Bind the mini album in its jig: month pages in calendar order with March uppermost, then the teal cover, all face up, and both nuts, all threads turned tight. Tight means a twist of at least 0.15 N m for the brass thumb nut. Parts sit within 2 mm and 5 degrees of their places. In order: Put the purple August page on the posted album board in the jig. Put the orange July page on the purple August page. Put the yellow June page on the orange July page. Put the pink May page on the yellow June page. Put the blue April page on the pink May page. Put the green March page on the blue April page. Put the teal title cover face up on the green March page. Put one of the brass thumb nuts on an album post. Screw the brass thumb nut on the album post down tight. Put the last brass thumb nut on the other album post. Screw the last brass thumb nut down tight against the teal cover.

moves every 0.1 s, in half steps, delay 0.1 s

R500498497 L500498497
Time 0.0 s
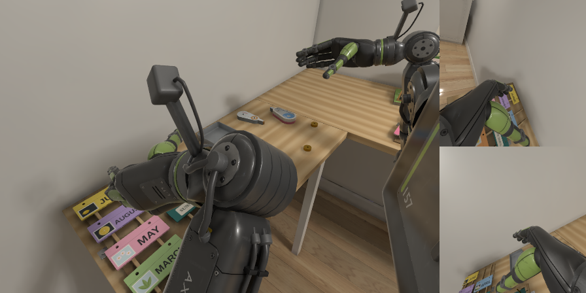C538 R556560406410535475470491595096t515488623i521606624m504606625r487607622l472604602e621617369 L468563325475531592586463536096t515512623i521394624m504394625r487393622l472396602e481590239

B499499495
B497497482
B494494465
B492491449
B490489438
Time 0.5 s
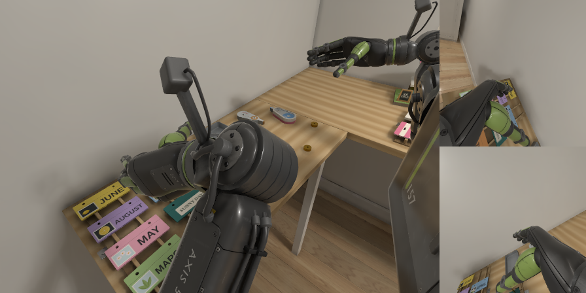C538 R567560408408535482477491597096t515488623i521606624m504606625r487607622l472604602e627617367 L473563334482531593588463530096t515512623i521394624m504394625r487393622l472396602e480590245

L504498500 B489488434
B489488435
B490490441
B492492452
B494494467
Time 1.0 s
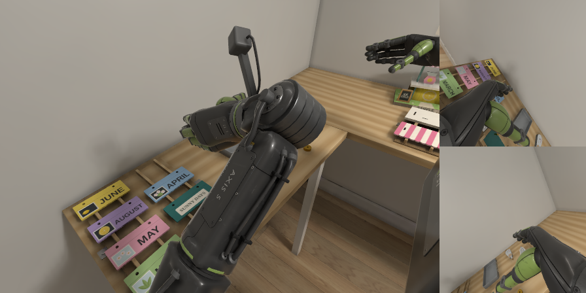C538 R604560411406535503500491600096t515488623i521606624m504606625r487607622l472604602e652617357 L496563361504531595593463509096t515512623i521394624m504394625r487393622l472396602e481590272

B497497484
hold
hold
hold
hold
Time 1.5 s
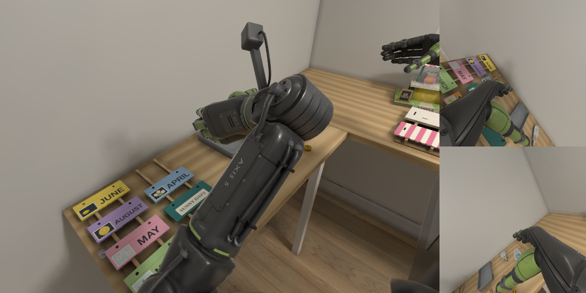C538 R610560410407535507505491599096t515488623i521606624m504606625r487607622l472604602e659617353 L500563364508531595593463505096t515512623i521394624m504394625r487393622l472396602e483590279

hold
hold
hold
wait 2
Li498500500m500513500r500505501
Li496500500m500539491r500528499l501515506
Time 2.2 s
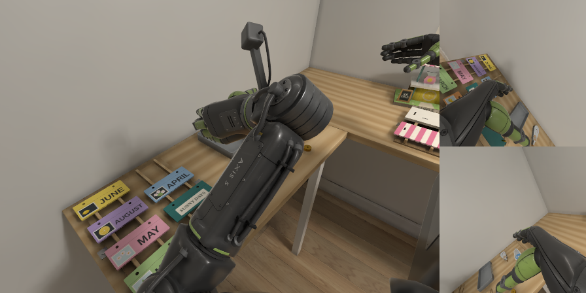C538 R610560410407535507505491599096t515488623i521606624m504606625r487607622l472604602e658617353 L500563364508531595593463504096t515512623i521394624m504394625r487393622l472396602e483590279

Li495500500m501556468r501560478l505546502
Lm502545454r502557452l507562477
Li498500500m502521461r505531448l505545454
Ll504516459
Lr500500490l501501482
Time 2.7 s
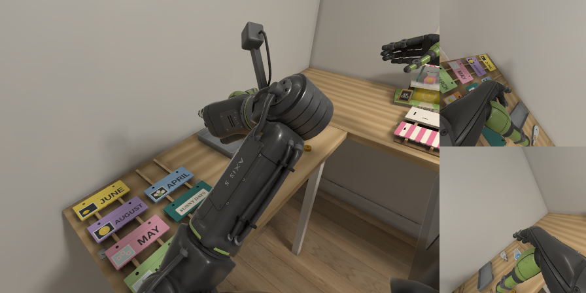C538 R610560410407535507505491600096t515488623i521606624m504606625r487607622l472604602e659617353 L500563364508531595593463504071t515512623i516396624m506456581r490460577l478461581e483590279

Lr500500498l500499494
Lr500500499l500499497
Ri501500500r500495501 Ll501500498
Rm501500500r500472499l501485506 Ll501500499
Ri502500500m502500500r501440477l505454502
Rr502443452l507438477
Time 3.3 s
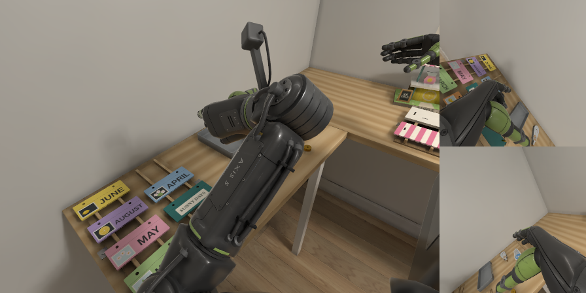C538 R610560410407535507505491600096t515488623i522605624m505606625r487586622l473594607e659617353 L500563364508531595593463504072t515512623i515394624m506457575r490460566l479461560e483590279

Rr505469448l506455454
Rr502494470l504484459
Rr500500493l500499480
Rr500500498l501500497
R489502501501496498500t500509501i500488501m500491500r500500498l501500497 L491502495497504503500t500491502i500509502
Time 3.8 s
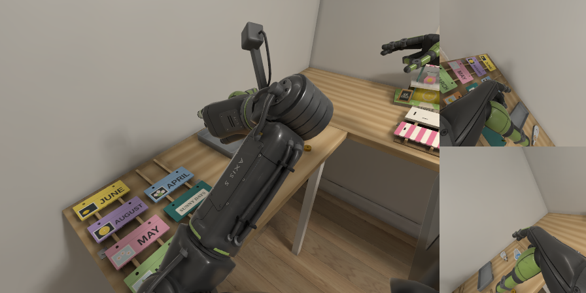C538 R610560410407535507505491600096t515488623i523606624m506606625r490540568l478539562e659617353 L500563364508531595593463504072t515512623i515394624m506457575r490460566l479461560e483590279

R467512507504484493500t500512501i500485501m500488500 L467514491487512509500t500488502i500511502
R447520512508476488500t500514501i501487500m500488500l500501498 L448522487479518515500t500487501i500507501
R438524513506472485500t500512500i501489500m500488500 L440526485476522518500t500497500i500504500
R438524513506472485500t500512500i500488500m500488500 L442526485476522518500t500498499i500504499
R440524514508472488500t500512500i500488500m500488500 L442524485476522518500t500498500i500504500
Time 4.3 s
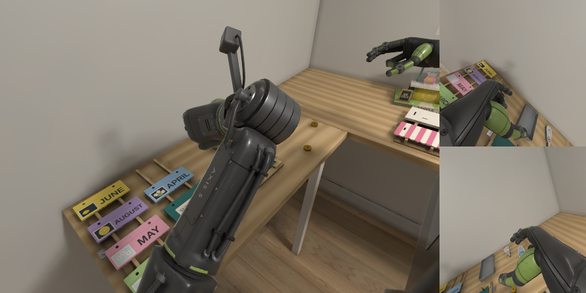C538 R601564412409542494488488599071t515503624i524588625m506591625r490540566l479539560e658615357 L491568362515545588596473498053t515499625i515405626m506457575r490460566l479461560e478587268

R441524516508472488500t500511500i500495500m501489500 L444524484477522516500t500491501i500507501m500500499r500500499l500500499
R439524516506472485500t500503500i500496500m501495500 L444524484477522516500t500499500i499500500m499500500r499500500l500500499e483472451
R440524514506472485500t500502500i500498500m500496500 L444526486476522518500l500500501
R440524512508472488500t500501500 L444526486476522518500r500500501l500500501
R440524514508472488500t501511498i499494499m500494498r500500498l500500498 L446526487476522518500i500499500m501500500
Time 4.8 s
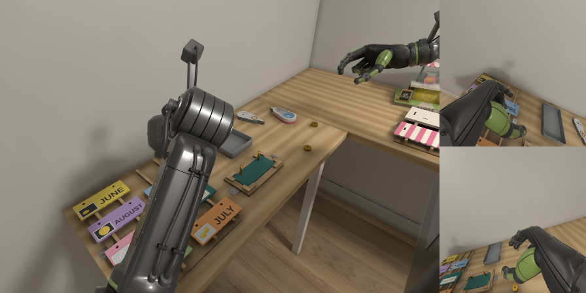C538 R585572416420554474460485591046t515515624i524576625m507577625r490540566l479539560e659611368 L476576358522566572597487482048t515496625i515410626m506457574r490460566l479461559e473581255

R440522514508472488500t500502500i500498500m500498500r500500499l501500500 L446524487476522518500m501500500
R440524512506472485500i500501500m500501500 L446526487476522518500
R438524512508472486500r500500501l500500501 L446526487476522518500
R438522513508474488500i500502500 L446524487476520518500
R438522513508474488500e467468557 L446526485476520518500
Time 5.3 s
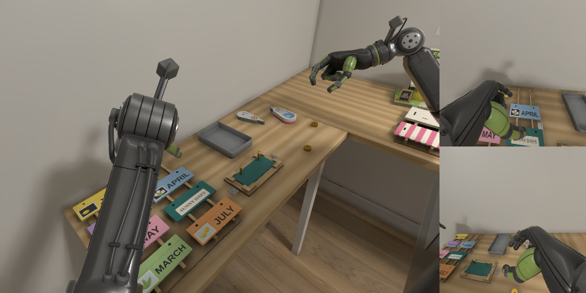C538 R568580419437566458435487575041t515519624i524575625m506575625r490540566l479539559e656602383 L461584354522584549593496464050t515497625i515409626m506457574r490460566l479461560e472576251

R440524514508472488500e459468555 L448528485476522518500
R440524512508472488500e452470553 L450528486476522518500
R440526512508472488500 L449528488476522518500
R441530510508472488500 L451534488476522518500
R443534509508472488500 L453536489478522519500
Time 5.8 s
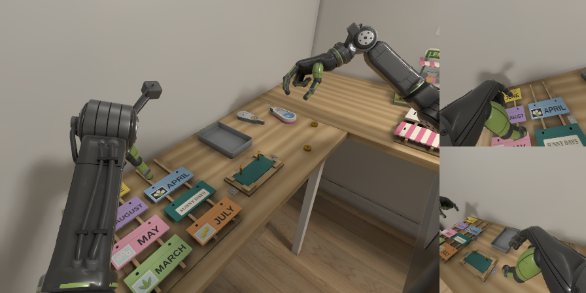C538 R551589423461576448415493552042t515518624i524576625m506576625r490540566l479539560e641593400 L445594350514597522583501445050t515498625i515409626m506457574r490460566l479461560e470571253

R448538508506472485500 L458542488476522518500
R452546509506476487500 L460548488478520519500
R456560508506484493500 L463558491484516514500
R465568505503492497500 L468570489489510509500
R479566502502496499500 L478574490e506520500
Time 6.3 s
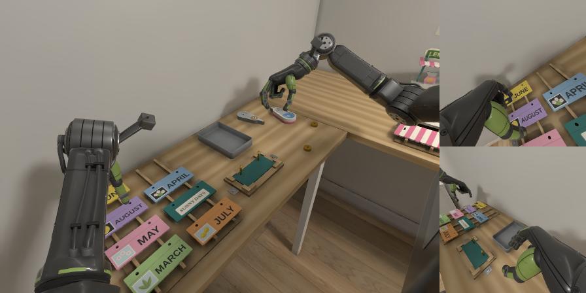C538 R538603426481582445405500532042t515518624i524576625m506576625r490540566l479539560e625593403 L433608347502600501572500431050t515498625i515409626m506457574r490460566l479461560e471573256

R490552499 L490562493499502502500
R499528498 L497532497
L501508498
hold
hold
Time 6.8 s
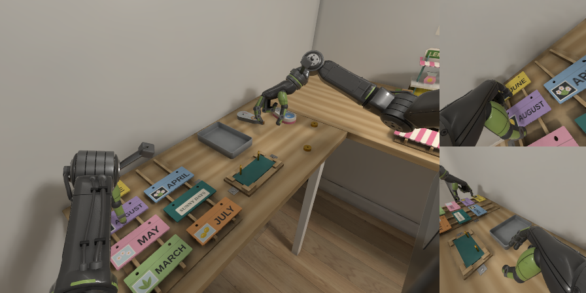C538 R536613426482582446405500531042t515518624i524576625m506576625r490540566l479539560e624596401 L430619346500600500571500429050t515498625i515409626m506457574r490460566l479461560e472576255

hold
hold
R501494498 L501496498
R501494496 L501494498
hold
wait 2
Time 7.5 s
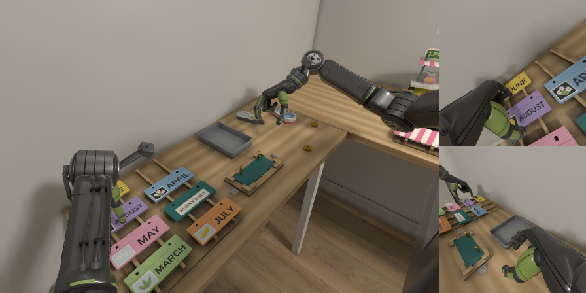C538 R536612426482582446405500531042t515518624i524576625m506576625r490540566l479539560e624596402 L430619346500600500571500430050t515498625i515409626m506457574r490460566l479461560e472576255

L505518495500498500500t499496500i500504500
L507534496500496500500
L505538495500496500500t500496500i500504500
L502526499t500496500i500504500
L501516498t500496500i500504500
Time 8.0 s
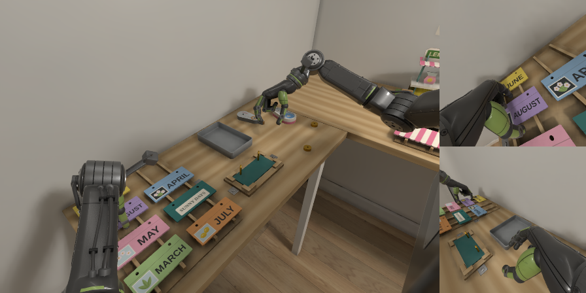C538 R536612426482582446405500531042t515518624i524576625m506576625r490540566l479539560e624596402 L431626345500600500573500431042t515493625i515414626m506457574r490460566l479461560e473579255

Li500504500
Lt500497500i500504500
Lt500497500i500505500
Lt500497500i500505500
Lt500499500i500502500l500500499
Lt501495500i501505500m500500498r500500498l500500498
Lm500500497r500500497l501500497
Lt501494499i501506499m500500497r500500497
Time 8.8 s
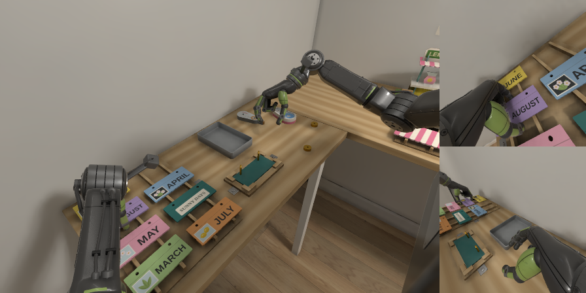C538 R536612426482582446405500531042t515518624i524576625m506576625r490540566l479539560e624596402 L431627345500600500573500431036t515489625i515420626m506457573r490460565l478461559e473579255

Lm500500497r500500497l501500497
L501496498t500494500m500500497r500500497
L501488498i500505500m500500497r500500497l500500498
L504474499
L520446504m500499498r500499498l500499499
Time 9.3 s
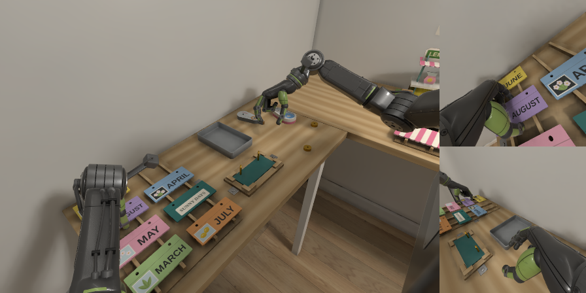C538 R536612426482582446405500531042t515518624i524576625m506576625r490540566l479539560e624596402 L431626345500600500573500431036t515489624i515420625m507456569r490460561l479461555e473579255

L539426509
L567442519
L594472529e499496518
L607494533498500499500
L607496533
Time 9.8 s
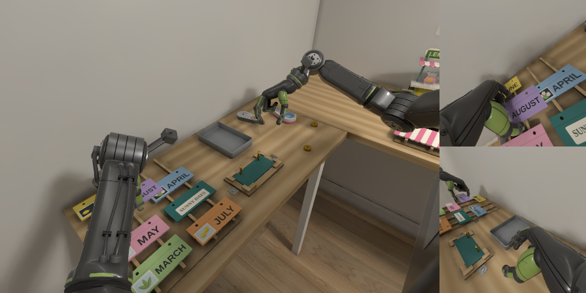C538 R536612426482582446405500531042t515518624i524576625m506576625r490540566l479539560e624596402 L448613351500600500573500431036t515489625i515419625m506455567r490459559l479460554e472576258

L608498531
L608498531
L607500533
L605498532
L605498532e521510564
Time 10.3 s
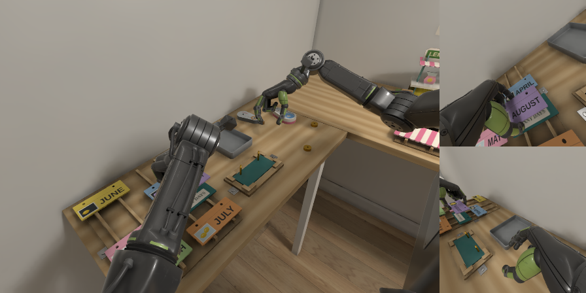C538 R536612426482582446405500531042t515518624i524576625m506576625r490540566l479539560e624596402 L474614359500600500573500431036t515489625i515419625m506455567r490459559l479460554e475580268

L606498530e524508567
L594496527
L577498522
L545498511
L514498502
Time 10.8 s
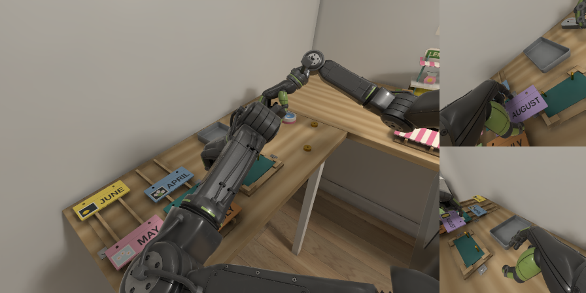C538 R536612426482582446405500531042t515518624i524576625m506576625r490540566l479539560e624596402 L501614368500600500573500431036t515489625i515419625m506455567r490459559l479460554e482584286

hold
hold
hold
hold
L520500524
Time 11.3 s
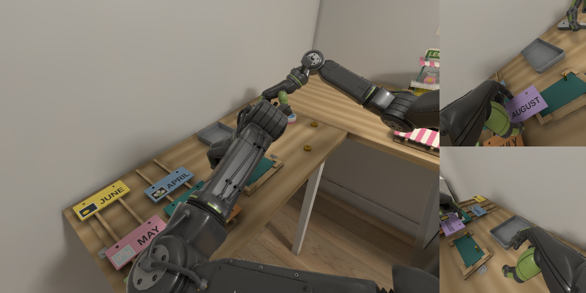C538 R536612426482582446405500531042t515518624i524576625m506576625r490540566l479539560e624596402 L502613368500600500573500431036t515489625i515419625m506455567r490459559l479460554e482584286

L539504553
L553508569502500499500
L557510568e547496568
L558510552e544496556
L551510533e537500540
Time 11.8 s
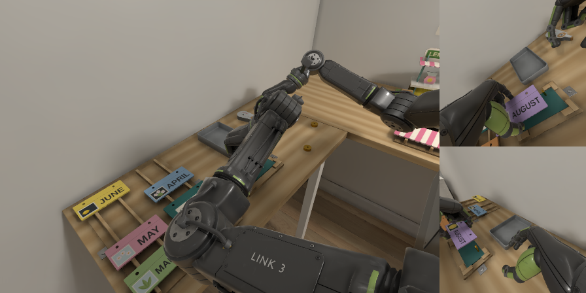C538 R536612427482582446405500531042t515518624i524576625m506576625r490540566l479539560e624596402 L515616385501600500573499431036t515489625i515419625m506455567r490459559l479460554e493583302

L529506515
L510500503
L501498496
hold
hold
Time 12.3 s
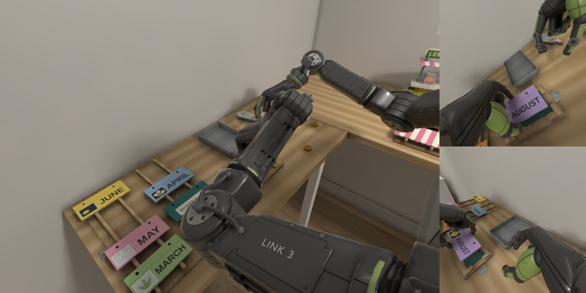C538 R536612426482582446405500531042t515518624i524576625m506576625r490540566l479539560e624596402 L519617387501600501573500431036t515489625i515419625m506455567r490459559l479460554e496584305

hold
L501502498502500499500
L501506498
L499506496
L499504496
L501502498
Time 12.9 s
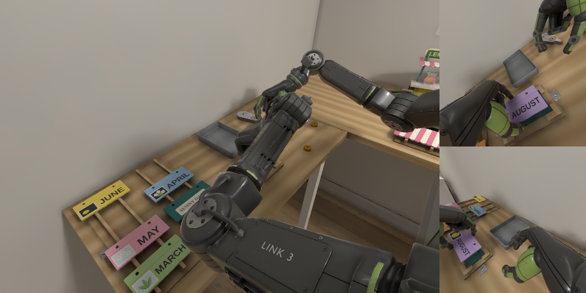C538 R536612426482582446405500531042t515518624i524576625m506576625r490540566l479539560e624596402 L519619387502600502573500431036t515489625i515419625m506455567r490459559l479460554e496585304

L500500500
L502500501t499494499m500500499r499499499l500499499
L502500499
L502500494
hold
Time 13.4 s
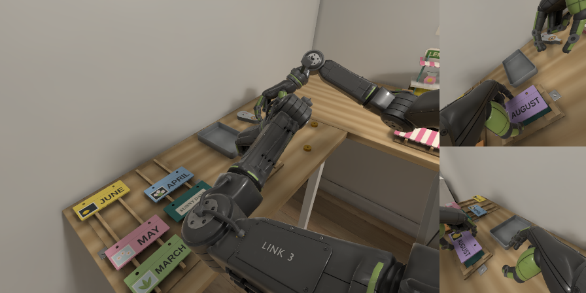C538 R536612426482582446405500531042t515518624i524576625m506576625r490540566l479539560e624596402 L519620387502600502573500431036t514488624i515419625m507455566r490458559l478459553e496585304

L499498496
L499500498
L499502498
L501502498
L501500498
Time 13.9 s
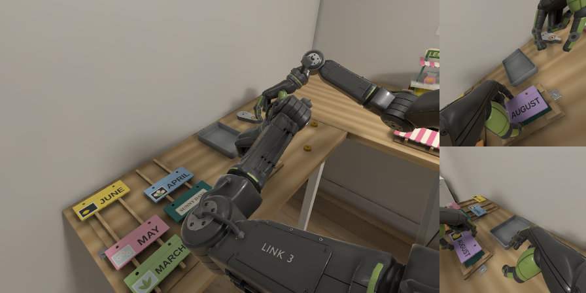C538 R536612426482582446405500531042t515518624i524576625m506576625r490540566l479539560e624596402 L519620387502600502573500431036t514488624i515419625m507455566r490458559l478459553e496586303

hold
hold
L501500498
L501506498t501495500
L501508496
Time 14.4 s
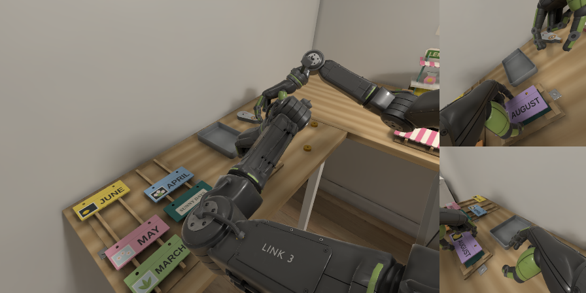C538 R536612426482582446405500531042t515518624i524576625m506576625r490540566l479539560e624596402 L519621387502600502573500431036t514488624i515419625m507455566r490458559l478459553e496586303

L499510496
L499510498
L501510498
L501508498
L501508496
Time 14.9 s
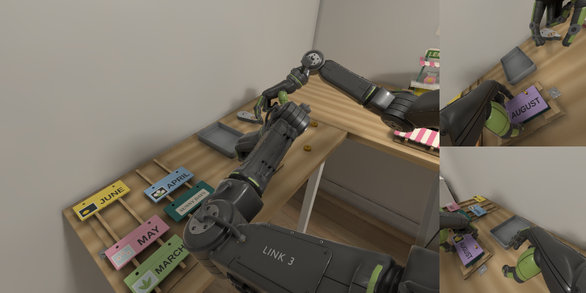C538 R536612426482582446405500531042t515518624i524576625m506576625r490540566l479539560e624596402 L519625387502600502573500431036t515489624i515420625m507455566r490458559l478459553e497588303

L501508496
L501510498
L499510498
L501508498
hold
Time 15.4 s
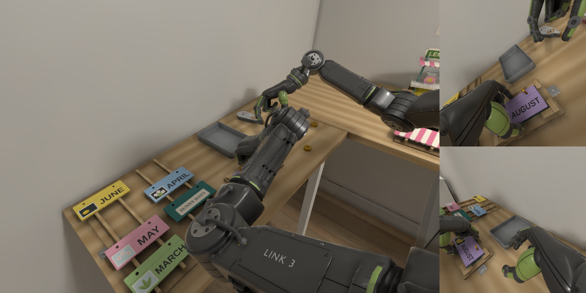C538 R536612426482582446405500531042t515518624i524576625m506576625r490540566l479539560e624596402 L519627387502600502573500431036t515489624i515420625m507455566r490458559l478459553e497589302

L501500496
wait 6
Lt500496500i500504500
Lt500499500i500501500
L499496498t500501500i500499500
Lt500503500i500496500
Lt500505500i500494500
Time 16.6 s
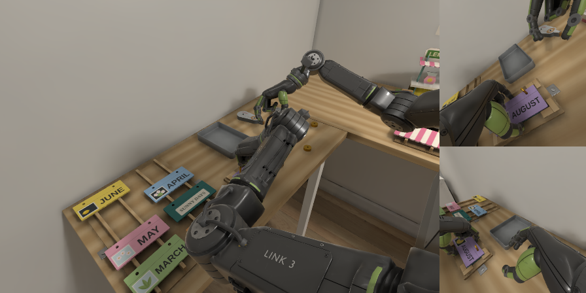C538 R536612426482582446405500531042t515518624i524576625m506576625r490540566l479539560e624596402 L519628387502600502573500431038t515490624i515418626m507455566r490458559l478459553e497589302

Lt500508500i500491500m500501504r500500502l500500502
Lt500506500m500500505r500500504l500500503
L501498496m500500506l501502504
L501496496m500500504r500500503l501502503
L501486498r500500502l500500502
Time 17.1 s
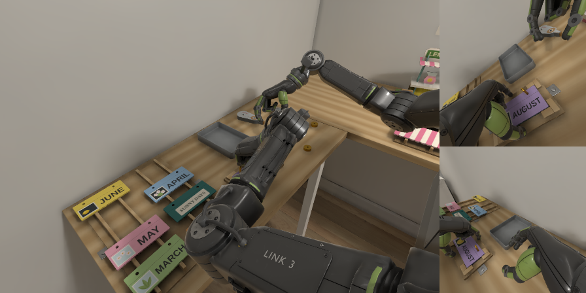C538 R536612426482582446405500531042t515518624i524576625m506576625r490540566l479539560e624596402 L519628386502600502573500431050t515498624i515409626m507456572r490459563l479460557e497589302

L499470498m500500502r500500502l500500502
L498440493
L489424480r500501501e479466502
L472446452r500501501e460478472
L453480424501500498500
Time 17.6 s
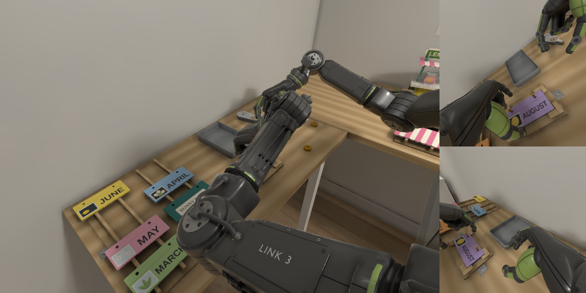C538 R536612427482582446405500531042t515518624i524576625m506576625r490540566l479539560e624596402 L517615384501600502573500431050t515498624i515409626m506456574r490459565l478460559e495585303

L444500411
L445504409501502498500r500500501
L446506412
L446508412501500498500e462500402
L446510414e465494396
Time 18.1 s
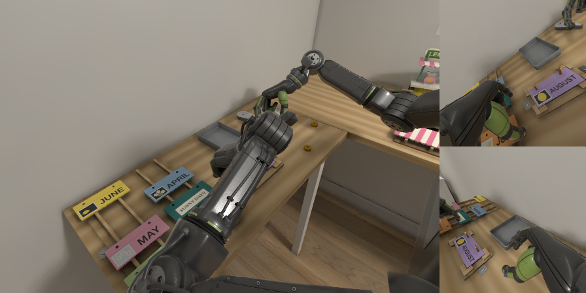C538 R536612426482582446405500531042t515518624i524576625m506576625r490540566l479539560e624596402 L503616361503600503572500431050t515498624i515409626m506456574r490460566l478460559e482587281

L448512414e473494397
L455514425500500500500e483496406
L465512440e490494424
L482504468
L495500490500500500500
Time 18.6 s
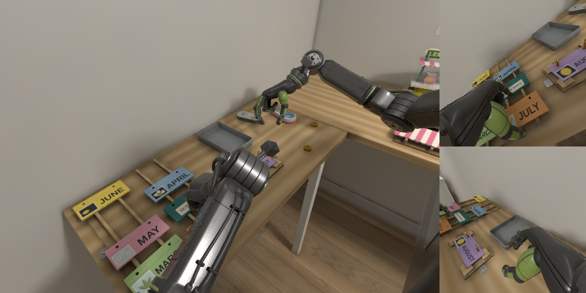C538 R536612426482582446405500531042t515518624i524576625m506576625r490540566l479539560e624596402 L491619342504600504572500431050t515498624i515409626m506456574r490460566l478460559e475585254

hold
hold
hold
L501502496t500498500
L501516498t500494500i500504500
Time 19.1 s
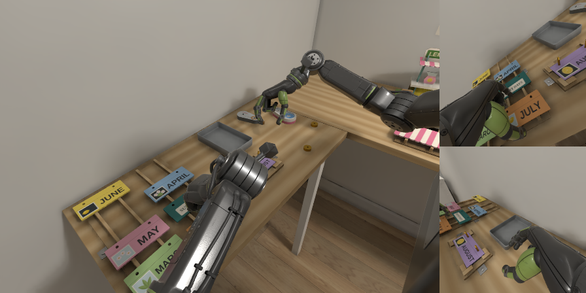C538 R536612426482582446405500531042t515518624i524576625m506576625r490540566l479539560e624596402 L491619342504600504572500431050t515498624i515409626m506456574r490460566l478460559e475585254

L501532502
L501534502t500495500i500504500
L501528498t500495500i500504500
L501514496i500504500
L501504496t500496500i500504500
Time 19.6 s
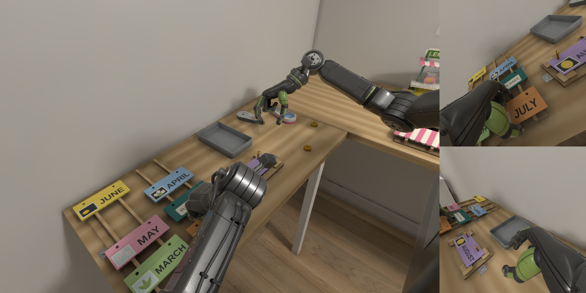C538 R536612426482582446405500531042t515518624i524576625m506576625r490540566l479539560e624596402 L491627342504600504572500431039t515490624i515415626m506456574r490460566l478460559e477588253

Lt500496500i500504500
Li500505500
Lt500499500i500502500
Lt501496500i501505500m500500497r500500497l501500498
Lt501495500
Lt500494500i500506500m500500497r500500497l501500497
Lm500500497r500500497
Lm500500497l500500498
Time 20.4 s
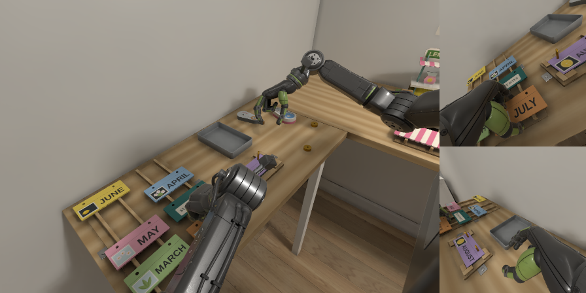C538 R536612426482582446405500531042t515518624i524576625m506576625r490540566l479539560e624596402 L491627342504600504572500431035t515488625i515418626m507456571r490460563l479460557e477588252

Lm500500497r500499497l500500498
L501490498
L502476501
L509452513m500500498r500499499l500499499
L521438529
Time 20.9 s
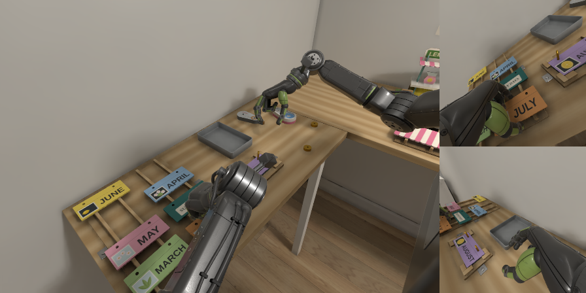C538 R536612426482582446405500531042t515518624i524576625m506576625r490540566l479539560e624596402 L491625343503600504572500431035t515488625i515418626m507456568r490459560l479460554e477588253

L535450552e500488579
L545476567e513496593
L551492575e524504596
L553496577e531504594
L553498577e536502591
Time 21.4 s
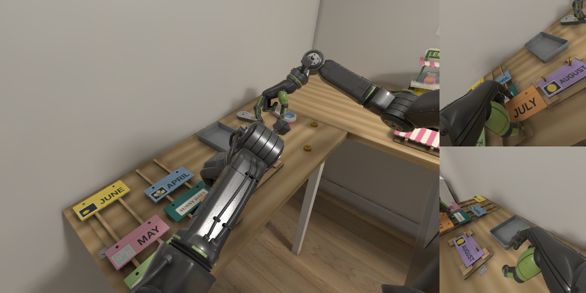C538 R536612426482582446405500531042t515518624i524576625m506576625r490540566l479539560e624596402 L500615357504600503572500431035t515488625i515418626m507456566r490458559l478459554e479586273

L553500576e540498586
L553502576
L549504574
L546506565
L535506552
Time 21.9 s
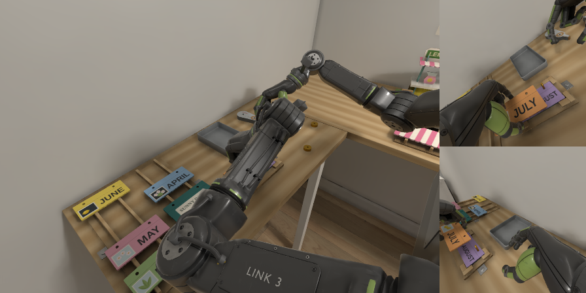C538 R536612426482582446405500531042t515518624i524576625m506576625r490540566l479539560e624596402 L514616379504600503572500431035t515488625i515418626m507456566r490458559l478459554e490586296

L519502526
L507498506
hold
hold
L499502498
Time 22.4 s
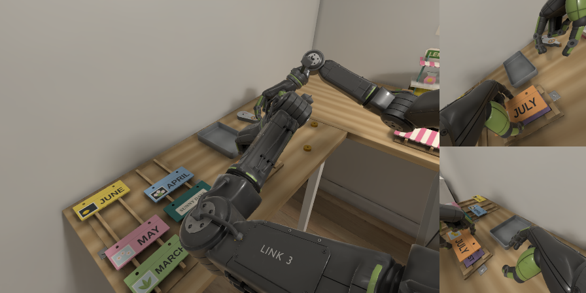C538 R536612426482582446405500531042t515518624i524576625m506576625r490540566l479539560e624596402 L519617386503600504572500431035t515488625i515418626m507456566r490458559l478459554e495586303

L500504500502500499500
L501504498
L499504498501500498500
hold
L499500498
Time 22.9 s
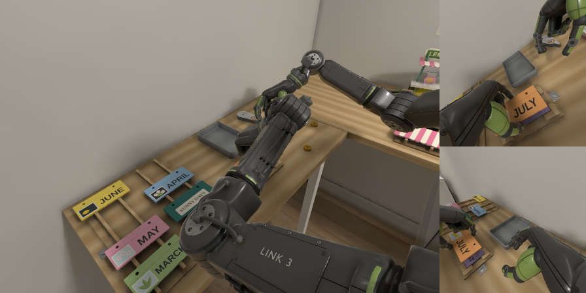C538 R536612426482582446405500531042t515518624i524576625m506576625r490540566l479539560e624596402 L519619387504600504572500431035t515488625i515418626m507456566r490458559l478459554e495586302

L501500498
L502500499
L503500497
L502500494
L498500493
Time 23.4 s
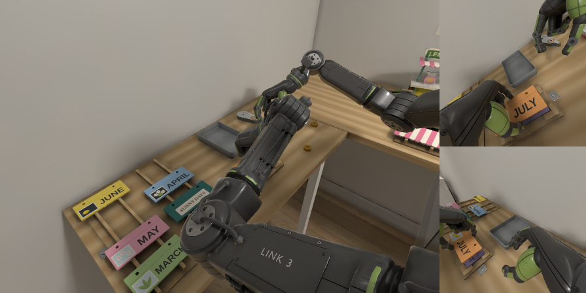C538 R536612426482582446405500531042t515518624i524576625m506576625r490540566l479539560e624596402 L519619387505600504572500431035t515488625i515418626m507456566r490458559l478459554e496587302

L497500495
L499502498
L500502500
hold
hold
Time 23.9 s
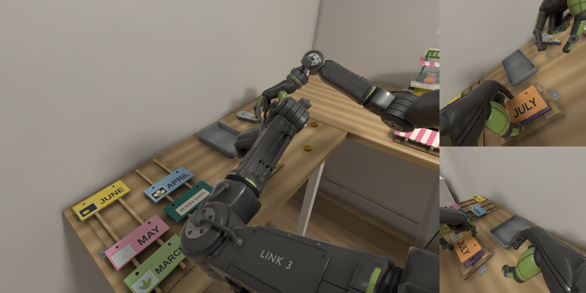C538 R536612426482582446405500531042t515518624i524576625m506576625r490540566l479539560e624596402 L519620386505600504572500431035t515488625i515418626m507456566r490458559l478459554e496587302

L501498496
hold
L501500498
L501506498
L501514498
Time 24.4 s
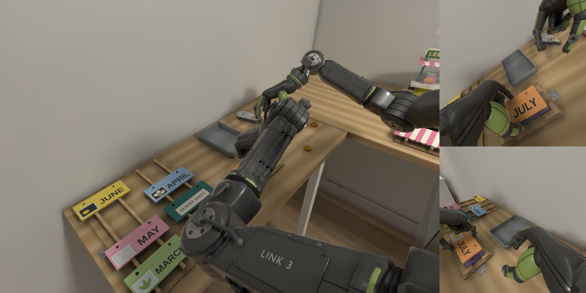C538 R536612426482582446405500531042t515518624i524576625m506576625r490540566l479539560e624596402 L519621387505600504572500431035t515488625i515418626m507456566r490458559l478459554e496587302

L499518496e499502498
L499518496
L501518498
L501516498
L501508496
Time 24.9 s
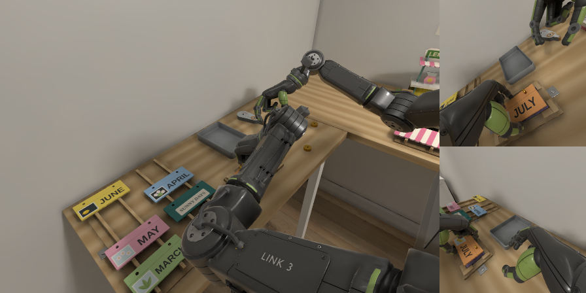C538 R536612426482582446405500531042t515518624i524576625m506576625r490540566l479539560e624596402 L519627387505600504572500431035t515488625i515418626m507456566r490458559l478459554e496589301

hold
L501498498
hold
Lt500496500i501504500
Lt500499500i500501500
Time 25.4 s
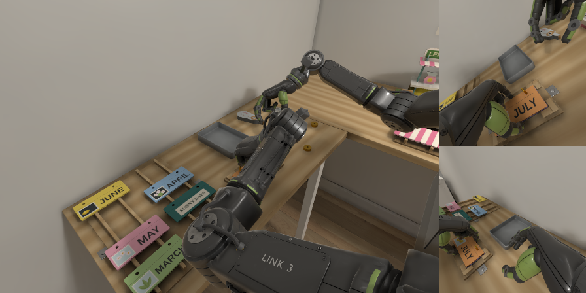C538 R536612426482582446405500531042t515518624i524576625m506576625r490540566l479539560e624596402 L519627387505600504572500431035t515488625i515418626m507456566r490458559l478459554e496589301

Lt500501500i500499500
Lt500503500i500497500
Lt500505500i500495500
Lt500509500i500492500m500500504r500501503l500501502
Lt500507500m500500506r500501505l501502503
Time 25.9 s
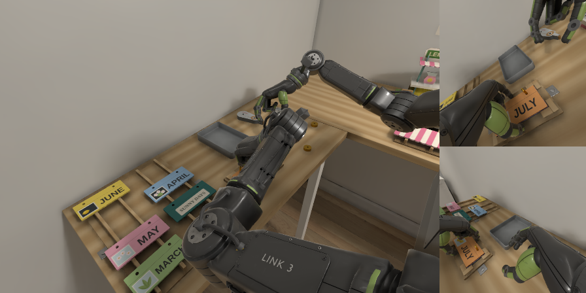C538 R536612426482582446405500531042t515518624i524576625m506576625r490540566l479539560e624596402 L519627387505600504572500431042t514492625i515414626m507456566r490458559l478459554e496589301

Lm500500506
L501496498m500500504r500501503l501501503
L501486498r500500502l500500502
L499472496r500500502
L490444493m500500501l500500501
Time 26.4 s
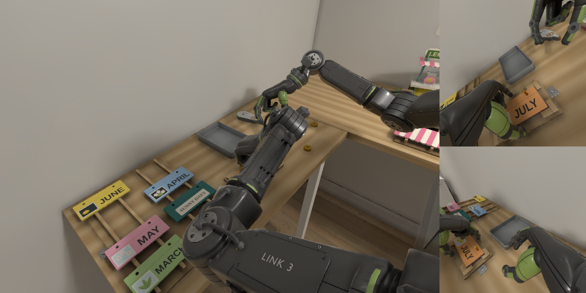C538 R536612426482582446405500531042t515518624i524576625m506576625r490540566l479539560e624596402 L519624387505600504572500431050t514498625i515409626m507456573r490460565l479461558e496588301

L472424490l500500501
L438444482
L409480476e452482455
L394498472502500499500e452488443
L392500471e457492440
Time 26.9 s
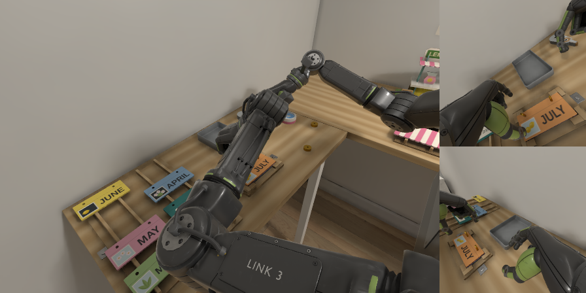C538 R536612426482582446405500531042t515518624i524576625m506576625r490540566l479539560e624596402 L501614382505600505572500431050t514498625i515409626m507456574r490460566l478461559e486583293

L392502469502500499500
R502498499 L394502470503500497500
L394500472
L394500472502500499500
L392500471502500499500
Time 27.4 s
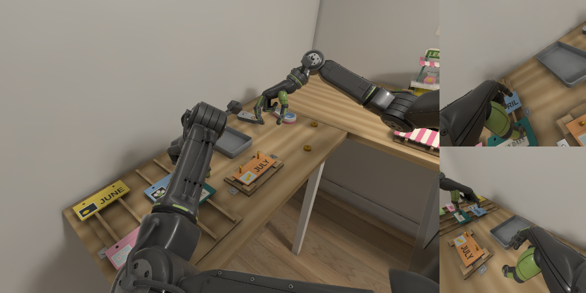C538 R536612426482582446405500531042t515518624i524576625m506576625r490540566l479539560e624596402 L475615376507600506572499431050t514498625i515409626m507456574r490460566l478461559e479582281

L394502472502500499500e483484466
L394502472504500499500e485484471
L392500469504500499500e488484478
L392502469502500499500
L394502472502500499500
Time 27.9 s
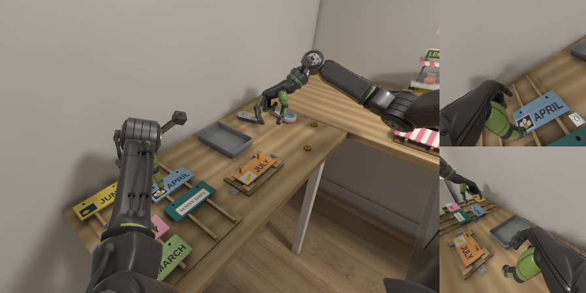C538 R536612426482582446405500531042t515518624i524576625m506576625r490540566l479539560e624596402 L443616367509599509572500430050t514498625i515409626m507456574r490460566l478461559e474577272

L396506472502498499500
L398508473502498499500
L407512476502500501500
L424512480
L458508486
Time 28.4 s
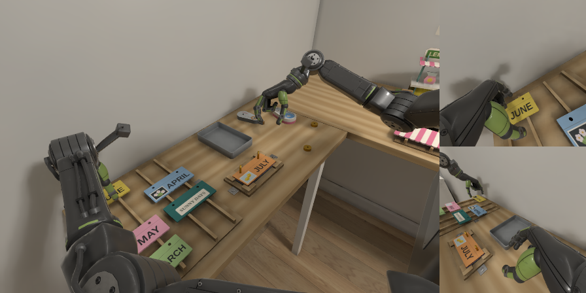C538 R536612426482582446405500531042t515518624i524576625m506576625r490540566l479539560e624596402 L417619361510599510572499431050t514498625i515409626m507456574r490460566l478461559e474573278

hold
hold
hold
hold
hold
hold
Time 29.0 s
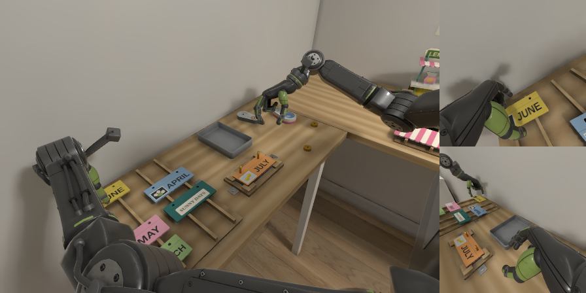C538 R536612426482582446405500531042t515518624i524576625m506576625r490540566l479539560e624596402 L415619361510599510572500431050t514498625i515409626m507456574r490460566l478461559e475572279

L502498499
hold
L503498497
L503498497
hold
L501506498t500496500i500503500
L501522496
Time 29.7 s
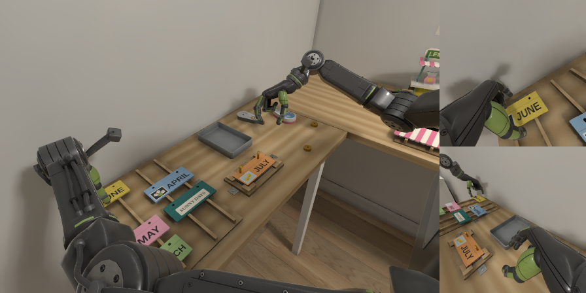C538 R536612426482582446405500531042t515518624i524576625m506576625r490540566l479539560e624596402 L415619361509599510572500431050t514498625i515409626m507456574r490460566l478461559e475573278

L501532496
L501530496t500497500i500503500
L501520496t500497500
L501508496t500497500i500503500
Lt500497500i500503500
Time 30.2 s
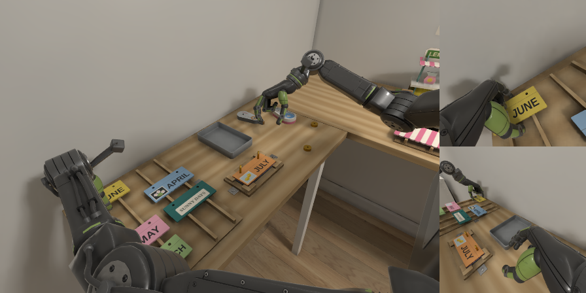C538 R536612426482582446405500531042t515518624i524576625m506576625r490540566l479539560e624596402 L415627360510599510572500431042t515492625i515414626m507456574r490460566l478461559e476575279

Lt500497500i500503500
Lt500497500i500503500
Lt500497500i500503500
Lt500497500i500503500
Lt501500500i500500499
Lt501496500i501505500m500500498r500500499l500499499
Lm500500497r500500497l501499498
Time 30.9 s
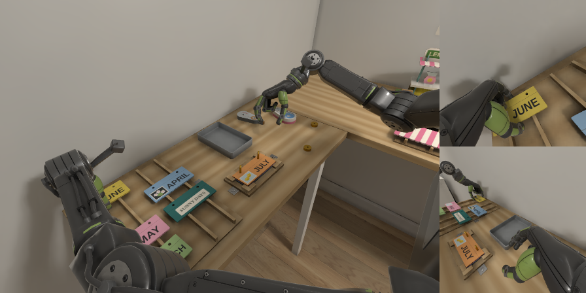C538 R536612426482582446405500531042t515518624i524576625m506576625r490540566l479539560e624596402 L415627360510599510572500431036t515489625i515418625m507456574r490460566l478461559e476575280

Lt500494500i500506500m500500497l501499497
Lt500494499m500500497r500500497
L501496498m500500497r500500497l500500498
L501488498m500500497r500500497l500500498
L506474500m500500497
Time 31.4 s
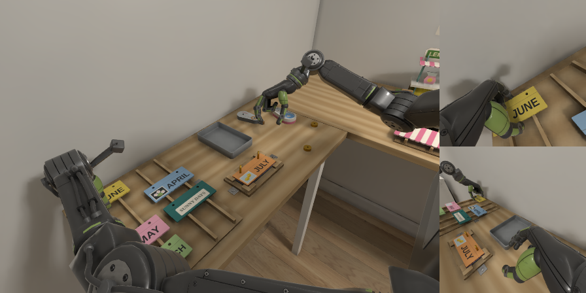C538 R536612426482582446405500531042t515518624i524576625m506576625r490540566l479539560e624596402 L415626360510599510572500431035t515488624i515419626m507456569r490460561l479460555e476575280

L524452503
L548438507r500499499l500499499
L575454515e490498468
L596480519e495508474
L606496522
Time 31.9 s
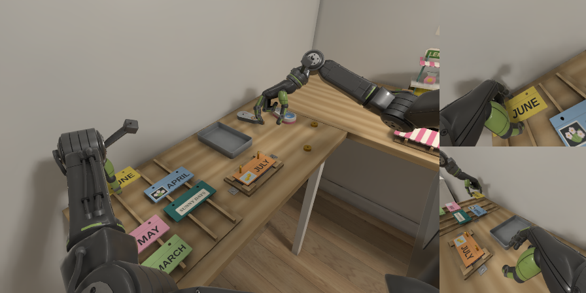C538 R536612426482582446405500531042t515518624i524576625m506576625r490540566l479539560e624596402 L427616363509599510572501431035t515488624i515419626m507456567r490459560l478459554e474574273

L607498524
L607498524
L605496524
L604498523
L605498524
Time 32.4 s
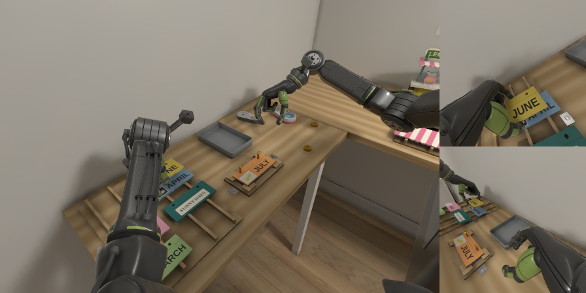C538 R536612426482582446405500531042t515518624i524576625m506576625r490540566l479539560e624596402 L458616371509599510572501431035t515488624i515419626m507456567r490459560l478459554e476580273

L605498524e513508533
L604498523
L604496523
L604498523498500499500t499495500i501506500
L605498524
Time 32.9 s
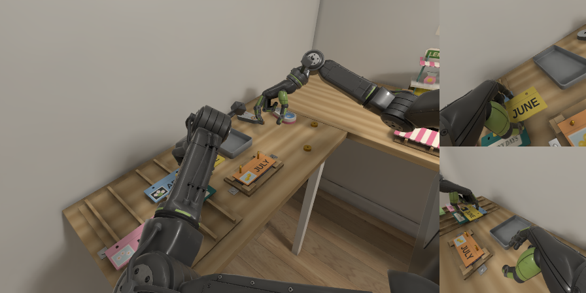C538 R536612427482582446405500531042t515518624i524576625m506576625r490540566l479539560e624596402 L484616378509599510572500431035t515488624i515419626m507456567r490459560l478459554e479583280

L605498524
L604500523e535508554
L602504523e538508555
L590506520e540510549
L575508515e538510540
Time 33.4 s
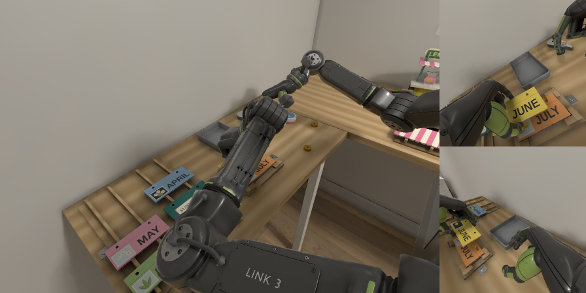C538 R536612427482582446405500531042t515518624i524576625m506576625r490540566l479539560e624596402 L514617385509599510572500431035t514488624i515419626m507456567r490459560l478459554e491587297

L541504508e523504523
L515500500
hold
hold
hold
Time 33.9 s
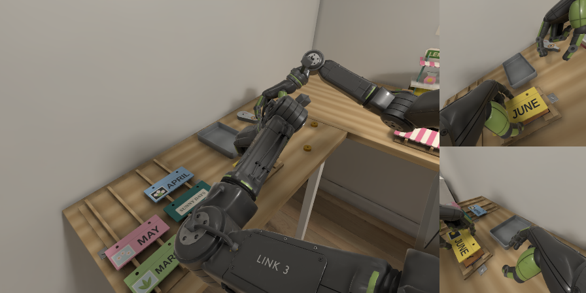C538 R536612426482582446405500531042t515518624i524576625m506576625r490540566l479539560e624596402 L520618387510599510572500431035t514488624i515419626m507456567r490459560l478459554e494587300

hold
Lt501494500i500505499
L499496498
hold
L499498498
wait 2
L501500498
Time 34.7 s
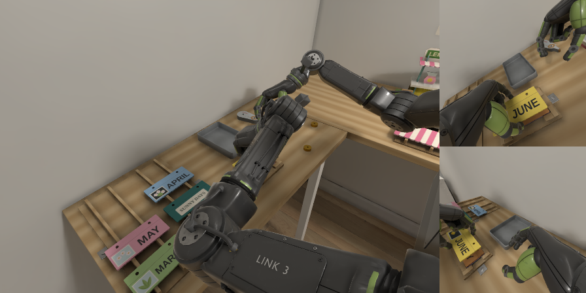C538 R536612427482582446405500531042t515518624i524576625m506576625r490540566l479539560e624596402 L519617387510599510572500431035t514488624i515419625m507456567r490459560l478459554e494587300

L499504498501498498500
L501506498
L499504498
L501502498
L499500498
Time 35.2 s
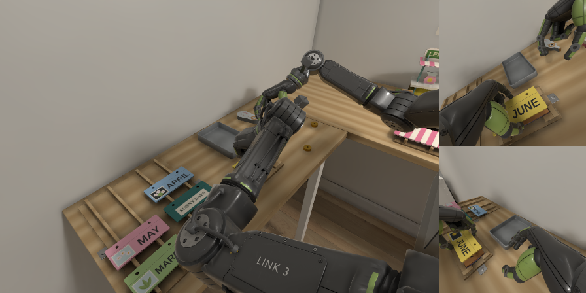C538 R536612427482582446405500531042t515518624i524576625m506576625r490540566l479539560e624596402 L519619387510599510573499431035t514488624i515419625m507456567r490459560l478459554e494588299

L501500498
L503500497
hold
L502500494
hold
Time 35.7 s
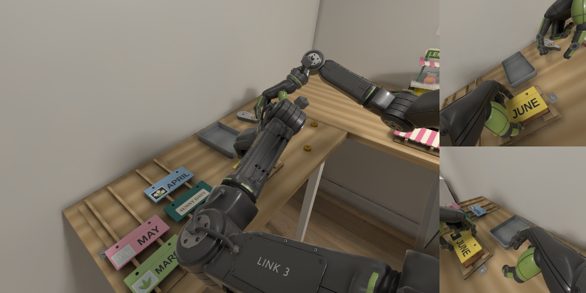C538 R536612427482582446405500531042t515518624i524576625m506576625r490540566l479539560e624596402 L520620387510599510573499431035t514488624i515419625m507456567r490459560l478459554e494588299

L497500495
L499500498
L500502500
hold
L501500498
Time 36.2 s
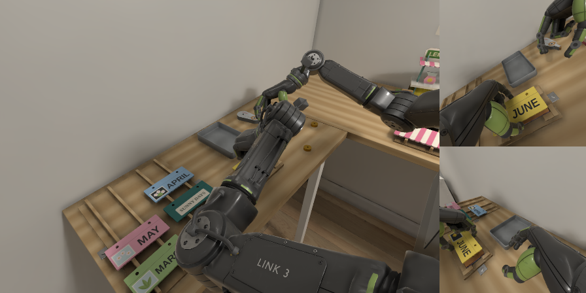C538 R536612427482582446405500531042t515518624i524576625m506576625r490540566l479539560e624596402 L519620387510599510573499431035t514488624i515419625m507456567r490459560l478459554e494589299

hold
hold
L501504496
L501512496
L501516498
L499514498
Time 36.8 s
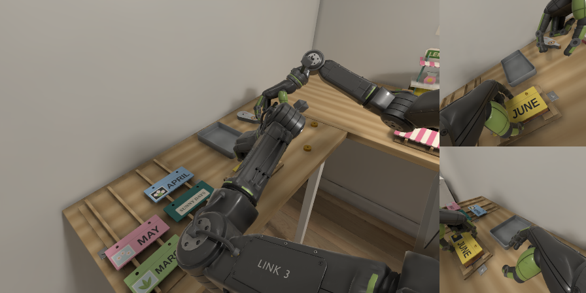C538 R536612426482582446405500531042t515518624i524576625m506576625r490540566l479539560e624596402 L519622387510599510573499431035t514488624i515419625m507456567r490459560l478459554e494590299

L499514498
L501514498
hold
L501500496
hold
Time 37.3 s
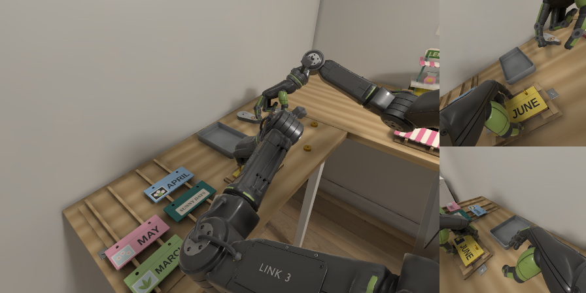C538 R536612427482582446405500531042t515518624i524576625m506576625r490540566l479539560e624596402 L519626387510599510573499431035t514488624i515419625m507456567r490459560l478459554e495591298

hold
L501498498t501496500i500504500
Lt500499500i500501500
L501496498t500501500i500499500
Lt500503500i500497500
Lt500505500i500495500
Lt500509500i500491500m500500503r500500502l500501502
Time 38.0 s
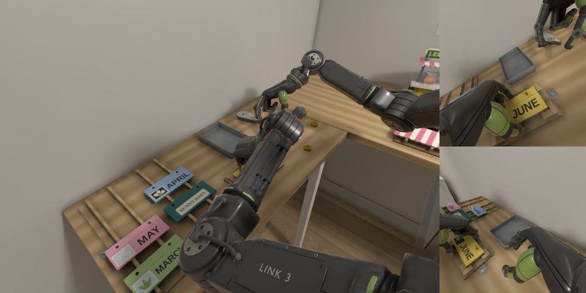C538 R536612427482582446405500531042t515518624i524576625m506576625r490540566l479539560e624596402 L519626387510599510573499431040t514491625i515415625m507456567r490459560l478459554e495591298

Lt500507500i500494500m500500505r500500503l500501504
Lm500500506r500500503
L501496498l501501503
L501488498m500500503r500500502l501501502
L499472496
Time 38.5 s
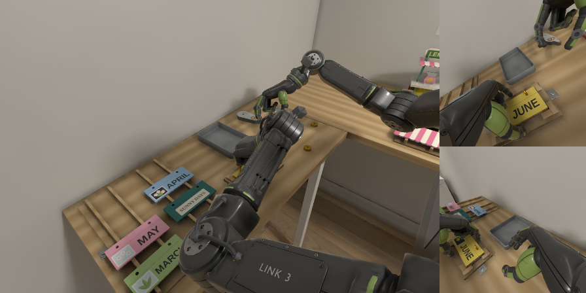C538 R536612427482582446405500531042t515518624i524576625m506576625r490540566l479539560e624596402 L519626387510599510573499431050t514498625i515409625m507456573r490459563l479461558e495591298

L491446489r499500502l500500501
L475430478e471468494
L451450459502502501500r500501501e456476465
L428482440502502499500r500501501e449494431
L416500430e450502413
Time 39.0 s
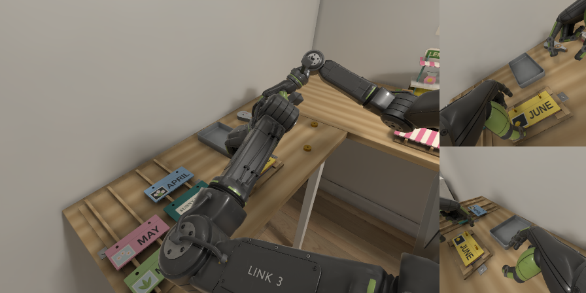C538 R536612427482582446405500531042t515518624i524576625m506576625r490540566l479539560e624596402 L509614379511599511572500431050t514498625i515409625m507456574r490460566l479461559e486586290

L416502430503500497500e457500411
L417502433
L417502433503500497500
L417502433
L415502432502500499500
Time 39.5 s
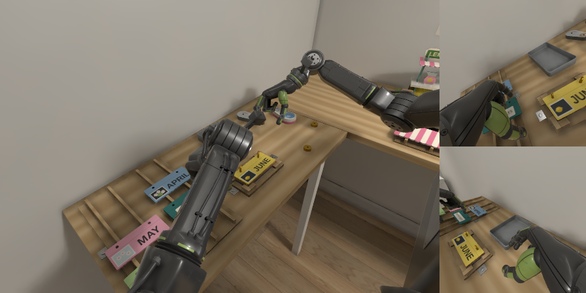C538 R536612427482582446405500531042t515518624i524576625m506576625r490540566l479539560e624596402 L489615363513598513572500431050t514498625i515409625m507456574r490460566l479461559e478586270

L417502433503500497500e484482410
L417502433503500497500e488476411
L418502431503500497500
L416504430
L417506433502500499500
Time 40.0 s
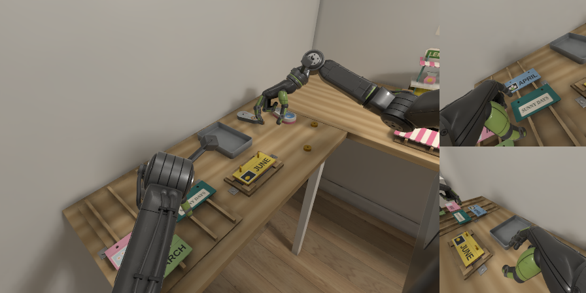C538 R536612426482582446405500531042t515518624i524576625m506576625r490540566l479539560e624596402 L466616345515598516572500431050t514498625i515409625m507456574r490460566l479461559e474581246

L419510435502500499500
L427514442502500499500
L441512452
L468506472
L492500491
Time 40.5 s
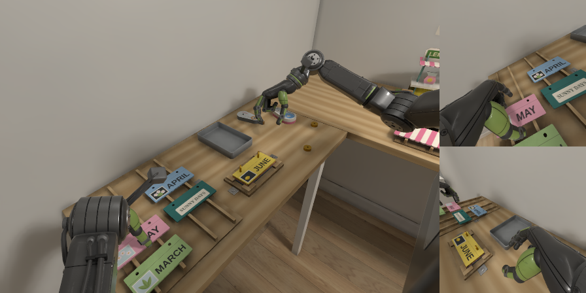C538 R536612426482582446405500531042t515518624i524576625m506576625r490540566l479539560e624596402 L447619330517597517572500430050t514498625i515409625m507456574r490460566l479461559e476577230

hold
hold
hold
hold
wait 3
L502516499t500496500i500505500
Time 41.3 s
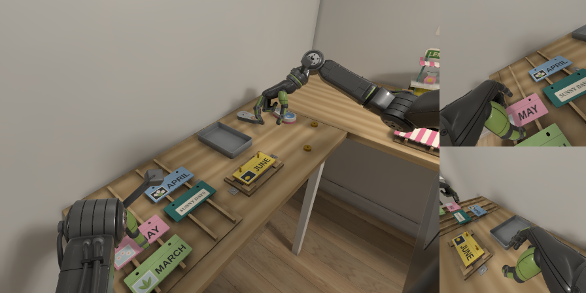C538 R536612426482582446405500531042t515518624i524576625m506576625r490540566l479539560e624596402 L447619330516597517572500431050t514498625i515409625m507456574r490460566l479461559e476577230

L502532499500498500500
L503536497t500496500i500505500
L502528499t500496500i500505500
L502516499t500496500i500505500
Lt500496500i500505500
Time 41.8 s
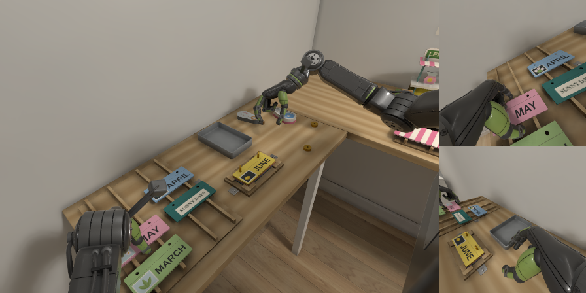C538 R536612426482582446405500531042t515518624i524576625m506576625r490540566l479539560e624596402 L447627330516597517573500431041t514493625i515417625m507456574r490460566l479461559e477580230

Lt500497500i500505500
Lt500496500i500505500
Lt501498500i501503500
Lt501495500i501505500m500500497r500499498l500499498
Lr500500497l501500497
Lt500494500i500506500m500500497r500500497l501500497
Lm500500497r500500497l500500498
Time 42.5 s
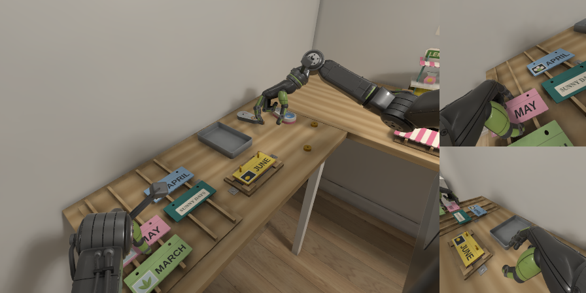C538 R536612426482582446405500531042t515518624i524576625m506576625r490540566l479539560e624596402 L447627330516597517573500431037t515490625i515421626m507456572r490460564l479461558e477580230

Li500506499m500500497r500500497l500500498
L501496498t500493499m500500497l500499498
L501488498
L504476501t500494500m500500498r500499499l500499499
L518452511e489482509
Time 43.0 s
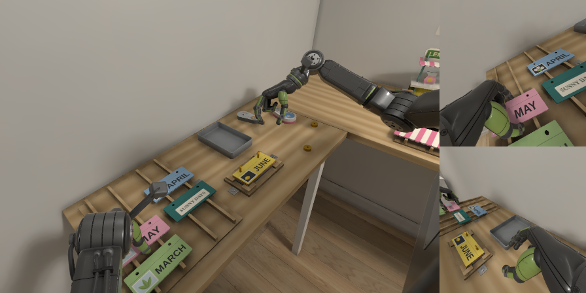C538 R536612426482582446405500531042t515518624i524576625m506576625r490540566l479539560e624596402 L447625330516597517573500431036t515490624i515421625m507456568r490460560l478460554e477579230

L535436524
L556452543
L575476559
L582494563
L582498563
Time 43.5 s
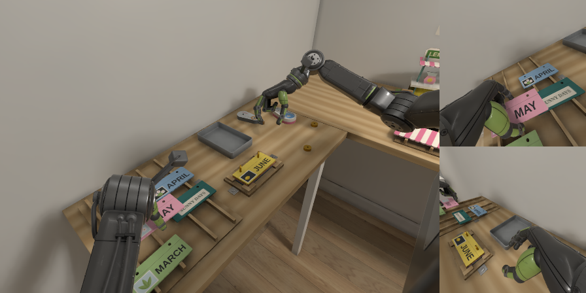C538 R536612426482582446405500531042t515518624i524576625m506576625r490540566l479539560e624596402 L459615339516597517573500431036t515490625i515421625m507456566r490459560l478459554e474579237

L582498563
L582496563
L584498562
L582498561e512514582
L582498563
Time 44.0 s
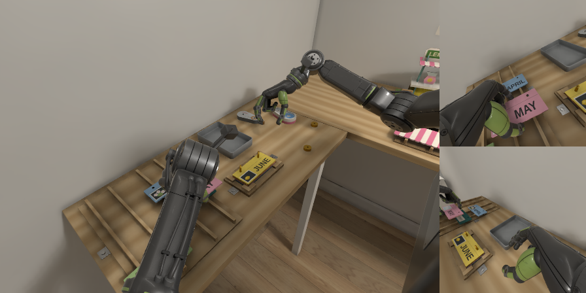C538 R536612426482582446405500531042t515518624i524576625m506576625r490540566l479539560e624596402 L481615356516597517573500431036t515490625i515421625m507456566r490459560l478459554e476586257

L580498562
L580498562
L580498562
L582500561e540504586
L580504560e543502581
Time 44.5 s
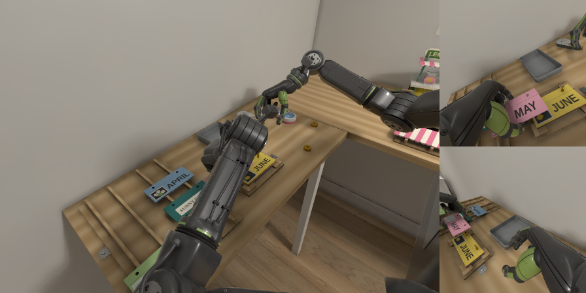C538 R536612427482582446405500531042t515518624i524576625m506576625r490540566l479539560e624596402 L505616376516597517573500431036t515490625i515421625m507456566r490459560l478459554e485589285

L570506553e543502568
L557506541e538502555
L533504522
hold
hold
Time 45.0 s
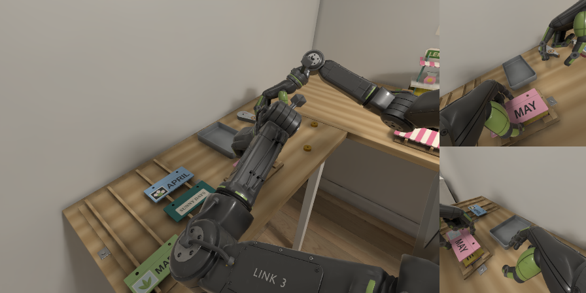C538 R536612427482582446405500531042t515518624i524576625m506576625r490540566l479539560e624596402 L520617387516597517572500431036t515490625i515421625m507456566r490459560l478459554e493590296

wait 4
L499498498
hold
hold
L499496496
hold
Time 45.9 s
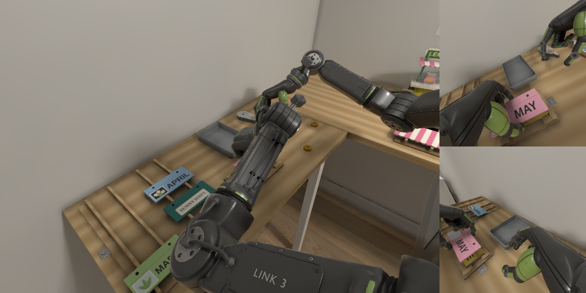C538 R536612426482582446405500531042t515518624i524576625m506576625r490540566l479539560e624596402 L519618387516597517572500431036t515490625i515421625m507456566r490459560l478459554e492590296

L499498498
L499502498
L499506498
L501506498
L501504498
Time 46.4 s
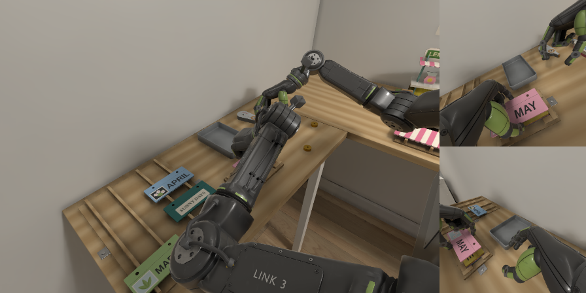C538 R536612427482582446405500531042t515518624i524576625m506576625r490540566l479539560e624596402 L519618387516597517572500431036t515490625i515421625m507456566r490459560l478459554e492590295

hold
L501500498
L501500498
L503500497
hold
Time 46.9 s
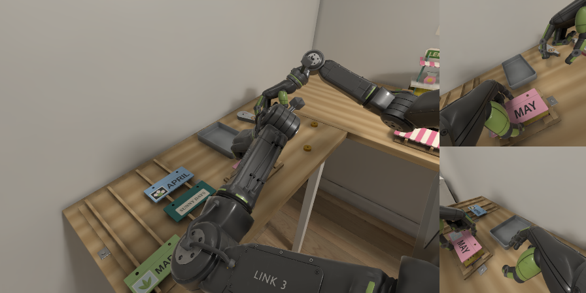C538 R536612427482582446405500531042t515518624i524576625m506576625r490540566l479539560e624596402 L519619387516597517572500431036t515490625i515421625m507456566r490459560l478459554e493591295

L500500494
L497500495
L497500497
L500502500
hold
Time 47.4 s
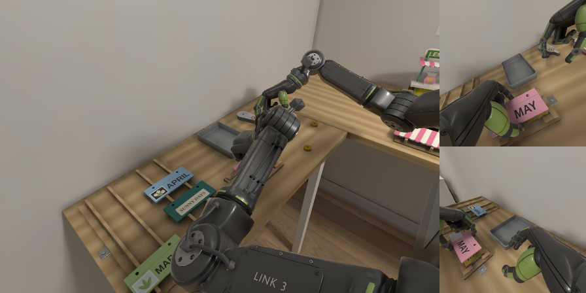C538 R536612426482582446405500531042t515518624i524576625m506576625r490540566l479539560e624596402 L519620387516597517572500431036t515490625i515421625m507456566r490459560l478459554e493591295

hold
L501498496
hold
hold
L499506498
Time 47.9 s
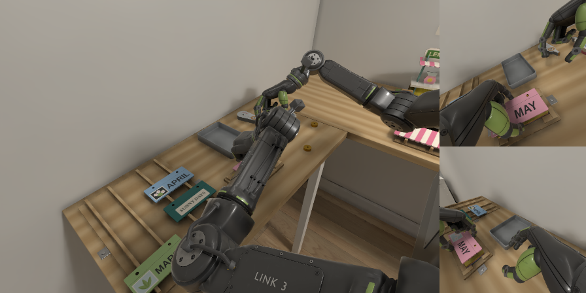C538 R536612426482582446405500531042t515518624i524576625m506576625r490540566l479539560e624596402 L519620387516597517572500431036t515490625i515421625m507456566r490459560l478459554e493591295

L499516498
L501520498
L501518498
hold
hold
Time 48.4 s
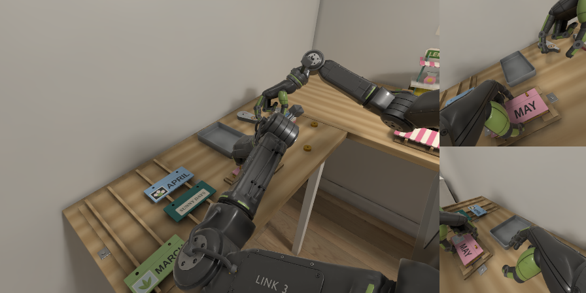C538 R536612427482582446405500531042t515518624i524576625m506576625r490540566l479539560e624596402 L519625387516597517572500431036t515490625i515421625m507456566r490459560l478459554e494593294

hold
Lt500497500i501503500
Lt500499500i500501500
Lt500502500i500498500
Lt500504500i500496500
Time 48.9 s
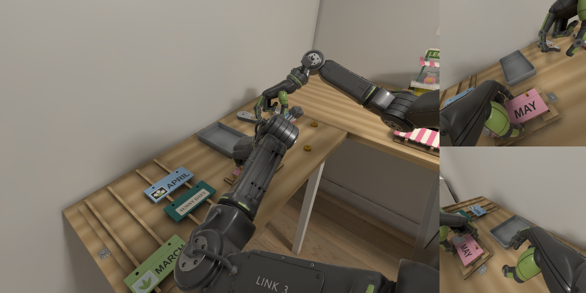C538 R536612427482582446405500531042t515518624i524576625m506576625r490540566l479539560e624596402 L519625387516597517572500431037t515491625i515421625m507456566r490459560l478459554e494593294

Lt500509500i500488500m500500502r500500502l500500501
Lt500507500m500500505l500500502
Lt500503500i500494500m500500506
Lr500500502l500500502
L501492498t500499500m500500503r500500502
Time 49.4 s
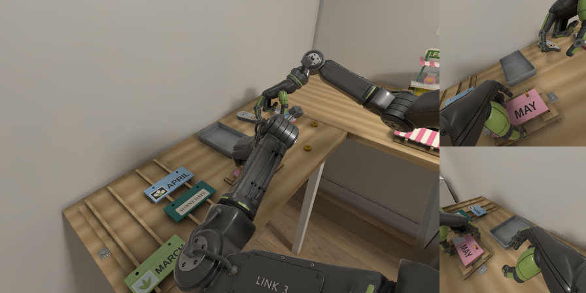C538 R536612427482582446405500531042t515518624i524576625m506576625r490540566l479539560e624596402 L519625387516597517572500431051t515499625i515409625m507456571r490459562l478459556e494593294

L501482498r500500502l500500502
L491462495r500500502
L472440490r500500502
L442444483502502499500e464468481
L413472477503502497500r500501501l501501501e455478454
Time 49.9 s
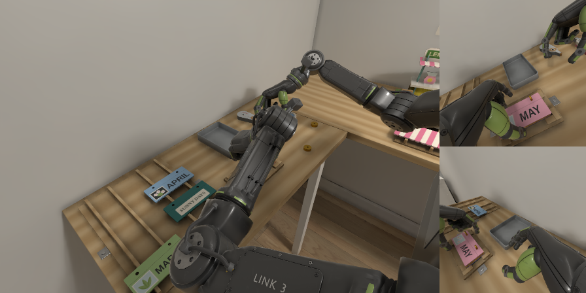C538 R536612427482582446405500531042t515518624i524576625m506576625r490540566l479539560e624596402 L516618386516597517572500431050t515498625i515409625m507456574r490459565l478459558e491590294

L394496472505500495500e459490438
L390506471505500495500e464494436
L392506471505500495500l500501501
L393504474505500495500
L391506473505500495500
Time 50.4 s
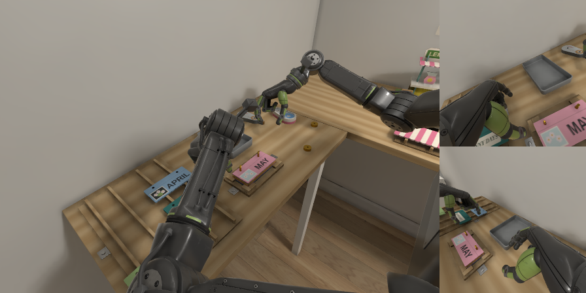C538 R536612426482582446405500531042t515518624i524576625m506576625r490540566l479539560e624596402 L489615380520596521572500431050t515498625i515409625m507456574r490460566l479461559e481587279

L392510471505500495500
L398514473505498495500
L411514477
L438510484
L471502492
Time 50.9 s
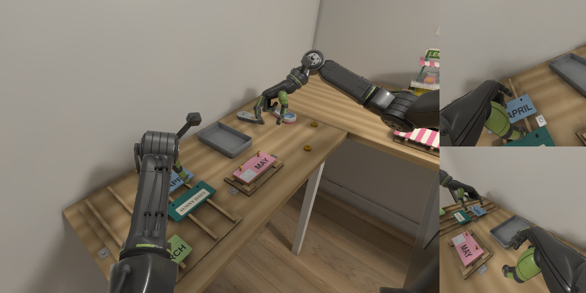C538 R536612426482582446405500531042t515518624i524576625m506576625r490540566l479539560e624596402 L462619374524594525572500431050t515498625i515409625m507456574r490460566l478461560e477585269

hold
hold
hold
hold
L501518498t500496500i500505500
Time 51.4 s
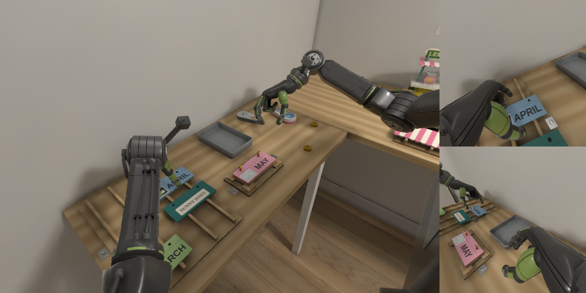C538 R536612426482582446405500531042t515518624i524576625m506576625r490540566l479539560e624596402 L458619373524594525572500431050t515498625i515409625m507456574r490460566l478461560e477585268

L500534500
L500536500i500505500
L501528498t500497500i500505500e504506501
L501514496t500497500i500505500
Lt500497500i500505500
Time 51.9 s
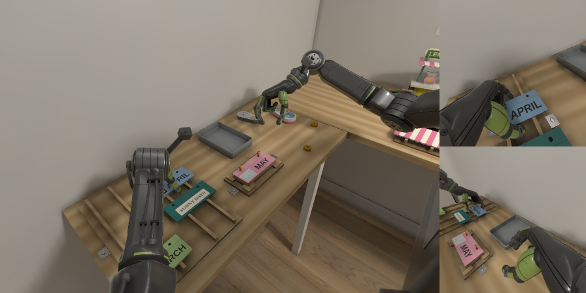C538 R536612427482582446405500531042t515518624i524576625m506576625r490540566l479539560e624596402 L458627373524594525572500431041t515493625i515417625m507456574r490460566l478461560e478587268

L501498498t500497500i500505500
Lt500497500i500505500
Lt500501500i501500500
Lt501497500i501504500l501500499
Lt501495500i501505500m500500497r500500497l501500497
Lt501494500i500506500
Li500506499m500500497r500500497l501500497
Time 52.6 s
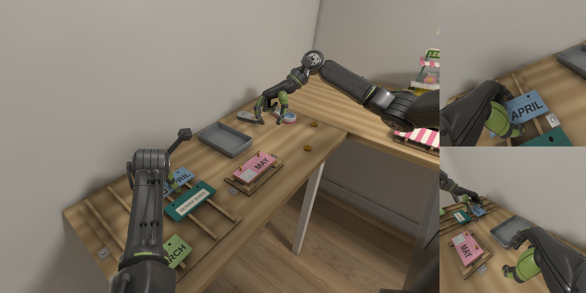C538 R536612426482582446405500531042t515518624i524576625m506576625r490540566l479539560e624596402 L458627373524594525572500431037t515491625i516421626m507456573r490460565l479461558e478587268

Lt500493500m500500497r500500497
L501496496m500500497l500499498
L501488496m500500497r500499498
L502476499
L522450504m500500498l500499499
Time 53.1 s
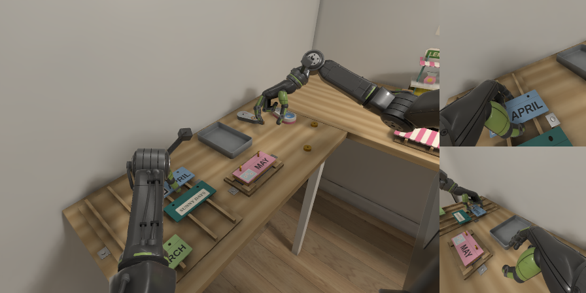C538 R536612426482582446405500531042t515518624i524576625m506576625r490540566l479539560e624596402 L458626373523594525572500431037t515491625i515422625m507456568r490460560l479460555e478587268

L547434509r499499499
L575450513
L596478519
L609494521
L610498521e518514538
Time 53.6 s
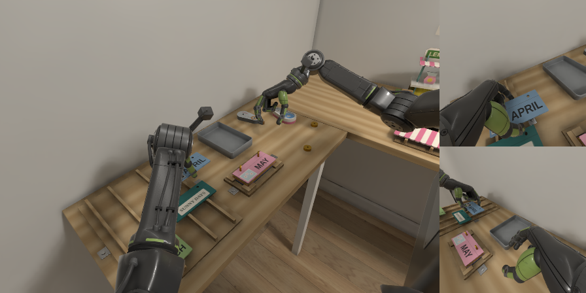C538 R536612426482582446405500531042t515518624i524576625m506576625r490540566l479539560e624596402 L473616377523594525573500431037t515491625i515422625m507456566r490459560l478459554e478586271

L608498523e521512543
L606498522e527514549
L607502520e533516551
L607504520
L594506519
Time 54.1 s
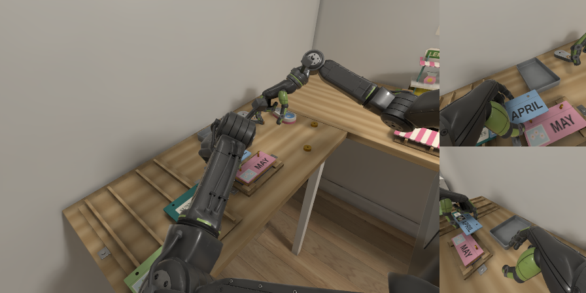C538 R536612427482582446405500531042t515518624i524576625m506576625r490540566l479539560e624596402 L505616384524594525572500431037t515491625i515422625m507456566r490459560l478459554e487591286

L577508514
L546504507
hold
hold
hold
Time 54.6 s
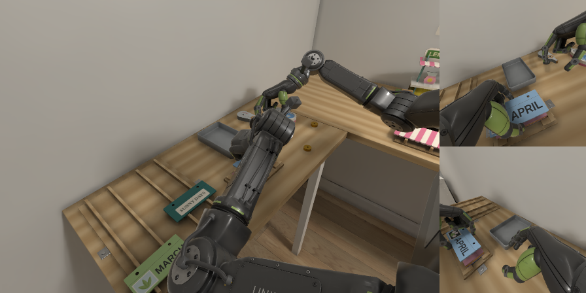C538 R536612427482582446405500531042t515518624i524576625m506576625r490540566l479539560e624596402 L519617387524594525572500431037t515491625i515422625m507456566r490459560l478459554e492593291

hold
hold
L501502498
L501506498498502499500
L501506498
L499502498500500500500
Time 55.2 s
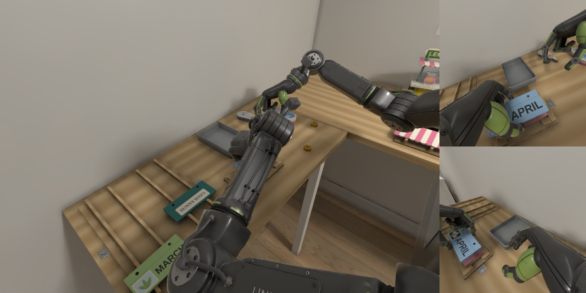C538 R536612426482582446405500531042t515518624i524576625m506576625r490540566l479539560e624596402 L519619387524594524572499430037t515491625i515422625m507456566r490459560l478459554e492594291

L499502498
hold
L501500498
L502500499
L503500497
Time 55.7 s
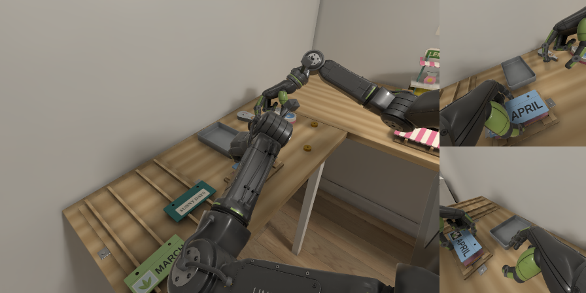C538 R536612426482582446405500531042t515518624i524576625m506576625r490540566l479539560e624596402 L518619387524594524572499431037t515491625i515422625m507456566r490459560l478459554e492594291

L502500494
L500500494
L497500495
L499502498
L500502500
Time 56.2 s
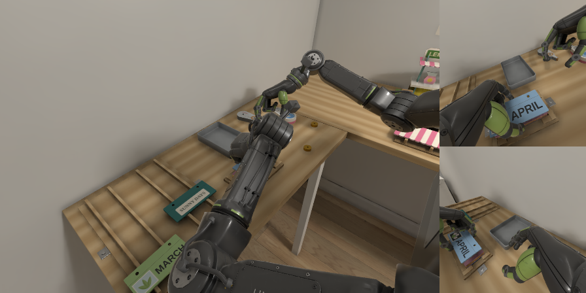C538 R536612426482582446405500531042t515518624i524576625m506576625r490540566l479539560e624596402 L518620387524594524572499431037t515491625i515422625m507456566r490459560l478459554e492594290

hold
L501498498
hold
hold
L501506496
L501512496
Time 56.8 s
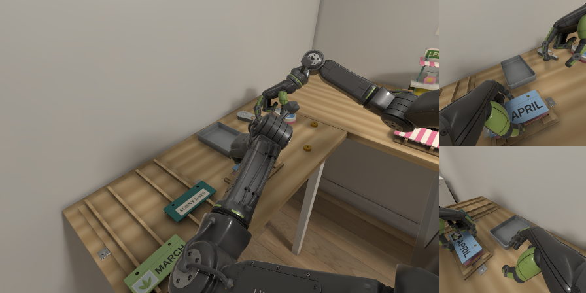C538 R536612427482582446405500531042t515518624i524576625m506576625r490540566l479539560e624596402 L519621387524594524572499431037t515491625i515422625m507456566r490459560l478459554e492595290

L499514498
L499512498
L501508498
hold
hold
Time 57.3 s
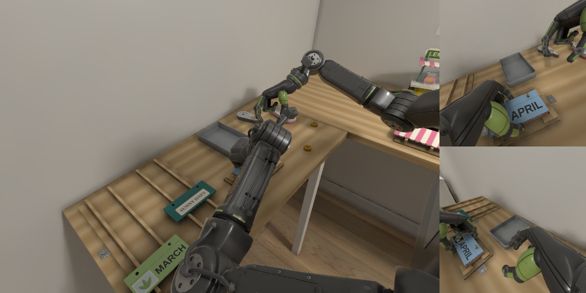C538 R536612426482582446405500531042t515518624i524576625m506576625r490540566l479539560e624596402 L518624387524594524572499431037t515491625i515422625m507456566r490459560l478459554e493596289

hold
Lt500497500i500503500
Lt500501500i500501500
Lt500502500i500498500
Lt500504500i500496500
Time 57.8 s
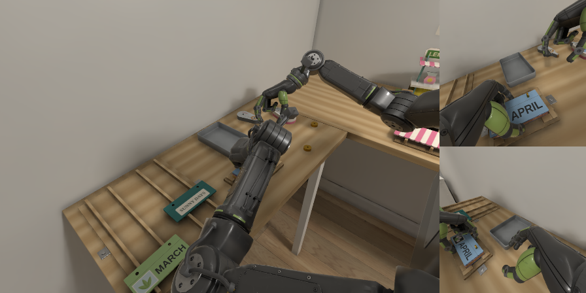C538 R536612427482582446405500531042t515518624i524576625m506576625r490540566l479539560e624596402 L518624387524594524572499431039t515492625i515421625m507456566r490459560l478459554e493596289

Lt500508500i500487500m500500502r500500502l500500501
Lt500506500i500489500m500500505r500501504l500500502
Lt500502500i500494500m500500506r500501505l500500503
Li500499500m500500505
L501490498l500500502
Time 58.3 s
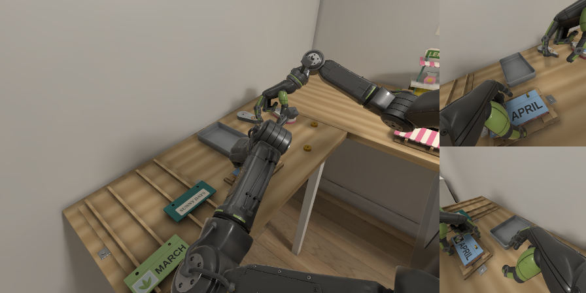C538 R536612427482582446405500531042t515518624i524576625m506576625r490540566l479539560e624596402 L519624387524594524572499431050t515498625i515409625m507456572r490460564l478459556e493596289

L501480496m500500502r500500501
L493462490r500500501e485482502
L482444476l501501501e473474492
L465448455e465478469
L449474431502500499500e460492435
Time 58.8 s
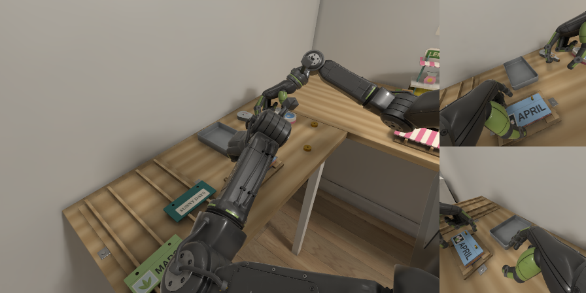C538 R536612427482582446405500531042t515518624i524576625m506576625r490540566l479539560e624596402 L516615384524594524572500431050t515498625i515409625m507457574r490460566l478460558e490593289

L438496418l500501501e461502410
L435504415503498497500e466500401
L436502417503498497500
L438502418503498497500
L436502417503498497500
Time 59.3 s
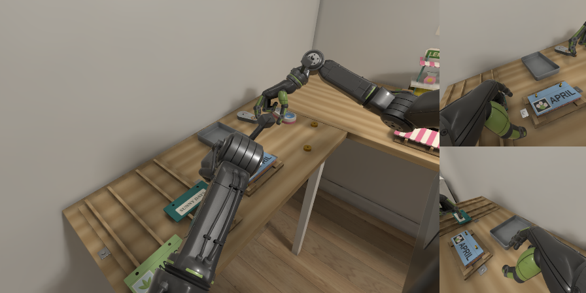C538 R536612426482582446405500531042t515518624i524576625m506576625r490540566l479539560e624596402 L499615363525593527573500432050t515498625i515409625m507457574r490460566l478461559e480592265

L435502415503500497500
L437502415503500497500
L435502415503498497500e499460394
L436502417503498497500e504454399
L436502417503498497500e511452403
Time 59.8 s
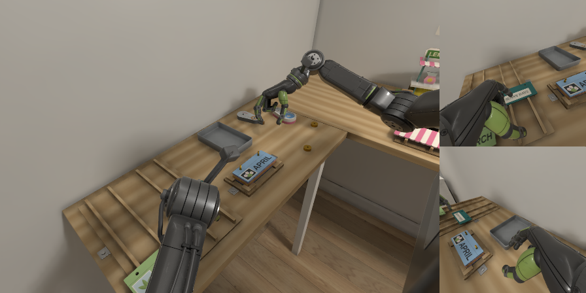C538 R536612426482582446405500531042t515518624i524576625m506576625r490540566l479539560e624596402 L482615340528591530574500433050t515498625i515409625m507457574r490460566l478461559e478585236

L436506417503498497500e517452411
L436510417502498499500e519446418
L442512425502498499500
L450514434
L465510455
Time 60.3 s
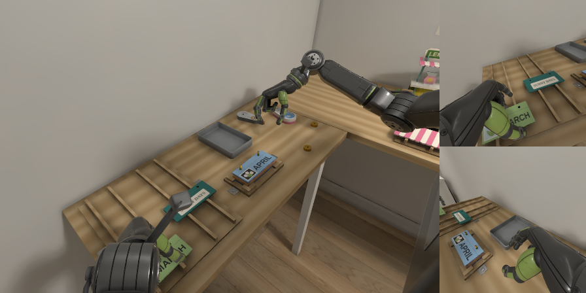C538 R536612426482582446405500531042t515518624i524576625m506576625r490540566l479539560e624596402 L465618319529590533575500434050t515498625i515409625m507457574r490460566l478461559e482572213

L485504479
hold
hold
hold
hold
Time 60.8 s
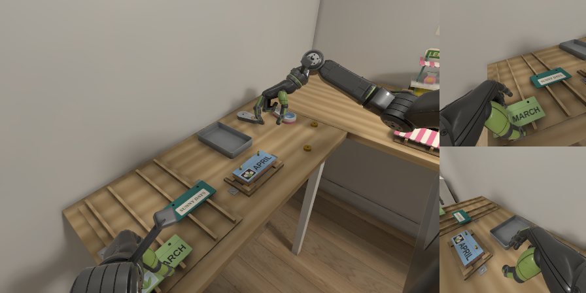C538 R536612426482582446405500531042t515518624i524576625m506576625r490540566l479539560e624596402 L462619315529590533575500434050t515498625i515409625m507457574r490460566l478461559e484568209

L504498501
hold
hold
hold
L501518498t500497500i500505500
L501536496
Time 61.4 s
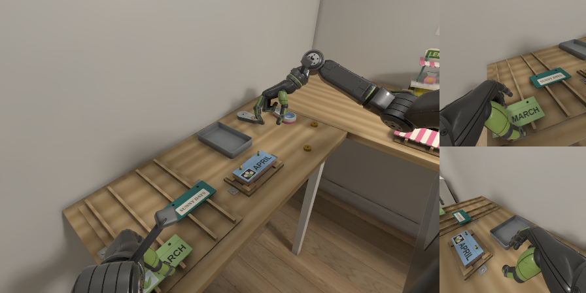C538 R536612426482582446405500531042t515518624i524576625m506576625r490540566l479539560e624596402 L462621315529590533575500434049t515497625i515410625m507457574r490460566l478461559e484569209

L501538496i500505500
L501526498t500497500i500505500
L501514498i500505500
Lt500497500i500505500
Lt500497500i500505500
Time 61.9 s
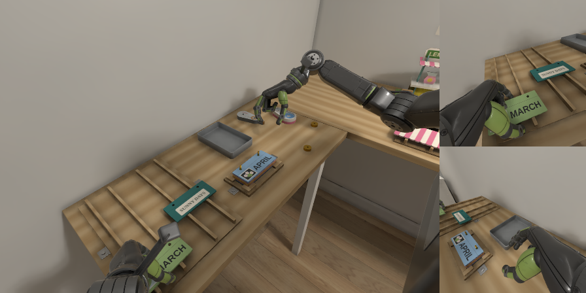C538 R536612426482582446405500531042t515518624i524576625m506576625r490540566l479539560e624596402 L462627315529590533575500434040t515493625i515419625m507457574r490460566l478461559e484571209

Li500505500
L502498501t500497500i500505500
Lt500498500i500503500
Lt501495500i501505500m500500497r500499498l501499498
Lr500500497
Lt500494499i500506499m500500497l501500497
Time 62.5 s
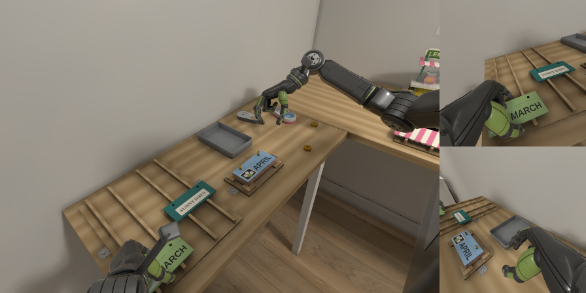C538 R536612426482582446405500531042t515518624i524576625m506576625r490540566l479539560e624596402 L462627315529590533575500434037t515492625i515422626m507456572r490460564l479460558e484571210

Li500506499m500500497r500500497l500500498
Lt500494500m500500497r500500497l500500498
Lm500500497l500499498
L501498498
Lm500499498r500499498l500499498
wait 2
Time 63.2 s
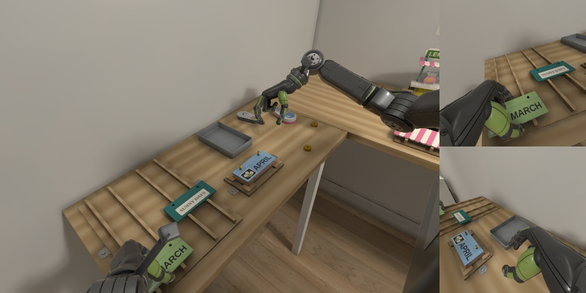C538 R536612426482582446405500531042t515518624i524576625m506576625r490540566l479539560e624596402 L462627315529590533575500434037t515492625i515423625m507456566r490459559l478459553e484571209

L501488498
L502474501
L513450514
L526434532
L545448554
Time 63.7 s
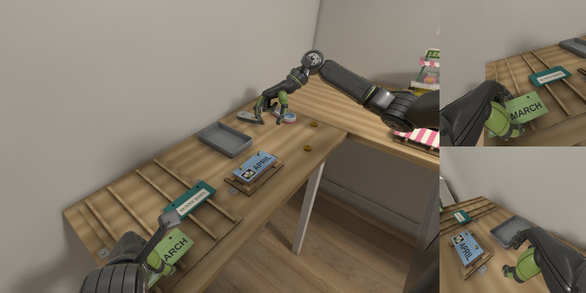C538 R536612426482582446405500531042t515518624i524576625m506576625r490540566l479539560e624596402 L464618318529590533575500434037t515492625i515423625m507455566r490459559l478459553e483570211

L558476573
L564492581
L564496581500502500500
L567498579e487546588
L567498579e490540593
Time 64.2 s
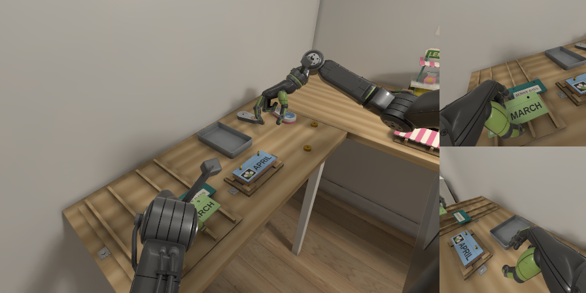C538 R536612426482582446405500531042t515518624i524576625m506576625r490540566l479539560e624596402 L481615340530590532574499433037t515492625i515423625m507455566r490459559l478459553e478584231

L565498579501502502500
L565500579
L565498579500502500500
L565498579
L564496581500502500500
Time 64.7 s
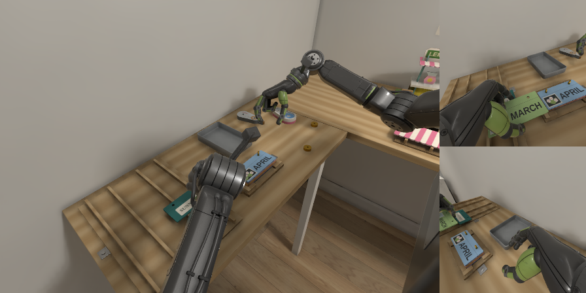C538 R536612426482582446405500531042t515518624i524576625m506576625r490540566l479539560e624596402 L498616362530590532573500432037t515492625i515423625m507455566r490459559l478459553e480593258

L565498579e524512598
L563502578502502501500e527506593
L562504576502502501500
L556506566
L545506552
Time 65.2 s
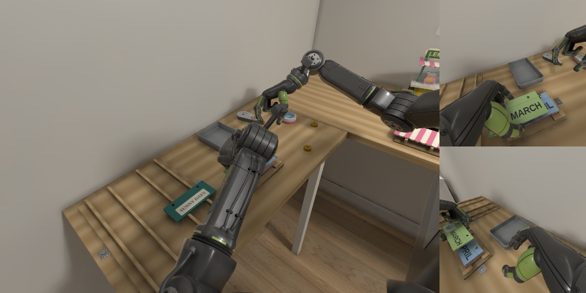C538 R536612427482582446405500531042t515518624i524576625m506576625r490540566l479539560e624596402 L514616381530590531572500431037t515492625i515423625m507455566r490459559l478459553e486596279

L525504530
hold
hold
hold
hold
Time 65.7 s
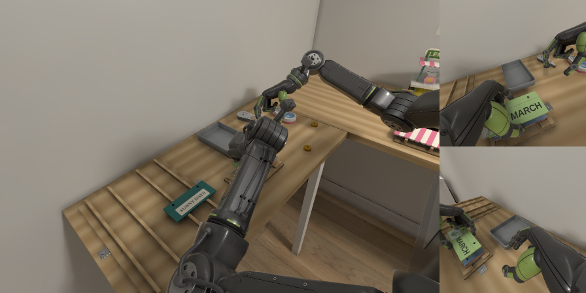C538 R536612426482582446405500531042t515518624i524576625m506576625r490540566l479539560e624596402 L518618387530590532572500431037t515492625i515423625m507455566r490459559l478459553e491596287

hold
hold
L501498496
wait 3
L499502496
L499506496498502499500
L501506498
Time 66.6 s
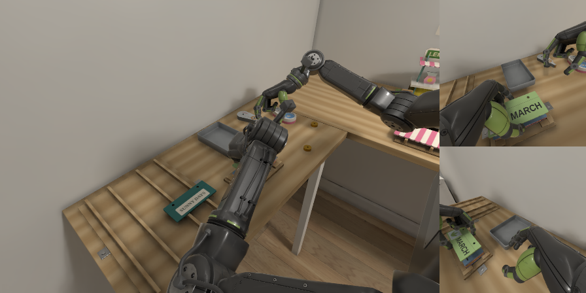C538 R536612427482582446405500531042t515518624i524576625m506576625r490540566l479539560e624596402 L518618387530590531572500431037t515492625i515423625m507455566r490459559l478459553e491597286

L501504498
L501502498
L498500499
L500498500
L503498497
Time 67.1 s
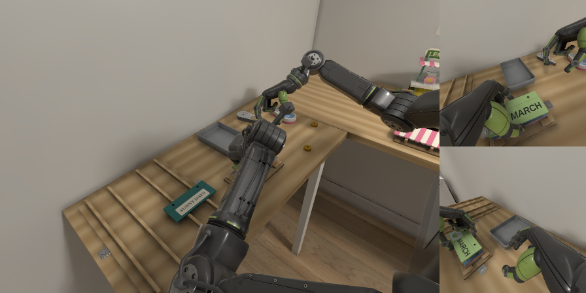C538 R536612426482582446405500531042t515518624i524576625m506576625r490540566l479539560e624596402 L518620387531590530572499430037t515492625i515423625m507455566r490459559l478459553e491597286

L504500495
L502500494
L499500496
L497500497
L497502497
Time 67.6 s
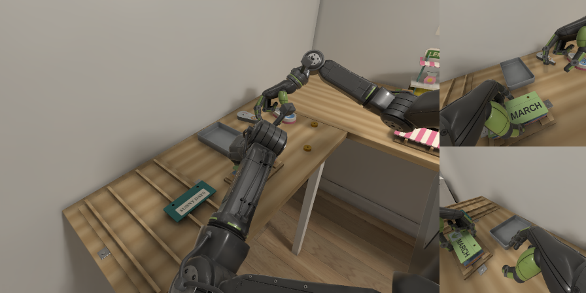C538 R536612426482582446405500531042t515518624i524576625m506576625r490540566l479539560e624596402 L518620387531590531571499430037t515492625i515422625m507455566r490459559l478459553e492597286

L501502498
hold
hold
L501498498
Lt499494500r500499500
L501500498
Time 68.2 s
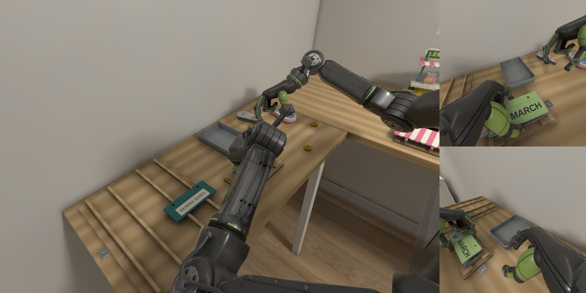C538 R536612427482582446405500531042t515518624i524576625m506576625r490540566l479539560e624596402 L518621387531590530572499430037t515492625i515422625m507455566r490459559l478459553e492598286

L501508498
L501516496
hold
L499502498
L499498498
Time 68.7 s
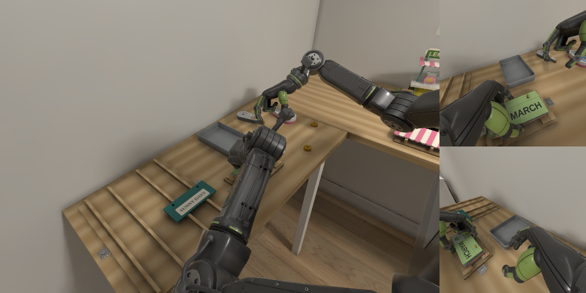C538 R536612426482582446405500531042t515518624i524576625m506576625r490540566l479539560e624596402 L518623387531590530571499430037t514491625i515422625m507455566r490458559l478459553e492599285

hold
Lt501495500i501505500
Lt500498500i500502500
Lt500501500i500499500
Lt500503500i500497500
Lt500505500i500495500
Lt500509500i500487500m500501504r500500502l500500502
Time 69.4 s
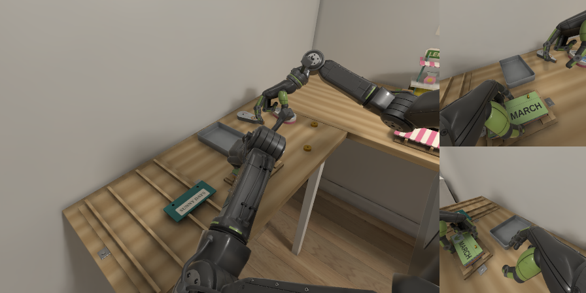C538 R536612427482582446405500531042t515518624i524576625m506576625r490540566l479539560e624596402 L518624387531590530572499430041t514494625i515420626m507455566r490458559l478459553e492599285

Lt501504500i500490500m500501505r500500503l500500503
Lt501500500m500500505r500500504l501502505
L501494498m500500504l501502503
L501486498r500500502l501501503
L499474496r500500502
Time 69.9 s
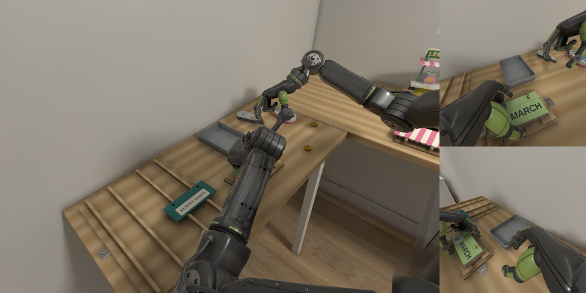C538 R536612426482582446405500531042t515518624i524576625m506576625r490540566l479539560e624596402 L518623387531590530572499430050t515498625i515409626m507456572r490459563l479461558e492599285

L485458487e480478496
L465450476502500499500r500501501e470472483
L443466461r500501501
L427490448503500497500
L420502444505498495500
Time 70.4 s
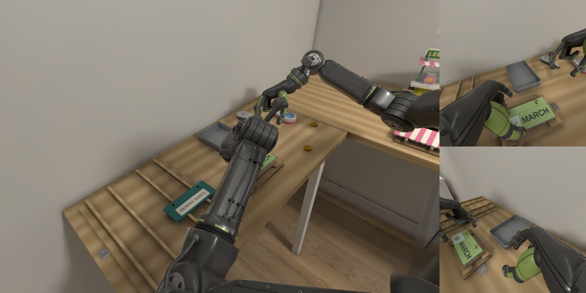C538 R536612427482582446405500531042t515518624i524576625m506576625r490540566l479539560e624596402 L509614381531590532572500430050t515498625i515409626m507456574r490459566l479461559e485594277

L418506443506498493500
L420506444505500495500
L420506446505500495500e479484421
L420510446505498495500e482480426
L422514446505498495500
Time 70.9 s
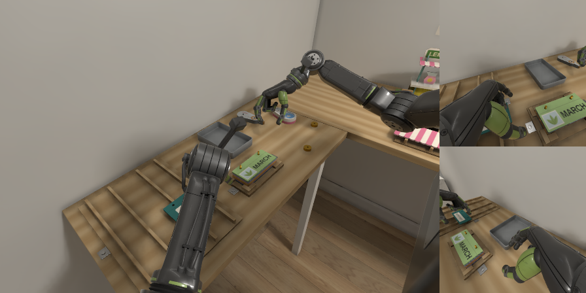C538 R536612426482582446405500531042t515518624i524576625m506576625r490540566l479539560e624596402 L490616368535587536572500431050t515498625i515409626m507456574r490460566l479461559e480593259

L433514452
L446510462
L471506479
L490502493
hold
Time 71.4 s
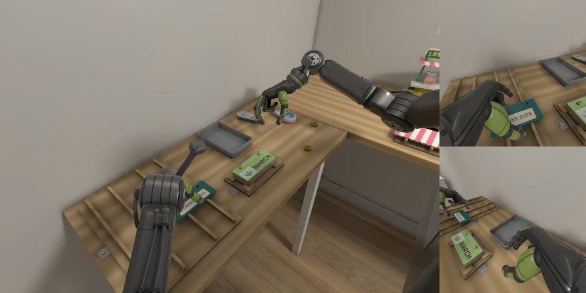C538 R536612426482582446405500531042t515518624i524576625m506576625r490540566l479539560e624596402 L474619358536585538573500431050t515498625i515409626m507456574r490460566l479461559e478589246

hold
hold
hold
L503516497t500496500i500504500
L505532497
L505536497t500496500i500504500
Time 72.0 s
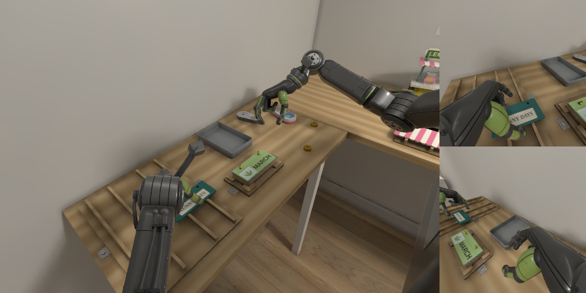C538 R536612426482582446405500531042t515518624i524576625m506576625r490540566l479539560e624596402 L474622357536585538573500431047t515496625i515411626m507456574r490460566l479461559e479591245

L502526499t500496500i500504500
L501516498i500504500
Lt500497500i500504500
Lt500497500i500504500
Lt500497500i500505500
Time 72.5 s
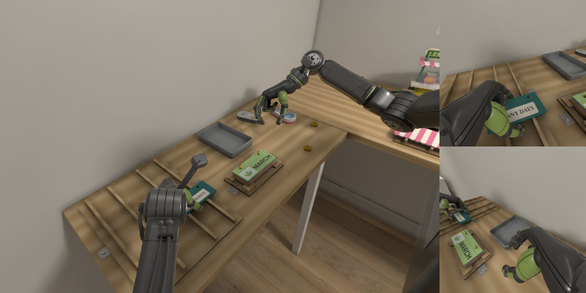C538 R536612426482582446405500531042t515518624i524576625m506576625r490540566l479539560e624596402 L474627357536585538573500431039t515491625i515417626m507456574r490460566l479461559e480592245

Lt500497500
Lt500499500i500502500
Lt501495500i501505500m500500498r500500498l500500498
Lm500500497r500500497
Lt500494499i500506499m500500497l500500497
Lt500494499m500500497r500500497
L501496498m500500497r500500497l501500498
L501488498m500500497l500499498
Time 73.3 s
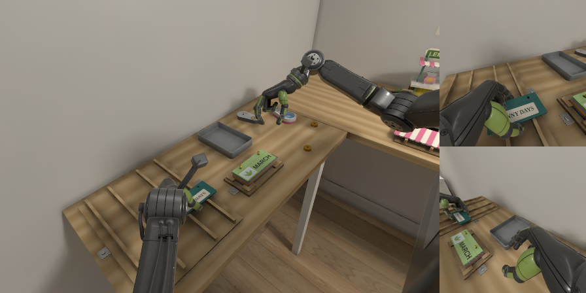C538 R536612426482582446405500531042t515518624i524576625m506576625r490540566l479539560e624596402 L474627357536585538573500431036t515489624i515420625m507456569r490460562l479461556e480592245

L502474499
L515452506t500494500m500500498r500499499l500499499
L530438517
L553452532
L572476546e503510555
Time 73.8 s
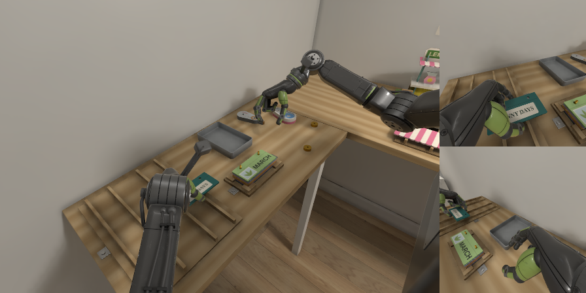C538 R536612426482582446405500531042t515518624i524576625m506576625r490540566l479539560e624596402 L477619359536585538573500432036t515489624i515420625m507456566r490459560l479460554e479591248

L581492550
L583496551
L584498549
L582500548
L582502548
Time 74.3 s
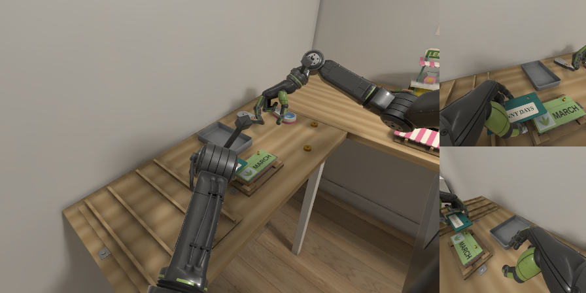C538 R536612427482582446405500531042t515518624i524576625m506576625r490540566l479539560e624596402 L500616374536585538573500431036t515489624i515420625m507456566r490459560l479459554e484597268

L580504548
L569506543e531510559
L555506532
L530502517
hold
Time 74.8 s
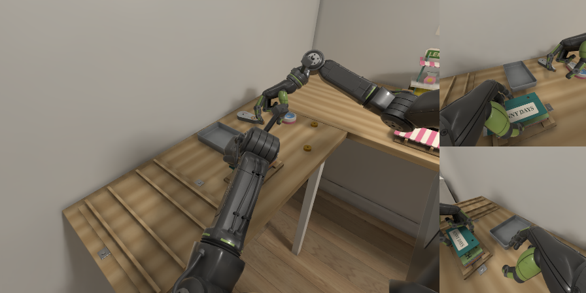C538 R536612427482582446405500531042t515518624i524576625m506576625r490540566l479539560e624596402 L518617386536585538573500431036t515489624i515420625m507456566r490459560l479459554e491600282

hold
hold
hold
hold
L501502498
L501508498
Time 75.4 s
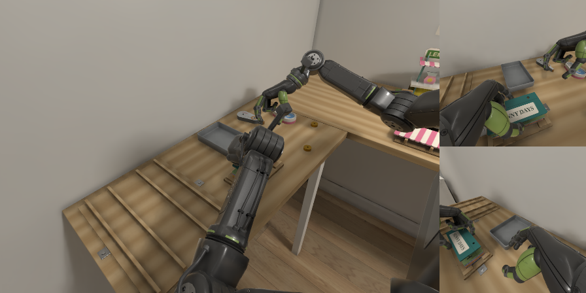C538 R536612426482582446405500531042t515518624i524576625m506576625r490540566l479539560e624596402 L519618386536585538573500431036t515489624i515420625m507456566r490459560l479459554e492600282

L501508498
L501504498
L500502500
hold
L501500498
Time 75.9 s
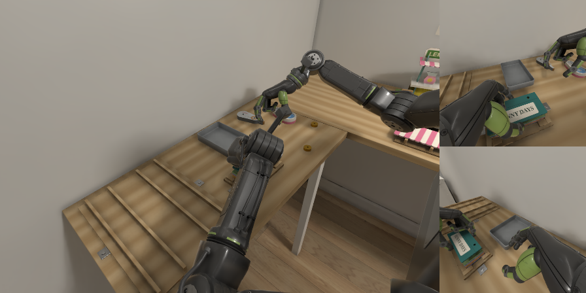C538 R536612426482582446405500531042t515518624i524576625m506576625r490540566l479539560e624596402 L519620386536585538573500431036t515489624i515420625m507456566r490459560l479459554e492601281

hold
L502500494
hold
L499500496t499494500i501506500r499499499l500500499
L499500498
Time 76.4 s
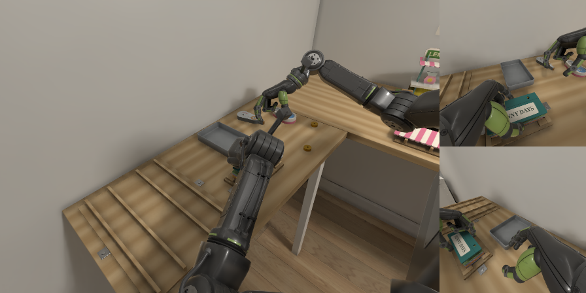C538 R536612426482582446405500531042t515518624i524576625m506576625r490540566l479539560e624596402 L519620386536585538573500431036t515489624i515420625m507456566r490459560l479459554e492601281

L499502498
L501502498
L501502498
hold
hold
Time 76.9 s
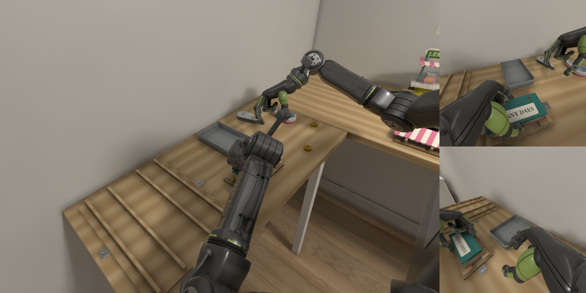C538 R536612427482582446405500531042t515518624i524576625m506576625r490540566l479539560e624596402 L519621386536585538573500431036t514489624i515420625m507456566r490458559l478459553e492601281

hold
L501504498
L501508498
L501506496
hold
Lt501494500
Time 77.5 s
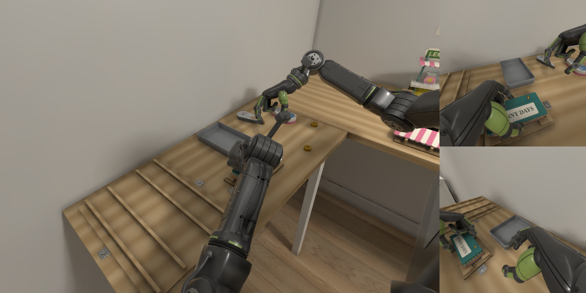C538 R536612427482582446405500531042t515518624i524576625m506576625r490540566l479539560e624596402 L519623386536585538573500431036t514489624i515420625m507456566r490458559l478459553e493602280

hold
R504498495501502498500 Lt501496500i500505500
R518498488508508494500 Lt500499500i500502500
R532500482517514490500 L501496498t499501500i500499500
R538500477520516489500 L501486498t499503500i500497500
R539502474520516489500 L497472495t500505500i500495500
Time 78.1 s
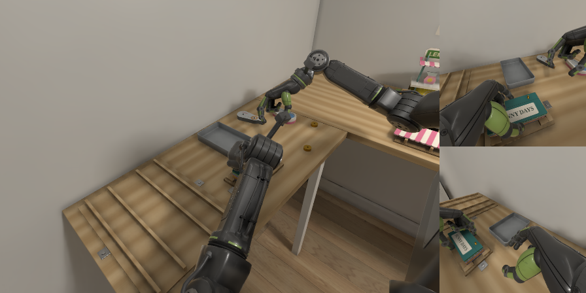C538 R539613425482586452407502537042t515518624i524576625m506576625r490540566l479539560e630596401 L519623386536585538573500431037t514490624i515419626m507456566r490458559l478459553e493602280

R538502476520516487500 L485450481502502501500t501509500i500490500m500500504r500501503l500501502
R538502476520516487500 L469436462500504500500t501506500i500492500m500500506r500502503l500501504e462468479
R538502476520514487500 L449442440501510498500t501503500m500500506r500502504e449464446
R536502475520514489500 L435462423502518499500r500501503l501501504e449468415
R536500475520516489500 L428472417503522497500t500499500m500500502e454466399
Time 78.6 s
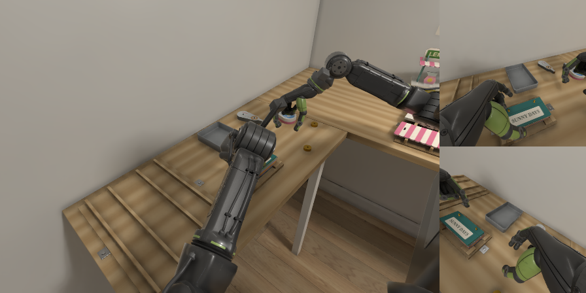C538 R550614420487595472414503551042t515518624i524576625m506576625r490540566l479539560e645593398 L512611379538585537570500429050t515498625i515409626m507457572r490460562l478461557e485596275

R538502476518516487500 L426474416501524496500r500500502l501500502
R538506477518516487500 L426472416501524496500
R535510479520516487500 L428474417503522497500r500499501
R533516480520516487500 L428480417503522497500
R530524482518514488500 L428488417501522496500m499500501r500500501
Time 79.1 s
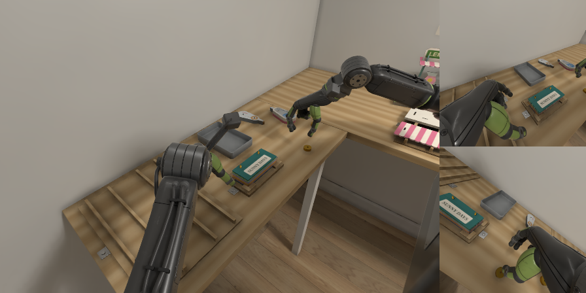C538 R560616415495599491423502564042t515518624i524576625m506576625r490540566l479539560e655589395 L493604357547583530554500416049t515497624i515409626m507457574r490460565l479461560e476586248

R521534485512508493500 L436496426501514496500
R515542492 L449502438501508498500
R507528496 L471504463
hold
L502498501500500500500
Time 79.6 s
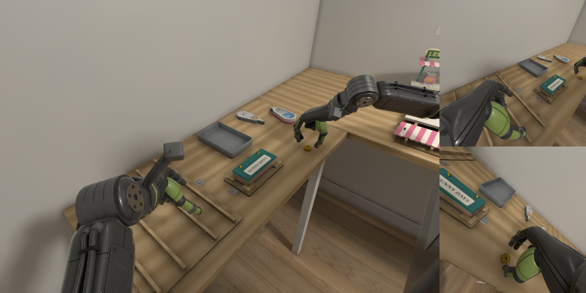C538 R566625412500600500428500569042t515518624i524576625m506576625r490540566l479539560e659591391 L478603339551582525544500410049t515497624i515409626m506457574r490460566l479461560e477580231

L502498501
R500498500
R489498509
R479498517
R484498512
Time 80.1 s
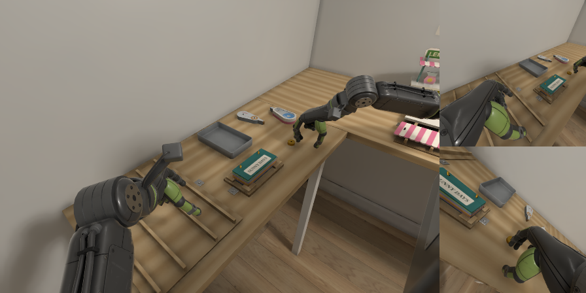C538 R564625414500600500428500569042t515518624i524576625m506576625r490540566l479539560e656592392 L478603339551582526544500410049t515497624i515409626m506457574r490460566l479461560e477580231

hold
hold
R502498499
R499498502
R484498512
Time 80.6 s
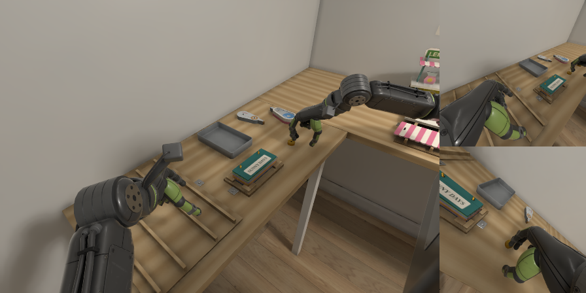C538 R562625415500600500427500569042t515518624i524576625m506576625r490540566l479539560e655593393 L478603339551582525544500410049t515497624i515409626m506457574r490460566l479461560e477580231

R469498520
R466498526
R471498521
R484498512
hold
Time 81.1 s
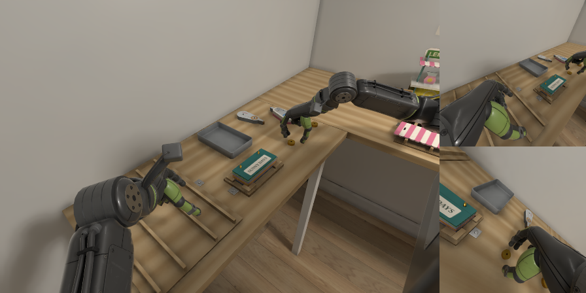C538 R556625420500600500427500569042t515518624i524576625m506576625r490540566l479539560e647596395 L478603339551582525544500410049t515497624i515409626m506457574r490460566l479461560e477580231

hold
hold
R501498498t500503500i500496500m500496500
R501502498t501510498m500496499r500500499l500500499
R501508498t500503500m500497500r499500500l501500500
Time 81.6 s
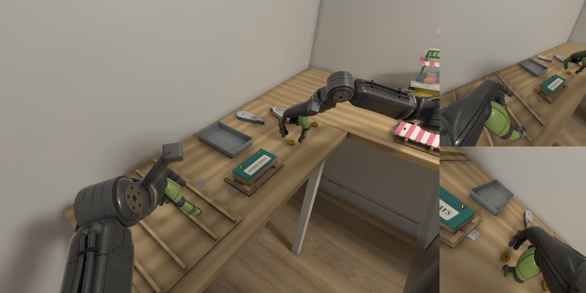C538 R555625421500600500427500569039t515520624i524573625m506574625r490540566l479539560e646596395 L478603339551582525544500410049t515497624i515409626m506457574r490460566l479461560e477580231

R501510498t500511498i500495499m500496499r500500499l500500499
R501510498t499497501i500501500m500500501r500500501l500500501
R501510498i500501501
R502510499i500502501
R502508499
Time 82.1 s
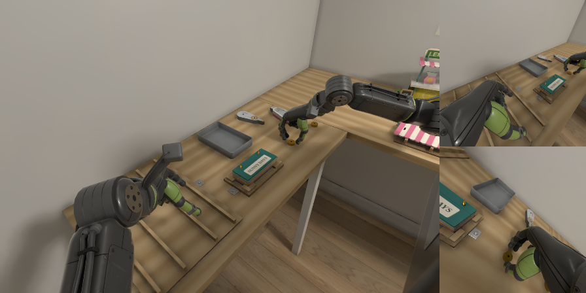C538 R555628421500600500427500569034t515523624i524572626m506572625r490540566l478539560e647597394 L478603339551582525544500410049t515497624i515409626m506457574r490460566l479461560e477580231

R501508498
R501506498
R500504500l500500499
R500504500
R501504498
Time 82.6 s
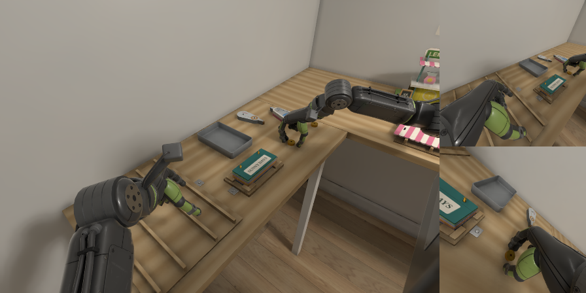C538 R555630421500600500428500569035t515522625i524572626m506572625r490540567l478539560e647598393 L478603339551582525544500410049t515497624i515409626m506457574r490460566l479461560e477580231

R502498499
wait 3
Ri500501500
hold
R501498498i500501499
R501496498
R501494498
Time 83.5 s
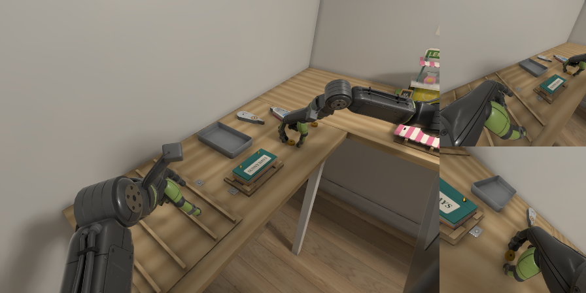C538 R555631421500600500428500569035t515522625i524572625m506572625r490540567l478539559e647598393 L478603339551582525544500410049t515497624i515409626m506457574r490460566l479461560e477580231

hold
Ri500500501
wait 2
Rt500506500i500494500m500495500
hold
Rt500506500i500494500m500495500
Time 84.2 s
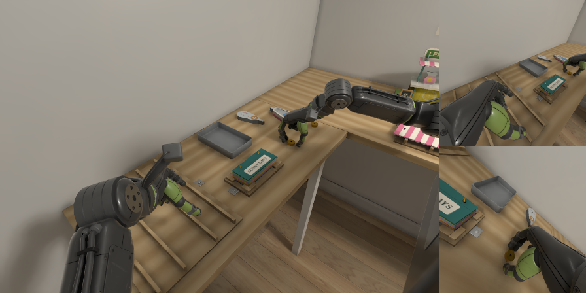C538 R555630421500600500428500569033t515523625i524571626m506571625r490540567l478539559e647598393 L478603339551582525544500410049t515497624i515409626m506457574r490460566l479461560e477580231

Rt500505500i500494500m500495500
Rt500505500i500494500m500495500
Rt500505500i500494500m500495500
Rt500500499i500499500m500494500
Rt501505499i499497499m500498499r500500499
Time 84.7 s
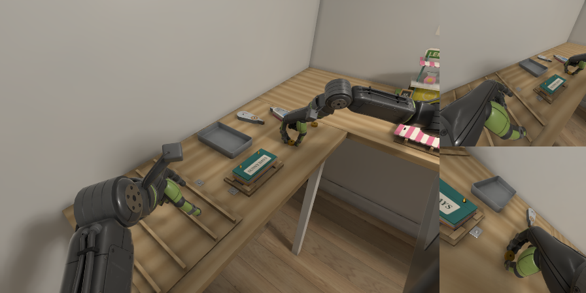C538 R555630421500600500428500569019t514529625i524563626m506563626r490540567l478539559e647598393 L478603339551582525544500410049t515497624i515409626m506457574r490460566l479461560e477580231

Rt501510497i499495498m500498498r500500497l501500498
Rt501510498i500496499m500499499
R501494498t501508498m500498499r500500497l501501497
R501488498i499496499r500500497
R501466498r500500497l500500498
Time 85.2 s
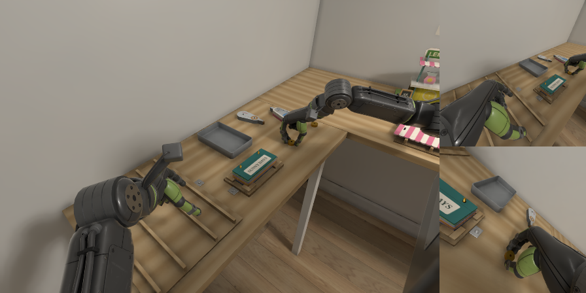C538 R555630421500600500428500569018t515530624i524563626m506563626r490540564l479539557e647598393 L478603339551582525544500410049t515497624i515409626m506457574r490460566l479461560e477580231

R497434497i499495498r500500497l500500498
R480420484l500500498
R450434463r500501498l500501498
R426460446t501508498
R414482436m500497499r500501499l500501499
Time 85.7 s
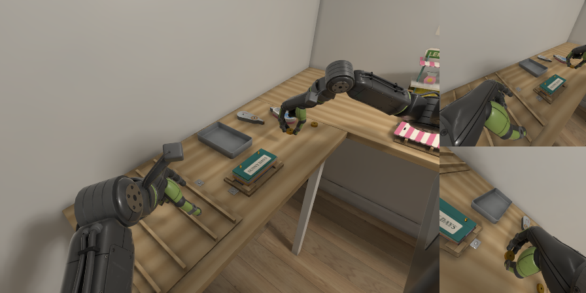C538 R547614416500600500427500569018t515530624i524563625m506563625r490540559l479540553e632598399 L478603339551582525544500410049t515497624i515409626m506457574r490460566l479461560e477580231

R413494433t501509498r500501499l500501499
R413496433i499495499r499501498
R412498435l500500499
R411502433m500496498r500501498l500500499
R418506439i499494498
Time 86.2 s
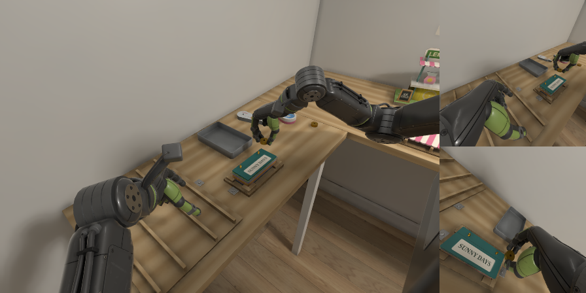C538 R523614398500600500428500569017t515530624i524563626m506563625r490542557l478541552e603603394 L478603339551582525544500410049t515497624i515409626m506457574r490460566l479461560e477580231

R428508446r500501499
R449506460
R478502481
hold
R504498501499500502500
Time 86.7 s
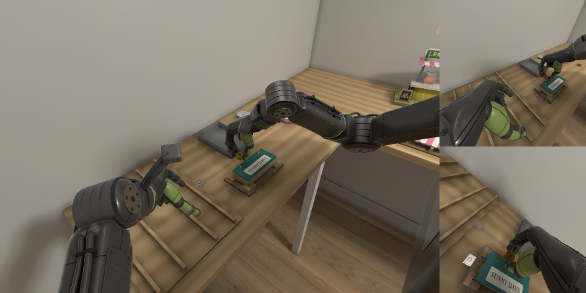C538 R509615388500600500428500569017t515530625i524562625m507562625r490543556l478541551e592604389 L477603339552582526544500410049t515497624i515409626m506457574r490460566l479461560e477580231

hold
R502498499
R502500492
R503500490
R503500488
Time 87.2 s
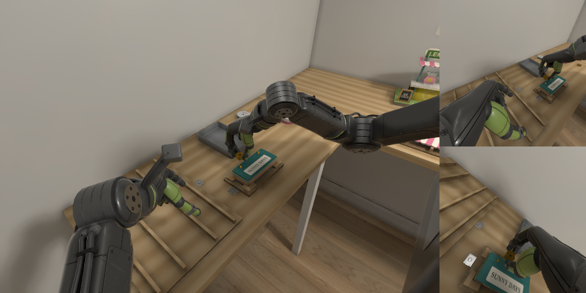C538 R509616387500600500427500569017t515530625i524562625m507562625r490543556l478541551e592604388 L478603339552582526544500410049t515497624i515409626m506457574r490460566l479461560e477580231

R503500488
R501502488
R501500490
R501500490
R501500488
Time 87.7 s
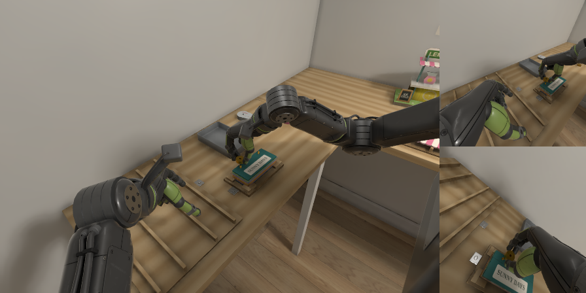C538 R509616384500600500428500569017t515530625i524562625m507562625r490543556l478541551e591605387 L478603339552582526544500410049t515497624i515409626m506457574r490460566l479461560e477580231

R503500490
R503502497
R504504499t502510498
R504504501
R502504501
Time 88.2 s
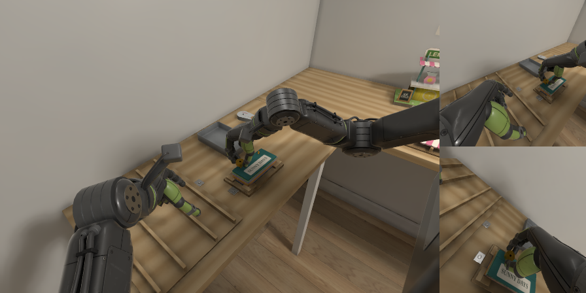C538 R509617382500600500428500569017t515530625i524562625m507562625r490543556l478541551e591606386 L478603339552582526544500410049t515497624i515409626m506457574r490460566l479461560e477580231

R502506501
R502498501
hold
hold
hold
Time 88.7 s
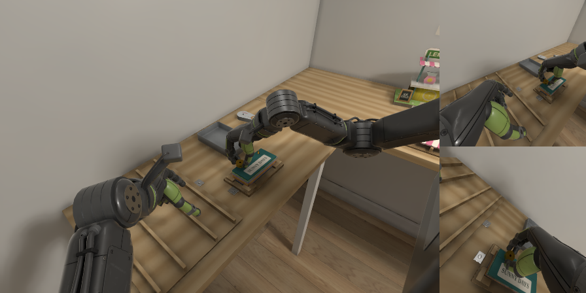C538 R509618382500600500428500569017t515530625i524562625m507562625r490543556l478541551e591606386 L478603339552582526544500410049t515497624i515409626m506457574r490460566l479461560e477580231

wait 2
R502496501500504500500
R502498501500528500500
R502502501500556500500
R502504499500566500500t500510497m500498500
R502502499502546501500
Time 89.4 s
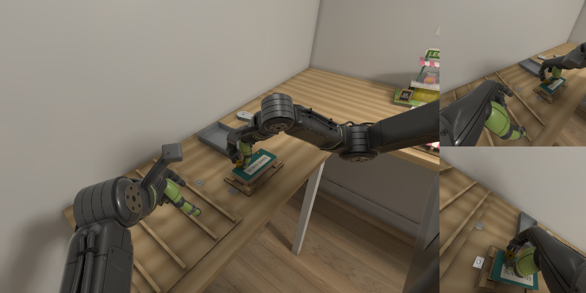C538 R509618382500600499449501586017t515530625i524562625m507562625r490543556l478541551e587607383 L478603339551582525544500410049t515497624i515409626m506457574r490460566l479461560e477580231

R502498499502518501500
Rt502510497m499496498
hold
R502498501
R500498500500500500500
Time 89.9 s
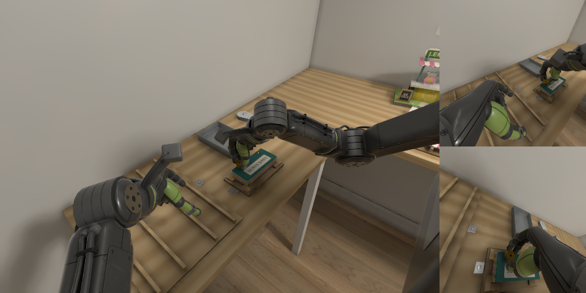C538 R509618382500600500461500592017t515531624i524563625m506562625r490543556l478541551e583607379 L478603339551582525544500410049t515497624i515409626m506457574r490460566l479461560e477580231

R501500498500512500500
R502502499500526500500
R504504501500534500500
R511512499499536498500
R505504504502536499500
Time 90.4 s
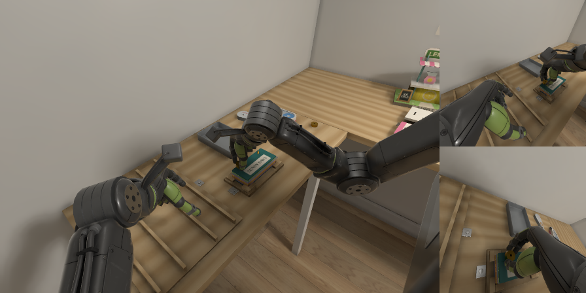C538 R509619382500600499479500598016t515531624i524562625m506563625r490543556l478541551e578613361 L478603339551582526544500410049t515497624i515409626m506457574r490460566l479461560e477579231

R505506504500534500500
R503498503500500500500e500500500
hold
hold
R502500499t499509498m501497499
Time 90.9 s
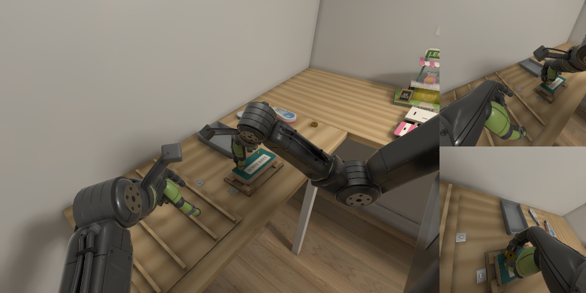C538 R509619383500600500489500599016t516531624i524562625m506562625r490543556l478541551e575614354 L478603339551582525544500410049t515497624i515409626m506457574r490460566l479461560e477580231

hold
hold
hold
Rt500504499i499498500m500498500e496500491
R502498499t500499500i500501500m499500500e495502482
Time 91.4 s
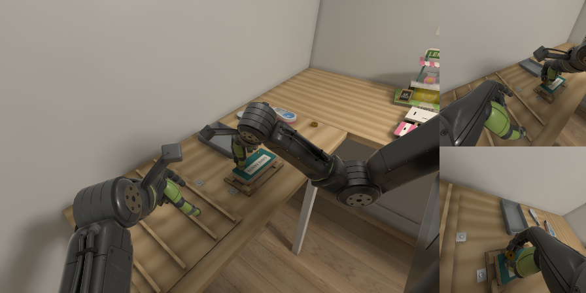C538 R509619382500600500489500599017t515530624i524562625m506563625r490543556l478541551e575614353 L478603339551582526544500410049t515497624i515409626m506457574r490460566l479461560e477579231

Rt500498500i500502500m500502500e496502484
Rt500496500i500504500m500504500
Rt500493500i500507500m501507500r500499502l500500501
Rt500495500i499507500m500507500r500497503l501497503
Ri499504500m500504500r500498506l501498505
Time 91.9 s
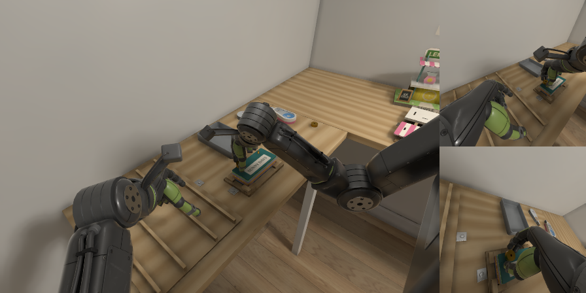C538 R509619382500600500489500599029t515525624i524568625m506569625r490542557l478541552e575614351 L478603339552582526544500410049t515497624i515409626m506457574r490460566l479461560e477580231

Rm500501500r500499504l500499503
Rm500499500r500500503l500500502
Rr500500502l500500502
Rr500500502
Rr500500502l501500502
Rr500500502l501500502
Rr500500502
hold
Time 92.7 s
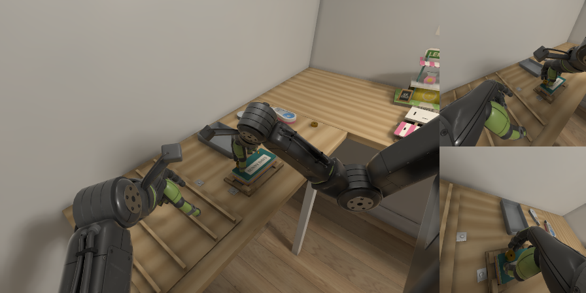C538 R509619382500600500489500599032t515523624i523571625m506570625r490540566l479539559e575614351 L478603339551582526544500410049t515497624i515409626m506457574r490460566l479461560e477580231

hold
R503496503500462500500e531506551
R504496501500422500500e560508590
R506498502500406500500e567504592
R504498501499406502500e569490601
R502498501498406501500e565478600
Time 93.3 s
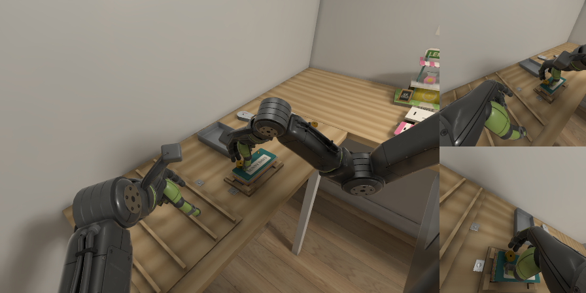C538 R509619383500600500447500585032t515523624i523571625m506570625r490540566l479539559e584615365 L478603339551582526544500410049t515497624i515409626m506457574r490460566l479461560e477579231

R502498499498404499500
R503496497498404499500
R505498497498406499500
R504498501498406501500
R503498503498412501500
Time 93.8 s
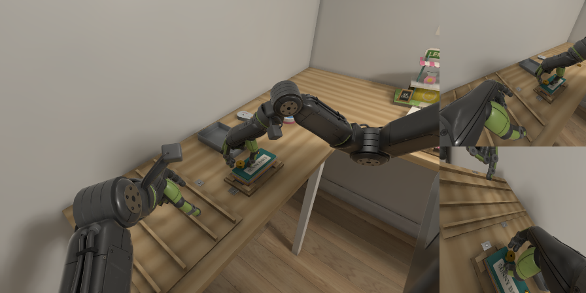C538 R509619382501600500400501505032t515523624i523571625m506570625r490540566l479539559e598608387 L478603339551582526544500410049t515497624i515409626m506457574r490460566l479461560e477580231

R503496503497444503500
hold
hold
R502498499500500500500
R502498501
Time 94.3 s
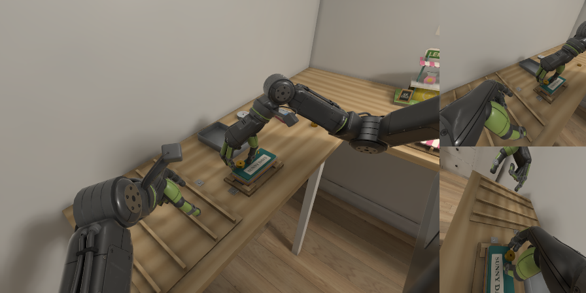C538 R509619383500600499404500472032t515523624i523571625m506570625r490540566l479539559e598605390 L478603339551582526544500410049t515497624i515409626m506457574r490460566l479461560e477580231

Re508480523
Re518460545
R504498501e523448552
R504498499500500500500e520446547
Re515444544
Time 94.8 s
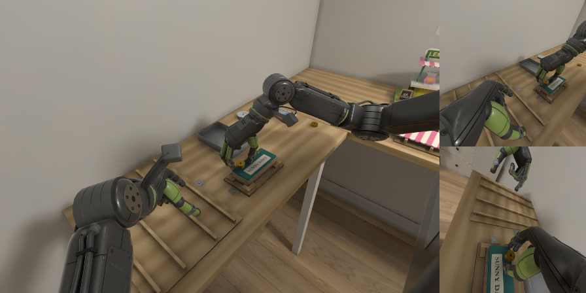C538 R509619383500600500404500472032t515523624i523571625m506570625r490540566l479539559e602595400 L478603339551582526544500410049t515497624i515409626m506457574r490460566l479461560e477579231

R502498501e512444539
Re510442536
Re508442531
Re504442528
R504498499e504444524
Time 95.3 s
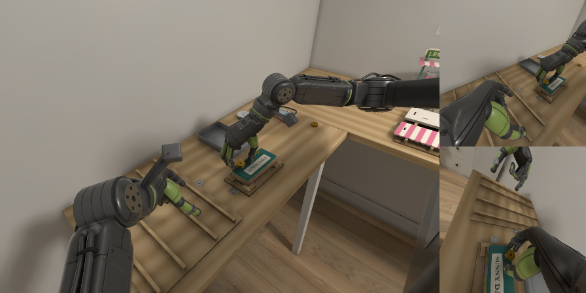C538 R509619383500600500404500472032t515523624i523571625m506570625r490540566l479539559e605579409 L478603339551582525544500410049t515497624i515409626m506457574r490460566l479461560e477579231

Re500442521
R502498501e497442518
Re497464510
hold
hold
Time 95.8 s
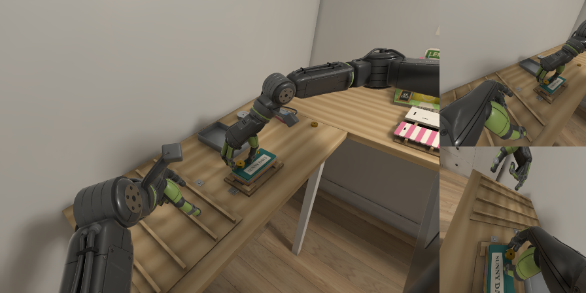C538 R509619383500600500404500471032t515523624i523571625m506570625r490540566l479539559e605569413 L478603339551582525544500410049t515497624i515409626m506457574r490460566l479461560e477579231

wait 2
R502498499500502500500t500505500i500495500m500495500
R501498498500506500500
R500498500500510500500t500505500i500495500m500495500
R502498499500516500500t500505500i500495500m500495500
R502496499500542500500t500504500i500499500m500495500
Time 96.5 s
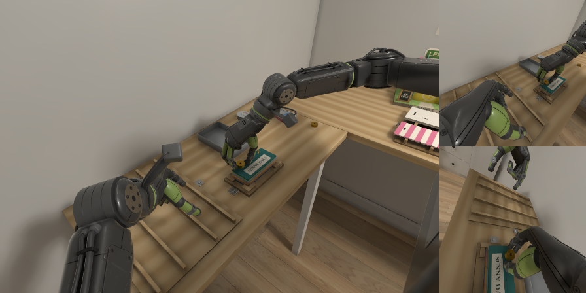C538 R509619383500600500403500477022t515529624i524566626m506565625r490540566l479539559e605569413 L478603339551582525544500410049t515497624i515409626m506457574r490460566l479461560e477579231

R502496499502572501500t500504500m500499500e490520493
R501496498502590501500t501503499i500496499m500498499
R501496498502600501500t502506498i500495499m500497498r500500497l500500498
R501496498502604501500
R501496498502606501500t502508498i499495499m500496499r500500497l501500497
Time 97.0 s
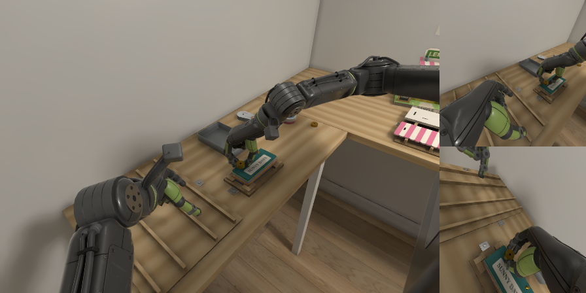C538 R509619383500600500408501539018t514531624i524564626m506562625r490540565l479539559e600574410 L478603339551582525544500410049t515497624i515409626m506457574r490460566l479461560e477579231

R501496498502606501500r500500497e415528455
R501496498502606501500r500500497l501501498e412518450
R501498496501602498500t503508498m500498499r500500497l500500498e413488456
R501498496501598498500e412432473
R501498498502596499500r500501498l500501498e415396478
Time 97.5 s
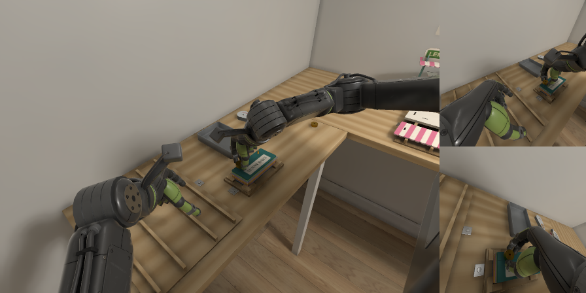C538 R509619382500600499489501599017t514531624i524563626m506561625r490540560l479540555e574574398 L478603339551582525544500410049t515497624i515409626m506457574r490460566l479461560e477579231

R499496502502602499500e424404468
R501496504500586500500e443434467
R501496502500546500500r499501499l500501499
hold
R504498501498502499500t504506499r500501499
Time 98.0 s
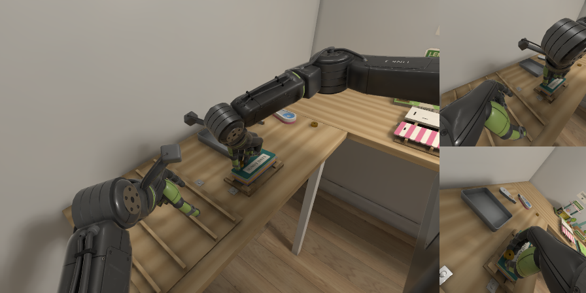C538 R509619382500600501552500585017t514531624i524563626m506561625r490541558l478541553e563560393 L477603339552582526545500410049t515497624i515409626m506457574r490460566l479461560e477579231

Rt503505499i499496499m500499500r500501500
R504498501500498500500t502504499i499498499
R502498501500494500500t500501500i500499500m500501500r500499500e499486502
R501498502500478500500t499499500i500502500m500502500r500499500e507476510
R504496501500440500500t500497500i500504500m500504500
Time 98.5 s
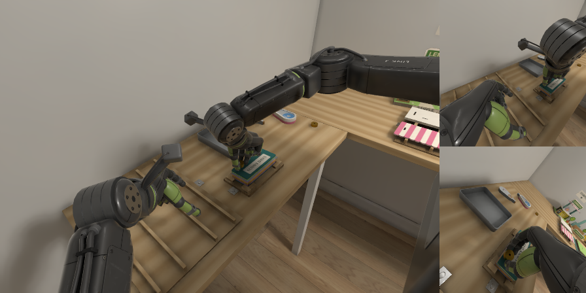C538 R509619382500600500549500587019t514529625i524564626m506562625r490541558l478541552e563558394 L478603339552582526544500410049t515497624i515409626m506457574r490460566l479461560e477580231

R506496500498406499500t500494500i500507500m500507500r500500501l500499501
R506498502498394499500t501494500m500507500r500498503l500498504e557466548
R504498501500394500500t501496500r500499506l500499503
R502498501500394500500t501499500l500500503
R504500501498392499500r500501503l500500503e581476544 Le499504502
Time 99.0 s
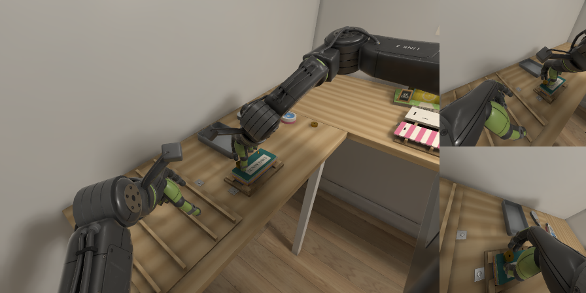C538 R509619382500600500474500597033t515523625i524571626m506570625r490540561l478540555e575551403 L478603339551582526544500410049t515497624i515409626m506457574r490460566l479461560e477579231

R502498501498394499500r500500502l500500502
R502498501498396499500i500499500r500500502l501500502
R502498501498400501500e566478523
R502498501498406501500
R500498500498424501500l500499501
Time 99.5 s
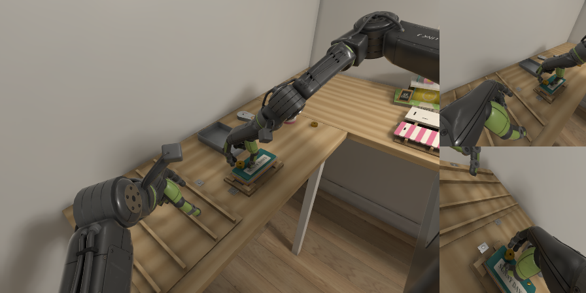C538 R509619382501600500405501531033t515523625i524570626m506570625r490540566l479540559e595545413 L478603339551582525544500410049t515497624i515409626m506457574r490460566l479461560e477579231

R500500500498440501500
R502496501498446499500
R502496501500446500500
R500496500499446502500e501538502
R501498498500444500500e507572506
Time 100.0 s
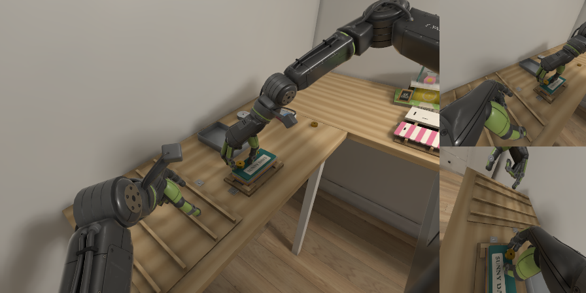C538 R509619383501600500404501472032t515523625i524570626m506570625r490540566l478539560e598540413 L478603339552582525544500410049t515497624i515409626m506457574r490460566l479461560e477579231

R504500499500442500500e504580501
R504496499499438502500
R502498501499426502500
R500500500500414500500
R500498500500404500500
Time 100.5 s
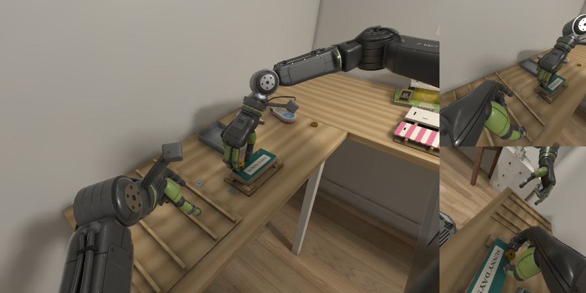C538 R509619383500600500441500420032t515523625i524570626m506570625r490540566l478539560e592558411 L478603339551582525544500410049t515497624i515409626m506457574r490460566l479461560e477579231

R500498500500396500500
R500498500500392500500
R500498500500396500500
R502498499500428500500
R502496501502470499500
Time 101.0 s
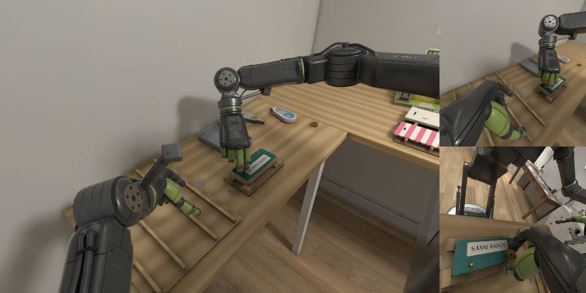C538 R509619383500600499522499402032t515523625i524570626m506570625r490540566l478539560e573561401 L478603339551582525544500410049t515497624i515409626m506457574r490460566l479461560e477579231

hold
hold
R504500501
hold
R502500499
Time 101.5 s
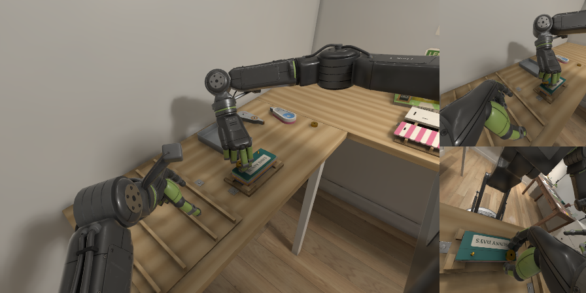C538 R509619383500600500535500406032t515523625i524570626m506570625r490540566l478539560e569560398 L478603339551582525544500410049t515497624i515409626m506457574r490460566l479461560e477579231

R502500499
R504500499
hold
hold
hold
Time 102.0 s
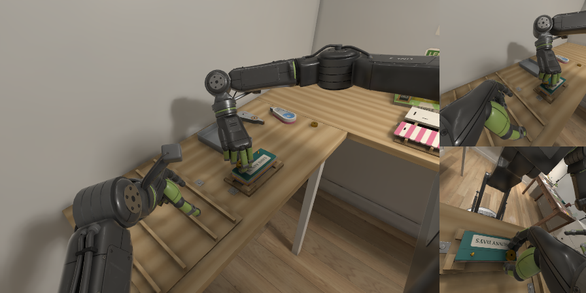C538 R509619383500600500534500406032t515523625i524570626m506570625r490540566l478539560e569561398 L478603339551582525544500410049t515497624i515409626m506457574r490460566l479461560e477579231

R502498499499502502500t500506500i500494500m500496501
R502496499499504502500
R502496499500508500500t500506500i500493500m500495500
R502498501500518500500t500505500i500493500m500494500
R504498501500552500500t500505500i500498500m500494500
R504498499502586501500t500499500i499499499m500494500e577504549
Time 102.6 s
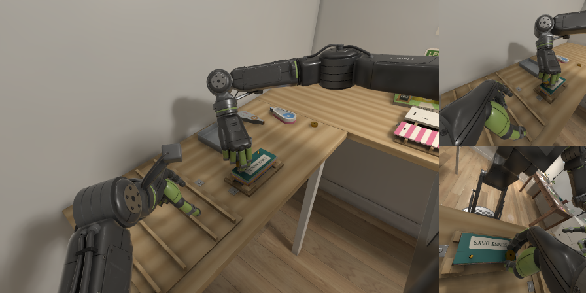C538 R508619382500600500528500404020t515529625i524563626m506564626r490540566l478539560e571561399 L478603339552582526544500410049t515497624i515409626m506457574r490460566l479461560e477579231

R506498500500604500500t501505498i499494498m500498498
R506500500499608502500t502509497i499492498m500497497r500500497l501500497
R504500499499602502500i499494499m500498498e581486536
R503498497499592502500m500497499r500500497
R502498499500582500500r500500497l501500498e547462518
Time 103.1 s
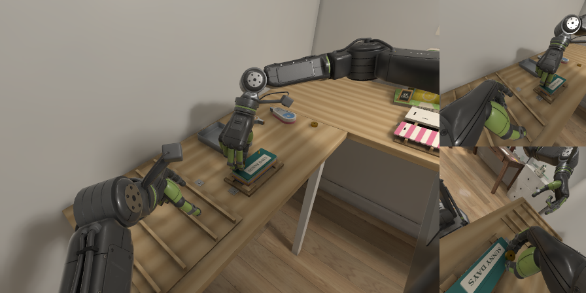C538 R509619383501600500436501423018t514530624i524561626m507563625r490540563l479539557e597559413 L478603339551582525544500410049t515497624i515409626m506457574r490460566l479461560e477579231

R502498499500572500500l500500498
R502498499502564501500t503507499r500500497l500500498
R502498499500562500500t502506499i500497499r500501498l500501498e503464503
R502498501500564500500
R502500501500564500500r500502500
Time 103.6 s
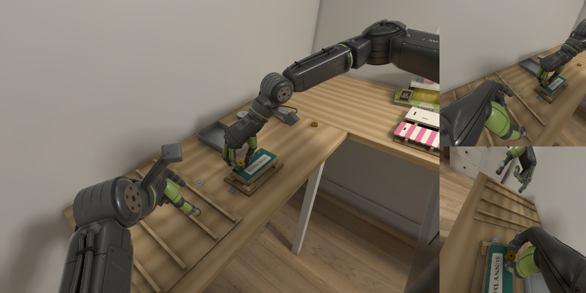C538 R509619382501600500403501476018t515530624i524561626m507564626r490540559l479540554e601549414 L478603339552582525544500410049t515497624i515409626m506457574r490460566l479461560e477579231

R502500501500566500500i499496499
R502498501502578501500
R502498501502594501500t502507498m499495498e458522488
R501498502502602501500t502508498i499495499r499500499l500501500
R502498501502606501500r499500498l500501499
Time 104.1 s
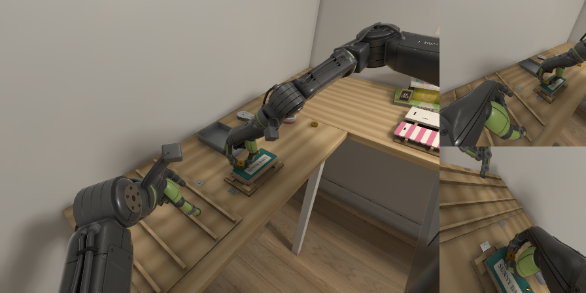C538 R509619382501600500408501538017t515530624i524561626m506564626r490542560l479540554e596553413 L478603339551582525544500410049t515497624i515409626m506457574r490460566l479461560e477579231

R504498501502608501500t501507499i499496499m500496499e415520461
R504498499502608501500t501506499
R504498499502608501500m500497499e419520450
R505500497501608498500r500500501l500500501e421492448
R502500499501606498500t502507498e424460447
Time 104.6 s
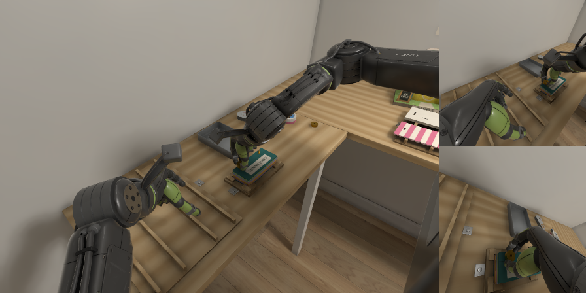C538 R509619382500600500491500600017t515530625i524561626m506563626r490542558l478541553e571559400 L478603339551582525544500410049t515497624i515409626m506457574r490460566l479461560e477579231

R502498501502606499500t502508498m500496498e429452444
R502498501502574501500r500500499l501500500e453464460
R502498501499532502500t501508498l501500499
Ri499495498
Rt501506499i499496499
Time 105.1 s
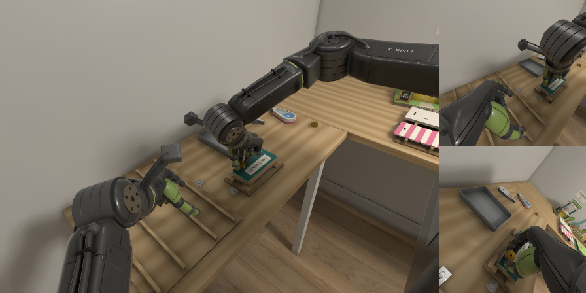C538 R509619382500600500553500585017t515530624i524561626m506563625r490542558l478541553e561551392 L477603339551582526544500410049t515497624i515409626m506457574r490460566l479461560e477578231

Rt501505499i499497499m500497499l500500501
Rr500500501
R502498501t501506498
R502496501
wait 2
R502496501500496500500
R504496501500486500500t501503500i500499500m500499500
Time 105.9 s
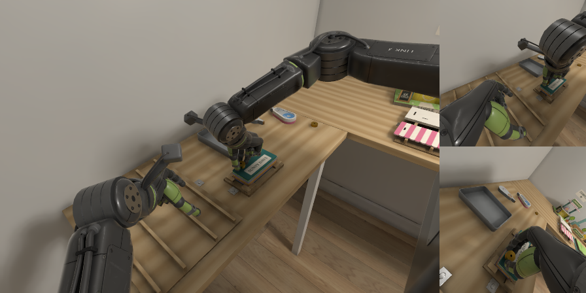C538 R509619382500600500552500585018t515530624i524561626m506563625r490542559l478541553e561551392 L478603339552582525544500410049t515497624i515409626m506457574r490460566l479461560e477578231

R504496499500450500500t500499500i500501500m500501500
R504496499500414500500t500497500i500503500m500503500
R506496502500398500500t499496500i500504500m500505500e547464540
R506498502500394500500t499494500i500509500m500506500r500500502l500500502
R504498501498392499500t500496500i500507500r500499504l501498503e568468546
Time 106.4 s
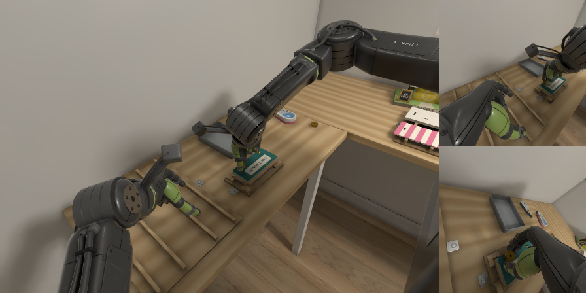C538 R509619382500600500500500600024t515526624i524564626m506566625r490542559l478541554e568546399 L478603339551582526544500410049t515497624i515409626m506457574r490460566l479461560e477579231

R502498501498392499500t500498500i500504499r500499505l501499504
R501498502498392499500r500498503l501499503e580480542
R502500501498394499500r500500502l500500502
R502498501498398501500r500500502l500500502e569478526
R502498501498404501500
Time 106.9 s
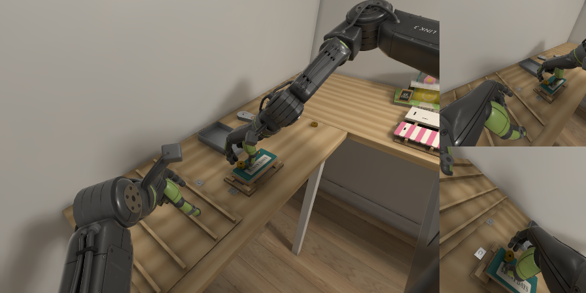C538 R509619382501600500415501553033t515523624i524571625m506571625r490540564l479539558e588540410 L478603339552582526544500410049t515497624i515409626m506457574r490460566l479461560e477579231

R502498501498422501500
R500496500498446501500e502464494
R500498500500460500500e485452485
R500498500500462500500
R502498501500462500500e495492496
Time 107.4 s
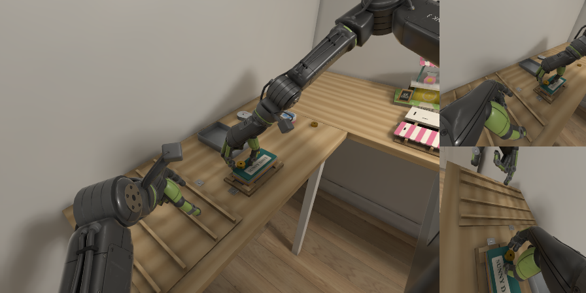C538 R509619382501600501401501487033t515523624i524571625m506571625r490540566l478539560e592528409 L478603339551582525544500410049t515497624i515409626m506457574r490460566l479461560e477579231

R499496502499462502500
R502500499500458500500e528572525
R502500499500452500500
R506498502498450499500e519586514
R502498499499448502500e507582504 Le499506502
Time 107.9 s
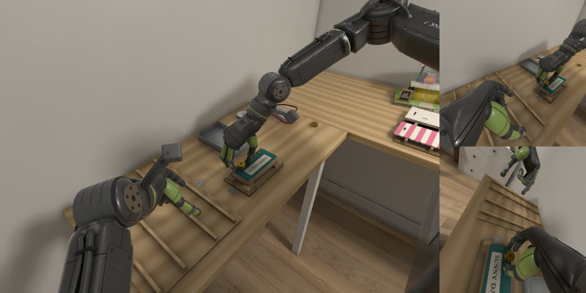C538 R509619382501600501413501450033t515523624i524571625m506571625r490540566l478539560e596544413 L478603339551582525544500410049t515497624i515409626m506457574r490460566l479461560e477578231

R502498499499432502500e489590495
R502496501500412500500
R501498502500396500500
R498496499499392502500
R499498498500390500500
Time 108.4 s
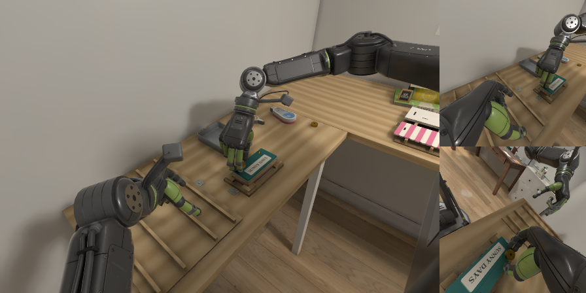C538 R509619383500600500471500404033t515523624i524571625m506571625r490540566l478539560e584559408 L478603339551582525544500410049t515497624i515409626m506457574r490460566l479461560e477579231

R500498500500394500500e397494437
R500496500500424500500
R502496501502466499500
hold
hold
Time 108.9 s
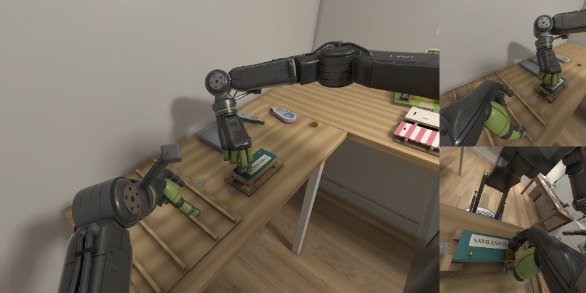C538 R509619382500600499535499406033t515523624i524571625m506571625r490540566l478539560e569559398 L477603339552582526544500410049t515497624i515409626m506457574r490460566l479461560e477579231

R504498501502502501500t500503500i500498500m500497500
R504498499502504501500t500506500i500496500m500495500
R504496499502508501500i500496500m500495500
R504496499500518500500t500505500i500496500m500495500
R504498499499552502500t500505500i500496500m500495500e543496533
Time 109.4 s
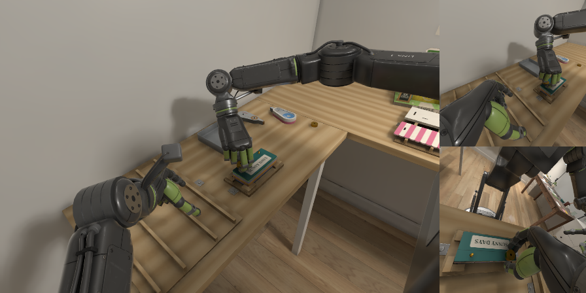C538 R509619382500600501530500405023t515528625i524567625m506566626r490540566l478539560e571559400 L478603339552582526544500410049t515497624i515409626m506457574r490460566l479461560e477579231

R504500499501588502500t500504500i500496500m500499500
R506498500500604500500t500499499i500496500
R506498500500606500500t501504499i499499500m500497499e592488543
R504498499499600502500t502508498i499498499m500494498r500500497l500500498
R502498499499592502500l501500497e560462523
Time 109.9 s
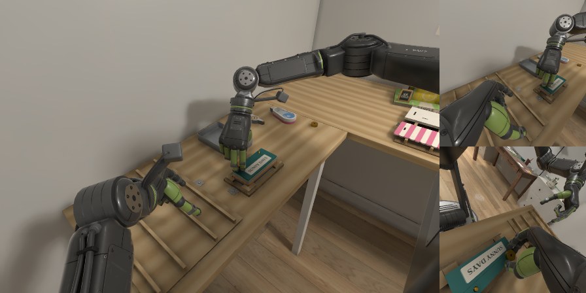C538 R509619382501600501459501409019t515529624i524563625m506565626r490540566l478539560e589557410 L478603339551582525544500410049t515497624i515409626m506457574r490460566l479461560e477579231

R501498498500582500500r500500497e535446514
R502498499500568500500i500498500m499493498r500500497l501501498
R502498499499560502500t500505499i500499500m499494498r500500497l500500498
R502498499500556500500t500504499r500500497l500500498
R504498499500558500500r500501498l500500498e506494502
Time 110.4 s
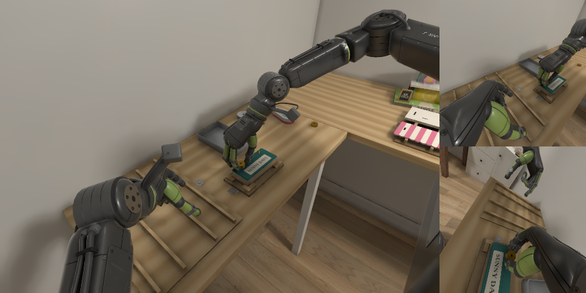C538 R509619382500600500408501462017t515531624i524563625m506564626r490540561l479540555e598542414 L478603339552582526544500410049t515497624i515409626m506457574r490460566l479461560e477579231

R502498501500560500500e511532505
R501498502500562500500t500505499
R501498502502568501500
R501498502502582501500
R501498504502596501500t500506498i499498499r500501499l500501499e452522486
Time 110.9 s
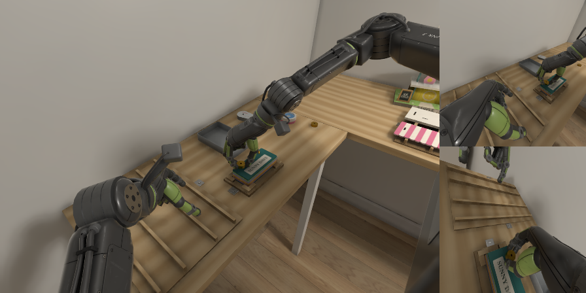C538 R509619382501600500402501519017t516531624i524563625m506564626r490541559l479540554e597550413 L478603339551582525544500410049t515497624i515409626m506457574r490460566l479461560e477578231

R503498503502604501500t499505499
R504498501502608501500t499504499i500499500
R506498502502610501500l500500501e416520459
R506498502502608499500m500495498r500500501
R504498501502606499500e419512448
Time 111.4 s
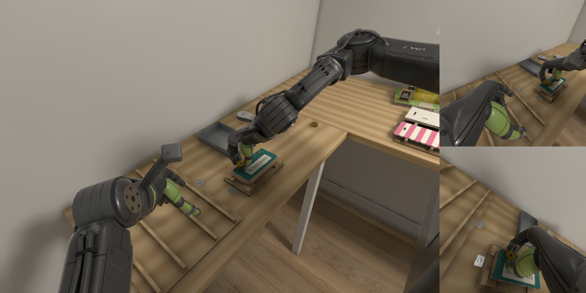C538 R509619382500600499452501588018t516531624i524563625m506564626r490542558l478541553e581555407 L478603339551582526544500410049t515497624i515409626m506457574r490460566l479461560e477579231

R505500497501606498500m500497499e422482446
R504498501502606501500e430474447
R501498502502596501500t500506499i499498499e445474453
R502498501500558500500t500507498m500496499r500500499l501500499
R504496501500520500500i499498499
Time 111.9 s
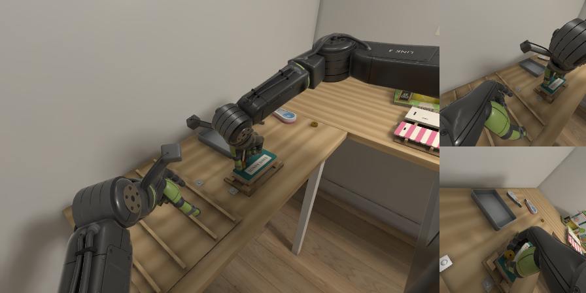C538 R509619382500600500549500587018t514530624i524563625m506563626r490542559l478541554e562552393 L477603339551582525544500410049t515497624i515409626m506457574r490460566l479461560e477579231

R504498501i499497499m500496498r499500498
Rt502507498l500500499
Rt501505499i500498500m500498499r500500499
R502498501500496500500t500502500i500499500m500499500r500500501
R504496501500482500500t500499500i500502500m500501500l500500501
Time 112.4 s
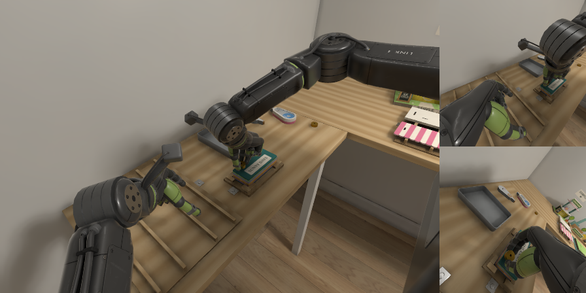C538 R509619382500600500552500585018t514530624i524563625m506563625r490542558l478541552e562552393 L478603339551582526544500410049t515497624i515409626m506457574r490460566l479461560e477579231

R504496501500446500500t500497500i500504500m500504500r500500501e521476521
R504498499499412502500t500495500i500506500m500507500
R504498499498396501500t500494500m500508500r500500502l500500502e552464544
R504498501498392499500m500504500
R503496503500394500500t501498500r500500502l501498503e566468544
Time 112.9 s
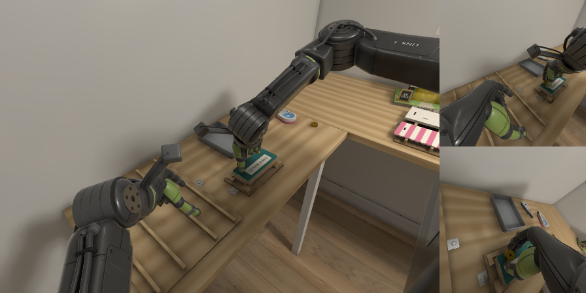C538 R509619382500600499487501599031t514524625i524570625m506571625r490542560l478541554e572544402 L478603339552582525544500410049t515497624i515409626m506457574r490460566l479461560e477579231

R502498501500394500500r500500502l501498503
R500498500498392499500r500500502l501499503e582480542
R502498501498394501500r500500502
R502498501498398501500r500500502l500500502e569478526
R502498501498404499500r500500502
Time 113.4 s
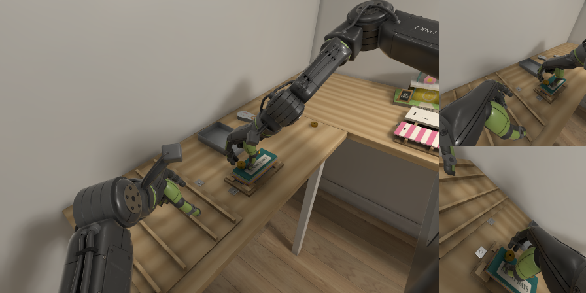C538 R510619382501600500410501543033t515523625i524570625m506571625r490541563l479539558e592539411 L478603339552582526544500410049t515497624i515409626m506457574r490460566l479461560e477579231

R500496500498424501500e520466502
R500496500499446502500r500499501e498458491
R500498500499458502500r500499501
R502498501498462499500
R501496502500462500500e498498499
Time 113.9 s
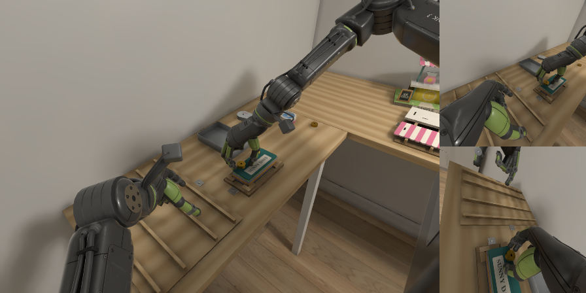C538 R510619382501600500401501485033t515523625i524570625m506571625r490541565l478539559e592528409 L478603339551582525544500410049t515497624i515409626m506457574r490460566l479461560e477579231

R500498500500460500500
R502500499500454500500e527574522
R502498499499450502500e527590520
R504498499499450502500e515588513
R502498499500444500500e498578501
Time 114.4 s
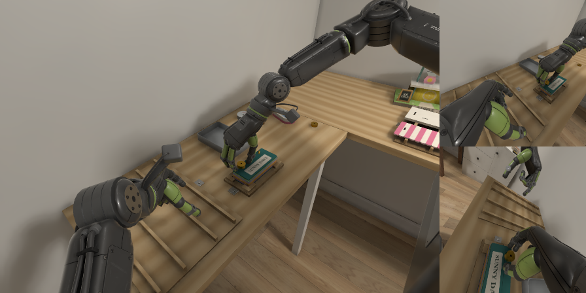C538 R509619382501600501413501451033t515523625i524570625m506571625r490540566l478539559e596541413 L478603339552582525544500410049t515497624i515409626m506457574r490460566l479461560e477580231

R502498501500426500500e478584490
R502500501500406500500
R501498502500396500500
R498496499500392500500
R499496498500390500500
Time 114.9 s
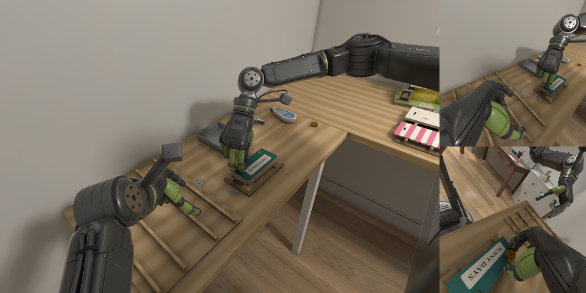C538 R509619383500600500477500403033t515523625i524570625m506571625r490540566l478539559e582560407 L478603339551582525544500410049t515497624i515409626m506457574r490460566l479461560e477578231

R501496498500398500500e403488441
R502496501500438500500
R501494502502476501500
hold
hold
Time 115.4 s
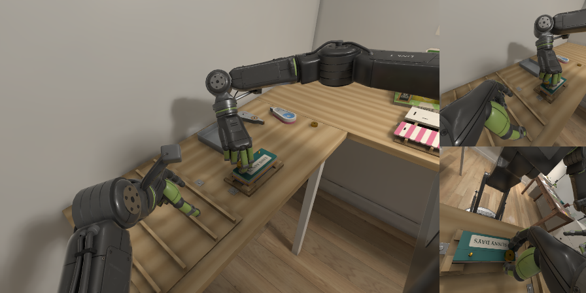C538 R509619382500600500535500406033t515523625i524570625m506571625r490540566l478539559e570558399 L478603339551582526544500410049t515497624i515409626m506457574r490460566l479461560e477579231

hold
hold
R502498499500502500500t500506500i500496500m500495500
R504498499500506500500
R504500499500510500500t500506500i500496500m500495500
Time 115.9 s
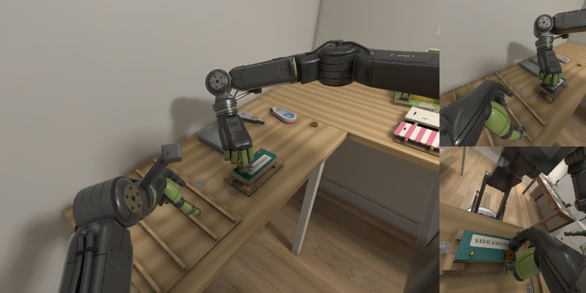C538 R509619382500600500534500406030t515524625i524569625m506570625r490540566l478539559e569558399 L478603339552582526544500410049t515497624i515409626m506457574r490460566l479461560e477579231

R504500499500518500500t500505500i500496500m500495500
R504498499500552500500t500505500i500496500m500495500e541498531
R504498499502586501500t500499500i500495500m500495500
R506498500502604501500i500501500m500494500
R506498500499606502500t502506498i499499499m500498498e591486545
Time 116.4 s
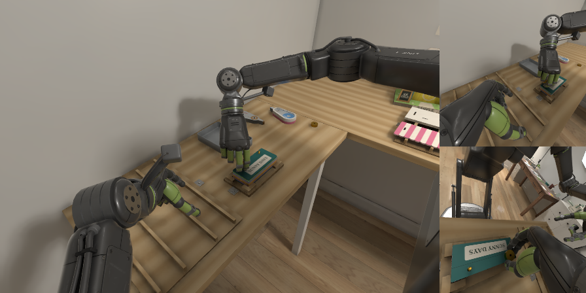C538 R509619382500600501497501400019t514529625i524563626m506562626r490540566l478539559e579558405 L477603339552582526544500410049t515497624i515409626m506457574r490460566l479461560e477579231

R504498499499598502500t502512497i499497499m500497498r500500497l501500498
R504498499500592500500e558462523
R502498499500582500500t502509498m500495498r500500497l501500497
R502498499499568502500r500500497e521448506 Le499500504
R502498499501560502500l501500498
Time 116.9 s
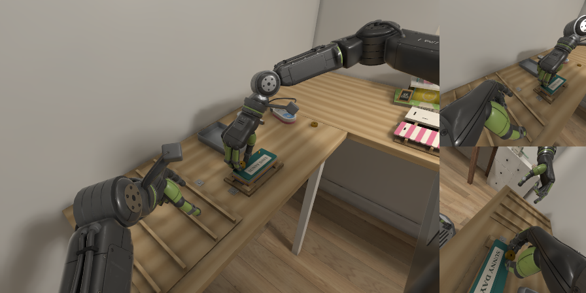C538 R509619382501600500418501443018t514530624i524563625m506563626r490540562l479539557e598547414 L478603339551582525544500410049t515497624i515409626m506457574r490460566l479461560e477579231

R502498499502558501500r500500497l500500498e499458498
R503498497500556500500e508500502
R502498499500560500500r500501498l500501498e511536505
R502498501500562500500e508552502 Le499496502
R502498501500568500500
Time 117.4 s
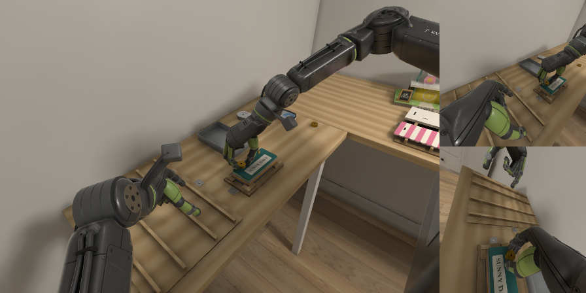C538 R509619382501600500400501493018t514530624i524563625m506563626r490541559l479540554e600549414 L478603339551582525544500410049t515497624i515409626m506457574r490460566l479461560e477578231

R502498501500582500500m500494498r499501499l500501499
R502498501502596501500
R502496501502604501500
R502496501502606501500e418524466
R502498501502608501500
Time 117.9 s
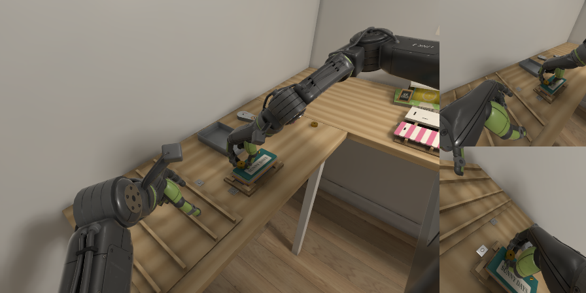C538 R509619382500600500421500562018t515530624i524563625m507563626r490542558l478541553e591556411 L478603339551582525544500410049t515497624i515409626m506457574r490460566l479461560e477578231

R502498499500608500500e418522454
R505498497501608498500e417496449
R504498499501608498500e417464447
R502498501502606499500e424460445
R502496501502596499500e440466449
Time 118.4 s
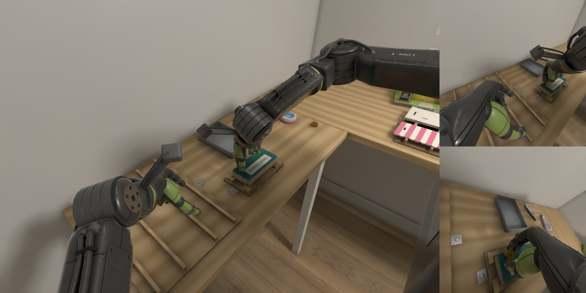C538 R509619382500600499519501598018t515530624i524563625m507563626r490542558l478541553e565554396 L477603339552582525544500410049t515497624i515409626m506457574r490460566l479461560e477578231

R504496501502558501500
R504498501499520502500
hold
R504496501500500500500
hold
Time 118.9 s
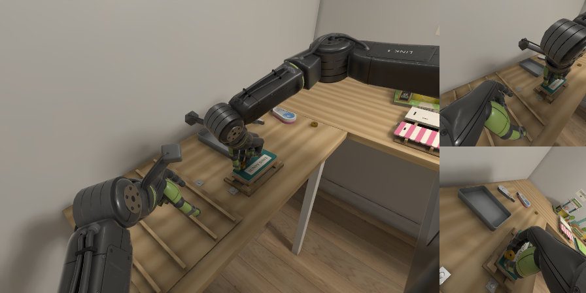C538 R509619382500600500553501585018t515530625i524563625m507563626r490542558l478541553e562552393 L478603339551582525544500410049t515497624i515409626m506457574r490460566l479461560e477578231

R502498501t500506499i500498499m500497498
R502498501500496500500t500502500i500499500m500499500e500494500
R504498501500482500500t500499500i500501500m500501500e505490505
R504496501500446500500t500497500i500504500m500503500
R504496501498412499500t500495500i500506500m500507500e540468536
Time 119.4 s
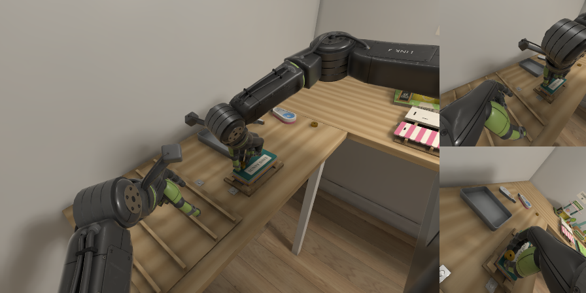C538 R509619382500600500548500588020t515529625i524564625m507563626r490542558l478541553e562551393 L478603339552582525544500410049t515497624i515409626m506457574r490460566l479461560e477579231

R504498501498396499500t500494500i500506500m500508500r500499504l500500502
R504498501498392501500t500496499m500505499e558468544
R504498501498392501500t500499499m500501499l501497503
R502498501500392500500r500500502l501498503e577472545
R502498501500394500500r500500502l501499503
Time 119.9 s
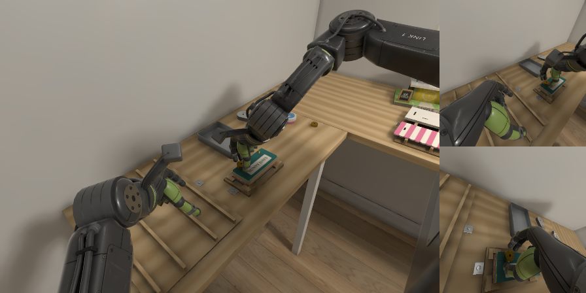C538 R509619382500600499458501591033t515523624i524571625m507571625r490541562l478540555e576543404 L478603339551582526544500410049t515497624i515409626m506457574r490460566l479461560e477578231

R502498501498394499500r500500502e579482535
R502498501498398501500r500500502l500500502
R502498501498404501500r500500502e546474513
R502498501498424501500
R500496500498448501500r500500501e496458491
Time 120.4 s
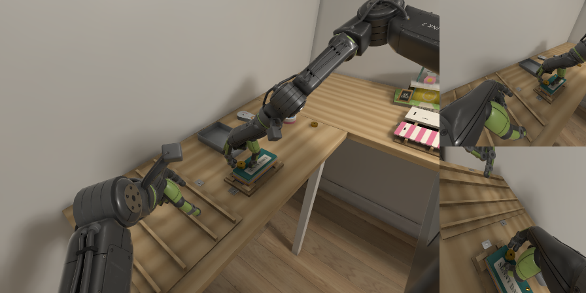C538 R510619382501600500401501510032t515523624i524571625m507571625r490541565l478539559e595535412 L478603339551582525544500410049t515497624i515409626m506457574r490460566l479461560e477579231

R500498500498460499500l501500501
R500496500500462500500
R500498500499462502500e495492496
R500498500499460502500e511532512
R502500501500456500500e526576524
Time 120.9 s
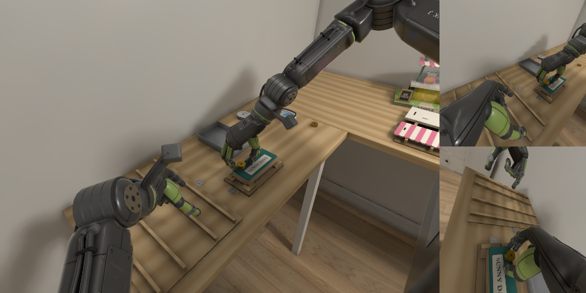C538 R509619382500600500404500472032t515523624i524571625m507571625r490541566l479539560e593531410 L478603339552582526544500410049t515497624i515409626m506457574r490460566l479461560e477579231

R504500499500450500500e525590522
R506498500500448500500e515584513 Le498498501
R502498499500446500500e501578502 Le498500501
R501498498500428500500e482584491
R500498500499408502500 L501496498e501506502
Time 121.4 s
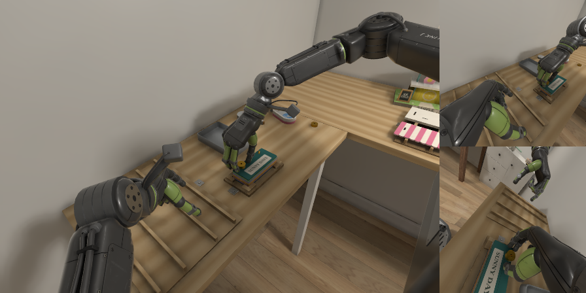C538 R509619382501600501427501431032t515523624i524571625m507571625r490541566l479539560e595554413 L478603339552582525544500410049t515497624i515409626m506457574r490460566l479461560e477578231

R502498501499396502500
R500498500500392500500
R500494500500392500500
R501498498500396500500e403490439
R502496501500432500500
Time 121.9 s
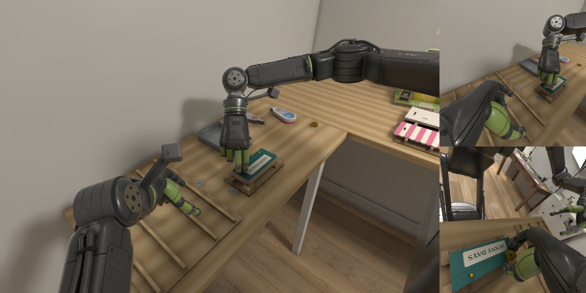C538 R509619382500600500505500400032t515523624i524571625m507571625r490541566l479539560e578560404 L478603339551582525544500410049t515497624i515409626m506457574r490460566l479461560e477579231

R501496502502474499500
R503498503
hold
Rt500503500i500495500m500496500
R502498501502502501500t500504500
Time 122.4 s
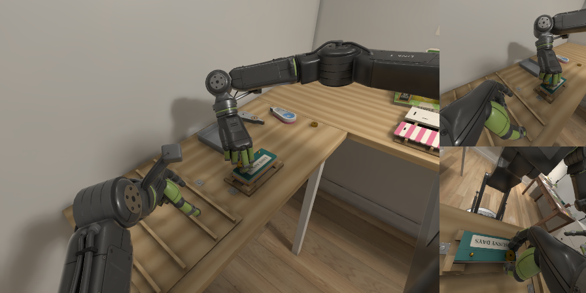C538 R509619382500600500535500406032t515523624i524570625m507570625r490541566l479539560e569558399 L478603339551582525544500410049t515497624i515409626m506457574r490460566l479461560e477579231

R502498501501504502500i500495500m500495500
R504498501499508502500t500503500i500495500m500495500
R504498499500516500500t500503500i500495500m500495500
R504498499500548500500i500499500m500495500e540496528
R504498499500584500500t500500501m500501500
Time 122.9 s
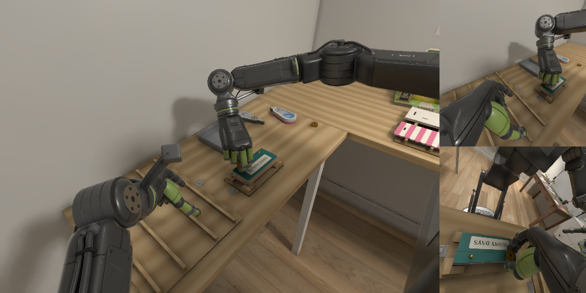C538 R509619382500600501524501403020t515528624i524563626m507563625r490541566l479539560e574558402 L478603339552582526544500410049t515497624i515409626m506457574r490460566l479461560e477579231

R506498502500602500500t500503499i499497499m500499499l500500499
R506498500500606500500t501507498i499495499m499497498r500500497l500500498e591488545
R504498499502600501500t500506498l501500497
R502498499501592502500m500494498r500500497e564464524
R504498499499582502500t501505499r500500497l501501497e541450516
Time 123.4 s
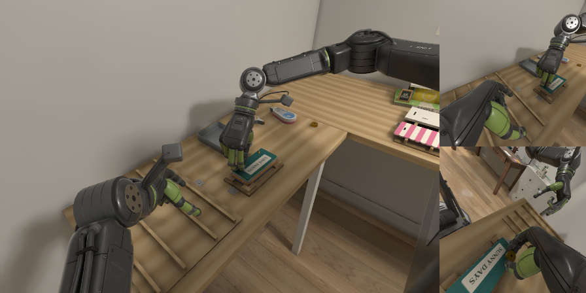C538 R509619382501600501438502421018t514530624i524561625m506564625r490541563l479539557e595553413 L478603339552582526544500410049t515497624i515409626m506457574r490460566l479461560e477578231

R504498501499570502500t502505499m500495499
R504498501500562500500r500500497l500500498
R504498501502558501500i499496499r500500497l500500498
R504498501502556501500e504488501
R504498501500558500500e511530505
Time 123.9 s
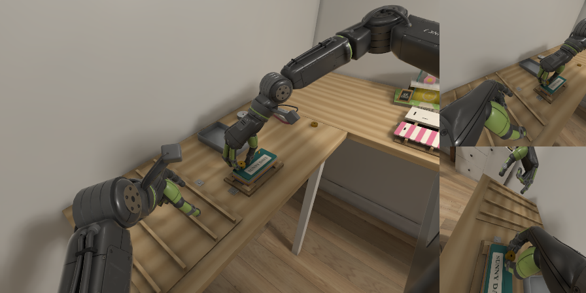C538 R509619382501600500404501471018t515530624i524562625m506564626r490540559l479539554e599543414 L478603339552582526544500410049t515497624i515409626m506457574r490460566l479461560e477578231

R503500503500562500500r500501499l500501499 Le499504502
R503500503502568501500
R503498503502580499500
R503496505502594499500t500504499m500495498r500501499l500501500e452518486
R503500503504604501500
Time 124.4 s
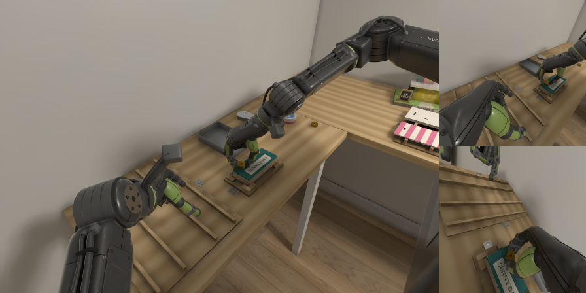C538 R509619382501600499403501526018t516530624i524562626m506564626r490541558l478540552e598550414 L478603339551582526544500410049t515497624i515409626m506457574r490460566l479461560e477579231

R506498502504608501500
R506498502502608501500e416522459
R506498502501608498500m500497499
R504498499501606498500t498504499m500496499e417514447
R505500497502606499500t498503499i499497499m500497499r500500501e420482446
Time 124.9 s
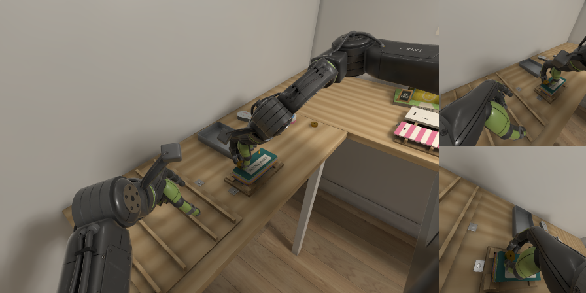C538 R509619382500600499477501597018t516529624i524561626m506563625r490542557l478541552e574557402 L477603339551582525544500410049t515497624i515409626m506457574r490460566l479461560e477579231

R504498499502608499500t498504499l501500501e428474446
R504498499501600498500i499496499e440472449
R504498499500564500500t500506499
Rr500500499l500500499
Rm500496498
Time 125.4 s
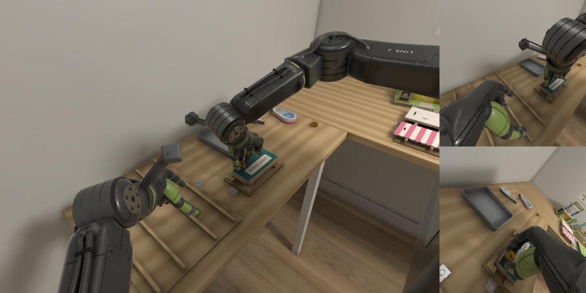C538 R509619382500600500551500586018t515529624i524561625m507563625r490542559l479541553e562552393 L477603339552582525544500410049t515497624i515409626m506457574r490460566l479461560e477579231

hold
Rt500504499i500497499m500497499
R502500501500494500500t500502500i500499500m500499500
R502500501500484500500t500499500i500501500m500501500
R504498499500450500500t500497500i499504500m500503500e516476517
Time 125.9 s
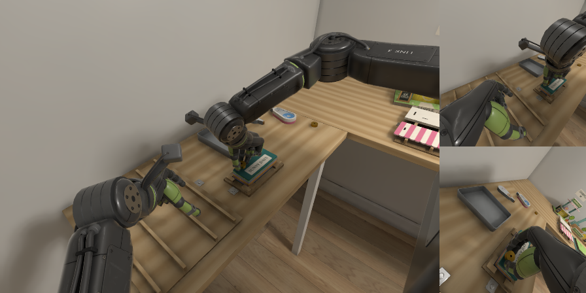C538 R509619382500600500552500585018t515529624i524561625m507563625r490542558l478541552e562552393 L478603339551582526544500410049t515497624i515409626m506457574r490460566l479461560e477579231

R506498500498412499500t500495500i499505500m500505500
R506496502498394499500i500509500m500507500r500498503l500499502
R503496503499392502500i500506500m500505500r500497504l501497503e562464547
R501498502499394502500r500499506l500499505
R499498502498394499500l500500504
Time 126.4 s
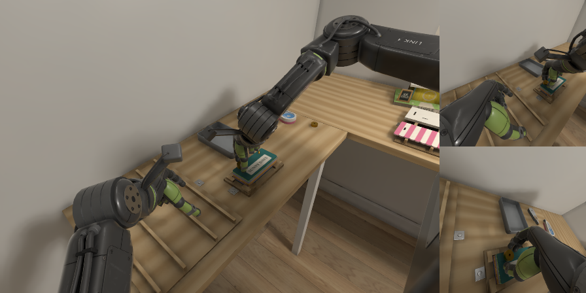C538 R510619382500600500479500598032t515524624i524570626m507570625r490540560l479540554e572544401 L478603339551582526544500410049t515497624i515409626m506457574r490460566l479461560e477579231

R502498501498392499500r500501503e582480542
R502496501498394501500r500500502l500500502
R502496501498396501500e569482526
R502498499498402501500e548474514
R500498500498422501500
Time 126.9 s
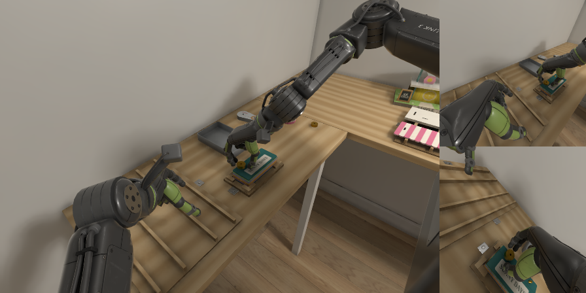C538 R510619382502600500407501536033t515523624i523571626m507571625r491540565l478539559e592539411 L478603339552582526544500410049t515497624i515409626m506457574r490460566l479461560e477579231

R499496502499446502500e496458491
R500498500499458502500
R500496500500460500500
R502498501500462500500e495494496
R500498500499460502500e515540515
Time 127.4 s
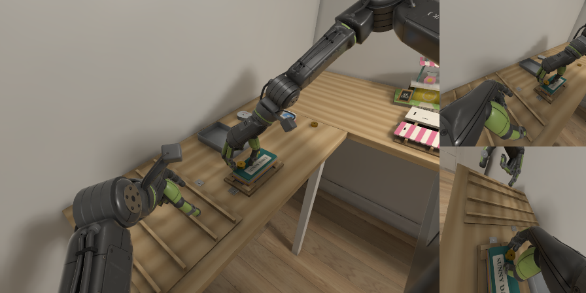C538 R509619382501600501402501479033t515523624i523571626m507571625r491540565l478539559e592529409 L478603339551582525544500410049t515497624i515409626m506457574r490460566l479461560e477579231

R504500499498456499500e528578525
R504498501500452500500e527584520
R504498501500450500500e514582510 Le499502502
R502498499500446500500e499578502 Le499500502
R501498498500428500500e477582491
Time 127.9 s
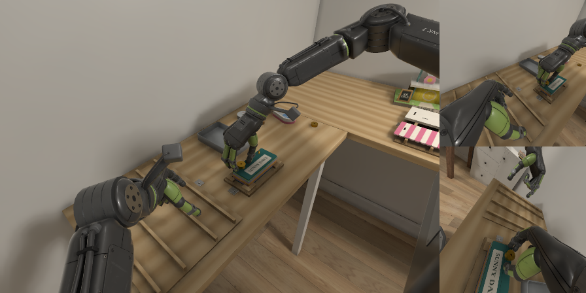C538 R509619382501600501417501445033t515523624i523571626m507571625r491540565l478539559e597545413 L478603339551582525544500410049t515497624i515409626m506457574r490460566l479461560e477579231

R500498500499408502500
R502498501499396502500
R500496500500392500500
R501498498500392500500
R501498498500396500500e403490439
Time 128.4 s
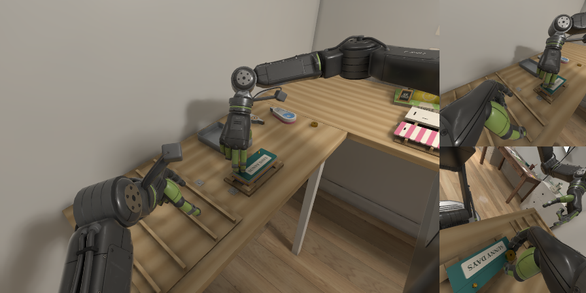C538 R509619383500600500485500401033t515523624i523571626m507571625r491540565l478539559e583559407 L478603339551582525544500410049t515497624i515409626m506457574r490460566l479461560e477579231

R502498501500430500500
hold
hold
hold
hold
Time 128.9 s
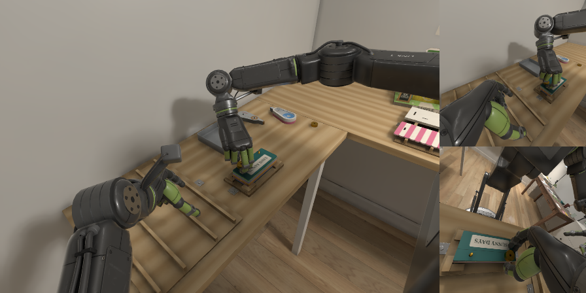C538 R509619382500600499534500406033t515523624i523571626m507571625r491540565l478539559e570558399 L478603339551582525544500410049t515497624i515409626m506457574r490460566l479461560e477579231

hold
Rt500505500i500494500m500495500
R502498499502504501500
R502498499502508501500i500494500m500494500
R504498501500518500500t500504500i500494500m500494500
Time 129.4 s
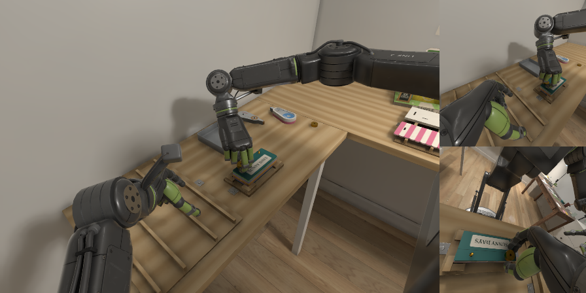C538 R509619382500600500532501405024t515527624i523566626m507566626r491540565l478539559e570558400 L477603339552582526544500410049t515497624i515409626m506457574r490460566l479461560e477579231

R504498501500552500500i500496500m500494500e539498530
R504498499500586500500t500504500i500500499m500499499
R506498500502604501500t501503499i500497499m499499499
R506498500500606500500t502507498i499495499m499497498r500500498l501500498e589484544
R504498499499600502500r500500497
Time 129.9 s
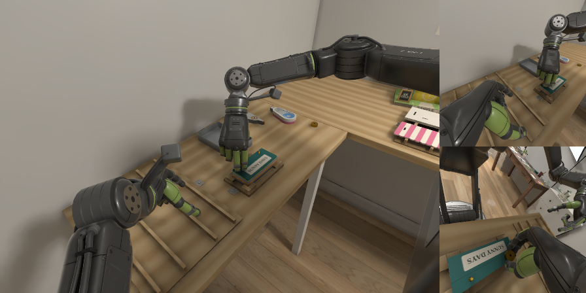C538 R509619382501600501478502403019t514529624i524564625m507564625r491540565l478539559e584558408 L478603339552582526544500410049t515497624i515409626m506457574r490460566l479461560e477579231

R504498499499592502500i499495499m500495499l501500497e558462523
R504498499500582500500t503506499r500500497
R504498499500568500500r500500497l500500498
R504500499502560501500l500500498
R504498499502556501500r499501497l500500498
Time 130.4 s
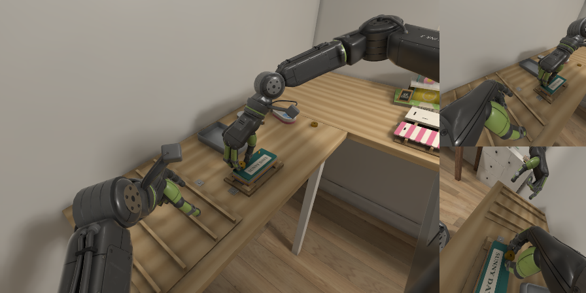C538 R509619382501600500412501452018t514530624i524563626m506563626r491540561l479539555e599545414 L477603339552582525544500410049t515497624i515409626m506457574r490460566l479461560e477579231

R504498499500556500500e504488501
R504500499500560500500l500501498e508524502
R504500501502562501500
R504500501502568501500m500496498r500501499l500501499
R502498501502582501500
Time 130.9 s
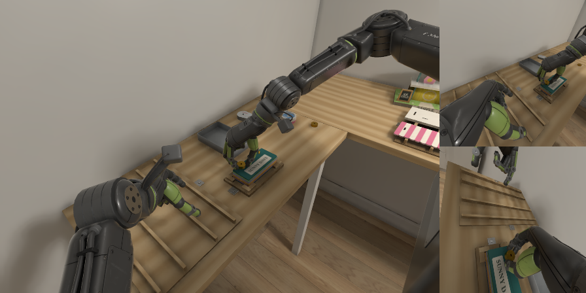C538 R509619382501600499400501499018t515530624i524563626m506563626r490541558l478540553e600547414 L478604339552582525544500410049t515497624i515409626m506457574r490460566l479461560e477580231

R501498502502596501500
R502498501502604499500
R502498501502606499500e418522466
R502498499502606501500
R504498499502606501500e420524454
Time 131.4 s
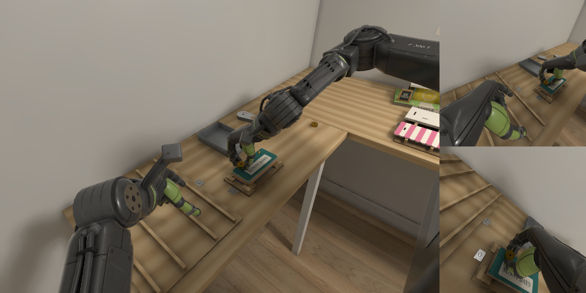C538 R509619382500600499443501582018t516530624i524563626m506562625r490541558l478541552e582555407 L478603339551582525544500410049t515497624i515409626m506457574r490460566l479461560e477578231

R505500497502608499500e415510447
R502498499502608499500e420480446
R502498501502606499500e430474447
R502498501502596501500t500507498m500498499r500501500e445476453
R502498501500558500500
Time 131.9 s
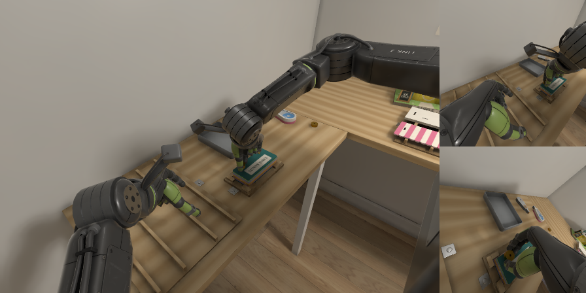C538 R509620382500600499537500593018t516529624i524563626m506562625r490541558l478541552e563552394 L477603339552582526544500410049t515497624i515409626m506457574r490460566l479461560e477579231

R502496501500520500500
hold
R504498501
R504498501500498500500t501505499i499497499
R504498501500494500500t500502500i500499500m500499500
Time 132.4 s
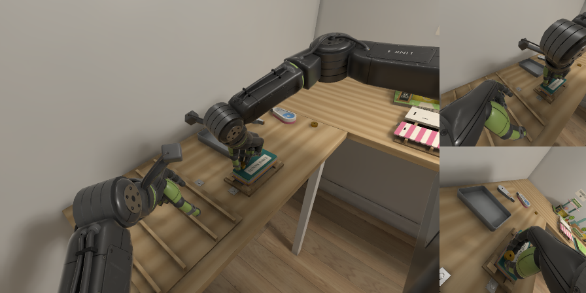C538 R509619382500600500553500585018t514529624i524562626m506562625r490542558l478541552e562552393 L478603339551582526544500410049t515497624i515409626m506457574r490460566l479461560e477579231

R504498501500482500500t500499500i500502500m500502500e507486506
R504498501499446502500t500497500i500504500m500504500
R504496499499412502500t500495500i500507500m500506500
R504498499500396500500t500494500i500507500m500506500r500500503l500500502e549466541
R504496501498394499500t501497500r500500504l501497503
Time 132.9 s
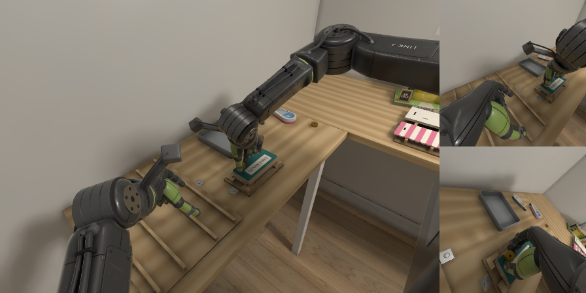C538 R509619382500600500507500600028t514525625i524568626m506567625r490542558l478541552e569546399 L478603339552582525544500410049t515497624i515409626m506457574r490460566l479461560e477579231

R503498503498394499500i500501499r500499504l501498505e568468545
R501498502498392499500r500500503
R502498501500392500500r500500502l500500503
R502496501499394502500r500500502e574482532
R502498501498398501500
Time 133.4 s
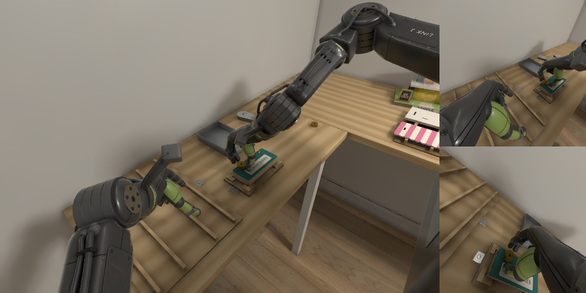C538 R510619382501600500420501560032t515523624i524570625m506570625r490542563l479539558e589539410 L478603339552582526544500410049t515497624i515409626m506457574r490460566l479461560e477579231

R501498498498402499500r500499501l500501501
R500498500498426501500r500499501e516468501
R499496502498448501500r500499501
R500496500498460499500r500499501e489460488
R502498499500462500500
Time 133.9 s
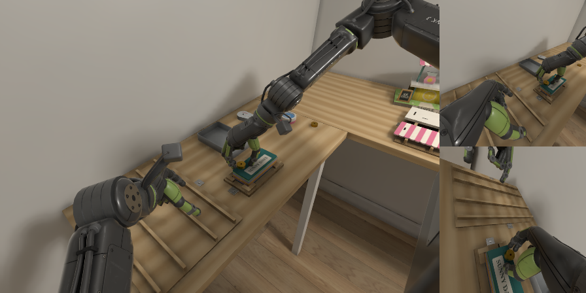C538 R510619382501600500400501493032t515523624i524570625m506570625r490541565l478539559e593531410 L478603339551582525544500410049t515497624i515409626m506457574r490460566l479461560e477579231

R502498501499462502500e495494496
R502498501499460502500e513536512
R502498499500454500500e525572522
R502500499500450500500e526588520
R502498499500448500500e511588512
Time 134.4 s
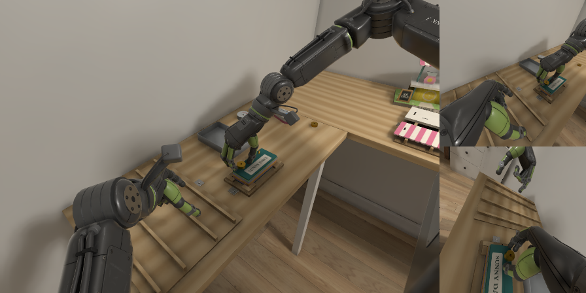C538 R509619382501600500408501460032t515523624i524570625m506570625r490540566l478539559e595536412 L478603339551582526544500410049t515497624i515409626m506457574r490460566l479461560e477579231

R502498499500444500500e499582502
R502496501499426502500e476582491
R502502501500406500500
R500498500500396500500
R498494499499392502500
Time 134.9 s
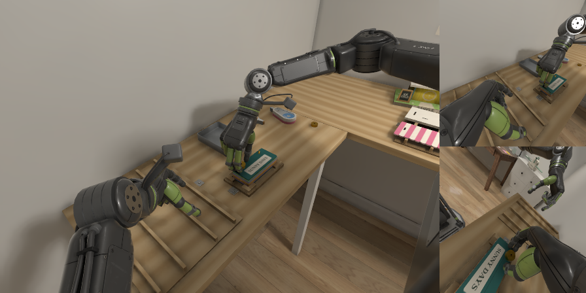C538 R509620383501600501458501409032t515523624i524570625m506570625r490540566l478539559e587559409 L478603339551582525544500410049t515497624i515409626m506457574r490460566l479461560e477579231

R500498500500390500500
R502498499500398500500e401490440
R502496499500436500500
R502494501502476501500
hold
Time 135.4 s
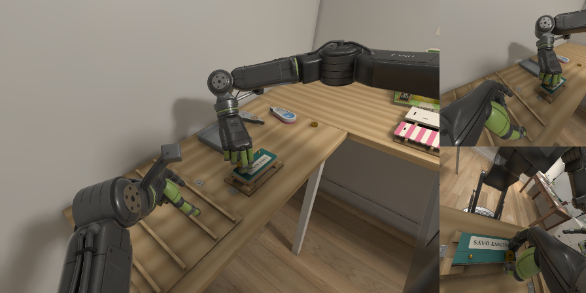C538 R509619382500600499533499406032t515523624i524570625m506570625r490540566l478539559e570558399 L477603339552582526544500410049t515497624i515409626m506457574r490460566l479461560e477579231

R503498503
hold
Rt500505500i500496500m500495500
R502498499501502498500
R502498499500506500500t500505500i500496500m500495500
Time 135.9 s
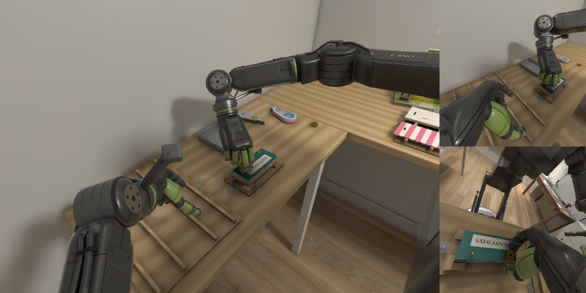C538 R509619382500600500535500406028t515525624i524568625m506568625r490540566l478539559e569558399 L478603339552582525544500410049t515497624i515409626m506457574r490460566l479461560e477579231

R504498501502510501500t500505500i500496500m500495500
R504498501502518501500t500504500i500496500m500495500
R504498501500552500500t500504500i500496500m500499500e546498530
R504500499500588500500t500502499i499500500m500498499
R506498500500604500500t501507498i499499500m500497499r500500498l501500499e595496552
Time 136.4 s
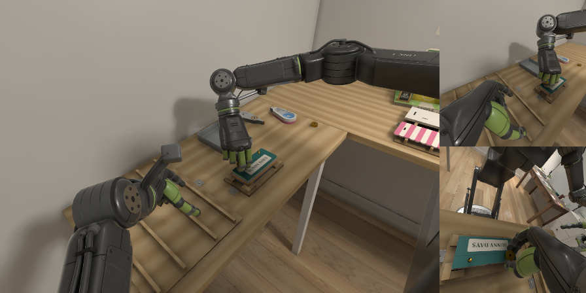C538 R509619382501600501506501400019t514529625i524563625m507564626r490540566l478539559e579558405 L477603339552582526544500410049t515497624i515409626m506457574r490460566l479461560e477578231

R506498500499606502500t502508497i499499499m500496498r500500497l501500497
R505498497499598502500i500497499m499495498r500500497e580478533
R503498497500590500500t502507498r500500497l500500498e560456523
R502498499500580500500t502507499r500500497l500500498
R502498499500568500500r500500497l500500498
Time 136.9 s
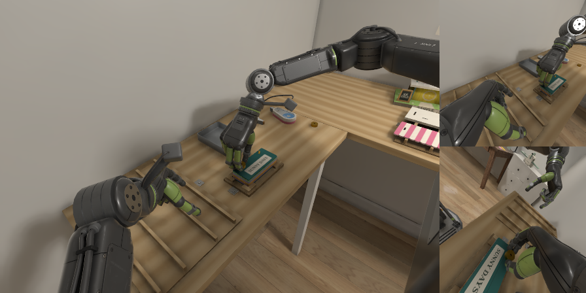C538 R509619382501600501431501428018t514530624i524564625m506563625r490540562l479539556e595553413 L478603339551582526544500410049t515497624i515409626m506457574r490460566l479461560e477578231

R502498499502560501500e508450502
R504498499502558501500t502506499r500501498l500501498 Le499500502
R504498499500558500500t502507499e506490502
R503500497500560500500t502505499i500498500m500496499e510530503 Le499506502
R502498501499562502500r499501500
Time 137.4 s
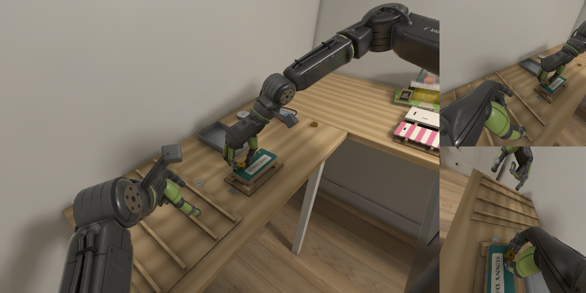C538 R510619382501600500402501482018t515530625i524564625m506563625r490541559l479540553e599545414 L478603339552582526544500410049t515497624i515409626m506457574r490460566l479461560e477578231

R502500501500566500500t502507498
R502496501500582500500i499497499m500495498
R500498500502598501500t500506498r500501499
R501498502502604501500e432522476
R502498501502608501500
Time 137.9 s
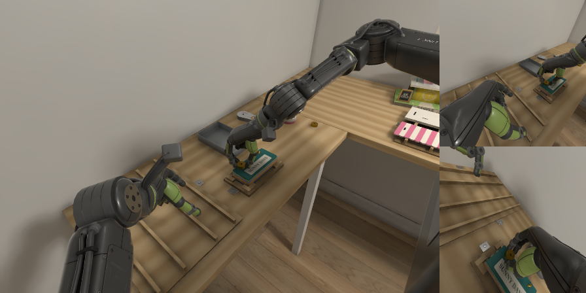C538 R509619382501600499416501554018t516530624i524564625m506563625r490542558l478541553e590553411 L478603339551582525544500410049t515497624i515409626m506457574r490460566l479461560e477579231

R502496501502608501500t500507498m500496499l500501499
R504498499502606501500t500505499i500498499m500497499e418522454
R504498499501608498500t501506499l501500500e421506450
R504498499501608498500t501505499r500500501l501499501e420476446
R502498501502606499500e430474447
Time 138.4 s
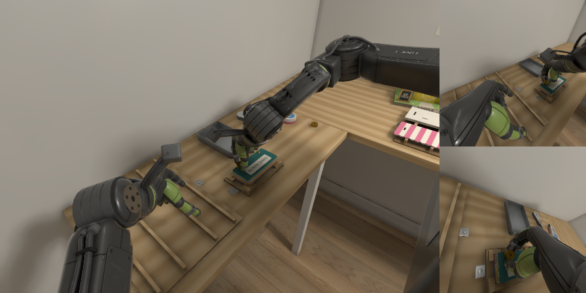C538 R509620382500600498500502600019t515530624i524564625m506563625r490542558l478541552e569555399 L477603339551582525544500410049t515497624i515409626m506457574r490460566l479461560e477579231

R501496502502596501500t500506499m500496499e445478453
R504496501502558501500t500507499i499497500
Rt501508498r500500499
R504500501500502500500t501507498i499498499
Rt501506499i500499500m500497499
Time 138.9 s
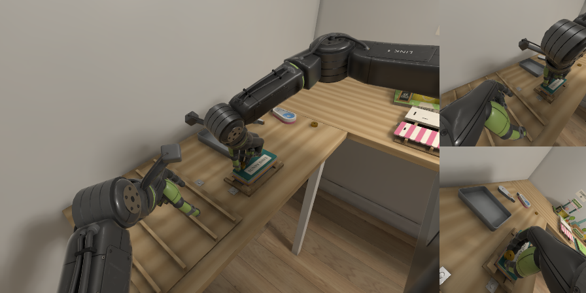C538 R509620382500600500552500585018t515529625i524563625m506563626r490542558l479540553e562552393 L477603339551582525544500410049t515497624i515409626m506457574r490460566l479461560e477578231

Rr500500501
Rt501505499i500499500m500498499r500500501
R504498501500496500500t500502500m500499500r500500499
R504498501500484500500t500499500i500501500m500501500r500500499e505490505
R504498501500446500500t500497500i500504500m500503500
R504498499498410499500t500495500i500506500m500507500e538470536
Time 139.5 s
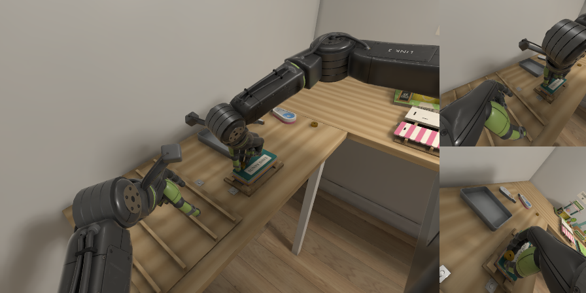C538 R509620382500600500548500588020t515528625i524563625m506563626r490542558l479540553e562551393 L477603339551582526544500410049t515497624i515409626m506457574r490460566l479461560e477579231

R504496501498396501500t500495499m500507500r500500502l500499502
R504498501498394501500i500503500l501498503e558466544
R504500501498394499500t500499500r500497504l501498503
R502496501500392500500i500501500r500498504l501499502e573474542
R502496501500392500500l500500502
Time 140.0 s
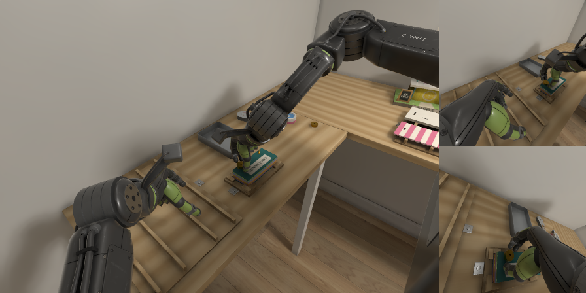C538 R510619382500600499459501591033t514523624i524570625m506571626r490541561l479538556e576543404 L478603339551582525544500410049t515497624i515409626m506457574r490460566l479461560e477579231

R502498501498394499500r500500502e574480532
R502498501498398501500r500500502l500500501
R502498501498404501500l500500501e544474513
R500498500498424501500r500501501
R498496501498448501500r500501501l500501501e495458490
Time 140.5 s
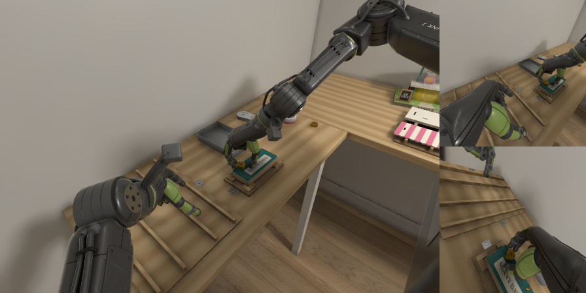C538 R510620382502600500402501517033t514523625i524570625m506571626r490539565l479538558e594537412 L478603339551582525544500410049t515497624i515409626m506457574r490460566l479461560e477579231

R500498500498458499500
R502496501500460500500
R502496501499462502500e500500500
R502498501499460502500e518548518
R502500499500454500500e526582524
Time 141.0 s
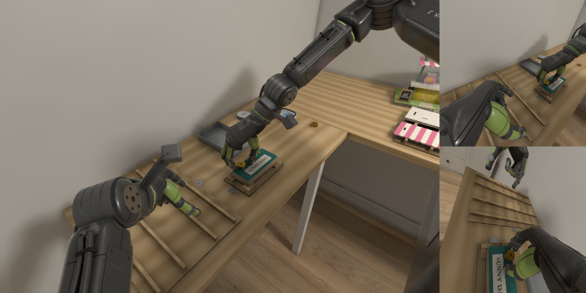C538 R509619382501600500403501475033t514523625i524570625m506571626r490540566l479539559e593529410 L478603339552582526544500410049t515497624i515409626m506457574r490460566l479461560e477579231

R504500499500450500500e520590518
R504500499500448500500e512584510
R502498501499442502500e498582499
R502500499500422500500e474584488
R500496500500404500500
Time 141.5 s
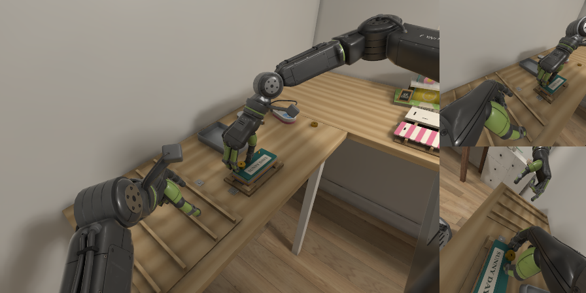C538 R510619382501600500429501429033t514523625i524570625m506571626r490540566l479539559e595555413 L478603339551582525544500410049t515497624i515409626m506457574r490460566l479461560e477578231

R500498500500394500500
R498494499499392502500
R500498500500392500500e398502444
R502498501500402500500e404488441
R502496501502440501500
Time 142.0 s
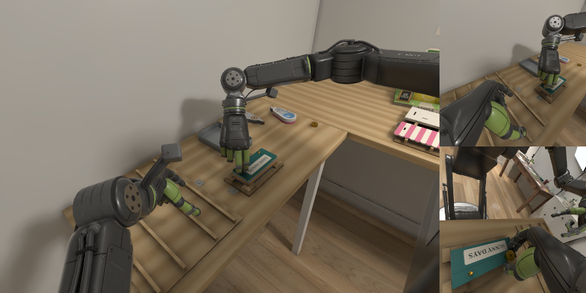C538 R509620382500600500508500400033t514523625i524570625m506571626r490540566l479539559e577560404 L478603339551582525544500410049t515497624i515409626m506457574r490460566l479461560e477579231

R502496501502478501500
hold
hold
hold
Rt501503500i500499500m500498500
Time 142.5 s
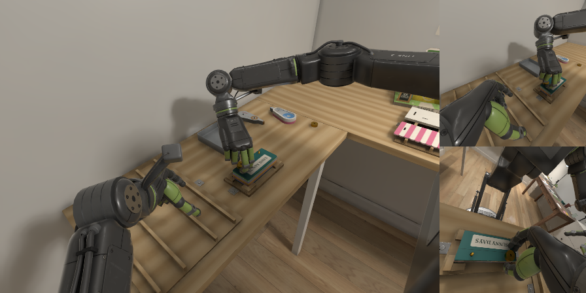C538 R509619383500600500535500406033t514523625i524570625m506571626r490540566l479539559e570558399 L478603339551582525544500410049t515497624i515409626m506457574r490460566l479461560e477579231

R502498499502502501500t501507500i500495500m500494500
R502498499500504500500
R504498501500508500500t500506500i500495500m500494500
R504498501500518500500t500505500i500495500m500494500
R504498499500552500500t500500499i500495500m500494499e543498531
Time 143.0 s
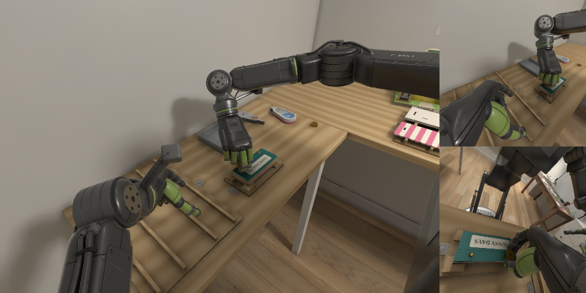C538 R509619382500600500530500405020t515529625i524565625m506564626r490540566l479539559e571559400 L478603339552582526544500410049t515497624i515409626m506457574r490460566l479461560e477579231

R504498499502588501500t500504499i500499500m500498499
R506498502502604501500t501510497i499499499m500497498r500500499l500500499
R506498500500606500500t501512497i499499499r500500497l501500497e589486544
R505498497499600502500t502509498m499494498
R503498497499592502500i500497499r500500497l501501497e560464523
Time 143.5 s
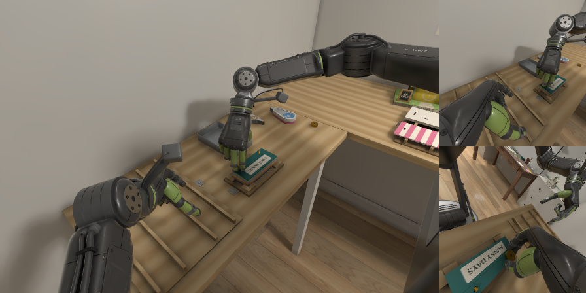C538 R509619383501600501459502409018t514531624i523563625m507565626r490540565l479539558e589557410 L478603339551582525544500410049t515497624i515409626m506457574r490460566l479461560e477579231

R502498499499582502500r500500497
R502498499500568500500l500500498e519450506 Le499498502
R502498499500558500500r500500497l500500498
R504498499500556500500t501506499i499499500
R504498499500558500500t501505499m500495498r499501498l500501499e508494502
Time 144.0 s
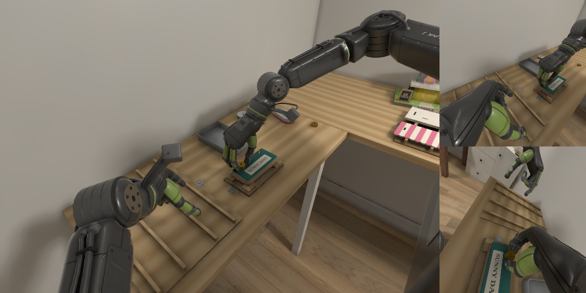C538 R509619382501600500408501462017t515531624i524563625m506564626r491540560l479540554e598543414 L478603339552582525544500410049t515497624i515409626m506457574r490460566l479461560e477578231

R502498499500560500500e510528503 Le499496502
R502498501500562500500t501506498i500497499m500494497
R501498502502566501500t501507498r500501500
R501498502502582501500t501507498
R501498502502596501500r500501499
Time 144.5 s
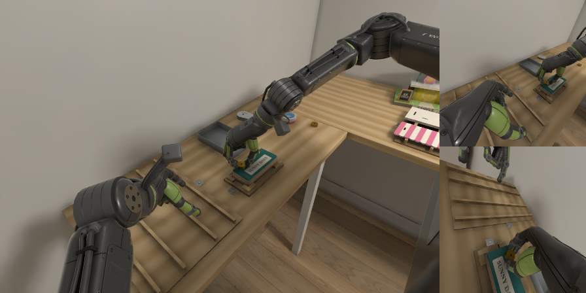C538 R509619382501600500401501512018t515531624i524563625m506564626r490541559l479541553e599548414 L478603339552582525544500410049t515497624i515409626m506457574r490460566l479461560e477578231

R502498501502604501500t501505499i499498500m500495499r500501500e432524476
R504498501502608501500
R504496501502610501500r500500501l500500501e414520459
R504498501502608501500i499497499
R504498499502606501500e423514451
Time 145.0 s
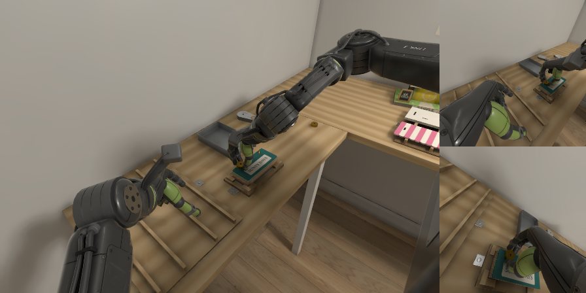C538 R509619382500600499461501592017t514531625i524564626m506562625r490542559l478541554e578557405 L478603339552582525544500410049t515497624i515409626m506457574r490460566l479461560e477578231

R503498497501608498500t502507498m500499499e420478446
R500498500501608498500t504507498i499496499m500498499e428472446
R499498502502598501500t505507498i499495498r500500499l500500499e440474449
R501498502502558501500
R503496503500520500500r500501498
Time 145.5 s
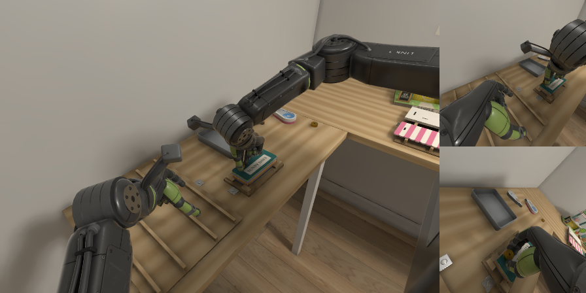C538 R509620382499600500549500587016t512532624i524564625m506561625r490542559l478541553e562552393 L477603339551582526544500410049t515497624i515409626m506457574r490460566l479461560e477578231

Rt506507499l501500499
hold
Rt504505499i499496499m500499500
R501498502500498500500t501502500i500499500m500501500l499500500
R501498502500484500500t500499500i500501500m500502500l499500501
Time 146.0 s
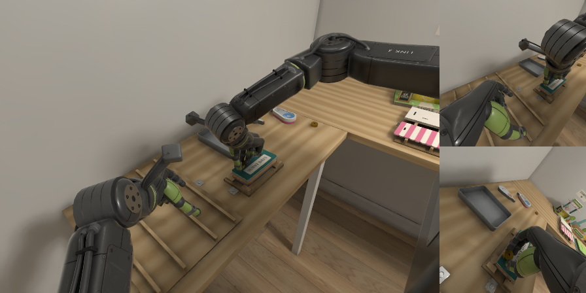C538 R509620382500600500552500586016t512531624i524564625m506560625r490543557l479541552e562552393 L478603339551582525544500410049t515497624i515409626m506457574r490460566l479461560e477578231

R502498501500448500500t500497500i500504500m500504500e516478517
R504498501499416502500t501494500i500506500m500507500r500499501
R506498500498400499500t502493500m500508500r500499502l501499502
R504496499498398499500t502495500i500502500r500497504l501499503e556470543
R504498501498398499500t502498500r500497504
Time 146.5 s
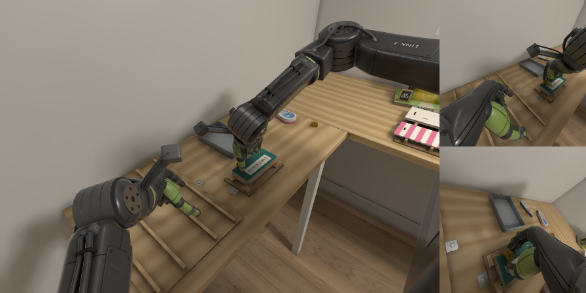C538 R509619382500600499500501600029t513525624i524570625m506568625r490542558l478540554e569547399 L478603339552582526544500410049t515497624i515409626m506457574r490460566l479461560e477579231

R502498501500398500500r500498504e573472544
R502500501500398500500l500500502
R502498501498398499500r500500502e576480534
R502498501498398501500
R502498501498404501500r500501501l501500502e553476517
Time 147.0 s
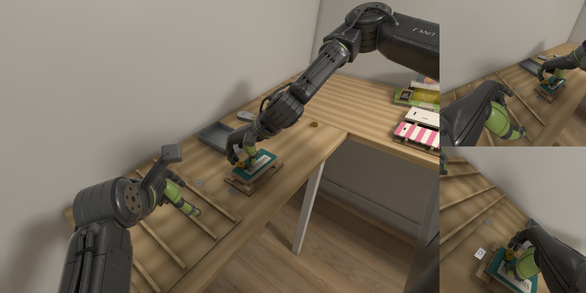C538 R509619382501600500418501557032t514523624i524570625m506571625r490539564l478540557e587540410 L478603339552582526544500410049t515497624i515409626m506457574r490460566l479461560e477579231

R502498501498424501500r500501501
R500496500498444501500r500501501e504462495
R502500499498454499500r500501501l500499501
R502498499500454500500
R500496500500458500500
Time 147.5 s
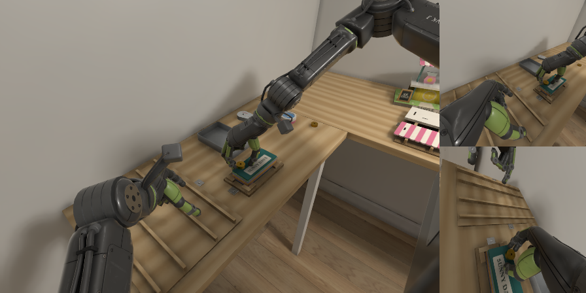C538 R510620382501600500401501489032t514523624i524570625m506571625r490540566l479539560e593530410 L478603339552582525544500410049t515497624i515409626m506457574r490460566l479461560e477578231

R499496502499462502500e505518505
R500498500499462502500
R504500499500460500500e525576522
R504498499500460500500e520578516
R504500501500454500500e510578509
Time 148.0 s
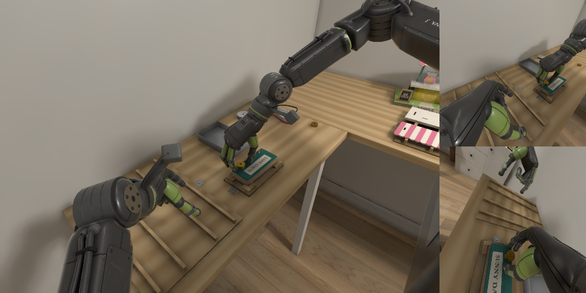C538 R509619382501600500411501454032t514523624i524570625m506571625r490541566l479539560e597542413 L478603339551582526544500410049t515497624i515409626m506457574r490460566l479461560e477578231

R502500501500436500500e494586498
R502498501500422500500
R502500501498444501500
R501500498499476502500
R502502499
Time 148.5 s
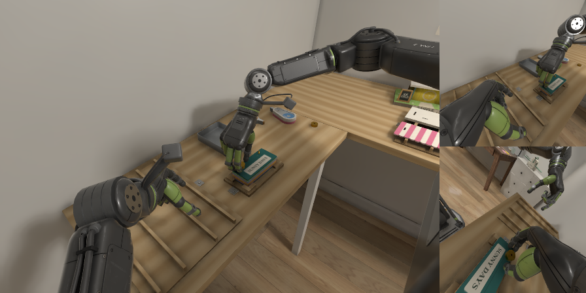C538 R509620383501600500443500418032t514523624i524570625m506571625r490541566l479539560e593555412 L478603339551582525544500410049t515497624i515409626m506457574r490460566l479461560e477578231

hold
hold
hold
R500498500500504500500t501505500i500496500m500496500
R498498499
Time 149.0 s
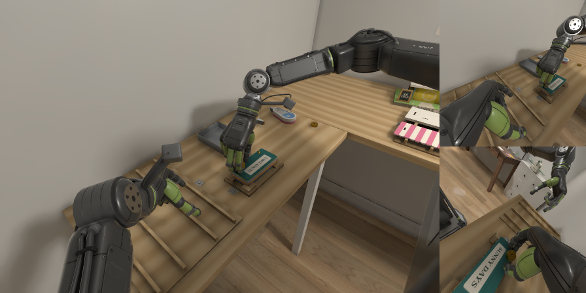C538 R509620383501600500444500417030t515524624i524569625m506570625r490541566l479539560e593556412 L478603339551582525544500410049t515497624i515409626m506457574r490460566l479461560e477578231

R500498500500504500500t500505500i500495500m500496500
Rt500504500i500495500m500496500
R502498499500502500500t500504500i500495500m500496500
R502498499500502500500t500504500i500495500m500496500
R502498501500504500500t500501500i500499500m501500500
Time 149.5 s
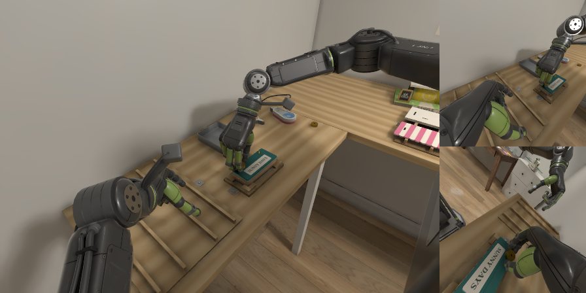C538 R509620382501600500442501418019t515530625i524563626m506564625r490541566l479539560e593556412 L478603339551582525544500410049t515497624i515409626m506457574r490460566l479461560e477578231

R502498501500506500500t501512496i499495498m500496498r500500499l500501499
R504498501500508500500t502523492i498490496m499490496r500500497l501500497
R502498499499514502500t503529488i497486495m499486494l501500497
R502498499499528502500t503527489r500500497l501500497
R502498499502540501500t504527489i498486495m500486494r500500497l501500497
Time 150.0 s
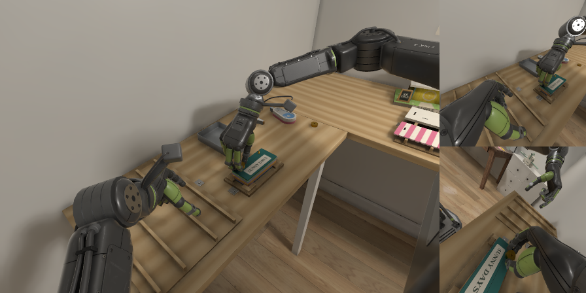C538 R509620382500600500435500424015t514532624i524562625m506564625r491540563l479539557e594555412 L478603339551582525544500410049t515497624i515409626m506457574r490460566l479461560e477578231

R502498501502544501500
R502498501500544500500t505527489r499500497l500500498e511468505 Le499500502
R502498501500544500500
R502498501500546500500t506527489r500501497l500501498
R502498501500548500500t506520493i497491497m499489496l500501498
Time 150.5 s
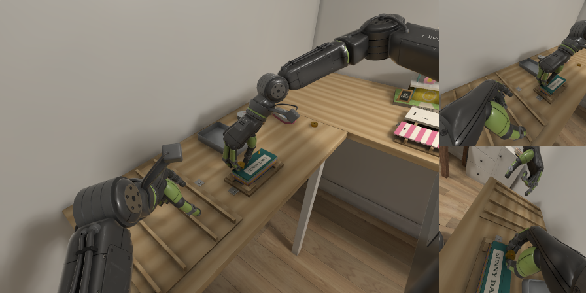C538 R509620382500600500408500460015t513533624i525561625m507564625r490540559l479539553e599546414 L478603339551582525544500410049t515497624i515409626m506457574r490460566l479461560e477578231

R502498501500546500500t506519493r500501498
R502498499500546500500r499501498l500501499
R502498501501546498500m499490496
R502498501500546500500
R502498501502546501500t505520493i497490497m500489496r500502499l500501499
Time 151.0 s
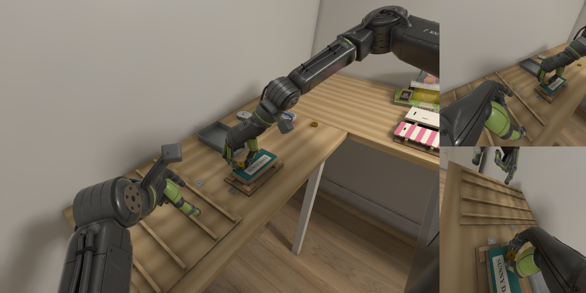C538 R509620382501600499400501501015t515532624i524561625m506563625r490542556l478541551e598545414 L478603339551582525544500410049t515497624i515409626m506457574r490460566l479461560e477578231

R502498501502546501500
R502498501500546500500t505521492i498488496m500489495e479510494
R502498501500546500500t504522492
R502498501500546500500t504524491i497487495m499488495
R502498501500546500500
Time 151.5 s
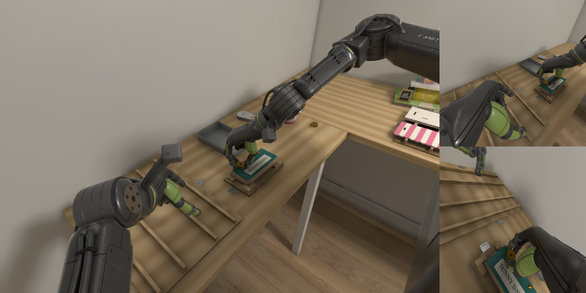C538 R509620382500600500408500538015t515532624i525561625m506563625r490543555l478542551e595548413 L478603339551582525544500410049t515497624i515409626m506457574r490460566l479461560e477578231

R504498501500546500500t505526490i497486495m500487495
R504498501502546501500t506527489m500487494
R504498501502546501500e463502485
R504498501500544500500
R504498501501544498500i496485494
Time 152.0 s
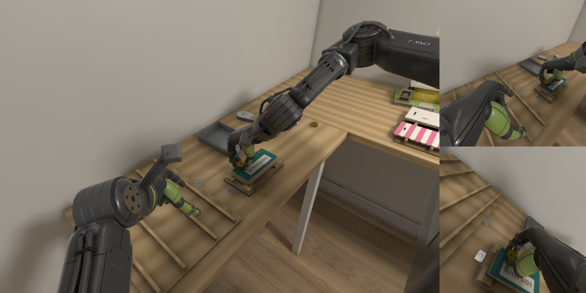C538 R509620382500600499432500573014t515533624i525561625m505562625r490543555l478542551e587551410 L478603339551582526544500410049t515497624i515409626m506457574r490460566l479461560e477578231

R504498501501546498500
R504498501500542500500
R504498501500526500500
hold
hold
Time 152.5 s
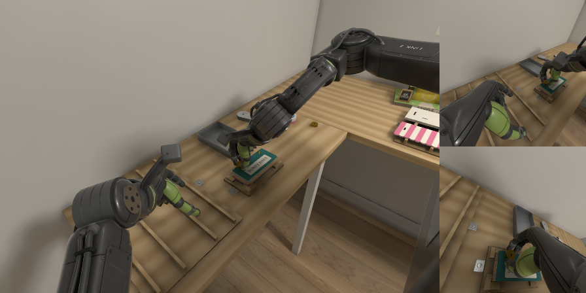C538 R509620382500600499459501591014t516532624i524561625m505561624r490543555l478542551e579553406 L477603339552582526544500410049t515497624i515409626m506457574r490460566l479461560e477578231

Rt502521492i498489496m500492496
Rt500507498i499496499m500497499
Rt499499500i500501500m500501500
Rt500497500i500503500m500503500
Rt500496500i500505500m500505500
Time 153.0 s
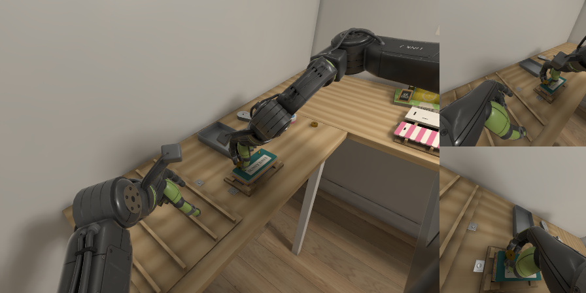C538 R509620382500600499459501591019t517529624i524564625m505563625r490543555l478542551e579553406 L478603339552582526544500410049t515497624i515409626m506457574r490460566l479461560e477578231

Rt499492500i499508500m501509501r500498504l500498504
R502498499500500500500i500506500m501506501l500499503
Rt499497500i500503500r500498507l501498506
Rr500500504l501500503
R502496499r500500502l500500503
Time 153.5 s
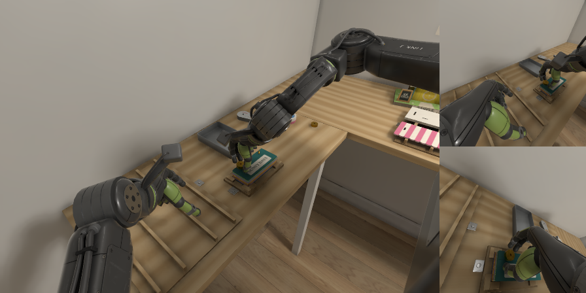C538 R509620382500600499459501591033t516522624i524571625m506570625r490541562l478540556e579553406 L478603339552582526544500410049t515497624i515409626m506457574r490460566l479461560e477578231

R502494499500492500500r500500502l500500502
R502494501500460500500m501500500e529484516
R501496502500426500500r500500502
R503496503498410501500r500500502l501500501e572480533
R504498501498406501500
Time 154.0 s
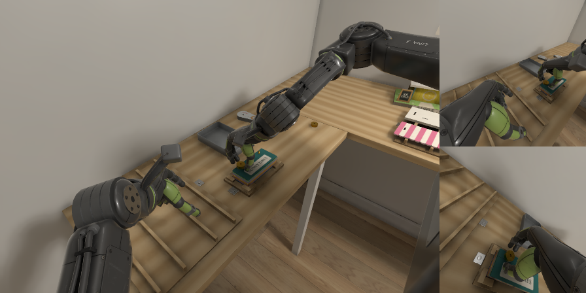C538 R509619382501600499423501564033t515523624i524571625m507570625r490541565l478540558e589550411 L478603339552582526544500410049t515497624i515409626m506457574r490460566l479461560e477578231

R502498501499404502500r500499501e560478521 Le499500502
R501498498500406500500l500499501
R502498501498422499500e518458503
R502498501498438501500
R502496499498444501500
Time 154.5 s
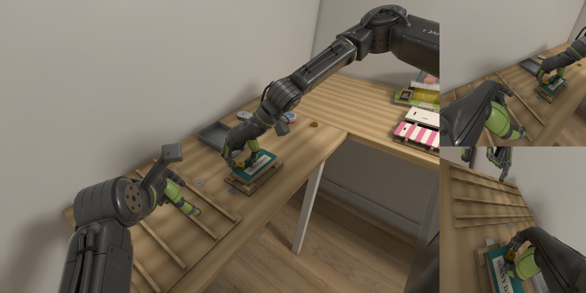C538 R509620382501600500400501492033t515523624i524571625m507570625r490540566l479539560e598542413 L478603339552582525544500410049t515497624i515409626m506457574r490460566l479461560e477579231

R502496501499446502500
R500496500499446502500e501522502
R502498499500446500500
R502498499500444500500e499566502 Le499498502
R502500499500432500500e489584495
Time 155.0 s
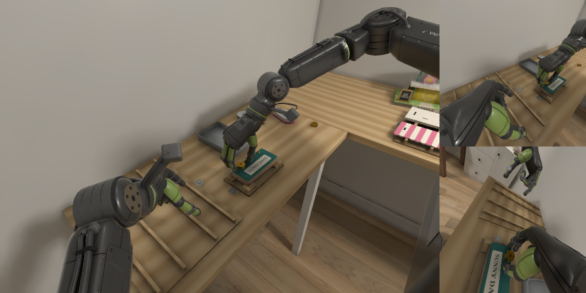C538 R509619382501600501416501445033t515523624i524571625m507570625r490540566l479539560e598549414 L478603339551582525544500410049t515497624i515409626m506457574r490460566l479461560e477578231

R504500501498420499500
R502500501498440501500
R500500500499474502500
R502502499
hold
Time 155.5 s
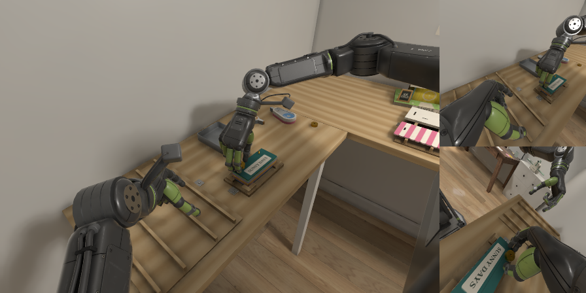C538 R509620383501600500445500417033t515523624i524571625m507570625r490540566l479539560e593558412 L477603339552582525544500410049t515497624i515409626m506457574r490460566l479461560e477578231

hold
R502498501
hold
Rt500505500i500495500m500495500
R500498500500502500500
R500498500500504500500t500505500i500495500m500495500
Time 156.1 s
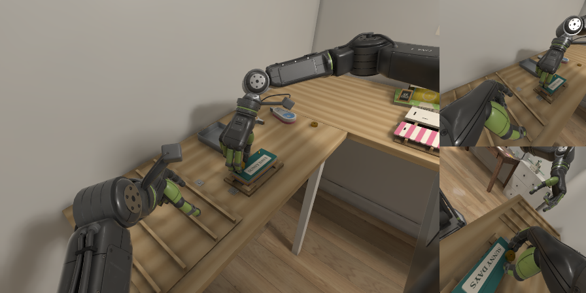C538 R509620383501600500444500417028t516525624i524568626m507568625r490540566l479539560e593558412 L478603339551582525544500410049t515497624i515409626m506457574r490460566l479461560e477578231

Rt499504500i500495500m500495500
R502498501502504501500t499504500i500495500m500495500
Rt500501500i500494500m500495500
R502498501500502500500t500503499i499498499m500498499
R504498501500504500500t501514496i498493498m499494497r500500498l500501498
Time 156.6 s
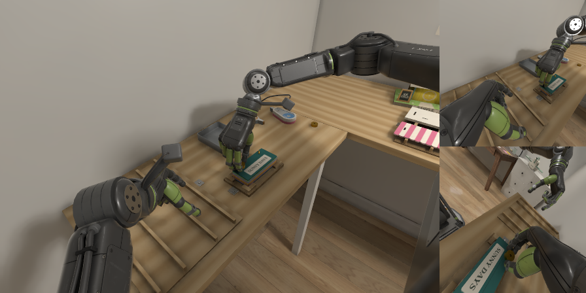C538 R509620383501600500442501419019t515529625i524563626m507562626r490540566l479539560e593558412 L478603339551582526544500410049t515497624i515409626m506457574r490460566l479461560e477578231

R504498501500506500500t502525491i498488496m499489495r500500497l501500497
R502498499499508502500t503529488i498485494m499487493r500500497l501501497
R502498499499516502500r500500497l501501497
R502498499500530500500t504528489i497484494m499486494r500500497
R502496499500540500500r500500497l500500498
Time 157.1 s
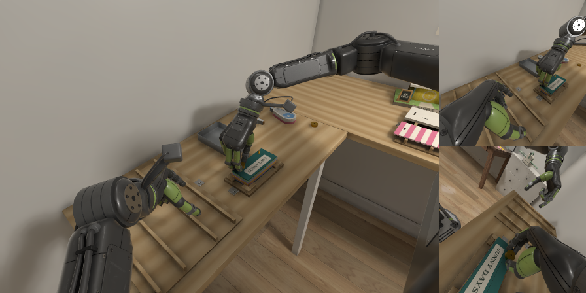C538 R509620383500600500431500428015t513532624i525562625m506561625r490540561l479540555e596557413 L478603339551582525544500410049t515497624i515409626m506457574r490460566l479461560e477578231

R502496499500544500500t506527489i497485495r500500497l500500498e519472507
R502498501500546500500t507521493i497489497m500489496l500500498
R502498501502546501500t508524492i497488496m500488495r500501497l500501498
R502498501502546501500t509525491i497487495m500487494l500501498
R502498499500546500500t507520493i498489496m500490495
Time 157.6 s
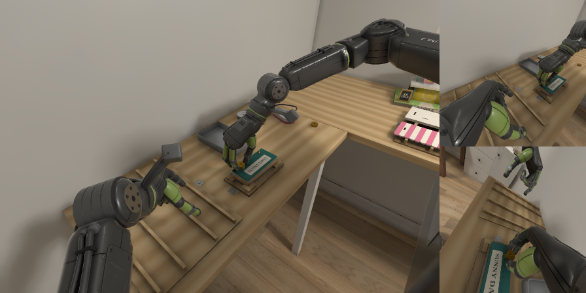C538 R509620383500600500408500462015t513531624i524562626m506561625r490541557l478541552e600550414 L478603339551582526544500410049t515497624i515409626m506457574r490460566l479461560e477578231

R504498499500546500500r499501499l500501499
R504498499501546498500
R502498499501546498500t506523492i497487496m499489495r500502499
R502498499500546500500i497486495m499488494
R502498499499548502500t506521493i498488496m499489496
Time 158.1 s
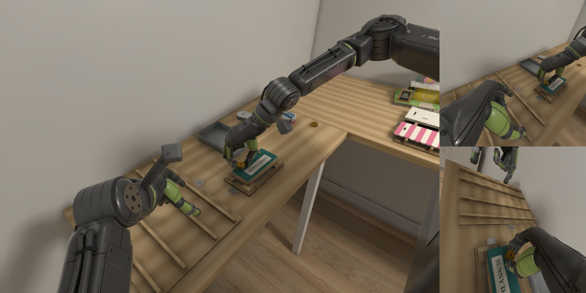C538 R509620382501600500400501502015t514531624i524562626m507561625r490543556l478542551e600550414 L478603339552582525544500410049t515497624i515409626m506457574r490460566l479461560e477578231

R501498498500548500500t506520493m499490496
R501498498500546500500t507521493e477508493
R502498499500544500500t507524491i497486495m499488495
R502498499502544501500t507527489i497485494m500487494
R502498501500546500500t508529488i497484494m500486493
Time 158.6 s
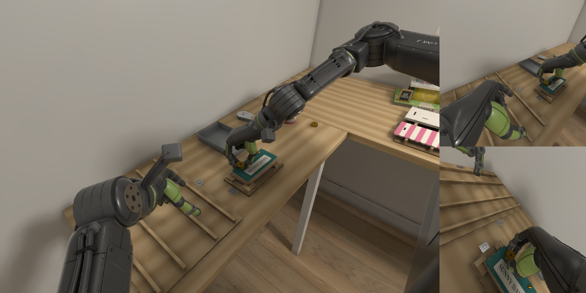C538 R509620382500600500410500543015t513531624i525561625m506561625r490543556l478542551e595553413 L478603339551582525544500410049t515497624i515409626m506457574r490460566l479461560e477578231

R502498499500546500500
R502498499500546500500m498485493
R502498499500542500500t513528488e463500485
R502496501501532498500
R502496501501520498500t516528488i495485494
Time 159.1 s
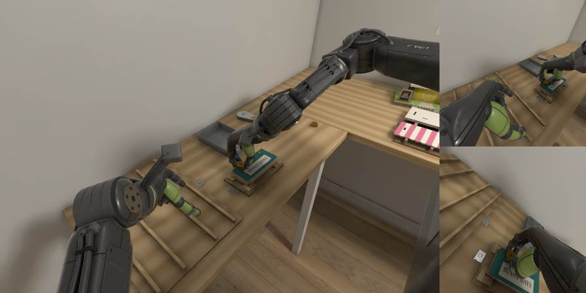C538 R509620382500600499432501573012t509533623i526560625m505559625r490543556l478542551e587555410 L478603339551582525544500410049t515497624i515409626m506457574r490460566l479461560e477578231

R502498501500500500500
R502498499
Rt518528488i496483493m501489494
hold
hold
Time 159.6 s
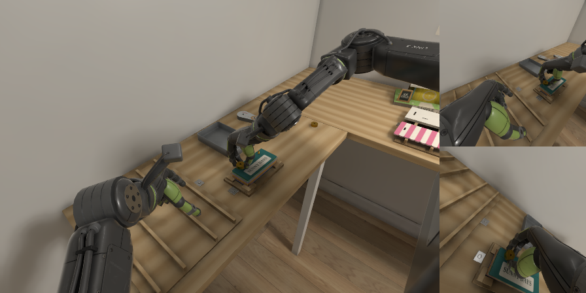C538 R509620382500600500432500573013t510533623i525562625m507559624r490543556l478542551e587555410 L478603339551582525544500410049t515497624i515409626m506457574r490460566l479461560e477578231

Rt515527489m499489495
Rt508513496i498491497m499495498
Rt500499500i500501500m500501500
Rt500498500i500502500m501502500
Rt501496500i499504500m501504500
Rt503489500i500510500m500511500r500499502l500499502
Rt505489500i499510499m500512500r500499504l501498503
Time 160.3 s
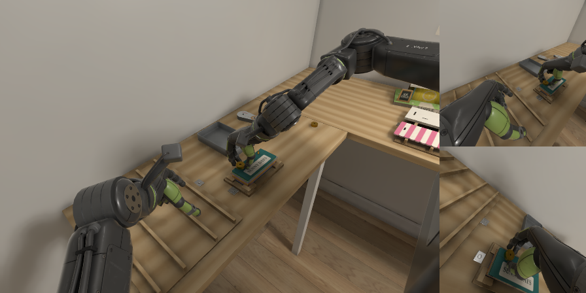C538 R509620382500600499432501573021t510529623i525566626m507563625r490543556l478542551e587555410 L478603339551582525544500410049t515497624i515409626m506457574r490460566l479461560e477578231

Rt504494501i499505500r500497505l501498505
Ri499500500m500502500r500499506l500499504
R502490501
R502476501t501501500r500501503l500500502
R517464513r500500502
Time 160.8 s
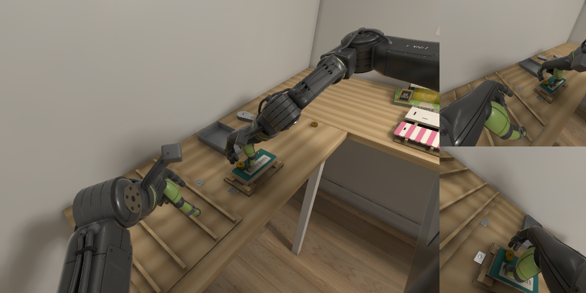C538 R509618382500600499432501573037t514521624i524572625m507572625r490541564l478540557e587554410 L478603339551582525544500410049t515497624i515409626m506457574r490460566l479461560e477578231

R542456535l500500502
R564466554r500499501e578474526
R577484566500498500500l501500501e597480526
R582498569r500500501
R582502569500498500500
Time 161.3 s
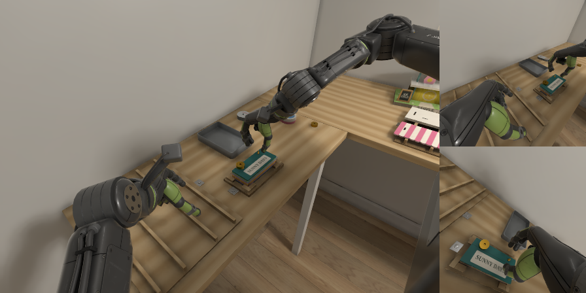C538 R525612396500600500432500573036t515521624i524572625m507572625r490540566l479540559e609549416 L478603339551582526544500410049t515497624i515409626m506457574r490460566l479461560e477578231

R584502570500498500500
R582500569500498500500
R582500569500498500500
R582500569500498500500e604494480
R582502569500498500500e597494474
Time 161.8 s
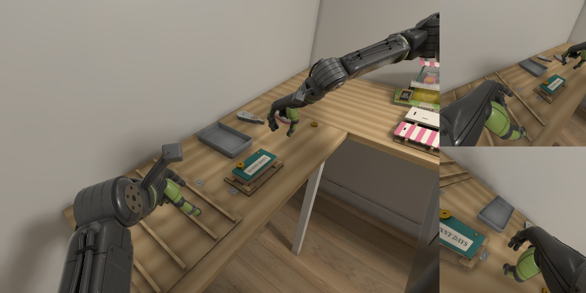C538 R547613416500600500430500571036t515521624i524572625m507572625r490540566l479540559e639549414 L478603339551582525544500410049t515497624i515409626m506457574r490460566l479461560e477578231

R580504569500498500500e590496470
R579512566500498500500
R579522566500498500500
R577532566500498500500
R577536566
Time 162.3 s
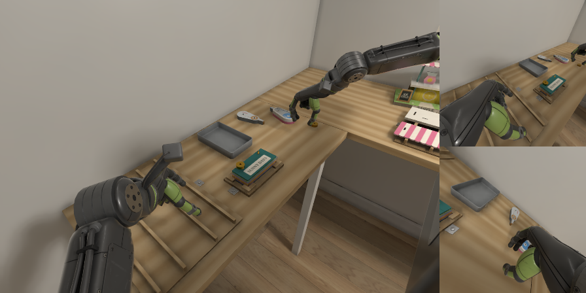C538 R568618435500600500429500570036t515521624i524572625m507572625r490540566l479540559e659549405 L478603339551582525544500410049t515497624i515409626m506457574r490460566l479461560e477578231

R568534559
R558530550500498500500
R541520532
R519508514
hold
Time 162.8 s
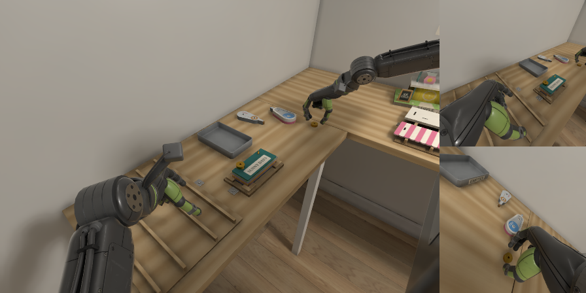C538 R581625446500600499428500569036t515521624i524572625m507572625r490540566l479540559e665550401 L478603339551582525544500410049t515497624i515409626m506457574r490460566l479461560e477578231

hold
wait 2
R501496496
R499496496
R497496495
hold
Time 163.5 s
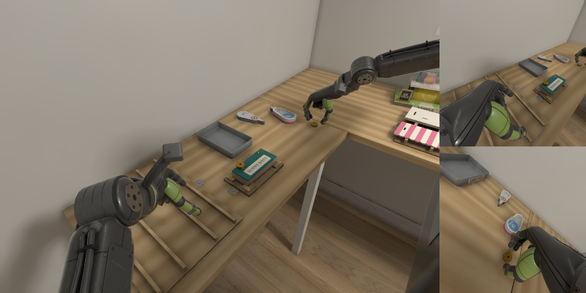C538 R581625446500600500428500569036t515521624i524572625m507572625r490540566l479540559e665550401 L478603339551582525544500410049t515497624i515409626m506457574r490460566l479461560e477578231

hold
R502500501
R505506505
R505516510502500501500
R505520505
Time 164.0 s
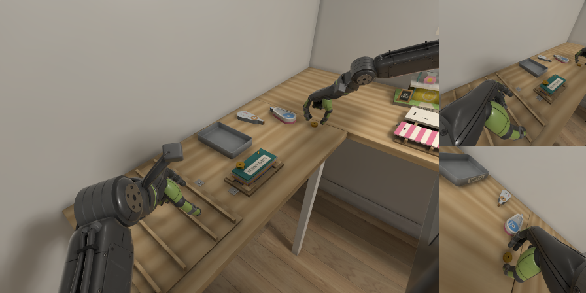C538 R582626447500600500428500569036t515521624i524572625m507572625r490540566l479540559e664550401 L478603339551582525544500410049t515497624i515409626m506457574r490460566l479461560e477578231

R502518501
R501512498
R499506498
hold
R501498498
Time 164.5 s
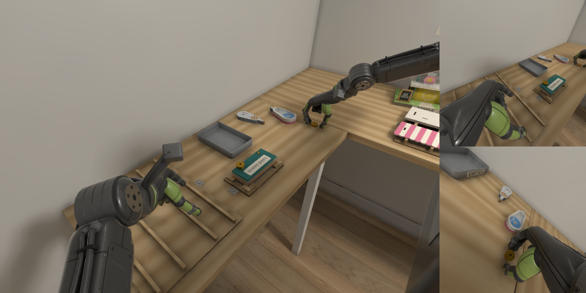C538 R582630447500600500428500569036t515521624i524572625m507572625r490540566l479540559e663550402 L478603339551582525544500410049t515497624i515409626m506457574r490460566l479461560e477578231

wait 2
Rt500504500i500495500m500496500
hold
Rt500504500i500495500m500496500
Rt500504500i500495500m500496500
Ri500495500m500496500
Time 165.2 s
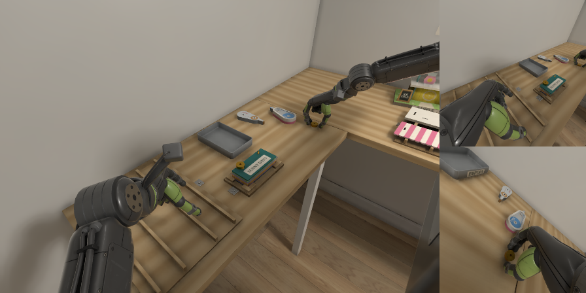C538 R582630448500600500428500569027t515526624i524567625m506568625r490540566l479540559e663550402 L478603339551582525544500410049t515497624i515409626m506457574r490460566l479461560e477578231

Rt500504500i500495500m500496500
Rt500504500i500494500m500496500
Rt500499500i500499500m500496501
Rm500496500
Rm500495500
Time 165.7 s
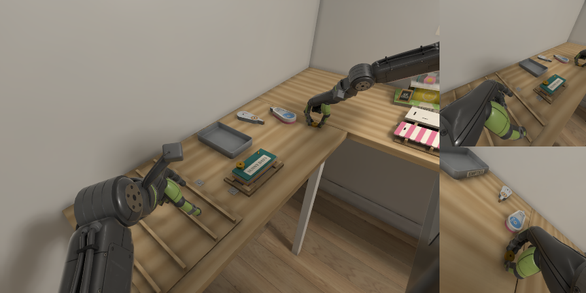C538 R582630448500600500428500569020t515528625i524562626m506562625r490540566l479540559e663550402 L478603339551582525544500410049t515497624i515409626m506457574r490460566l479461560e477578231

Rt500504499i499497499m500499499
Rt500508499i499496499r500500498l500500499
R501494498t500507499r500500497l500500497
R501486498m500498499
R499462498i500496499r500500497l500500498
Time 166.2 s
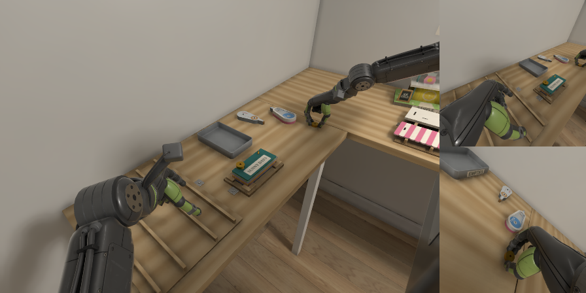C538 R582630448500600500428500569018t515528624i524562626m507561625r491540564l479540558e663550402 L478603339551582525544500410049t515497624i515409626m506457574r490460566l479461560e477578231

R495434495t501506499i500495499r499500497l500500498
R480424482l500501498
R455434462r500501498l500501498
R434456446
R424482439
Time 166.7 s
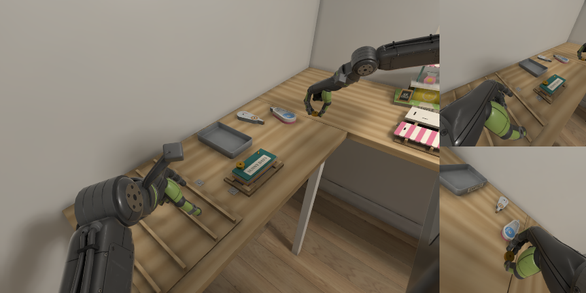C538 R575614442500600501428499569018t515528625i524561626m507561625r490541560l478541554e663549402 L478603339551582525544500410049t515497624i515409626m506457574r490460566l479461560e477578231

R419494435r500501499l500500499e442496535 Le500502500
R419498435
R421496436t501507498
R421498434r499500499
R421498436
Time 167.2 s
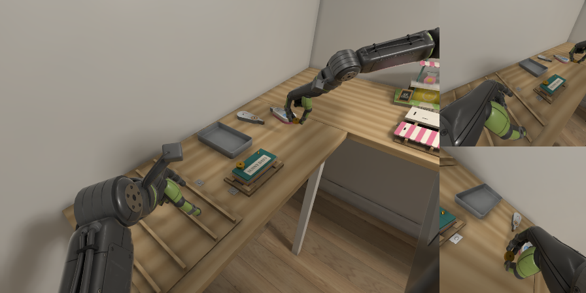C538 R554613425500600500428500569018t515528624i524561626m507561625r490542559l478541553e645549412 L478603339551582525544500410049t515497624i515409626m506457574r490460566l479461560e477578231

R419500433
R421502436e403502520
R421502436e394498513
R427504442
R436506446
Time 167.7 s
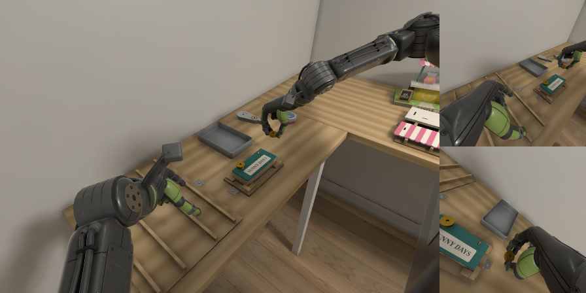C538 R532614408500600500428500569018t515528624i524561626m507561625r489542558l478541553e619550416 L478603339551582525544500410049t515497624i515409626m506457574r490460566l479461560e477578231

R457504463
R482500482
R499498498
hold
hold
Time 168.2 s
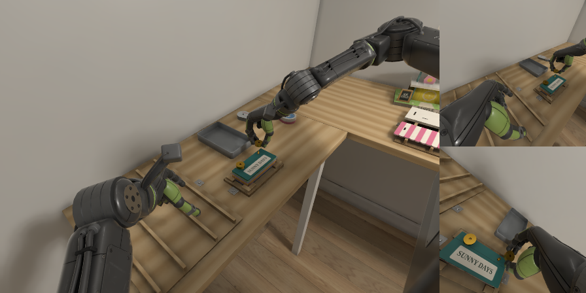C538 R524615402500600500428500569018t515528624i524561626m507561625r489542558l478541553e611551416 L478603339551582525544500410049t515497624i515409626m506457574r490460566l479461560e477578231

Rt502506499
hold
R504500501
hold
hold
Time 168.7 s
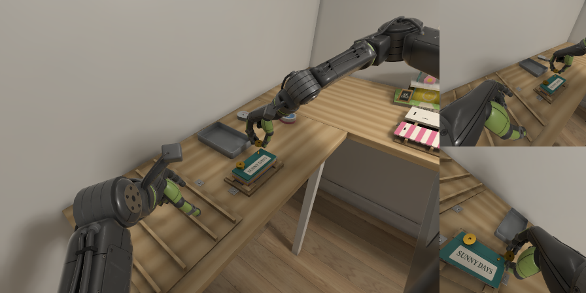C538 R524616402500600500428500569018t515528624i524561626m507561625r489542558l478541553e611551416 L478603339551582525544500410049t515497624i515409626m506457574r490460566l479461560e477578231

hold
R501498498
R500498494
R499500489
R499500487
R499500487i498495498m500499500
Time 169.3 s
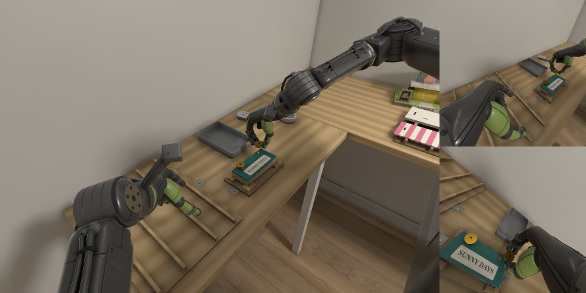C538 R524616401500600500428500569018t515528624i524561626m507561625r489542558l478541553e610551416 L478603339551582525544500410049t515497624i515409626m506457574r490460566l479461560e477578231

R499500487
R499500487
R499500489
R500502494
R501504498
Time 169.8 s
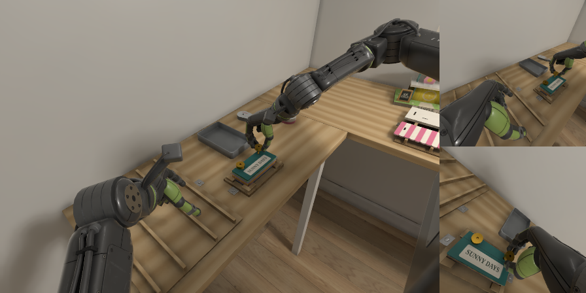C538 R523617398500600500428500569018t515528624i523561625m507561625r489542558l478541553e609552416 L478603339551582525544500410049t515497624i515409626m506457574r490460566l479461560e477578231

R502504499
R502504499
R502506499
R502506501
R502504501
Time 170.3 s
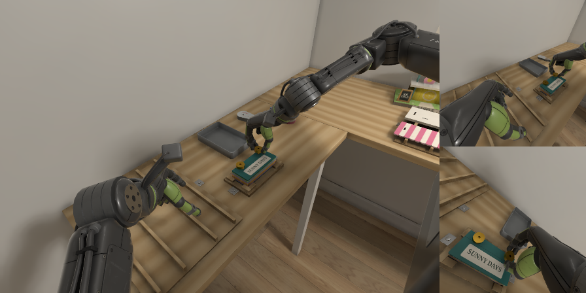C538 R523618398500600500428500569018t515528624i523561625m507561625r489542558l478541553e608553416 L478603339551582525544500410049t515497624i515409626m506457574r490460566l479461560e477578231

R502502501t500507499i500495499
R502498499
hold
hold
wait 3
R502498501500538500500
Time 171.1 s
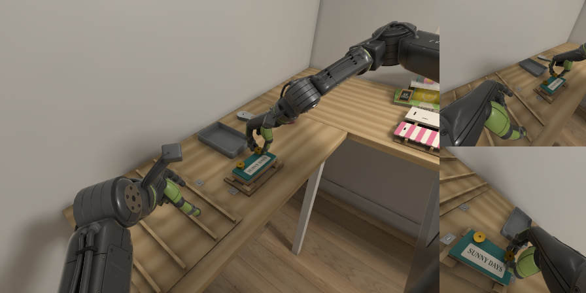C538 R523619398500600500428500569018t515528625i524561626m507561625r489542558l478541553e608553416 L478603339551582525544500410049t515497624i515409626m506457574r490460566l479461560e477578231

R502498501502574501500t500506498
R502496499502590499500e418516481
R503496497501592498500t502507498
R503498497502592501500t502508498i499495498m499498499e421514471
R503498497502592501500t503508498r500501499e421490469
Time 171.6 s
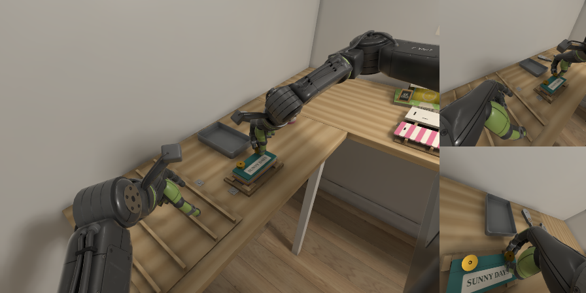C538 R523619398500600500497500600018t513528624i524561626m506561625r489542558l478541553e590558411 L477603339552582525544500410049t515497624i515409626m506457574r490460566l479461560e477578231

R503498497500592500500l501501499e422466467
R502496499501586498500e432458468
R502496501502554501500
R502496501e484490491
R504498499500502500500t503506499
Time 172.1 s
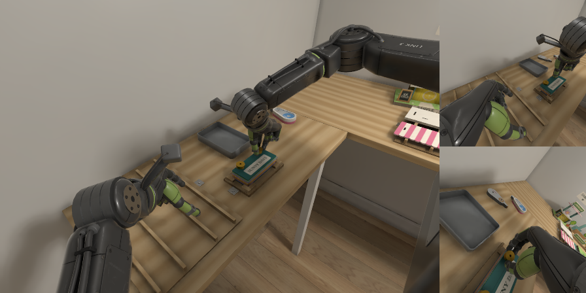C538 R523619397500600500553499585017t514529624i524561625m506561625r490542558l479542552e577551405 L477603339552582526544500410049t515497624i515409626m506457574r490460566l479461560e477578231

Rt502505499i499495499r500500501l500499501
Rt502504499i499496499m500499500
R498496499t501502500i500498500
R497496497t500499500i500501500m500501500r500500499l500501499e493492496
Rt500498500i500503500m500503500e491486495
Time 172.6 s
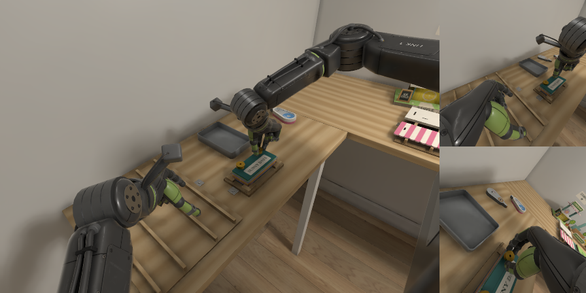C538 R523619397501600500553499585019t514528624i525562626m506561625r490542559l478541553e577551405 L478603339551582525544500410049t515497624i515409626m506457574r490460566l479461560e477578231

Rt500496500i500505500m500505500
Rt500495500i500508499m500508499r500500502l500500501
Rt501497500m500506500l501498505
Ri499503500r500497504
Rr500497504l500499502
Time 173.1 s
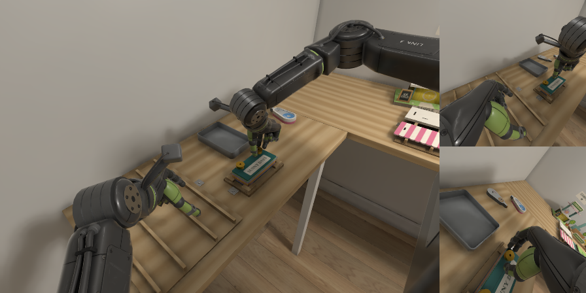C538 R523619397500600501552499585032t515523624i524571625m506570625r490541560l478540556e576549404 L478603339551582525544500410049t515497624i515409626m506457574r490460566l479461560e477578231

R502500501500498500500r500498504l500500502
R502498501498466501500r500500502e509472505
R502498499498426501500r500500502
R504496499498404499500l501500501
R504498501500400500500r500501502
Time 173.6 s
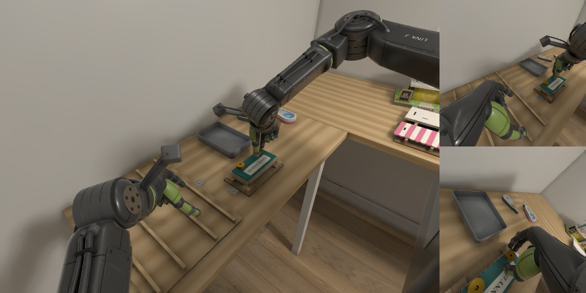C538 R523619397500600500509500600032t515523624i524570626m506570625r490539565l478540558e582543408 L478603339552582526544500410049t515497624i515409626m506457574r490460566l479461560e477579231

R504498501499398502500l500500501
R504498501498398501500l500499501e584482528
R504498501498398499500
R501498502500398500500
R502500501499402502500e572488510
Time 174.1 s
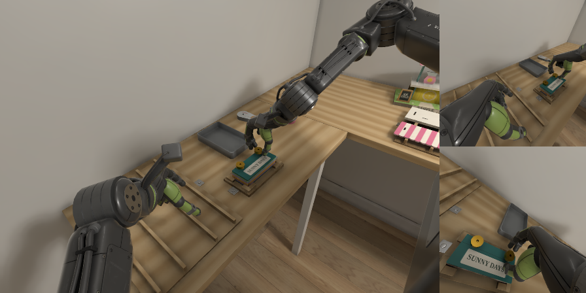C538 R523619397501600500431501572032t515523624i524570626m506570625r490540566l478539559e600540414 L478603339551582526544500410049t515497624i515409626m506457574r490460566l479461560e477578231

R502498501498406501500
R500496500498420501500
R499496502499442502500e507470496
R500498500500456500500
R500498500498460499500
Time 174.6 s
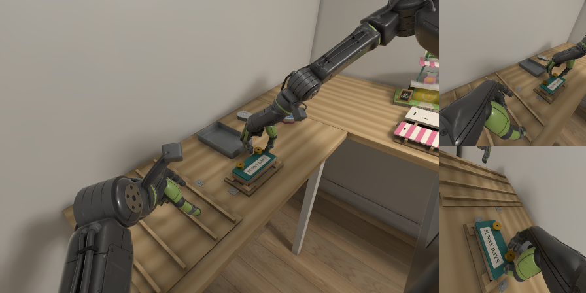C538 R523619397501600500400501505032t515523624i524570626m506570625r490540566l478539559e611532414 L478603339551582525544500410049t515497624i515409626m506457574r490460566l479461560e477578231

R502498501498462499500e491482495
R502498501499460502500e507512504
R502500499499458502500e521548512
R502498499500456500500e519572514
R502498499500454500500e512570510
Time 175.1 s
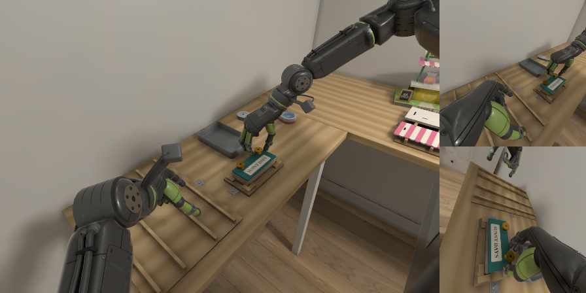C538 R523619397500600500404500472032t515523624i524570626m506570625r490540566l478539559e612534415 L478603339551582526544500410049t515497624i515409626m506457574r490460566l479461560e477578231

R502498499500452500500e505566505
R502498499500434500500e485572500 Le499502502
R502498501500414500500
R500498500499402502500
R498496499499398502500
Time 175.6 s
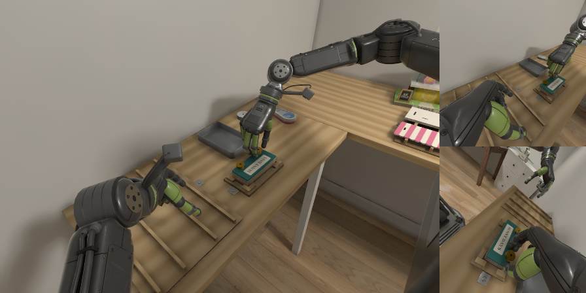C538 R523619398501600500445500416032t515523624i524570626m506570625r490540566l478539559e606554415 L478603339551582525544500410049t515497624i515409626m506457574r490460566l479461560e477578231

R498498499499396502500e401512476
R500498500500396500500
R500496500502398501500e396494462
R502498501502400501500
R502496501502430499500
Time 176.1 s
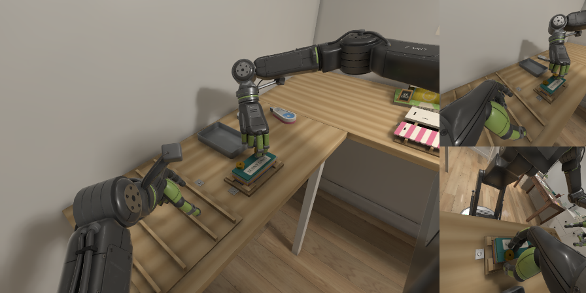C538 R522619397499600499536500407032t515523624i524570626m506570625r490540566l478539559e581555407 L478603339551582526544500410049t515497624i515409626m506457574r490460566l479461560e477578231

R502500501502472499500
hold
hold
R504498501
hold
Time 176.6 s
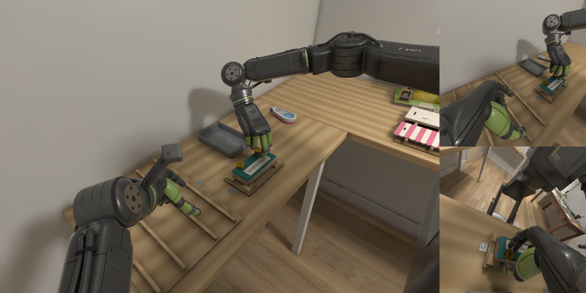C538 R522619398500600500547500412032t515523624i524570626m506570625r490540566l478539559e578555405 L478603339551582525544500410049t515497624i515409626m506457574r490460566l479461560e477578231

Rt500505500i500494500m500495500
R506498500500502500500
R508496502500504500500i500494500m500495500
R506496502500510500500t500504500i500500499m500495500e505492504
R504498501500528500500t500504500m500495500
R504498499502566501500t500504500m500500499
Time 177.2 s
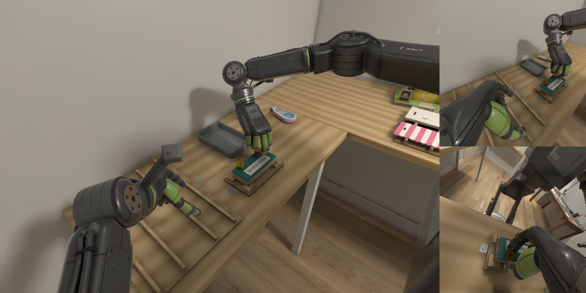C538 R523619398500600500544500410022t515528624i524565626m506565626r490540566l478539559e580554406 L478603339551582525544500410049t515497624i515409626m506457574r490460566l479461560e477578231

R504498499502596501500t500504500e587500537
R507498498500610500500t501502499m500497499
R507498498500612500500t501505499i500497500m500493499r500500497l501501498e606488530
R505498495499610502500
R504498495499606502500t501506498r500500497l501500497e581472515
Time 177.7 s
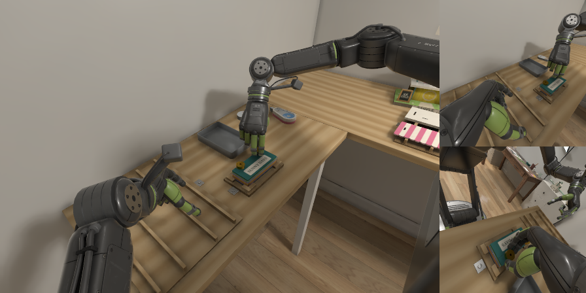C538 R524619398501600501454501411018t514531624i524566625m506563626r490540565l479539558e606552415 L478603339551582525544500410049t515497624i515409626m506457574r490460566l479461560e477578231

R501498496499588502500t502507498i499498499m500494498r500500497l500500498e555462505
R501498496500574500500r500500497l500500498
R501498496500568500500r500500497l500500498e519452499
R501498496499562502500m500495498r500500497l500501498
R501498496502554501500
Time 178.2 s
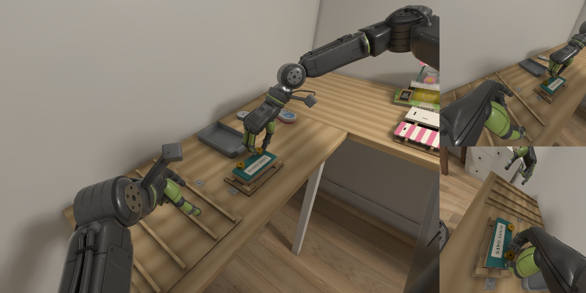C538 R524619398501600500408501461018t514531624i523565625m506562626r490540561l479540555e615543416 L478603339551582525544500410049t515497624i515409626m506457574r490460566l479461560e477578231

R502498494502550501500e502488499
R501498496500552500500i500498500r500501499l500501498e512526503
R501498498500560500500
R501498498502568501500
R499498498502572501500t503508498r500501499
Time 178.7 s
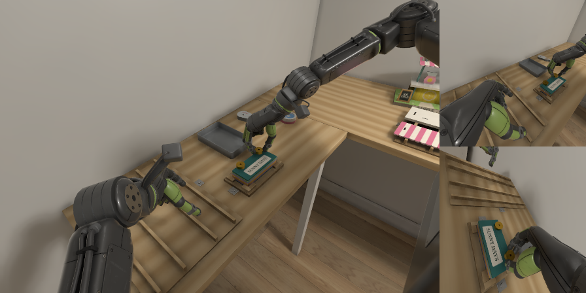C538 R524619397501600499401501517018t514531624i523565625m506562626r490541558l478541552e615544416 L478603339551582525544500410049t515497624i515409626m506457574r490460566l479461560e477578231

R499498498502584501500
R499496498502600501500
R499496498502610499500e406516486
R499498498502612499500
R499498498502612499500e400520471
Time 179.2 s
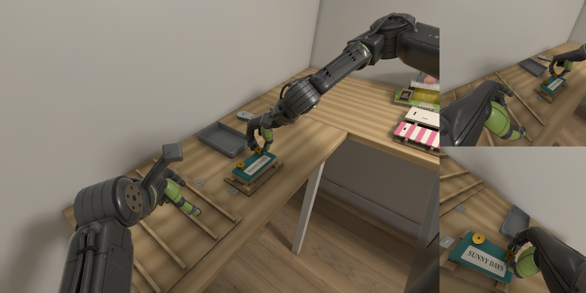C538 R523619397500600499441501581018t515531624i523565625m506562626r490542557l478541552e603548415 L478603339551582525544500410049t515497624i515409626m506457574r490460566l479461560e477578231

R499498496502612499500
R499498498502612499500e409500462
R500498500501608498500e414470459
R500496500501578498500e439468466 Le501496498
R500496500501536498500
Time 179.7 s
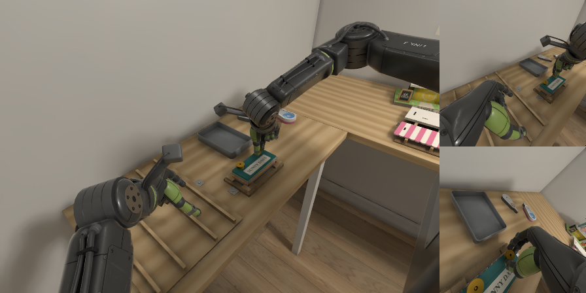C538 R523619397499600499538501592017t515531624i523565625m506562626r490542557l478541552e579549406 L478603339552582525544500410049t515497624i515409626m506457574r490460566l479461560e477579231

hold
hold
R502498499500496500500t501505499m500496499
R502498501500486500500t500502500i500499500m500498500
R502498499500448500500t500499500i500501500m500501500
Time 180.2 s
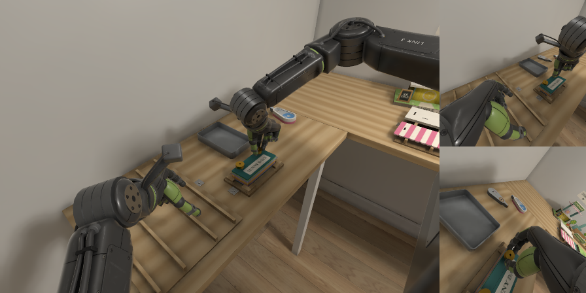C538 R523619397500600500552500586018t515531624i524565625m506563626r490542557l478541552e576547404 L478603339551582525544500410049t515497624i515409626m506457574r490460566l479461560e477578231

R502498499500410500500t500498500i500503500m500503500e549470526
R504498499499392502500t500496500i500505500m500505500
R504498499498390499500t500494500i500505500m500508499r500500502l500499502e576472532
R504498499498390499500t500495500i500502500m500506499r500498503l501498503
R504498501498390499500m500503499r500499506l500499502e594482527
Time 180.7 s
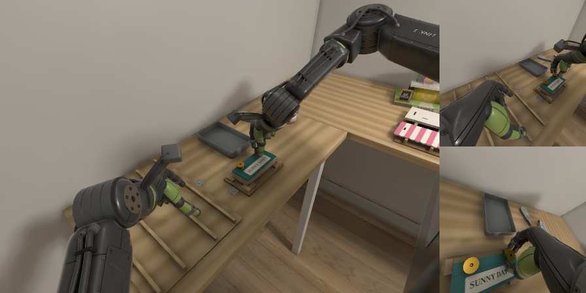C538 R523619397500600500467500594030t515526624i524571625m506570625r490541559l478541553e594540412 L478603339551582526544500410049t515497624i515409626m506457574r490460566l479461560e477578231

R504498501500388500500l501498503
R504498501499390502500t500499500m500499500r500500504l501498503e585484514
R504498501498406501500
R502498501498422501500r500500502l500500502e526468497
R502500499498432499500e496454491
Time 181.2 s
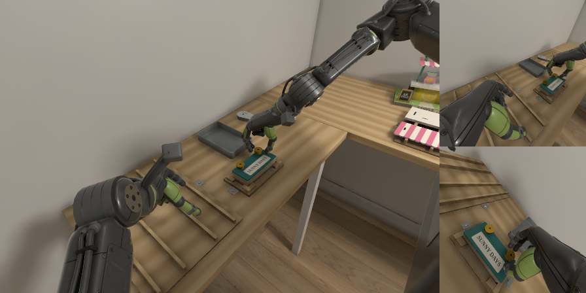C538 R523619397501600500406501534032t515524624i524570625m506571625r490540565l479538557e610536415 L478603339551582526544500410049t515497624i515409626m506457574r490460566l479461560e477578231

R501496498498442499500
R499494502499454502500l500501501
R501498502499460502500e500502500
R502498499499462502500l500501501
R503500497500462500500l500500501e529564516
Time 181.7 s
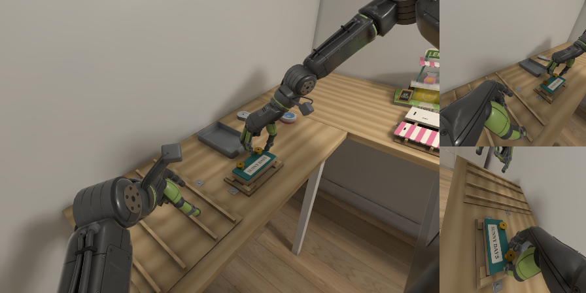C538 R523619397501600500401501484032t515523624i524570625m506571625r490540566l479539559e609528413 L478603339552582526544500410049t515497624i515409626m506457574r490460566l479461560e477578231

R502498499500460500500
R502498499500446500500e514580510
R502498501500430500500e498592506 Le501504502
R504500501499418502500e475584499
R499496502499404502500
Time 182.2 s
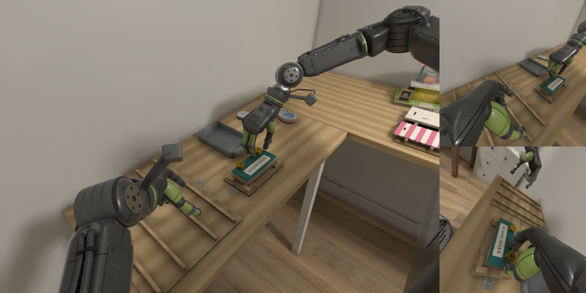C538 R524619397501600500423501436032t515523624i524570625m506571625r490540566l478539560e611551416 L478603339551582526544500410049t515497624i515409626m506457574r490460566l479461560e477579231

R500498500500392500500
R498496499500388500500
R498496499500388500500e389506466
R498496501500388500500e387490457
R499496502502398501500
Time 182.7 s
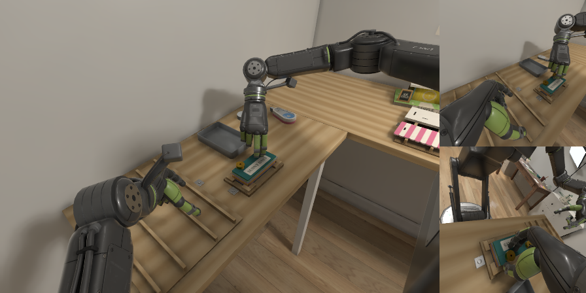C538 R523619398500600499511499401032t515523624i524570625m506571625r490540566l478539560e586556409 L478603339551582525544500410049t515497624i515409626m506457574r490460566l479461560e477579231

R499496502502438499500
R502496501502478499500
hold
hold
hold
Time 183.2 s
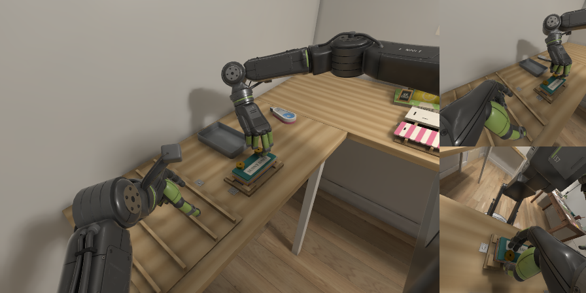C538 R523619398500600500548500412032t515523624i524570625m506571625r490540566l478539560e579555406 L478603339551582525544500410049t515497624i515409626m506457574r490460566l479461560e477579231

Rt500501500i500499500m500499500
R502498501500502500500t500505500i500495500m500495500
R502498501500504500500
R504498501502508501500t500504500i500495500m500495500
R504498499502520501500t500504500i500495500m500495500
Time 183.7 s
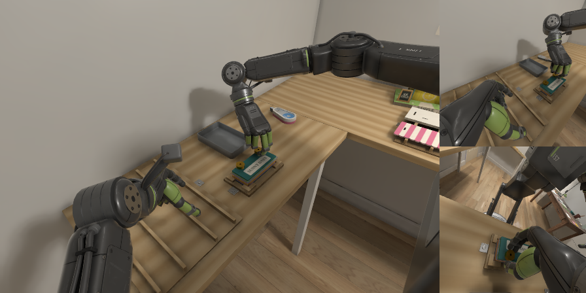C538 R523619398500600500545500411023t515528624i524566625m506566625r490540566l478539560e579555406 L478603339551582526544500410049t515497624i515409626m506457574r490460566l479461560e477579231

R504498499500554500500t500504500i500501500m501500500e544496521
R504500499500590500500t500504500i500501500m500501500
R504498499500608500500t500502499i500497499m500498499e595494538
R505498497499612502500t501506498i499494499m499495499r500500498l500501498
R505498497501610502500r500500497l501500497
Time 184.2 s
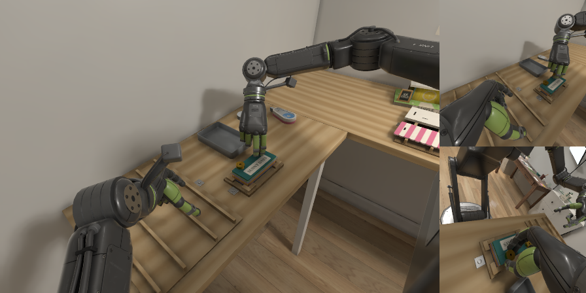C538 R523619398501600501479501402019t515531624i524564625m506566625r490540566l478539560e594555412 L478603339552582525544500410049t515497624i515409626m506457574r490460566l479461560e477578231

R505498497501608502500l501501497e591474518
R503496497499594502500r500500497l501501498
R501498496500578500500i500497499r500500497l500500498e539460503
R501498498500570500500t501505499i500498500l500500498
R501498498500562500500t501504499i500499500r500501497l500500498e509452498
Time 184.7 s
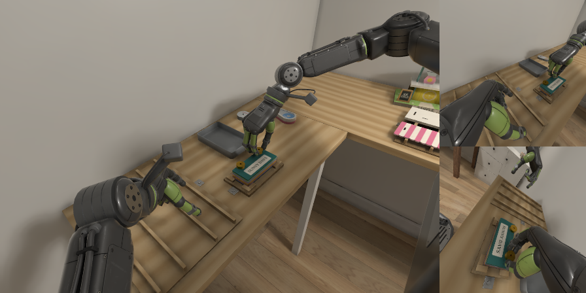C538 R524619397501600501412501452018t514530624i524562625m506564626r491540561l479540555e614548416 L478603339551582526544500410049t515497624i515409626m506457574r490460566l479461560e477579231

R501498498500556500500m501498499r499501498
R501498498500552500500e489456495
R501498496500550500500
R501498496500554500500
R501498498502564501500
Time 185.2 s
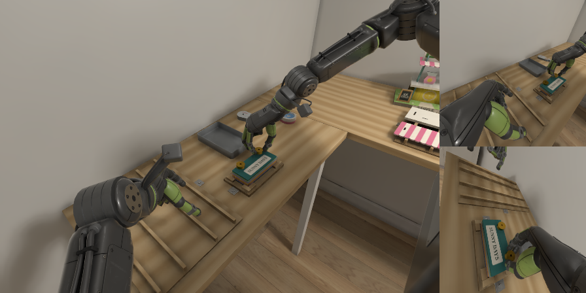C538 R524619397501600500400501506018t514530624i524563625m507564625r490541559l479540554e614538415 L478603339552582525544500410049t515497624i515409626m506457574r490460566l479461560e477579231

R499498502502572501500t502505499m500497499r500501500
R499496502502580501500t502506499i499498499m499496499
R500498500502596501500t502505499r500501499l500501499e443520496
R500498500502608501500e418510489
R500498500502610501500t502506499
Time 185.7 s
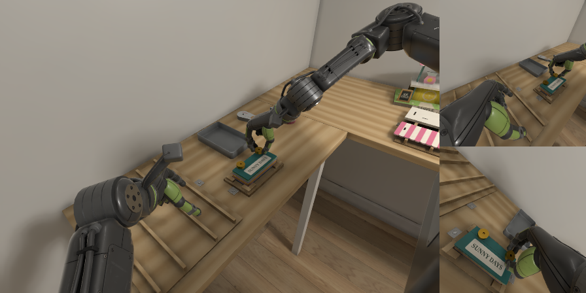C538 R523619397500600500427500569018t515530624i523563625m506564625r490542559l478541553e607543415 L478603339551582525544500410049t515497624i515409626m506457574r490460566l479461560e477579231

R501498498500612500500e400518471
R501498498500612500500
R501498498501612498500t501506498r500500499l500500499
R501498498501610498500e419514462
R500498500501594498500e433490464
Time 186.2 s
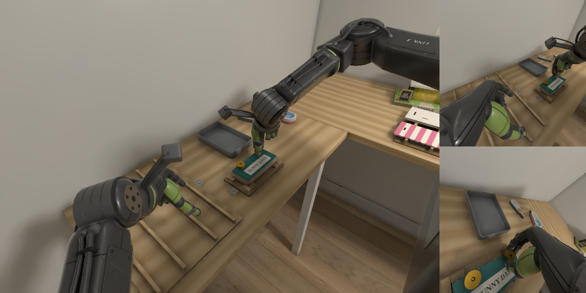C538 R523619397500600500531500595018t515531624i523563625m506564626r490542557l478541552e580549407 L478603339551582525544500410049t515497624i515409626m506457574r490460566l479461560e477579231

R500498500500552500500
R502498501500516500500
R504498499500502500500
hold
hold
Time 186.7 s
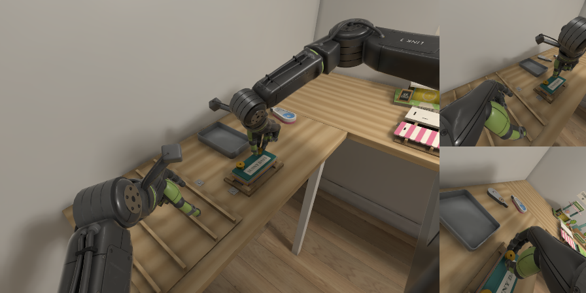C538 R523619397500600500552500585018t514531624i523563625m506564626r490542557l478541552e576548404 L478603339551582525544500410049t515497624i515409626m506457574r490460566l479461560e477578231

R502498501500496500500t501503500i500498500m500498499
R502498501500486500500t500501500i500499500m500499500
R504496499500448500500t500498500i500502500m500502500e521482512
R504496499498410499500t500496500i500504500m500504500
R507498498498392499500t500494500i500506500m500506500r500500501l500500501e564470531
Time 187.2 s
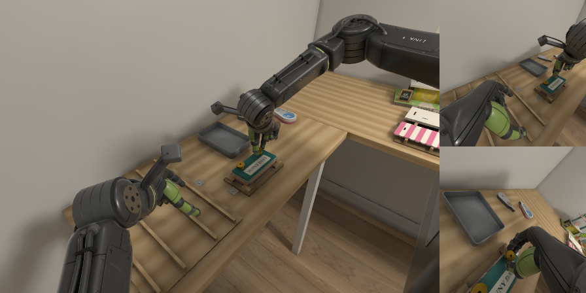C538 R523619397500600500518500598022t514528624i524565625m506566626r490542557l478541552e581545407 L477603339552582525544500410049t515497624i515409626m506457574r490460566l479461560e477579231

R506498500498390501500t500495500i500505500m500505500r500500502
R504498501498388501500r500499506l501497503e591476532
R502498501498390499500l501498504
R502498501500390500500r500500504e590486520
R502500501498392501500m501499499r500500502l501499502
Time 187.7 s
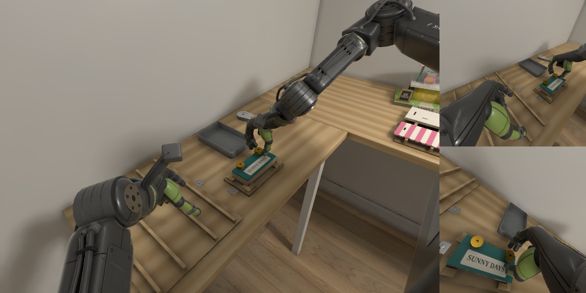C538 R523619397501600500425501566032t514524624i524570625m506571626r490541563l478539556e604539414 L478603339551582525544500410049t515497624i515409626m506457574r490460566l479461560e477579231

R502498501498406501500r500500502l500500502e559482506
R502498501498422501500l500500502e528466498
R502498499498430501500e497446489
R502498499498440501500r500499501l500500501
R499494502499454502500e484468491
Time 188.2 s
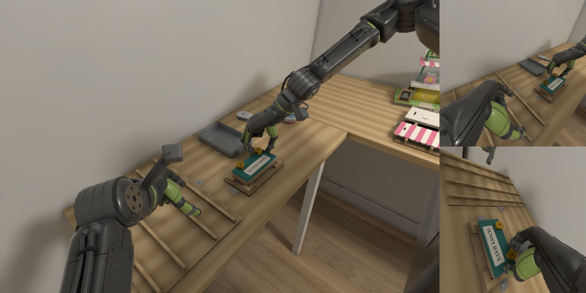C538 R524619397501600499400501503031t514524624i524570625m507570625r490541565l478539559e611532414 L478603339551582525544500410049t515497624i515409626m506457574r490460566l479461560e477579231

R499498502502462501500
R501498498502462501500e515546513
R502498499499460502500
R504498499498458501500e527572514
R502498499500444500500e512584510
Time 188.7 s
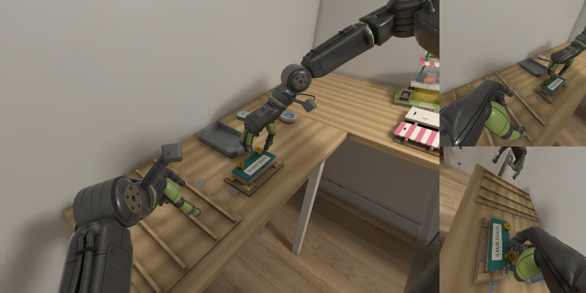C538 R523619397500600500407500463031t514524624i524570625m507570625r490540566l478539559e613539416 L478603339551582525544500410049t515497624i515409626m506457574r490460566l479461560e477579231

R502498501500428500500e493590504 Le499500504
R502498501500416500500e468578497
R499498502499402502500
R499498502499392502500
R500498500500390500500e397514475
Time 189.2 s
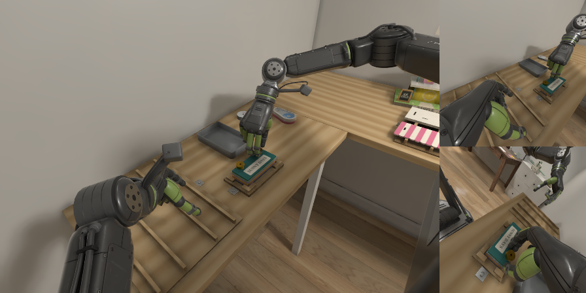C538 R523619398500600500454500411032t514524624i524570625m507570625r490540566l478539559e607554415 L478603339551582525544500410049t515497624i515409626m506457574r490460566l479461560e477578231

R500496500500388500500
R498496501502386501500e387490457
R500496500502400501500
R499494502502442499500
hold
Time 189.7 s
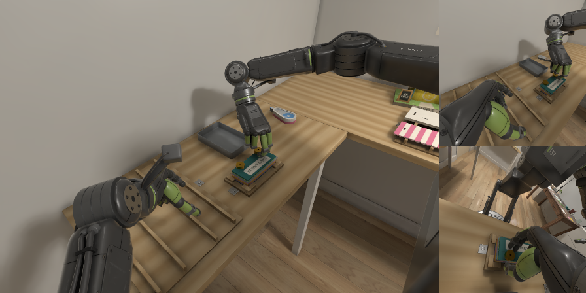C538 R523619398500600499547500412032t514524624i524570625m507570625r490540566l478539559e579556406 L477603339552582525544500410049t515497624i515409626m506457574r490460566l479461560e477579231

hold
hold
hold
R502498499t501504500i500495500m500496500
R502498499500504500500
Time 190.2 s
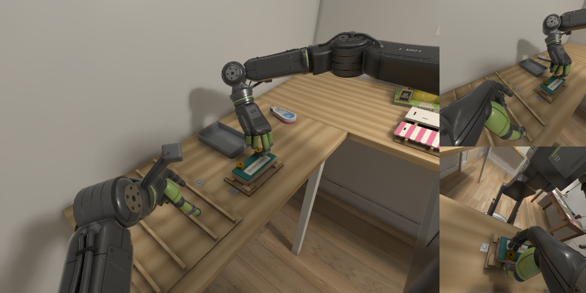C538 R523619398500600500547500412031t514524624i524570625m507570625r490540566l478539559e579555405 L478603339551582525544500410049t515497624i515409626m506457574r490460566l479461560e477579231

R504498499500508500500t501504500i500495500m500496500
R504498499500518500500t500503500i500495500m500496500
R504498499502554501500t500503500i500495500m500496500e541496522
R504500499502590501500t500503500i500499500m500501500
R504498499499608502500t500503500e599496539
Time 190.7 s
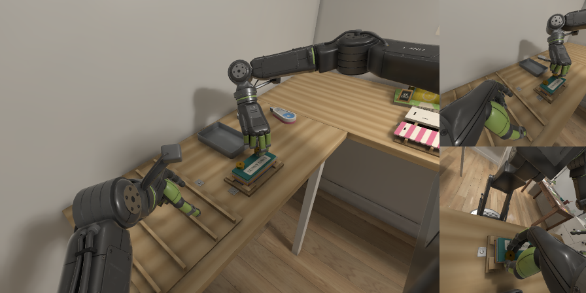C538 R523619398501600501520501402020t515529624i524563626m507565625r490540566l478539559e583555408 L477603339552582526544500410049t515497624i515409626m506457574r490460566l479461560e477579231

R504498499499612502500t500501500i499497499m500498499
R505498497500612500500t501504499i499494499m500495499r500500498l501501499e601482525
R503498497502608501500t501505498i499493498r500500497l501501497
R501496498501594502500t501505499m499495499r500500497e564466510
R501498498501576502500t501505499i500497499r500500497l501500498
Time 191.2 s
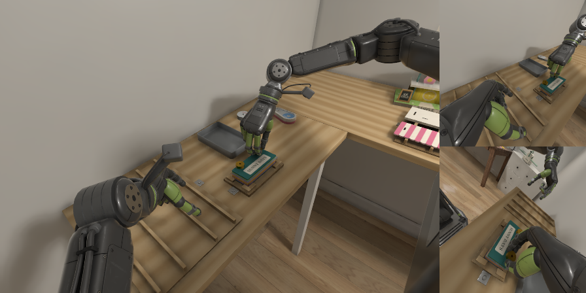C538 R524619397501600500423501436017t515531624i524560625m507565625r490540563l479540557e612550416 L478603339551582526544500410049t515497624i515409626m506457574r490460566l479461560e477579231

R502498501500568500500i500498500r500500497l500500498e523456500
R502498501500564500500r500500497l500500498
R500498500500556500500r500500497l500500498
R501498498500552500500e493458496
R502498499500550500500r500501498l500501498
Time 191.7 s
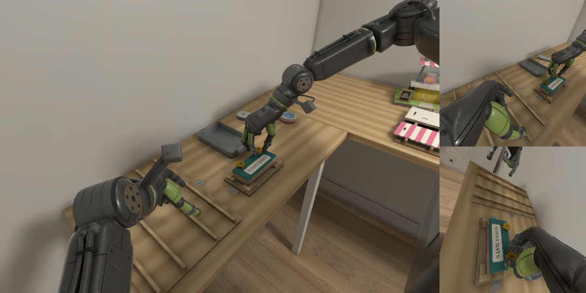C538 R523619397501600500402501482016t515531624i524560625m506564625r490540559l479540554e615541416 L478603339552582525544500410049t515497624i515409626m506457574r490460566l479461560e477579231

R502498501500554500500
R502498501502564501500
R501498502502572501500t500505499r499502499l500501500
R501498502502582501500
R501498502502596501500e441514496
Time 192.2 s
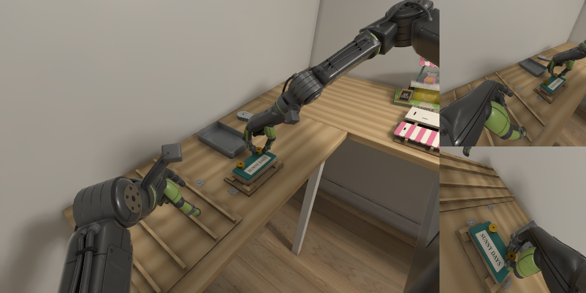C538 R523619397501600500411501545016t516531624i524560626m506565625r490542557l478541552e611543416 L478603339551582525544500410049t515497624i515409626m506457574r490460566l479461560e477579231

R501498502502606501500
R502498501502610501500e407512482
R502498499500612500500
R504498499501612498500
R504498499502610499500e416524466
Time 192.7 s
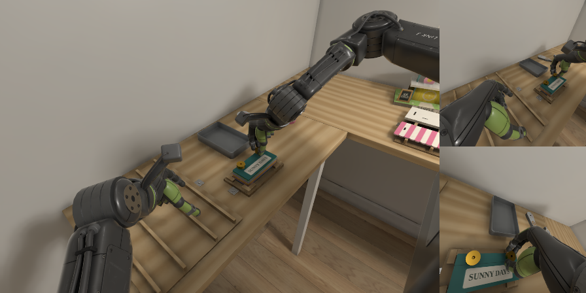C538 R523619397499600499481501598016t515531624i524560626m506565625r490542557l478541552e593546412 L477603339551582525544500410049t515497624i515409626m506457574r490460566l479461560e477578231

R502498501502610499500e423510463
R502498501501594498500e437494465 Le499502502
R502498499500550500500
hold
R504498501
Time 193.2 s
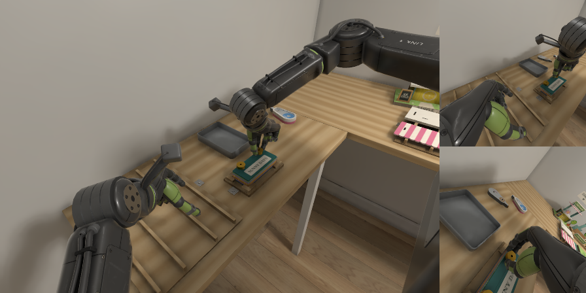C538 R523619397500600500552500585016t515531624i524560626m506565625r490542557l478541552e576548404 L477603339552582526544500410049t515497624i515409626m506457574r490460566l479461560e477579231

hold
Rt500503499i499498499m500497499
R504498501500494500500t500501500i500499500m500499500
R504498499500476500500t500498500i500502500m500502500
R504498499500436500500t500496500i500504500m500504500e529476516
R504498499500404500500t499493500i500510500m500507500r500499501l500500501
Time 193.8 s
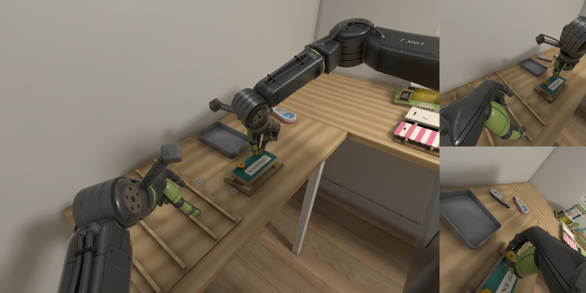C538 R523619397500600500546500589018t516530624i524561626m506565626r490542557l478541552e577548405 L477603339552582525544500410049t515497624i515409626m506457574r490460566l479461560e477579231

R506496500499390502500t500493500i500510500m500504500r500500503l501498503
R506498500498388501500t500497500i500506500r500500504l500499503e582474532
R504498501498390499500i500501500r500500504
R502498501498390499500r500500503l501498503e593484524
R500496500498388501500l501499503
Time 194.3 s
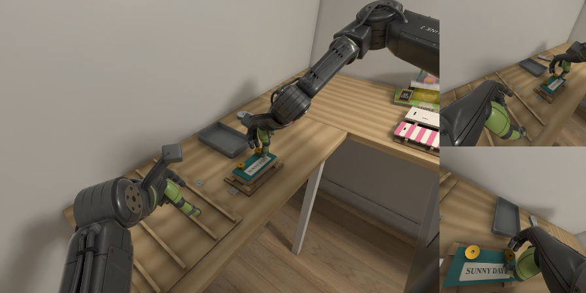C538 R523619397501600500452501588033t515523624i524571626m506571626r490542562l478540555e596540413 L478603339552582525544500410049t515497624i515409626m506457574r490460566l479461560e477579231

R502496501499396502500r500500502e576482511
R504498501499412502500l500500502
R502498501498426501500e518464495
R500500500498434501500r500499501
R500496500499444502500
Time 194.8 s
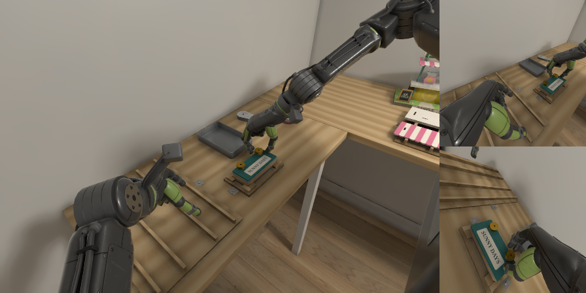C538 R524619397501600500402501518033t515523624i524571626m506571626r490542564l478539559e611534415 L478603339551582525544500410049t515497624i515409626m506457574r490460566l479461560e477579231

R499494502499456502500r500499501
R500496500500462500500e501506502
R501498498500462500500
R505500497500460500500e525564515
R504498499500454500500e521572512
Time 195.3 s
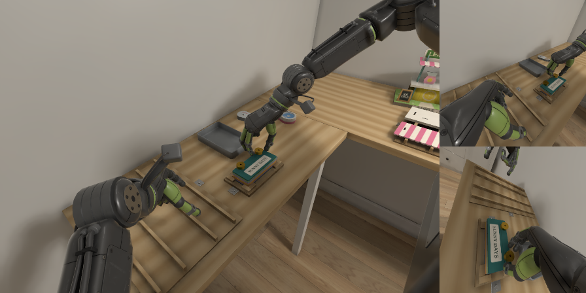C538 R523619397501600500403501476032t515523624i524571626m506571626r490540566l478539559e611532414 L478603339551582526544500410049t515497624i515409626m506457574r490460566l479461560e477579231

R504498501500440500500e510586509
R502498501499426502500e489588503 Le499498504
R501498502499414502500
R500498500500402500500
R498496499500390500500
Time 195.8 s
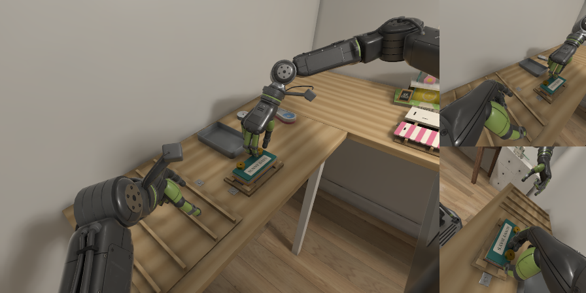C538 R524619398501600500440501420032t515523624i524571626m506571626r490540566l478539559e606554415 L478603339551582525544500410049t515497624i515409626m506457574r490460566l479461560e477579231

R498498499500386500500
R498498499500386500500
R499498502500390500500e392492457
R499498502500408500500
R499494502502452499500
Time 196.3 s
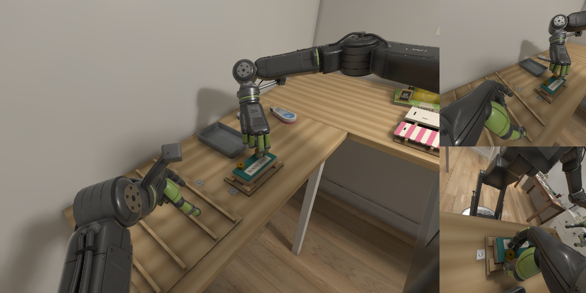C538 R523619398500600499536499407032t515523624i524571626m506571626r490540566l478539559e580556406 L478603339551582525544500410049t515497624i515409626m506457574r490460566l479461560e477578231

hold
hold
hold
hold
R504498499501502502500t500504500i500494500m500495500
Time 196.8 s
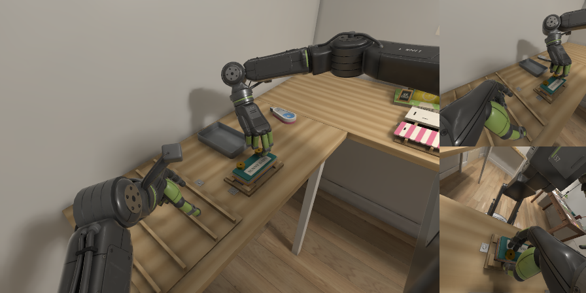C538 R523619398501600500548500412032t515523624i524571626m506571626r490540566l478539560e578555405 L478603339551582525544500410049t515497624i515409626m506457574r490460566l479461560e477578231

R505498497501504502500t500505500m500494500
R505498497500508500500i499493500m500494500
R503498497500518500500t500504500i499493500m500494500
R504498499500554500500t500504500i500493499m500494499e544498521
R504498499500590500500t500501500i500499499m500499499
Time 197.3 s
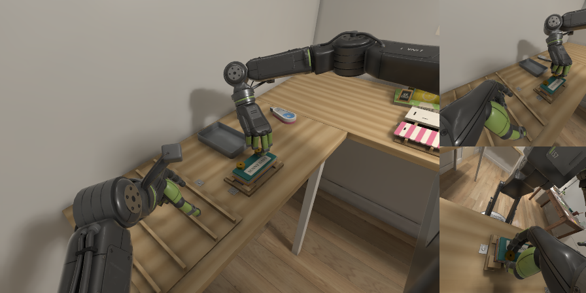C538 R523619397500600501536501407019t515528624i524562626m506563626r490540566l478539560e584555408 L478603339552582526544500410049t515497624i515409626m506457574r490460566l479461560e477578231

R504498499500608500500t500504499i500498499m500498499e600496537
R504498499500610500500t501507498i499497499m500496498r500500497l501501498
R505498497502612501500m500495498e601484525
R503498497501610502500i499497499m500494498r500500497l501501497
R503496497499594502500r500500497e566464510
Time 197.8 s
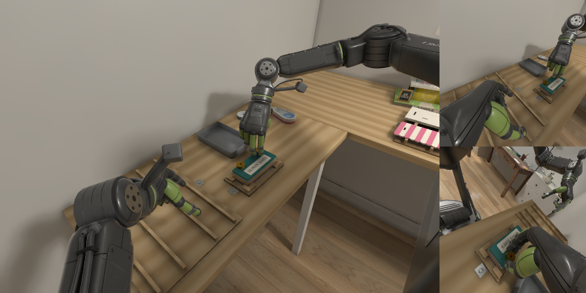C538 R524619397501600501451502413018t514530624i524560625m506564625r490541564l479539558e605553415 L478603339551582525544500410049t515497624i515409626m506457574r490460566l479461560e477579231

R503498497499578502500l500500498
R502498499502570501500t502507498r500500497l500500498
R502498499502562501500e509456498
R502498499500556500500r500501498l500501498
R502498499500552500500e493456496
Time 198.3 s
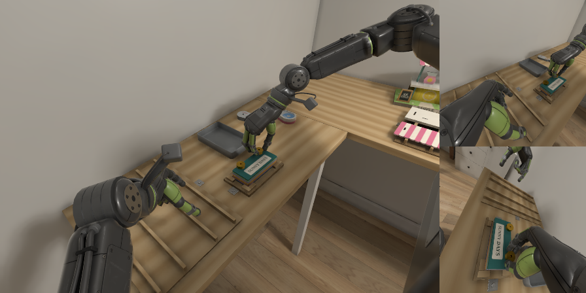C538 R524619397501600500404501472017t515530624i524560625m506563626r490541559l479540554e615541416 L478603339551582525544500410049t515497624i515409626m506457574r490460566l479461560e477578231

R503498497500552500500
R503498497502556501500t502506499r500501498l500501499
R502498499502566499500
R502498501502572501500
R500498500502582501500
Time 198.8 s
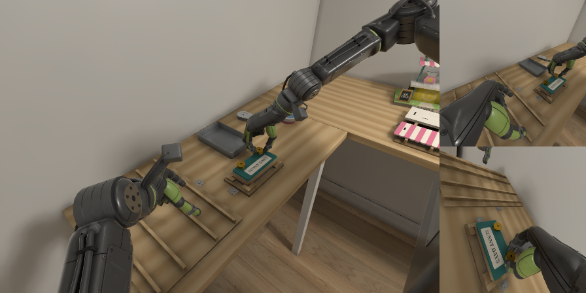C538 R524619397501600499402501519017t515530624i524561625m506564626r490542557l478541553e614540416 L478603339551582525544500410049t515497624i515409626m506457574r490460566l479461560e477578231

R501498498502596499500e433518493
R502498499502608499500
R502498499502610501500e400514478
R501498496502610499500
R501498496502612499500
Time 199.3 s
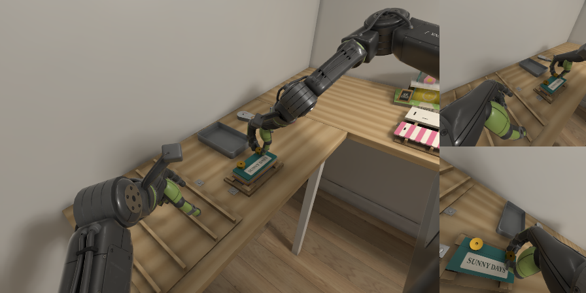C538 R523619397499600499463501593017t516530624i524561625m506563626r490542557l478542552e593546412 L478603339551582525544500410049t515497624i515409626m506457574r490460566l479461560e477578231

R501500496502612499500e416530466
R501500498501610498500e420512460
R501498498501590498500e437490467
R501496498501548498500
hold
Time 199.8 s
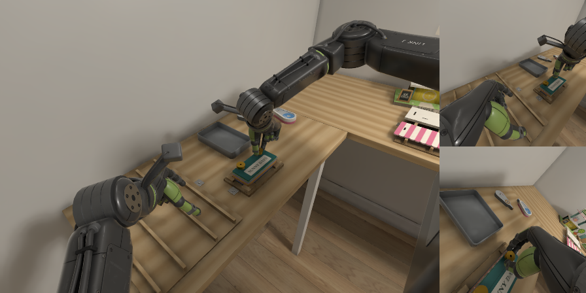C538 R523619397499600499547501588017t516530624i524561625m506563626r490542557l478542552e577549405 L478603339551582526544500410049t515497624i515409626m506457574r490460566l479461560e477578231

R502496499500502500500
hold
Rt501505499i500497500
R501498498500498500500t500503499i500498500m500497499
R501498498500494500500t500501500i500499500m500499500
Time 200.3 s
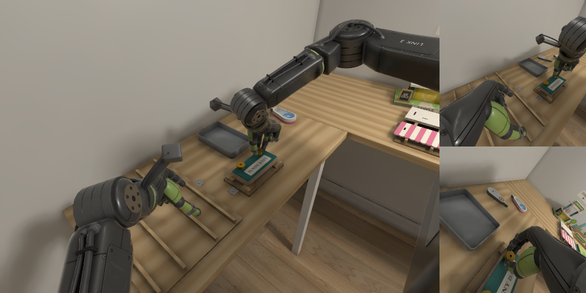C538 R523619397500600500552501585018t516530624i524561626m506563626r490542557l478542552e576548404 L478603339551582525544500410049t515497624i515409626m506457574r490460566l479461560e477578231

R503496497500472500500t500498500i500502499m500502500
R503496497500432500500t500496500i499504499m500504499e530474517
R505498497500400500500t500493500i500508499m500507499r500499502l500499501
R506498500498390499500t499495500i499508500r500499504l500500503
R506498502498390501500i500505500m500503500l501498505e582476532
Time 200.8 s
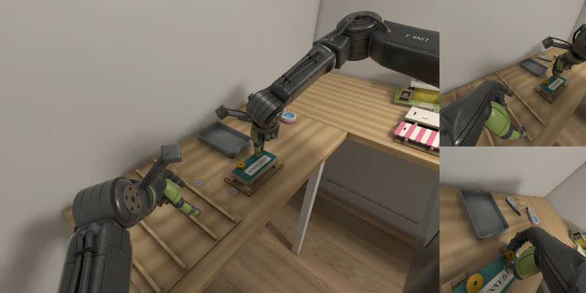C538 R523619396500600500509500600026t516526624i524566625m506568625r490542558l478541553e583544408 L477603339552582525544500410049t515497624i515409626m506457574r490460566l479461560e477579231

R503498503498390501500i500501500l500499503
R502498501499390502500m500499500r500500502e597484526
R504498501500390500500r500500502l500500502
R502498501500396500500r500500502e574482511
R502498501498412501500r500500502
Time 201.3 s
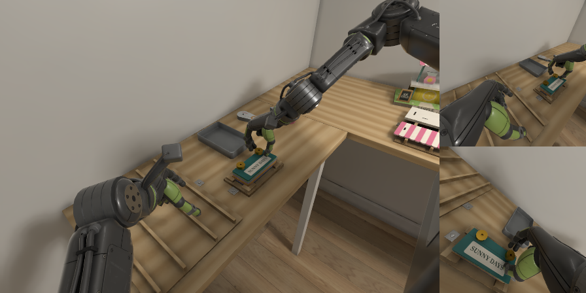C538 R524619397501600500414501551033t515523624i524571625m506571625r490541563l478540558e609538415 L478603339551582525544500410049t515497624i515409626m506457574r490460566l479461560e477578231

R502498501498424501500r500500502l501500501e514458494
R502500501498434501500r500500502
R500496500499448502500
R499494502499458502500r500499501l500499501e489482495
R502498501500460500500e505518505
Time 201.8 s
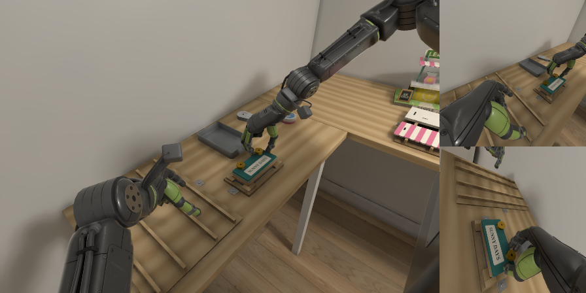C538 R524619396501600500400501495033t515523624i524571625m506570625r490541565l479540559e610529414 L478603339552582525544500410049t515497624i515409626m506457574r490460566l479461560e477579231

R502498499500460500500e517552513
R505500497500460500500
R504500499500452500500e514576510
R502498501500436500500e504588507
R502498501499422502500e483586501 Le499502502
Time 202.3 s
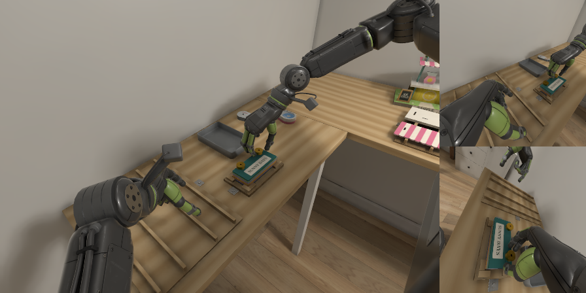C538 R524619397501600501409501458033t515523624i524571625m506570625r490540566l478539560e613541416 L478603339551582525544500410049t515497624i515409626m506457574r490460566l479461560e477578231

R500496500499410502500
R499496502500398500500
R498496501500390500500
R498498499500388500500
R500498500500388500500e390500462
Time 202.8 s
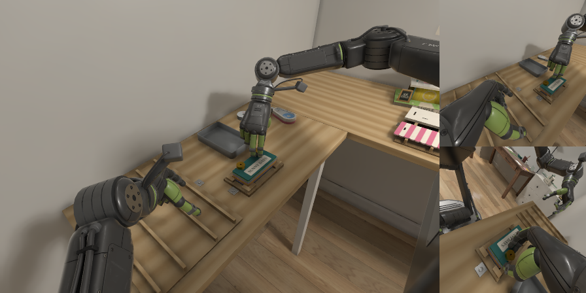C538 R524619397500600500482500402033t515523624i524571625m506570625r490540566l478539560e594557412 L478603339551582525544500410049t515497624i515409626m506457574r490460566l479461560e477578231

R502498501500388500500e392488457
R499496502502420501500
R501496502502464499500
hold
hold
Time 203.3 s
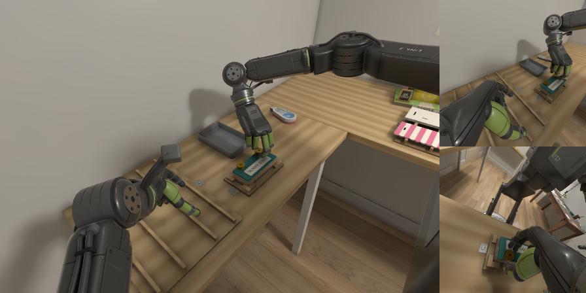C538 R523619397500600499548499412033t515523624i524571625m506570625r490540566l478539560e579555406 L477603339552582526544500410049t515497624i515409626m506457574r490460566l479461560e477578231

hold
hold
R501498498502502501500t500505500i500497500m500495500
R502498499502504501500
R502498499500508500500i500497500m500495500
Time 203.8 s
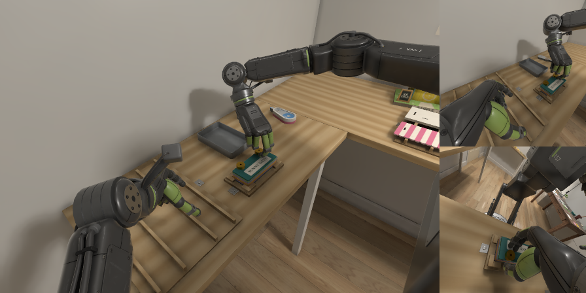C538 R523619398500600501547500412028t515525624i524569625m506568625r490540566l478539560e579555406 L478603339552582525544500410049t515497624i515409626m506457574r490460566l479461560e477578231

R502498499500518500500t500504500i500497500m500495500
R504498499500554500500t500504500i500497500m500495500
R506498500502590501500t500504500i500497500m500500499e581498536
R506498500501608502500t500499500i500497500m500501499
R507498498499612502500i500499501e607492533
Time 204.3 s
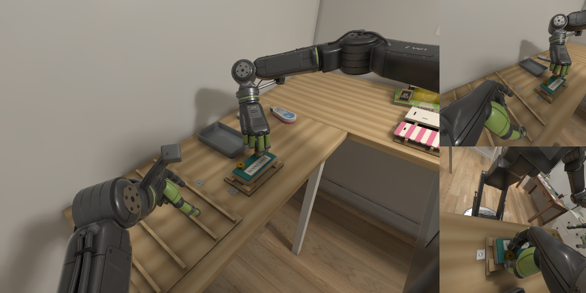C538 R523619397501600501510501401020t515530625i524565625m506564626r490540566l478539560e589555410 L477603339552582526544500410049t515497624i515409626m506457574r490460566l479461560e477578231

R505498495499612502500t501505499i499500500m500496500l501500499
R503498497500608500500t501509498i499499499m500494499r500500497l501500497e585472516
R501498496499594502500
R501498498499578502500r500500497l501500497e541460503 Le501502502
R502498499500570500500t500504499m499495498r500500497l501500497
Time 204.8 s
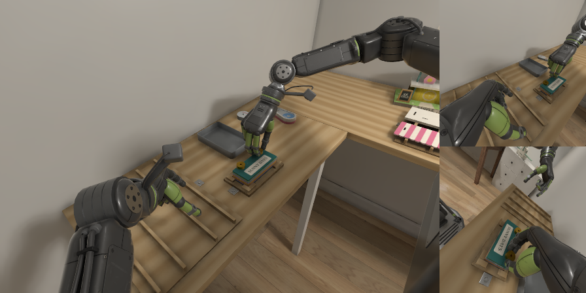C538 R524619397501600501419501441018t515531624i523563624m507564626r490540563l479539557e614548416 L478603339551582525544500410049t515497624i515409626m506457574r490460566l479461560e477579231

R502498499500562500500i500501500
R501498496500556500500t500503499r500501498l500501499e497460497
R501498498500554500500m500496499e493458496
R501498498500552500500
R502498499500556500500
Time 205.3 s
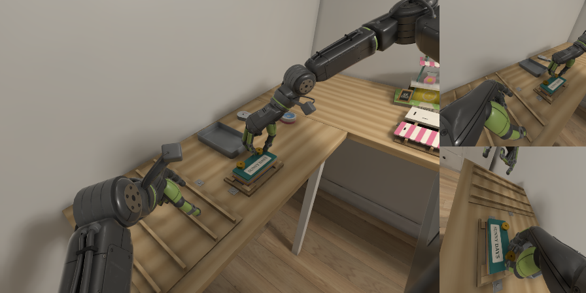C538 R524619397501600500401501487019t515530624i523564624m506564626r490540560l479540555e615538416 L478603339551582525544500410049t515497624i515409626m506457574r490460566l479461560e477579231

R502498499500566500500
R500498500502572501500
R500498500502582501500t501504499i500499500m500494498
R502498501502598501500t501505499r499501500e437518494
R502498501500608500500r499501499l500501499
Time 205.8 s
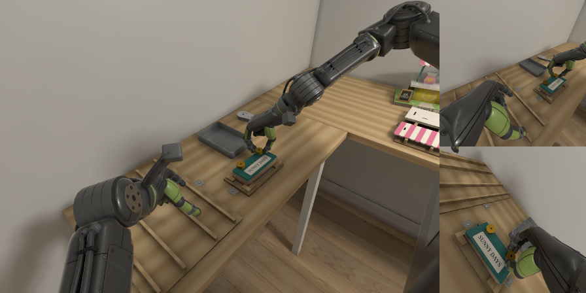C538 R524619397500600500412501547019t515531624i523564624m506565626r490541560l479540555e611543416 L478603339551582525544500410049t515497624i515409626m506457574r490460566l479461560e477579231

R501498498501610498500t500506499i500498500m499493497e404512481
R501500498501612498500r500501498l500501498
R502498499502612499500e405524469
R502500499502610499500
R502500499501610498500r500501499e419504462
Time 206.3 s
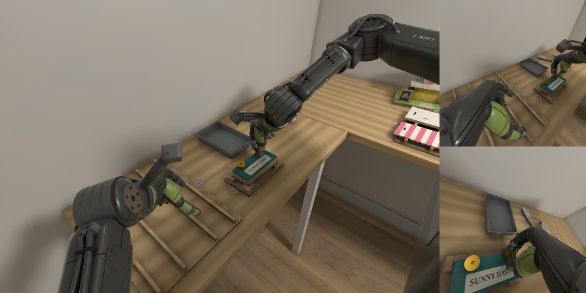C538 R523619397499600499493501600018t515531624i523563625m506565626r490542558l478541553e588548410 L477603339551582525544500410049t515497624i515409626m506457574r490460566l479461560e477579231

R502500499500590500500e435478465 Le500500500
R502498499500548500500
hold
hold
R502498499500496500500t499504499m500495498
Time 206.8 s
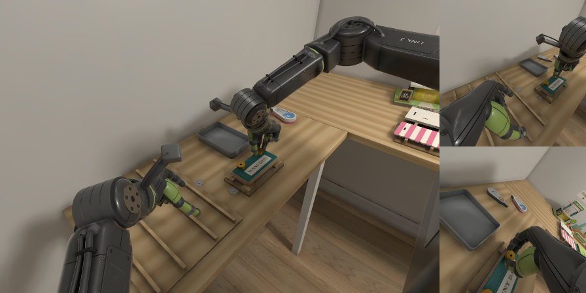C538 R523619397500600500553500585017t516532624i523563625m506565626r490543558l478541553e576547404 L477603339552582526544500410049t515497624i515409626m506457574r490460566l479461560e477579231

R502498499500484500500t499502500i500499500m500498500
R503498497498448499500t500499500i500501500m500501500
R505498497498410499500t500497500i500503500m500503500e549472526
R506498500499390502500t500495500i500505500m500505500
R506498502499386502500t499493500i500506500m500505500r500500502l500499502e580470533
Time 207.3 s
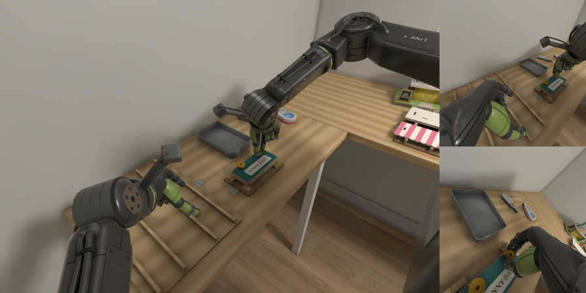C538 R523619396500600499519501598021t516530624i523565625m506566626r490543558l478541553e581544407 L477603339552582526544500410049t515497624i515409626m506457574r490460566l479461560e477579231

R504498501498388499500i500504500
R502498501498388499500i500501500m500501499r500497504l501497503e594482527
R502498501498390501500r500499503l501498503
R502496501499390502500l501499503e584484514
R502496499499402502500r500500502
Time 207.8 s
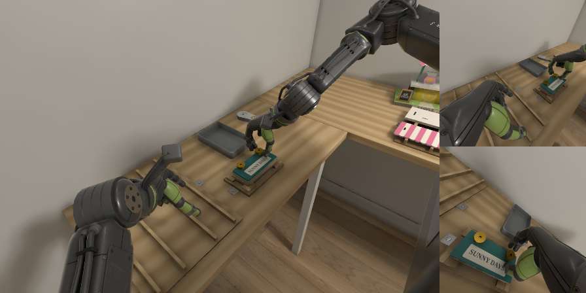C538 R524619397501600499425502566032t515523624i523570625m506571625r490541561l479538556e604538414 L478603339552582525544500410049t515497624i515409626m506457574r490460566l479461560e477579231

R502498499498412501500r500500502e526466497
R502500499498424501500r500500502l500500501e491444487
R500496500499444502500r500500502l500500501
R499494502499460502500e482468489
R499496502500464500500l500501501
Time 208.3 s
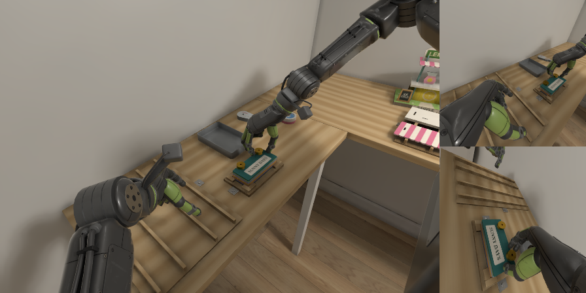C538 R524619396501600500400501492032t515523624i523570625m506571625r490541565l479538559e608526412 L478603339551582525544500410049t515497624i515409626m506457574r490460566l479461560e477579231

R500498500500464500500r500499501e523546515
R503498497499462502500
R504500499499460502500e525574515
R502498501500446500500e516582511
R502498501500430500500e496588507
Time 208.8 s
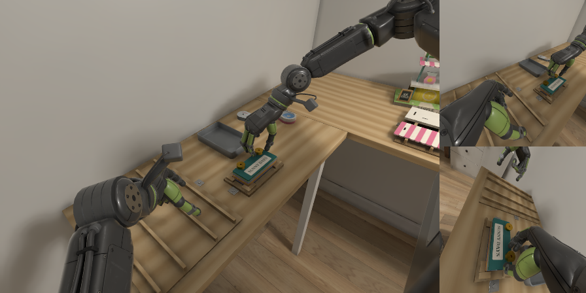C538 R524619397500600500407501462032t515523624i523570625m506571625r490540566l479539559e613538415 L478603339551582525544500410049t515497624i515409626m506457574r490460566l479461560e477579231

R502498501500416500500e471580498
R502496501499402502500 Le498492499
R500498500499392502500
R498496501500388500500
R499498502501388498500
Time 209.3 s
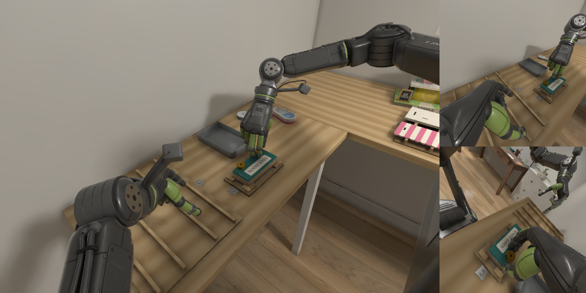C538 R524619397500600500473500404032t515523624i523570625m506571625r490540566l479539559e597556413 L478603339551582525544500410049t515497624i515409626m506457574r490460566l479461560e477578231

R500498500500388500500e391492458
R500498500500402500500
R499494502502444499500
R502498501502480499500
hold
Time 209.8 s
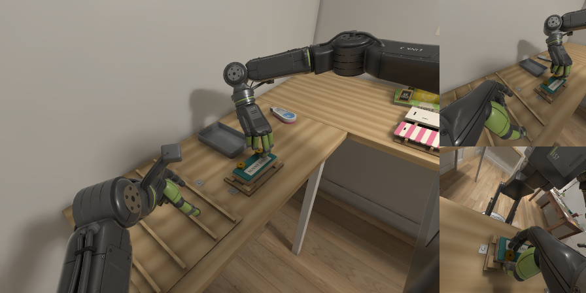C538 R523619397500600499546499411032t515523624i523570625m506571625r490540566l479539559e579555406 L477603339552582526544500410049t515497624i515409626m506457574r490460566l479461560e477578231

hold
R504498501502502501500t500505500i500496500m500496500
R502496501502504501500
R502496501502510501500t500505500i500496500m500496500
R502498501500520500500t500505500i500496500m500496500
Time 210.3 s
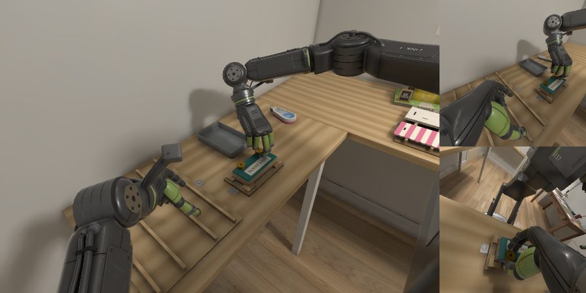C538 R523619398500600500547500412026t515527624i523567625m506568625r490540566l479539559e579555406 L478603339551582525544500410049t515497624i515409626m506457574r490460566l479461560e477578231

R504500499500554500500t500504500i500496500m500496500e542496520
R506498500502590501500t500504500i501500500m500496500
R506496500502608501500t500502499i500499500m500499500
R505498497499610502500t501506498i499497499m500497499r500501498l500500498e603494532
R505498497499610502500r500500497
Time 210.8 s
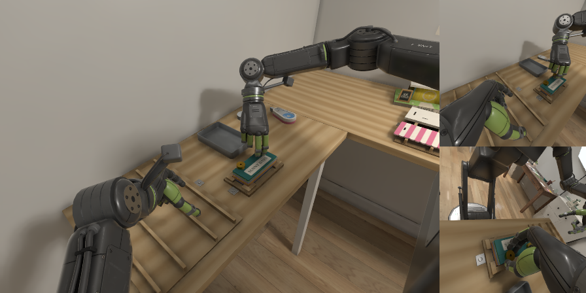C538 R524619398501600502489502401019t514530625i524565625m506565626r490540566l479539559e594554412 L478603339552582525544500410049t515497624i515409626m506457574r490460566l479461560e477578231

R505498497499610502500t502507498i499496499m500496498r500500497l501500497e593478516
R504498495499594502500r500500497e564464510
R503498497500578500500r500500497l501501498
R501498496500570500500m500497499r500500497l500500498e521452500
R501498496502564501500
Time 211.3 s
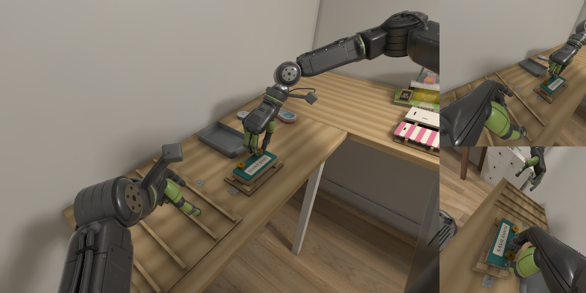C538 R524619397501600500412501452018t514531624i524564625m506564625r490540561l479540555e615544416 L478603339551582525544500410049t515497624i515409626m506457574r490460566l479461560e477578231

R503498497502556501500t503507499r500501498l500500498
R503498497500552500500e504490499
R501498496500554500500e512524503
R501498498500560500500r499501499l500501499
R501498498500568500500
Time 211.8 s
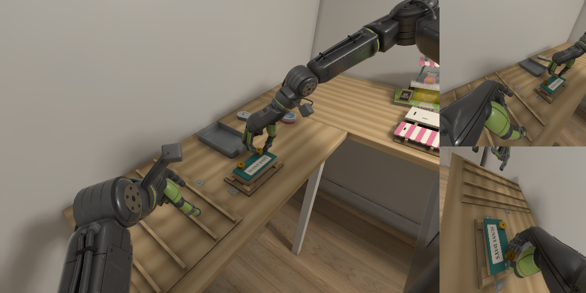C538 R524619397501600500400501497018t514531624i524564625m506564625r490541559l479540553e616541416 L478603339552582525544500410049t515497624i515409626m506457574r490460566l479461560e477578231

R500498500502574501500
R500498500502586501500
R500498500502600501500
R501498498502608501500e412518487
R501498498502612501500
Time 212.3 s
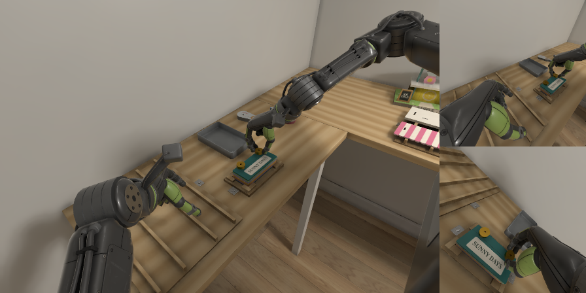C538 R524619397500600499424501565018t515531624i524564625m506564625r490542558l478541553e608548416 L478603339551582525544500410049t515497624i515409626m506457574r490460566l479461560e477578231

R501498498502612499500
R501498498501612498500e406524467
R502500499501612498500e407502461
R502500499501612498500e412474458
R502498501501584498500e437468467
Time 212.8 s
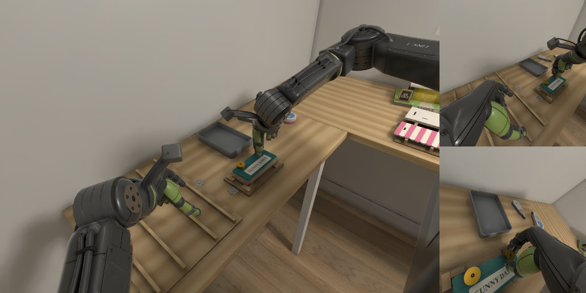C538 R523619397499600499527501596018t515531624i524564625m506564625r490542558l478541553e580550406 L478603339551582525544500410049t515497624i515409626m506457574r490460566l479461560e477578231

R502496501501538498500
R502498499500510500500t502505498
R504498499t502504499m500498499
Rr500500501l500500501
hold
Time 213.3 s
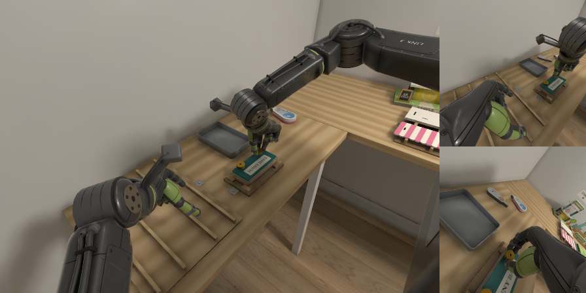C538 R523619397499600500553500585018t516531624i524564625m506564625r490542558l478541553e576548404 L478603339551582525544500410049t515497624i515409626m506457574r490460566l479461560e477578231

Rt501505499
R502498501500498500500t501504499i500497499m500499500
R502498501500496500500t500501500i500499500
R502498501500484500500t500498500i500501500m500501500
R504498499500444500500t500496500i500504500m500503500
R504498499498408499500t500494500i500506500m500506500e551468527
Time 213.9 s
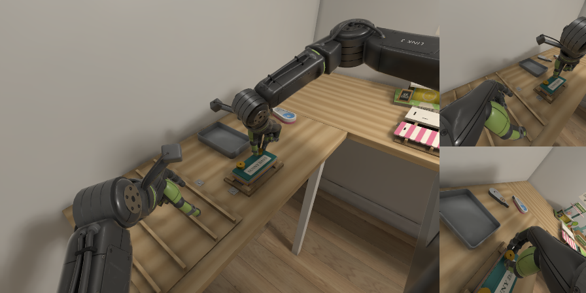C538 R523619397500600500548500588020t516530625i524565626m506564625r490542559l478541554e577548405 L478603339551582526544500410049t515497624i515409626m506457574r490460566l479461560e477578231

R504498499498392499500t500494500m500506500r500499503l500500502
R504496499498390501500m500503500r500498503
R504498499498388501500r500498503e589478530
R504498501499388502500t499500500r500499503l500500502
R502498501500388500500e592486520
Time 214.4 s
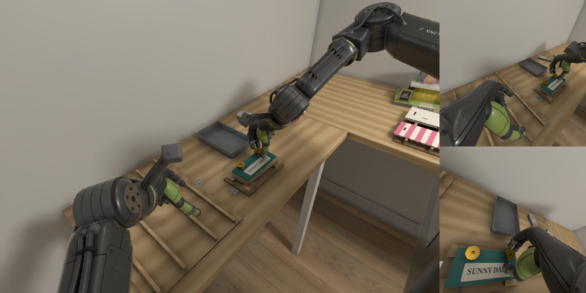C538 R524619397501600499446501584033t516523624i524571626m506570625r490539562l478541556e600540414 L478603339551582525544500410049t515497624i515409626m506457574r490460566l479461560e477579231

R502498501498394499500r500500502
R502498501498408501500l501500501e555478505
R502500499498422501500r500501502e520460495
R502498499498430501500
R502496501499442502500l500499501
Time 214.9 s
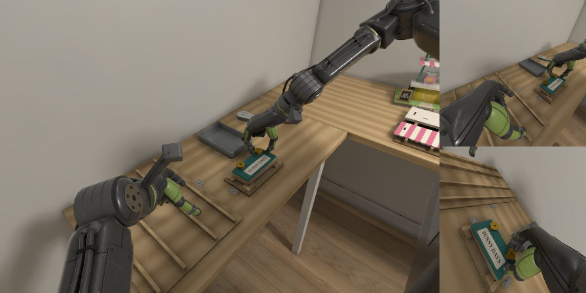C538 R524619396502600500401502513032t515523624i524571626m506570625r490540566l478541558e611532414 L478603339551582525544500410049t515497624i515409626m506457574r490460566l479461560e477578231

R499494502499456502500e490474493
R500496500500460500500e501508502
R500498500500460500500l501499501
R502500499499460502500e521566514
R504500499499454502500e521576512
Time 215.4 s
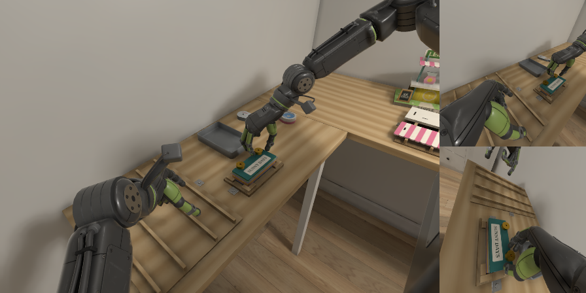C538 R524619397501600500403501476032t515523624i524571626m506570625r490540566l478539559e611532414 L478603339551582526544500410049t515497624i515409626m506457574r490460566l479461560e477578231

R504498499500438500500e506584508
R502498499500424500500e485586502 Le500502500
R502498501500412500500
R499498502499400502500
R498496501499390502500
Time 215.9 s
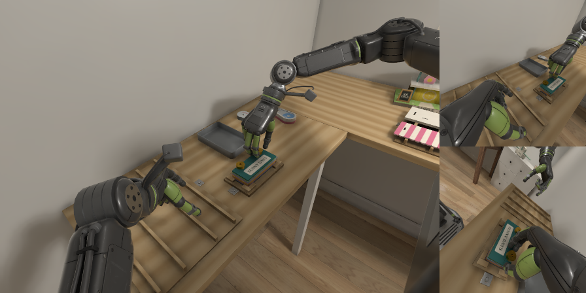C538 R524619397501600501441501419032t515523624i524571626m506570625r490540566l479539559e606554415 L478603339551582525544500410049t515497624i515409626m506457574r490460566l479461560e477578231

R500498500500386500500
R500498500500386500500e388502464
R499498502500388500500
R499496502502412499500e417490462
R502496501502458499500
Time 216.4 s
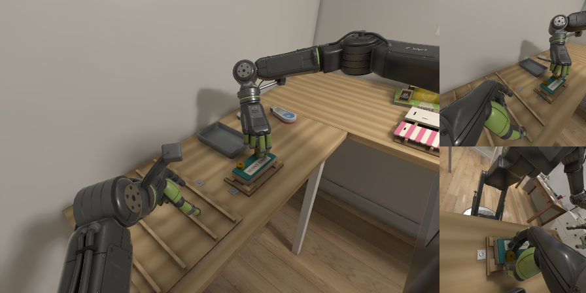C538 R523619397499600499538499407032t515523624i524571626m506570625r490540566l479539559e581556407 L478603339551582525544500410049t515497624i515409626m506457574r490460566l479461560e477578231

hold
hold
hold
hold
R500498500t500505500i500494500m500495500
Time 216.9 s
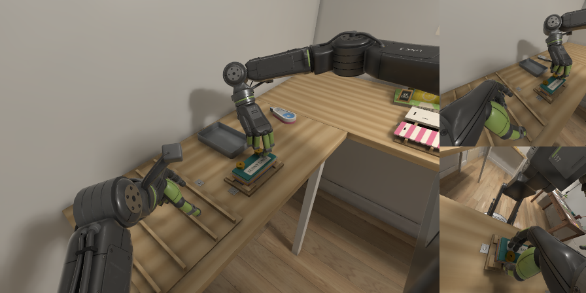C538 R524619398500600500547500412032t515523624i524571626m506570625r490540566l479539559e579555406 L478603339551582525544500410049t515497624i515409626m506457574r490460566l479461560e477578231

R500498500502504501500
R502498501502508501500t500505500i500494500m500495500
R504498499500518500500t500505500i500494500m500495500
R504498499500554500500t500504500i500494500m501500500
R504498499500590500500t500502500i500493500m500501500e576498534
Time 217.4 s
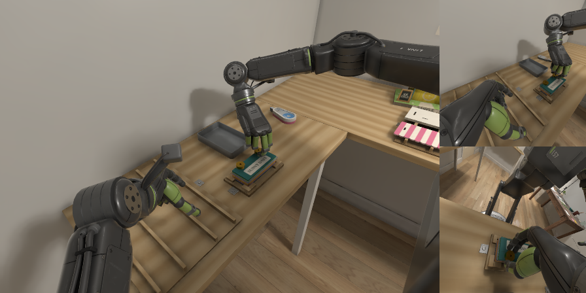C538 R523619398500600501537501407019t515529625i524563626m506565626r490540566l479539559e584556408 L478603339552582526544500410049t515497624i515409626m506457574r490460566l479461560e477578231

R504498499499608502500t501503499i499497499m500497499r500500499
R505498497501610502500t502508498i498496498m500494499r500500497l500501498e599490532
R505500497502612501500m500495499
R505500497500608500500m500497499r500500497l501500497
R503498497499594502500r500500497l501500498e564466510
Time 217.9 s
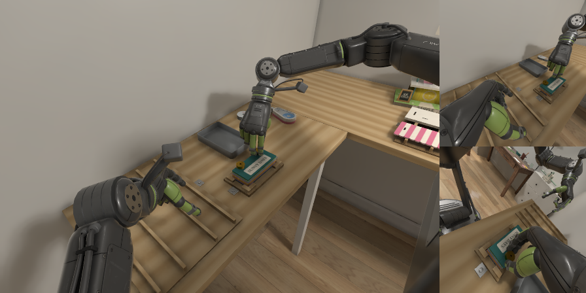C538 R524619398501600501451502413018t514530624i524561626m506564626r490540564l479540558e605553415 L478603339551582526544500410049t515497624i515409626m506457574r490460566l479461560e477578231

R503498497499578502500r500500497l500500498
R501500498500568500500t502506498r500500497l500500498e525458501
R501500498500564500500t502505499i500497499l500501498
R502498499500560500500m500498499r500501498
R503498497500556500500t502505499e504492499
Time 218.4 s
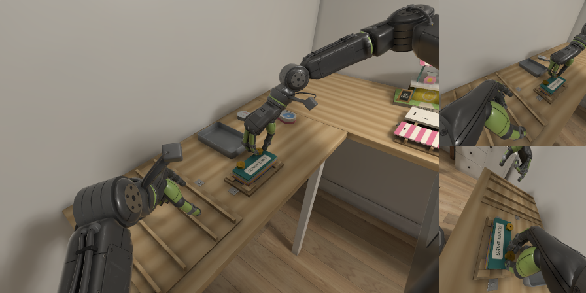C538 R524619397501600500405501468018t514530624i524562626m506564625r490540560l479540554e615543416 L478603339551582526544500410049t515497624i515409626m506457574r490460566l479461560e477578231

R501500496500556500500m500497499r500501500e506524502
R501500498500562500500t502506498i499496499r500501500
R500498500500570500500t503507498
R500498500502578501500m500496499r500501499l500500499
R500498500502590499500r500501498
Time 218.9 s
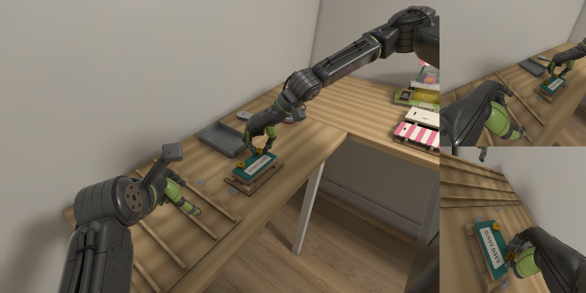C538 R524619397501600499405501530017t515531624i524562626m506564625r490542559l479541553e615547416 L478603339551582525544500410049t515497624i515409626m506457574r490460566l479461560e477578231

R500498500502602499500
R500498500502610501500e410516487
R501498498502612501500
R501498498502612499500
R501498498501612498500e404520464
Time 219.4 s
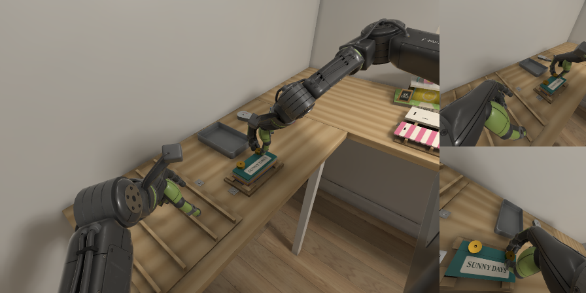C538 R523619397499600499461501592017t515530624i524562626m506564625r490542558l478541552e598552414 L478603339552582525544500410049t515497624i515409626m506457574r490460566l479461560e477578231

R501500498501610498500e409486462
R502500501501608498500e414460459
R502498501501576498500e444464471
hold
R502498499498506499500t501505499m500497499
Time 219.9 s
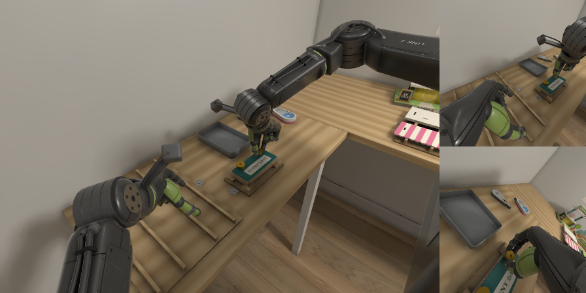C538 R523619397500600500551500586017t515531624i524562626m506564625r490542558l478541552e576548404 L477603339552582525544500410049t515497624i515409626m506457574r490460566l479461560e477578231

hold
Rt501504499i499497499m500498499r500500501
R502498499500498500500t500502500i499498500m500499500
R502498499500494500500t500500499i500501500m500501500r500500499
R504498499500468500500t500498500i500502500m500502500r500500499
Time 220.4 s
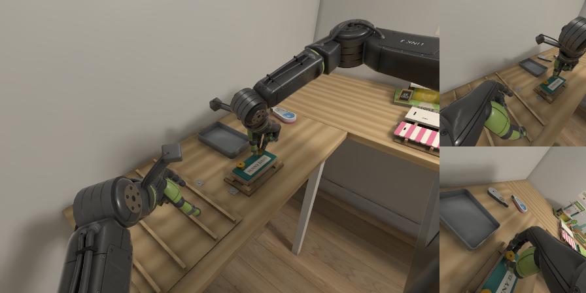C538 R523619397500600499551501586019t515530624i524562626m506565626r490542558l478541553e576548404 L478603339551582525544500410049t515497624i515409626m506457574r490460566l479461560e477578231

R504498499500430500500t500496500i500504500m500504500
R504498499500404500500t500493500i500509499m500506499r500500502l500500502e554468528
R504498499498398499500t500495500i500507499r500499504
R504496499498398499500i500504500m500502500l501498503
R504498501498398501500r499500503l501498503e587480529
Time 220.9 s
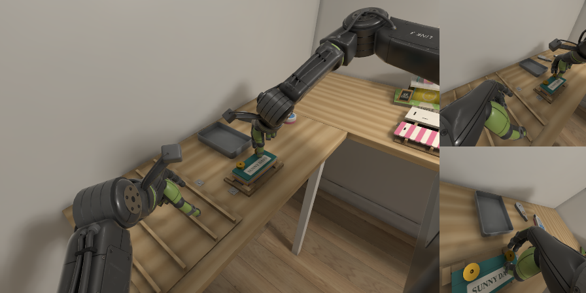C538 R523619397501600499480501598032t515524624i524571625m506571625r490542560l478541554e591542411 L478603339552582526544500410049t515497624i515409626m506457574r490460566l479461560e477578231

R504498501499398502500i499499500r499500503l501499503
R504498501499398502500r500500502l500500502e583486515
R502498501498400499500r500500502l500500502
R502498499498406499500r500500502l500500502
R502498501498418501500e525470499
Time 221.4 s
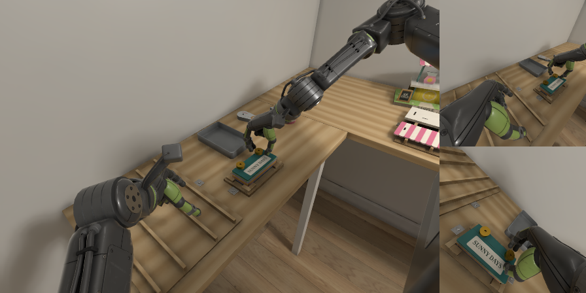C538 R524619397502600500413502549032t515523624i523570625m506571625r490541564l479539558e608539415 L478603339551582525544500410049t515497624i515409626m506457574r490460566l479461560e477579231

R501496502498440501500r500499501e502458494
R499496502499456502500e488456490
R502500499499462502500r500499501
R502496501499464502500e489484495
R500496500500462500500e505518505
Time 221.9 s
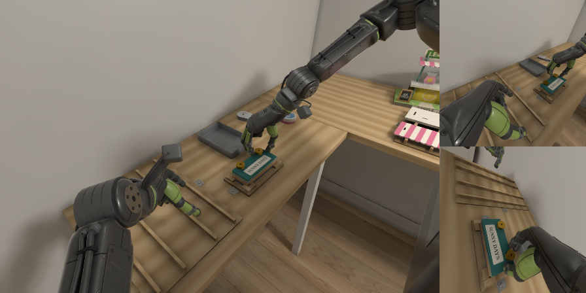C538 R524619397501600500400501492032t515523624i523570625m506571625r490540566l479539559e610529413 L478603339552582525544500410049t515497624i515409626m506457574r490460566l479461560e477578231

R500500500500456500500e521558514
R502500499500450500500e525580515
R504498499500448500500e516580511
R504498499500448500500e503568505
R502498499499454502500
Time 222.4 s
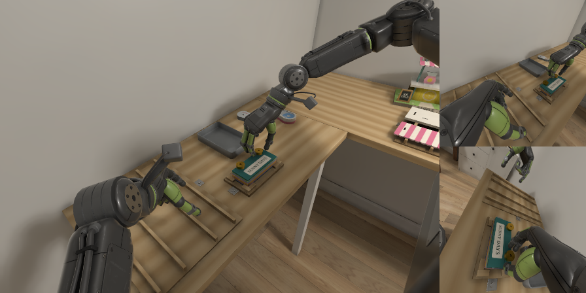C538 R524619397501600500412501452032t515523624i523570625m506571625r490540566l479539559e614546416 L478603339551582525544500410049t515497624i515409626m506457574r490460566l479461560e477578231

R502498499499460502500
R500496500499464502500
R500500500500466500500
R502500501500466500500
R502498501500468500500
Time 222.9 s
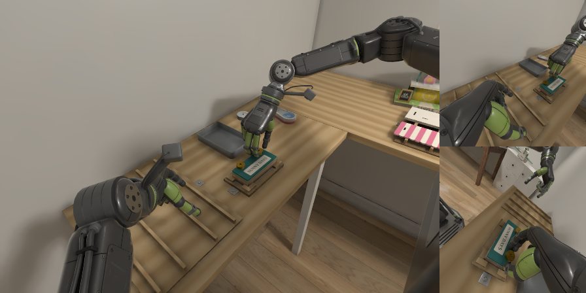C538 R524619398500600500435500424032t515523624i523570625m506571625r490540566l479539559e609552416 L478603339551582525544500410049t515497624i515409626m506457574r490460566l479461560e477578231

R502500501500480500500
hold
R502500499
hold
hold
hold
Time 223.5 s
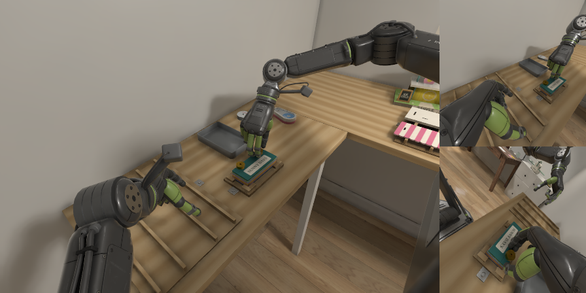C538 R524620398500600500444500417032t515523624i523570625m506571625r490540566l479539559e607553415 L478603339551582525544500410049t515497624i515409626m506457574r490460566l479461560e477578231

R500498500t500504500i500496500m500495500
R498498499500502500500
R499498498500504500500t500504500i500496500m500495500
Rt500503500i500496500m500495500
R502498499502502501500t500503500i500496500m500495500
R502498499502502501500t500503500i500495500m500495500
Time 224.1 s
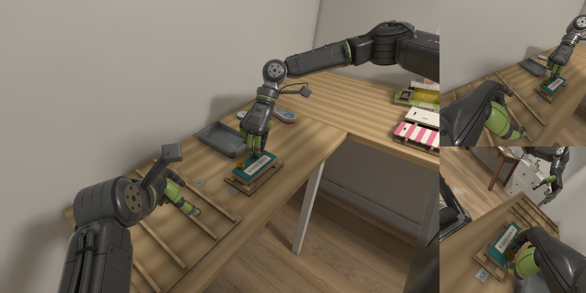C538 R523620398500600500443501418020t515528624i523564625m506563626r490540566l479539559e607553415 L478603339551582525544500410049t515497624i515409626m506457574r490460566l479461560e477578231

R502498501500504500500t500503500i500501500m500500499
R502498501500506500500t501509498i499496499m500495498r500500499l500500499
R502498499500508500500t502520493i499490496m499490495r500500497l501500497
R502498499500514500500t503527489i498485494m499485493
R502498499500526500500i498486495r500500497l501501497
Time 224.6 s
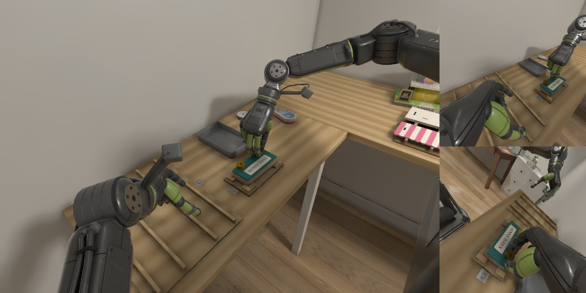C538 R524620398501600500437501423016t515531624i524563625m506561625r490540564l479539557e609552416 L478603339551582525544500410049t515497624i515409626m506457574r490460566l479461560e477578231

R503496497500538500500t504526489i498486495r500500497l501501497
R503496497500544500500r500500497
R503498497500546500500r500500497l500500498
R503498497500546500500e516474501
R503498497500546500500t504526490r500501497l500500498
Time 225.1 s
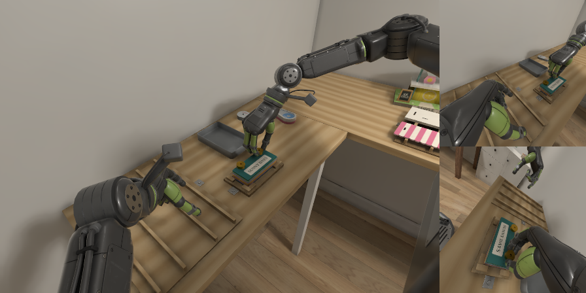C538 R524620398501600500412501453015t514532623i524562625m506561625r490540560l479540554e615548416 L478603339552582525544500410049t515497624i515409626m506457574r490460566l479461560e477578231

R501498496502544501500
R501500496502546501500
R503498497500546500500i497486495r500501499l500501499e499472498
R502498499501546498500
R502498499501546498500
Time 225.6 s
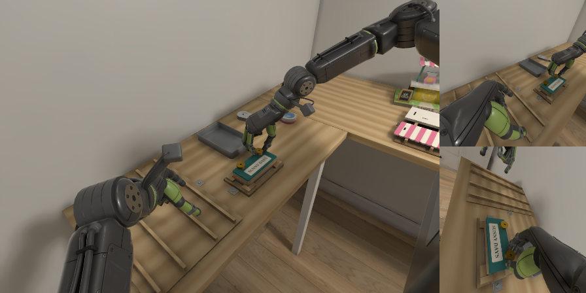C538 R524620397500600500401500488015t514532623i524562625m506561625r490541557l479540552e616542416 L478604339551582525544500410049t515497624i515409626m506457574r490460566l479461560e477578231

R503498497500546500500t505526489i498485495r499501499l500501499
R502498499500546500500
R501498498500546500500
R501498498502546499500
R501498498502546499500
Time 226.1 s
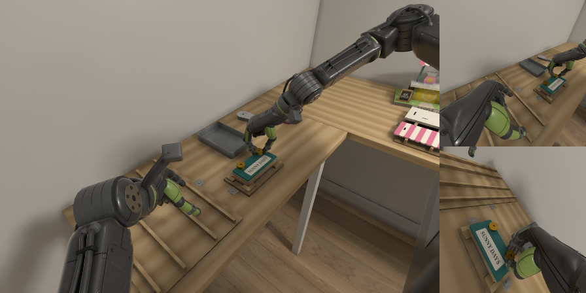C538 R524620397500600499405500530015t514532623i524562625m506561625r490542556l478542551e615544416 L478603339551582525544500410049t515497624i515409626m506457574r490460566l479461560e477579231

R501498498500546500500
R501496498500546500500t507527489m499486494r500501499
R501496498500546500500e460504495
R501498498500546500500
R501498498501546498500
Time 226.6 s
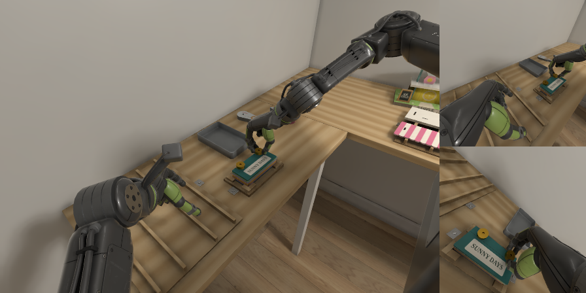C538 R523620397500600499428501570015t513531623i524561625m505561625r490543556l478542551e606547415 L478603339551582526544500410049t515497624i515409626m506457574r490460566l479461560e477578231

R501498498501544498500
R501498498502532501500t510527489
R502498499502522501500
R502496499500518500500
R502498499500494500500
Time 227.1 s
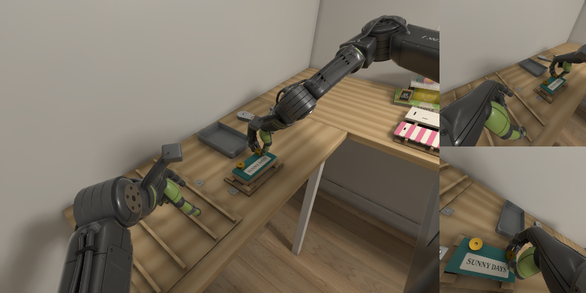C538 R523620397500600500450500587015t512532623i524561625m505562625r490543556l478542551e599549414 L478603339551582525544500410049t515497624i515409626m506457574r490460566l479461560e477578231

hold
hold
hold
R501498498
R501498498500508500500t510527489i497485494
R501498498500524500500
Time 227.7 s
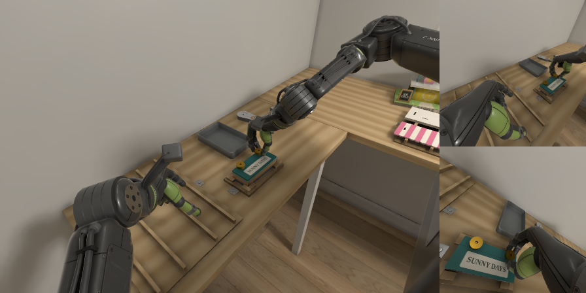C538 R523620397500600500445500584015t513531623i524561625m505561625r490543556l478542551e601550414 L478603339551582525544500410049t515497624i515409626m506457574r490460566l479461560e477578231

R501498498500530500500
R501498498500520500500
hold
hold
Rt507517495i498491497m500492497
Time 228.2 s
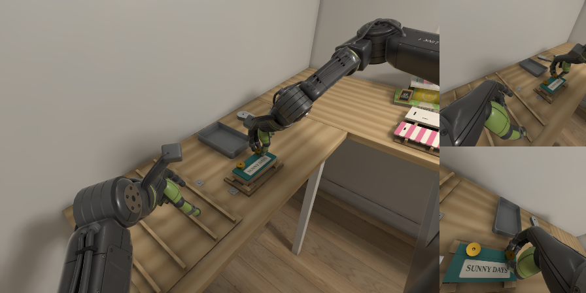C538 R523620397500600500459500591015t514531623i525561625m505561625r490543556l478542551e597551413 L478603339551582525544500410049t515497624i515409626m506457574r490460566l479461560e477578231

Rt501503500i500498500m500498500
Rt500498500i500502500m500502500
Rt500497500i500504500m500504500
Rt501493500i500508500m500508500r500499501l500499501
Rt502492500i499509500m500510499r500499502l501497503
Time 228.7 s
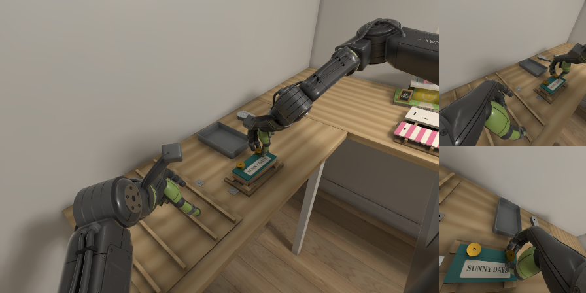C538 R523620397500600500459500591022t513528624i525565625m505565625r490543556l478542551e597551413 L478603339551582525544500410049t515497624i515409626m506457574r490460566l479461560e477578231

Rt502494500i499506500m501506499r500498506l500499504
Rt501498500m501502500r500499504l501499503
R502492501l501500505
R502480501r500498503
R506468502498498501500r500498503l500500504e512478503 Le499500502
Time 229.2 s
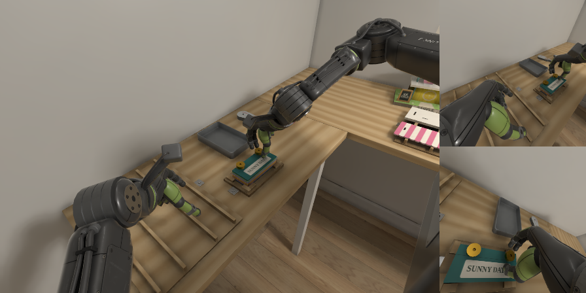C538 R523619397500600500459500591036t515521624i524572625m506572625r490541561l479539556e597550413 L478603339551582525544500410049t515497624i515409626m506457574r490460566l479461560e477578231

R515458506495492505500r500499503l500500502
R523456513491484510500
R530466519485478515500r500501501
R533478524483476516500r500501501
R537484525483474516500r500501501
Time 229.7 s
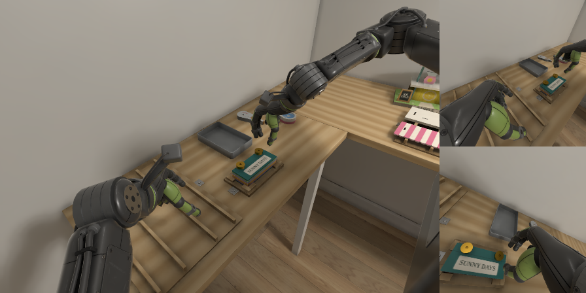C538 R529609401491599489445504584036t515522624i524572625m506572625r490540565l478539559e616546416 L478603339551582526544500410049t515497624i515409626m506457574r490460566l479461560e477578231

R535484523483474516500
R535484523483474516500r500500501
R535486523483474516500
R535488524483474516500
R535488524483474516500
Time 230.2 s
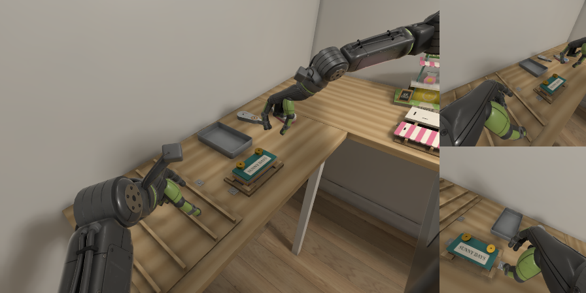C538 R537606406483595473428507569036t515522624i524572625m506572625r490540566l478539559e637547414 L478603339551582525544500410049t515497624i515409626m506457574r490460566l479461560e477578231

R535488524483474516500
R535490524483474516500
R535494524485474516500
R535496524485476516500
R535496523487478515500
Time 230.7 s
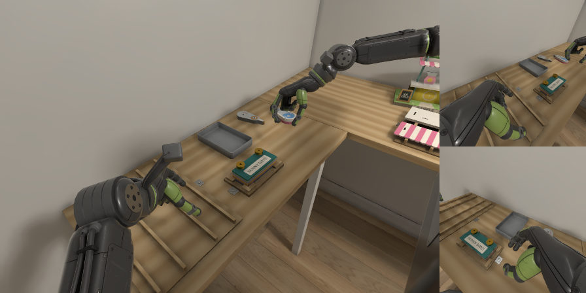C538 R546604413478586454413504549036t515522624i524572625m506572625r490540566l478539559e651549409 L478603339551582525544500410049t515497624i515409626m506457574r490460566l479461560e477578231

R532496520490484512500
R516496509495492505500
hold
hold
hold
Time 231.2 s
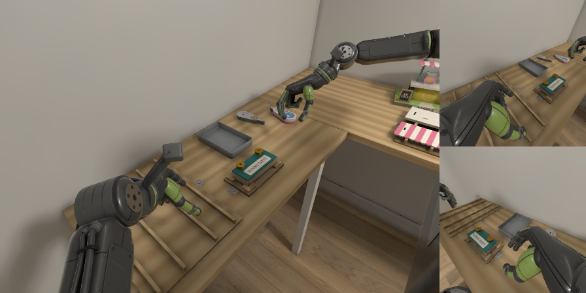C538 R551603416477582447409501541036t515522624i524572625m506572625r490540566l478539559e654550408 L478603339551582525544500410049t515497624i515409626m506457574r490460566l479461560e477578231

hold
hold
R501496496
R502496494
hold
R501498498
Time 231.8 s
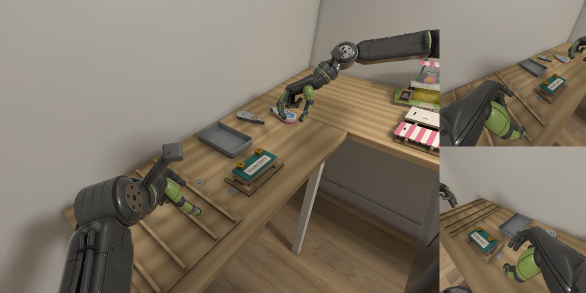C538 R551603415477582447409501541036t515522624i524572625m506572625r490540566l478539559e655550407 L478603339551582525544500410049t515497624i515409626m506457574r490460566l479461560e477578231

hold
hold
hold
hold
hold
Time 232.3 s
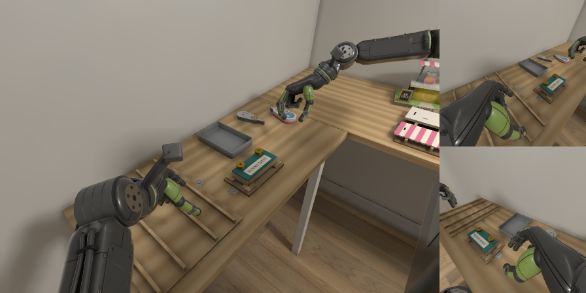C538 R551603416477582447409501541036t515522624i524572625m506572625r490540566l478539559e654550408 L478603339551582525544500410049t515497624i515409626m506457574r490460566l479461560e477578231

hold
hold
hold
hold
hold
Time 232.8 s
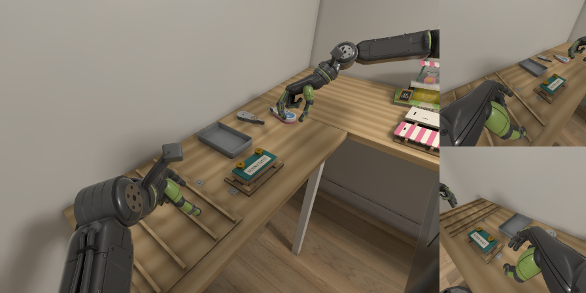C538 R551603416477582447409501541036t515522624i524572625m506572625r490540566l478539559e654550408 L478603339551582525544500410049t515497624i515409626m506457574r490460566l479461560e477578231

done
